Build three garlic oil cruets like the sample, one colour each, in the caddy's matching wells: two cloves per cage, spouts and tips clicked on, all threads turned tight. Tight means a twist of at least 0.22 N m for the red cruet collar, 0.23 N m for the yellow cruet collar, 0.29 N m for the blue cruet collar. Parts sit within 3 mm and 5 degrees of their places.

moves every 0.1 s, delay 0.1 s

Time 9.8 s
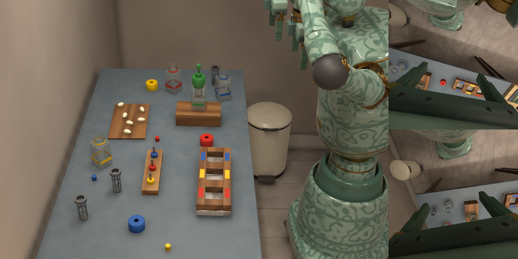C535 R577690668501600500505500400110e575654738 L585686610500600500505500400110e592659543

hold
R501498500 L501498500
R502493500e503493500 L502493500e504492500
R502486500e506486500 L502486500e507484500
R503481500500500501500e508480501 L503481500500500501500e509479500
R502477501e509477500 L502477500e510476501
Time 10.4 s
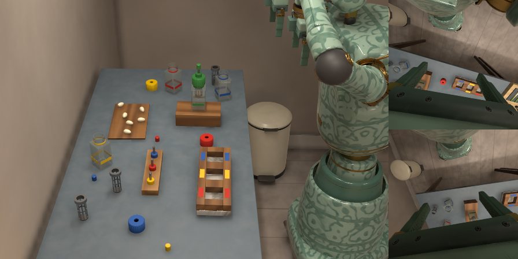C535 R577685668500600500505500400110e577651738 L585682610500600500505500400110e594656543

R501473501e511475500 L501473500e511473502
R500474500e510476499 L501474501e510475502
R500479500e507479499 L501479501e508479501
R500482500e506481500 L500481500e507480500
R500481500e507479500 L500480500e507479500
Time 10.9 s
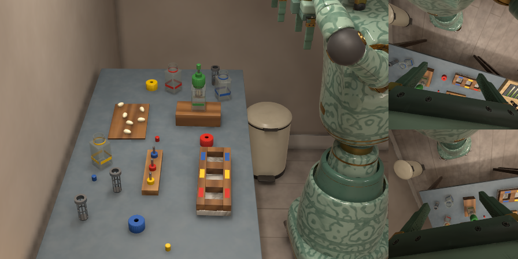C535 R577672668500600500505500400110e582638738 L586668610500600500505500400110e599642544

R501479500e507478500 L500479500e507478501
R501479500e507479500 L500479500e507478501
R500481500e506480500 L500481500e506480500
R500480500e506479500 L500480500e506479501
R500480500e506479500 L500480500e506479501
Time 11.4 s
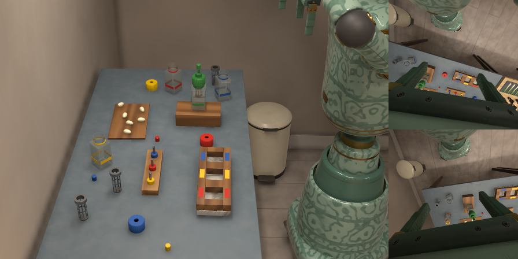C535 R577661668500600500506500400110e586626737 L586657610500600500506500400110e603630545

R500480500e505480499 L501481500e506479501
R500481501e505481499 L500481500e505480501
R500483501e504481500 L499482500e505481501
R499483500e504481499 L499483501e504480501
R499484500e503481499 L500484501e504481500
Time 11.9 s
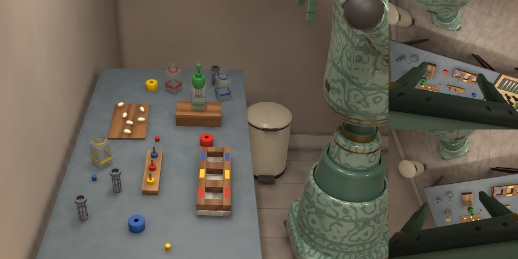C535 R577651668500600500506500400110e589615737 L585648610500600500506500400110e606619545

R500490500e501487500 L501490500e502487499
R500496500500500500500e500494500 L500496499500500499500e501494499
hold
hold
hold
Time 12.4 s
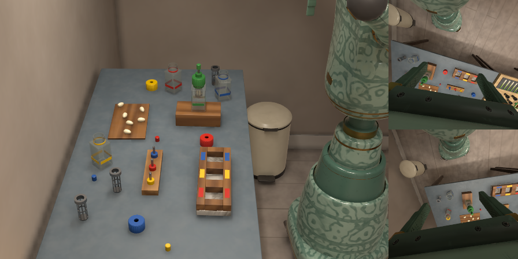C535 R576647668500600500505500400110e589609737 L585644609501600500505500400110e607613545

L501499501
hold
B502501502
R500500500 B505504506
B508507509
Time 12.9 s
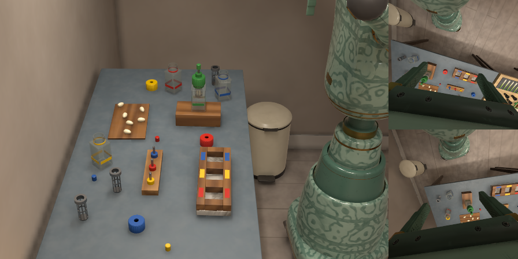C535 R576647668500600500506500400110e589609737 L585643610500600500506500400110e607613545

B510510513
B513512517
B517514520
B519517523
B521520526
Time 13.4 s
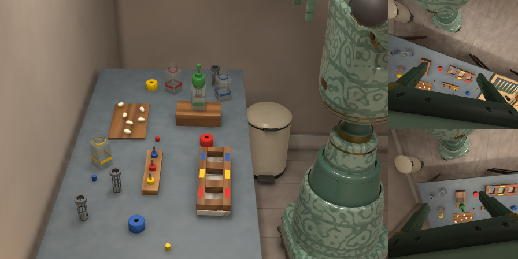C535 R568647655500600500512500401110e578609726 L581643598500600500512500401110e607613536

B524521529
B525522531
B525524532
B527525533
B527525533
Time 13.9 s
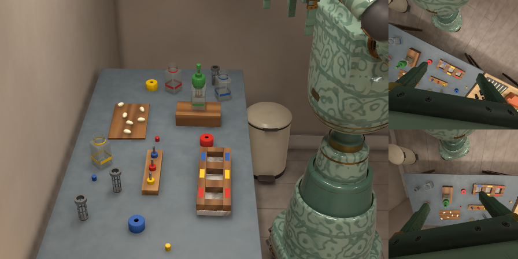C535 R556647631500600500524500403110e558609703 L575643575501600500524500403110e608613517

B528525534
B528525534
B527524533
B526524532
B524523531
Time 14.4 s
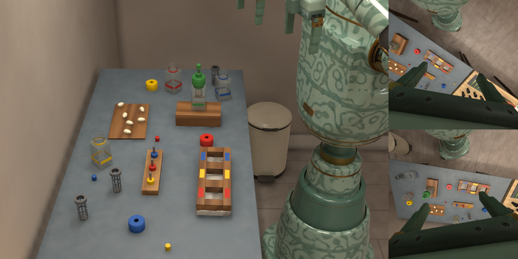C535 R546647605500600500535500406110e538609675 L572643551501600500535500406110e612613497

B523521529
B521519526
B519517523
B517514520
B514512517
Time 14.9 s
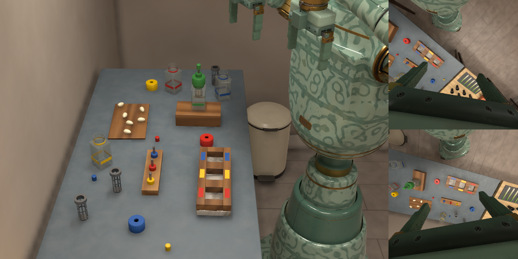C535 R540647579500600500545500411110e525609649 L572643529501600500545500411110e618613480

B511510513
B507507509
B504504506
hold
L501499502
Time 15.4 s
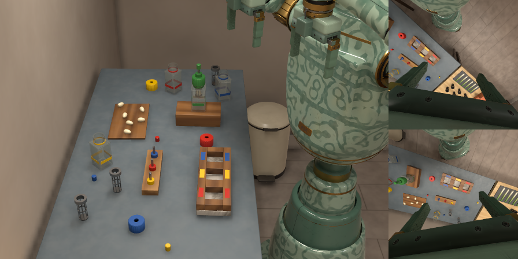C535 R539647570500600500549500413110e520609638 L572643521501600500549500413110e621613474

hold
hold
hold
hold
hold
R499502504500504500500
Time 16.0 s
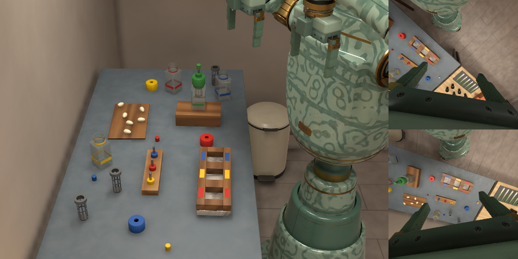C535 R539647570500600500549500413110e520609638 L573643521501600500549500413110e621613473

R498504507500509500500
R496506511501514499500
R495507514501517499500
R495508515501518500500
R495509515501519500500
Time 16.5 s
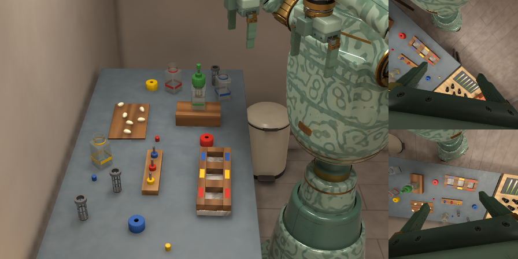C535 R538650575501600501531501405110e519612642 L573643521501600500549500413110e621613473

R494509515501519499500
R494509515502518499500
R494508515502518500500
R495508515501519500500
R495509515501519500500
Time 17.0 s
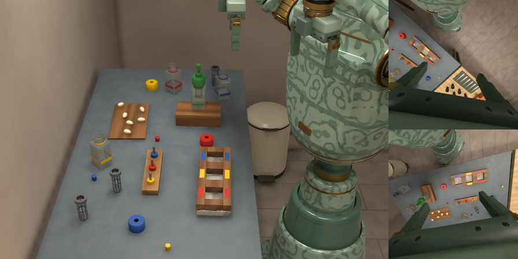C535 R534654582502600503498503400110e516616650 L572643522501600500549500413110e621613473

R495509515502518500497
R495509515502519500500
R494508515502519500496
R494508515502518500500
R495509515502518500500
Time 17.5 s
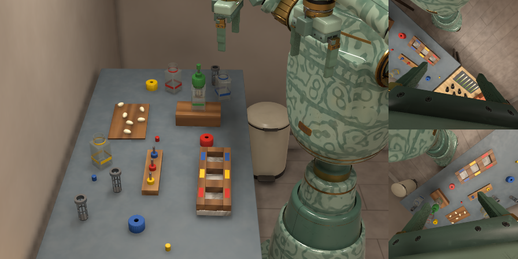C535 R531660591504600505459506409105e515620658 L573643521501600500549500413110e621613473

R495509515502518500500
R495509515502519501497
R495509515502519501500
R495508515502519500500
R494508515502518500500
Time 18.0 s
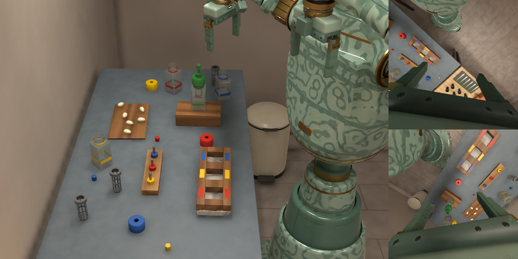C535 R528665599505600507429508430102e515625666 L573643521501600500549500413110e621613473

R494509515502518501496
R495509515502519501500
R495509515503519501500
R495508514503518501500
R494508514502518501496
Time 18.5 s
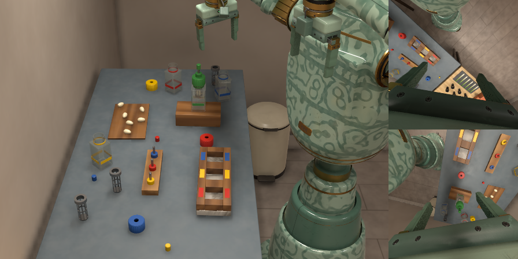C535 R525670607507599508410510457098e517630674 L573643522501600500549500413110e621613473

R494509515502518501500
R495509516503518501500
R495509515503518502500
R495508514503518502496
R495508514503518501500
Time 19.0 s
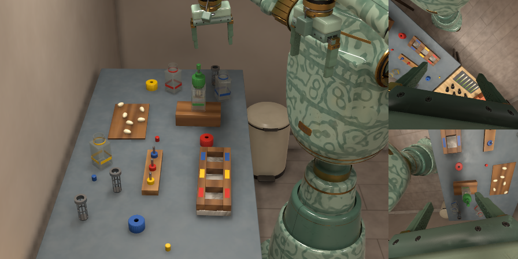C535 R521676616508599510400509496094e519635681 L573643522501600500549500413110e621613473

R494509515503519501500
R495509515503518502500
R495509515503518502496
R495509515503518502500
R494509515503519502500
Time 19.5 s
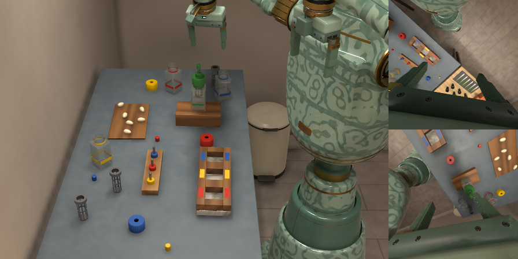C535 R518681624510599512405506532086e522640688 L573643522501600500549500413110e621613473

R494508515503519502500
R495508514503518502497
R495509514503518502500
R495509515503518502500
R495509515503518502500
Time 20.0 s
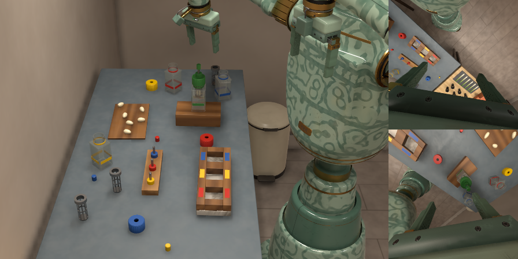C535 R514686632511598514423500564083e526645694 L573643522501600500549500413110e621613473

R495509515503518502496
R494509515504518502500
R494509514504518502500
R495509514504518503500
R495508515504518503496
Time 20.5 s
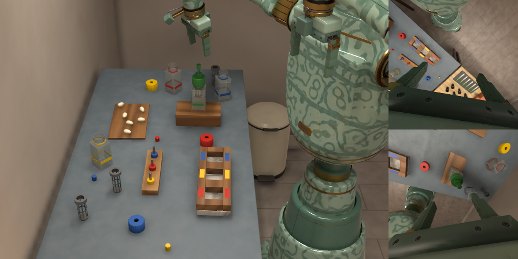C535 R511691640513598515450493587079e530649698 L573643522501600500549500413110e621613473

R495508515503518503500
R495509515503518503500
R495509514504518502500
R494509514504518502500
R494509515504518503500
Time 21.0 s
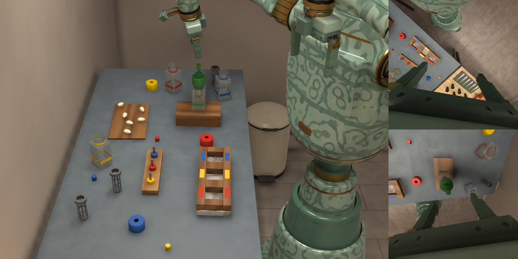C535 R508696648515597517484485598075e534653702 L573643522501600500549500413110e621613474

R495509515504518503497
R495509514504518503500
R495509514504518503500
R494509515504518504500
R495509515504518504500
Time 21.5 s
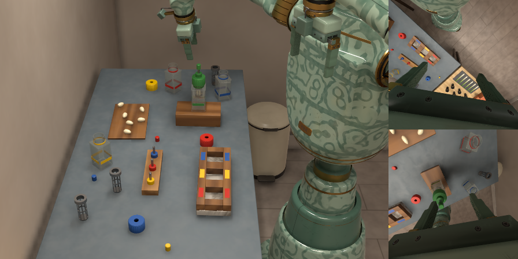C535 R505702657516597519520478595072e537656705 L573643522501600500549500413110e621613474

R495509515505517503500
R495508514505517503500
R495509514504518503500
R495509514504518504500
R494509514504518504500
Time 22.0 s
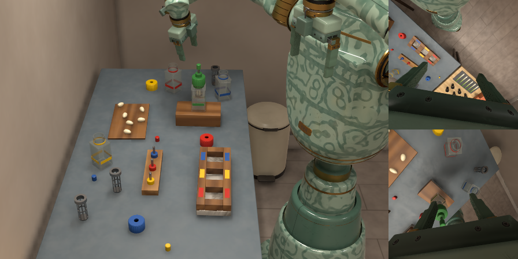C535 R502706664517596521550473582072e540658707 L573643522501600500549500413110e621613474

R495509515504518503500
R495509515505517503500
R495509515505518504500
R495509514505518504500
R495509514505517504500
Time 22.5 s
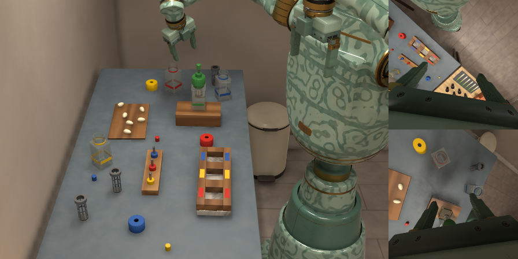C535 R498712673519596522579471554072e542659708 L573643522501600500549500413110e621613474

R494509514505517505500
R494510514505518504500
R495510514504517504500e501504500
R495509515505517505500e502504500
R495509515505517505500e501502499
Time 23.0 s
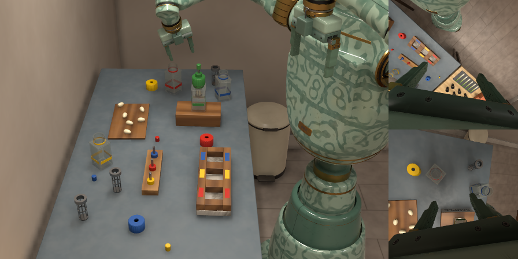C535 R495718681521595524594474521072e543659709 L573643522501600500549500413110e621613474

R496508513504516504500e500500499
R497505508503510502500e500501499
hold
hold
hold
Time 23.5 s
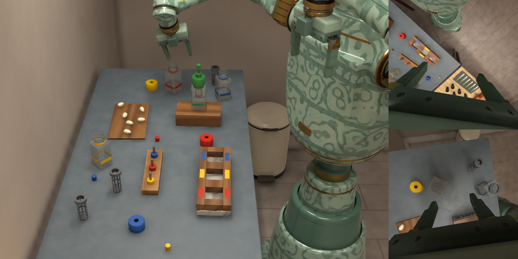C535 R493722686522594526598478497072e543660709 L573643522501600500549500413110e621613474

hold
hold
R498504505502508502500
R496509511504515504500
R495511514505517505500
R496510514505518505500
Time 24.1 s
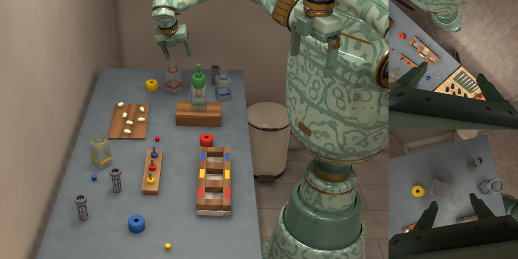C535 R492724688522594526597482486072e543660709 L573643521501600500549500413110e621613474

R495510514505518505500
R495510513505517505500
R495510513505517505500
R496511513505517504500
R497511510505515504500
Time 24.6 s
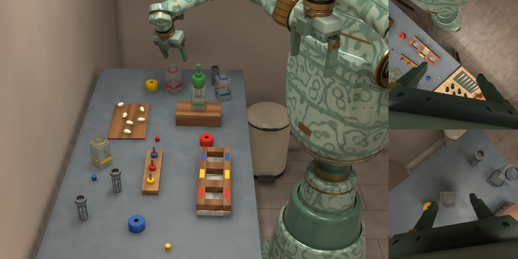C535 R489730696523593528588493452072e541660708 L573643522501600500549500413110e621613474

R497509507504512504500
R499505504502507502500
hold
hold
hold
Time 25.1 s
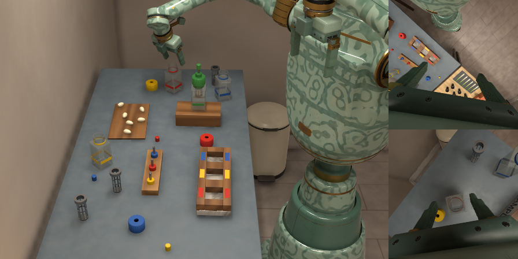C535 R488734699524593528577499436072e539660706 L573643522501600500549500413110e621613474

hold
R500499500
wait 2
R500508499
R500517498
R499525498
R500530499500500501500
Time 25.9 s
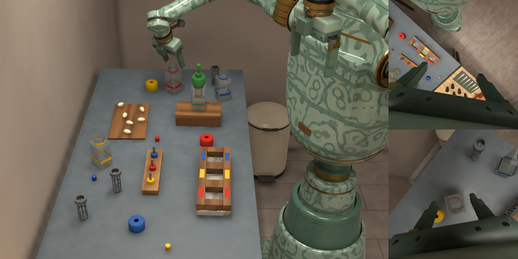C535 R487736699524593528577499437072e538660705 L573643522500600500549500413110e621613474

R500528499
R501522500
R501514500
R500507500
hold
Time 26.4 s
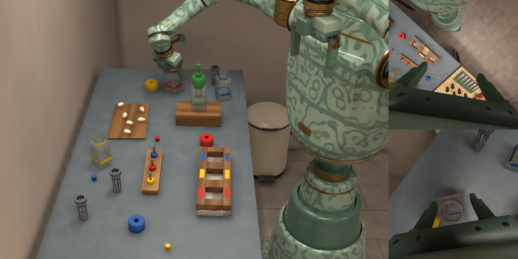C535 R487751698524593529577500436072e533661701 L573643522501600500549500413110e621613474

hold
R500500500500499500466
hold
R501499500500500500500
hold
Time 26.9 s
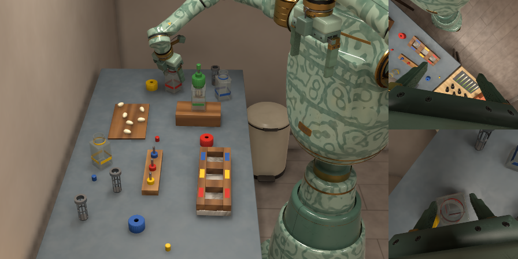C535 R487752698524593529578500437072e532662701 L573643522501600500549500413110e621613474

hold
hold
R500500501
hold
hold
hold
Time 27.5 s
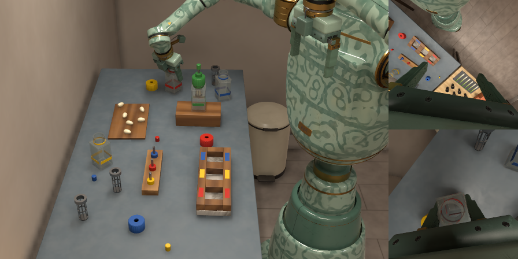C535 R487752698524593528578499437050e532661701 L573643521501600500549500413110e621613474

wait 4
R500489500499498500500
R500475500498496500500
R500461496497492500500
R501451492495487499500
R502448487494486499500
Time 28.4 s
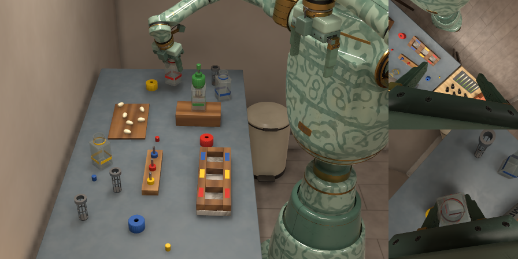C535 R487739697521594527584497445050e538660705 L573643522501600500549500413110e621613474

R503449482495485499500
R503452477495485499500
R504454472495485499500
R505457467495485499500
R506460462495485499500
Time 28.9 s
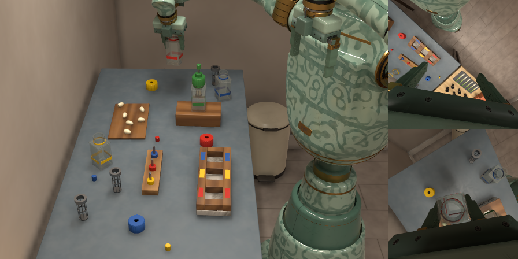C535 R489712686513597522596493472050e545659710 L573643522501600500549500413110e621613474

R507465457495485500500
R508470453496484500500
R509474451496484500500
R509477449495485500500
R510481447495484500500
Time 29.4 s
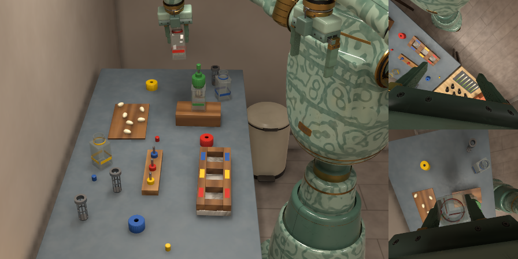C535 R493695661507598517600493502050e538656706 L573643522501600500549500413110e621613474

R511485447496484501500e477487479
R510489446496484501500e476487476
R510492445496484501500e475488473
R511495444496484502500
R511497444496484502500
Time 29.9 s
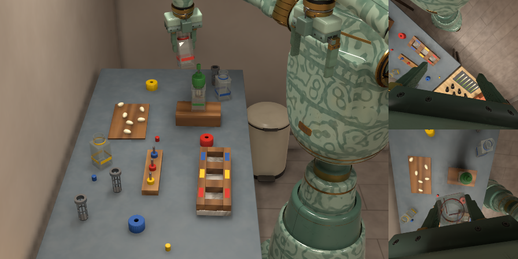C535 R499688632500599512595496532050e525650694 L573643522501600500549500413110e621613474

R511500445497484501500
R511503445497484502500
R511506445497484502500
R511507445497484502500
R511510445498484502500
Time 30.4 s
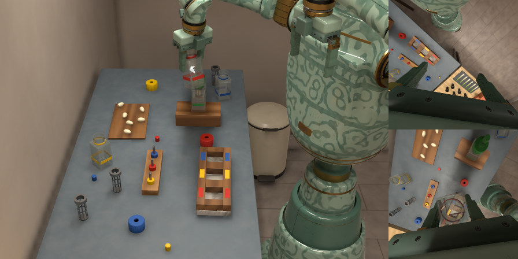C535 R504689605493599508582501557050e511647672 L573643522501600500549500413110e621613474

R511512446498484503500
R511515447498484503500
R511517448498484503500
R511520448498483504500
R511523449499483504500
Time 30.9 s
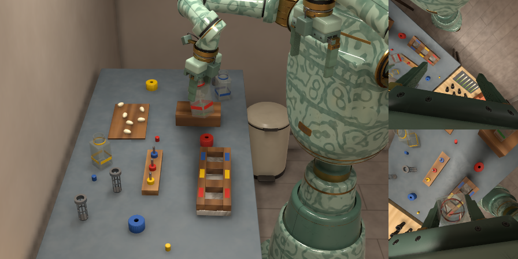C535 R509697576487599502562507578050e504650646 L573643521501600500549500413110e621613474

R510525452499484504500
R510528454499484504500
R510533457499484504500
R509537460500484504500
R508541466500484504500
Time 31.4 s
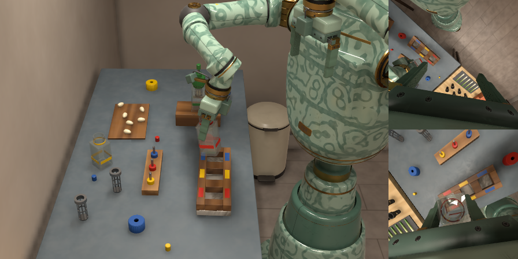C535 R514714548479598496532510594050e506657622 L573643521501600500549500413110e621613474

R506544472500484504500
R505542482500486504500
R504536490500489504500
R502521496500493502500
hold
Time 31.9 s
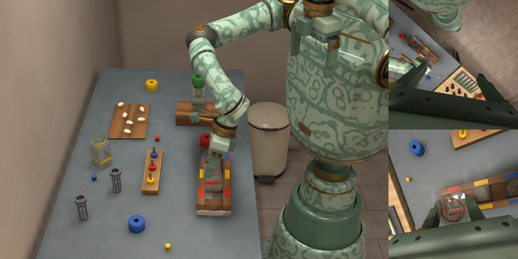C535 R516734537473596492508511599050e511669611 L572643521501600500549500413110e621613474

hold
hold
R501500500
hold
R501500499
hold
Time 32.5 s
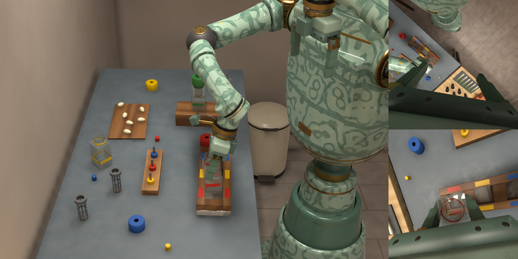C535 R516736537473596491506511599050e511670610 L573643521501600500549500413110e621613474

R501499500
hold
hold
R501501501499500502500
R502504501499501503500e501497498
R501506500e501495497
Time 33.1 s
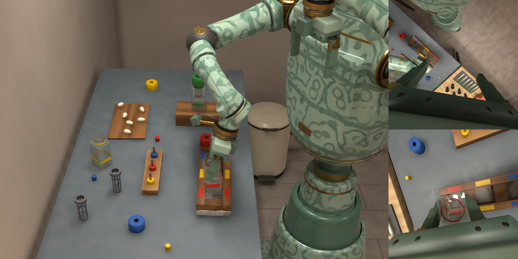C535 R516737537472595491506511599050e511671610 L572643521501600500549500413110e621613474

R500505500e501497497
R500504501501500500500
R500502502502500501500
R501501500504500504500
R502500498506500506500
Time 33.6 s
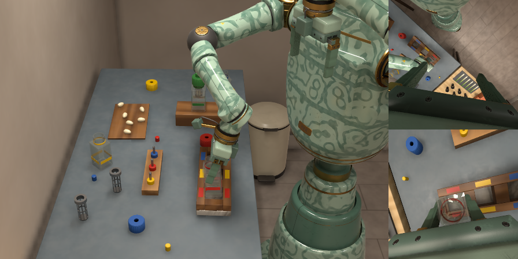C535 R516740537470595492506510599050e512669609 L572643521501600500549500413110e621613473

R502501497506500506500
R502502497505500505500e509492482
R501503498503500504500
R501503499502500502500e504496493
Re502497496
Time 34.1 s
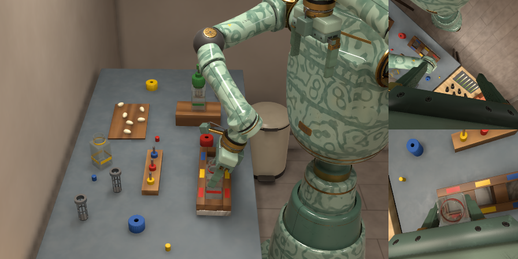C535 R518741536461592502506501600050e517666600 L573643521501600500549500413110e621613474

hold
hold
R500503500
R500506500
R501507500
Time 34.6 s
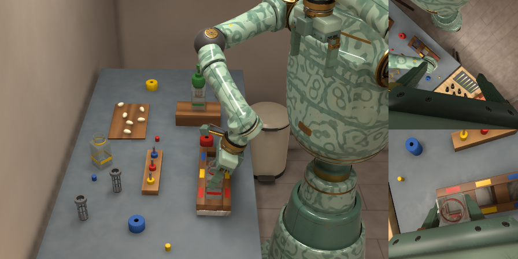C535 R518742536461592502506500600050e517666598 L573643521501600500549500413110e621613474

R501507500
R500505500
R500502500500500500516
hold
hold
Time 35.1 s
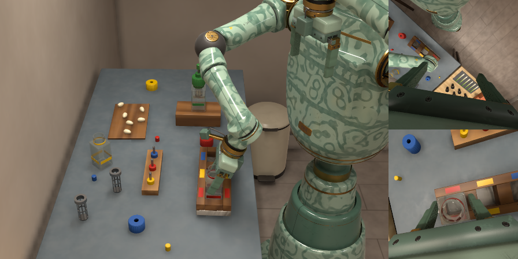C535 R518745536461592502506500600066e518668598 L573643521501600500549500413110e621613474

R501500501
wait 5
R500499500
hold
hold
hold
R500488501
R499475501
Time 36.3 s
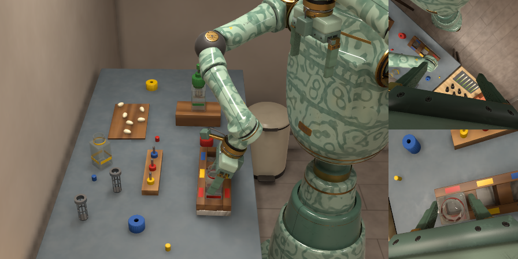C535 R518745536461592502506500600066e518668598 L573643521501600500549500413110e621613474

R496464505
R491460511
R483467523500501498500
R475478534499501497500
R472486541499501497500
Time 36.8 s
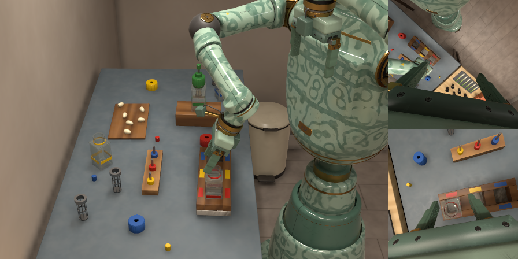C535 R513728541462592502506500600066e512656606 L573643521500600500549500413110e621613474

R473490544500501497500
R475492545500502497500
R477494546500502497497
R478494548500501497500
R480495550500501496500
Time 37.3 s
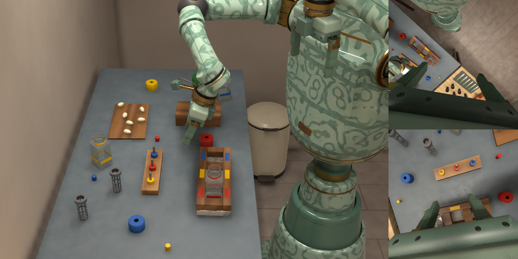C535 R499722565467594501508502600063e505652633 L573643521500600500549500413110e621613473

R484497550501502496500
R486498550501502497497
R488498550500501497500
R490498551500501497500
R492499553500501497500
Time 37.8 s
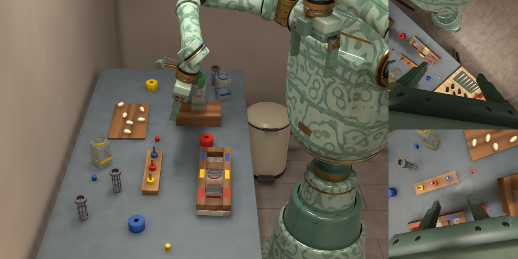C535 R490720592473596501510502599060e507651663 L573643521501600500549500413110e621613473

R495500552500501497497
R497500551500502497500
R500501552501502497500
R502502552501501497500
R504502551500501497497
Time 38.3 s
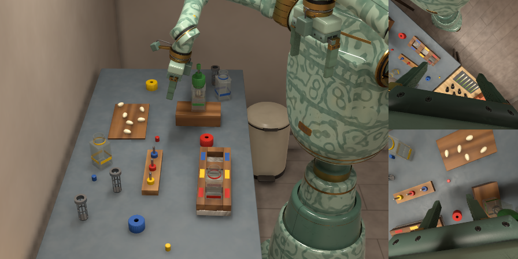C535 R487721622479598500513502599057e521654689 L573643521501600500549500413110e621613473

R507502552500502497500
R510503552500502497500
R513504551501501497500
R515505550501501496500
R516505549500501497500e544514520
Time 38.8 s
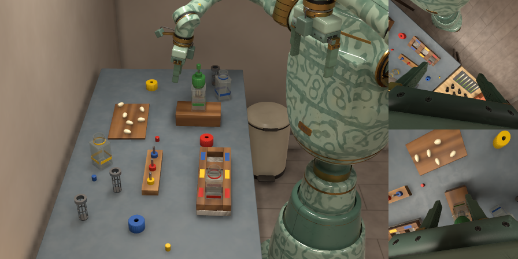C535 R491722647484599500515503599054e543659709 L573643522501600500549500413110e621613473

R518506548500502497500e544514517
R521507548501502497500e544510514
R523507546501501496500e541507510
R525508545500501496500
R527509544500502497500
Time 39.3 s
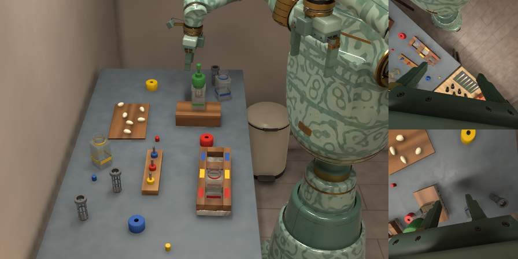C535 R501726675490599500517502599054e568666718 L573643522501600500549500413110e621613474

R529511543501501497500
R530513542501501497500e537501501
R531515539500502497500e536502498
R531518535500501496500e529501497
R526522527501501497500
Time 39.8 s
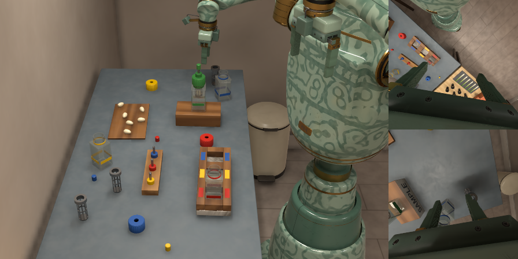C535 R518733700496600499520502598054e590666719 L573643522500600500549500413110e621613473

R518523518500501498500
R510514509
R503504503
R500500500
hold
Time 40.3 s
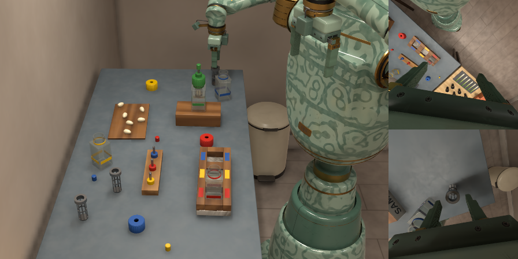C535 R527742709499600499521501598054e597667717 L573643522501600500549500413110e621613474

hold
hold
hold
R499499499
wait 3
R501504500
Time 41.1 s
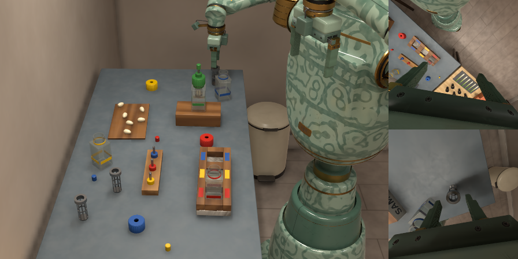C535 R526742709499600499521501598054e596667718 L573643522501600500549500413110e621613474

R501509499
R501511499
R501512500
R500509501
R500505500
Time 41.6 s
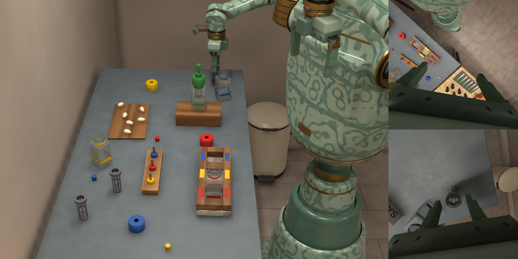C535 R527747709499600499521501598054e596669717 L573643522501600500549500413110e621613474

hold
R500501500
R500500500500500500477
hold
hold
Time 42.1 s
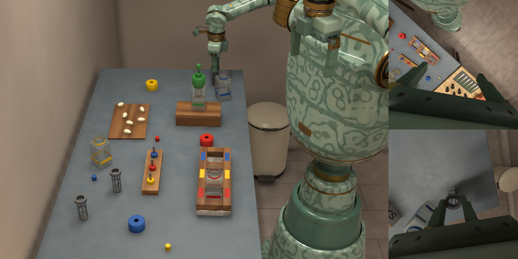C535 R527748709499600499521501598034e595669717 L573643522501600500549500413110e621613474

hold
R501500500500500500496
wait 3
R500488500e502497500
R499474499e504492501
R498461496e503484501 Le500499500
R497452493500499500500e502479502
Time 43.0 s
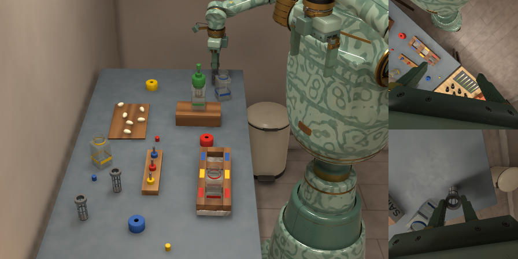C535 R526743709499600499521501598034e596667717 L572643522500600500549500413110e621613473

R494448488e498479502
R491449483500499499500e489483502
R489452476500498499500e485486503
R488456471e481487503
R487459466e475490503
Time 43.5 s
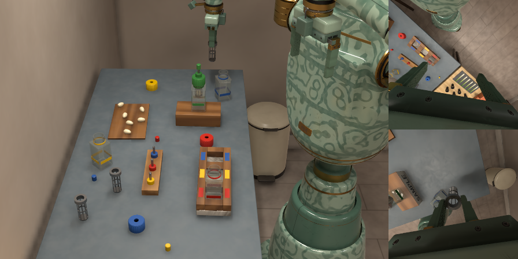C535 R523715701499600500518500598034e594658719 L573643522501600500549500413110e621613474

R486464462499499499500
R485467458
R485471455500499500500
R487475453500498500500
R488478450499498500500
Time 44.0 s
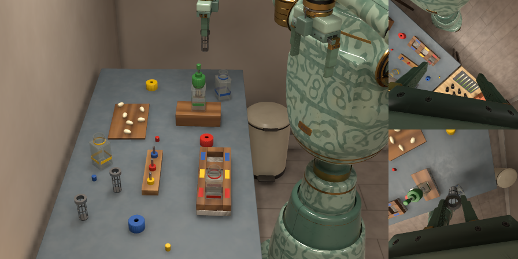C535 R516696680500600500517500599034e575653719 L573643522501600500549500413110e621613474

R488481448
R489484447499499500500
R491487447
R493490446499499500500
R494492445
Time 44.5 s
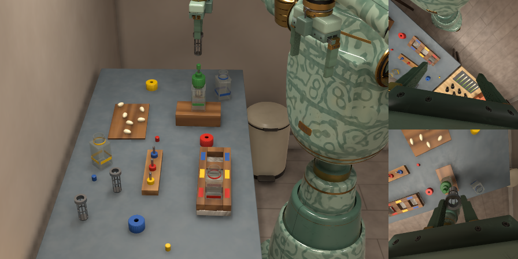C535 R510686652500600500514500599034e546653710 L572643522501600500549500413110e621613474

R495494445499498500500
R497496446e457501459
R498498446500499500500
R499500445500499500500
R501501445499498500500e472497454
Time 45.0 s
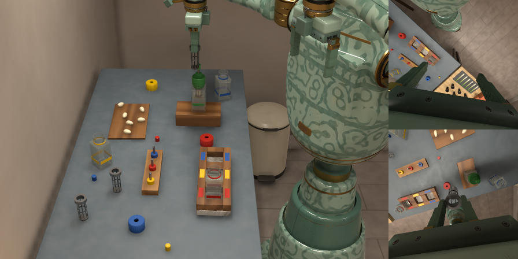C535 R507683622500600500512500599034e519655687 L573643522501600500549500413110e621613474

R502503446
R504505447499499501500
R505507447499499501500
R505508447499498500500e489498451
R507510446
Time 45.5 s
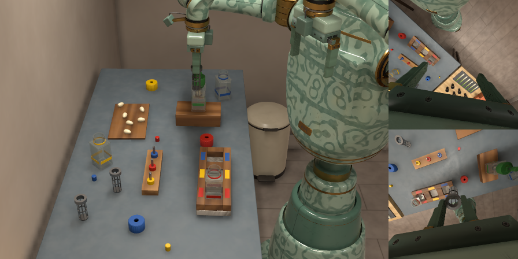C535 R509685591500600500509500600034e506654659 L573643522501600500549500413110e621613474

R509511447
R511514449499499501500
R511515449499498501500
R512517451
R513520452499499500500
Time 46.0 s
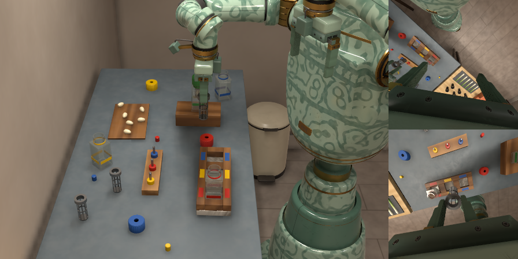C535 R513690565500600501507499600034e505656631 L573643521501600500549500413110e621613474

R514523454499498500500
R515526457
R513530467
R509529479498499501500
R503518491
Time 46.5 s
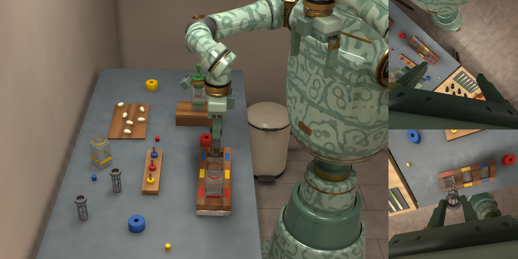C535 R522705538500600501505499600034e512663608 L573643521501600500549500413110e621613474

R500506498
hold
R500500501
R499501501
R497503501
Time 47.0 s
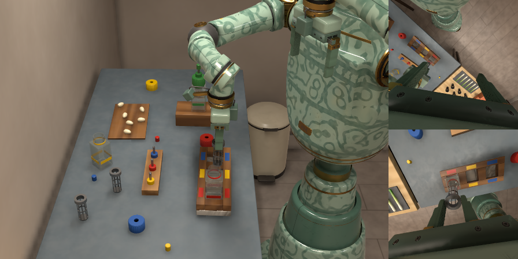C535 R523709535500600499504501600034e513666607 L573643521501600500549500413110e621613474

R495504501
R496505500
R497506500
R499505501
R500504501
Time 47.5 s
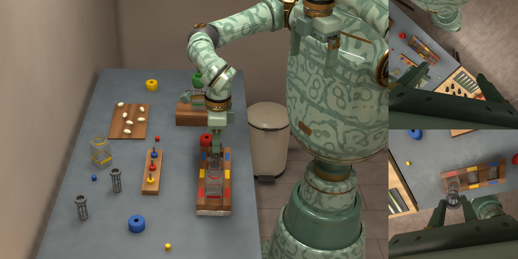C535 R521712535500600499504501600034e513667607 L573643521501600500549500413110e621613473

R500505500
R500506500
R501504500
hold
hold
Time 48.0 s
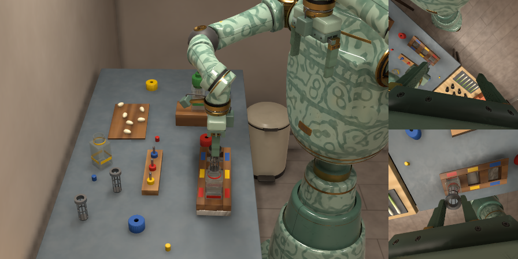C535 R520715535500600499504501600034e513669607 L573643521501600500549500413110e621613473

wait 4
R501500501
hold
hold
hold
R500508501
R500517501
R500523500e501510502
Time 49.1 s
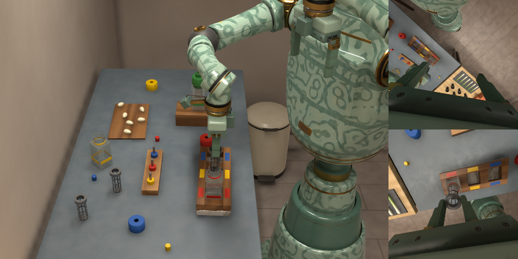C535 R521716536500600499504501600034e513670608 L573643521501600500549500413110e621613473

R501526500e501510502
R501522500
R501516500
R501511501
R500506501499500500516
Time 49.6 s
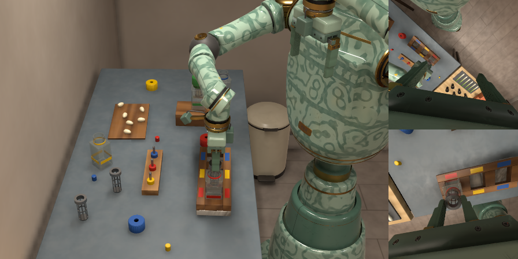C535 R521728535500600499504501600034e514676608 L573643521501600500549500413110e621613474

hold
hold
hold
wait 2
R501488503501499499500
R502478509501499498500
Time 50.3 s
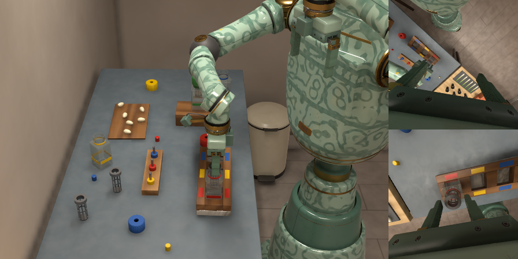C535 R521730536500600499505501600050e514677609 L573643521501600500549500413110e621613474

R504475525501498496500
R505476541502497494503
R506481550503497492500
R507487553503497491505
R508490554503496492500
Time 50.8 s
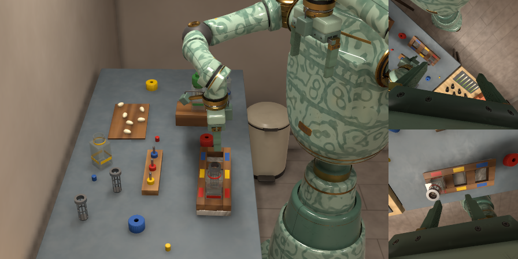C535 R523718552508600501500499600053e508671622 L573643522501600500549500413110e621613474

R508492555503496492503
R507494557503496491500
R507496556502497491503
R507497555502497492500
R507497555503496492504
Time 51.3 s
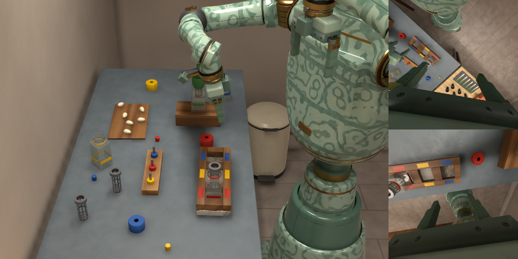C535 R526714582523597506493496600062e506670651 L573643521501600500549500413110e621613474

R507498555503496491500
R507499556502496491503
R507500556502497491500
R508501557502497491503
R508502556502496492500
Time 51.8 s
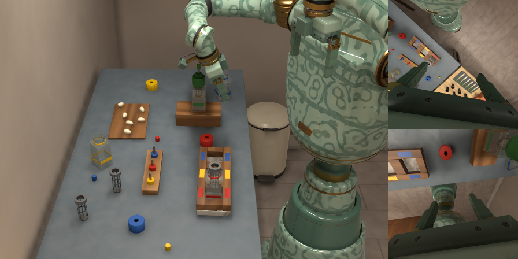C535 R530714613537592510485495599069e515667679 L573643522501600500549500413110e621613473

R507503556502496492500
R507504556502497491500
R507505555502497492500
R507506555502496492500
R507507555502496491500
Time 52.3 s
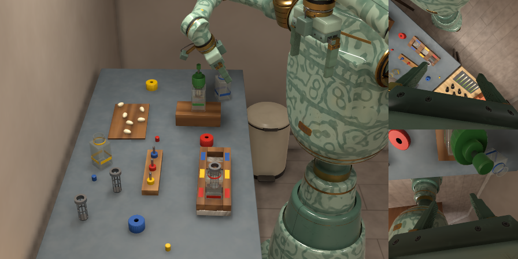C535 R534716643549586515478496598072e533661702 L573643522501600500549500413110e621613474

R506510555501497492500
R507513554501497492500
R507516553502496492500
R506520550502496492500
R504525539501497493500
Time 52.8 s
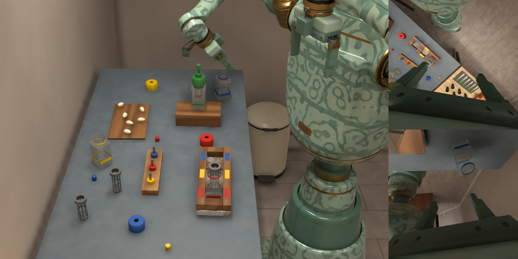C535 R537722672561577519472499596072e549654712 L573643522500600500549500413110e621613474

R503527525501498494500
R502518513
hold
hold
hold
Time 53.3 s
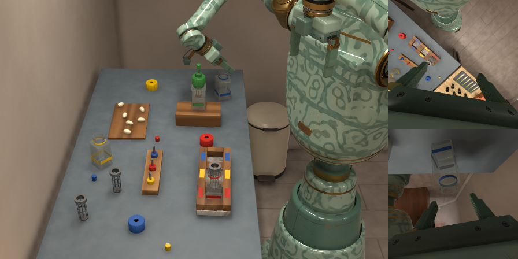C535 R539733684567571521469501595072e549654712 L572643522501600500549500413110e621613474

R500508500500500500500
R500518500500501500500
R501526500
R501530500500501500500
R500528500
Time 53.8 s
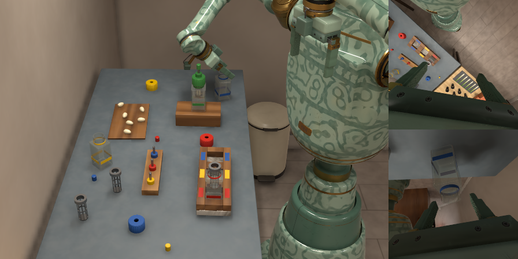C535 R539738684568571521470500595072e546657710 L573643522501600500549500413110e621613474

R500522500
R500514500
R501507500
hold
hold
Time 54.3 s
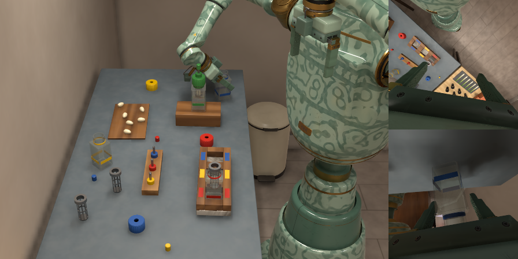C535 R539750684568571520471500596072e541662708 L573643522501600500549500413110e621613474

R500500500
R500500500500500500466
hold
hold
hold
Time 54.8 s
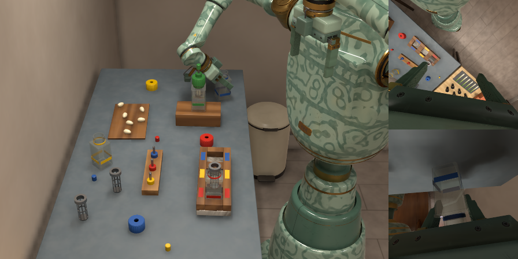C535 R539751684568571520471501596050e541662708 L573643522501600500549500413110e621613474

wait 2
R500489500
R501476499500501500500
R503463495499502499500
R505453492499503499500
R507451486499504499500e520487510
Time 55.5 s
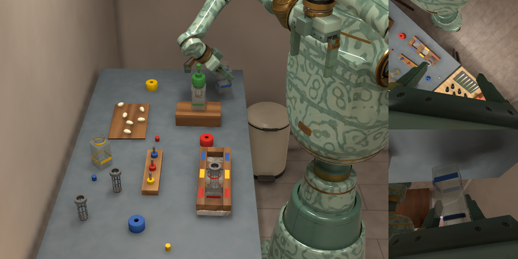C535 R540738683568571518473501596050e545657710 L573643522501600500549500413110e621613474

R510453481499504498500
R512456475499504497500
R513461469499504497500
R513466462499504498500
R513471459498504498500
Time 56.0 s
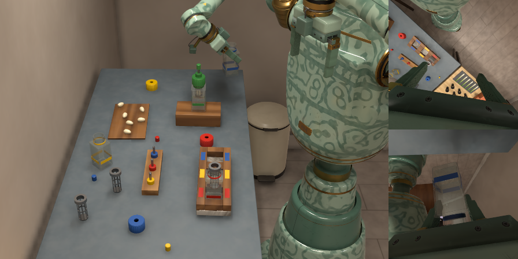C535 R545716672570570513479503598050e553652714 L573643522501600500549500413110e621613474

R512476454498504498500
R509482451499504498500
R506488449498504498500
R504492448498505498500
R501497447498505498500
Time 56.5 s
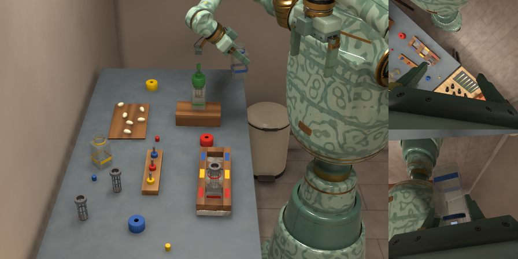C535 R550704647573568507485505599050e541657708 L573643522501600500549500413110e621613474

R498501446498504498500
R494505447498504498500
R491508449498504499500e469514464
R488512450498504499500e472513462
R486514452499504499500
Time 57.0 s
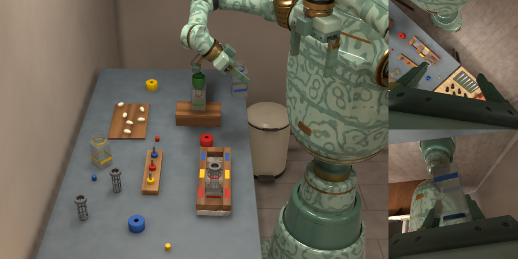C535 R547706616575566501492508599050e521666689 L572643522501600500549500413110e621613474

R483517453499505499500
R481520456499505499500
R479523459498504499500
R477526460498504499500
R476529464499504499500
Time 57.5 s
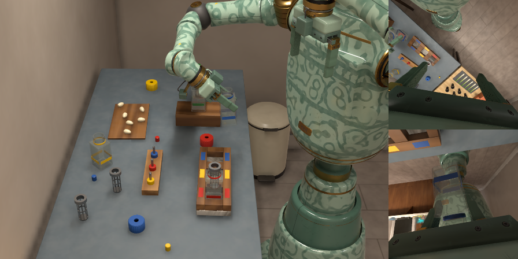C535 R538715594577563495499510600050e511674668 L573643522501600500549500413110e621613474

R477533469499503499500
R483534478499503500500
R489531486499503500500
R495518494
R498506498
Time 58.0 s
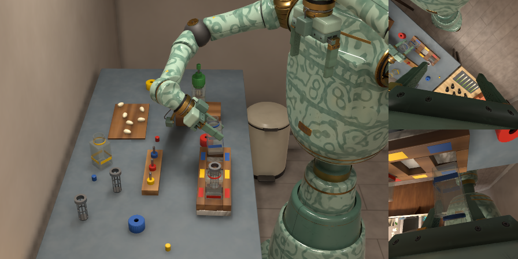C535 R527733579579561489505511599050e509682652 L572643521501600500549500413110e621613474

hold
hold
R501503499
R502506498
R502507499
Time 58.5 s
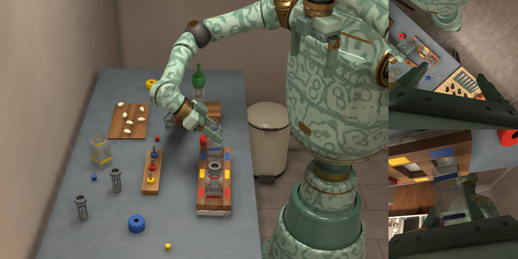C535 R527735579578561489505512599050e509683651 L573643522501600500549500413110e621613474

R500506500
R499504501
R500502501501501501500
R501502499504501504500
R502503498506500506500
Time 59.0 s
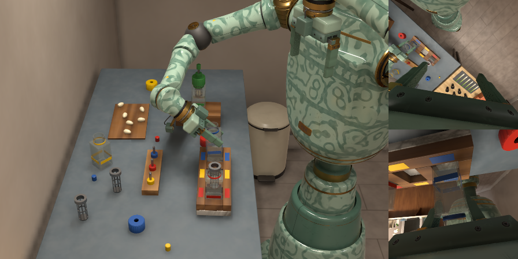C535 R527738579577562489506510599050e510685650 L572643522501600500549500413110e621613474

R503503497506499506500
R503503497505500505500
R502503498503500503500
R502504499
R501502499
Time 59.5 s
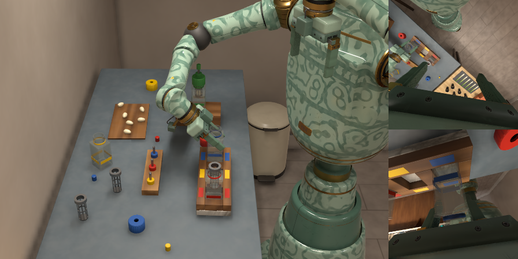C535 R528740577572570495505501600050e509684647 L572643522501600500549500413110e621613474

R501500499500500500500
hold
hold
R500502500
R501506499
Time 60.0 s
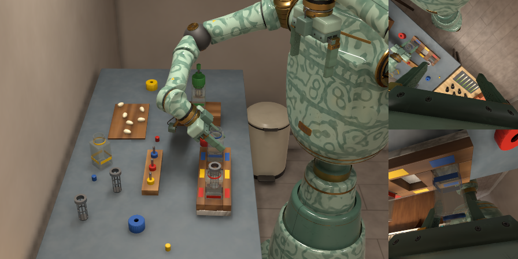C535 R528740577572570496505501600050e509684647 L572643522501600500549500413110e621613474

R501508499
R500507499
R500505499
R501503499500500501516
hold
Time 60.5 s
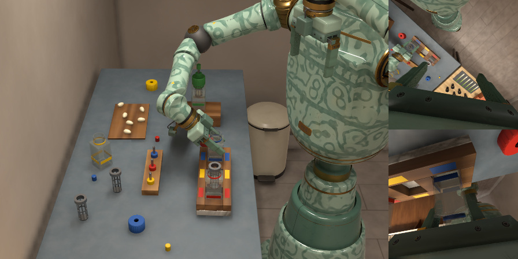C535 R528744577572570496506500600053e509685646 L573643522501600500549500413110e621613474

R500500500
hold
hold
hold
hold
R500488500
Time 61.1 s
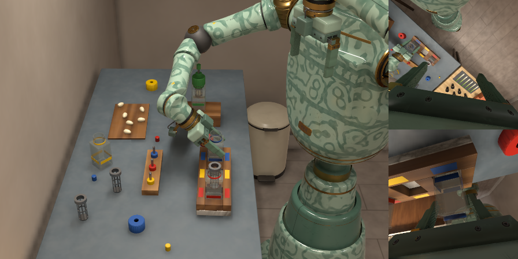C535 R528744577571570496506501600066e510686646 L573643522501600500549500413110e621613474

R500475501
R499462502
R496455505503501501500
R487463515508504505500
R479475524512506508495
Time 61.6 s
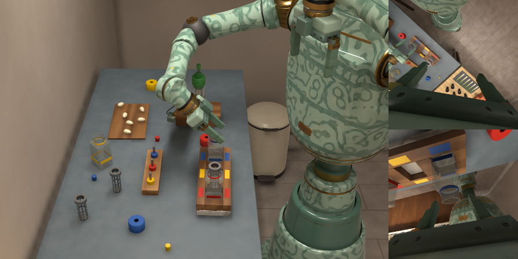C535 R528731578571571496506500600066e507678649 L573643522501600500549500413110e621613474

R475487530514507509500
R473496533514507510493
R472501534514508511500
R471504535513508511494
R471507535513508511500
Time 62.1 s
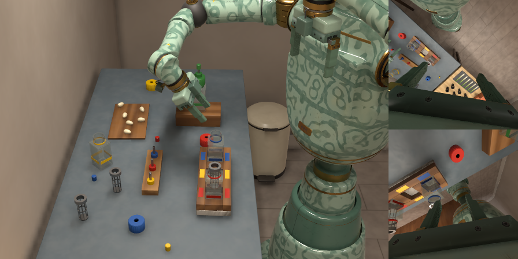C535 R514722594557582506522477595054e507667658 L573643521501600500549500413110e621613474

R472509534513508512493
R472510533512508513500
R472511534511509513493
R472512534510509513500
R472513533510509513493
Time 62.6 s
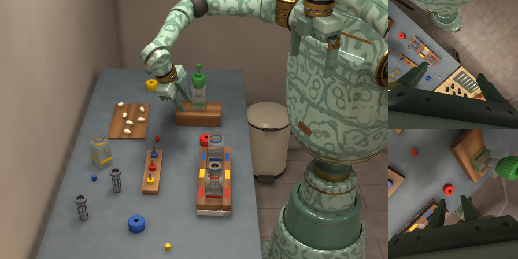C535 R498727613539590518544465582034e508662666 L573643521501600500549500413110e621613474

R472514533510509514500
R472514533509509514500
R473514532508509514500
R473515532508510515500
R473516532507510516500
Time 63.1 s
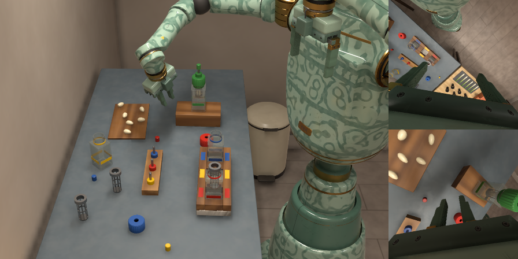C535 R483735631520594528567466566027e511663673 L573643521501600500549500413110e621613474

R473516531506509516500
R473517531506509515500
R473518531505509516500
R474519531505509516500
R476519529504509516500
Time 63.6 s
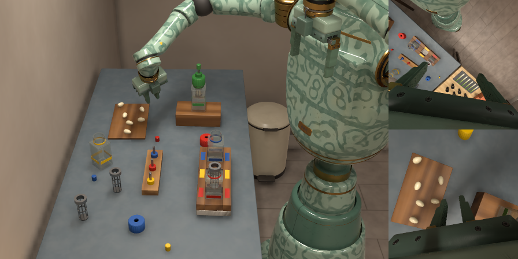C535 R469744646502593536584479550027e513667677 L573643522500600500549500413110e621613474

R479519523503508515500
R484518518502506513500
R492511509501503507500
R498504503
hold
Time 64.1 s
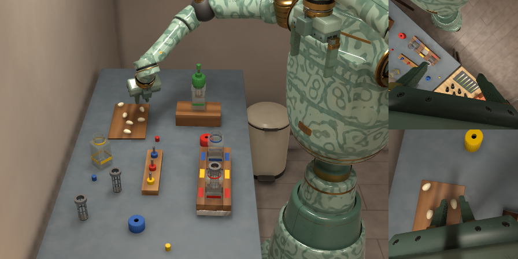C535 R458754659484589543594500535027e515672678 L572643522501600500549500413110e621613474

hold
R500505498500501501500
R500511497500503501500
R500514497500503500500
R501515498500502500500
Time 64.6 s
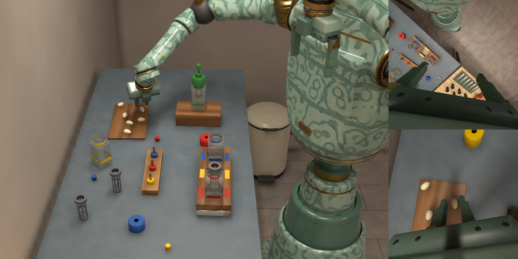C535 R457757659485589544595500532027e514673676 L573643522501600500549500413110e621613474

R501512499500501500500
R501507500
R500503500
hold
hold
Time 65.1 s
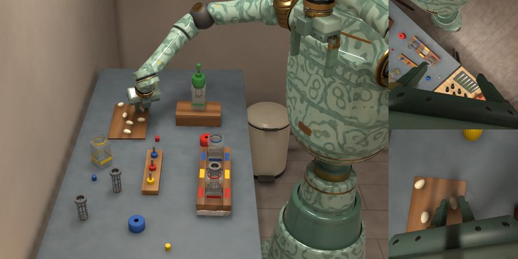C535 R457762658486589544595500531027e514677674 L573643522501600500549500413110e621613474

R501499500500500500485
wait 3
R500500500500500500496
hold
hold
R503490496499499498500
R506481489497499495500
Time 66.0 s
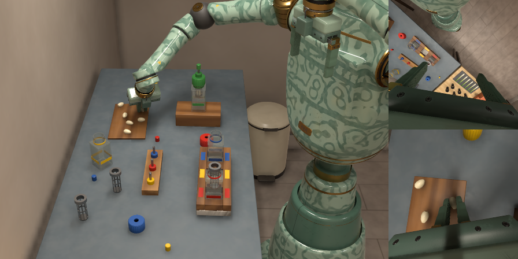C535 R457762658486589544595500531015e514677673 L573643522501600500549500413110e621613474

R513478476494498491500e496485499
R520479463492496487500
R523481457491496485500
R524482455490496484500
R525483454489495484500
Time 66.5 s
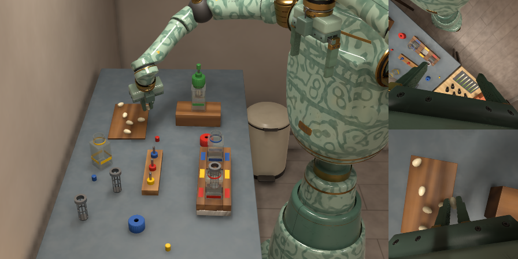C535 R465751643500595533592487537015e512670673 L573643521501600500549500413110e621613473

R525484453488495485500
R525485453488495486500
R525485453488495486500
R525485453487495487500
R525485452486495487500
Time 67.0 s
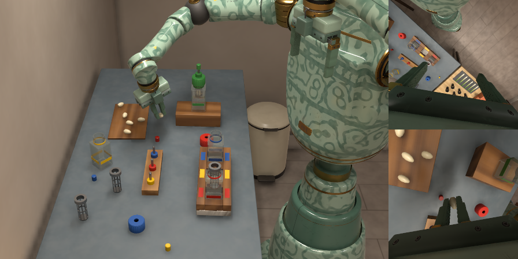C535 R478743620522596515583474549015e509669665 L573643522501600500549500413110e621613474

R525486452486495487500
R525486453486496488500
R525486452485496488500
R525486452485496489500
R525486452485496489500
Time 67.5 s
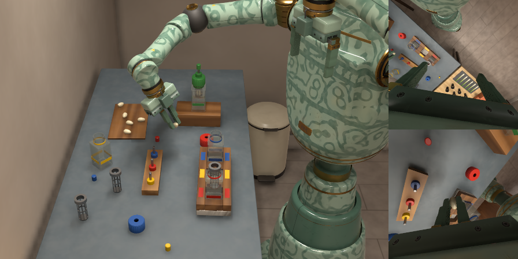C535 R492734591545589492569470566015e507672655 L573643522501600500549500413110e621613474

R525486452484496490500
R525486452483497490500
R524487452484498490500
R524488453484498491500
R524488452483498492500
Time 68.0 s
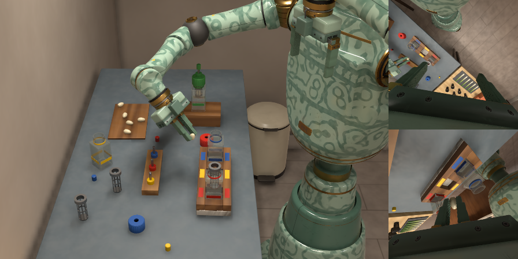C535 R506726565563573472559479578015e507679643 L573643522501600500549500413110e621613474

R524488452482499492500
R524490453483499492500
R521495459485499493500
R517500467487500495500
R509501482492501497500
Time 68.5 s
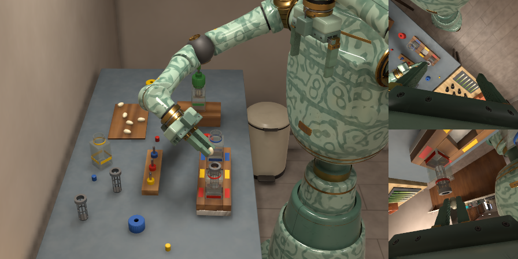C535 R518721540573551456554496584015e511687629 L573643521501600500549500413110e621613474

hold
R501500500
hold
hold
hold
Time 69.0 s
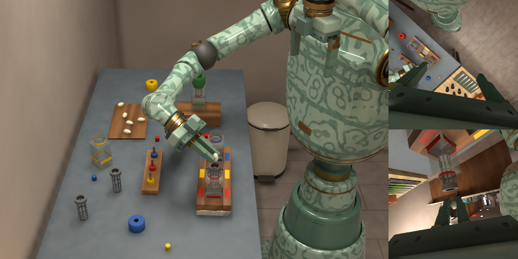C535 R520721535574546451555501584015e513690626 L573643522501600500549500413110e621613474

R501503500
R501506500
R501507499
R501506499
R500505500
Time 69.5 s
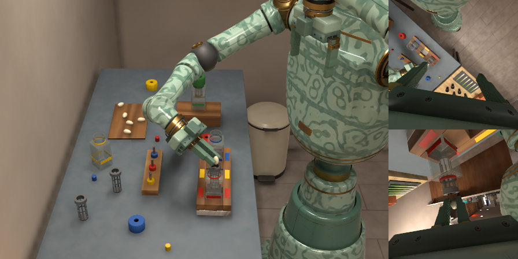C535 R521723535574546451554500584015e514691625 L573643521501600500549500413110e621613473

hold
R500501500
hold
hold
hold
R500499501500500500510
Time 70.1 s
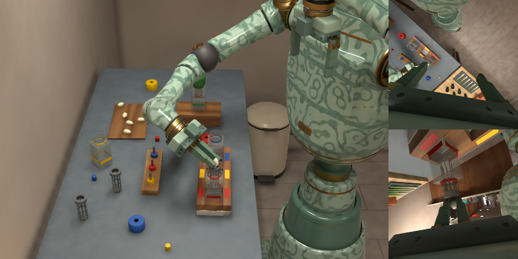C535 R521725534574546451554500584015e514691625 L573643521501600500549500413110e621613473

hold
hold
hold
hold
hold
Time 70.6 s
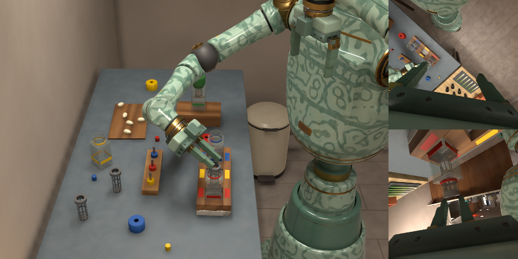C535 R521725535574546451554500584025e514691625 L573643521501600500549500413110e621613473

hold
R501500500
hold
R499497503500500501500
R495491509501499503500
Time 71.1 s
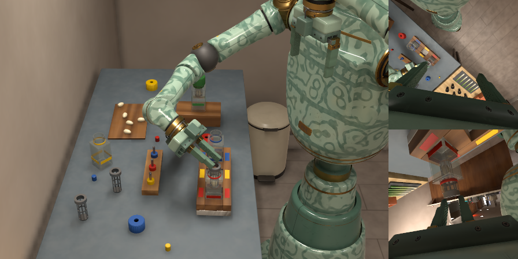C535 R521725535574546452554500584025e514691625 L573643521501600500549500413110e621613473

R489489519501498505500
R481496534501496508500
R474504545502495510500
R472508548503495511500
R472510549503494512500
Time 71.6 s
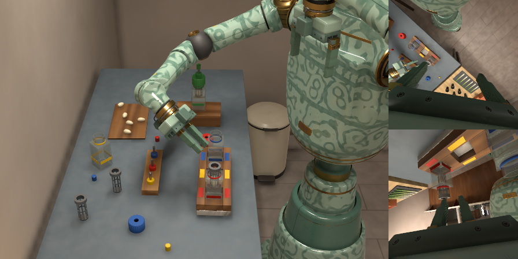C535 R511723551569558457549506587025e510686636 L572643522501600500549500413110e621613473

R473510549503493511500
R473512548503494511500
R472513548503494511500
R472513548504493511500
R471513549504493511500
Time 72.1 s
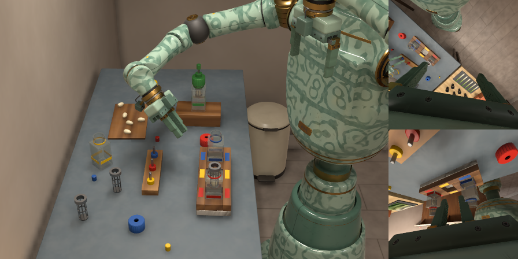C535 R495730578559574467538511592025e508679651 L573643522501600500549500413110e621613473

R472514548504493511500
R473514548504493510500
R473515548504493510500
R472516548505493511500
R472515547505492510500
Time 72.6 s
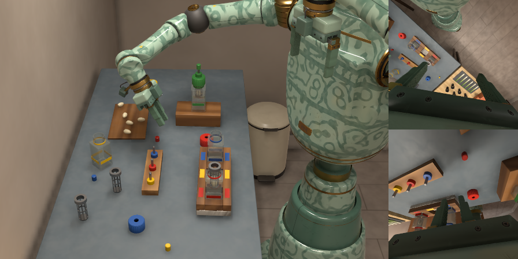C535 R480738605546586479523511597025e508674660 L573643522501600500549500413110e621613473

R472516547505492510500
R473517547505493510500
R473518547505493510500
R474519544505492510500
R479520535505493508500
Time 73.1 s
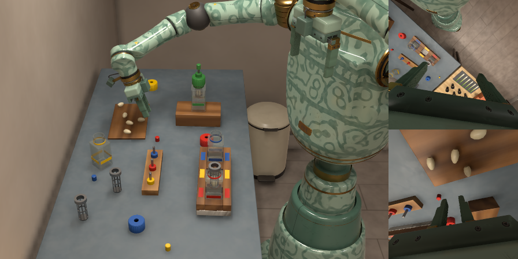C535 R466747628532594491510506599025e509673664 L573643522500600500549500413110e621613473

R485517524504495506500
R493508511
R499502503
R500500500
hold
hold
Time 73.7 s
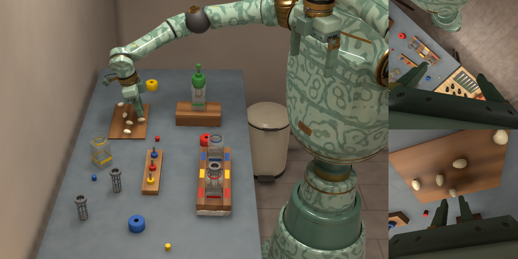C535 R459754640525597498502501600025e510676663 L573643522501600500549500413110e621613473

hold
R500500500500494500500
R501502500499489500500
R501505500499488500500
R501509501500490500500
R500513501500492500500
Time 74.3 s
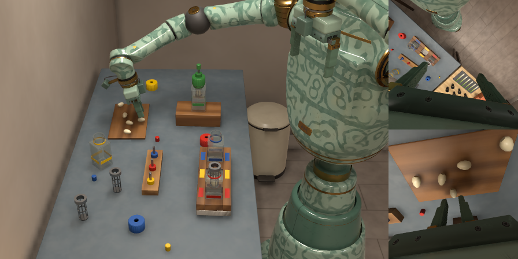C535 R459755640524597500491502600025e509676662 L573643521501600500549500413110e621613473

R500515501500495500500
R501512500500497501500
R500507500
R500502500500500500500
hold
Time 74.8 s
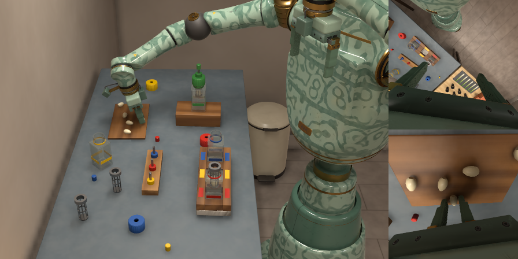C535 R459762640524597503480502598025e509680658 L572643521501600500549500413110e621613473

hold
R500500500500500500487
hold
hold
hold
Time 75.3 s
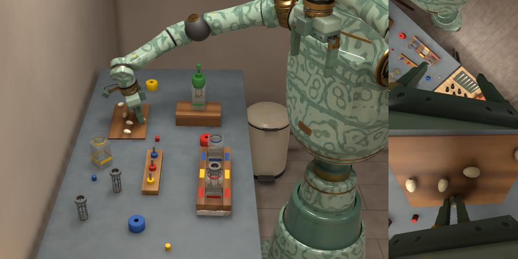C535 R459762640524597503480502598015e509680657 L573643522501600500549500413110e621613473

hold
R501500501500500500496
hold
hold
hold
R501492498499498499500
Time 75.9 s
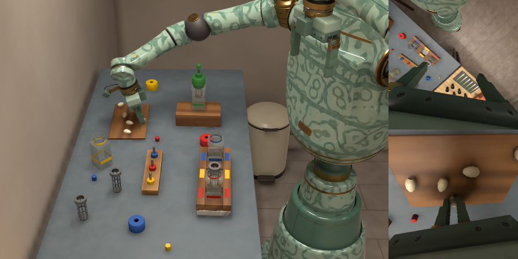C535 R459762640524597503480502598015e509680658 L573643522501600500549500413110e621613473

R503484494498496498500
R507482487495492496500
R511484482492487494500
R513485479490485494500
R514487478490486494500
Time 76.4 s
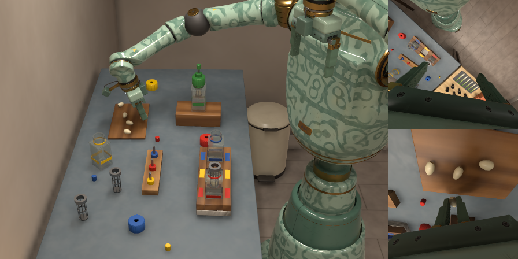C535 R462754633530595498465513593015e509676659 L573643522501600500549500413110e621613473

R514488477490486494500
R513488476489486494500
R513489476489486494500
R514489476489486495500
R514489477488486495500
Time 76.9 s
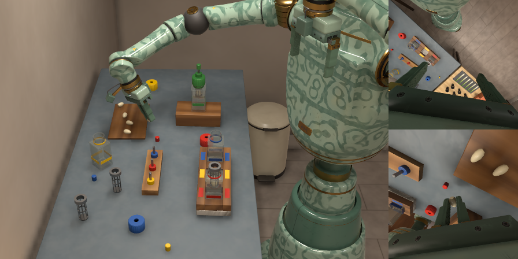C535 R470748620541590489443535575015e508674658 L572643521501600500549500413110e621613473

R513489477488487495500
R514490476488487496500
R514490476487487496500
R514490476487488496500
R513490476487488497500
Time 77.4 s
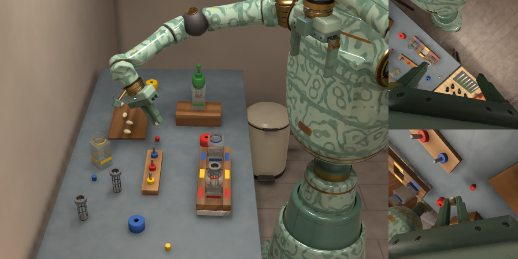C535 R477742607552583481431554548015e507674655 L573643521501600500549500413110e621613474

R514490476486488497500
R514490476485488497500
R514491476485488498500
R514491476486489498500
R513491476486490498500
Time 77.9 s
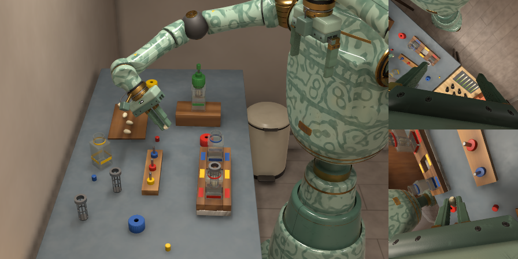C535 R485737594561574472426566514015e507675651 L573643522501600500549500413110e621613473

R513491476485490499500
R514491476484490499500
R514491476484490499500
R513491475484491499500
R513491476484491499500
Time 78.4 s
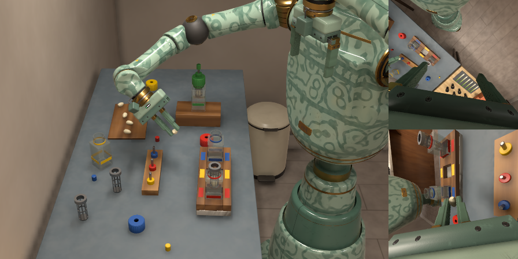C535 R491732582568565465427566483015e507678647 L573643522501600500549500413110e621613473

R514491476484491500500
R514491476483492500500
R514492476483492500500
R513492476483493500500
R513492475483493501500
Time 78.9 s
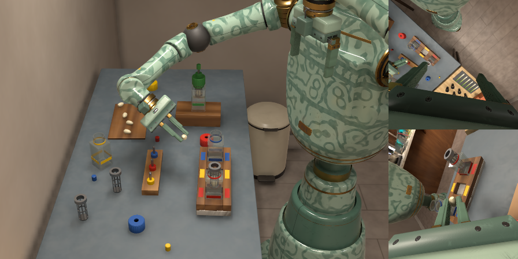C535 R499727568574553459433556451015e508681640 L573643522501600500549500413110e621613473

R513492476483493501500
R514492476483494501500
R514493476482495502500
R513493476482495502500
R513493476482495501500
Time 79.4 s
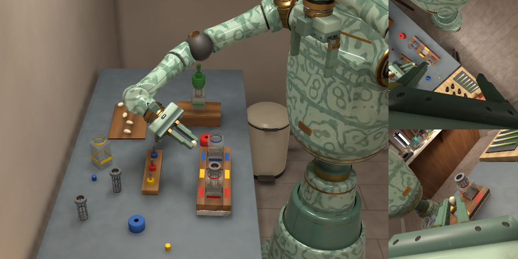C535 R507723553579538452440530426015e510685633 L573643521501600500549500413110e621613474

R513494475482496502500
R513496476483497502500
R512499480485497502500
R509501484487498502500
R505502491493499501500
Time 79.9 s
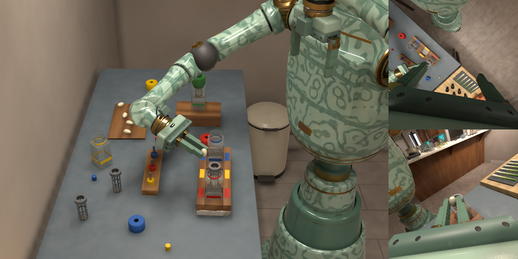C535 R513721540581525448445503416015e513690624 L573643521501600500549500413110e621613474

hold
hold
R500499501500500500500
R501500500
R505501497
R509501495
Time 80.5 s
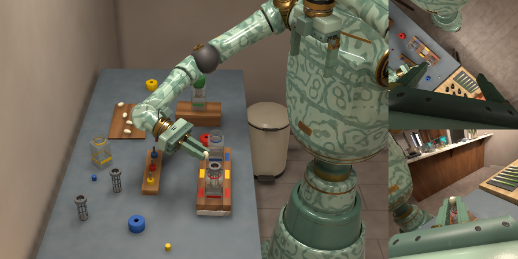C535 R514721539582524447446499416015e514691622 L573643522501600500549500413110e621613474

R510501494
R509501494
R508501495
R507502496
R506502497
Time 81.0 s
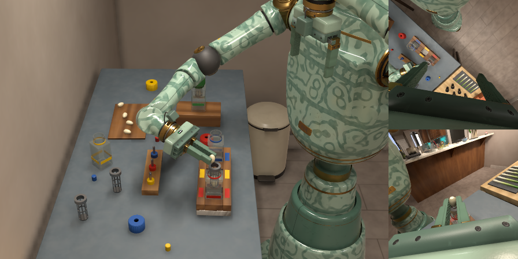C535 R518722536582524447446499416015e515693622 L573643521501600500549500413110e621613473

R505502498
R502502499
R500502500
hold
hold
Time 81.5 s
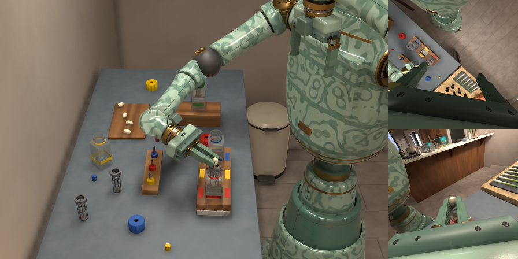C535 R520724535582523447446499416015e516694621 L573643521501600500549500413110e621613473

hold
R501499500500500500510
hold
hold
hold
hold
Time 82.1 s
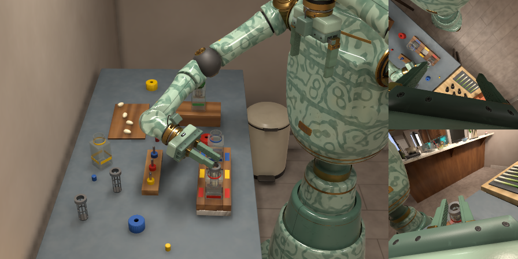C535 R520724535582524447446499416025e516694621 L573643521501600500549500413110e621613473

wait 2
Re496494501
Re493488501
Re493486500
Re493486499
R500500501e494485498
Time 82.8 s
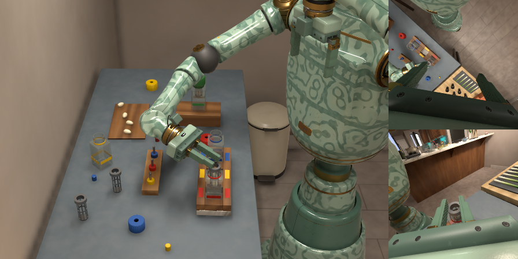C535 R521724535582523447446499416025e514690622 L573643521501600500549500413110e621613474

Re495486497
R499499501
hold
hold
R501498501
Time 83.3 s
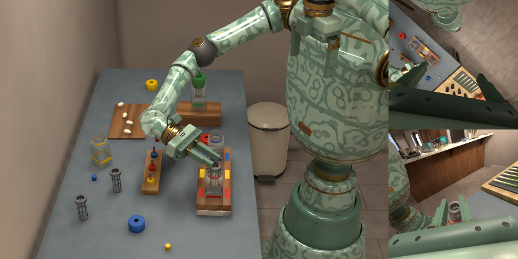C535 R520724535582523447446499416025e512684621 L573643521501600500549500413110e621613474

R501491502500500503500
R500482505500499507500
R499479517501498512500
R499481530503497516509
R499487538503497518500e488467543
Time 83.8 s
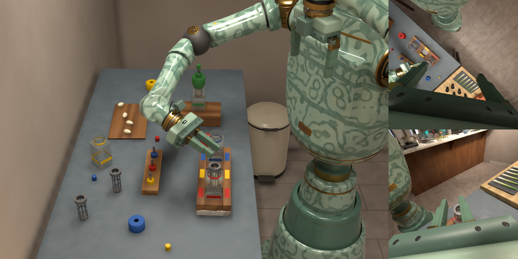C535 R520717540578536449448493415025e508678628 L572643521501600500549500413110e621613474

R500494541503496518515
R499499544504495517500
R499503544504495517508
R499507544504494518500
R499509543505494517507
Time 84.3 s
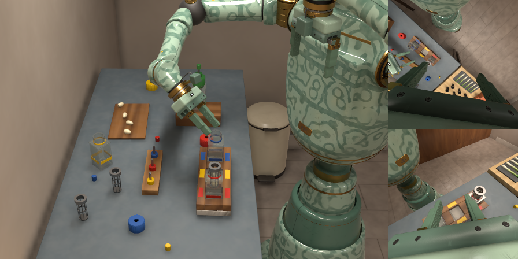C535 R520715561566561456457483411050e505663652 L573643521501600500549500413110e621613474

R498512542506494517500
R498515542506493517507e507484525
R498517541506493517500
R498519541506492517500
R498522539507492516500
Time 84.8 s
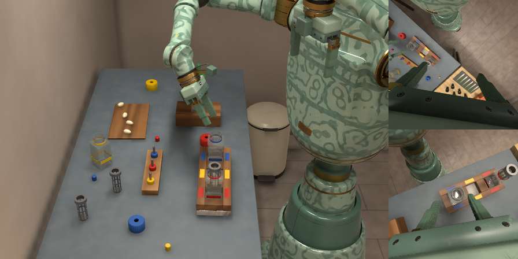C535 R519724586543585471475480405064e509655668 L573643521501600500549500413110e621613474

R498526537508492516500
R497529534508492516500
R497532531508492516500
R498535526508492516500
R498537520509492516500e496512494
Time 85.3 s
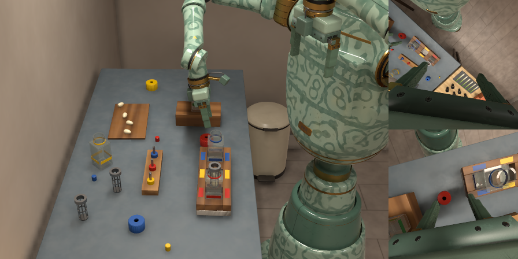C535 R517740605518598488494489401064e512655676 L573643522501600500549500413110e621613474

R497534513508493514500e495518489
R497528507506495510500e496519488
R499516503504497506500e497511492
hold
hold
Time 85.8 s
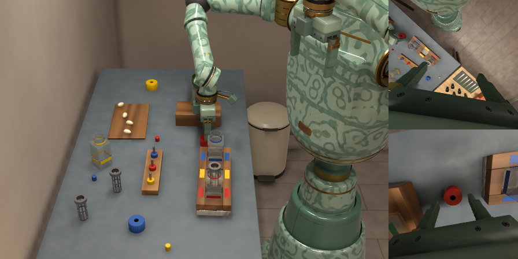C535 R516754610500600500505500400064e510662672 L572643522501600500549500413110e621613474

R500500500
R500501500
R500506501
R500512501
R500517500
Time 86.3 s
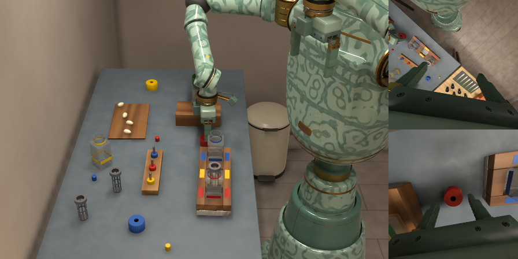C535 R516756610500600500505500400064e510663671 L573643522501600500549500413110e621613474

R500518500
R501514501
R501508501
R500504500
hold
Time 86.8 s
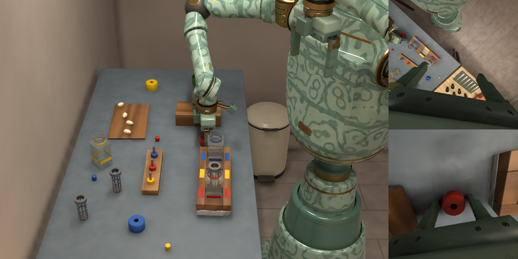C535 R516764610500600500505500400064e510667669 L573643522501600500549500413110e621613474

hold
R501499500500500500479
hold
hold
hold
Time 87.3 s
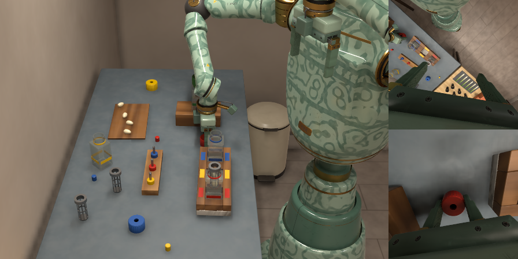C535 R516764610500600500505500400046e510668669 L573643522501600500549500413110e621613474

hold
R500500500500500500496
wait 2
R500488500500499500500
R500475499500498500500
R500463496500497500500
R500454492500495500500
R500452485500494500500
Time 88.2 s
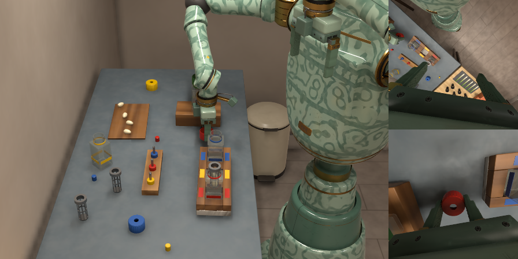C535 R516756609500600499507499400046e510662671 L572643522501600500549500413110e621613474

R500453479501494500500
R500457472501494500500
R500460467500494499500
R500465461500494499500
R500471457500494500500
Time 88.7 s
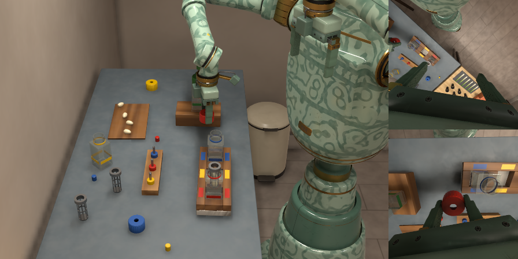C535 R516729596500600500520500402046e508649664 L573643521501600500549500413110e621613474

R500476454500494500500
R500480452500494500500
R500485451500494500500
R500489449499494501500
R499494449499494501500
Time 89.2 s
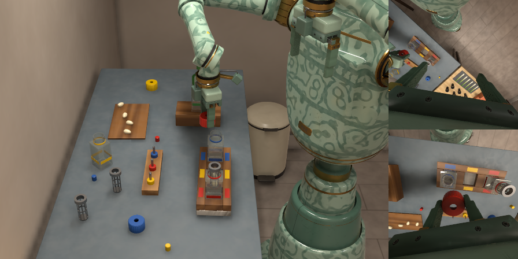C535 R516716571501600501531501405046e505643639 L573643522501600500549500413110e621613474

R499497448499494500500
R500501449499494500500
R500505451499494501500
R499511458499494501500
R499514468499495501500
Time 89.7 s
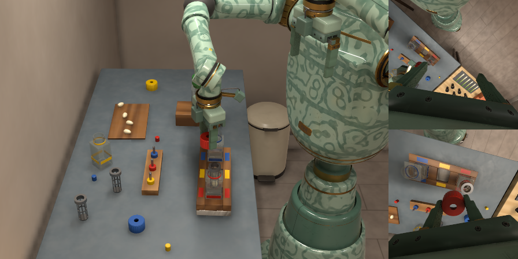C535 R516715545501600501541500409046e511644612 L572643521501600500549500413110e621613474

R499510483
hold
hold
hold
hold
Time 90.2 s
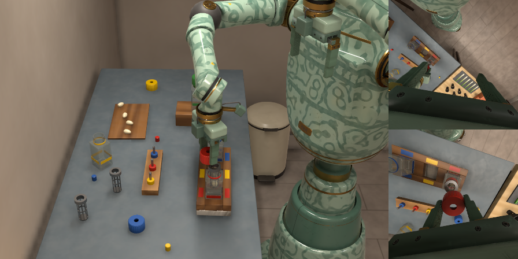C535 R516719533501600500546500411046e514648604 L573643522501600500549500413110e621613474

hold
R504504503
R508508505
R509509505
R509508504
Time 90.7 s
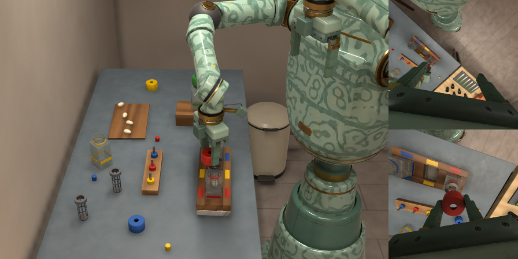C535 R517721534500600500546500411046e514649604 L573643521501600500549500413110e621613474

R507508503
R504508502
R502507502
R501505501
R500505500
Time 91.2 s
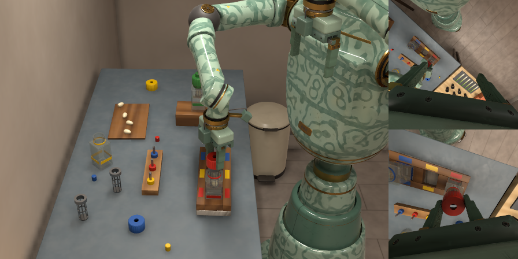C535 R520726535500600500546500411046e513651605 L573643521501600500549500413110e621613474

R500506500
R500508501
R500509501
R501507500
R501505500
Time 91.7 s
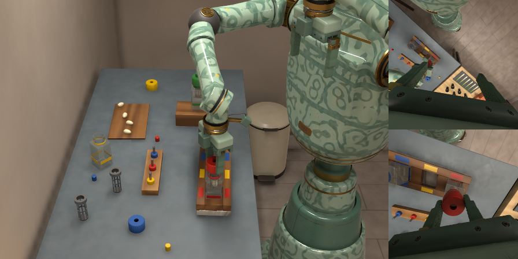C535 R520730536500600500546500411046e513654604 L573643521501600500549500413110e621613474

hold
hold
hold
R500501500500500500510
R500501500500500500505
hold
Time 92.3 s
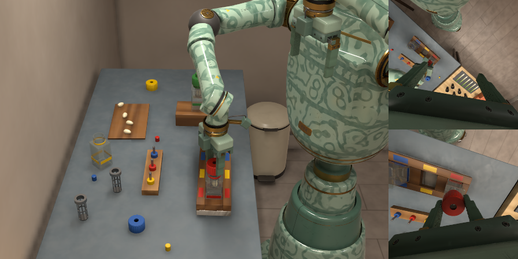C535 R520731536501600500546500411056e513654604 L573643521501600500549500413110e621613474

hold
R501499500500500500492
hold
hold
hold
R500500501500511500496
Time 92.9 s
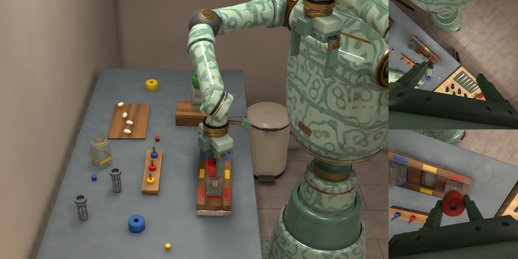C535 R520731535501600500546500411046e513655604 L573643521501600500549500413110e621613474

R500500501500532500500
R500500500500546500500
R500501500500549500500
R500501500500549501500
R500501500499550501500
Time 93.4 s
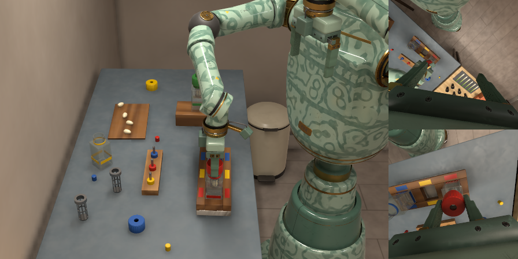C535 R520732535501600500486501401046e513656604 L573643522501600500549500413110e621613474

R500501500499550500500
R500501500500549500500
R500501500500550500500
R500501500500550501500
R501501500500550501500
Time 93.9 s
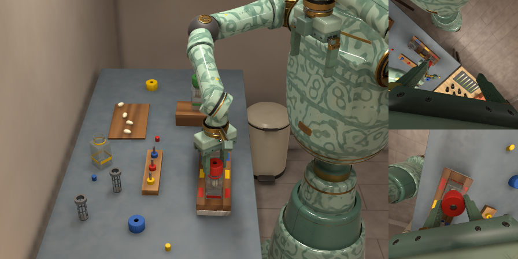C535 R520732535501600500411501455046e513659605 L573643522501600500549500413110e621613474

R500501500499549501500
R500501500499550500500
R500501500500550500500
R500501500500550501500e500512502
R500501500500550501500
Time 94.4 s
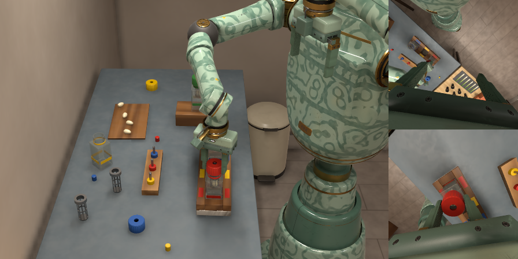C535 R520732536501600500412501548046e512663606 L573643522501600500549500413110e621613474

R500501500500549500500
R500501500500550500500
R500501500500550501500
R500501500500550501500
R500501500500549501500
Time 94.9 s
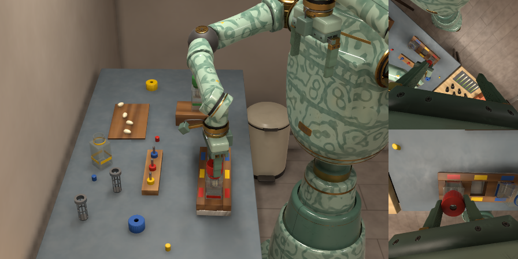C535 R520732535501600500490500600046e513669607 L573643522501600500549500413110e621613474

R500501500500550500500
R500501501499550500500
R501501501500550501500
R501501500500549500500e504515500
R500501500500549500500
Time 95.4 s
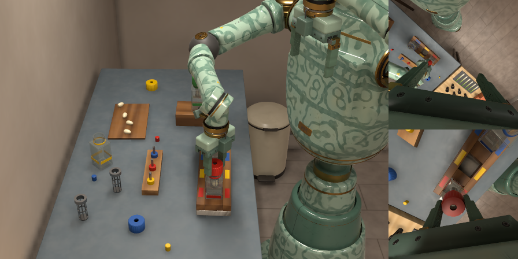C535 R520732536500600500576500565046e514675608 L573643522501600500549500413110e621613474

R500501500500550500500
R501501500500550500500
R501501500500539500510
R501501500500517500509
hold
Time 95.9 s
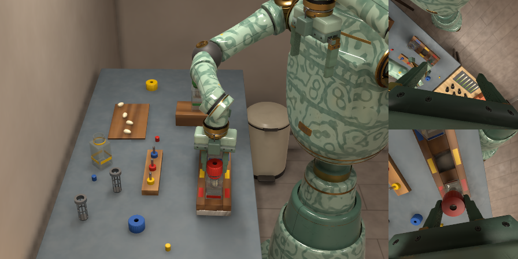C535 R520732536501600500598499481051e516682608 L573643521501600500549500413110e621613474

hold
R500499500500488500500
R500499500500467500500
R500499501500452500500
R500499501500448500500
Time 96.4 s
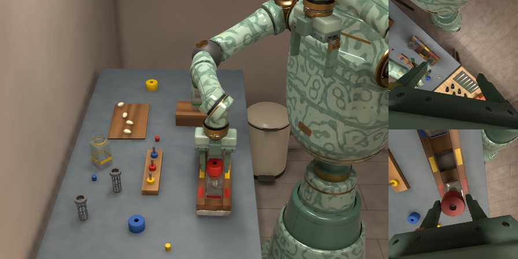C535 R520732535501600500600499501055e515680608 L573643521501600500549500413110e621613474

R500500500500449500500
R500500500500449499500
R500499500500449499500
R500499500500448500500
R501499501500448500500e499492499
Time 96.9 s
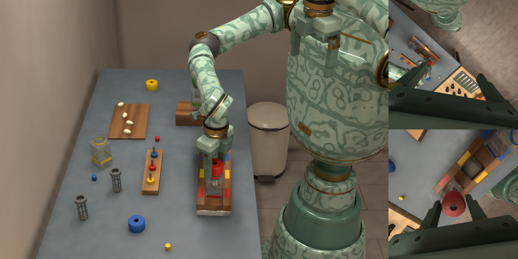C535 R520732535501600500552500585055e513673607 L573643521501600500549500413110e621613474

R501499501500449500500
R500499500500449500500
R500500500500448500500
R500500500500448500500
R500499500500448500500
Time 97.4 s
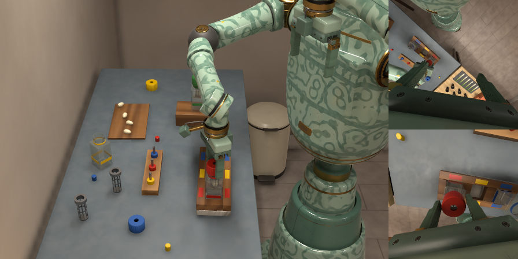C535 R520732535500600500456500590055e513668607 L573643521501600500549500413110e621613474

R500499500500448500500
R501499500500449500500
R501499500500449500500
R500499501500448500500
R500500501501448500500
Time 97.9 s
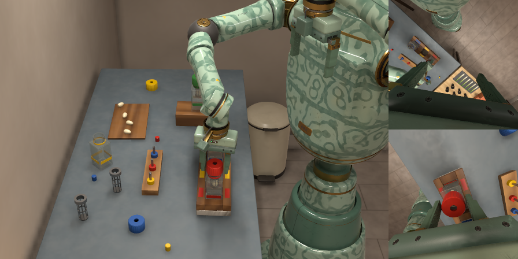C535 R520732535500600500401500512055e513662606 L573643521501600500549500413110e621613474

R500500500501448500500e501496498
R501499500500449499500
R500499501500448499500
R500499501500448500500
R500499500500448500500
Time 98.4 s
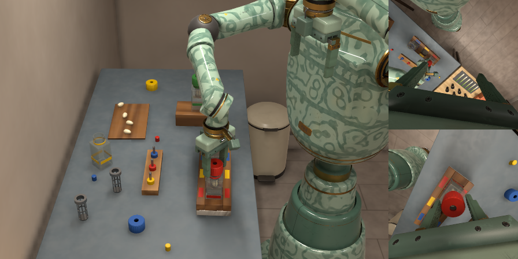C535 R520732535501600500429500429055e513658605 L573643521501600500549500413110e621613474

R500500500500448500500
R500500500500449500500
R501499501501448500500
R501499501501448500500
R500499500500448500500
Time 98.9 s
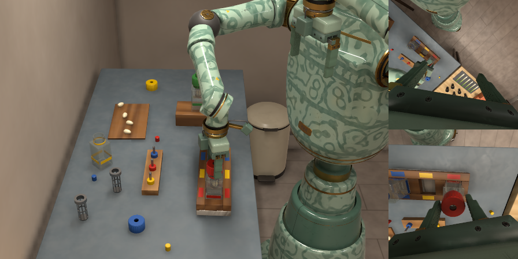C535 R520732536500600500532500405055e513654604 L572643521501600500549500413110e621613474

R500500500500449500500
R500500500500460500500
R500499500500481500500
hold
hold
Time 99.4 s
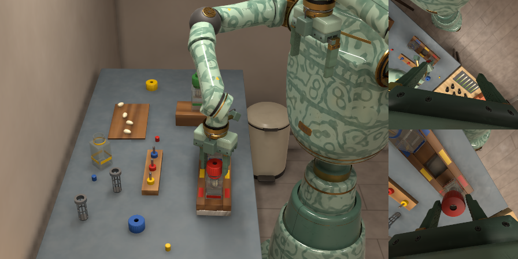C535 R520732535500600500589499454055e514652603 L573643521501600500549500413110e621613474

R500500501500501500488
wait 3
R500500500500500500496
hold
hold
R500500500500522500500
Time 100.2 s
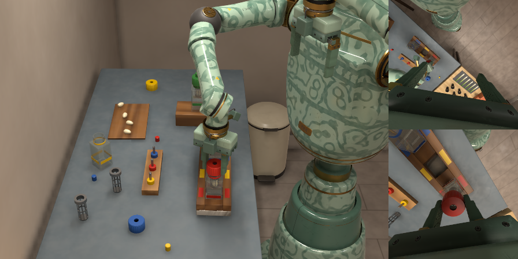C535 R520732535501600500588499453046e514652603 L573643521501600500549500413110e621613474

R500500500500544500500e498508503
R501500501500551500500
R501500501500552500500
R501500500500551500500
R501500500500552500500
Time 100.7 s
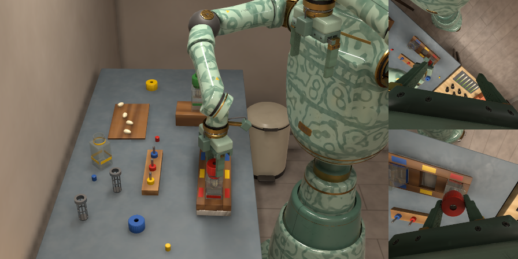C535 R520732536500600500534500406046e513655604 L572643521501600500549500413110e621613474

R501500500499553500500
R501500500499551500500
R501500500500552500500
R500500499499552500500
R500500499499552500500
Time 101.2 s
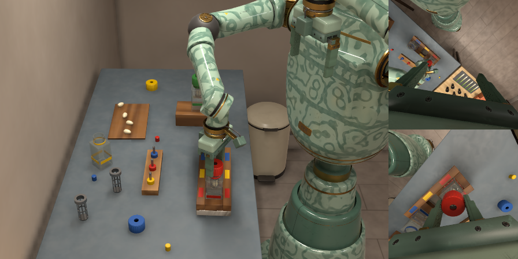C535 R520732536500600501439501421046e513658605 L572643522501600500549500413110e621613474

R500500500499552500500
R500500500499552500500
R501500499499551500500
R501500499500551501500
R500500499500551501500
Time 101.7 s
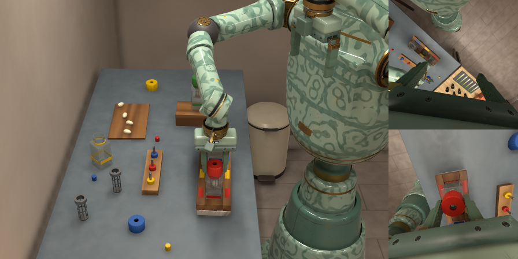C535 R520733536501600500400501509046e513662606 L573643522501600500549500413110e621613474

R500500500499552500500e500513502
R500500500499552501500
R500500500499552501500
R500500500500551500500
R500500500500552500500
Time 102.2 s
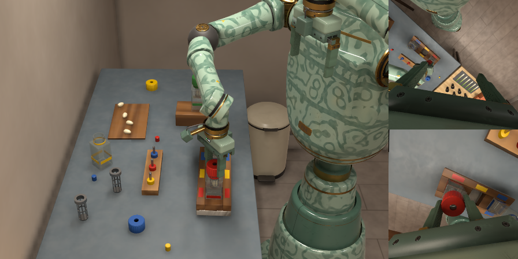C535 R520733535501600500445500584046e513667607 L573643522501600500549500413110e621613473

R500500500500551501500
R500500501500552500500
R500500501499553500500
R501500501500552501500
R501500500500552500500
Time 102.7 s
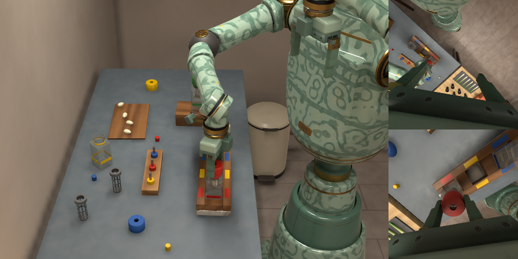C535 R520733535501600500541500591046e513673608 L573643521501600500549500413110e621613473

R500500500500552500500
R500500500500552500500
R501500500499551500500e504516501
R501500500499548500510
R501500500500530500508
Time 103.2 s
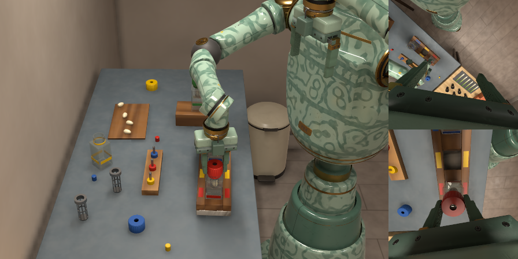C535 R520733536500600500600500504046e515680608 L573643521501600500549500413110e621613474

hold
hold
R500499501500496500500
R500500501500479500500
R500500500500461500500
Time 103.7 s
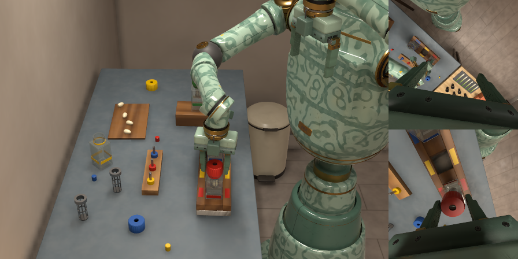C535 R520733535501600500598499479054e516682608 L573643521501600500549500413110e621613474

R500499500500454500500
R500499500500453500500
R500500500500452499500
R500499500500452499500
R500499500500452500500
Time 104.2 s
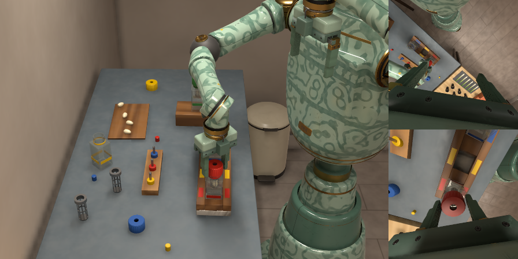C535 R520733535500600500585500552054e514676608 L573643521501600500549500413110e621613474

R501499501500453500500
R501499500500452500500
R500500500500452500500
R500500500500453500500e499494500
R500499500500456500500
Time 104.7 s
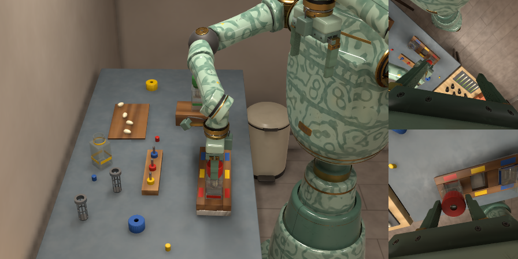C535 R520733535500600500500500600054e513669607 L573643521501600500549500413110e621613474

R500499500500473500500
R500499501500492500500
hold
R500499500500500500487
hold
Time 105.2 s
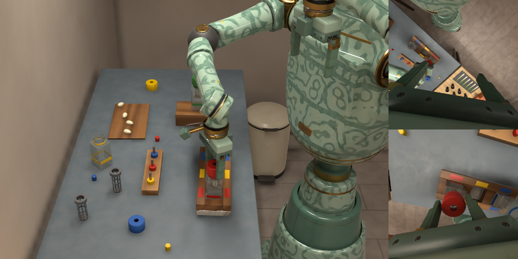C535 R520733535500600500459500591054e513668607 L573643521501600500549500413110e621613474

R501500500
hold
R501500500500503500495
R501500500500519500500
R501500500500536500500
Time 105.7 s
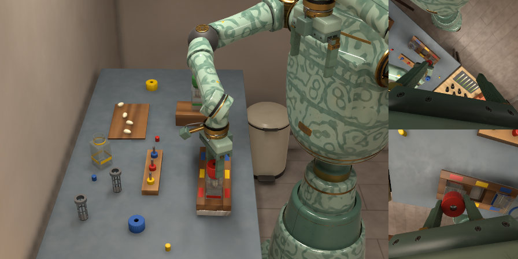C535 R520733535500600500459500591045e513668607 L573643522501600500549500413110e621613474

R501500500499542500500
R501500500499543500500
R500500500499544499500
R500500500499544499500
R501500500500543500500
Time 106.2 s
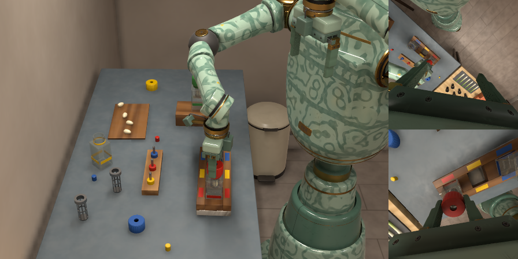C535 R520733536500600500536500593045e513672607 L573643522501600500549500413110e621613474

R501500500500544500500
R501500500499543500500
R500500500499540500500
R500500499499526500500
hold
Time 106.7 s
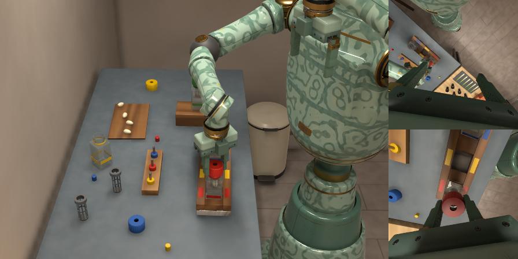C535 R520733536500600500592499539046e514677608 L572643522501600500549500413110e621613474

R500500500500504500500
hold
R500500500500502500515
hold
hold
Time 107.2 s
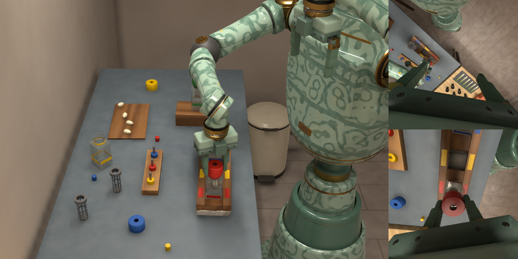C535 R520733535501600500595499531045e514678608 L573643521501600500549500413110e621613474

hold
hold
hold
R500489501
R497478503500500500497
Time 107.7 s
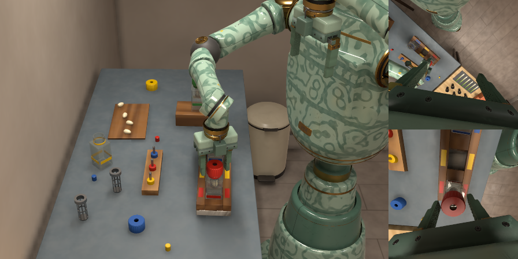C535 R520733536501600500595499530061e514678608 L573643521501600500549500413110e621613474

R483479513
R468486523500500500494
R461496529e489498529
R458504531500500500493
R459509531
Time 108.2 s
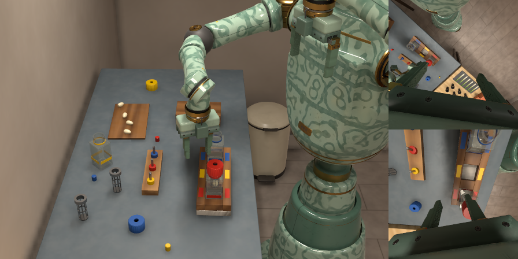C535 R506726546501600499595500530044e509673617 L572643522501600500549500413110e621613474

R460512530500499500496
R461515529
R461518530
R462521528
R466524525
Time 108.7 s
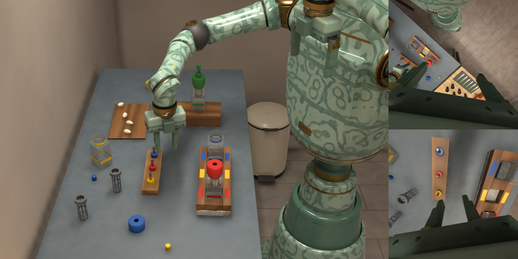C535 R483734562501600499595499531041e507675630 L573643521500600500549500413110e621613474

R475528519
R484528513
R493517506500499501500
R498504501
hold
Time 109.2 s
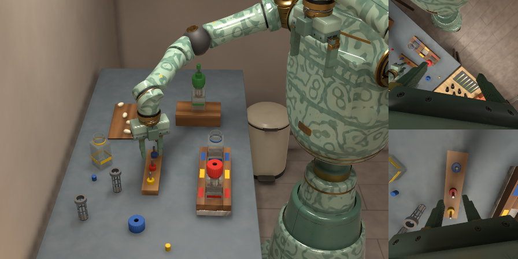C535 R473746570501600499595499531041e508680633 L572643521501600500549500413110e621613474

R501499500
R501501500
R501506501
R501512501
R501518501
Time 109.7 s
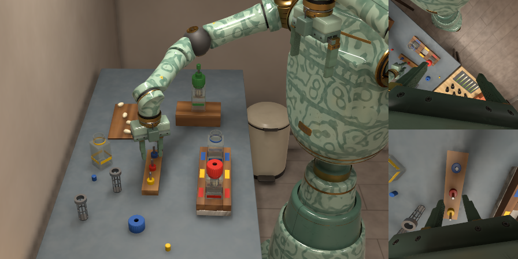C535 R473748570501600499595500531041e508681633 L573643521501600500549500413110e621613474

R501522501
R500520500
R500516500
R500510500
R501505501
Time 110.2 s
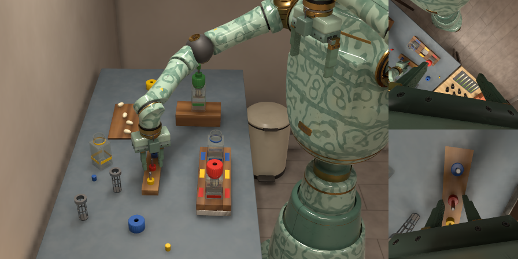C535 R473758570501600499595500531041e510686630 L573643521501600500549500413110e621613474

R501502500
hold
hold
R500499500500500500460
hold
hold
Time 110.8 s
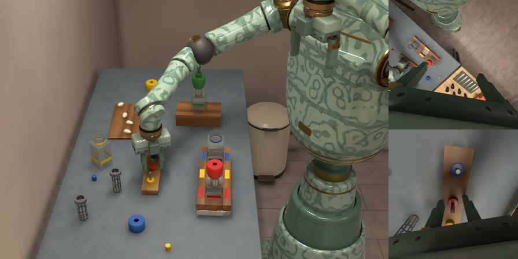C535 R473759570501600499595500531041e511687630 L573643521501600500549500413110e621613474

hold
hold
hold
R501488500
R502476499500498500500
R509467495500491500500
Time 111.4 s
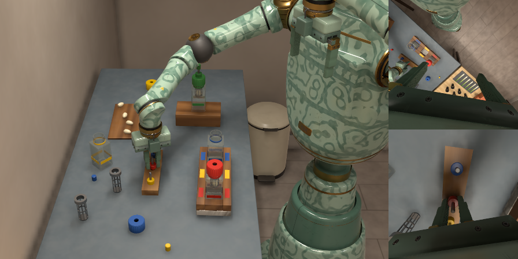C535 R473757570500600499595500531021e510686631 L572643521501600500549500413110e621613474

R517462488500485500500
R523463483501483499500
R528466479501482499500
R532469476500482499500
R533473476500482499500
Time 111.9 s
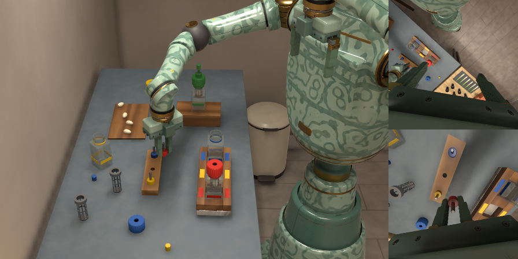C535 R485736561500600499582500558021e507676631 L573643521501600500549500413110e621613474

R535475475500481500500
R535477475500482500500
R536479474500482499500
R536481474500482499500
R537483473500482500500
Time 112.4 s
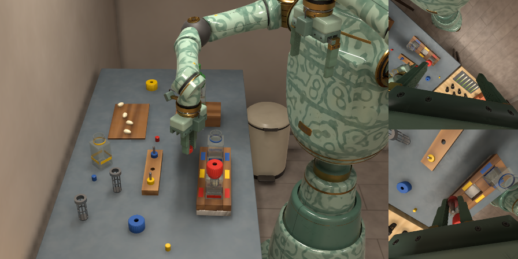C535 R504724548501600500556500583021e507668622 L573643521501600500549500413110e621613474

R537487474500483500500
R533494477500485500500
R525501482500488499500
R514502490499493499500
R504500497499497500500
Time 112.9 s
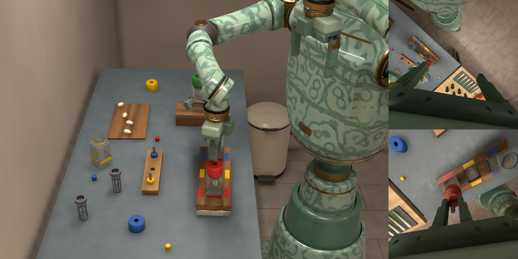C535 R521720535501600500531499595021e512664608 L573643521501600500549500413110e621613474

hold
hold
R499502501
R498505502
R498506503
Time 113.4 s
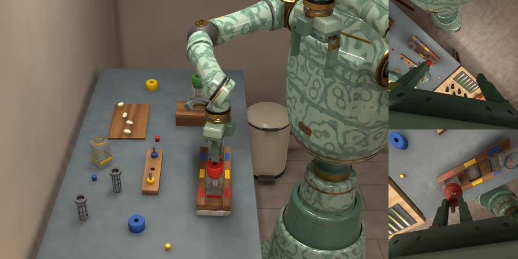C535 R521721535501600500530500596021e512665607 L573643521501600500549500413110e621613474

R499506502
R500505501
R500504500
R500504500
R501505500
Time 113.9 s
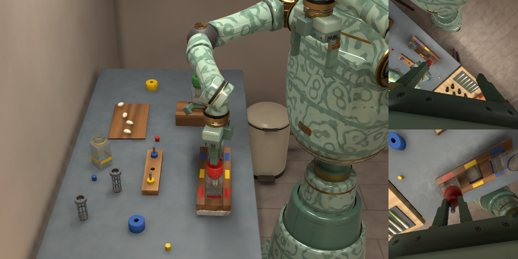C535 R521724536501600500530500595021e512667608 L573643521501600500549500413110e621613474

hold
hold
hold
R500502501
R500505501
R501506500
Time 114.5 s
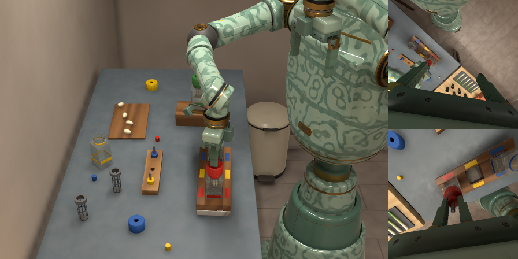C535 R521725536501600500530500596021e512668608 L573643521501600500549500413110e621613474

R501507500
R501509500
R501510500
hold
R501509501
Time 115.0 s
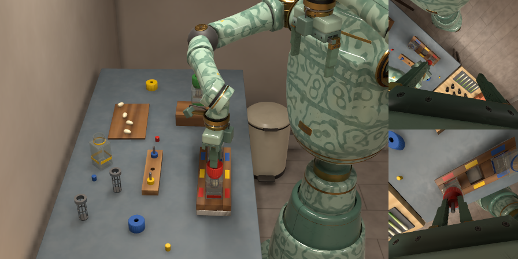C535 R521726536500600499530501595021e512668608 L573643522500600500549500413110e621613474

R501505501
R501501500
R501498500
R501495501
R501494501
hold
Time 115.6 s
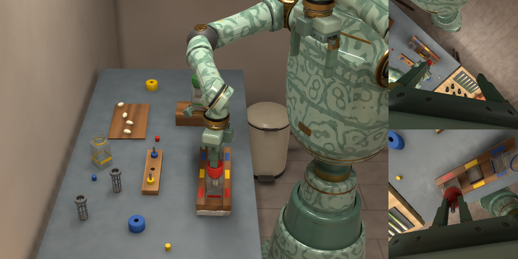C535 R521726536501600500530500596021e512668608 L572643521501600500549500413110e621613474

hold
hold
R500501500
R501503500
R501503500
R500501501500500500515
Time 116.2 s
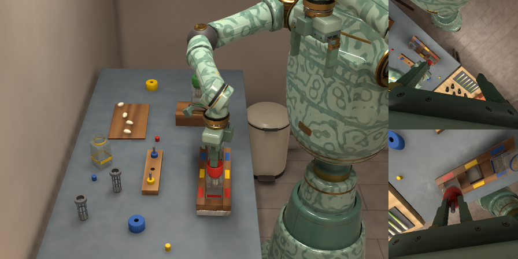C535 R521726536501600500530500595021e512668608 L573643521501600500549500413110e621613474

R500500501
hold
hold
hold
hold
R501489500
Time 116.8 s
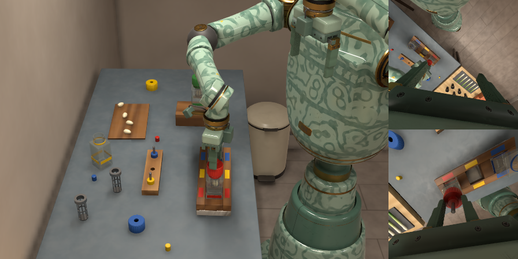C535 R521726536501600500530500595036e512668608 L573643521501600500549500413110e621613474

R500477502e498490501
R494470509
R488471519
R482485531
R477501539500499500497
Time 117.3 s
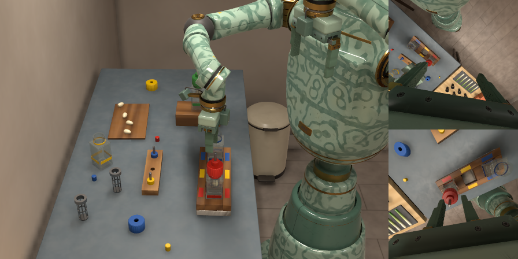C535 R518715540501600499530500596036e510662613 L573643521500600500549500413110e621613474

R476511542500498500500
R477515542
R477518541501499500500
R477519540501498500500
R477520540
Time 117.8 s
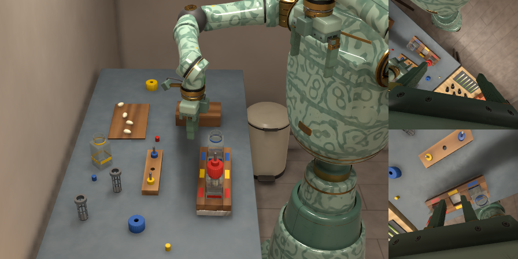C535 R505720562500600499527501596033e505664635 L573643522501600500549500413110e621613473

R477521540500499500496
R478522539500499500500
R479523538501498500500
R478524538
R478524538500499500500
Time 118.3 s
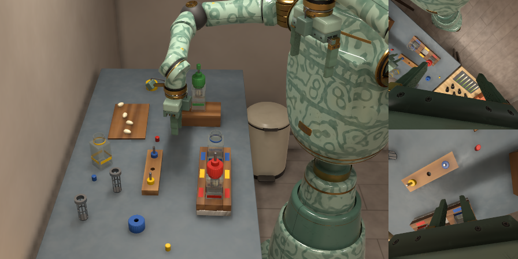C535 R491734586501600499524500597029e506669655 L573643522500600500549500413110e621613474

R479525538500499500500
R479525537500499501500
R479526536500499501500
R480527535500498501500
R484526529
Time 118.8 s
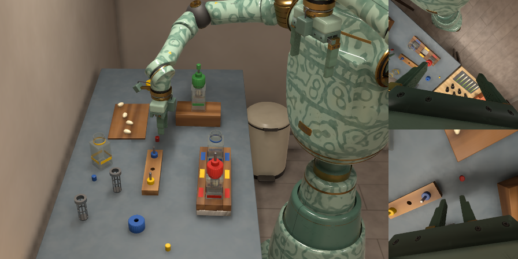C535 R479749606501600499522501597029e511673668 L573643522500600500549500413110e621613474

R488524522
R494514511
hold
R500499500
hold
R500501501
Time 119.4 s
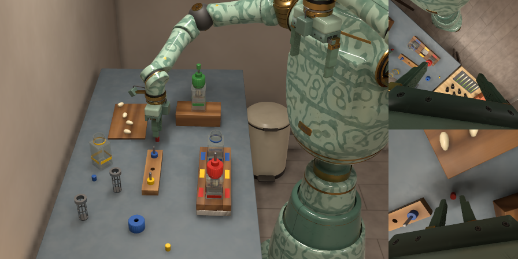C535 R474757614500600499521501598029e513677671 L573643521501600500549500413110e621613474

R500505500
R501509500
R501512500500499500500
R500514500
R500512500
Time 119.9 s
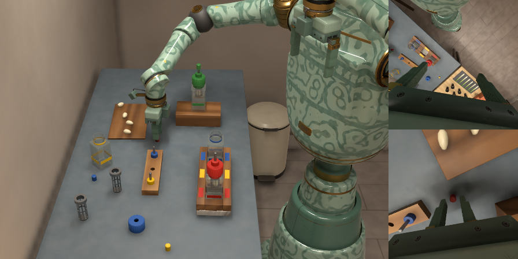C535 R474761614500600499521501598029e513678670 L573643521501600500549500413110e621613474

R500506500
R501502500
R501501500
hold
hold
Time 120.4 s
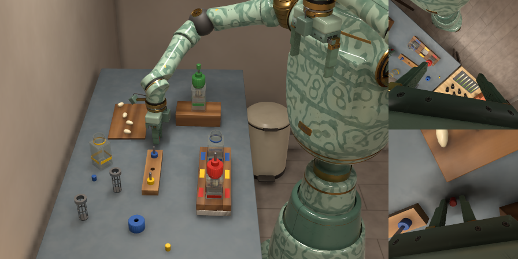C535 R474764614500600499521501598029e513680669 L573643522501600500549500413110e621613474

R500499500500500500471
hold
hold
hold
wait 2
R502489497
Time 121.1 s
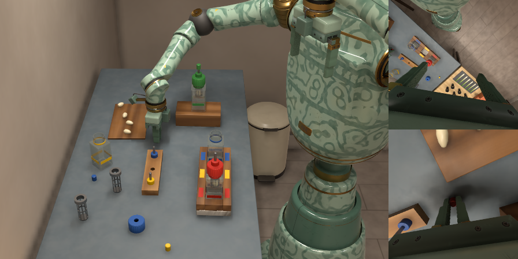C535 R474764614500600499521501598014e513680669 L573643522501600500549500413110e621613474

R505478492500501500500
R512472481
R518469470500501500500
R521468464500501500500
R522470462500502499500
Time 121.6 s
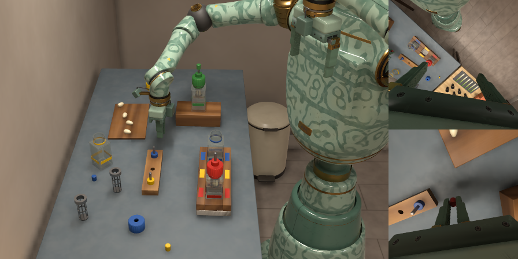C535 R479753606500600499522501598014e511676668 L573643522501600500549500413110e621613474

R524472461
R524473461500501500500
R523473460500501500500
R524473459500501499500
R524475460500501499500
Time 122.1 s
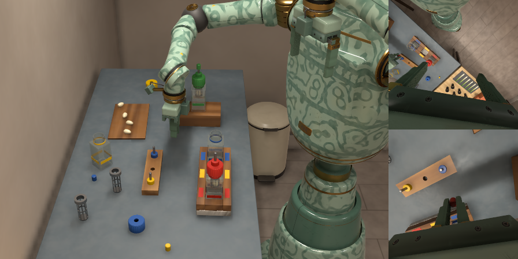C535 R492737584500600499524501597014e507672655 L573643522501600500549500413110e621613474

R524476461500502500500
R524475460
R524475459500501500500
R525477459500501500500
R525478459499501500500
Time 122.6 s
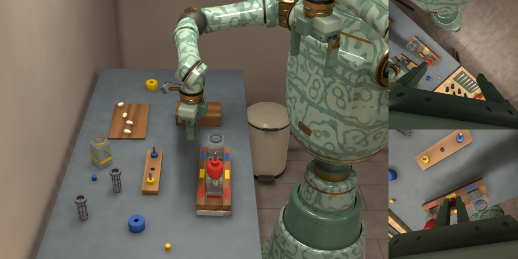C535 R504724564500600500527500596014e505666634 L573643522501600500549500413110e621613474

R525478459499502500500
R525480459
R522487464500501500500
R518494470
R510498483
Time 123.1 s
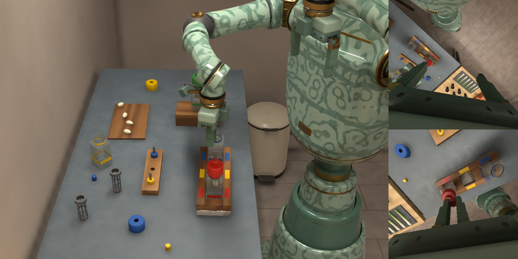C535 R519713540500600500529500596014e510661612 L573643521501600500549500413110e621613474

hold
hold
hold
R500502501
R499505502
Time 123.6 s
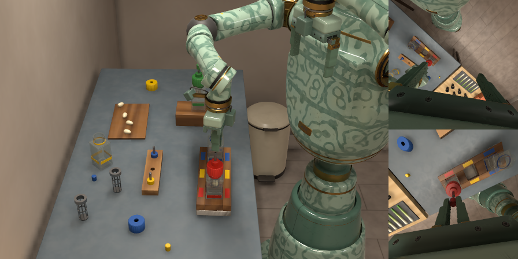C535 R521712535500600500530500596014e512661607 L572643522501600500549500413110e621613474

R499506502
R499505501
R500504501
R501504501
R501505500
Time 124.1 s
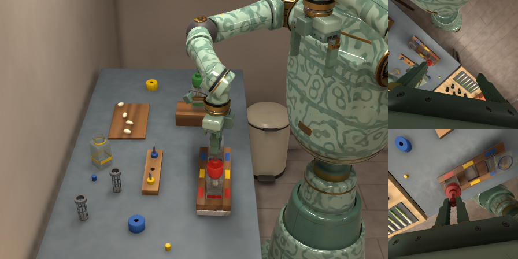C535 R521715536500600500530500596014e512662608 L572643522501600500549500413110e621613474

R500506500
hold
hold
hold
R501503500
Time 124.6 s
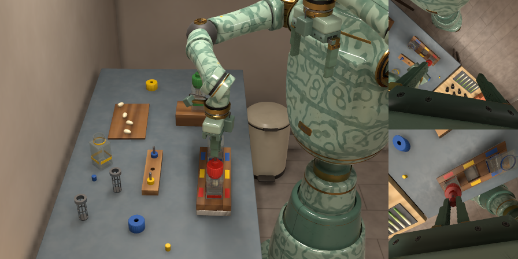C535 R521717536500600500530500596014e512664608 L573643521501600500549500413110e621613474

R501506500
R501506500
R500505501
R500506501
R500507501
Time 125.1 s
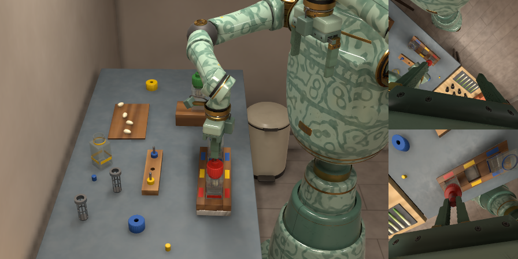C535 R521719536500600499530500596014e512665608 L573643522500600500549500413110e621613474

hold
R501506501
R501503501
R501500501
R500497501
R500494500
R501494500
hold
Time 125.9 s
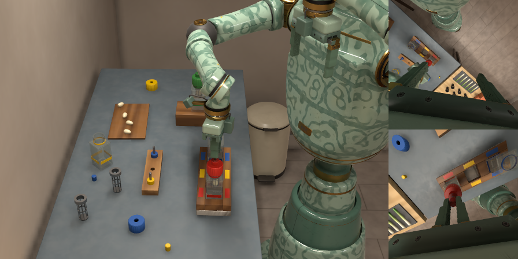C535 R521718536500600500530500596014e512664608 L572643521501600500549500413110e621613474

hold
hold
R500501501
R500503501
R500503500
R501501500500500500514
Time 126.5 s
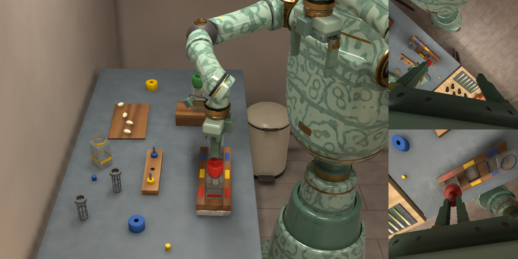C535 R521718536500600500530500596014e512664608 L573643521501600500549500413110e621613474

R501500500
hold
hold
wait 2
R501489501
R501479501
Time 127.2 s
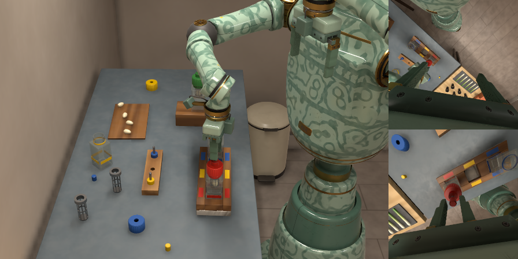C535 R521719536500600500530500596028e512664608 L573643521501600500549500413110e621613474

R500475500
R500475500
R500484500
hold
hold
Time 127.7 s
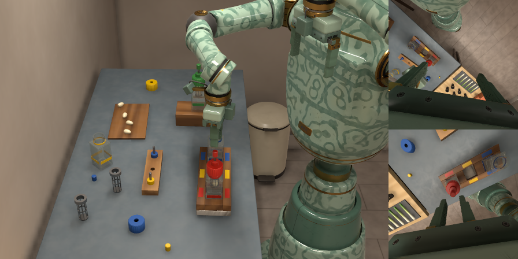C535 R521708536500600500530500596028e511657608 L573643521501600500549500413110e621613474

hold
hold
B501500500
B504500500
B509499500
B513498501
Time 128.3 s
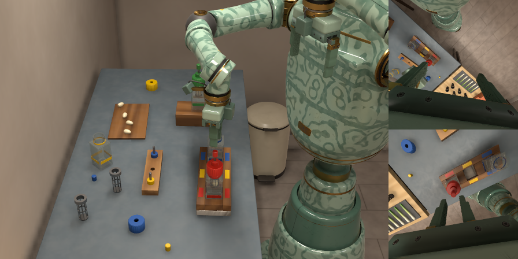C535 R520707536500600500530500596028e511657607 L572643521500600500549500413110e620613473

B516497501
B519497500
B522497501
B524496501
B525496501
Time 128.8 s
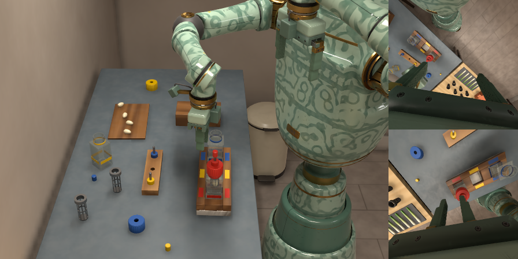C535 R510707532500600500529500596028e502657604 L562643517500600500549500413110e612613470

B524497501
B523497500
B522497500
B520497501
B517497501
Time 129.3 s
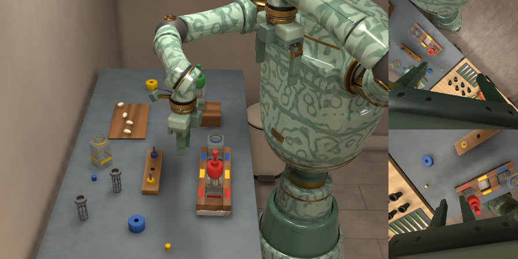C535 R498708527500600500529500596028e489657599 L550643512501600500549500413110e599613465

B513498500
B508499500
B504499500
hold
hold
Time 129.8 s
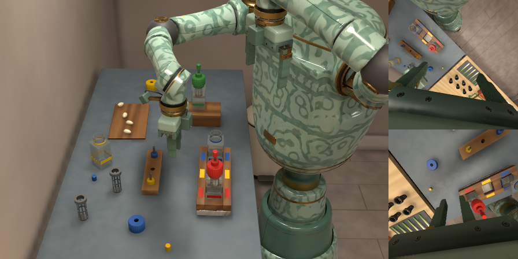C535 R493708525501600500529500596028e483657597 L545643511501600500549500413110e594613463

hold
hold
R493502507500502500500
R484504516500504500506
R475507525500506500500
R468509530500507500510
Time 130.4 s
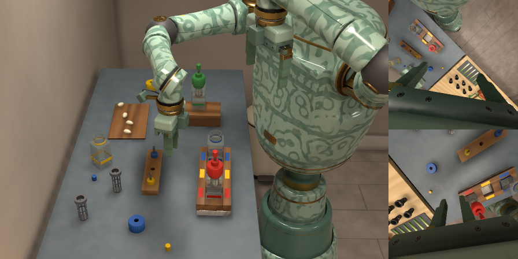C535 R490709528500600500532500595034e482658600 L545643511500600500549500413110e594613463

R465510532500508500500
R466510533500509500511
R467510533500508500500
R466510532500508500511
R465510532500509500500
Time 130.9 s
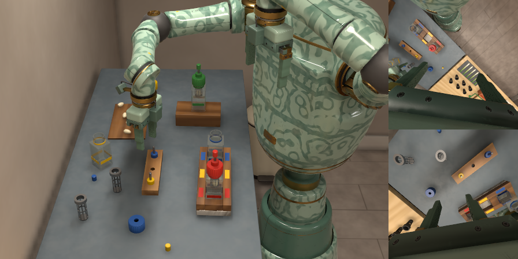C535 R471714545501600499546500589055e477661618 L545643511500600500549500413110e594613463

R467511532500508500506
R467511533500508500500
R466511533501508501500
R466512532501508501500
R466513532500509500500
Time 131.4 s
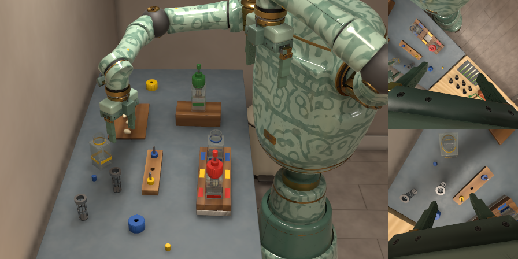C535 R454720562501600499558501581072e476664632 L545643511500600500549500413110e594613463

R467514532500509500500
R468515531500508501500
R474517525500507501500
R480517519500506501500
R490510510
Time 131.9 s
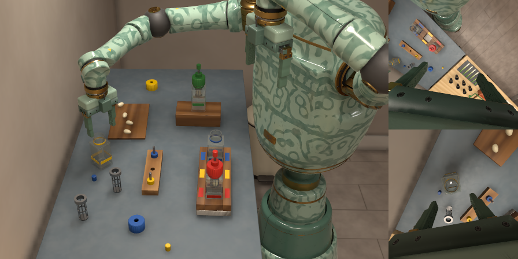C535 R434729580501600498571501570072e477667638 L545643511500600500549500413110e594613463

R497502503
hold
R501499500500500500500
R501501500
R501508499500499500500
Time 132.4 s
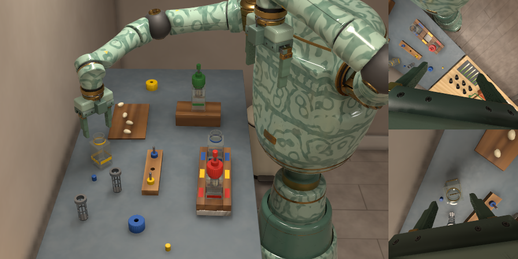C535 R431732582500600499573501568072e477669639 L545643511501600500549500413110e594613463

R502517499
R502525499500499500500
R501530499500499500500
R501529500500499500500
R501522500
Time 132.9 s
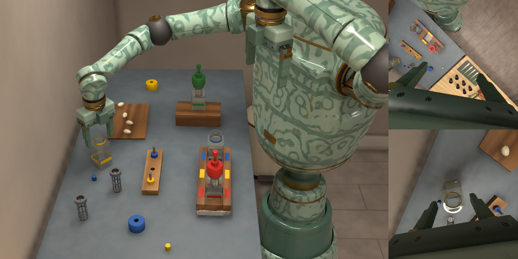C535 R432741582501600499572500569072e478674636 L545643511501600500549500413110e594613463

R501513500
R500507500
hold
hold
R501499500500500500466
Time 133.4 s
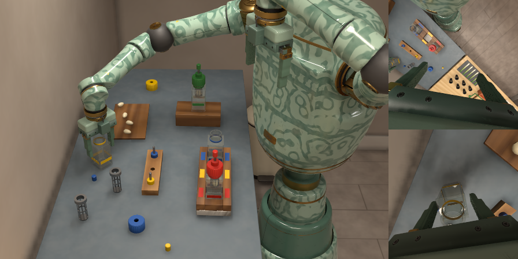C535 R432750582501600499572500569072e479678635 L545643511501600500549500413110e594613463

hold
hold
hold
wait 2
R505490499500499500500
R512481497500496500500
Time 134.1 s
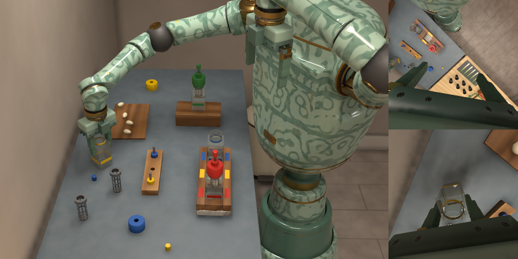C535 R432750582501600499572500569050e479678635 L545643511501600500549500413110e594613463

R527478493499493499500
R541480489498490498500
R548483487498488498500
R551486486498488498500
R551488486498488498500
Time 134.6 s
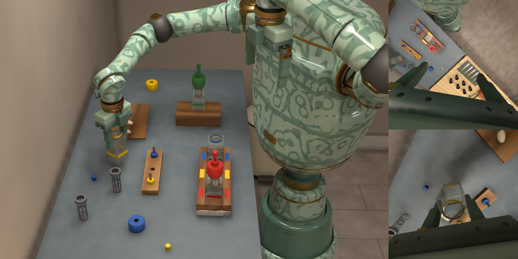C535 R449740577502600497561502580050e479674644 L545643511501600500549500413110e594613463

R552489486497488497500
R552491486497488497500
R552492486498487498500
R553493486498487498500
R553493486497488498500
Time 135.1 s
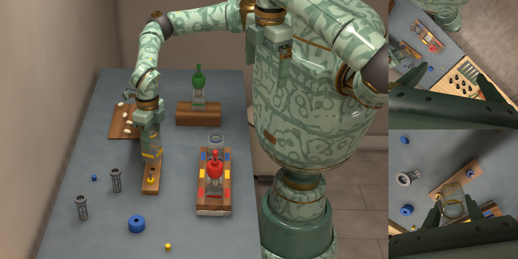C535 R477735570505600493541504591050e479674646 L545643511501600500549500413110e594613463

R552494486497488498500
R553495486497488499500
R553497486497488499500
R551499486497488499500
R544504488497490499500
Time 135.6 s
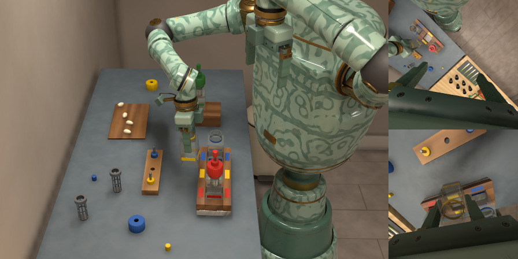C535 R503732563508599490521508598050e479677637 L545643511501600500549500413110e594613463

R535507491498492499500
R520505496499495499500
hold
R500499500
hold
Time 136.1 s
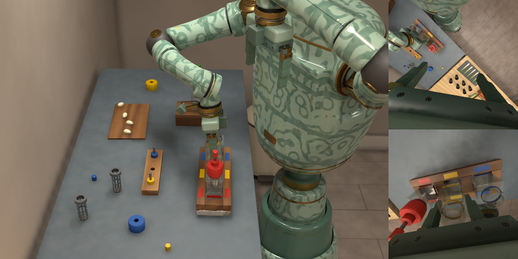C535 R521735558511599488506511599050e480681628 L545643511501600500549500413110e594613463

hold
hold
R500503501
R500507501
R500508500
R501507500500499501500
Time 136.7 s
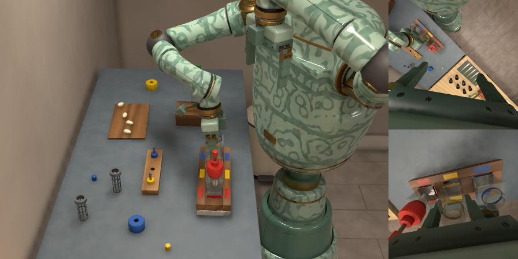C535 R520736558511599488506511599050e480682629 L545643511501600500549500413110e594613463

R500504501
R499501501501500502500
R501501500504501504500
R503502498506500505500
R503502497506500505500
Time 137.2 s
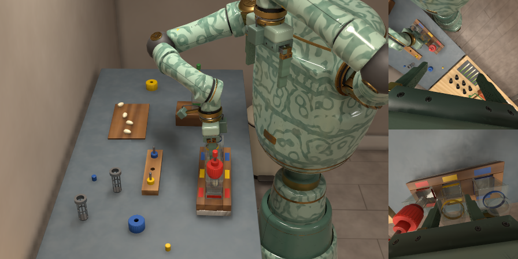C535 R520739559508599491506509599050e480682626 L545643511501600500549500413110e594613463

R503502497506500505500
R503503498504500504500
R502504499
hold
hold
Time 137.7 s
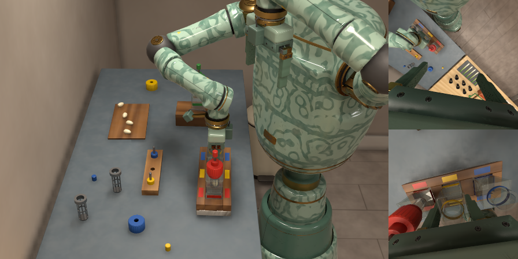C535 R522741557500600500505500600050e481681617 L545643511501600500549500413110e594613463

hold
R501502500
R501506500
R500507500
R500507500
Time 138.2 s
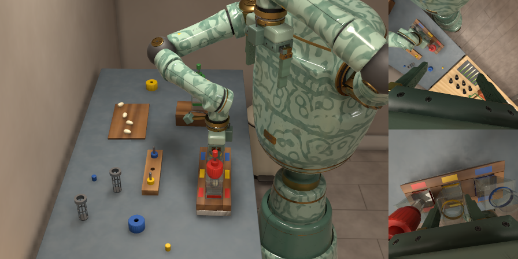C535 R522743557500600500505500600050e481682617 L545643511501600500549500413110e594613463

R500505500
R501502500500500500516
hold
hold
R500500501
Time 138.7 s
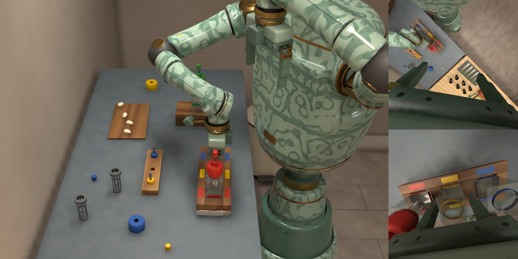C535 R522745557501600500505500600066e482683617 L545643511501600500549500413110e594613463

hold
hold
hold
R500489500
R499477500
R495467499
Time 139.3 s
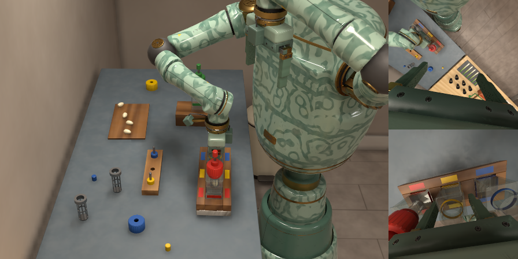C535 R522745557501600500505500600066e481682617 L545643511501600500549500413110e594613463

R487462498
R472474498500499500500
R457488497500498500496
R451497497500498500500
R450501497500498500496
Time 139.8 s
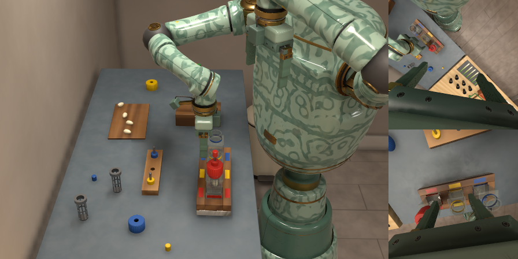C535 R510729556501600499504501600062e478672621 L545643511500600500549500413110e594613463

R450504496500498501500
R451505496500498501496
R451506497500498501500
R451507497500498501500
R451509496500498501500
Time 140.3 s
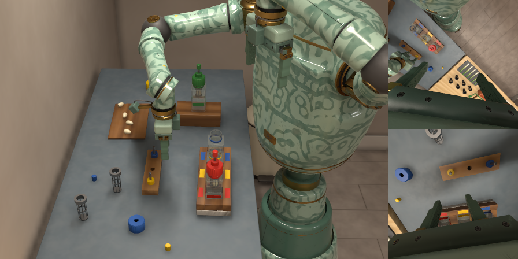C535 R485730554501600499500501600054e477669626 L545643511500600500549500413110e594613463

R452510496500498501500
R452511496500498501500
R453513497500498501500
R461516497500498501500
R472517498
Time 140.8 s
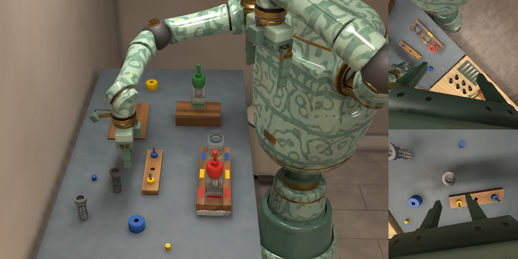C535 R455737552501600499496501600054e478670620 L545643511500600500549500413110e594613463

R485512499
hold
hold
hold
R501504500
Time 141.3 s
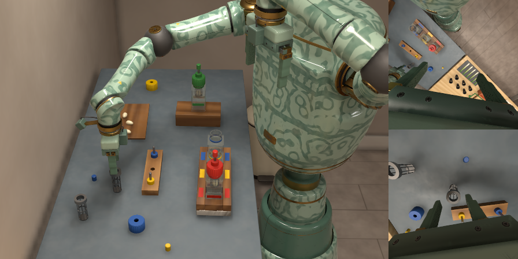C535 R447741551501600499495501600054e479672615 L545643511501600500549500413110e594613463

R501508500
R501511500
R501511500
R500509500499499500500
R500505500
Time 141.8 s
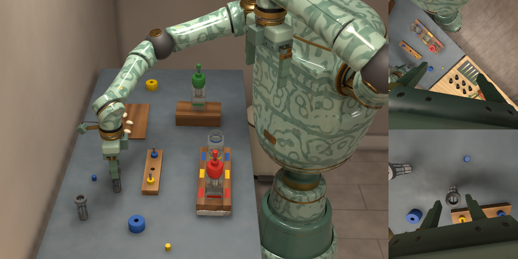C535 R447745551501600499495501600054e479674614 L545643511501600500549500413110e594613463

R501502501500500500500
hold
hold
R500499500500500500477
hold
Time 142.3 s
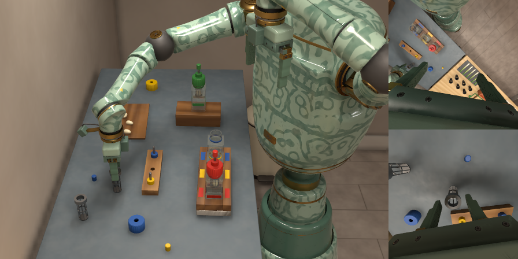C535 R448748551501600499495501600054e480675614 L545643511501600500549500413110e594613463

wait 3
R500500500500500500496
hold
hold
R502489500
R505477500
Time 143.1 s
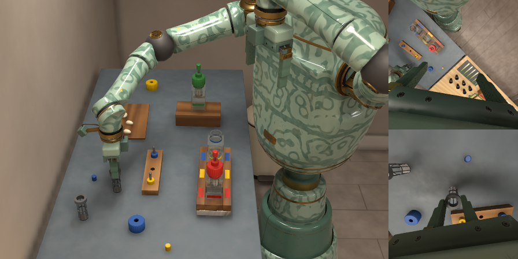C535 R448747551501600499495501600034e480675614 L545643511501600500549500413110e594613463

R516469502500501500500
R527464503500502500500
R536466503500502499500
R540470503
R543474503501502499500
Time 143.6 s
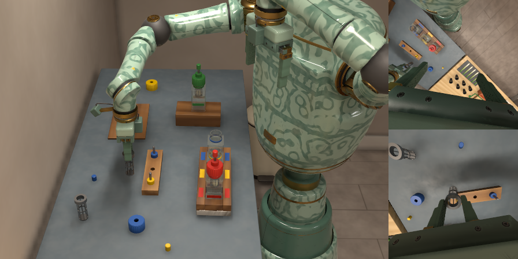C535 R458731552500600498497502600034e477667622 L545643511501600500549500413110e594613463

R545476503
R546477504500502499500
R547478504
R547481504501501499500
R548482504501502499500
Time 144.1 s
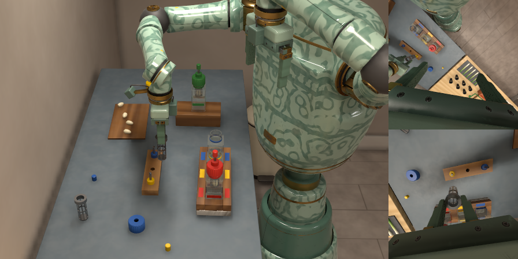C535 R483718554500600499499501600034e476661627 L545643511501600500549500413110e594613463

R548483503
R549485503500501499500
R550487504500502499500
R549489504
R544495503501501499500
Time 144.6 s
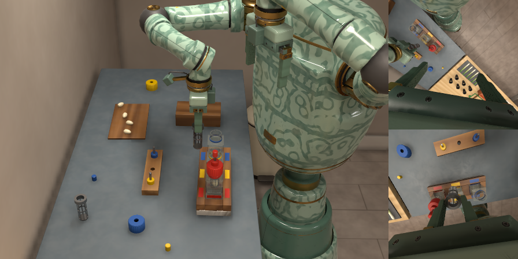C535 R512709557500600499503501600034e476659621 L545643511501600500549500413110e594613463

R535502503501501499500
R519503502500501499500
R506501500
hold
hold
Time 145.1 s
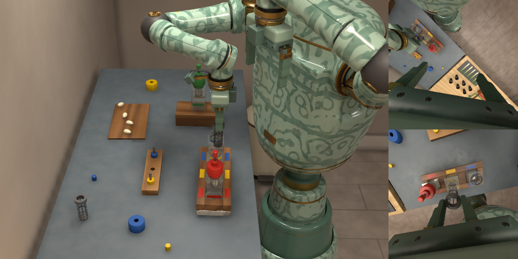C535 R523710557500600500504500600034e478660613 L545643511501600500549500413110e594613463

R498502500500500501500
R496505500
R496505500499500501500
R498505500499500501500
R499505500500500501500
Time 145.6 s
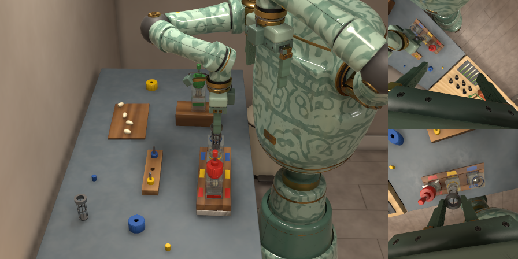C535 R522712557499600499504501600034e478661614 L545643511501600500549500413110e594613463

R500505500
R500506500
R500506501
hold
R501501500
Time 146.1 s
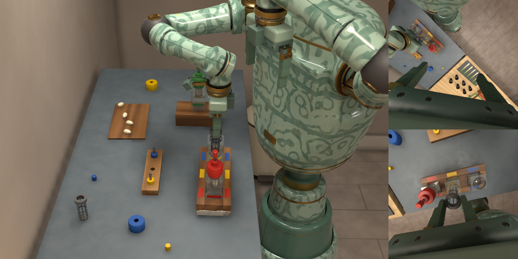C535 R522715557499600499504501600034e478663614 L545643511501600500549500413110e594613463

R501500500
hold
R500501500
R500508500
R500516501e501514502
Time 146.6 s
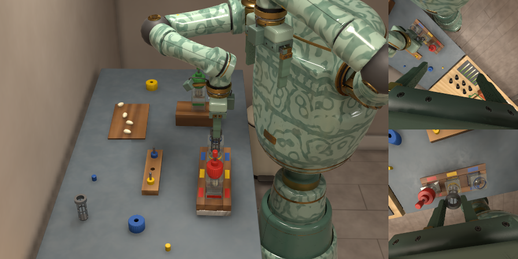C535 R522716557499600499504501600034e478663614 L545643511501600500549500413110e594613463

R501523501
R501526501
R500522500
R500517500
R501510500
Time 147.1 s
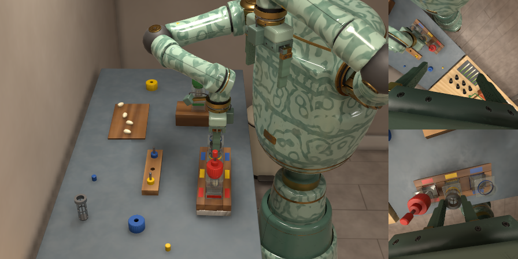C535 R522728557499600500504500600034e479671615 L545643511501600500549500413110e594613463

R501505501500500500516
hold
R500500500
hold
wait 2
R497492504500502500500
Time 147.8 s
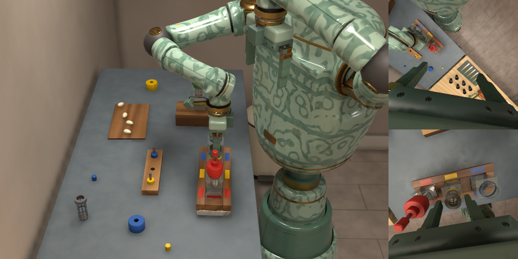C535 R522730557499600500504500600050e479673615 L545643511501600500549500413110e594613463

R492485509501504500500
R483489521503510500500
R474496531504516500497
R470502536505517500500
R470505536506518500494
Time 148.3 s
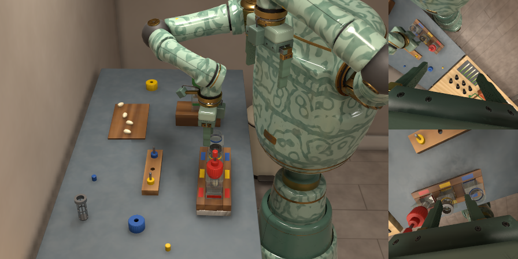C535 R514726566499600503519497598048e477670626 L545643511500600500549500413110e594613463

R470507536506518501500
R470508536506518501496
R470508536506518502500
R470508536506518502496
R470509535506517502500
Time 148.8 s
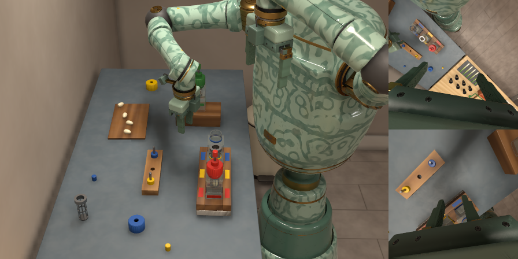C535 R497730586501599513552488585038e479669648 L545643511500600500549500413110e594613463

R470510535506517503496
R470510535506518504500
R470510535506518504496
R470510536506517504500
R471510535506517504500
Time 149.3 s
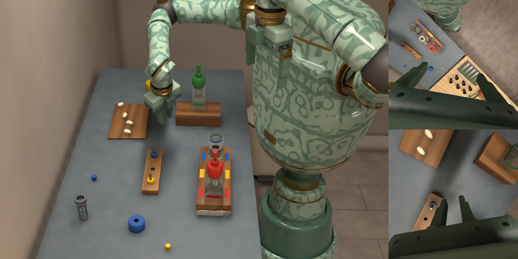C535 R481735605503597523578483561026e484668663 L545643511500600500549500413110e594613463

R471510534506517505500
R471511534506516505500
R471512534506516505500
R471512535506517506500
R471512535506517506500
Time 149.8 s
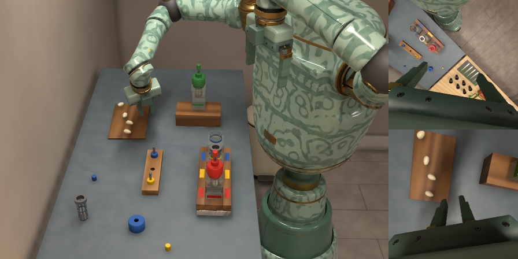C535 R464742624505594533594485530026e488668670 L545643511500600500549500413110e594613463

R471512533506516506500
R471514533507516507500
R472515532507515507500
R477516526506513507500
R483515520504511506500
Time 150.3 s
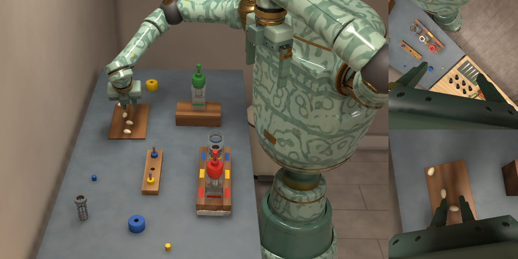C535 R448750643507590542600494497026e488672670 L545643511500600500549500413110e594613463

R491509510502506504500
R497503502
hold
hold
R500499500
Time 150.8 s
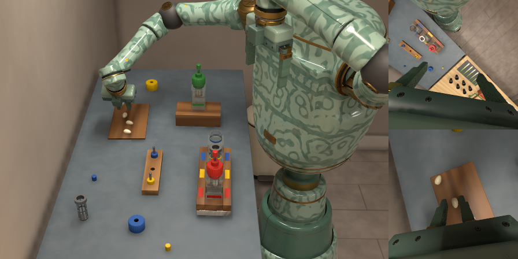C535 R443754649506589545599500486026e488674668 L545643511501600500549500413110e594613463

hold
R501502500500501500500
R501507499500503500500
R501512499500504500500
R500515499500504500500
R500514500e497505492
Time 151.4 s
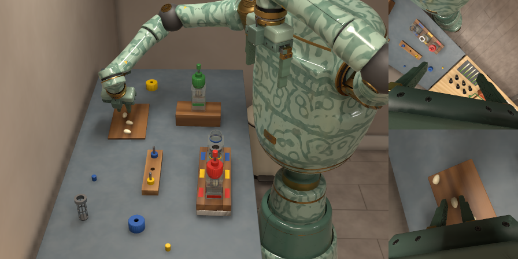C535 R443756649508589545599500483026e487676667 L545643511501600500549500413110e594613463

R500509500500501500500
R501505500
R501502500
hold
R500499500500500500486
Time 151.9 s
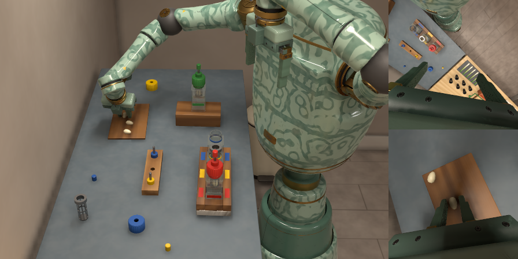C535 R443762648510589545598500480026e487678664 L545643511501600500549500413110e594613463

hold
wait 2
R501500500500500500496
hold
hold
R501490499498499499500
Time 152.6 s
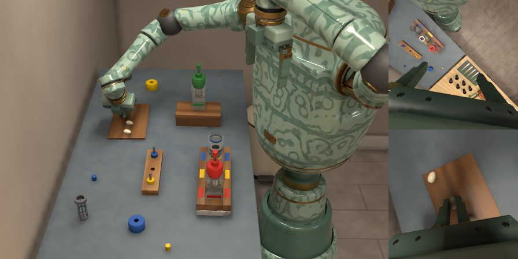C535 R443762648510589545598500480015e487678664 L545643511501600500549500413110e594613463

R504479496496498497500
R512474487493497493500
R520474478489495489500
R524476473487494488500
R526478470486494489500
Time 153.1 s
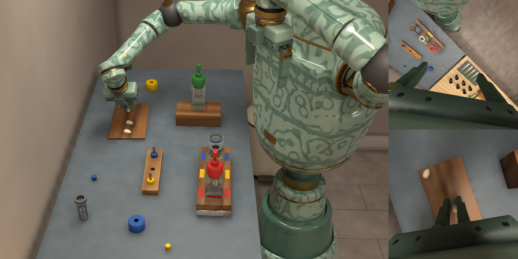C535 R449750641517593533598486488015e488672669 L545643511501600500549500413110e594613463

R527481469486494489500
R528483468485494490500
R528484467485494490500
R529485467485494491500
R529486466484494492500
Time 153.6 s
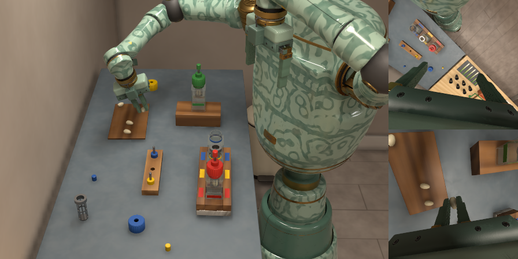C535 R463741626530594513595469504015e490669673 L545643511501600500549500413110e594613463

R528487467484494492500
R529487466483493492500
R529487466483494493500
R529487466483495494500
R529488466483495494500
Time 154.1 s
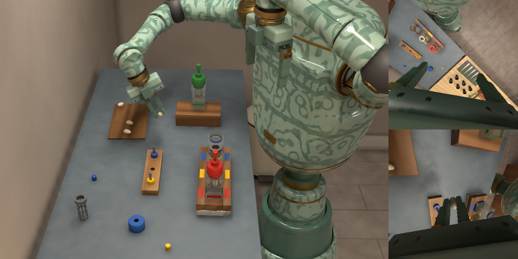C535 R480733606544589488587461529015e491671675 L545643511501600500549500413110e594613463

R529488466482495495500
R529488465482495496500
R529489466482495496500e500506497
R529489466482495496500
R529489465481496497500
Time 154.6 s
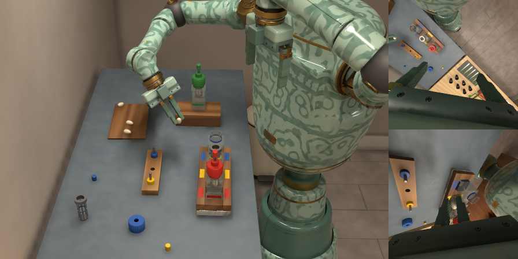C535 R496727587553578465580467550015e491674674 L545643511501600500549500413110e594613463

R529490466481497498500
R529491466482497498500
R529491465481497498500
R529492465481498499500
R528493467481498500500
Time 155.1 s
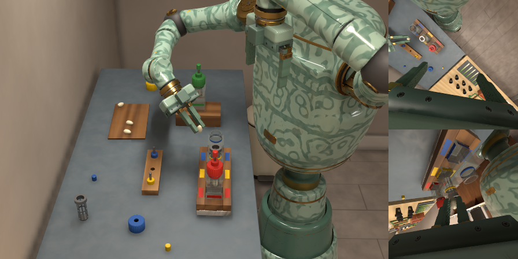C535 R512721568558560445575485564015e491682670 L545643511501600500549500413110e594613463

R525497471483499500500
R520502477486500500500
R512502487492500500500
hold
hold
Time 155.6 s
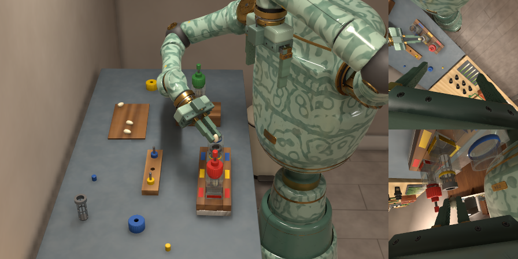C535 R521721557559546434574500567015e493692665 L545643511501600500549500413110e594613463

R500500500
hold
hold
R500501500
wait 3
R501503499
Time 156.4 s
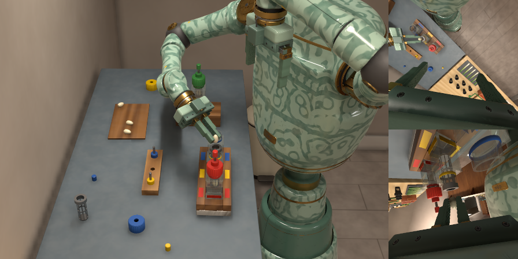C535 R521721557559546434574500567015e493692665 L545643511501600500549500413110e594613463

R501506499
R501507500
R501507500
R501505500
R500503500
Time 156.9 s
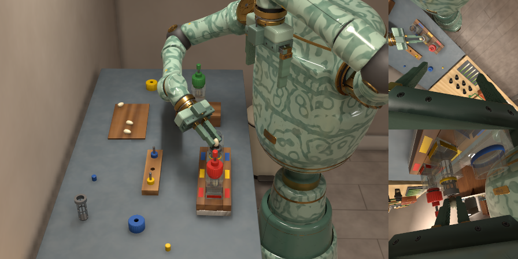C535 R522725556559546434574500567015e494693665 L545643511501600500549500413110e594613463

hold
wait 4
R501499501
hold
hold
hold
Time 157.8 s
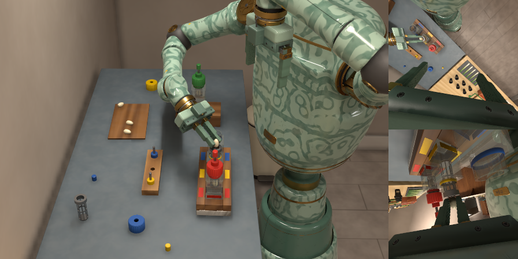C535 R522725556559546434574500567015e494693665 L545643511501600500549500413110e594613463

R500499500500500500510
hold
hold
R500500500
hold
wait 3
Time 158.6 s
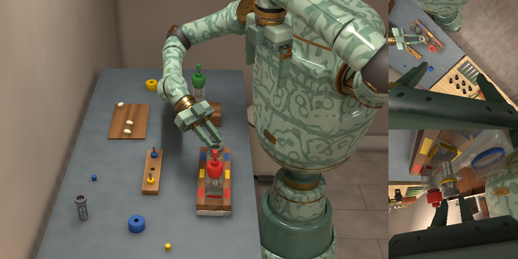C535 R522725556559546434574500567025e494693665 L545643511501600500549500413110e594613463

hold
hold
hold
hold
hold
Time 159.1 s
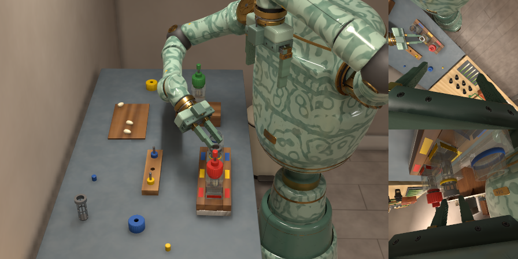C535 R522725556559546434574500567025e494693665 L545643511501600500549500413110e594613463

R497494505501502500500
R491489512504504500500
R481492523508508501500
R474499533511511501500
R471504538511513500500
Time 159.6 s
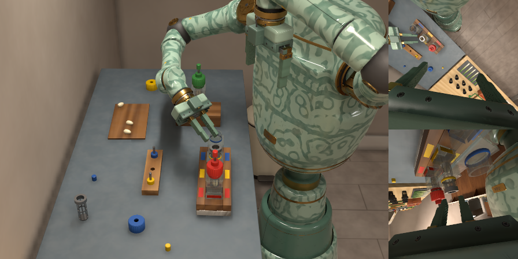C535 R519722560556549433577497563025e494688671 L545643511501600500549500413110e594613463

R470506538511513500500
R470508537511514500500
R470509537511514500500
R471509538510514500500
R470509538510515500500
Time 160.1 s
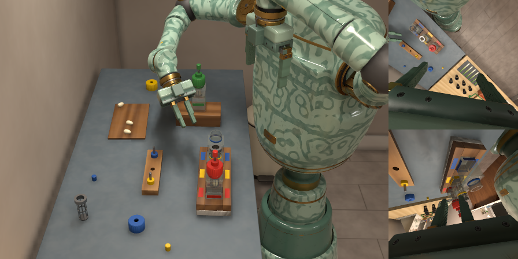C535 R500726583537565434592486537025e502673686 L545643511501600500549500413110e594613463

R470510537509515501500
R471510538509515501500
R471511539508516501500
R471510537507516501500
R470511538507516501500
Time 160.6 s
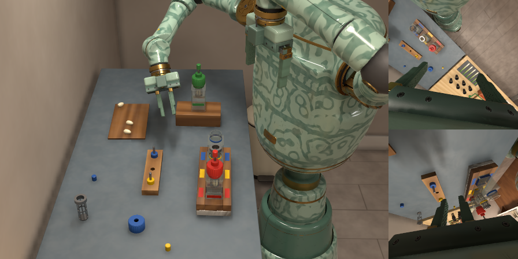C535 R484731604517576437598483505025e510661695 L545643511501600500549500413110e594613463

R470511538507517501500
R470511538506517502500
R471511538506517502500
R471511538505517502500
R471511538504517503500
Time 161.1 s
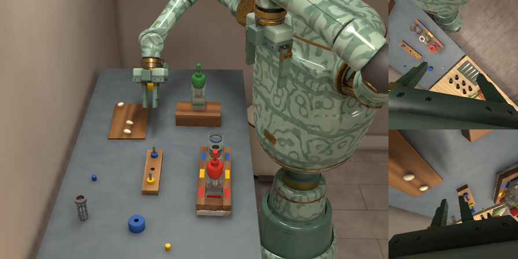C535 R467738625496583445595486471025e514654698 L545643511501600500549500413110e594613463

R471511538504517503500
R471512538504517503500
R471513538503518503500
R471513538502518504500
R472513537502517504500
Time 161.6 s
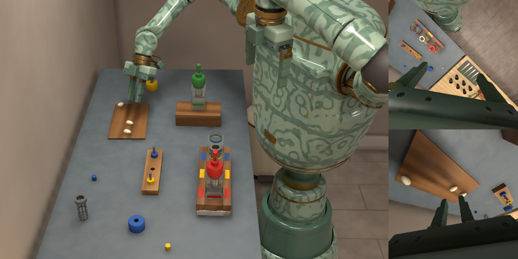C535 R452744644477586454582492444025e515654698 L545643511500600500549500413110e594613463

R473515537501517504500
R476516531501515504500
R481515524501512504500
R490510513500507503500
R498503505500503501500
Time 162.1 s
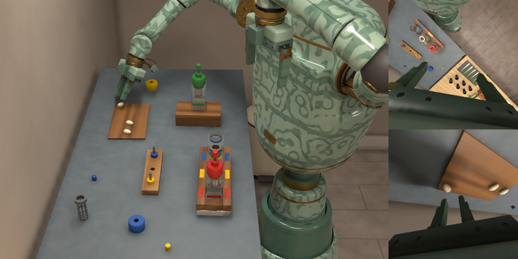C535 R437752663459585466562498421025e513659697 L545643511500600500549500413110e594613463

R501500500
hold
hold
hold
hold
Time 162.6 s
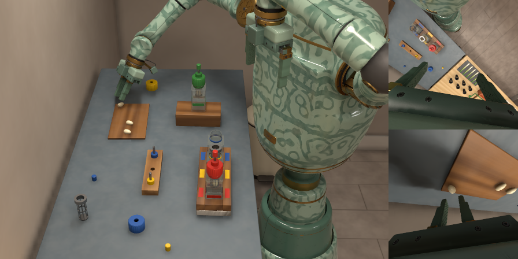C535 R435754665457584468558499418025e512660697 L545643511501600500549500413110e594613463

R500501499500494500500
R500502499500489500500
R500505499500489500500
R500508499500490500500
R500512499500492500500
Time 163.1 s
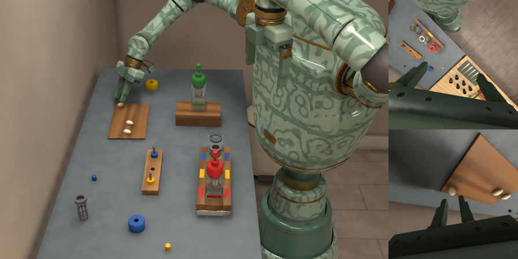C535 R435756665461584462569499428025e511662696 L545643511501600500549500413110e594613463

R500514499500495500500
R501512499
R501507501
R501503501
hold
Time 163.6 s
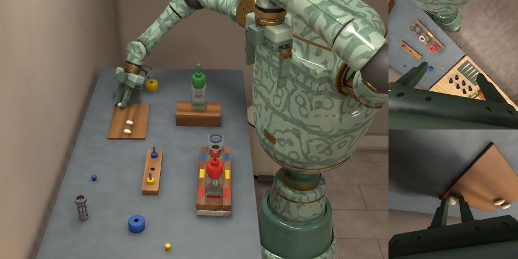C535 R435761664464584459574499432025e509667694 L545643511501600500549500413110e594613463

hold
hold
R500499500500499501487
hold
R500500500
hold
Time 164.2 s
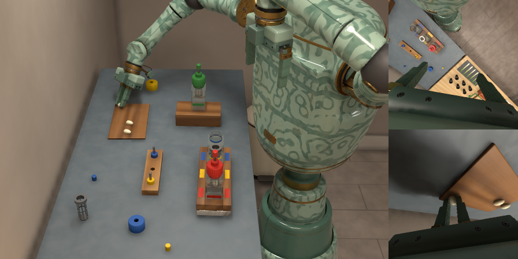C535 R435761664464584459574499433015e509667694 L545643511501600500549500413110e594613463

hold
R500500500500500500497
R500500500500500500497
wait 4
R501493499501498500500
R502487497503495500500
R505487494504490501500
R508490490505486502500
R508490488506483503500
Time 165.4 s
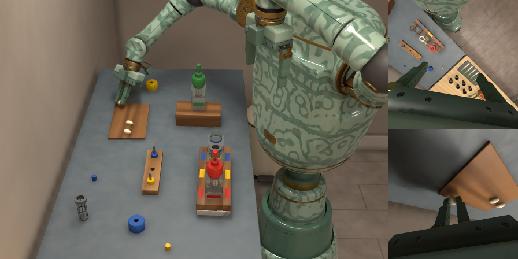C535 R436757663466585459579502439015e510665695 L545643511501600500549500413110e594613463

R509492488506483502500
R509493488506483502500
R509493487505482503500
R509493487505482503500
R509494487505483502500
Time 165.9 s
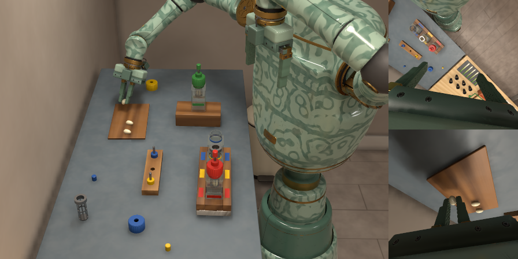C535 R441753656475588460594513469015e511662696 L545643511501600500549500413110e594613463

R509494487504483502500
R510494487504482502500
R510494487504482502500
R510494487503482502500
R509495486503482502500
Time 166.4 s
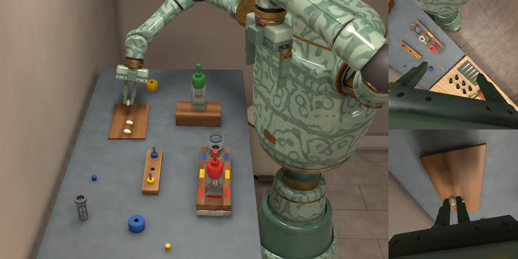C535 R446750650483590461598518501015e511661696 L545643511501600500549500413110e594613463

R509495486503482502500
R510495487502482502500
R510495487502482502500
R509494487502482502500
R509494487502482502500
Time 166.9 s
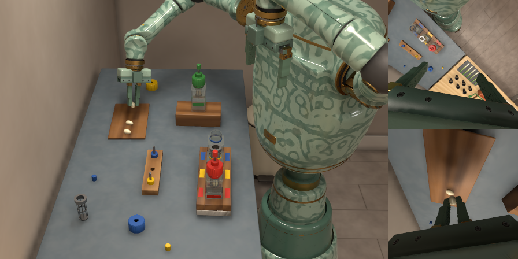C535 R451748642493592462591522535015e510662695 L545643511501600500549500413110e594613463

R510495487501482502500
R510496487501482502500
R510495487500482501500
R510495487500482501500
R510495487500482502500
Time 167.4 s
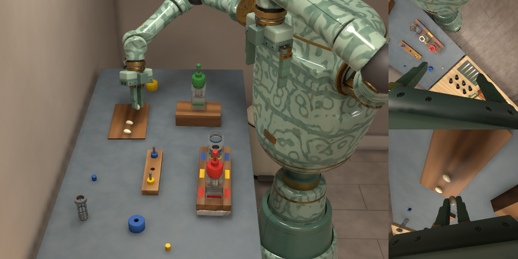C535 R457745635502593463572524565015e509663694 L545643511501600500549500413110e594613463

R510495487500482502500
R510495487499482501500
R509495487499482501500
R509495487499482501500
R510495487498482501500
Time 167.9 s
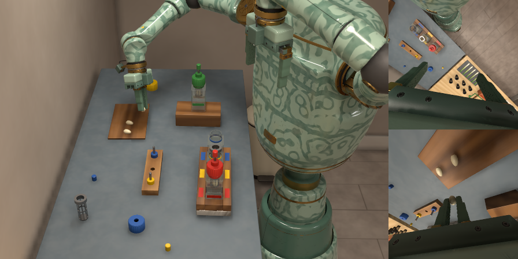C535 R462742627512593465540527587015e506666692 L545643511501600500549500413110e594613463

R510495486497482502500
R510495486497482502500
R510495487498482501500
R510496487497482501500
R509496487497482501500
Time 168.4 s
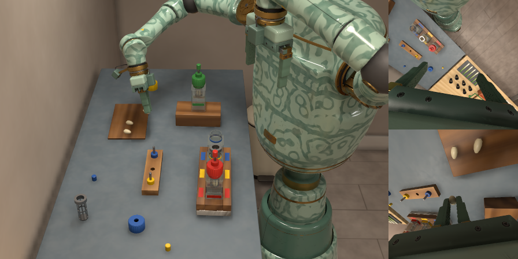C535 R468739620521592467507532595015e504669689 L545643511501600500549500413110e594613463

R510495487497482500500
R510495487496482500500
R510495487495482501500e493501493
R510496487495483501500
R510495487495483500500
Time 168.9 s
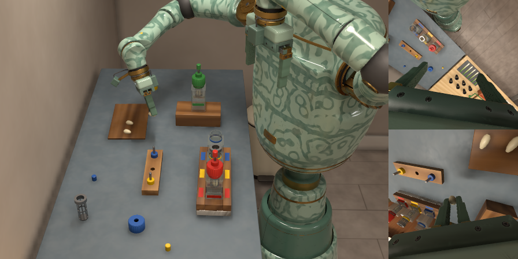C535 R473737613531590470473539588015e500672685 L545643511501600500549500413110e594613463

R510495487495482500500
R509496487495483501500
R509496487494483500500
R510495487494483500500
R510495487493483500500
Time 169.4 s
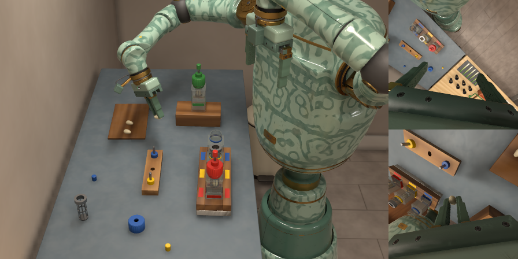C535 R478734605539588472446546570015e496674680 L545643511501600500549500413110e594613463

R510495487493483500500
R510495487493483500500
R510496487493483500500
R510496487492483500500
R509495486492484499500
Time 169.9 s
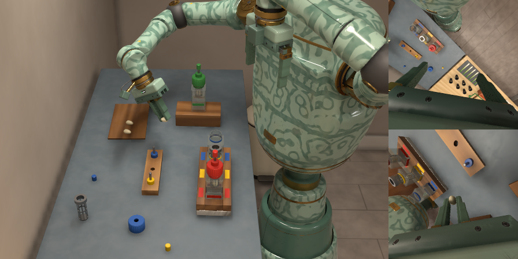C535 R483732599547585475428553545015e492677675 L545643511501600500549500413110e594613463

R509495487492484499500
R510496487492484500500
R510496487491484499500
R510495487491484499500
R510495487491485499500
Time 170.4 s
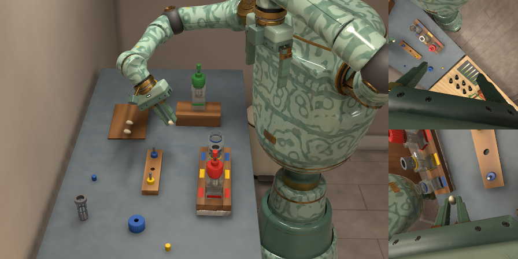C535 R489730591555581478419558511015e489679668 L545643511501600500549500413110e594613463

R510496487491485499500
R509496487490485499500
R510496487490484499500
R510496487490485499500
R509496487489486498500
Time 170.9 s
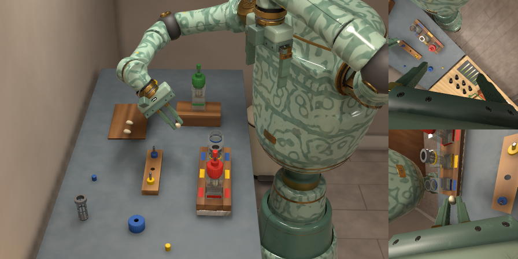C535 R494728584562576481422558475015e486681660 L545643511501600500549500413110e594613463

R510496487489485498500
R510496487489486498500
R510496487489486498500
R510496487488486498500
R510496487488486498500
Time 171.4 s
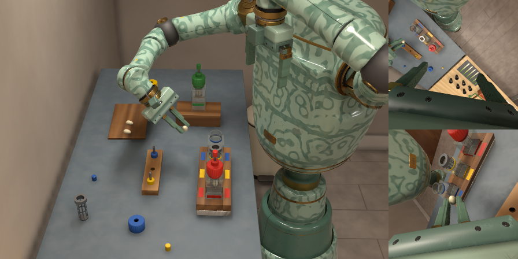C535 R500725576570570485437550440015e484683653 L545643511501600500549500413110e594613463

R509496487488487498500
R509496487488487498500
R510496487488487498500
R510497487488487498500
R510497487487487497500
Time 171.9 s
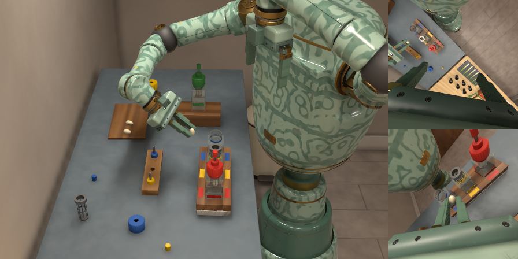C535 R505723568576564489458535416015e482685644 L545643511501600500549500413110e594613463

R510497487487487497500
R509497488488489497500
R506498493492494498500
R502500498
hold
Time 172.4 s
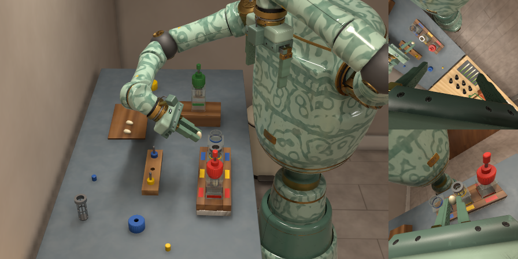C535 R509722562581558492478517404015e482686637 L545643511501600500549500413110e594613463

hold
R504499494494494499500
R508499489489489498500
R509501489489490497500
R507503492490492497500
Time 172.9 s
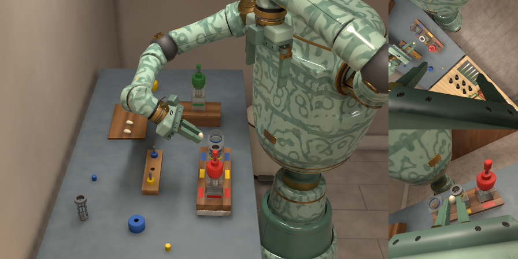C535 R511722560583556494487508401015e482687633 L545643511501600500549500413110e594613463

R504502496
R501500499498499500500
hold
hold
R507501500
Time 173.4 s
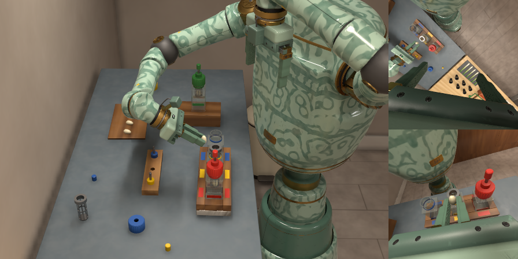C535 R513723557584553495495499400015e482688631 L545643511501600500549500413110e594613463

R513502500
R514501500
R512501500
R511502500
R509502499
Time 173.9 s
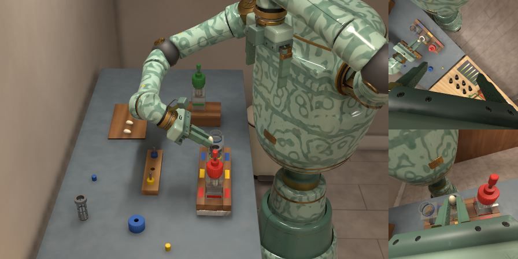C535 R518724557584554495495499400015e483690631 L545643511501600500549500413110e594613463

R507501500
R505501500
R503502500
R501502500
hold
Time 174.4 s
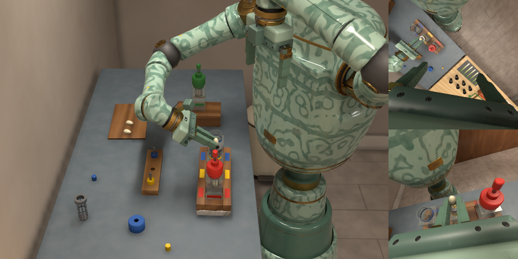C535 R521725557584553495494499400015e484692632 L545643511501600500549500413110e594613463

hold
hold
R501500500500500500510
hold
hold
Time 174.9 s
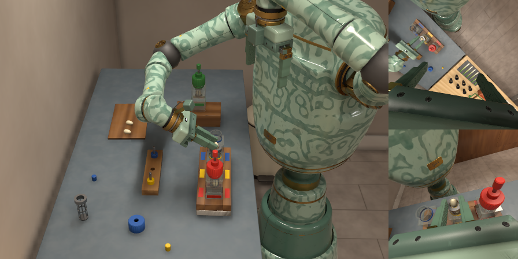C535 R522725557584553495494499400025e484692632 L545643511501600500549500413110e594613463

hold
hold
hold
R498490505501500501500
R495481513502501503500
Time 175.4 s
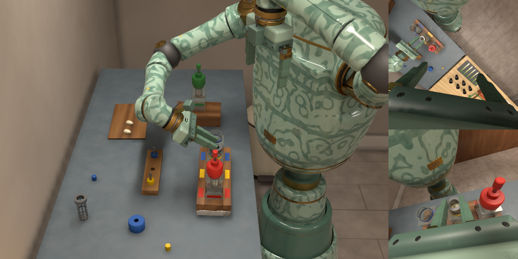C535 R522725557584553495494499400025e484692631 L545643511501600500549500413110e594613463

R489484529504503506500
R483491544505504509505
R480497551505504509500
R480502552506504509506
R480505552506504509500
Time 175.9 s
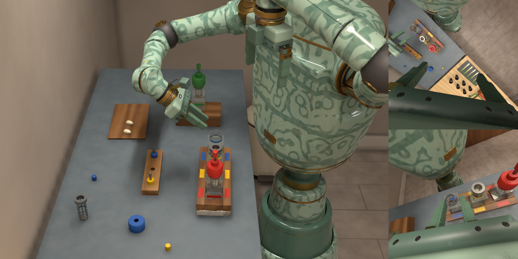C535 R513719577575565494487506401036e483683650 L545643511501600500549500413110e594613463

R480507552506504510506
R480509552506504510500
R479510552506504509506
R479511553506505509500
R480511552505505510506
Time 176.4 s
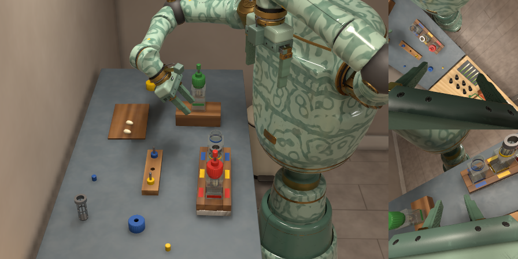C535 R502724606562578495476513404048e491672674 L545643511501600500549500413110e594613463

R480512553505505510500
R480512552505505510506
R480513551504505510500
R479513552504506510504
R480513551504506510500
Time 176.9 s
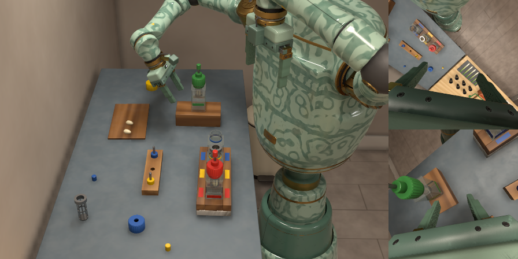C535 R491731634545589495463514408064e506662692 L545643511501600500549500413110e594613463

R480513550504506510500
R480514552504506510500
R480514552504506510500
R480514550503506510500
R480515550503506510500
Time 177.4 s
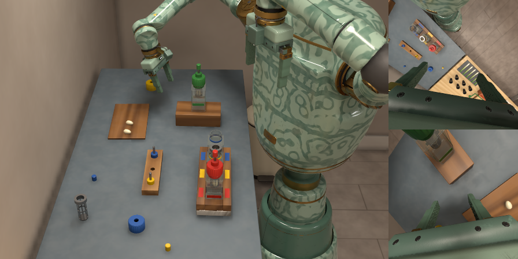C535 R479739663527596497450511414064e517654700 L545643511500600500549500413110e594613463

R480515549502506510500
R481516549502507510500
R481517549502507511500
R481518547502506511500e501504501
R483519541501506509500e499508500
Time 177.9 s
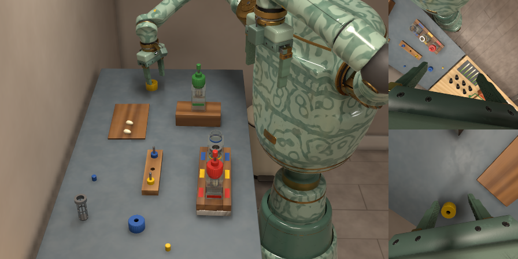C535 R469748687511599497438505421064e522652702 L545643511500600500549500413110e594613463

R486518531501505507500
R492511517501503505500
R498503505
hold
hold
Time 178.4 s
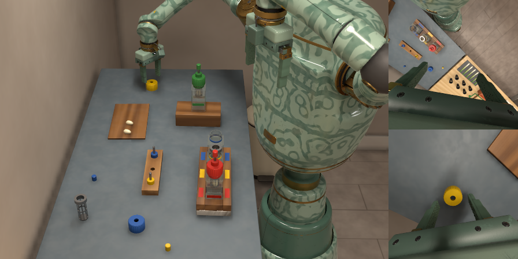C535 R463755702500600498432499426064e520655701 L545643511501600500549500413110e594613463

R500500499
hold
R500500499
R500501498
hold
hold
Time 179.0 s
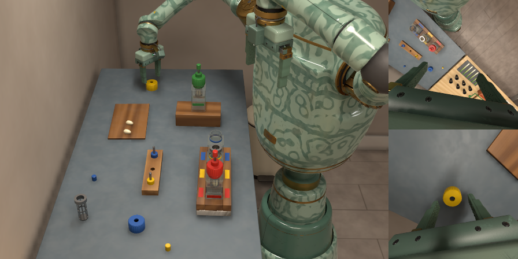C535 R463755701499600499433499426064e520655701 L545643511501600500549500413110e594613463

hold
R500505501
R500512502
R500516502
R501517501
R500514500
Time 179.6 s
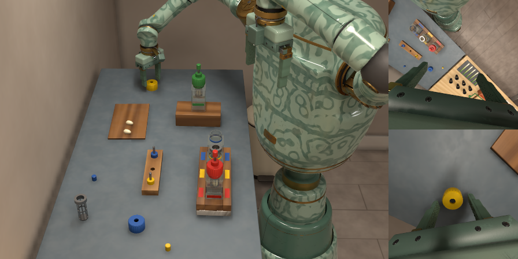C535 R463760702500600499433499426064e518657700 L545643511501600500549500413110e594613463

R500508500
R501503501
hold
hold
R500499500500500500479
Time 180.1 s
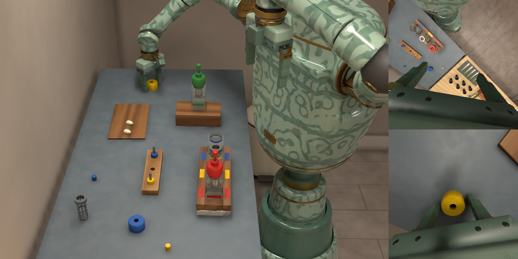C535 R463764702499600499432499426064e516659699 L545643511501600500549500413110e594613463

hold
hold
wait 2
R500500499500500500497
hold
hold
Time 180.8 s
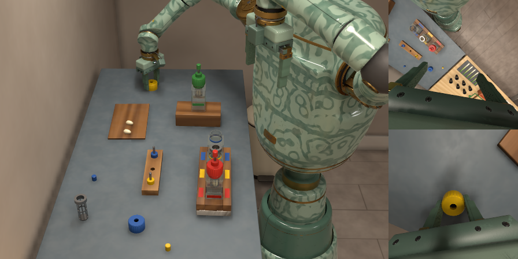C535 R463764702499600499432499426045e516659699 L545643511501600500549500413110e594613463

hold
hold
hold
R501499501
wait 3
R499491495500498500500
R498482487500496500500
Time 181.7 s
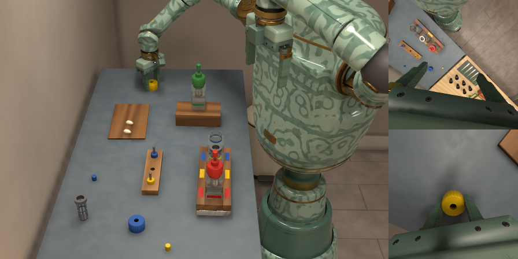C535 R463764702500600499432499426045e516659699 L545643511501600500549500413110e594613463

R498478471500492500500
R498478456500488500500
R499480450500487500500
R500482448500487500500
R502483448499486500500
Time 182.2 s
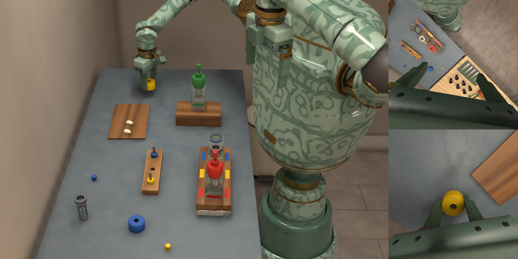C535 R462754687499600499444499417045e519655700 L545643511501600500549500413110e594613463

R504484449499486499500
R506484449500487499500
R507485448500487500500
R509485448500487500500
R511485448499486500500
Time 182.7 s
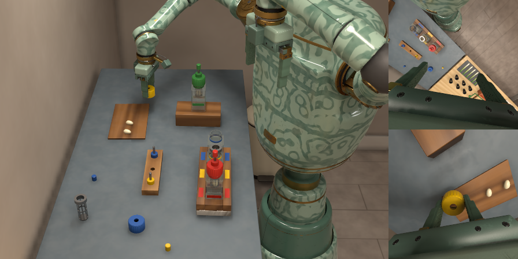C535 R465744655499600499470499405045e514657698 L545643511501600500549500413110e594613463

R513485449499486500500
R514486450500487499500
R515486450500487499500e476513480
R516486450500487500500e474510476
R518486450500486500500
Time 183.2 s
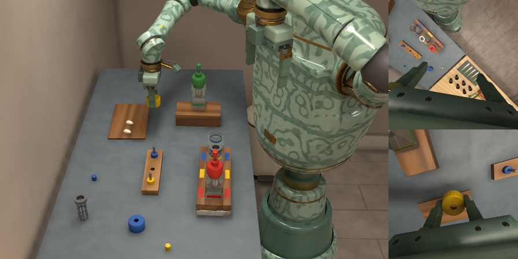C535 R472736627500600499496499400045e504663690 L545643511501600500549500413110e594613463

R520487451500486500500
R522487451499487500500
R523487452499487499500
R525487453500487499500
R526488454500487500500
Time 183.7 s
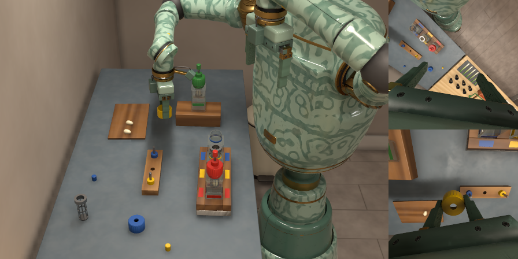C535 R482729602499600499520500402045e489669672 L545643511501600500549500413110e594613463

R527488455500486500500
R529489456500486500500
R531489456499487499500
R531490457499487499500
R534491458499486500500
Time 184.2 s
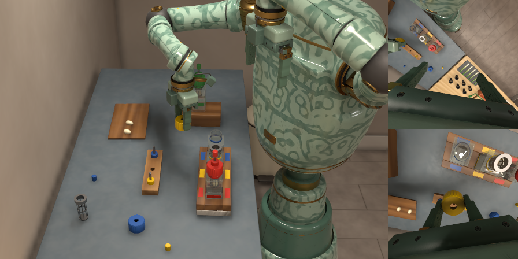C535 R499722575500600500547500412045e478670644 L545643511501600500549500413110e594613463

R535492460500487500500
R532497467500489499500e504503453
R527501474499490499500e506506464
R515501486499494500500e504504481
hold
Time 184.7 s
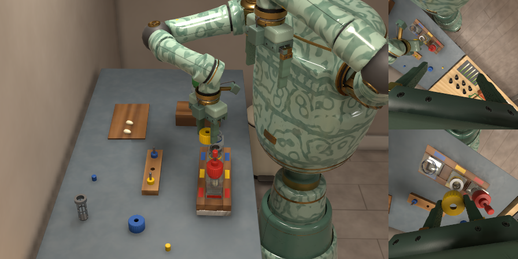C535 R516719555500600500566500425045e478670616 L545643511501600500549500413110e594613463

hold
R500500501
R501501501
R504504503
R507507506
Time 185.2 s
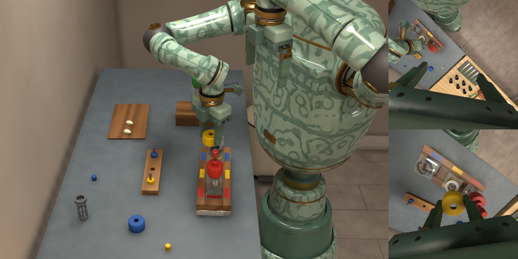C535 R518719554500600500567500426045e479670615 L545643511501600500549500413110e594613463

R507508507
R506509506
R505509504
R504508503
R502506502
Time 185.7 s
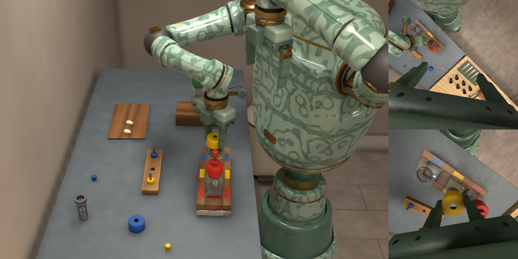C535 R521724557500600500567500426045e479673616 L545643511501600500549500413110e594613463

R501505501
R500505500
R500506500
R501507500
R501509500
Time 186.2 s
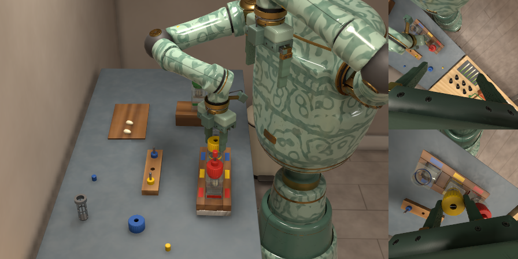C535 R521728557500600500567500426045e479675616 L545643511501600500549500413110e594613463

R500508501
R500505501
hold
hold
R501501500500500500510
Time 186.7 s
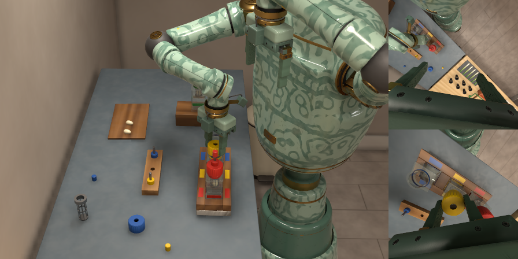C535 R521731557500600500567500426045e480677616 L545643511501600500549500413110e594613463

R501501500500500500505
hold
hold
R500499500500500500492
hold
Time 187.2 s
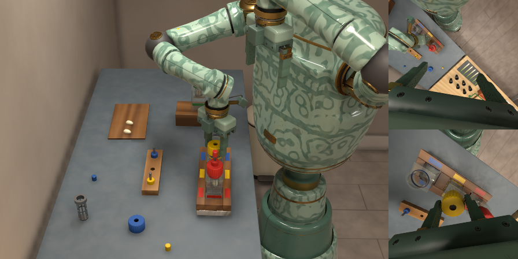C535 R521731557500600500567500426050e480677616 L545643511501600500549500413110e594613463

hold
hold
R500499500500510500500
R500500500500529500497
R501500500500541500500
R501500500499545500500e501503501
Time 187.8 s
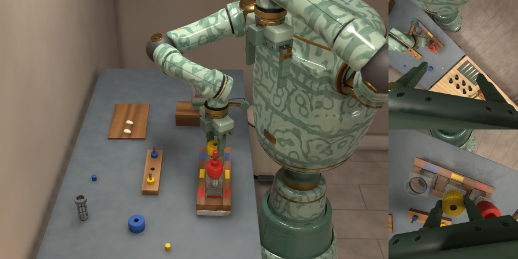C535 R521731557500600501543501410045e480679617 L545643511501600500549500413110e594613463

R501500500499545500500
R501500500499544500500e500503501
R501500500500545500500e500500500
R500500500500546500500e500499500
R501500500499535500510e499498501
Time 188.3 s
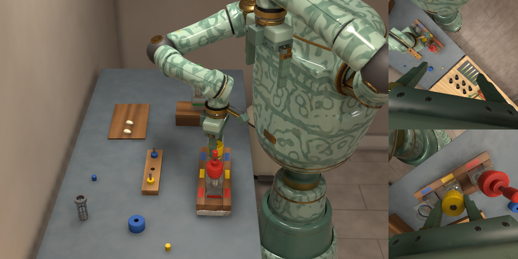C535 R521732557500600501458501409045e481681617 L545643511501600500549500413110e594613463

R501500500499516500509
R500500500
hold
R500500500500489500500
R500500500500471500500
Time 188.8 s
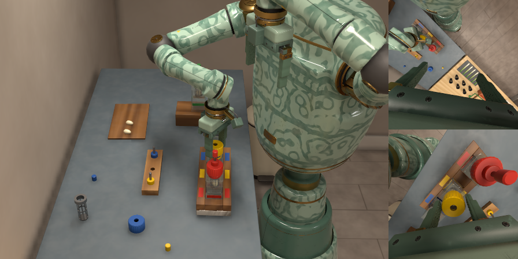C535 R521732557500600500441500420054e481680617 L545643511501600500549500413110e594613463

R500499501500459500500
R501499501500454500500
R501499500501455500500
R500499500501455500500e498486496
R500500500500455500500
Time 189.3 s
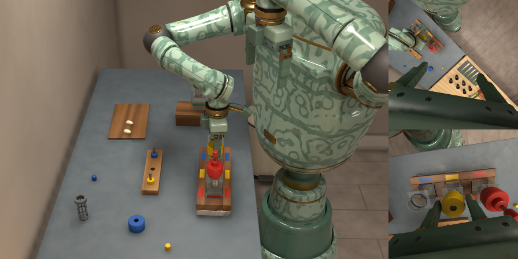C535 R521732557500600500516500401054e479671615 L545643511501600500549500413110e594613463

R500500501500455500500
R500499501500455500500
R500499500500455500500
R500499500501456500500e500487496
R500499500501455500500
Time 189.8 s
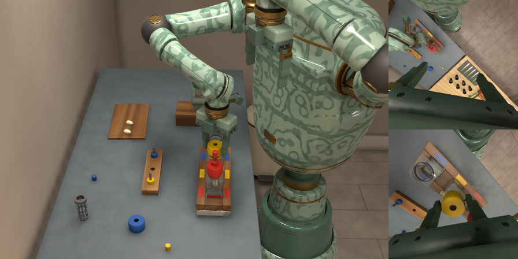C535 R521732557500600500586500449054e478663613 L545643511501600500549500413110e594613463

R501500500500466500500
R500499500500484500500
R500499500
hold
R500500500500501500488
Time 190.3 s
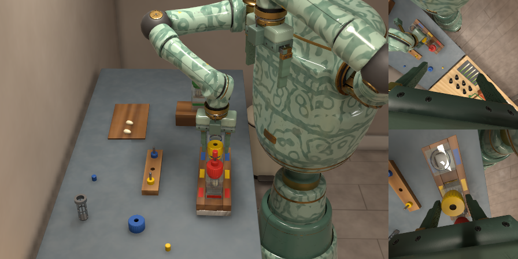C535 R521732557500600500599500487054e478658612 L545643511501600500549500413110e594613463

hold
hold
hold
R501500500500510500497
R501500500500529500500
R501500501499541500500
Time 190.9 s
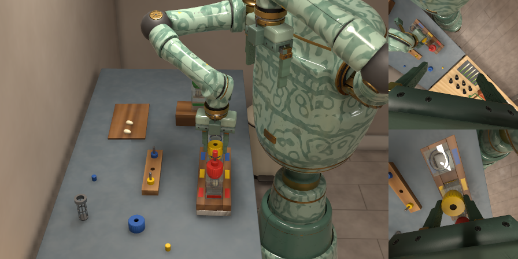C535 R521732557500600500598500480045e478659612 L545643511501600500549500413110e594613463

R501500501499545500500e500518506
R501500500500545500500
R500500500500545499500
R500500500500545499500
R501500500500546500500e502518504
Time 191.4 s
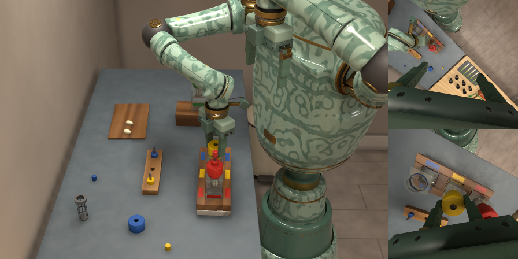C535 R521732557500600500551500414045e478667614 L545643511501600500549500413110e594613463

R501500500499545500500
R501500500499544500500
R501500500500545500500
R501500500500546500500e504519503
R501500500499535500510
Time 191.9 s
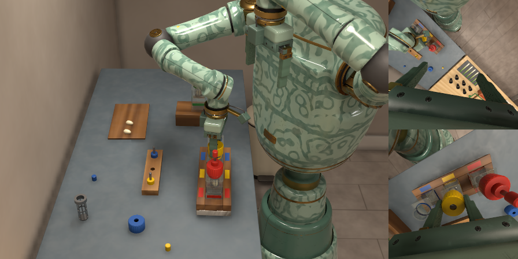C535 R521732557500600501467500406045e480676616 L545643511501600500549500413110e594613463

R501500500499516500509
hold
hold
R500500500500489500500
R500500501500471500500
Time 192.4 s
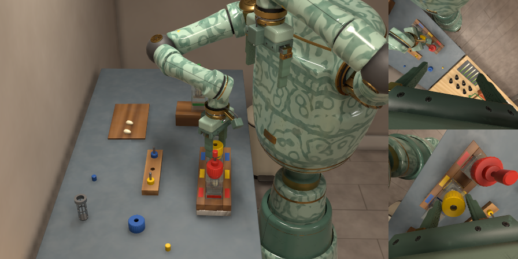C535 R521732557500600500439500421054e481680617 L545643511500600500549500413110e594613463

R500499501500458500500
R501499500501454500500e497486496
R501499500501455500500
R500500500500455500500
R500500500500456500500
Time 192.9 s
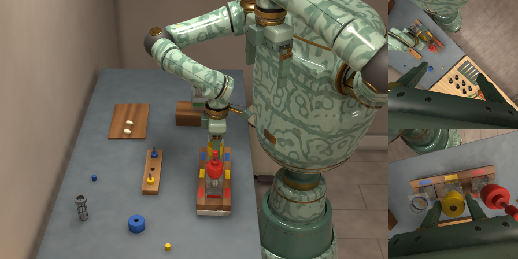C535 R521732557500600500508500400054e479672615 L545643511501600500549500413110e594613463

R500499501500456500500
R500499500500455500500
R500499500501456500500e499487497
R500499500501455500500
R500500500500455500500
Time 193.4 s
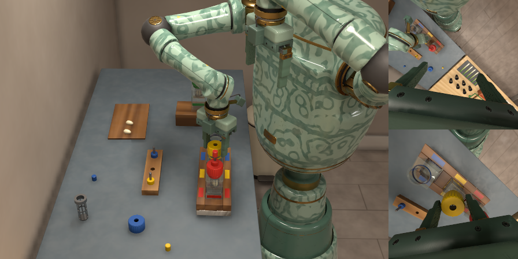C535 R521732557500600500581500441054e478663613 L545643511501600500549500413110e594613463

R500500500500466500500
R500499501500484500500
hold
hold
R501500500500501500488
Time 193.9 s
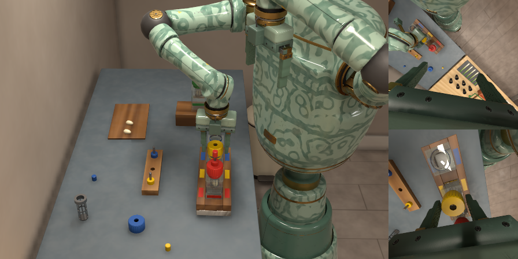C535 R521732557500600500599500487054e478658612 L545643511501600500549500413110e594613463

hold
hold
hold
R500500500500510500496
R500500500500529500500
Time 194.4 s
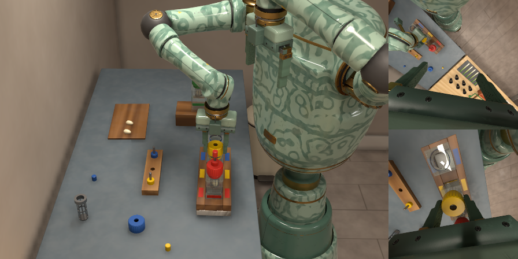C535 R521732557500600500599500484046e478658612 L545643511501600500549500413110e594613463

R501500500500541500500
R501500500500545500500e499518506
R501500500500545499500
R501500500499544499500
R501500500499544500500
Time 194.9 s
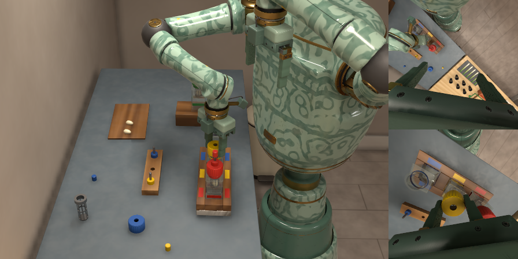C535 R521732557500600500558501418046e478666614 L545643511501600500549500413110e594613463

R501500500500545500500
R501500500500545499500e503519505
R501500500499545499500
R501500500499545500500
R501500500499545500500
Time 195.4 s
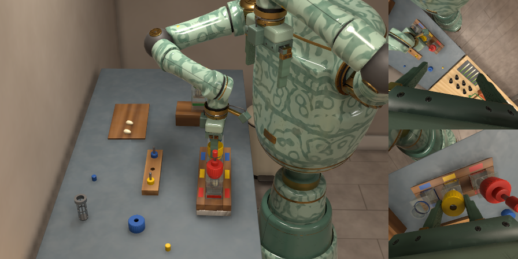C535 R521732557500600500474500403046e479674616 L545643511501600500549500413110e594613463

R501500500500534500510
R501500500500516500509
hold
hold
hold
hold
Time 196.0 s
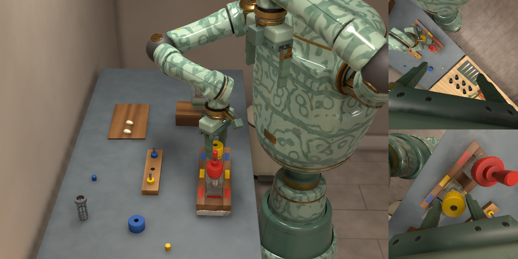C535 R521732557500600501439500421055e480679616 L545643511501600500549500413110e594613463

R500499500500481500500e499497499
R500499500500461500500
R500500500500455500500
R500500500500454500500
R500499500500455500500e497485498
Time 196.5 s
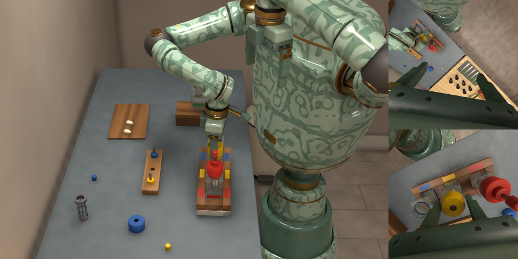C535 R521732557500600500490500401055e479675616 L545643511501600500549500413110e594613463

R500499501500455500500
R500500501501455500500
R501499500501455500500
R501499500500456499500e499487498
R500499500500456499500
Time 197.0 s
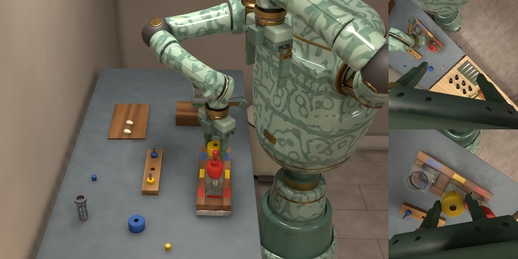C535 R521732557499600500564501423055e478665613 L545643511501600500549500413110e594613463

R500500500500456500500
R500500500500459500500
R500499500500475500500
R500499500500491500500
hold
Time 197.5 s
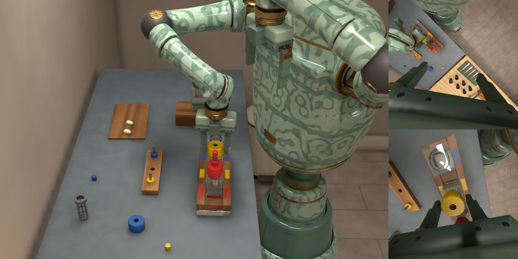C535 R521732557500600500599500486055e478658612 L545643511501600500549500413110e594613463

R500500501500500500488
hold
hold
hold
hold
hold
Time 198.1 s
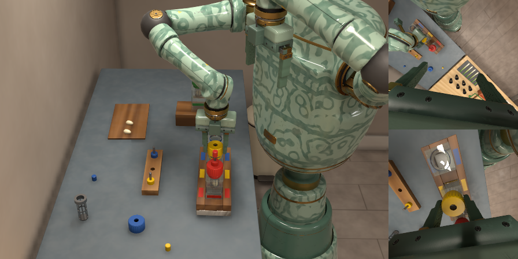C535 R521732557500600500599500487046e478658612 L545643511501600500549500413110e594613463

R501499500500504500500
R501499500500520500496e500509502
R501500500500536500500
R501500500500543500500
R501500500500545500500
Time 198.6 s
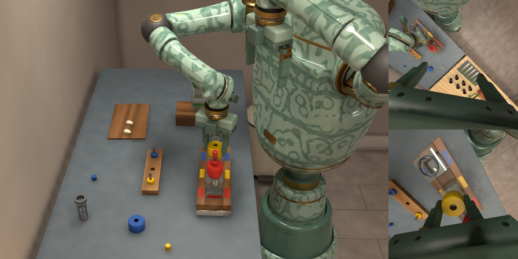C535 R521732557500600500591500459046e478661613 L545643511501600500549500413110e594613463

R500500500500545500500e501518504
R501500500499546500500
R501500501499545500500
R501500500500545500500
R501500500500545499500
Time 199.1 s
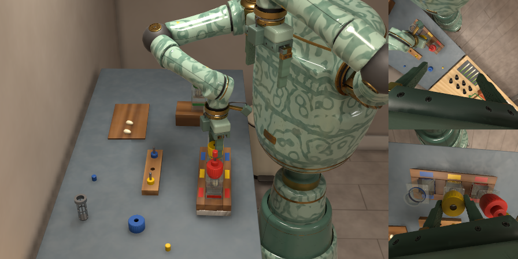C535 R521732557499600500526500404046e478670615 L545643511501600500549500413110e594613463

R501500500499545500500e503519505
R501500500499545500500
R501500500499542499510
R501500500500526499509
R501500500500508500500
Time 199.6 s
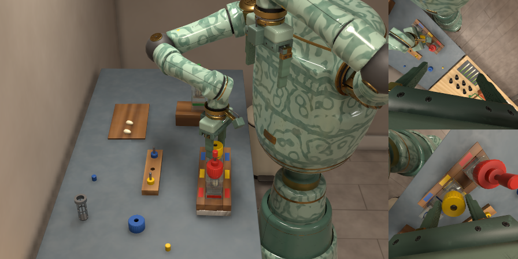C535 R521732557500600500445500417054e480679617 L545643511501600500549500413110e594613463

hold
R500499500500496500500
R500499500500480500500
R500500500500463500500e497489499
R500500501500456500500
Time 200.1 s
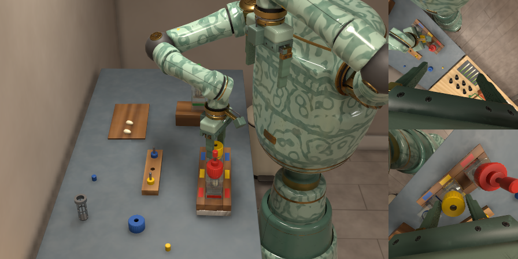C535 R521732557500600500457500410055e480678616 L545643511501600500549500413110e594613463

R500499501500455500500
R500499500500455500500
R501500500500455500500e498485496
R500500500501456500500
R500499500501455500500
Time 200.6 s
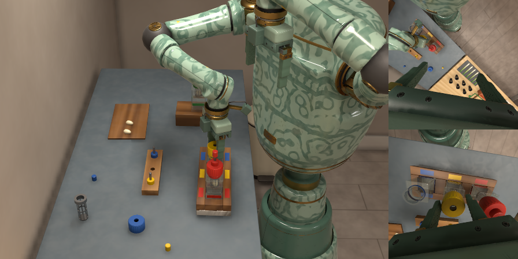C535 R521733557500600500533500406055e478669615 L545643511501600500549500413110e594613463

R500499500500455500500e499486497
R500499500500456500500
R500499501500455500500
R500499500500458500500
R501500500500475500500
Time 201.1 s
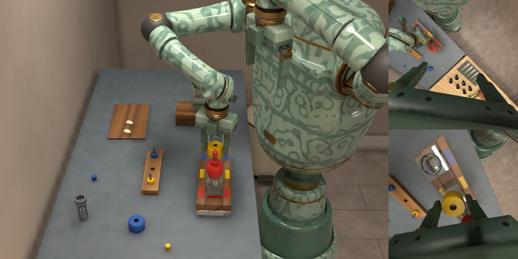C535 R521732557500600500594500465055e478660612 L545643511501600500549500413110e594613463

R500500500500492500500
hold
R500499501500501500488
hold
hold
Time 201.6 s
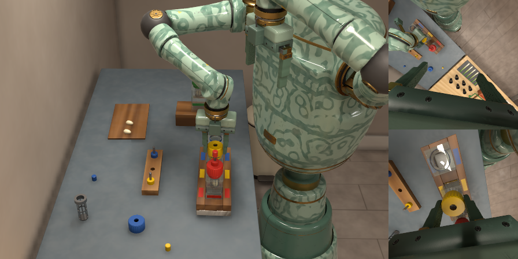C535 R521732557500600500599500486046e478658612 L545643511501600500549500413110e594613463

hold
R501500500500503500496
R501500500500519500500e500509502
R501500500500536500500
R501500500500544499500
R501500500500545499500
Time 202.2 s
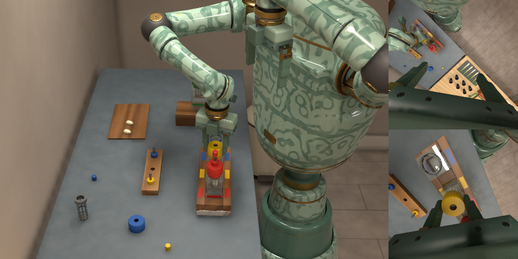C535 R521732557499600500594501466046e478661612 L545643511501600500549500413110e594613463

R501500500500545500500e500517505
R501500500500545500500
R501500500499544499500
R501500500499545499500
R501500500499545500500e503519505
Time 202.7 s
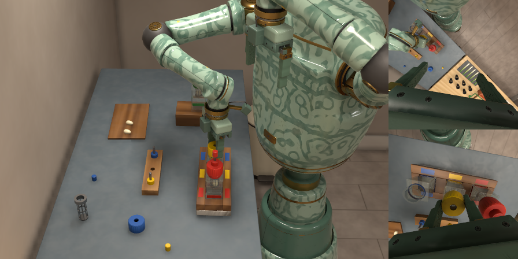C535 R521733557500600500527501404046e478669614 L545643511501600500549500413110e594613463

R501500500500545500500
R501500500499546499500
R501500500499542499510
R501500500499526500509
R501500500500508500500
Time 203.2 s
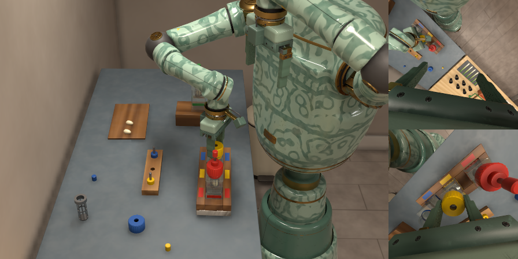C535 R521733557500600500444500417054e480678617 L545643511501600500549500413110e594613463

hold
R500499500500496500500
R500499500500480500500
R500500500500463500500e497490498
R501500500500456500500
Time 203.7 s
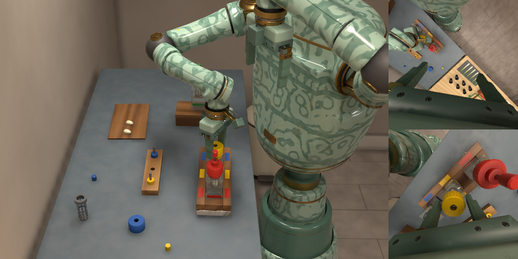C535 R521733557500600500449500414055e480677616 L545643511501600500549500413110e594613463

R501499501500455500500
R500499500500455500500
R500500500500456500500e498486497
R500499500500456500500
R500499501501455500500
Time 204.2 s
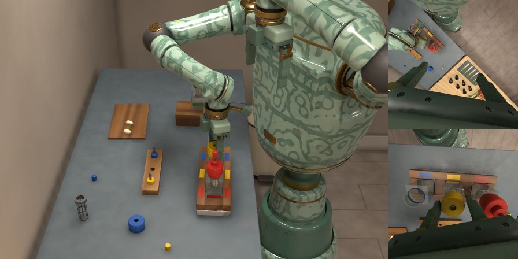C535 R521733557500600500533500406055e478669615 L545643511501600500549500413110e594613463

R500499501501455500500
R500500500500456500500e500487497
R500500500500456500500
R500499500500458500500
R500499500500474500500
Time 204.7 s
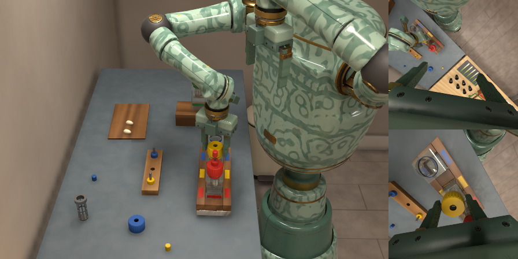C535 R521733557500600500593500464055e478660612 L545643511501600500549500413110e594613463

hold
hold
R500500500500500500488
hold
hold
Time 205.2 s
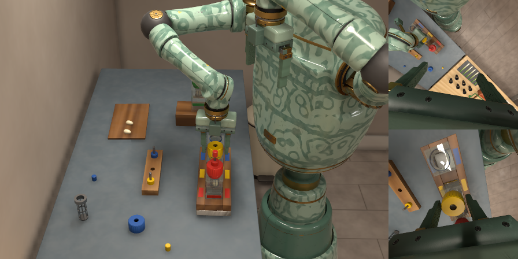C535 R521733557500600500599500487046e478658612 L545643511501600500549500413110e594613463

hold
R501499501500501500496
hold
hold
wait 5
R501499501501519499500
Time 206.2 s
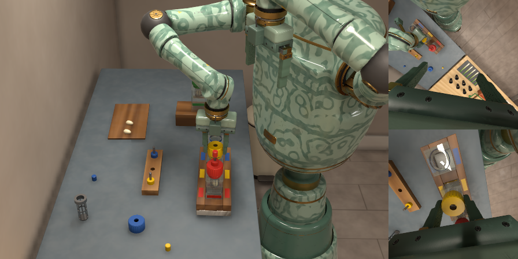C535 R521733557500600500599500486045e478658612 L545643511501600500549500413110e594613463

R501499501500538499500e500515504
R501499501500545500500
R501500501500545499500
R501500500500544499500
R501499500500545500500e501518504
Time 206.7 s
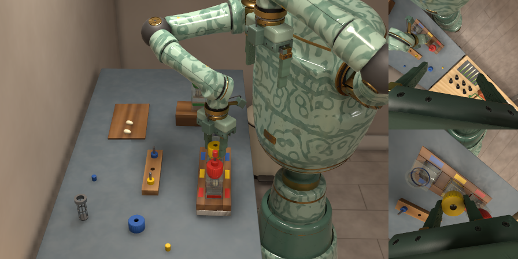C535 R521733557500600500565500424045e478664614 L545643511501600500549500413110e594613463

R501499500500545500500
R501500500500545499500
R501500501499545499500
R501500501499545500500
R501499500500545500500e504519504
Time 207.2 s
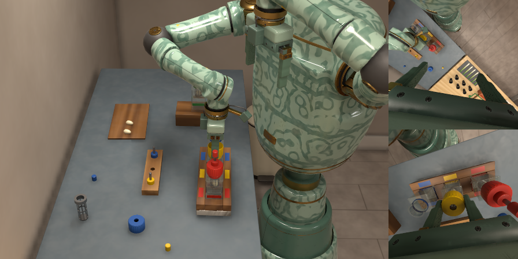C535 R521733557500600500483500401045e479673616 L545643511501600500549500413110e594613463

R501499500500541499510
R501500500500526499509
R501500500500509500500
hold
R501500500500496500500
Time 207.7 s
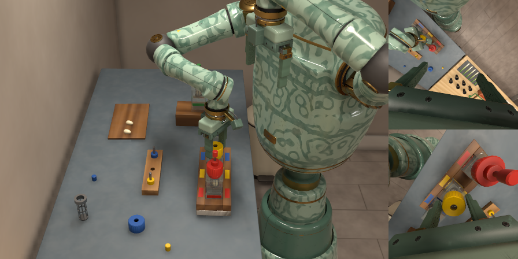C535 R521733557500600500438500421054e481680617 L545643511501600500549500413110e594613463

R501500500500479500500
R500499500500462500500
R500499501500455500500
R500499501500454500500e497485498
R500500500500454500500
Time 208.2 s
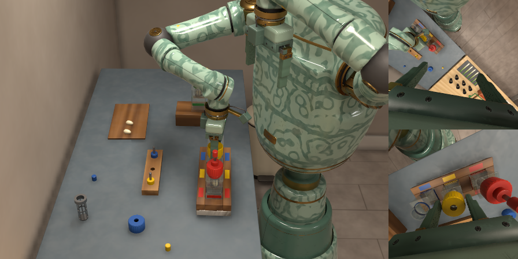C535 R521733557500600500491500400054e479674616 L545643511501600500549500413110e594613463

R500500500500454500500
R500499500501454500500
R500499500501454500500e499486496
R500499500500454500500
R500499501500458500500
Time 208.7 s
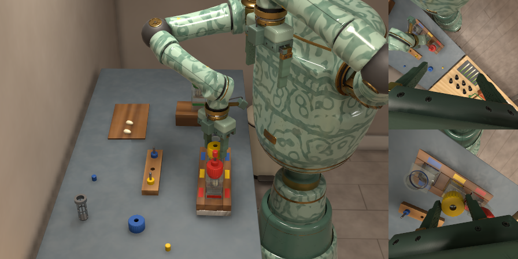C535 R521733557500600500566500425054e478665613 L545643511501600500549500413110e594613463

R501499501500474500500
R501500500
hold
R500500500501500500487
hold
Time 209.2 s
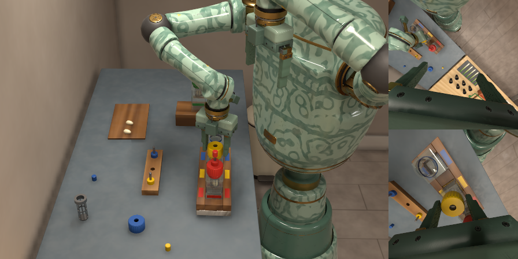C535 R521733557500600500590500457054e478661613 L545643511501600500549500413110e594613463

hold
hold
R500499501500503500495
R500499501500518500500
R500500500500533500500
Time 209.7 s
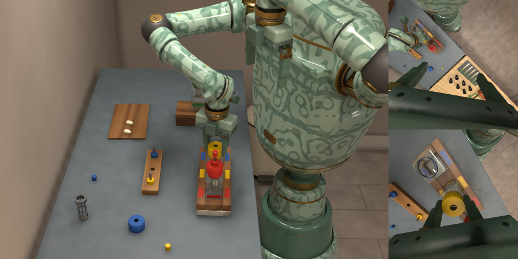C535 R521733557500600500588500452045e478661612 L545643511501600500549500413110e594613463

R501500500500539500500
R501499501500541500500e501517505
R500500501500540500500
R500500500500540500500
R501500501500540500500
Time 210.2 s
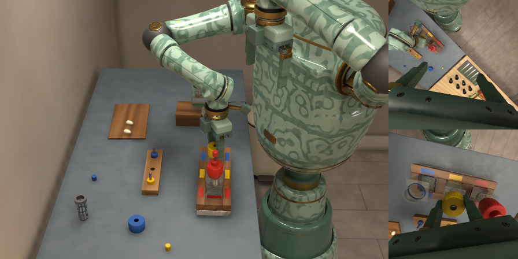C535 R521733557500600500530500405045e478669615 L545643511501600500549500413110e594613463

R501500501500538500500
R501499501500523500500
hold
hold
R501499500500513500490
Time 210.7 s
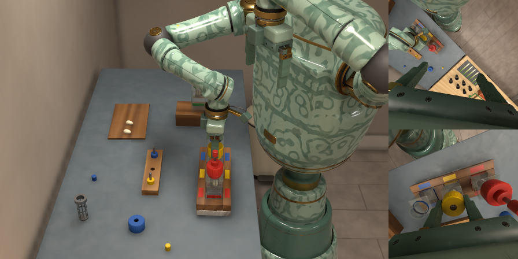C535 R521733557500600500487500401045e479673616 L545643511501600500549500413110e594613463

R501499500500525500500
R500499501500529499500e503514503
R500499501500529499500
R500499501500520500500
R500500500500510501500
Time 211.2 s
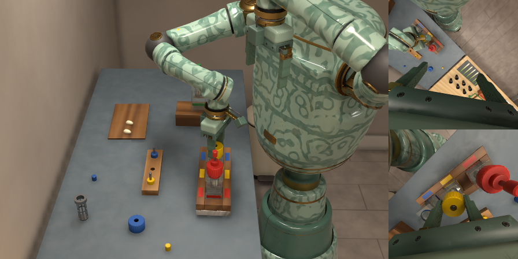C535 R521733557500600500451500413045e480678617 L545643511501600500549500413110e594613463

hold
hold
R500500501500504500515
hold
hold
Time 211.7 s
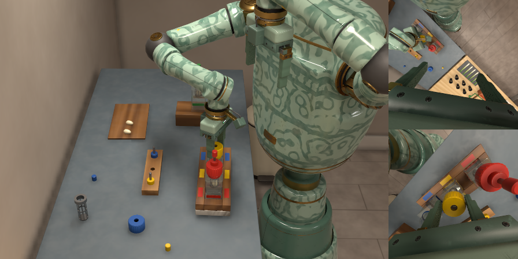C535 R521733557500600500448500415060e480678617 L545643511501600500549500413110e594613463

hold
hold
hold
hold
R500487500
R496477500500500500497
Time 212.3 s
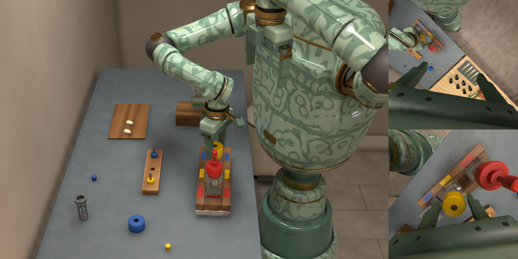C535 R521733557500600500446500416060e480679617 L545643511501600500549500413110e594613463

R477480499500499500500
R458489498500498500491
R449499498500498500500
R447508497500497500492e498498518
R448515497500497500500
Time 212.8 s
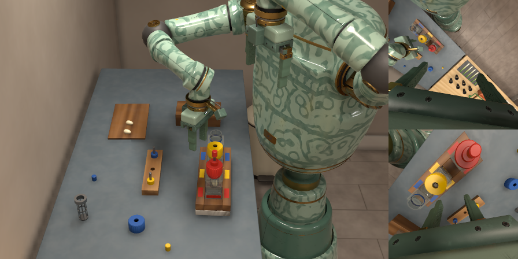C535 R509725556500600500448500415048e477671623 L545643511500600500549500413110e594613463

R449520498500497500500
R452525499500497501500
R456529499500498501500
R467531499500498501500
R479531499500498501500
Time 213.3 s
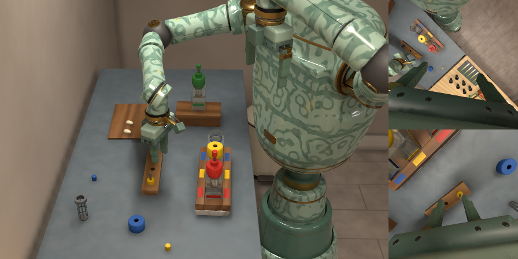C535 R478737555501600500453500412040e478673627 L545643511500600500549500413110e594613463

R491519500
R499507500
R501501500
hold
R500501500
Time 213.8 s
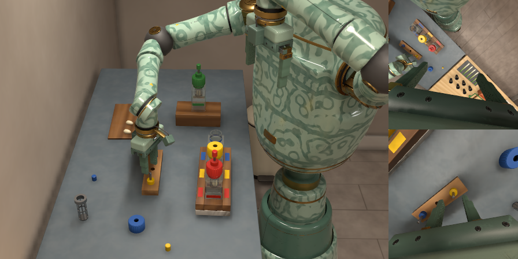C535 R473746554501600500454500411040e479677625 L545643511501600500549500413110e594613463

R500506500
R501512500
R501519501500499500500
R501522500
R501521500
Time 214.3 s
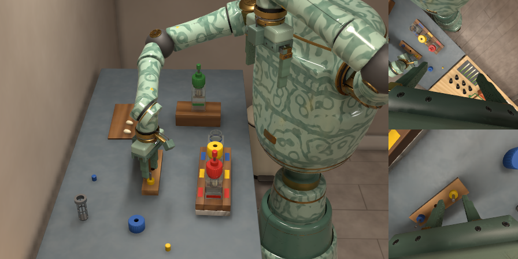C535 R472750554501600500454500411040e480680625 L545643511501600500549500413110e594613463

R501516500
R501510501
R500505500
hold
hold
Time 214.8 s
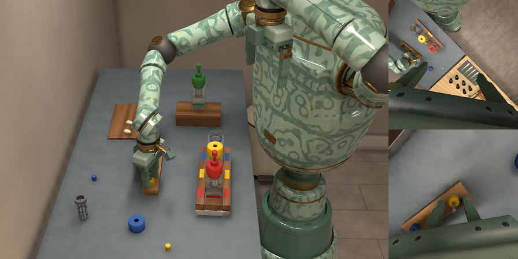C535 R473759554501600500455500411040e481684624 L545643511501600500549500413110e594613463

R501499500500500500460
hold
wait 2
R500500500
hold
hold
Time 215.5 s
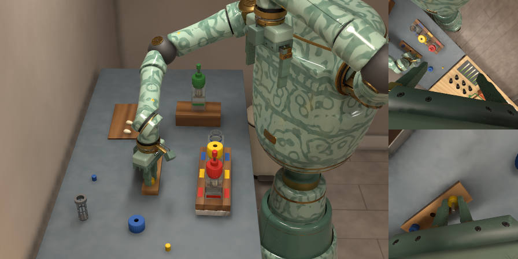C535 R473759554501600500455500411021e481684624 L545643511501600500549500413110e594613463

R501489501e499498504
R502477501
R508466501500501500500
R517459500500502500500
R526459501500503500500
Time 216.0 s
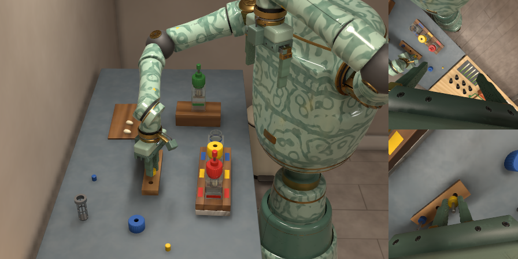C535 R474750555500600499454500411021e480680626 L545643511501600500549500413110e594613463

R533462502500503500500
R537466503501502499500
R539469503501502499500
R542472502500503499500
R544475503500503500500
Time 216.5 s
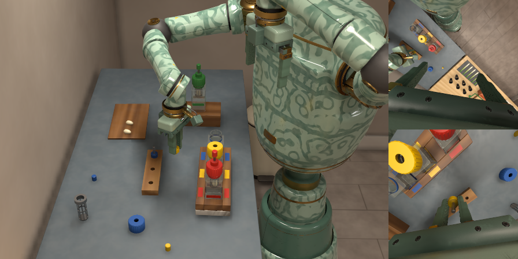C535 R494729556500600499450499414021e477671627 L545643511501600500549500413110e594613463

R546477503501502500500e500497486
R545481503501502499500
R541490502501502499500
R533498502500502500500
R518501502
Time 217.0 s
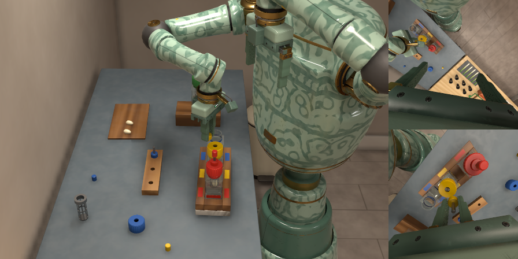C535 R517720558499600500446500416021e478669619 L545643511501600500549500413110e594613463

R506500501500500499500
hold
hold
hold
hold
R501503499
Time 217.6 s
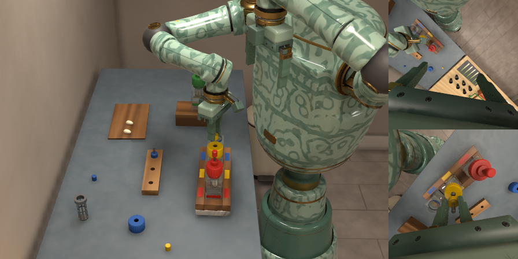C535 R520720558500600500446500416021e478670617 L545643511501600500549500413110e594613463

R502506499
R502506499
R502506499
R501505500
R500504500
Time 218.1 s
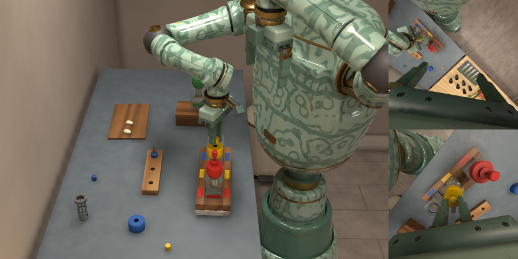C535 R521723557500600500446500416021e479672616 L545643511501600500549500413110e594613463

R500505500
R501505501
R501503501
hold
hold
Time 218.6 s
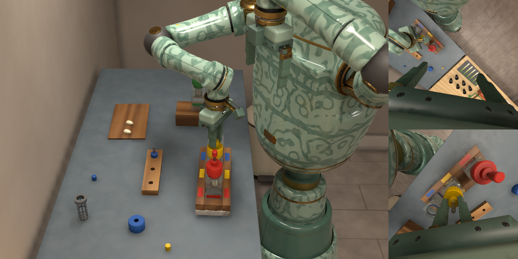C535 R521725558500600500446500416021e479674616 L545643511501600500549500413110e594613463

hold
R500502500
R500505500
R500506500
R500507501
R500509501
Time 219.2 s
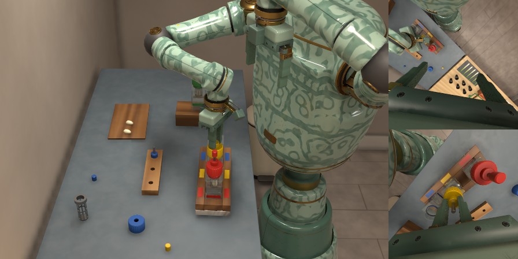C535 R521726557500600500446500416021e479674616 L545643511500600500549500413110e594613463

R500509501
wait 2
R500505501
R500501501
R500498501
R500495501
R500494501
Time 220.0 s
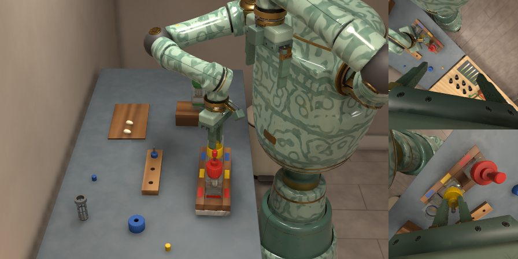C535 R521726557500600500446500416021e479674616 L545643511501600500549500413110e594613463

hold
hold
hold
R501501501
R501503501
R501503501
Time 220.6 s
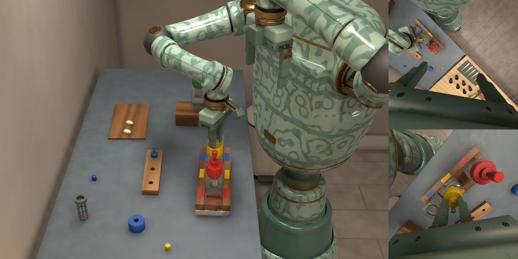C535 R521726557500600500446500416021e479673617 L545643511501600500549500413110e594613463

R500502501501500500515
hold
hold
hold
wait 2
R501489500 L493508498500499500500
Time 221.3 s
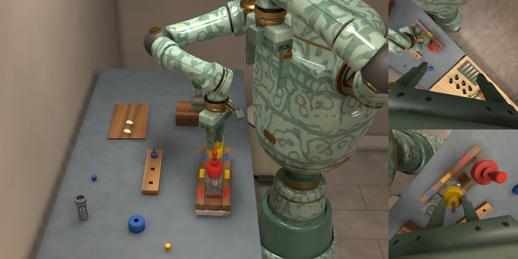C535 R521726558500600501446500416036e479674616 L545643511501600500549500413110e594613463

R499477501e498490499 L484518495500497500500
R493469508500502500500 L476528492500495500500
R486467518500505500500 L470535490500494500483
R478471527500507500500 L468539491500493500500
R473478534500509500500 L468540491500493501469
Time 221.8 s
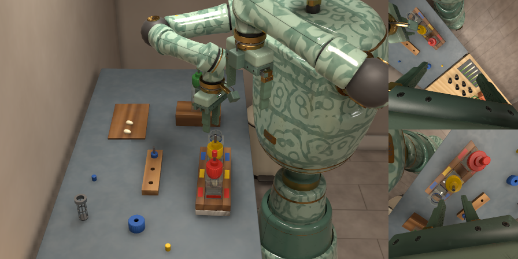C535 R517712563500600500442500419036e477667621 L533658507501600500556500417110e587619461

R471482537500509500500 L469541490500493501500
R471484538501509500500 L470542490499493501460
R470486538501510500500 L471542490499494501466
R470488539501510500500 L472542491500494501480
R470489540501510500500 L472543491500493501500
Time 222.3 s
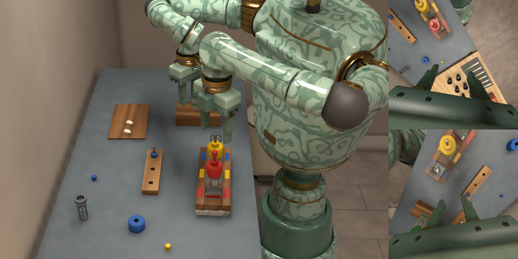C535 R500703583500600500428500430036e478659649 L516681501501600500566499425051e576631461

R469489539500510501500 L472544491500493501485
R469490539500509500500 L474544492500493501500
R469492540501509500500 L475545492500493501494
R470494540501510500500 L476546492499494501500
R470496539501510501500 L478547492499494501500
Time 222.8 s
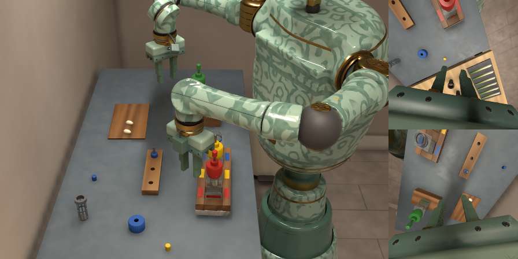C535 R484698605500600499417500444036e489655674 L502707497501600500576499435029e566645463

R474501534501508501500 L479547493500493502500
R480506527501506500500 L481548493500493502500
R489505516501504500500 L483550494500493501500e488535512
L484550495500493501500
L487551495500493501500
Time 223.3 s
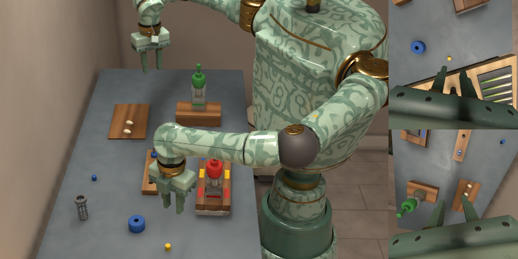C535 R473699618501600500411500454036e498655685 L492731494501600500583499444029e558662469

L490550496499493501500
L494545497499494501500
L497537499500496501500
L499520499500497502500
L500506499
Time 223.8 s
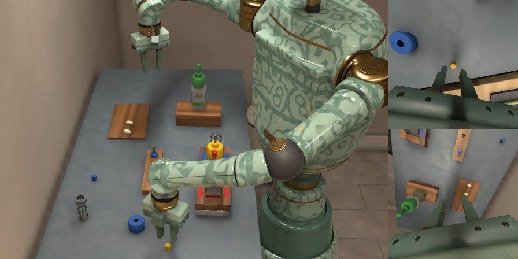C535 R473699619500600500411500455036e498655685 L488758492501600500589499454029e554677477

L500500500
hold
hold
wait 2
L500498500
hold
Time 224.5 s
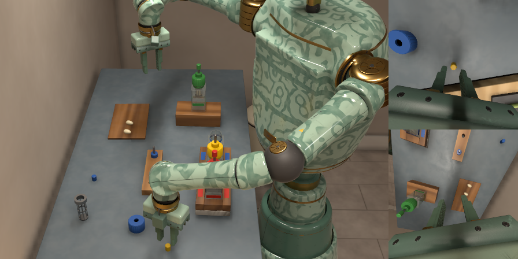C535 R473699618500600500411500454036e498655685 L488759492500600500589500454029e555679477

hold
hold
L501505500
L501511501500501499500
L501515501
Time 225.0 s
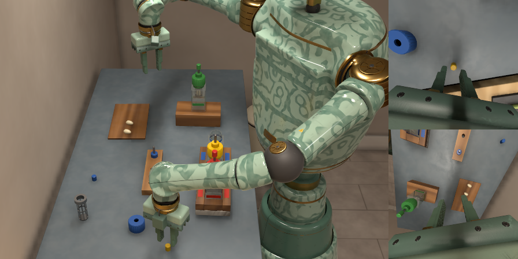C535 R473699618500600500411500454036e498655685 L488760492500600500589500454029e554679478

L501516500
L501512500
L501507500
hold
hold
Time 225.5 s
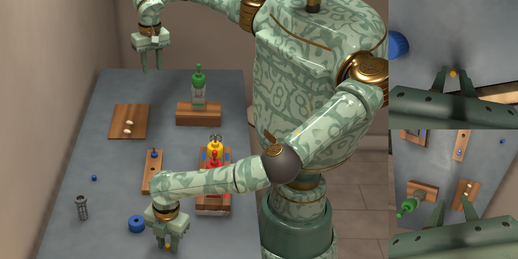C535 R473699618500600500411500454036e498655685 L488766492501600500589499454029e554683481

L500499500500500500471
hold
hold
hold
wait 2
L501489501
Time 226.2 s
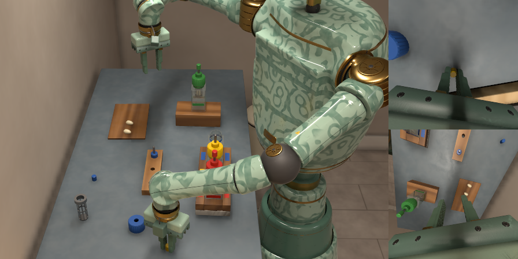C535 R473699618500600500411500455036e498655685 L488766492501600500589499454014e554683481

L502476502
L503464505500501500500
L506456510500502500500
L509453516
L512455521500501499500e504477489
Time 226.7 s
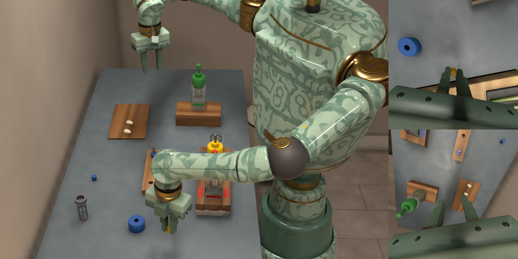C535 R473699618500600500411500454036e498655685 L489749496499600499588500452014e555674475

L514458526500502499500
L515461529501502499500
L517465532501502499500
L518467535
L519470536500501499500
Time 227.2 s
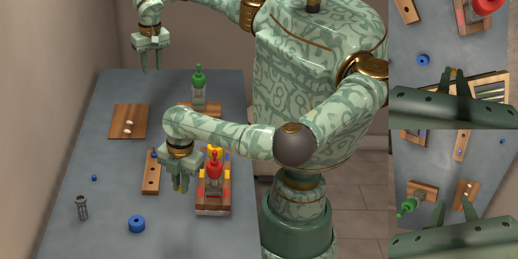C535 R473699618500600500411500455036e498655685 L497728511499600500586500449014e557662470

L520473539500502499500
L521476541
L521478541501502500500
L522481542e488494515
L522484543500501499500e486497518
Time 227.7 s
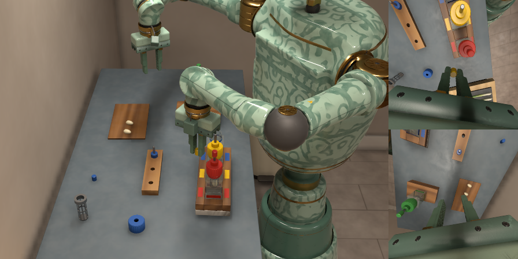C535 R473699618500600500411500454036e498655685 L508714533499600500585501447014e553654474

L523490544500502499500
L522496543
L518506535501501500500
L513514525501501500500
L507511512
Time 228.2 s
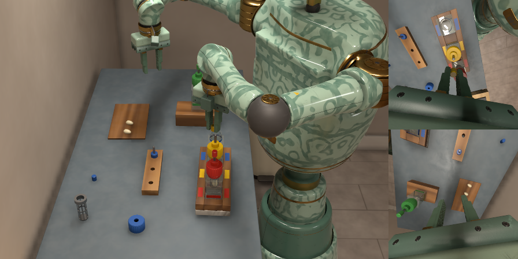C535 R473699619500600500411500454036e498655685 L520712554500600500584500445014e545654485

L503503503
L501500500
hold
hold
L500502501
L500504502
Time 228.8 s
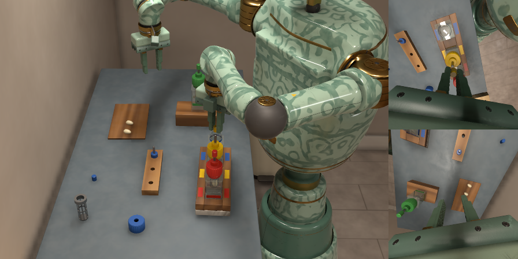C535 R473699619500600500411500454036e498655685 L521714556500600500583501445014e544656487

L500505502
L500505501
L500505501
L501505500
L501505500
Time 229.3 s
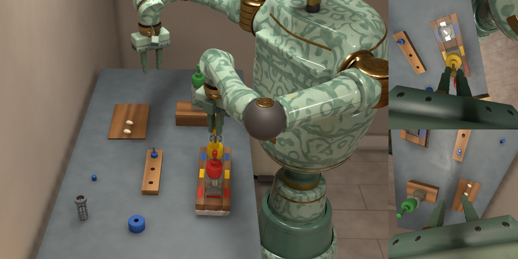C535 R473699619500600500411500455036e498655685 L520717557500600500583500445014e544658488

L500505500
L500503500
hold
hold
L501503500
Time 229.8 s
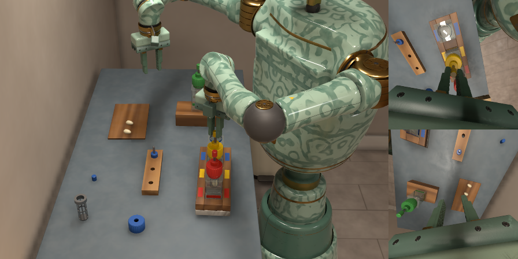C535 R473699618500600500411500455036e498655685 L520719557500600500583501445014e544659488

L501506500
L500506500
L500505500
L500506500
R499500500 L500506500
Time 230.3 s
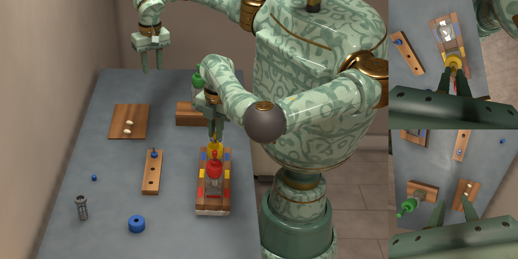C535 R473699618500600500411500454036e498655685 L521720557500600500583501445014e544660488

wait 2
L500503500
L500500500
L500497500
L501494500e500500500
L501494500
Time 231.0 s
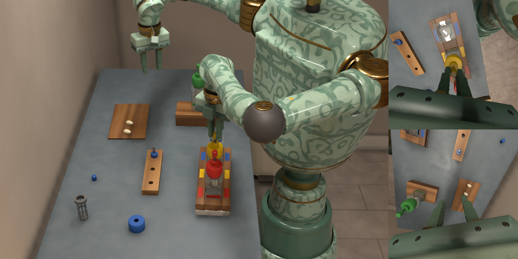C535 R473699619500600500411500454036e498655685 L520720557500600500583500445014e544660488

hold
hold
hold
L500501500
L501503500
L501503500
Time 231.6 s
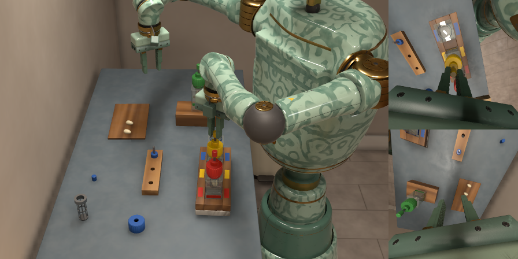C535 R473699619500600500411500454036e498655685 L520719557500600500583500445014e544660488

L500501500500501500514
L500500500
hold
hold
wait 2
L501490500
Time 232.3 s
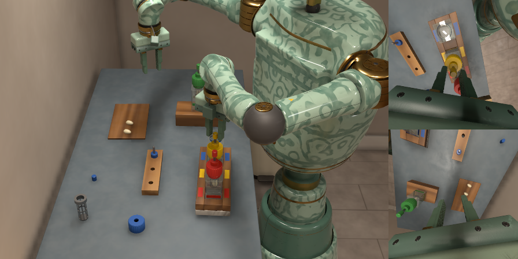C535 R473699619500600500411500455036e498655685 L520720557500600500583500444028e544660488

L501479500
L501475500
L501475500
L500484500
L500495500
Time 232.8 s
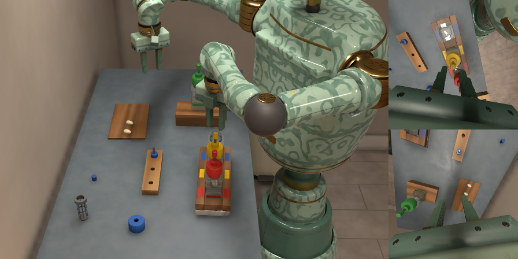C535 R473699619500600500411500455036e498655685 L521710557500600501583501444028e544654488

hold
hold
B500500498
B500502493
B500503486
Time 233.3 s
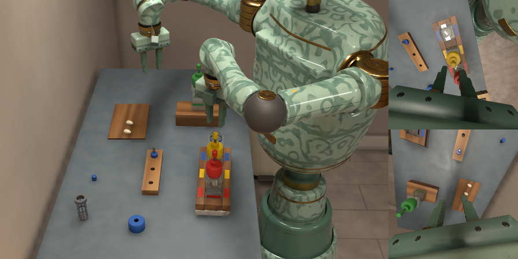C535 R473699619500600500411500455036e499655686 L520709557500600500583500444028e544653488

B500505478
B499507469
B499508462
B500510456
B499511449
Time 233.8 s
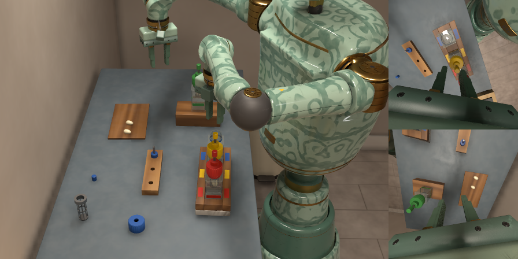C535 R480699629500600500406500465036e511655692 L520709563500600500576500435028e536653491

B499512443
B500514438
B499515433
B499516428
B500517425
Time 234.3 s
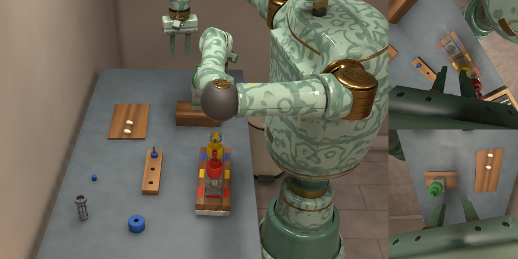C535 R497699648500600500401500488036e541655701 L521709574500600500558500419028e520653500

B499517422
B499517421
B500518421
B499518420
B499518419
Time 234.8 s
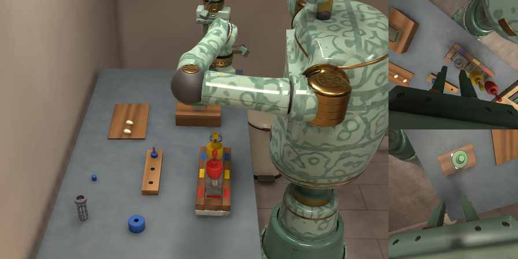C535 R523699664500600500401500516036e582655703 L525709587500600500534500406028e503653517

B500518421
B500517422
B499516425
B499516427
B499515433
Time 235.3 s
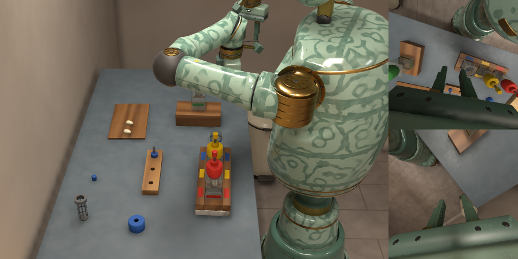C535 R558699674500600500412500547036e624655692 L534709600500600500501500400028e492653539

B499514437
B500513441
B500512448
B499511454
B499509460
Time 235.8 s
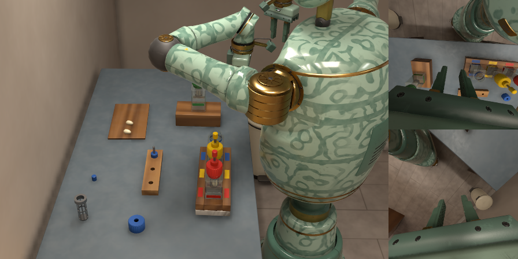C535 R583699673500600500425500566036e652655676 L543709607500600500478500402028e487653558

B499507468
B500505475
B500504483
B500502491
hold
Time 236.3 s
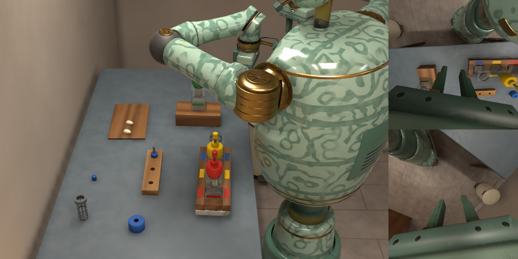C535 R593699671500600500432500573036e664655665 L547709609500600500469500405028e487653567

hold
hold
L491502493500499500500
L481504485500498500500
L470506477500498500500
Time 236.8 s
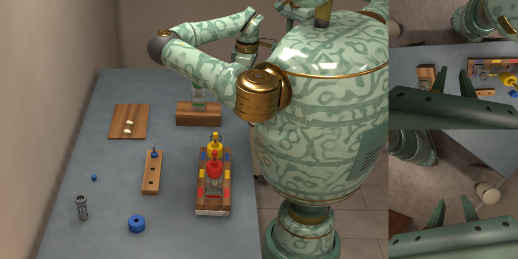C535 R594699671500600500432500574036e665655665 L545710607500600500470500405028e486653566

L462508472500497500504
L459509470500496500500
L458509469499496500503
L459509470499497500500e477506451
L459510470500497501504
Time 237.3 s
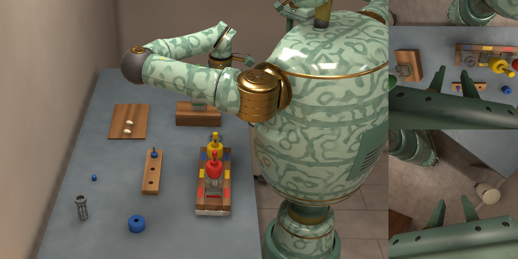C535 R594699671500600500432500573036e665655665 L523715591501600500476501403035e471655545

L458510469499496501500
L459509470499496500504
L459509471500496500500
L459510470500497501504
L459510470500497501500
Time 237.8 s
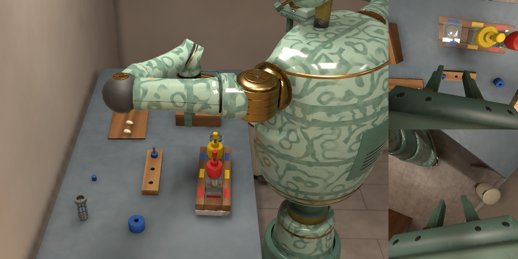C535 R594699671500600500432500573036e665655665 L500720575501600501482501402047e463657515

L458509470499496501504
L458510470499496500500
L459510470500496500500
L459510470500496501500
L459510470499496501500
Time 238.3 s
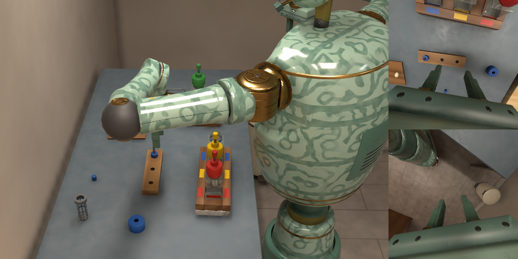C535 R594699671500600500432500573036e665655665 L477726558501600500489500401051e466658489

L459511471499497501500
L459511471500497501503
L459511471500496500500
L459511471500496500500
L460511471500497501500
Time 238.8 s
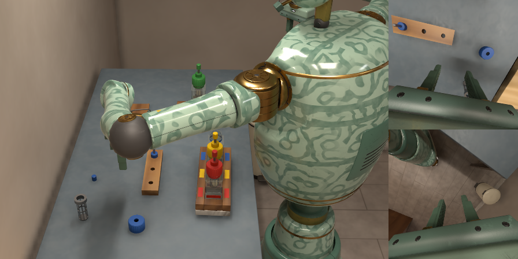C535 R594699671500600500432500573036e665655665 L454733541501600500496500400054e472659475

L459512471500496501500
L459513471500496501500
L461515472500496501500
L466515476500497501500
L474514482499498501500
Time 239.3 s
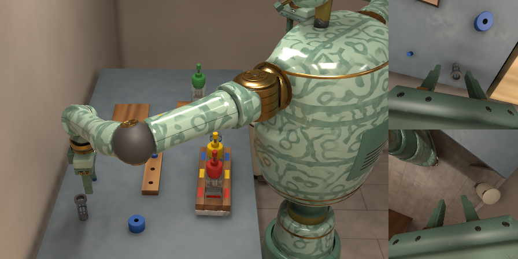C535 R594699671500600500432500573036e665655665 L433739526501600500503500400054e474660471

L485509491
L496503498500499501500
hold
hold
hold
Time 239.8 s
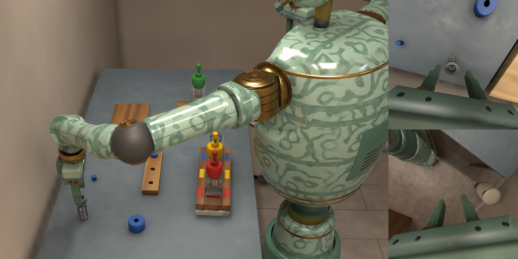C535 R594699671500600500432500573036e665655665 L426744521500600499505499400054e473661473

hold
L500499501
L500500501
hold
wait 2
L500503500
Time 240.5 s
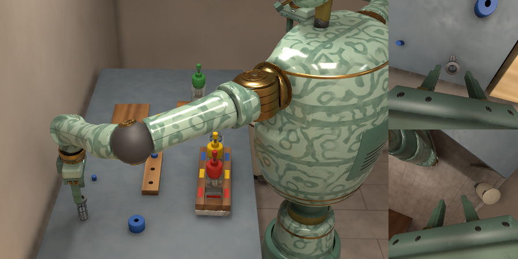C535 R594699671500600500432500573036e665655665 L426744521500600499505499400054e473661473

L500507501
L499510501
L499511500
L500509500
L500506500
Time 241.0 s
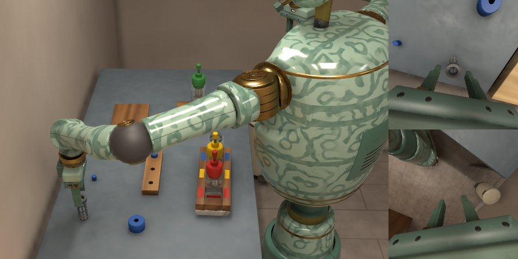C535 R594699671500600500432500573036e665655665 L426748522500600499505499400054e472663475

hold
hold
L501499500500501500477
hold
hold
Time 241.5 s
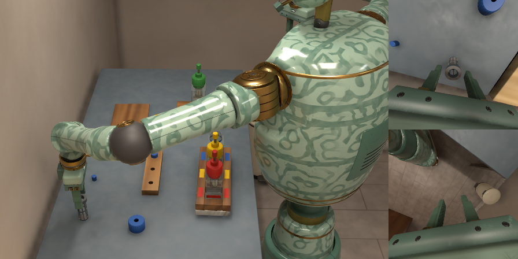C535 R594699671500600500432500573036e665655665 L426750522500600499504499400036e472663475

hold
hold
L500500500500499500497
hold
hold
L502491503
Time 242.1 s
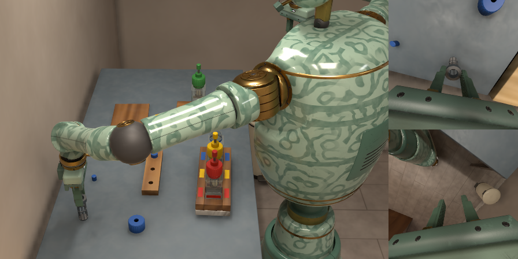C535 R594699671500600500432500573036e665655665 L426750522500600499505499400032e472663475

L505481510500499500500
L512477523500497500500
L519477534500496500500
L524478538500495500500e494494511
L527479538500495499500e493493514
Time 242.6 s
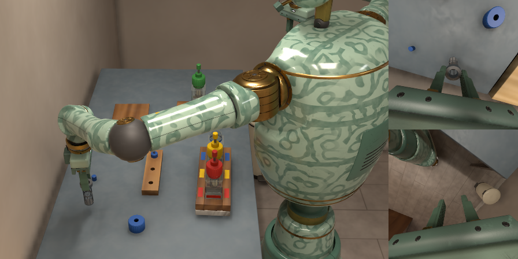C535 R594699671500600500432500574036e665655665 L431741531499600499509499400032e471661476

L529481537500495499500e493494515
L531482536500495500500
L533483533500496500500
L535482532500496499500
L537483529500495499500
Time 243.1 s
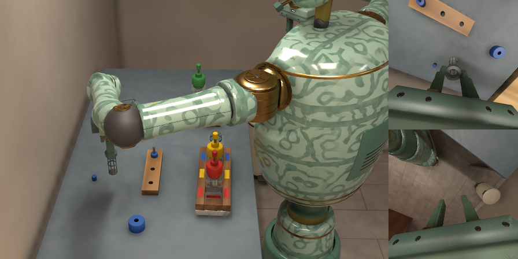C535 R594699671500600500432500573036e665655665 L445731550499600499518499402032e468658484

L539483528500495500500
L540484525500495500500
L542485524500495499500
L543485521500496499500
L544486518500496499500
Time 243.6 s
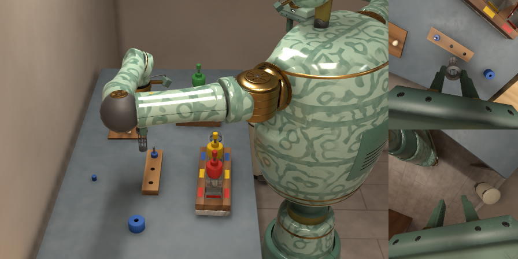C535 R594699671500600500432500573036e665655665 L469721567499600499528499404032e464656496

L545487516501495500500
L547487515501495500500
L548487512500495499500
L549488509500495499500
L549491505500495499500
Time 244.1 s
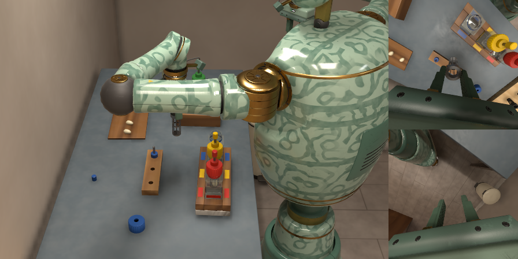C535 R594699671500600500432500573036e665655665 L492714576499600500536500407032e463655512

L548493502500495500500
L543497500500496500500
L534502499500497499500
L519502499
L505500499
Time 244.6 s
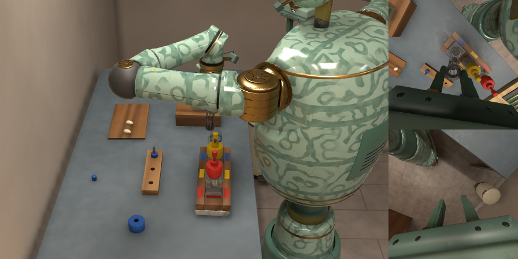C535 R594699671500600500432500573036e665655665 L519711578499600500545500410032e465656530

hold
hold
L503503501
L505506502
L504506502
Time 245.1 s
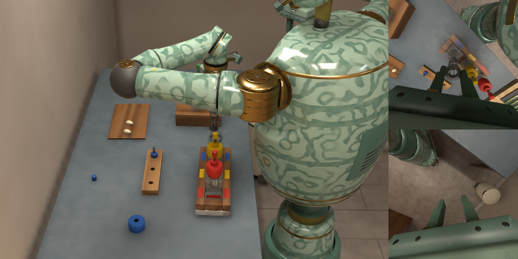C535 R594699671500600500432500573036e665655665 L521711578500600500545500411032e465657531

L503505501
L502505501
L500505500
L500506500
L500506499
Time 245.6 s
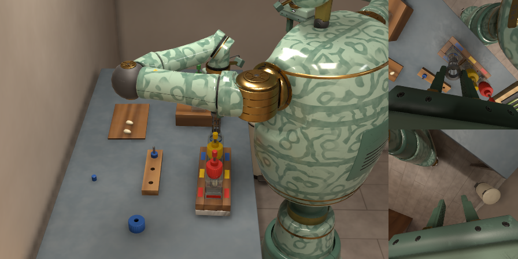C535 R594699671500600500432500573036e665655665 L522715579500600500545500411032e466659533

L500504499
hold
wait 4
L501499499
hold
hold
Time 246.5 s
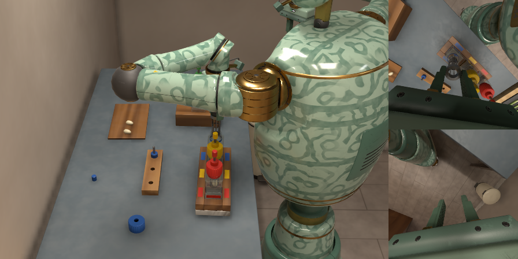C535 R594699671500600500432500573036e665655665 L523716578500600500545500411032e466660533

hold
L500508500
L500518500
L500524500
L500526499
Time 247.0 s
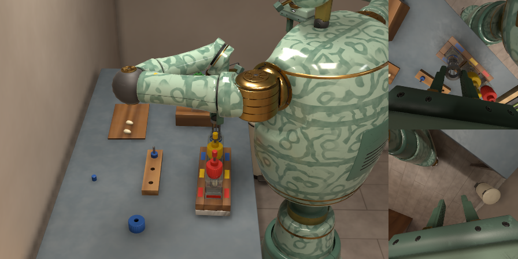C535 R594699671500600500432500573036e665655665 L523720578500600500545500411032e466662533

L500522499
L500516500
L500510500
L500505500500500500518
L500502500
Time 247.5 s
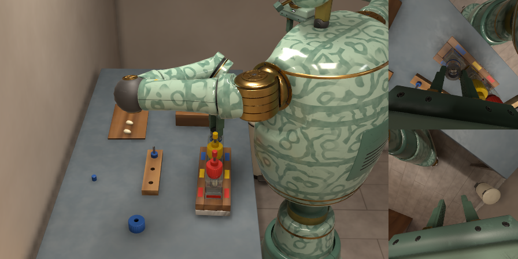C535 R594699671500600500432500573036e665655665 L522731578500600500545500410032e467668533

hold
hold
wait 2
Le500492503
Le499482505
Le500473508
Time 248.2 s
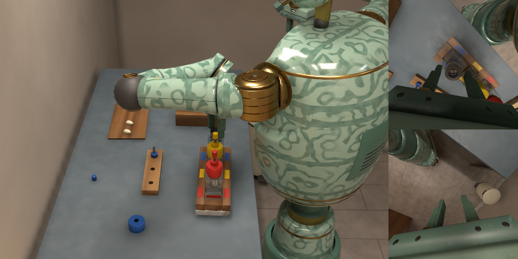C535 R594699671500600500432500573036e665655665 L522732578500600500544500410050e467667533

L501499499e501472508
Le503471509
L500500500500499500500e503477508
hold
L500499500500500500500
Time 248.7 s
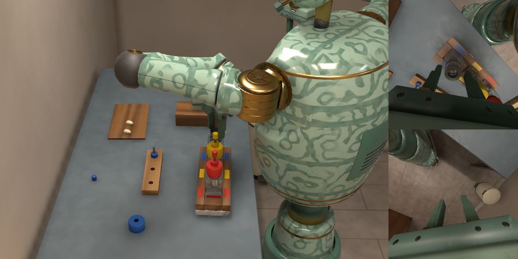C535 R594699671500600500432500573036e665655665 L523732578500600500545500411050e468653537

hold
hold
L499491501500498500500
L495484503500495501500
L488486508501490502500
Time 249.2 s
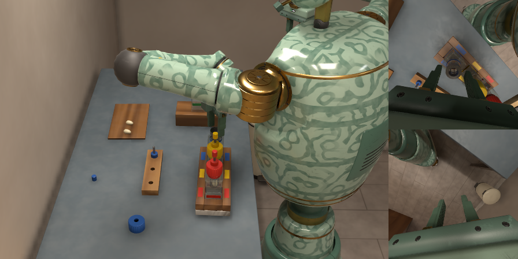C535 R594699671500600500432500573036e665655665 L522730579500600500546500411050e467652537

L482492514502485503500
L479495517502483503500
L478497517502483503496
L478499517502483504500
L478501516503483504497
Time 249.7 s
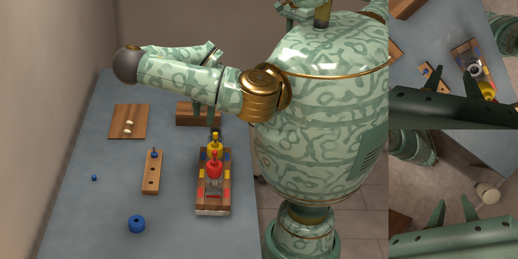C535 R594699671500600500432500573036e665655665 L511726587494600502571506429046e467649535

L479501516503483503500
L478501517503482503497
L478502517504483503500
L479503517504483503500
L479503516504483503500
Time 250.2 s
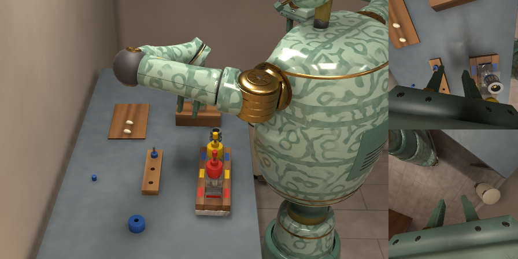C535 R594699671500600500432500573036e665655665 L500727596488599504588513454041e467651536

L478503517505483503495
L478503517505483503500
L479504516505483503497
L479505516505483502500
L478505516505483502497
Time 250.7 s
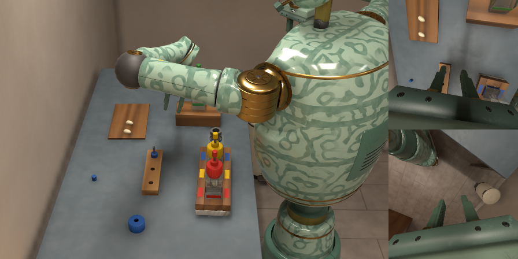C535 R594699671500600500432500573036e665655665 L488729605481598507597520487033e468654539

L479505516505483503500
L479505517506483503497
L479506516506483502500
L479507516506484502500
L479507517507484502500
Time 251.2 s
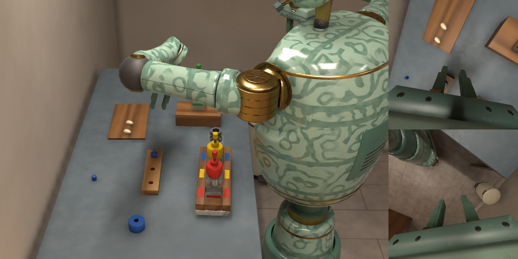C535 R594699671500600500432500573036e665655665 L476732614474596508595523522027e469659543

L480507516507483502500
L480508515507484502500
L480509516507484502500
L480510516507484502500
L480510516508484502500
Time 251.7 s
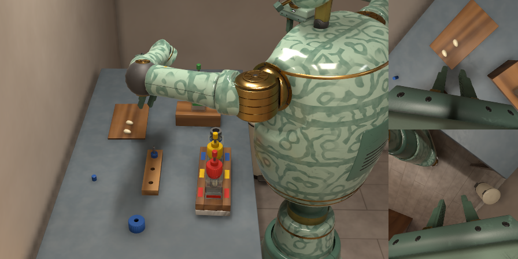C535 R594699671500600500432500573036e665655665 L463738624467594511580521556027e473665548

L481511516508484502500
L482512515508484502500
L482514514509484502500
L483516513509484502500
L485518512509485501500
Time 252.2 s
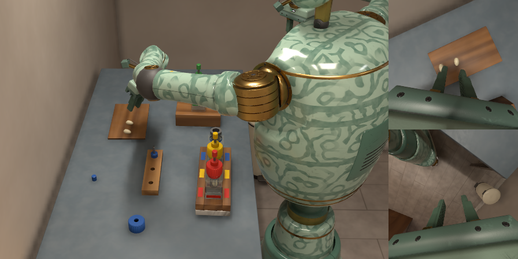C535 R594699671500600500432500573036e665655665 L453744632462591513560514579027e478673555

L487520510509485501500
L492520507508487501500
L496517504506490502500e511508508
L499509502504494501500
hold
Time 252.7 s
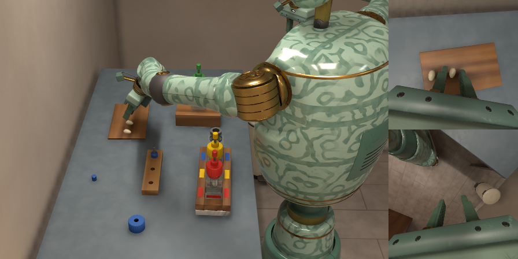C535 R594699671500600500432500573036e665655665 L447755636456588516536501593027e486681561

L500500499
hold
L500501500
L501505500
L501509500500499500500
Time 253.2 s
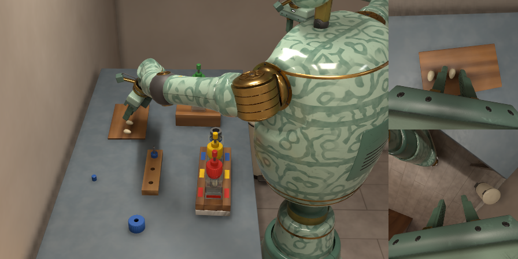C535 R594699671500600500432500573036e665655665 L447756636456588516535501594027e486682561

L501514500
L501516500
L500512500
L500507500
L500502500
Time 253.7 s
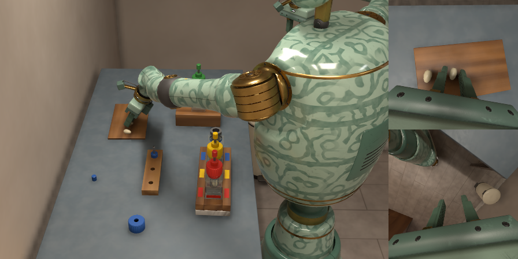C535 R594699671500600500432500573036e665655665 L447763636456588515534501594027e491686564

hold
hold
L500500499500500500485
hold
hold
L500499500
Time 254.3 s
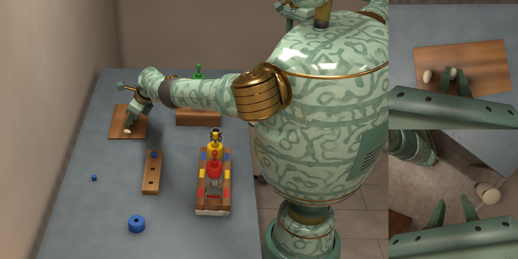C535 R594699671500600500432500573036e665655665 L447764636456588515534501594015e492686564

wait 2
L503490498499500499500
L507482494497501496500
L516479487493501490500
L525478480490501486500
L530479477489502484500
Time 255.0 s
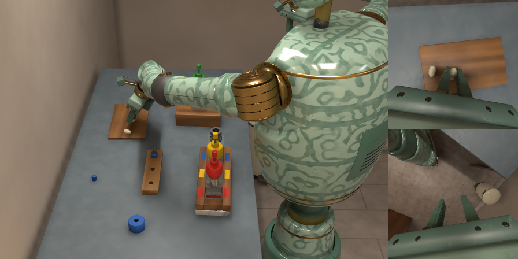C535 R594699671500600500432500573036e665655665 L451758634462592511535503594015e486682561

L531481476489502483500
L532482475489502483500
L532482474489502483500
L532483474490502483500
L532483475490502483500
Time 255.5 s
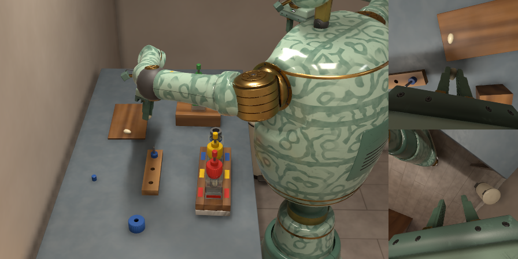C535 R594699671500600500432500573036e665655665 L467747621491599493540510591015e478673555

L533484474490502482500
L533484474490502482500
L533483474490502482500
L533483474491502482500
L534483474491502482500
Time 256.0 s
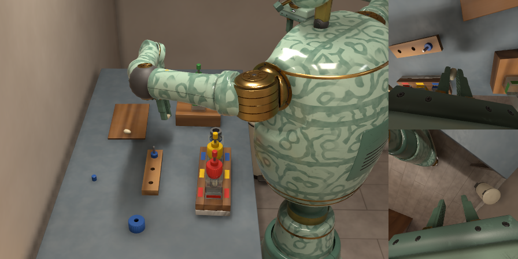C535 R594699671500600500432500573036e665655665 L485739607521595476547512588015e474669550

L533484474491501482500
L533484474491501482500
L533484475492501482500
L533484474492501481500
L532485474492501481500
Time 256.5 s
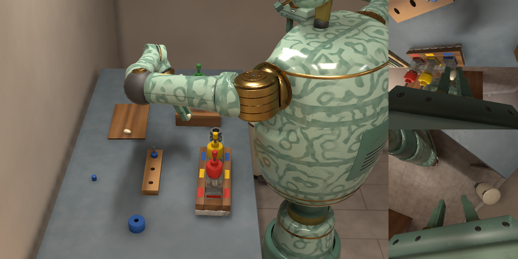C535 R594699671500600500432500573036e665655665 L503730594549578462552509585015e471670544

L532486474492501482500
L532487475493501482500
L528492478494500483500
L522497483495500487500
L513500490497500492500
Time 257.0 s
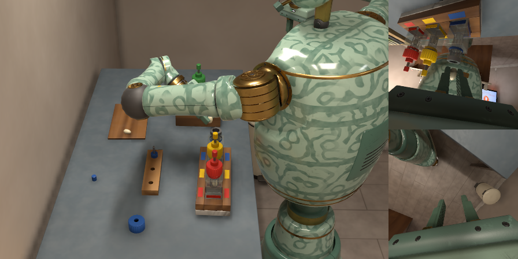C535 R594699671500600500432500573036e665655665 L518724581569556453555503583015e470678537

L504500497
hold
hold
L500503499
L500506499
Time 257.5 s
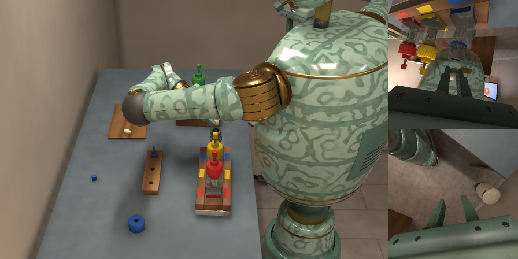C535 R594699671500600500432500573036e665655665 L523724578574547451555500583015e470680535

L500507499
L500507499
L500505500
L501503500
hold
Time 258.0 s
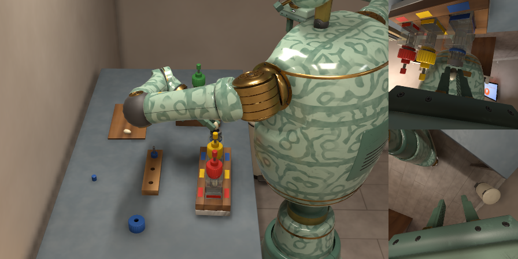C535 R594699671500600500432500573036e665655665 L523727578574547451555500583015e471682535

hold
hold
L500500500500500500510
hold
hold
L500499499
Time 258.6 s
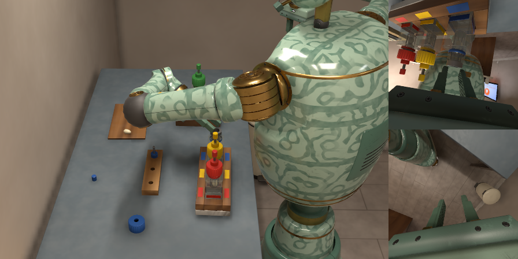C535 R594699671500600500432500573036e665655665 L523728578574547451555500583025e471682536

hold
hold
hold
L500500500
hold
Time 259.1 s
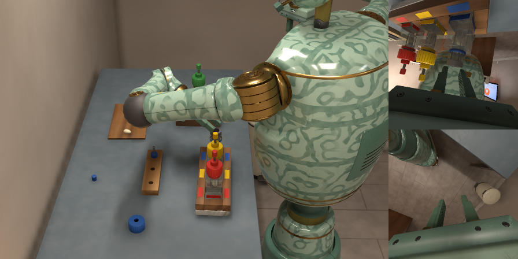C535 R594699671500600500432500573036e665655665 L523727577574547451555500583025e471682535

hold
hold
L497494502501500502500
L491489505502500506500
L481494510504500511500
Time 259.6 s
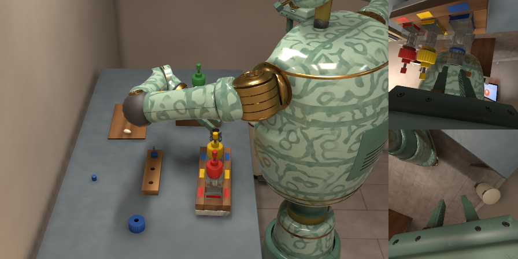C535 R594699671500600500432500573036e665655665 L522726578572549452555501583025e471681536

L473502516505500515500
L469507518506500517500
L468509519507499518500
L468510519508499518500
L468512518507499518500
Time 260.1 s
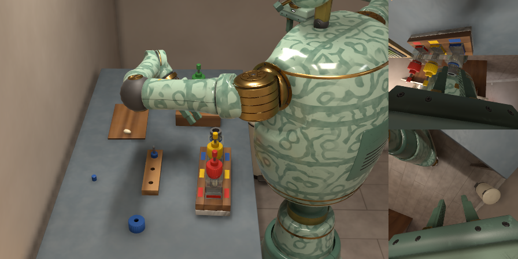C535 R594699671500600500432500573036e665655665 L508728587557571458554507584025e470672539

L469513518507499518500
L468513519508499518500e502499504
L468513520509498518500e501500503
L469513519509498517500
L469513518509498517500
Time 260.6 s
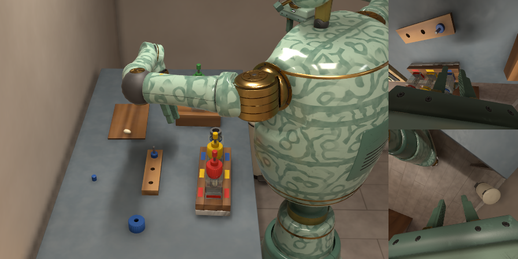C535 R594699671500600500432500573036e665655665 L488735598528592472548512587025e470669542

L468513519509498517500
L468513519509498517500
L468513519509498517500
L469514519510498517500
L469514519510498517500
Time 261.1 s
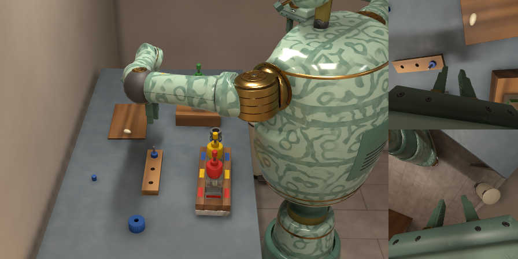C535 R594699671500600500432500573036e665655665 L472742608501599487541512590025e471669545

L469514518510498517500
L470515518511498516500
L470516518511498516500
L472516517511499516500
L477516514510499514500
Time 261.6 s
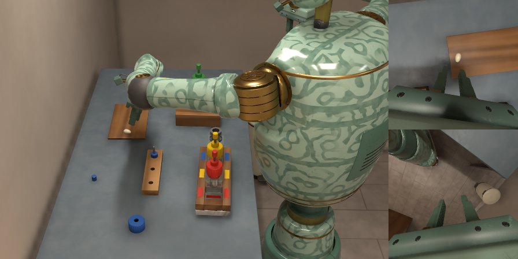C535 R594699671500600500432500573036e665656665 L453751619468594507535505594025e474675546

L483515511508499511500
L491510506505499507500
hold
hold
hold
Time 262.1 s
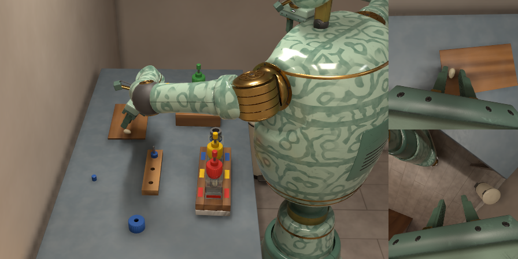C535 R594699671500600500432500573036e665656665 L447756623455588515533501594025e476681547

L500505500e502500502
L500511500e503501504
L501514500e504503506
L501515500500499500500e506505505
L500512500
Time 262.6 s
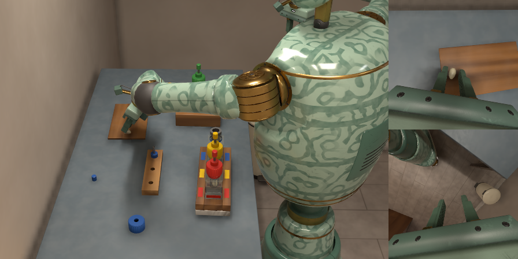C535 R594699671500600500432500573036e665655665 L447760623455588515533501594025e477681549

L500507499
L501503499
hold
hold
L500500500500500500487
hold
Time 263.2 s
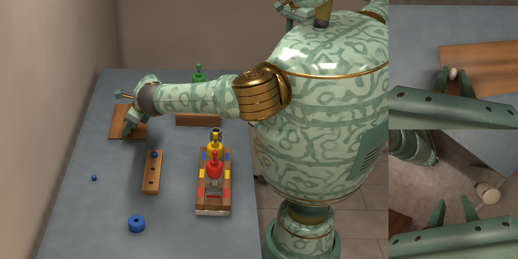C535 R594699671500600500432500573036e665655665 L447764623455588515532501595025e479683550

hold
hold
hold
L500499499500500500497
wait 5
L503491498499500498500
L507482496497501495500
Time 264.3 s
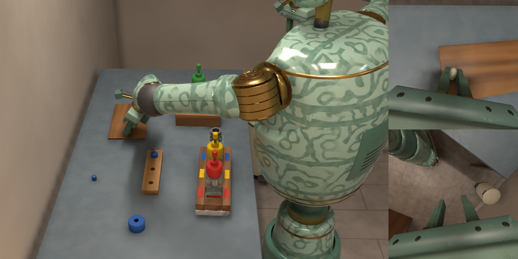C535 R594699671500600500432500573036e665655665 L447764623455588514532501595015e479683550

L516479491494502491500
L524479485491502487500
L529480482489502484500
L531481481489502483500
L532482481489502483500
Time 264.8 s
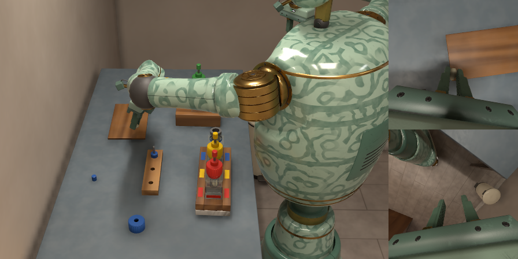C535 R594699671500600500432500573036e665655665 L455754618469595506535505593015e474675547

L532483481489502483500
L532483481490502483500
L533483481490502483500
L533483480490502483500
L533484480490502483500
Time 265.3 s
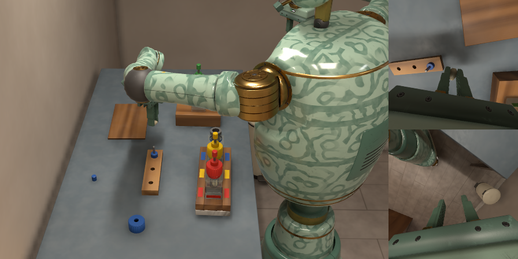C535 R594699671500600500432500573036e665655665 L474744607503599486542512590015e472668545

L533484480491502482500
L532484480491502482500
L533483480491502482500
L533484480492502482500
L534484480492502482500
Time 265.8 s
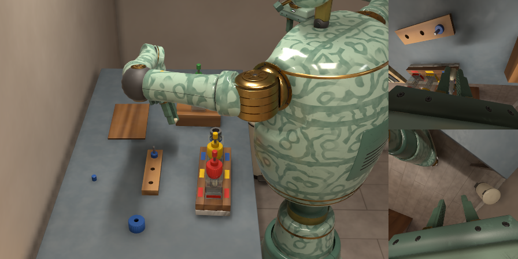C535 R594699671500600500432500573036e665655665 L491735596533589469549512586015e470667543

L533484480492501482500
L533485480492501482500
L533486480492501482500
L533486480493501482500
L531488481493501482500
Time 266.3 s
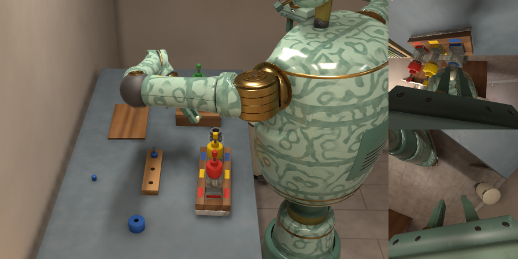C535 R594699671500600500432500573036e665655665 L510727585558569456554507584015e469670540

L528493483494500484500
L522498487495500487500
L512500493497500492500
L504500498
hold
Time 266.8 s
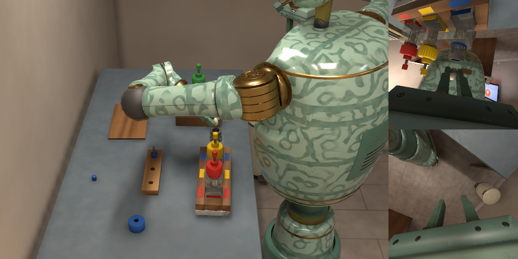C535 R594699671500600500432500573036e665655665 L523724578573547450556501583015e470677536

hold
L500503499
L500506499
L500507499
L500507499
L500505500
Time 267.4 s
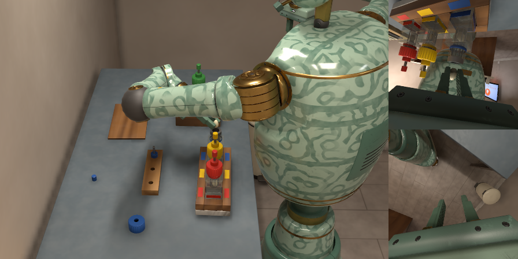C535 R594699671500600500432500573036e665655665 L523725578573547450556501583015e470678537

L500503500
hold
hold
hold
L500500500500500500510
hold
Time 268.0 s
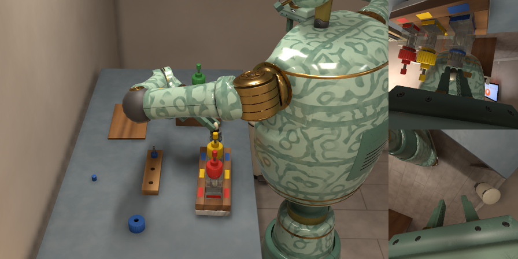C535 R594699671500600500432500573036e665655665 L523728578573547450556501583015e471679537

hold
hold
hold
hold
L498490497501499502500
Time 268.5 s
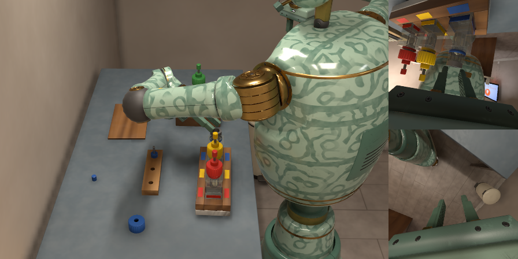C535 R594699671500600500432500573036e665655665 L523728578573547450556501583025e471679537

L494481491502499506504
L483485478503498511500
L472494465505497515510
L467504459506497516500
L466511459505497517510
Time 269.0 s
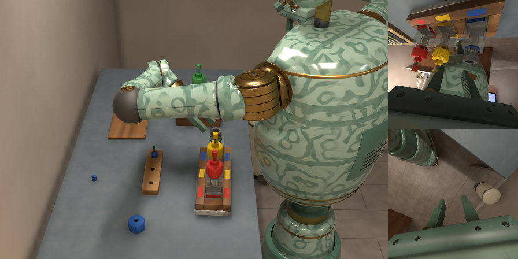C535 R594699671500600500432500573036e665655665 L515722569566561456553505585039e465671524

L466515460505496517500
L467518461506496516509
L467520461506496517500
L466520462507495517507
L466521462507495516500
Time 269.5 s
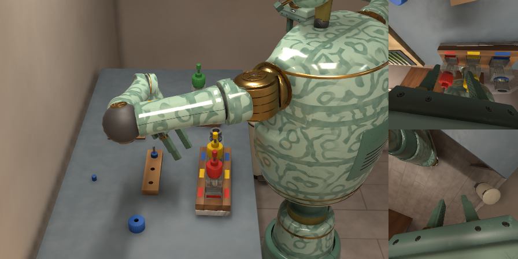C535 R594699671500600500432500574036e665655665 L498729549548581467544509589058e465665494

L467523462507495516500
L468524463507495516500
L468524463508494516500
L467525464508494516500
L468526466508494516500
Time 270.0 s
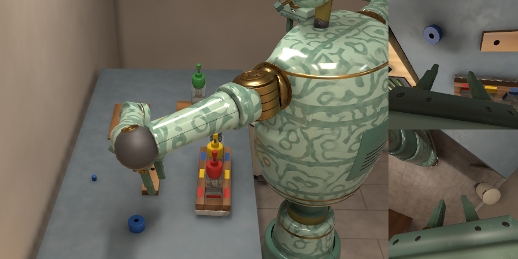C535 R594699671500600500432500573036e665655665 L478743526521597486530507595065e476662467

L474526472508495514500
L480524478507496511500
L489514488504497506500
L497504496
L499501500500500501500
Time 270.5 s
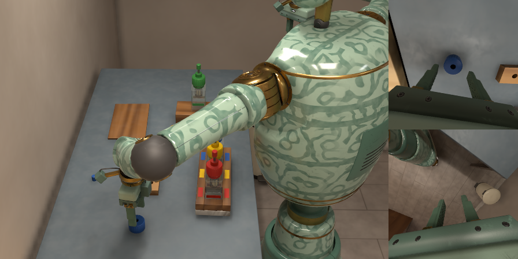C535 R594699671500600500432500574036e665655665 L465755512501600500522500598065e485659457

L500500500
hold
L500501500
L500506500
L499512500
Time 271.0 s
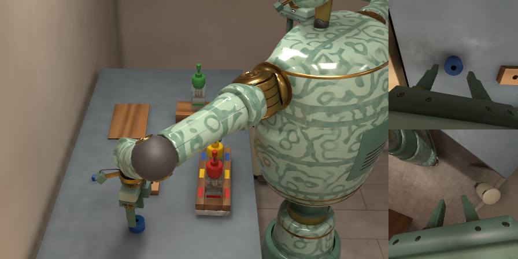C535 R594699671500600500432500573036e665655665 L465756512500600500522500598065e485659457

L499517500
L500518500
L500514500
L500508500
L501504500
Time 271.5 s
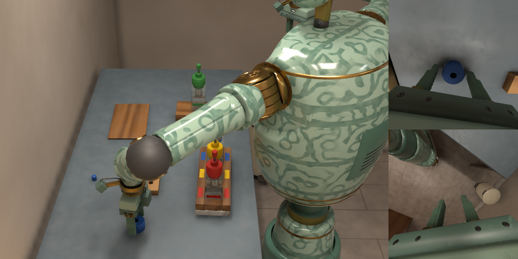C535 R594699671500600500432500573036e665655665 L465764512500600499522500598065e482662460

hold
hold
L500499500500500500478
hold
hold
hold
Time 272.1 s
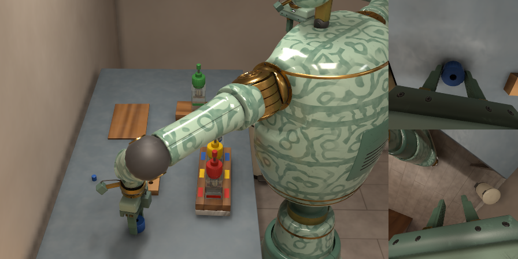C535 R594699671500600500432500573036e665655665 L465765513500600500522500598045e481662461

hold
L500500500500500500496
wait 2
L500490504500499500500
L501479511500498500500
L504474526500497500500
L506472540500495500500
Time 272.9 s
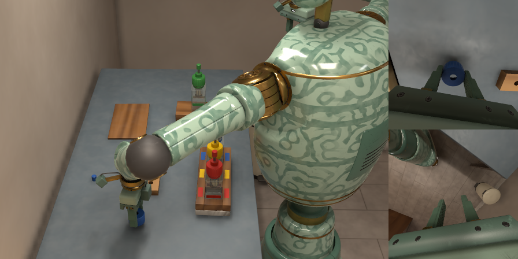C535 R594699671500600500432500573036e665655665 L465759516500600500519500598045e482661460

L510473546500494500500
L513475546500494499500
L517475545500494499500e481502529
L521475544500494500500
L525476542500494500500
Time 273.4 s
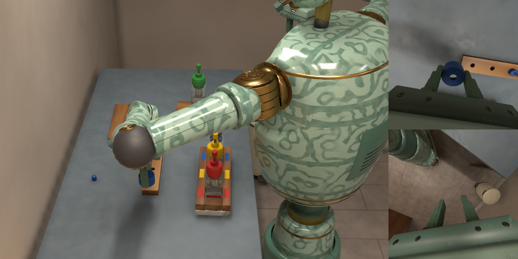C535 R594699671500600500432500573036e665655665 L471746539500600500509500600045e474664472

L528477540500495499500
L531477538500495499500
L534478535500494499500
L537479533500494500500e490498546
L541479530500494500500e492497547
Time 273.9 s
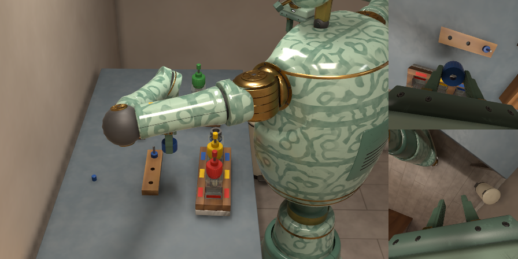C535 R594699671500600500432500573036e665655665 L489732563500600500496500600045e465665494

L543481526500494499500e496499547
L546482523500495499500
L547484520501495500500
L549487516501494500500
L544493511500495499500
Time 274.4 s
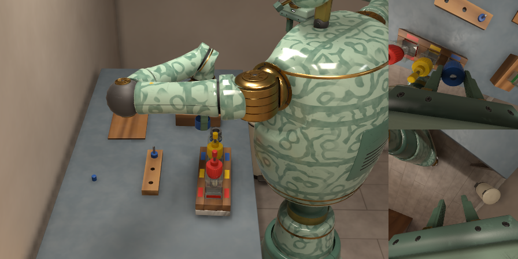C535 R594699671500600500432500573036e665655665 L514722577499600501485499599045e464664522

L536498506500496499500
L520500502
hold
hold
L500500500
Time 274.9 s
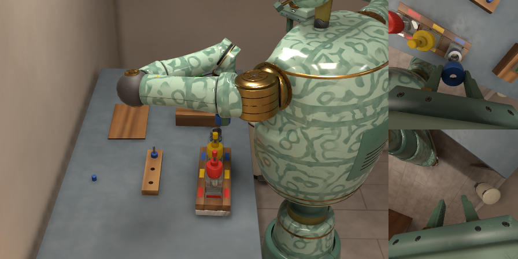C535 R594699671500600500432500573036e665655665 L527721579500600501480499598045e468667537

L500501500
L496504499
L491507498
L490509497
L492509498
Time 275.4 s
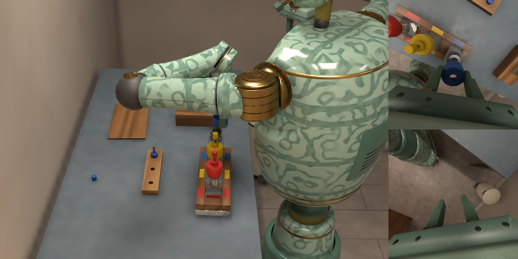C535 R594699671500600500432500573036e665655665 L525723579500600500480500598045e467668535

L494508499
L496508499
L498507499
L500505500
L500505500
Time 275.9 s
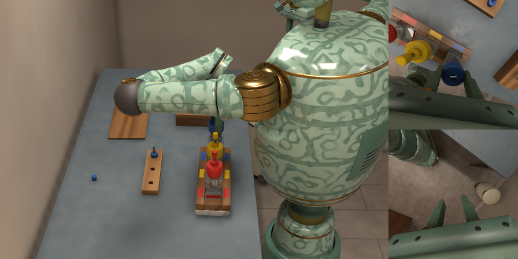C535 R594699671500600500432500573036e665655665 L522728578500600500480500598045e467670531

L500506500
L500508499
L500509499
L500507500
L501505500
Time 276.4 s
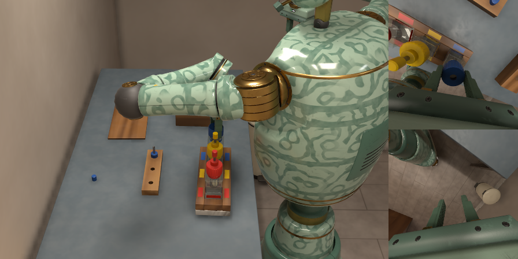C535 R594699671500600500432500573036e665655665 L522732578500600500480500598045e467672531

hold
hold
hold
L500501500500500500510
L500501500500500500505
hold
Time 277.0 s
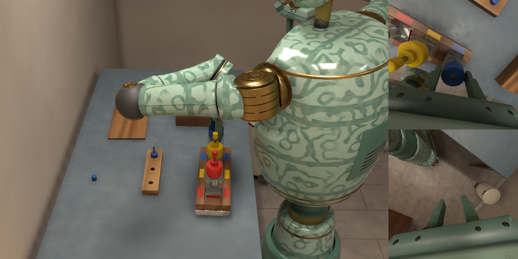C535 R594699671500600500432500573036e665655665 L522733578500600500480500598055e467673531

hold
L501500499500500500492
hold
L500500499500503500500
L500500500500522500500
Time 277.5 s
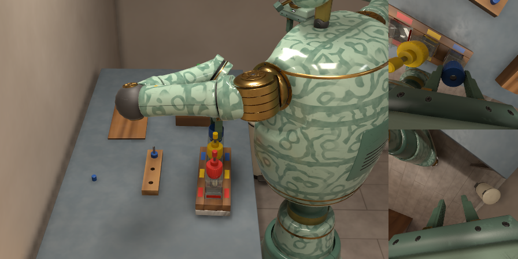C535 R594699671500600500432500573036e665655665 L522733578500600501480499598045e467673531

L500500500500542500496
L500501500500550500500
L500501499500551500500
L500501499500551500500
L500501499500552500500e500481506
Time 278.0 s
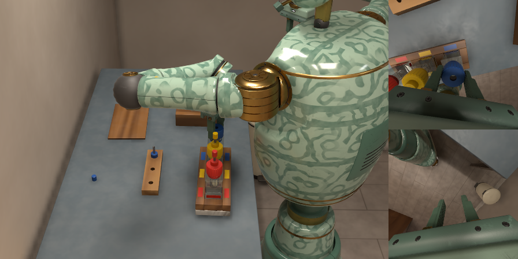C535 R594699671500600500432500573036e665655665 L522733578501600501559499581045e466666533

L500501499500552500500
L500501499500551500500
L500501499500551500500
L500501499500552500500
L500501499501551500500e504481507
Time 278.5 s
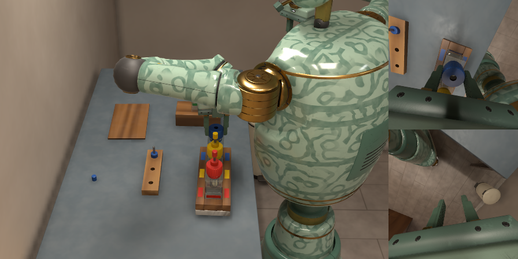C535 R594699671500600500432500573036e665655665 L522733578501600500600499494045e467656536

L500501499501551500500
L500501500500551500500
L500501500500551500500
L500501500501552500500
L500501500501552500500
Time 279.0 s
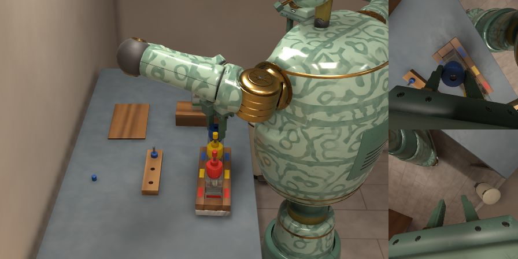C535 R594699671500600500432500573036e665655665 L522733578500600500550500413045e469646540

L500501500501551500500
L500501500501551500500
L500501500501551500500
L500501500501551500500e510482509
L500501500501551500500
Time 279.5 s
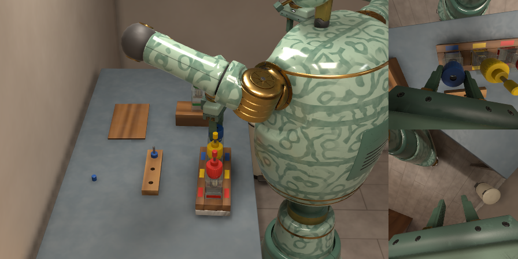C535 R594699671500600500432500573036e665655665 L522733578501600500463500407045e472638544

L500501501501552500500
L500501501501552500500
L500501501501552500500
L500501501501551500500
L501501501501552500500
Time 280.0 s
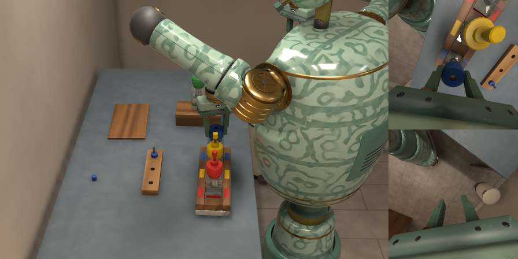C535 R594699671500600500432500573036e665656665 L522733578500600499402500480045e478629548

L501501501501552500500
L501501501501548500510
L501501500501530499509
L501501500501510499500
L500500500
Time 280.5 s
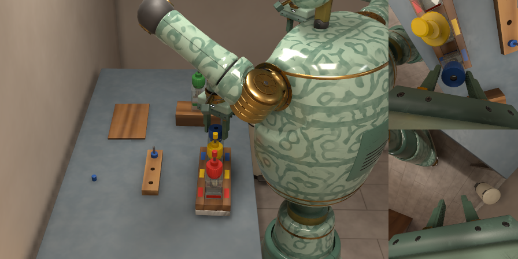C535 R594699671500600500432500573036e665656665 L522734578501600500421501562054e483624551

L500499500500496500500
L500499500500477500500
L500500500500457500500
L500500500500449500500
L500500500500449500500
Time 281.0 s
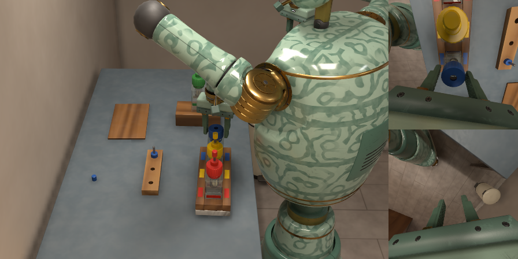C535 R594699671500600500432500573036e665656665 L522734578501600500403501522054e480626550

L501499500500448500500
L500499500500448500500
L500500499500448500500
L500500499500449499500
L500500499500448499500
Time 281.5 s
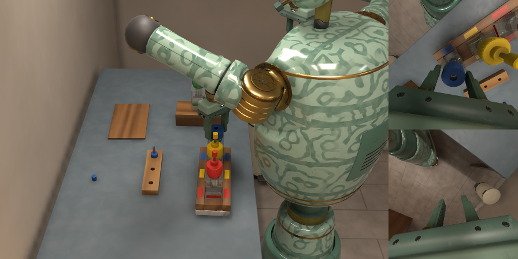C535 R594699671500600500432500573036e665656665 L522734578500600500422500437054e475634546

L500500499500448500500
L501500500500448500500e495512496
L501500500500448500500
L500500500500448500500
L500500499500448500500
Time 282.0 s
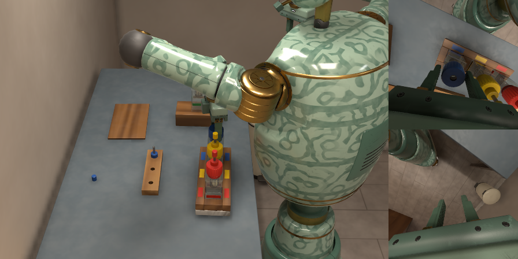C535 R594699671500600500432500573036e665655665 L522734578500600500512500401054e471642542

L500500499500448500500
L500500500500449500500
L500500500500448500500
L500500500500448500500
L500500500500448500500
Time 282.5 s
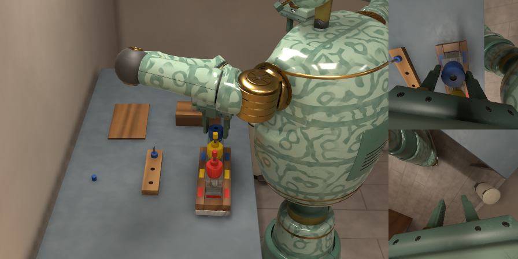C535 R594699671500600500432500573036e665655665 L522734578500600500590500457054e468652538

L500500500500448500500
L501500499500448500500
L501500499500449500500
L500500500500448500500
L500500500500448500500
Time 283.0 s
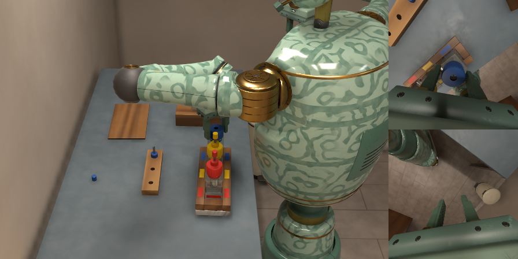C535 R594699671500600500432500573036e665655665 L522734578501600500579499562054e467662534

L500500500500447500500e501515496
L500500500500449500500
L501499500500448500500
L501499499500448500500
L500500499500449500500
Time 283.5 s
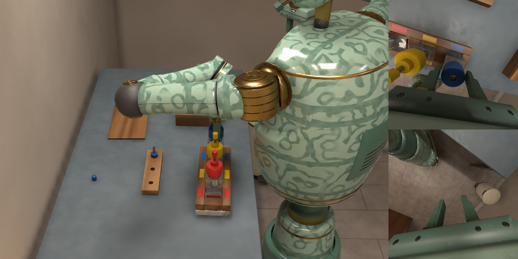C535 R594699671500600500432500573036e665655665 L522734578500600501489499599054e467671531

L500500500499448500500
L500500500499449500500
L500500500500452500500
L500500499500471500500
L500500499500491500500
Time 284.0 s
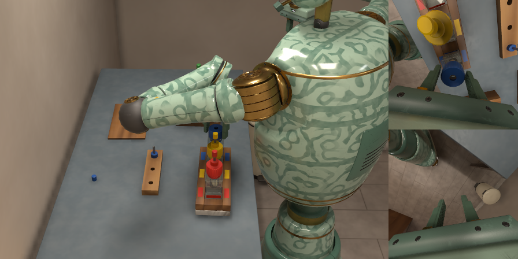C535 R594699671500600500432500573036e665655665 L522734578500600500414500550054e469682529

hold
L500500500500500500488
hold
hold
hold
L500500500500501500496
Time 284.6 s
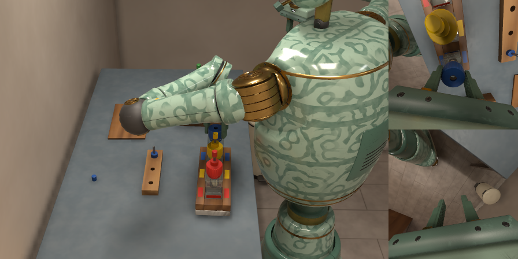C535 R594699671500600500432500573036e665655665 L522734578501600500412500547046e469683529

hold
L501500500500500500500
hold
hold
L500500500500522500500
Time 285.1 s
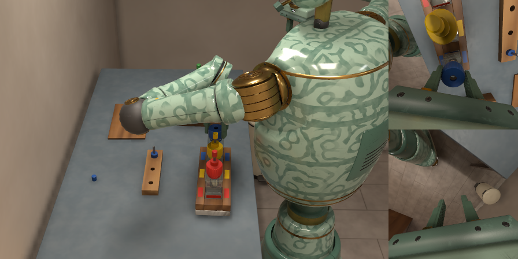C535 R594699671500600500432500573036e665655665 L522734578500600500412500547046e469683529

L500500500500545500500
L500500500500552500500
L501500499500552500500
L501500499500552500500e496479505
L501500499500552500500
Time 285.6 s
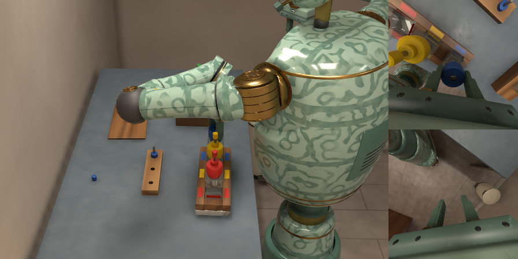C535 R594699671500600500432500573036e665655665 L522734578500600500477500597046e468675531

L501500499500551500500
L501500499500552500500
L500500499500553499500
L500500499500553499500
L501500499500552500500
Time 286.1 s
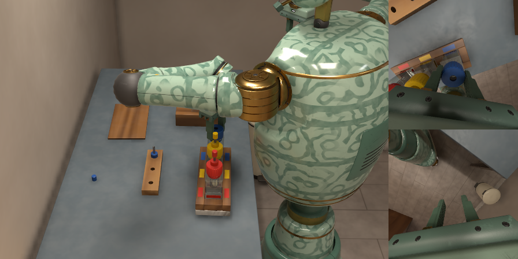C535 R594699671500600500432500573036e665655665 L522734578500600500570500571046e467665534

L501500499500552500500e501480507
L501500500500552500500
L501500499500551500500
L500500499500553499500
L500500499500553499500
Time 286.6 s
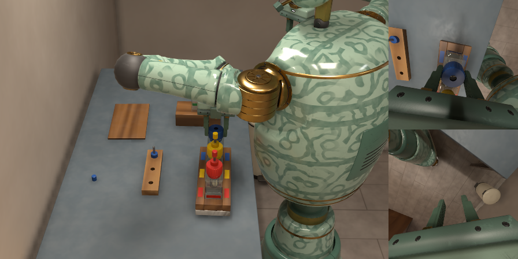C535 R594699671500600500432500573036e665655665 L522734578500600500598500479046e468655538

L501500499500552500500
L501500500500552500500
L500500500500552500500e505482507
L500500500500552499500
L500500499500552500500
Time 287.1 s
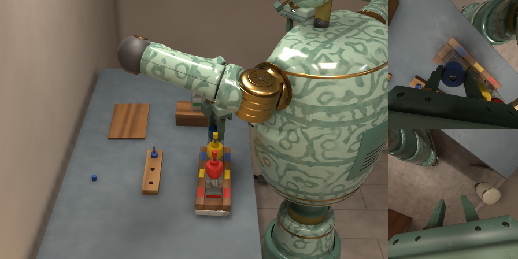C535 R594699671500600500432500573036e665655665 L522734578500600500543500410046e470645541

L500500499500552500500
L500500500500551500500
L500500500500552500500e508482508
L500500500501552500500
L500500500501552500500
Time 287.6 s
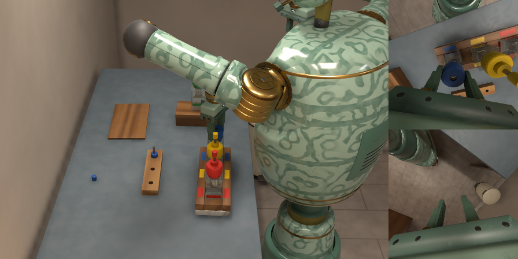C535 R594699671500600500432500573036e665655665 L522734578501600500439501421046e474636545

L501500500501552501500
L501500500501553500500
L500500501500552500500e505495504
L501500501501552500500
L501500500501551500500
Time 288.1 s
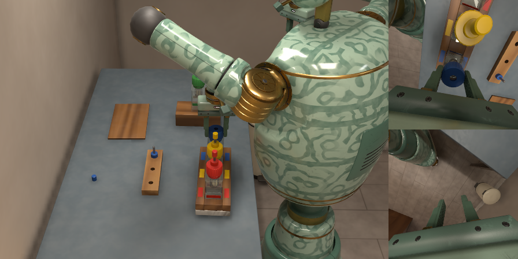C535 R594699671500600500432500573036e665655665 L522734578500600499400500510046e478630549

L501500500501549500510
L501500500501530500509
L500499500500506500500
L500499500500479500500
L500500500500457500500
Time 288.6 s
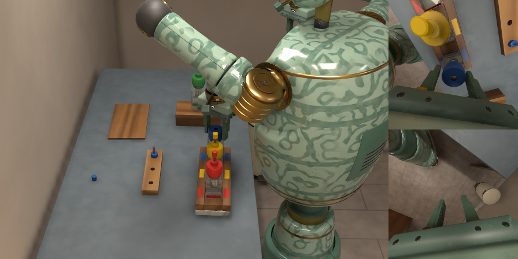C535 R594699671500600500432500573036e665655665 L522734578500600500417500556055e482626551

L500500499500449500500
L500500500500448500500
L500500500500449500500
L500500500500448500500
L500500499500448499500
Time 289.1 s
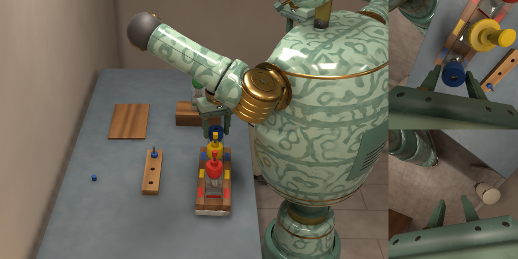C535 R594699671500600500432500573036e665655665 L522735578500600500407500464055e476633547

L500500499500452500500
L500499499500471500500
hold
L500500500500499500500
L500500500500500500486
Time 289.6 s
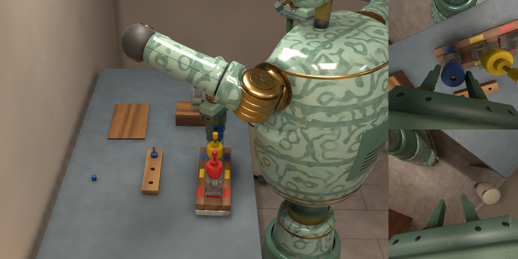C535 R594699671500600500432500573036e665655665 L522734578501600500441500419055e473638544

hold
hold
hold
L501500499500504500500
L501500499500520500495
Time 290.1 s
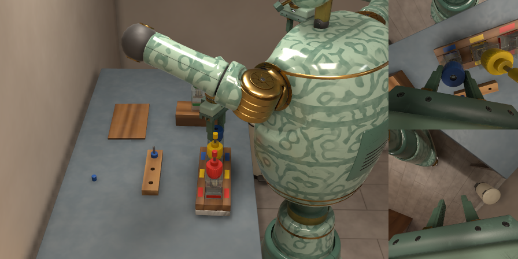C535 R594699671500600500432500573036e665655665 L522734578501600500441500420045e473638544

L501500500500538500500
L501500500500545500500
L501500500501546500500
L501500500501547500500
L501500500501543500500
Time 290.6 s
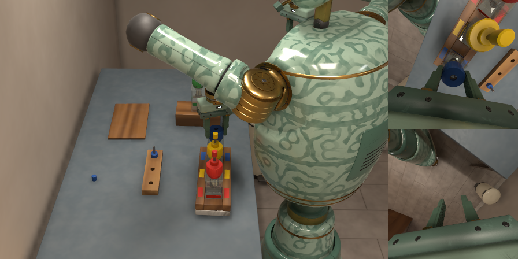C535 R594699671500600500432500573036e665655665 L522735578500600500404500473045e476633547

L501500500501526500500
L501500500500510500500
hold
hold
L501500500501502500515
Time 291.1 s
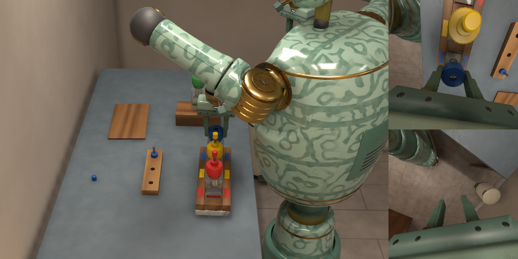C535 R594699671500600500432500573036e665655665 L522735578500600500401500512045e478630549

hold
hold
hold
hold
hold
L500488500
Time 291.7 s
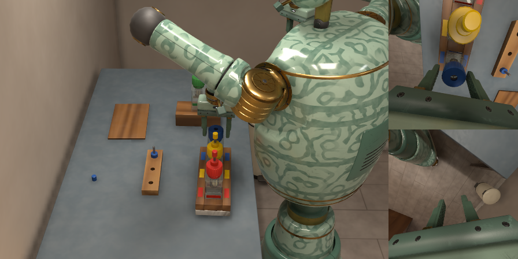C535 R594699671500600500432500573036e665655665 L523735578500600501401500514060e478630549

L498478504500499500497
L489482520500494500500
L479491536499488499500
L470500541499484499494
L464507537500484500487
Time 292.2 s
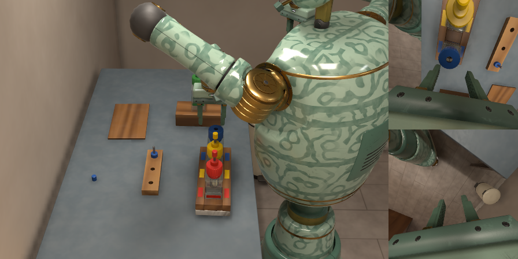C535 R594699671500600500432500573036e665655665 L518728587501600500400501505057e478626546

L458513526501484501500
L454517516501483501496
L452519503500484501500e483527484
L452521492500484501500e480529476
L455522482501484501500e481528469
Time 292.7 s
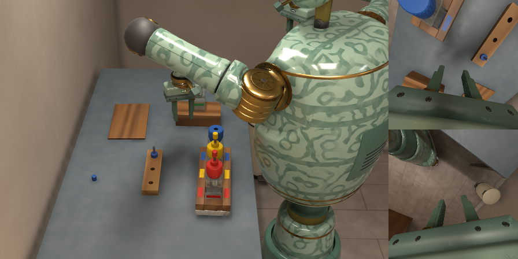C535 R594699671500600500432500573036e665656665 L494735599500600499404500473040e473637544

L460522475501484501500
L467522474500485501500
L477519478500489500500e492519478
L488511488500494500500e495515485
L496504496e498507493
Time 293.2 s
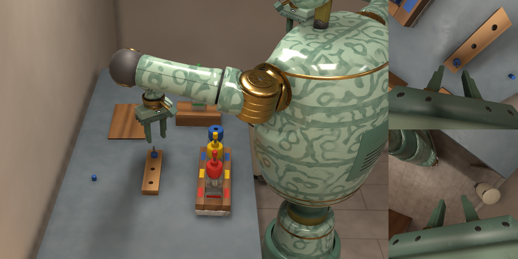C535 R594699671500600500432500573036e665655665 L474747588500600499415500448040e465650529

Le500501500
hold
hold
L500506499
L500512500
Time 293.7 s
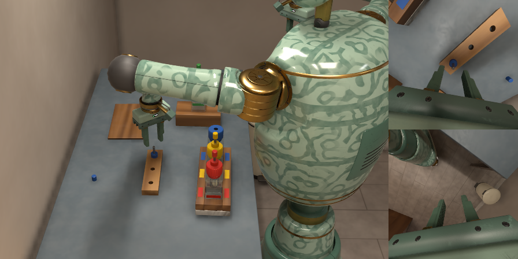C535 R594699671500600500432500573036e665655665 L473748587500600499416500446040e465651528

L500518500
L500522500
L500520500
L500516500
L500510500
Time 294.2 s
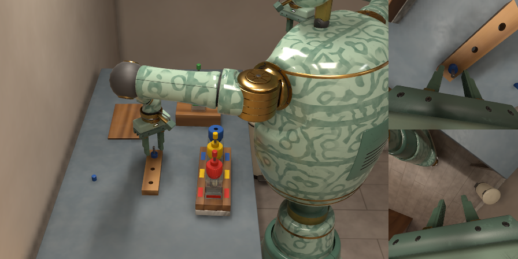C535 R594699671500600500432500573036e665655665 L473758587500600499415500447040e465658531

L500505500500500501500
hold
hold
hold
L500500500501500500460
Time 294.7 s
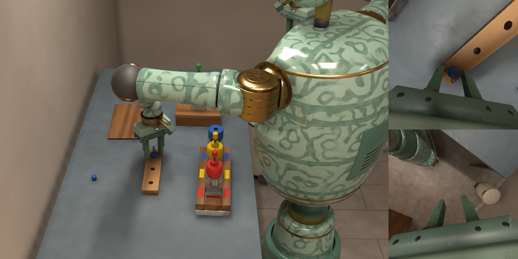C535 R594699671500600500432500573036e665655665 L473761587499600499416499446040e466660532

hold
hold
hold
hold
hold
L501488499
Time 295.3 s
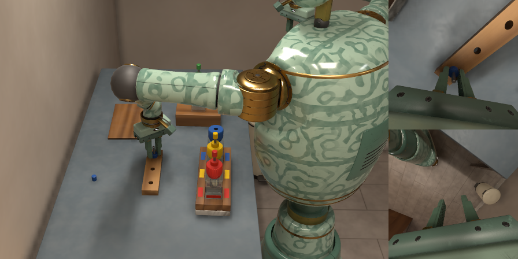C535 R594699671500600500432500573036e665655665 L473761587499600500416500447021e466660531

L502476499500498500500
L510466498499493500500
L519459496499488500500
L527459495500485500500
L533463493500484499500
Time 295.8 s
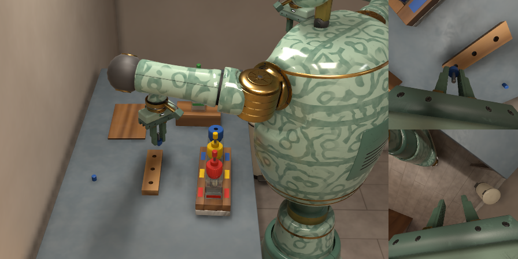C535 R594699671500600500432500573036e665655665 L479745586499600500423499436021e465651528

L537467493499485499500
L540469493499485500500
L543472493500485500500
L544475492500485499500
L544478491500485499500
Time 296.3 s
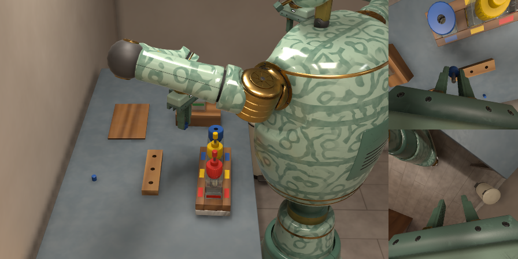C535 R594699671500600500432500573036e665655665 L500727582499600500446500416021e466641526

L545482491500485500500
L540491493499487500500
L533499494499489499500
L519502497500494499500
hold
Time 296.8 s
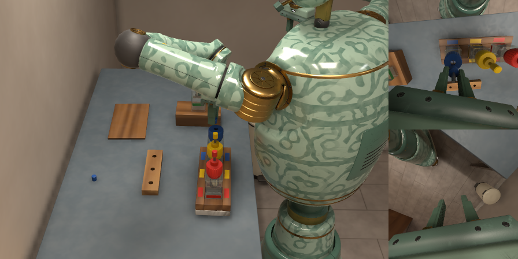C535 R594699671500600500432500573036e665655665 L520722579499600500467499406021e469638536

hold
hold
L501502500
L502505500
L502506499
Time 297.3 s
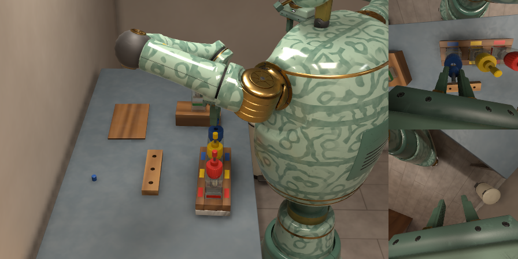C535 R594699671500600500432500573036e665655665 L521723579499600500468500405021e469639537

L501505499
L501505500
L501505500
L500504500
L500504500
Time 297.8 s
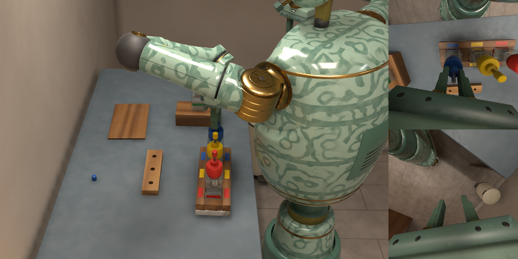C535 R594699671500600500432500573036e665655665 L522726579499600500468500405021e469641538

L500503500
hold
hold
L500502499
L500505499
L500506500
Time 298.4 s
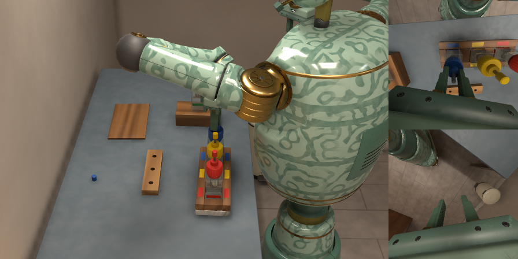C535 R594699671500600500432500573036e665655665 L522727579499600500468500405021e469642539

L500508500
L500509500
L500509499
hold
hold
L500505499
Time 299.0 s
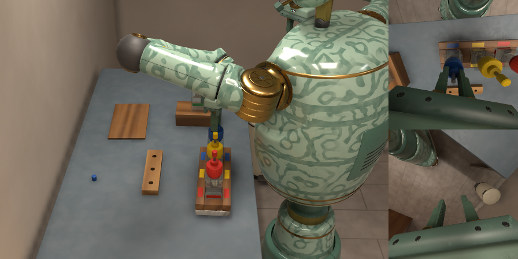C535 R594699671500600500432500573036e665655665 L522728579499600500468500405021e469643539

L500501499
L500498499
L500495499
L500495500
L500497500
hold
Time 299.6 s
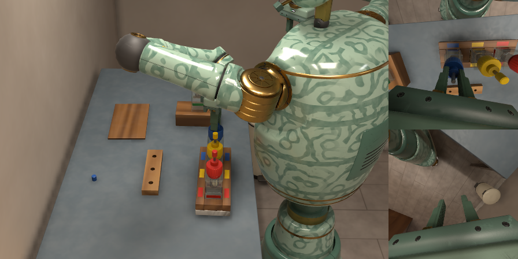C535 R594699671500600500432500573036e665655665 L522727579499600500468500405021e469642538

hold
L500501499
L500503499
L500503499
L500502500500500500516
hold
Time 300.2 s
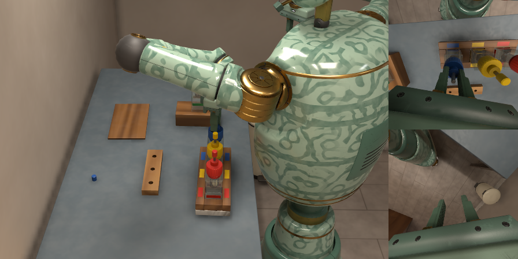C535 R594699671500600500432500573036e665655665 L522728579499600500468500405021e469643538

hold
hold
hold
hold
L501489499
L498478499
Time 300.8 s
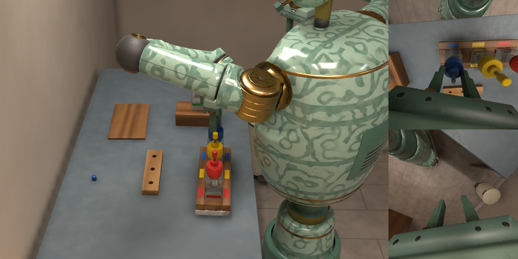C535 R594699671500600500432500573036e665655665 L522728579499600500468500405037e469643539

L486478497500499500500
L473483495
L461496493500499500500
L455508493500498500497
L452514492
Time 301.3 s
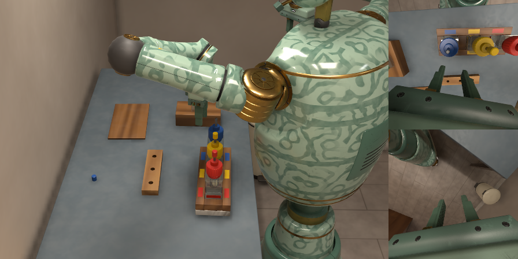C535 R594699671500600500432500573036e665655665 L511720577500600501469500405037e467637526

L453516492499499501500
L453517493499498501500
L453517493500498500497
L454518493
L454519492500499501500e499518485
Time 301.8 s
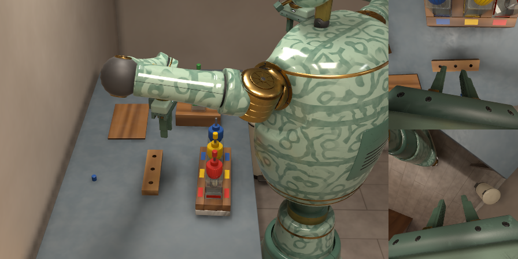C535 R594699671500600500432500573036e665655665 L482729572501600500472500404031e464643510

L454520493500498501500
L454520493500498501500
L455520493500498501500
L456521493
L456522493500499501500
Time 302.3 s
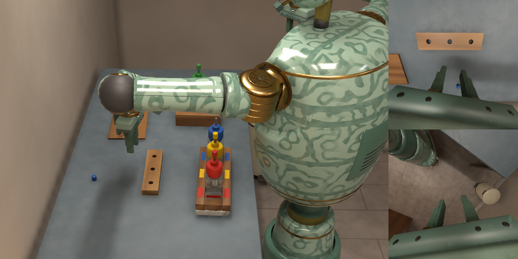C535 R594699671500600500432500573036e665655665 L456741568500600499475499403031e463651505

L455523494501498501500
L456523494
L458524494500498501500
L465524495
L474522497
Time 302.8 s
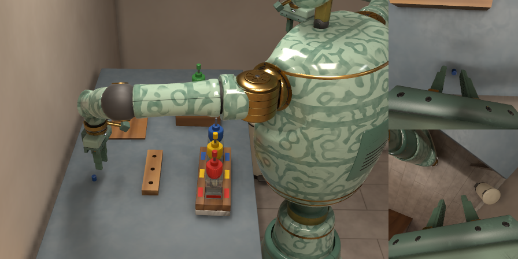C535 R594699671500600500432500573036e665655665 L432754564500600499478499402031e463660510

L486513499
L496505500
hold
hold
hold
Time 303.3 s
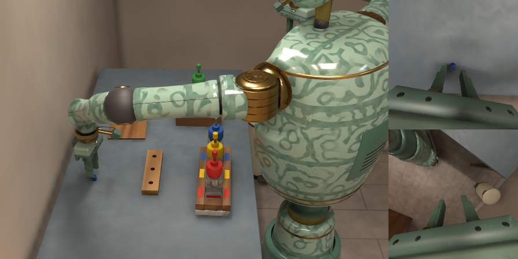C535 R594699671500600500432500573036e665655665 L427759563500600499478499402031e463665514

hold
L500504500
L501509500
L501513500
L500515500
L500512500
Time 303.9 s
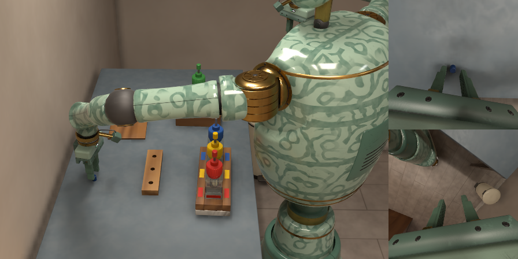C535 R594699671500600500432500573036e665655665 L427763563500600499478499402031e464667515

L500507500
hold
hold
L500500500500499500470
hold
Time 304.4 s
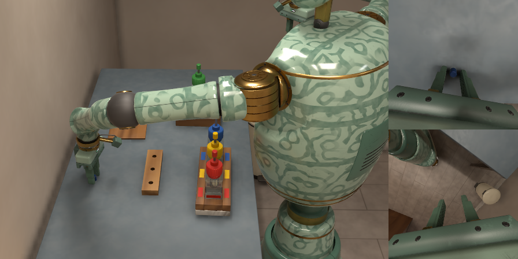C535 R594699671500600500432500573036e665655665 L427766564500600499478499402031e464670517

hold
L501499499
hold
hold
L500500500
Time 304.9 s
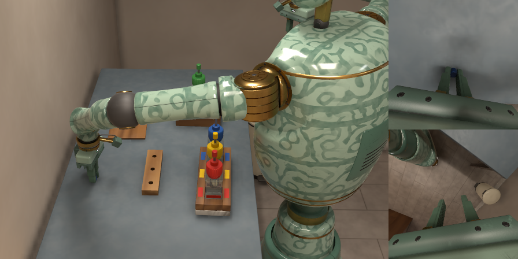C535 R594699671500600500432500573036e665655665 L427766563500600499479499402014e464670517

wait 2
L504489500
L511478501500499500500
L524471503500496500500
L537467505500494499500
L544468506500494499500
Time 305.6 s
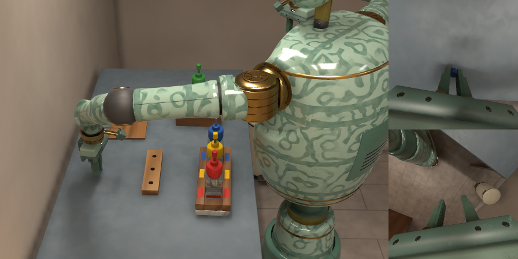C535 R594699671500600500432500573036e665655665 L433758564499600499481499402014e463663512

L546470507500494499500
L547472506499494499500e501479492
L548472506499494499500
L549472507499494499500
L548474507500494499500
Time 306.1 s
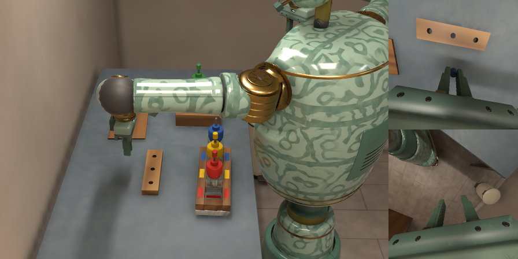C535 R594699671500600500432500573036e665655665 L458742568499600500493500400014e463651505

L549475507500494499500
L549475507499494499500
L549475507499494499500
L549476507500494499500
L550477507500494500500
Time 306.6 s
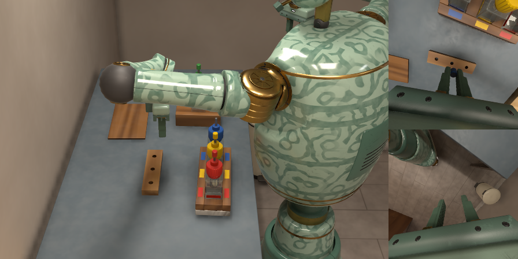C535 R594699671500600500432500573036e665655665 L481729572499600500504500400014e464645508

L550478507500494500500
L550479508500494499500
L549481508500494499500
L545487506500495499500
L537494505500496499500
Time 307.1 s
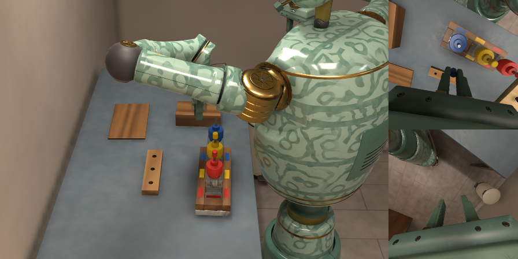C535 R594699671500600500432500573036e665655665 L511715577499600500516501401014e466639524

L521498503499497499500
L507500501
hold
hold
L501502500
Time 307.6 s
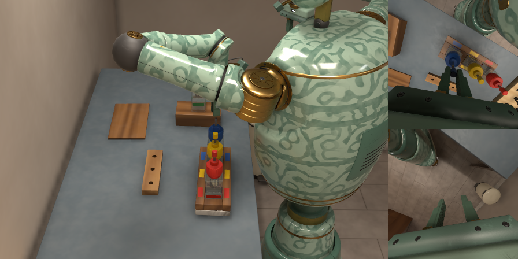C535 R594699671500600500432500573036e665655665 L521714578500600500521500402014e468639533

L502505501
L502506501
L501505500501500500500
L500505500
L500505500
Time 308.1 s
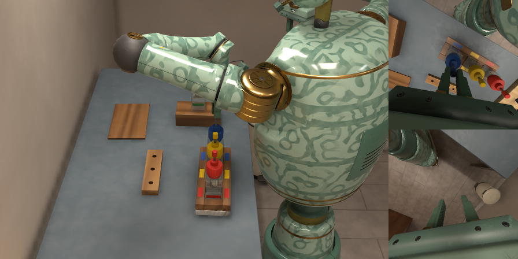C535 R594699671500600500432500573036e665655665 L522716579500600500520500402014e468641534

L500505500
L500505500
hold
hold
hold
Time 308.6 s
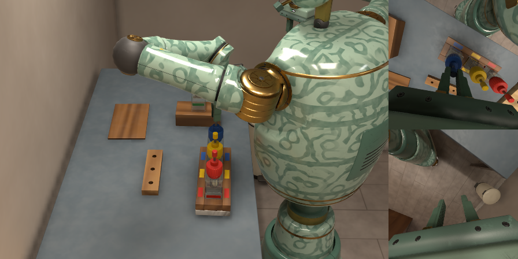C535 R594699671500600500432500573036e665655665 L522719579500600501520501402014e468642535

L500503499
L500507499
L500507500
L500505500
L500505500
L500506500
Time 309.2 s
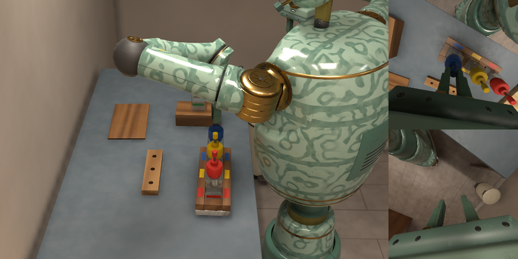C535 R594699671500600500432500573036e665655665 L522721579500600500520501402014e468643535

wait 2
L500503499
L500500499
L500497500
L500494500
hold
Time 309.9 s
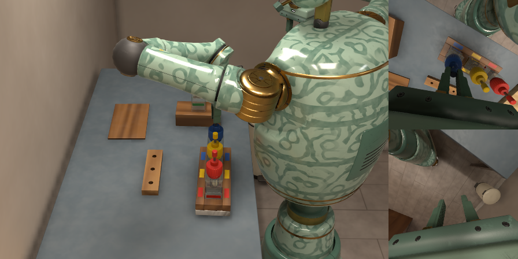C535 R594699671500600500432500573036e665655665 L522720579500600500520500402014e468643535

L501497499
hold
L500499500
L500500500
L500502500
L500503500
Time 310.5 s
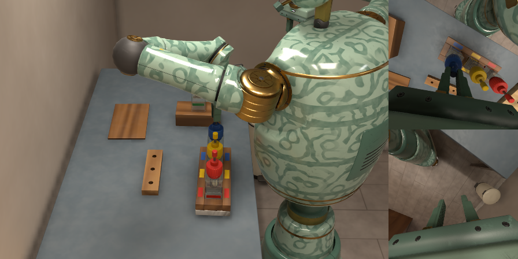C535 R594699671500600500432500573036e665655665 L522719579500600500521501402014e468643535

L500502499
L501501499500500500514
hold
hold
hold
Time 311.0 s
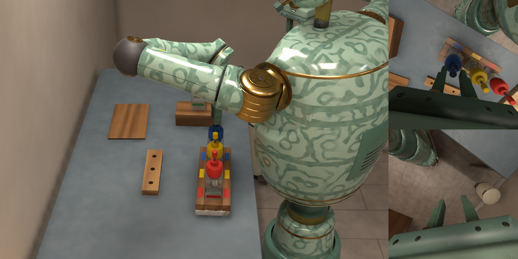C535 R594699671500600500432500573036e665655665 L522721578500600500520500402028e468643535

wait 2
L500487500
L500473500500500500540
L500466499500500500540
L501465499500500500540e504475491
L501473500e504481494
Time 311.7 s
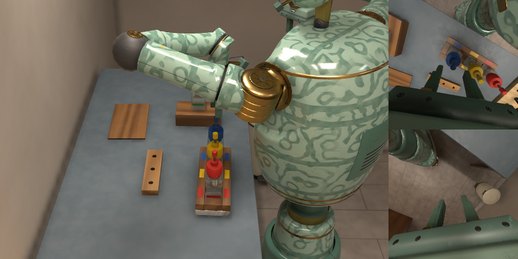C535 R594699671500600500432500573036e665655665 L522711579500600501521501402061e468637533

L500482500499500500500
L500491500
hold
hold
hold
L500500499
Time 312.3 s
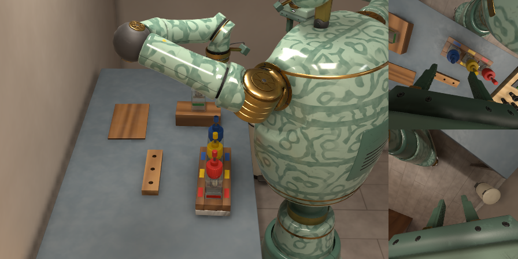C535 R594699671500600500432500573036e665655665 L522702579500600500521500402070e470632531

hold
L500501499
hold
L500500499
hold
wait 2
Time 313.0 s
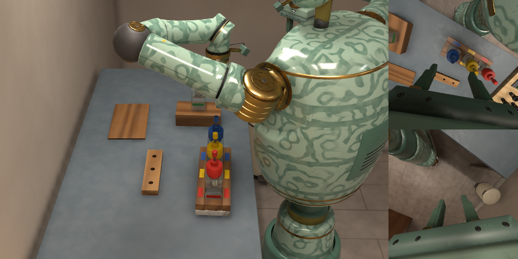C535 R594699671500600500432500573036e665655665 L522702578500600500521500402070e470632531

hold
hold
hold
hold
hold
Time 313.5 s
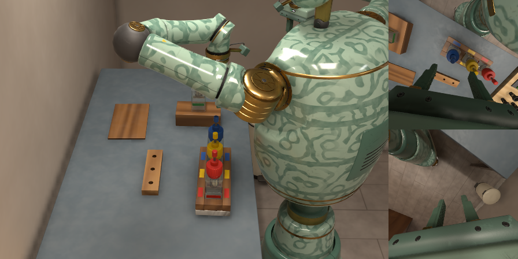C535 R594699671500600500432500573036e665655665 L522702578500600500521500402070e470632531

done
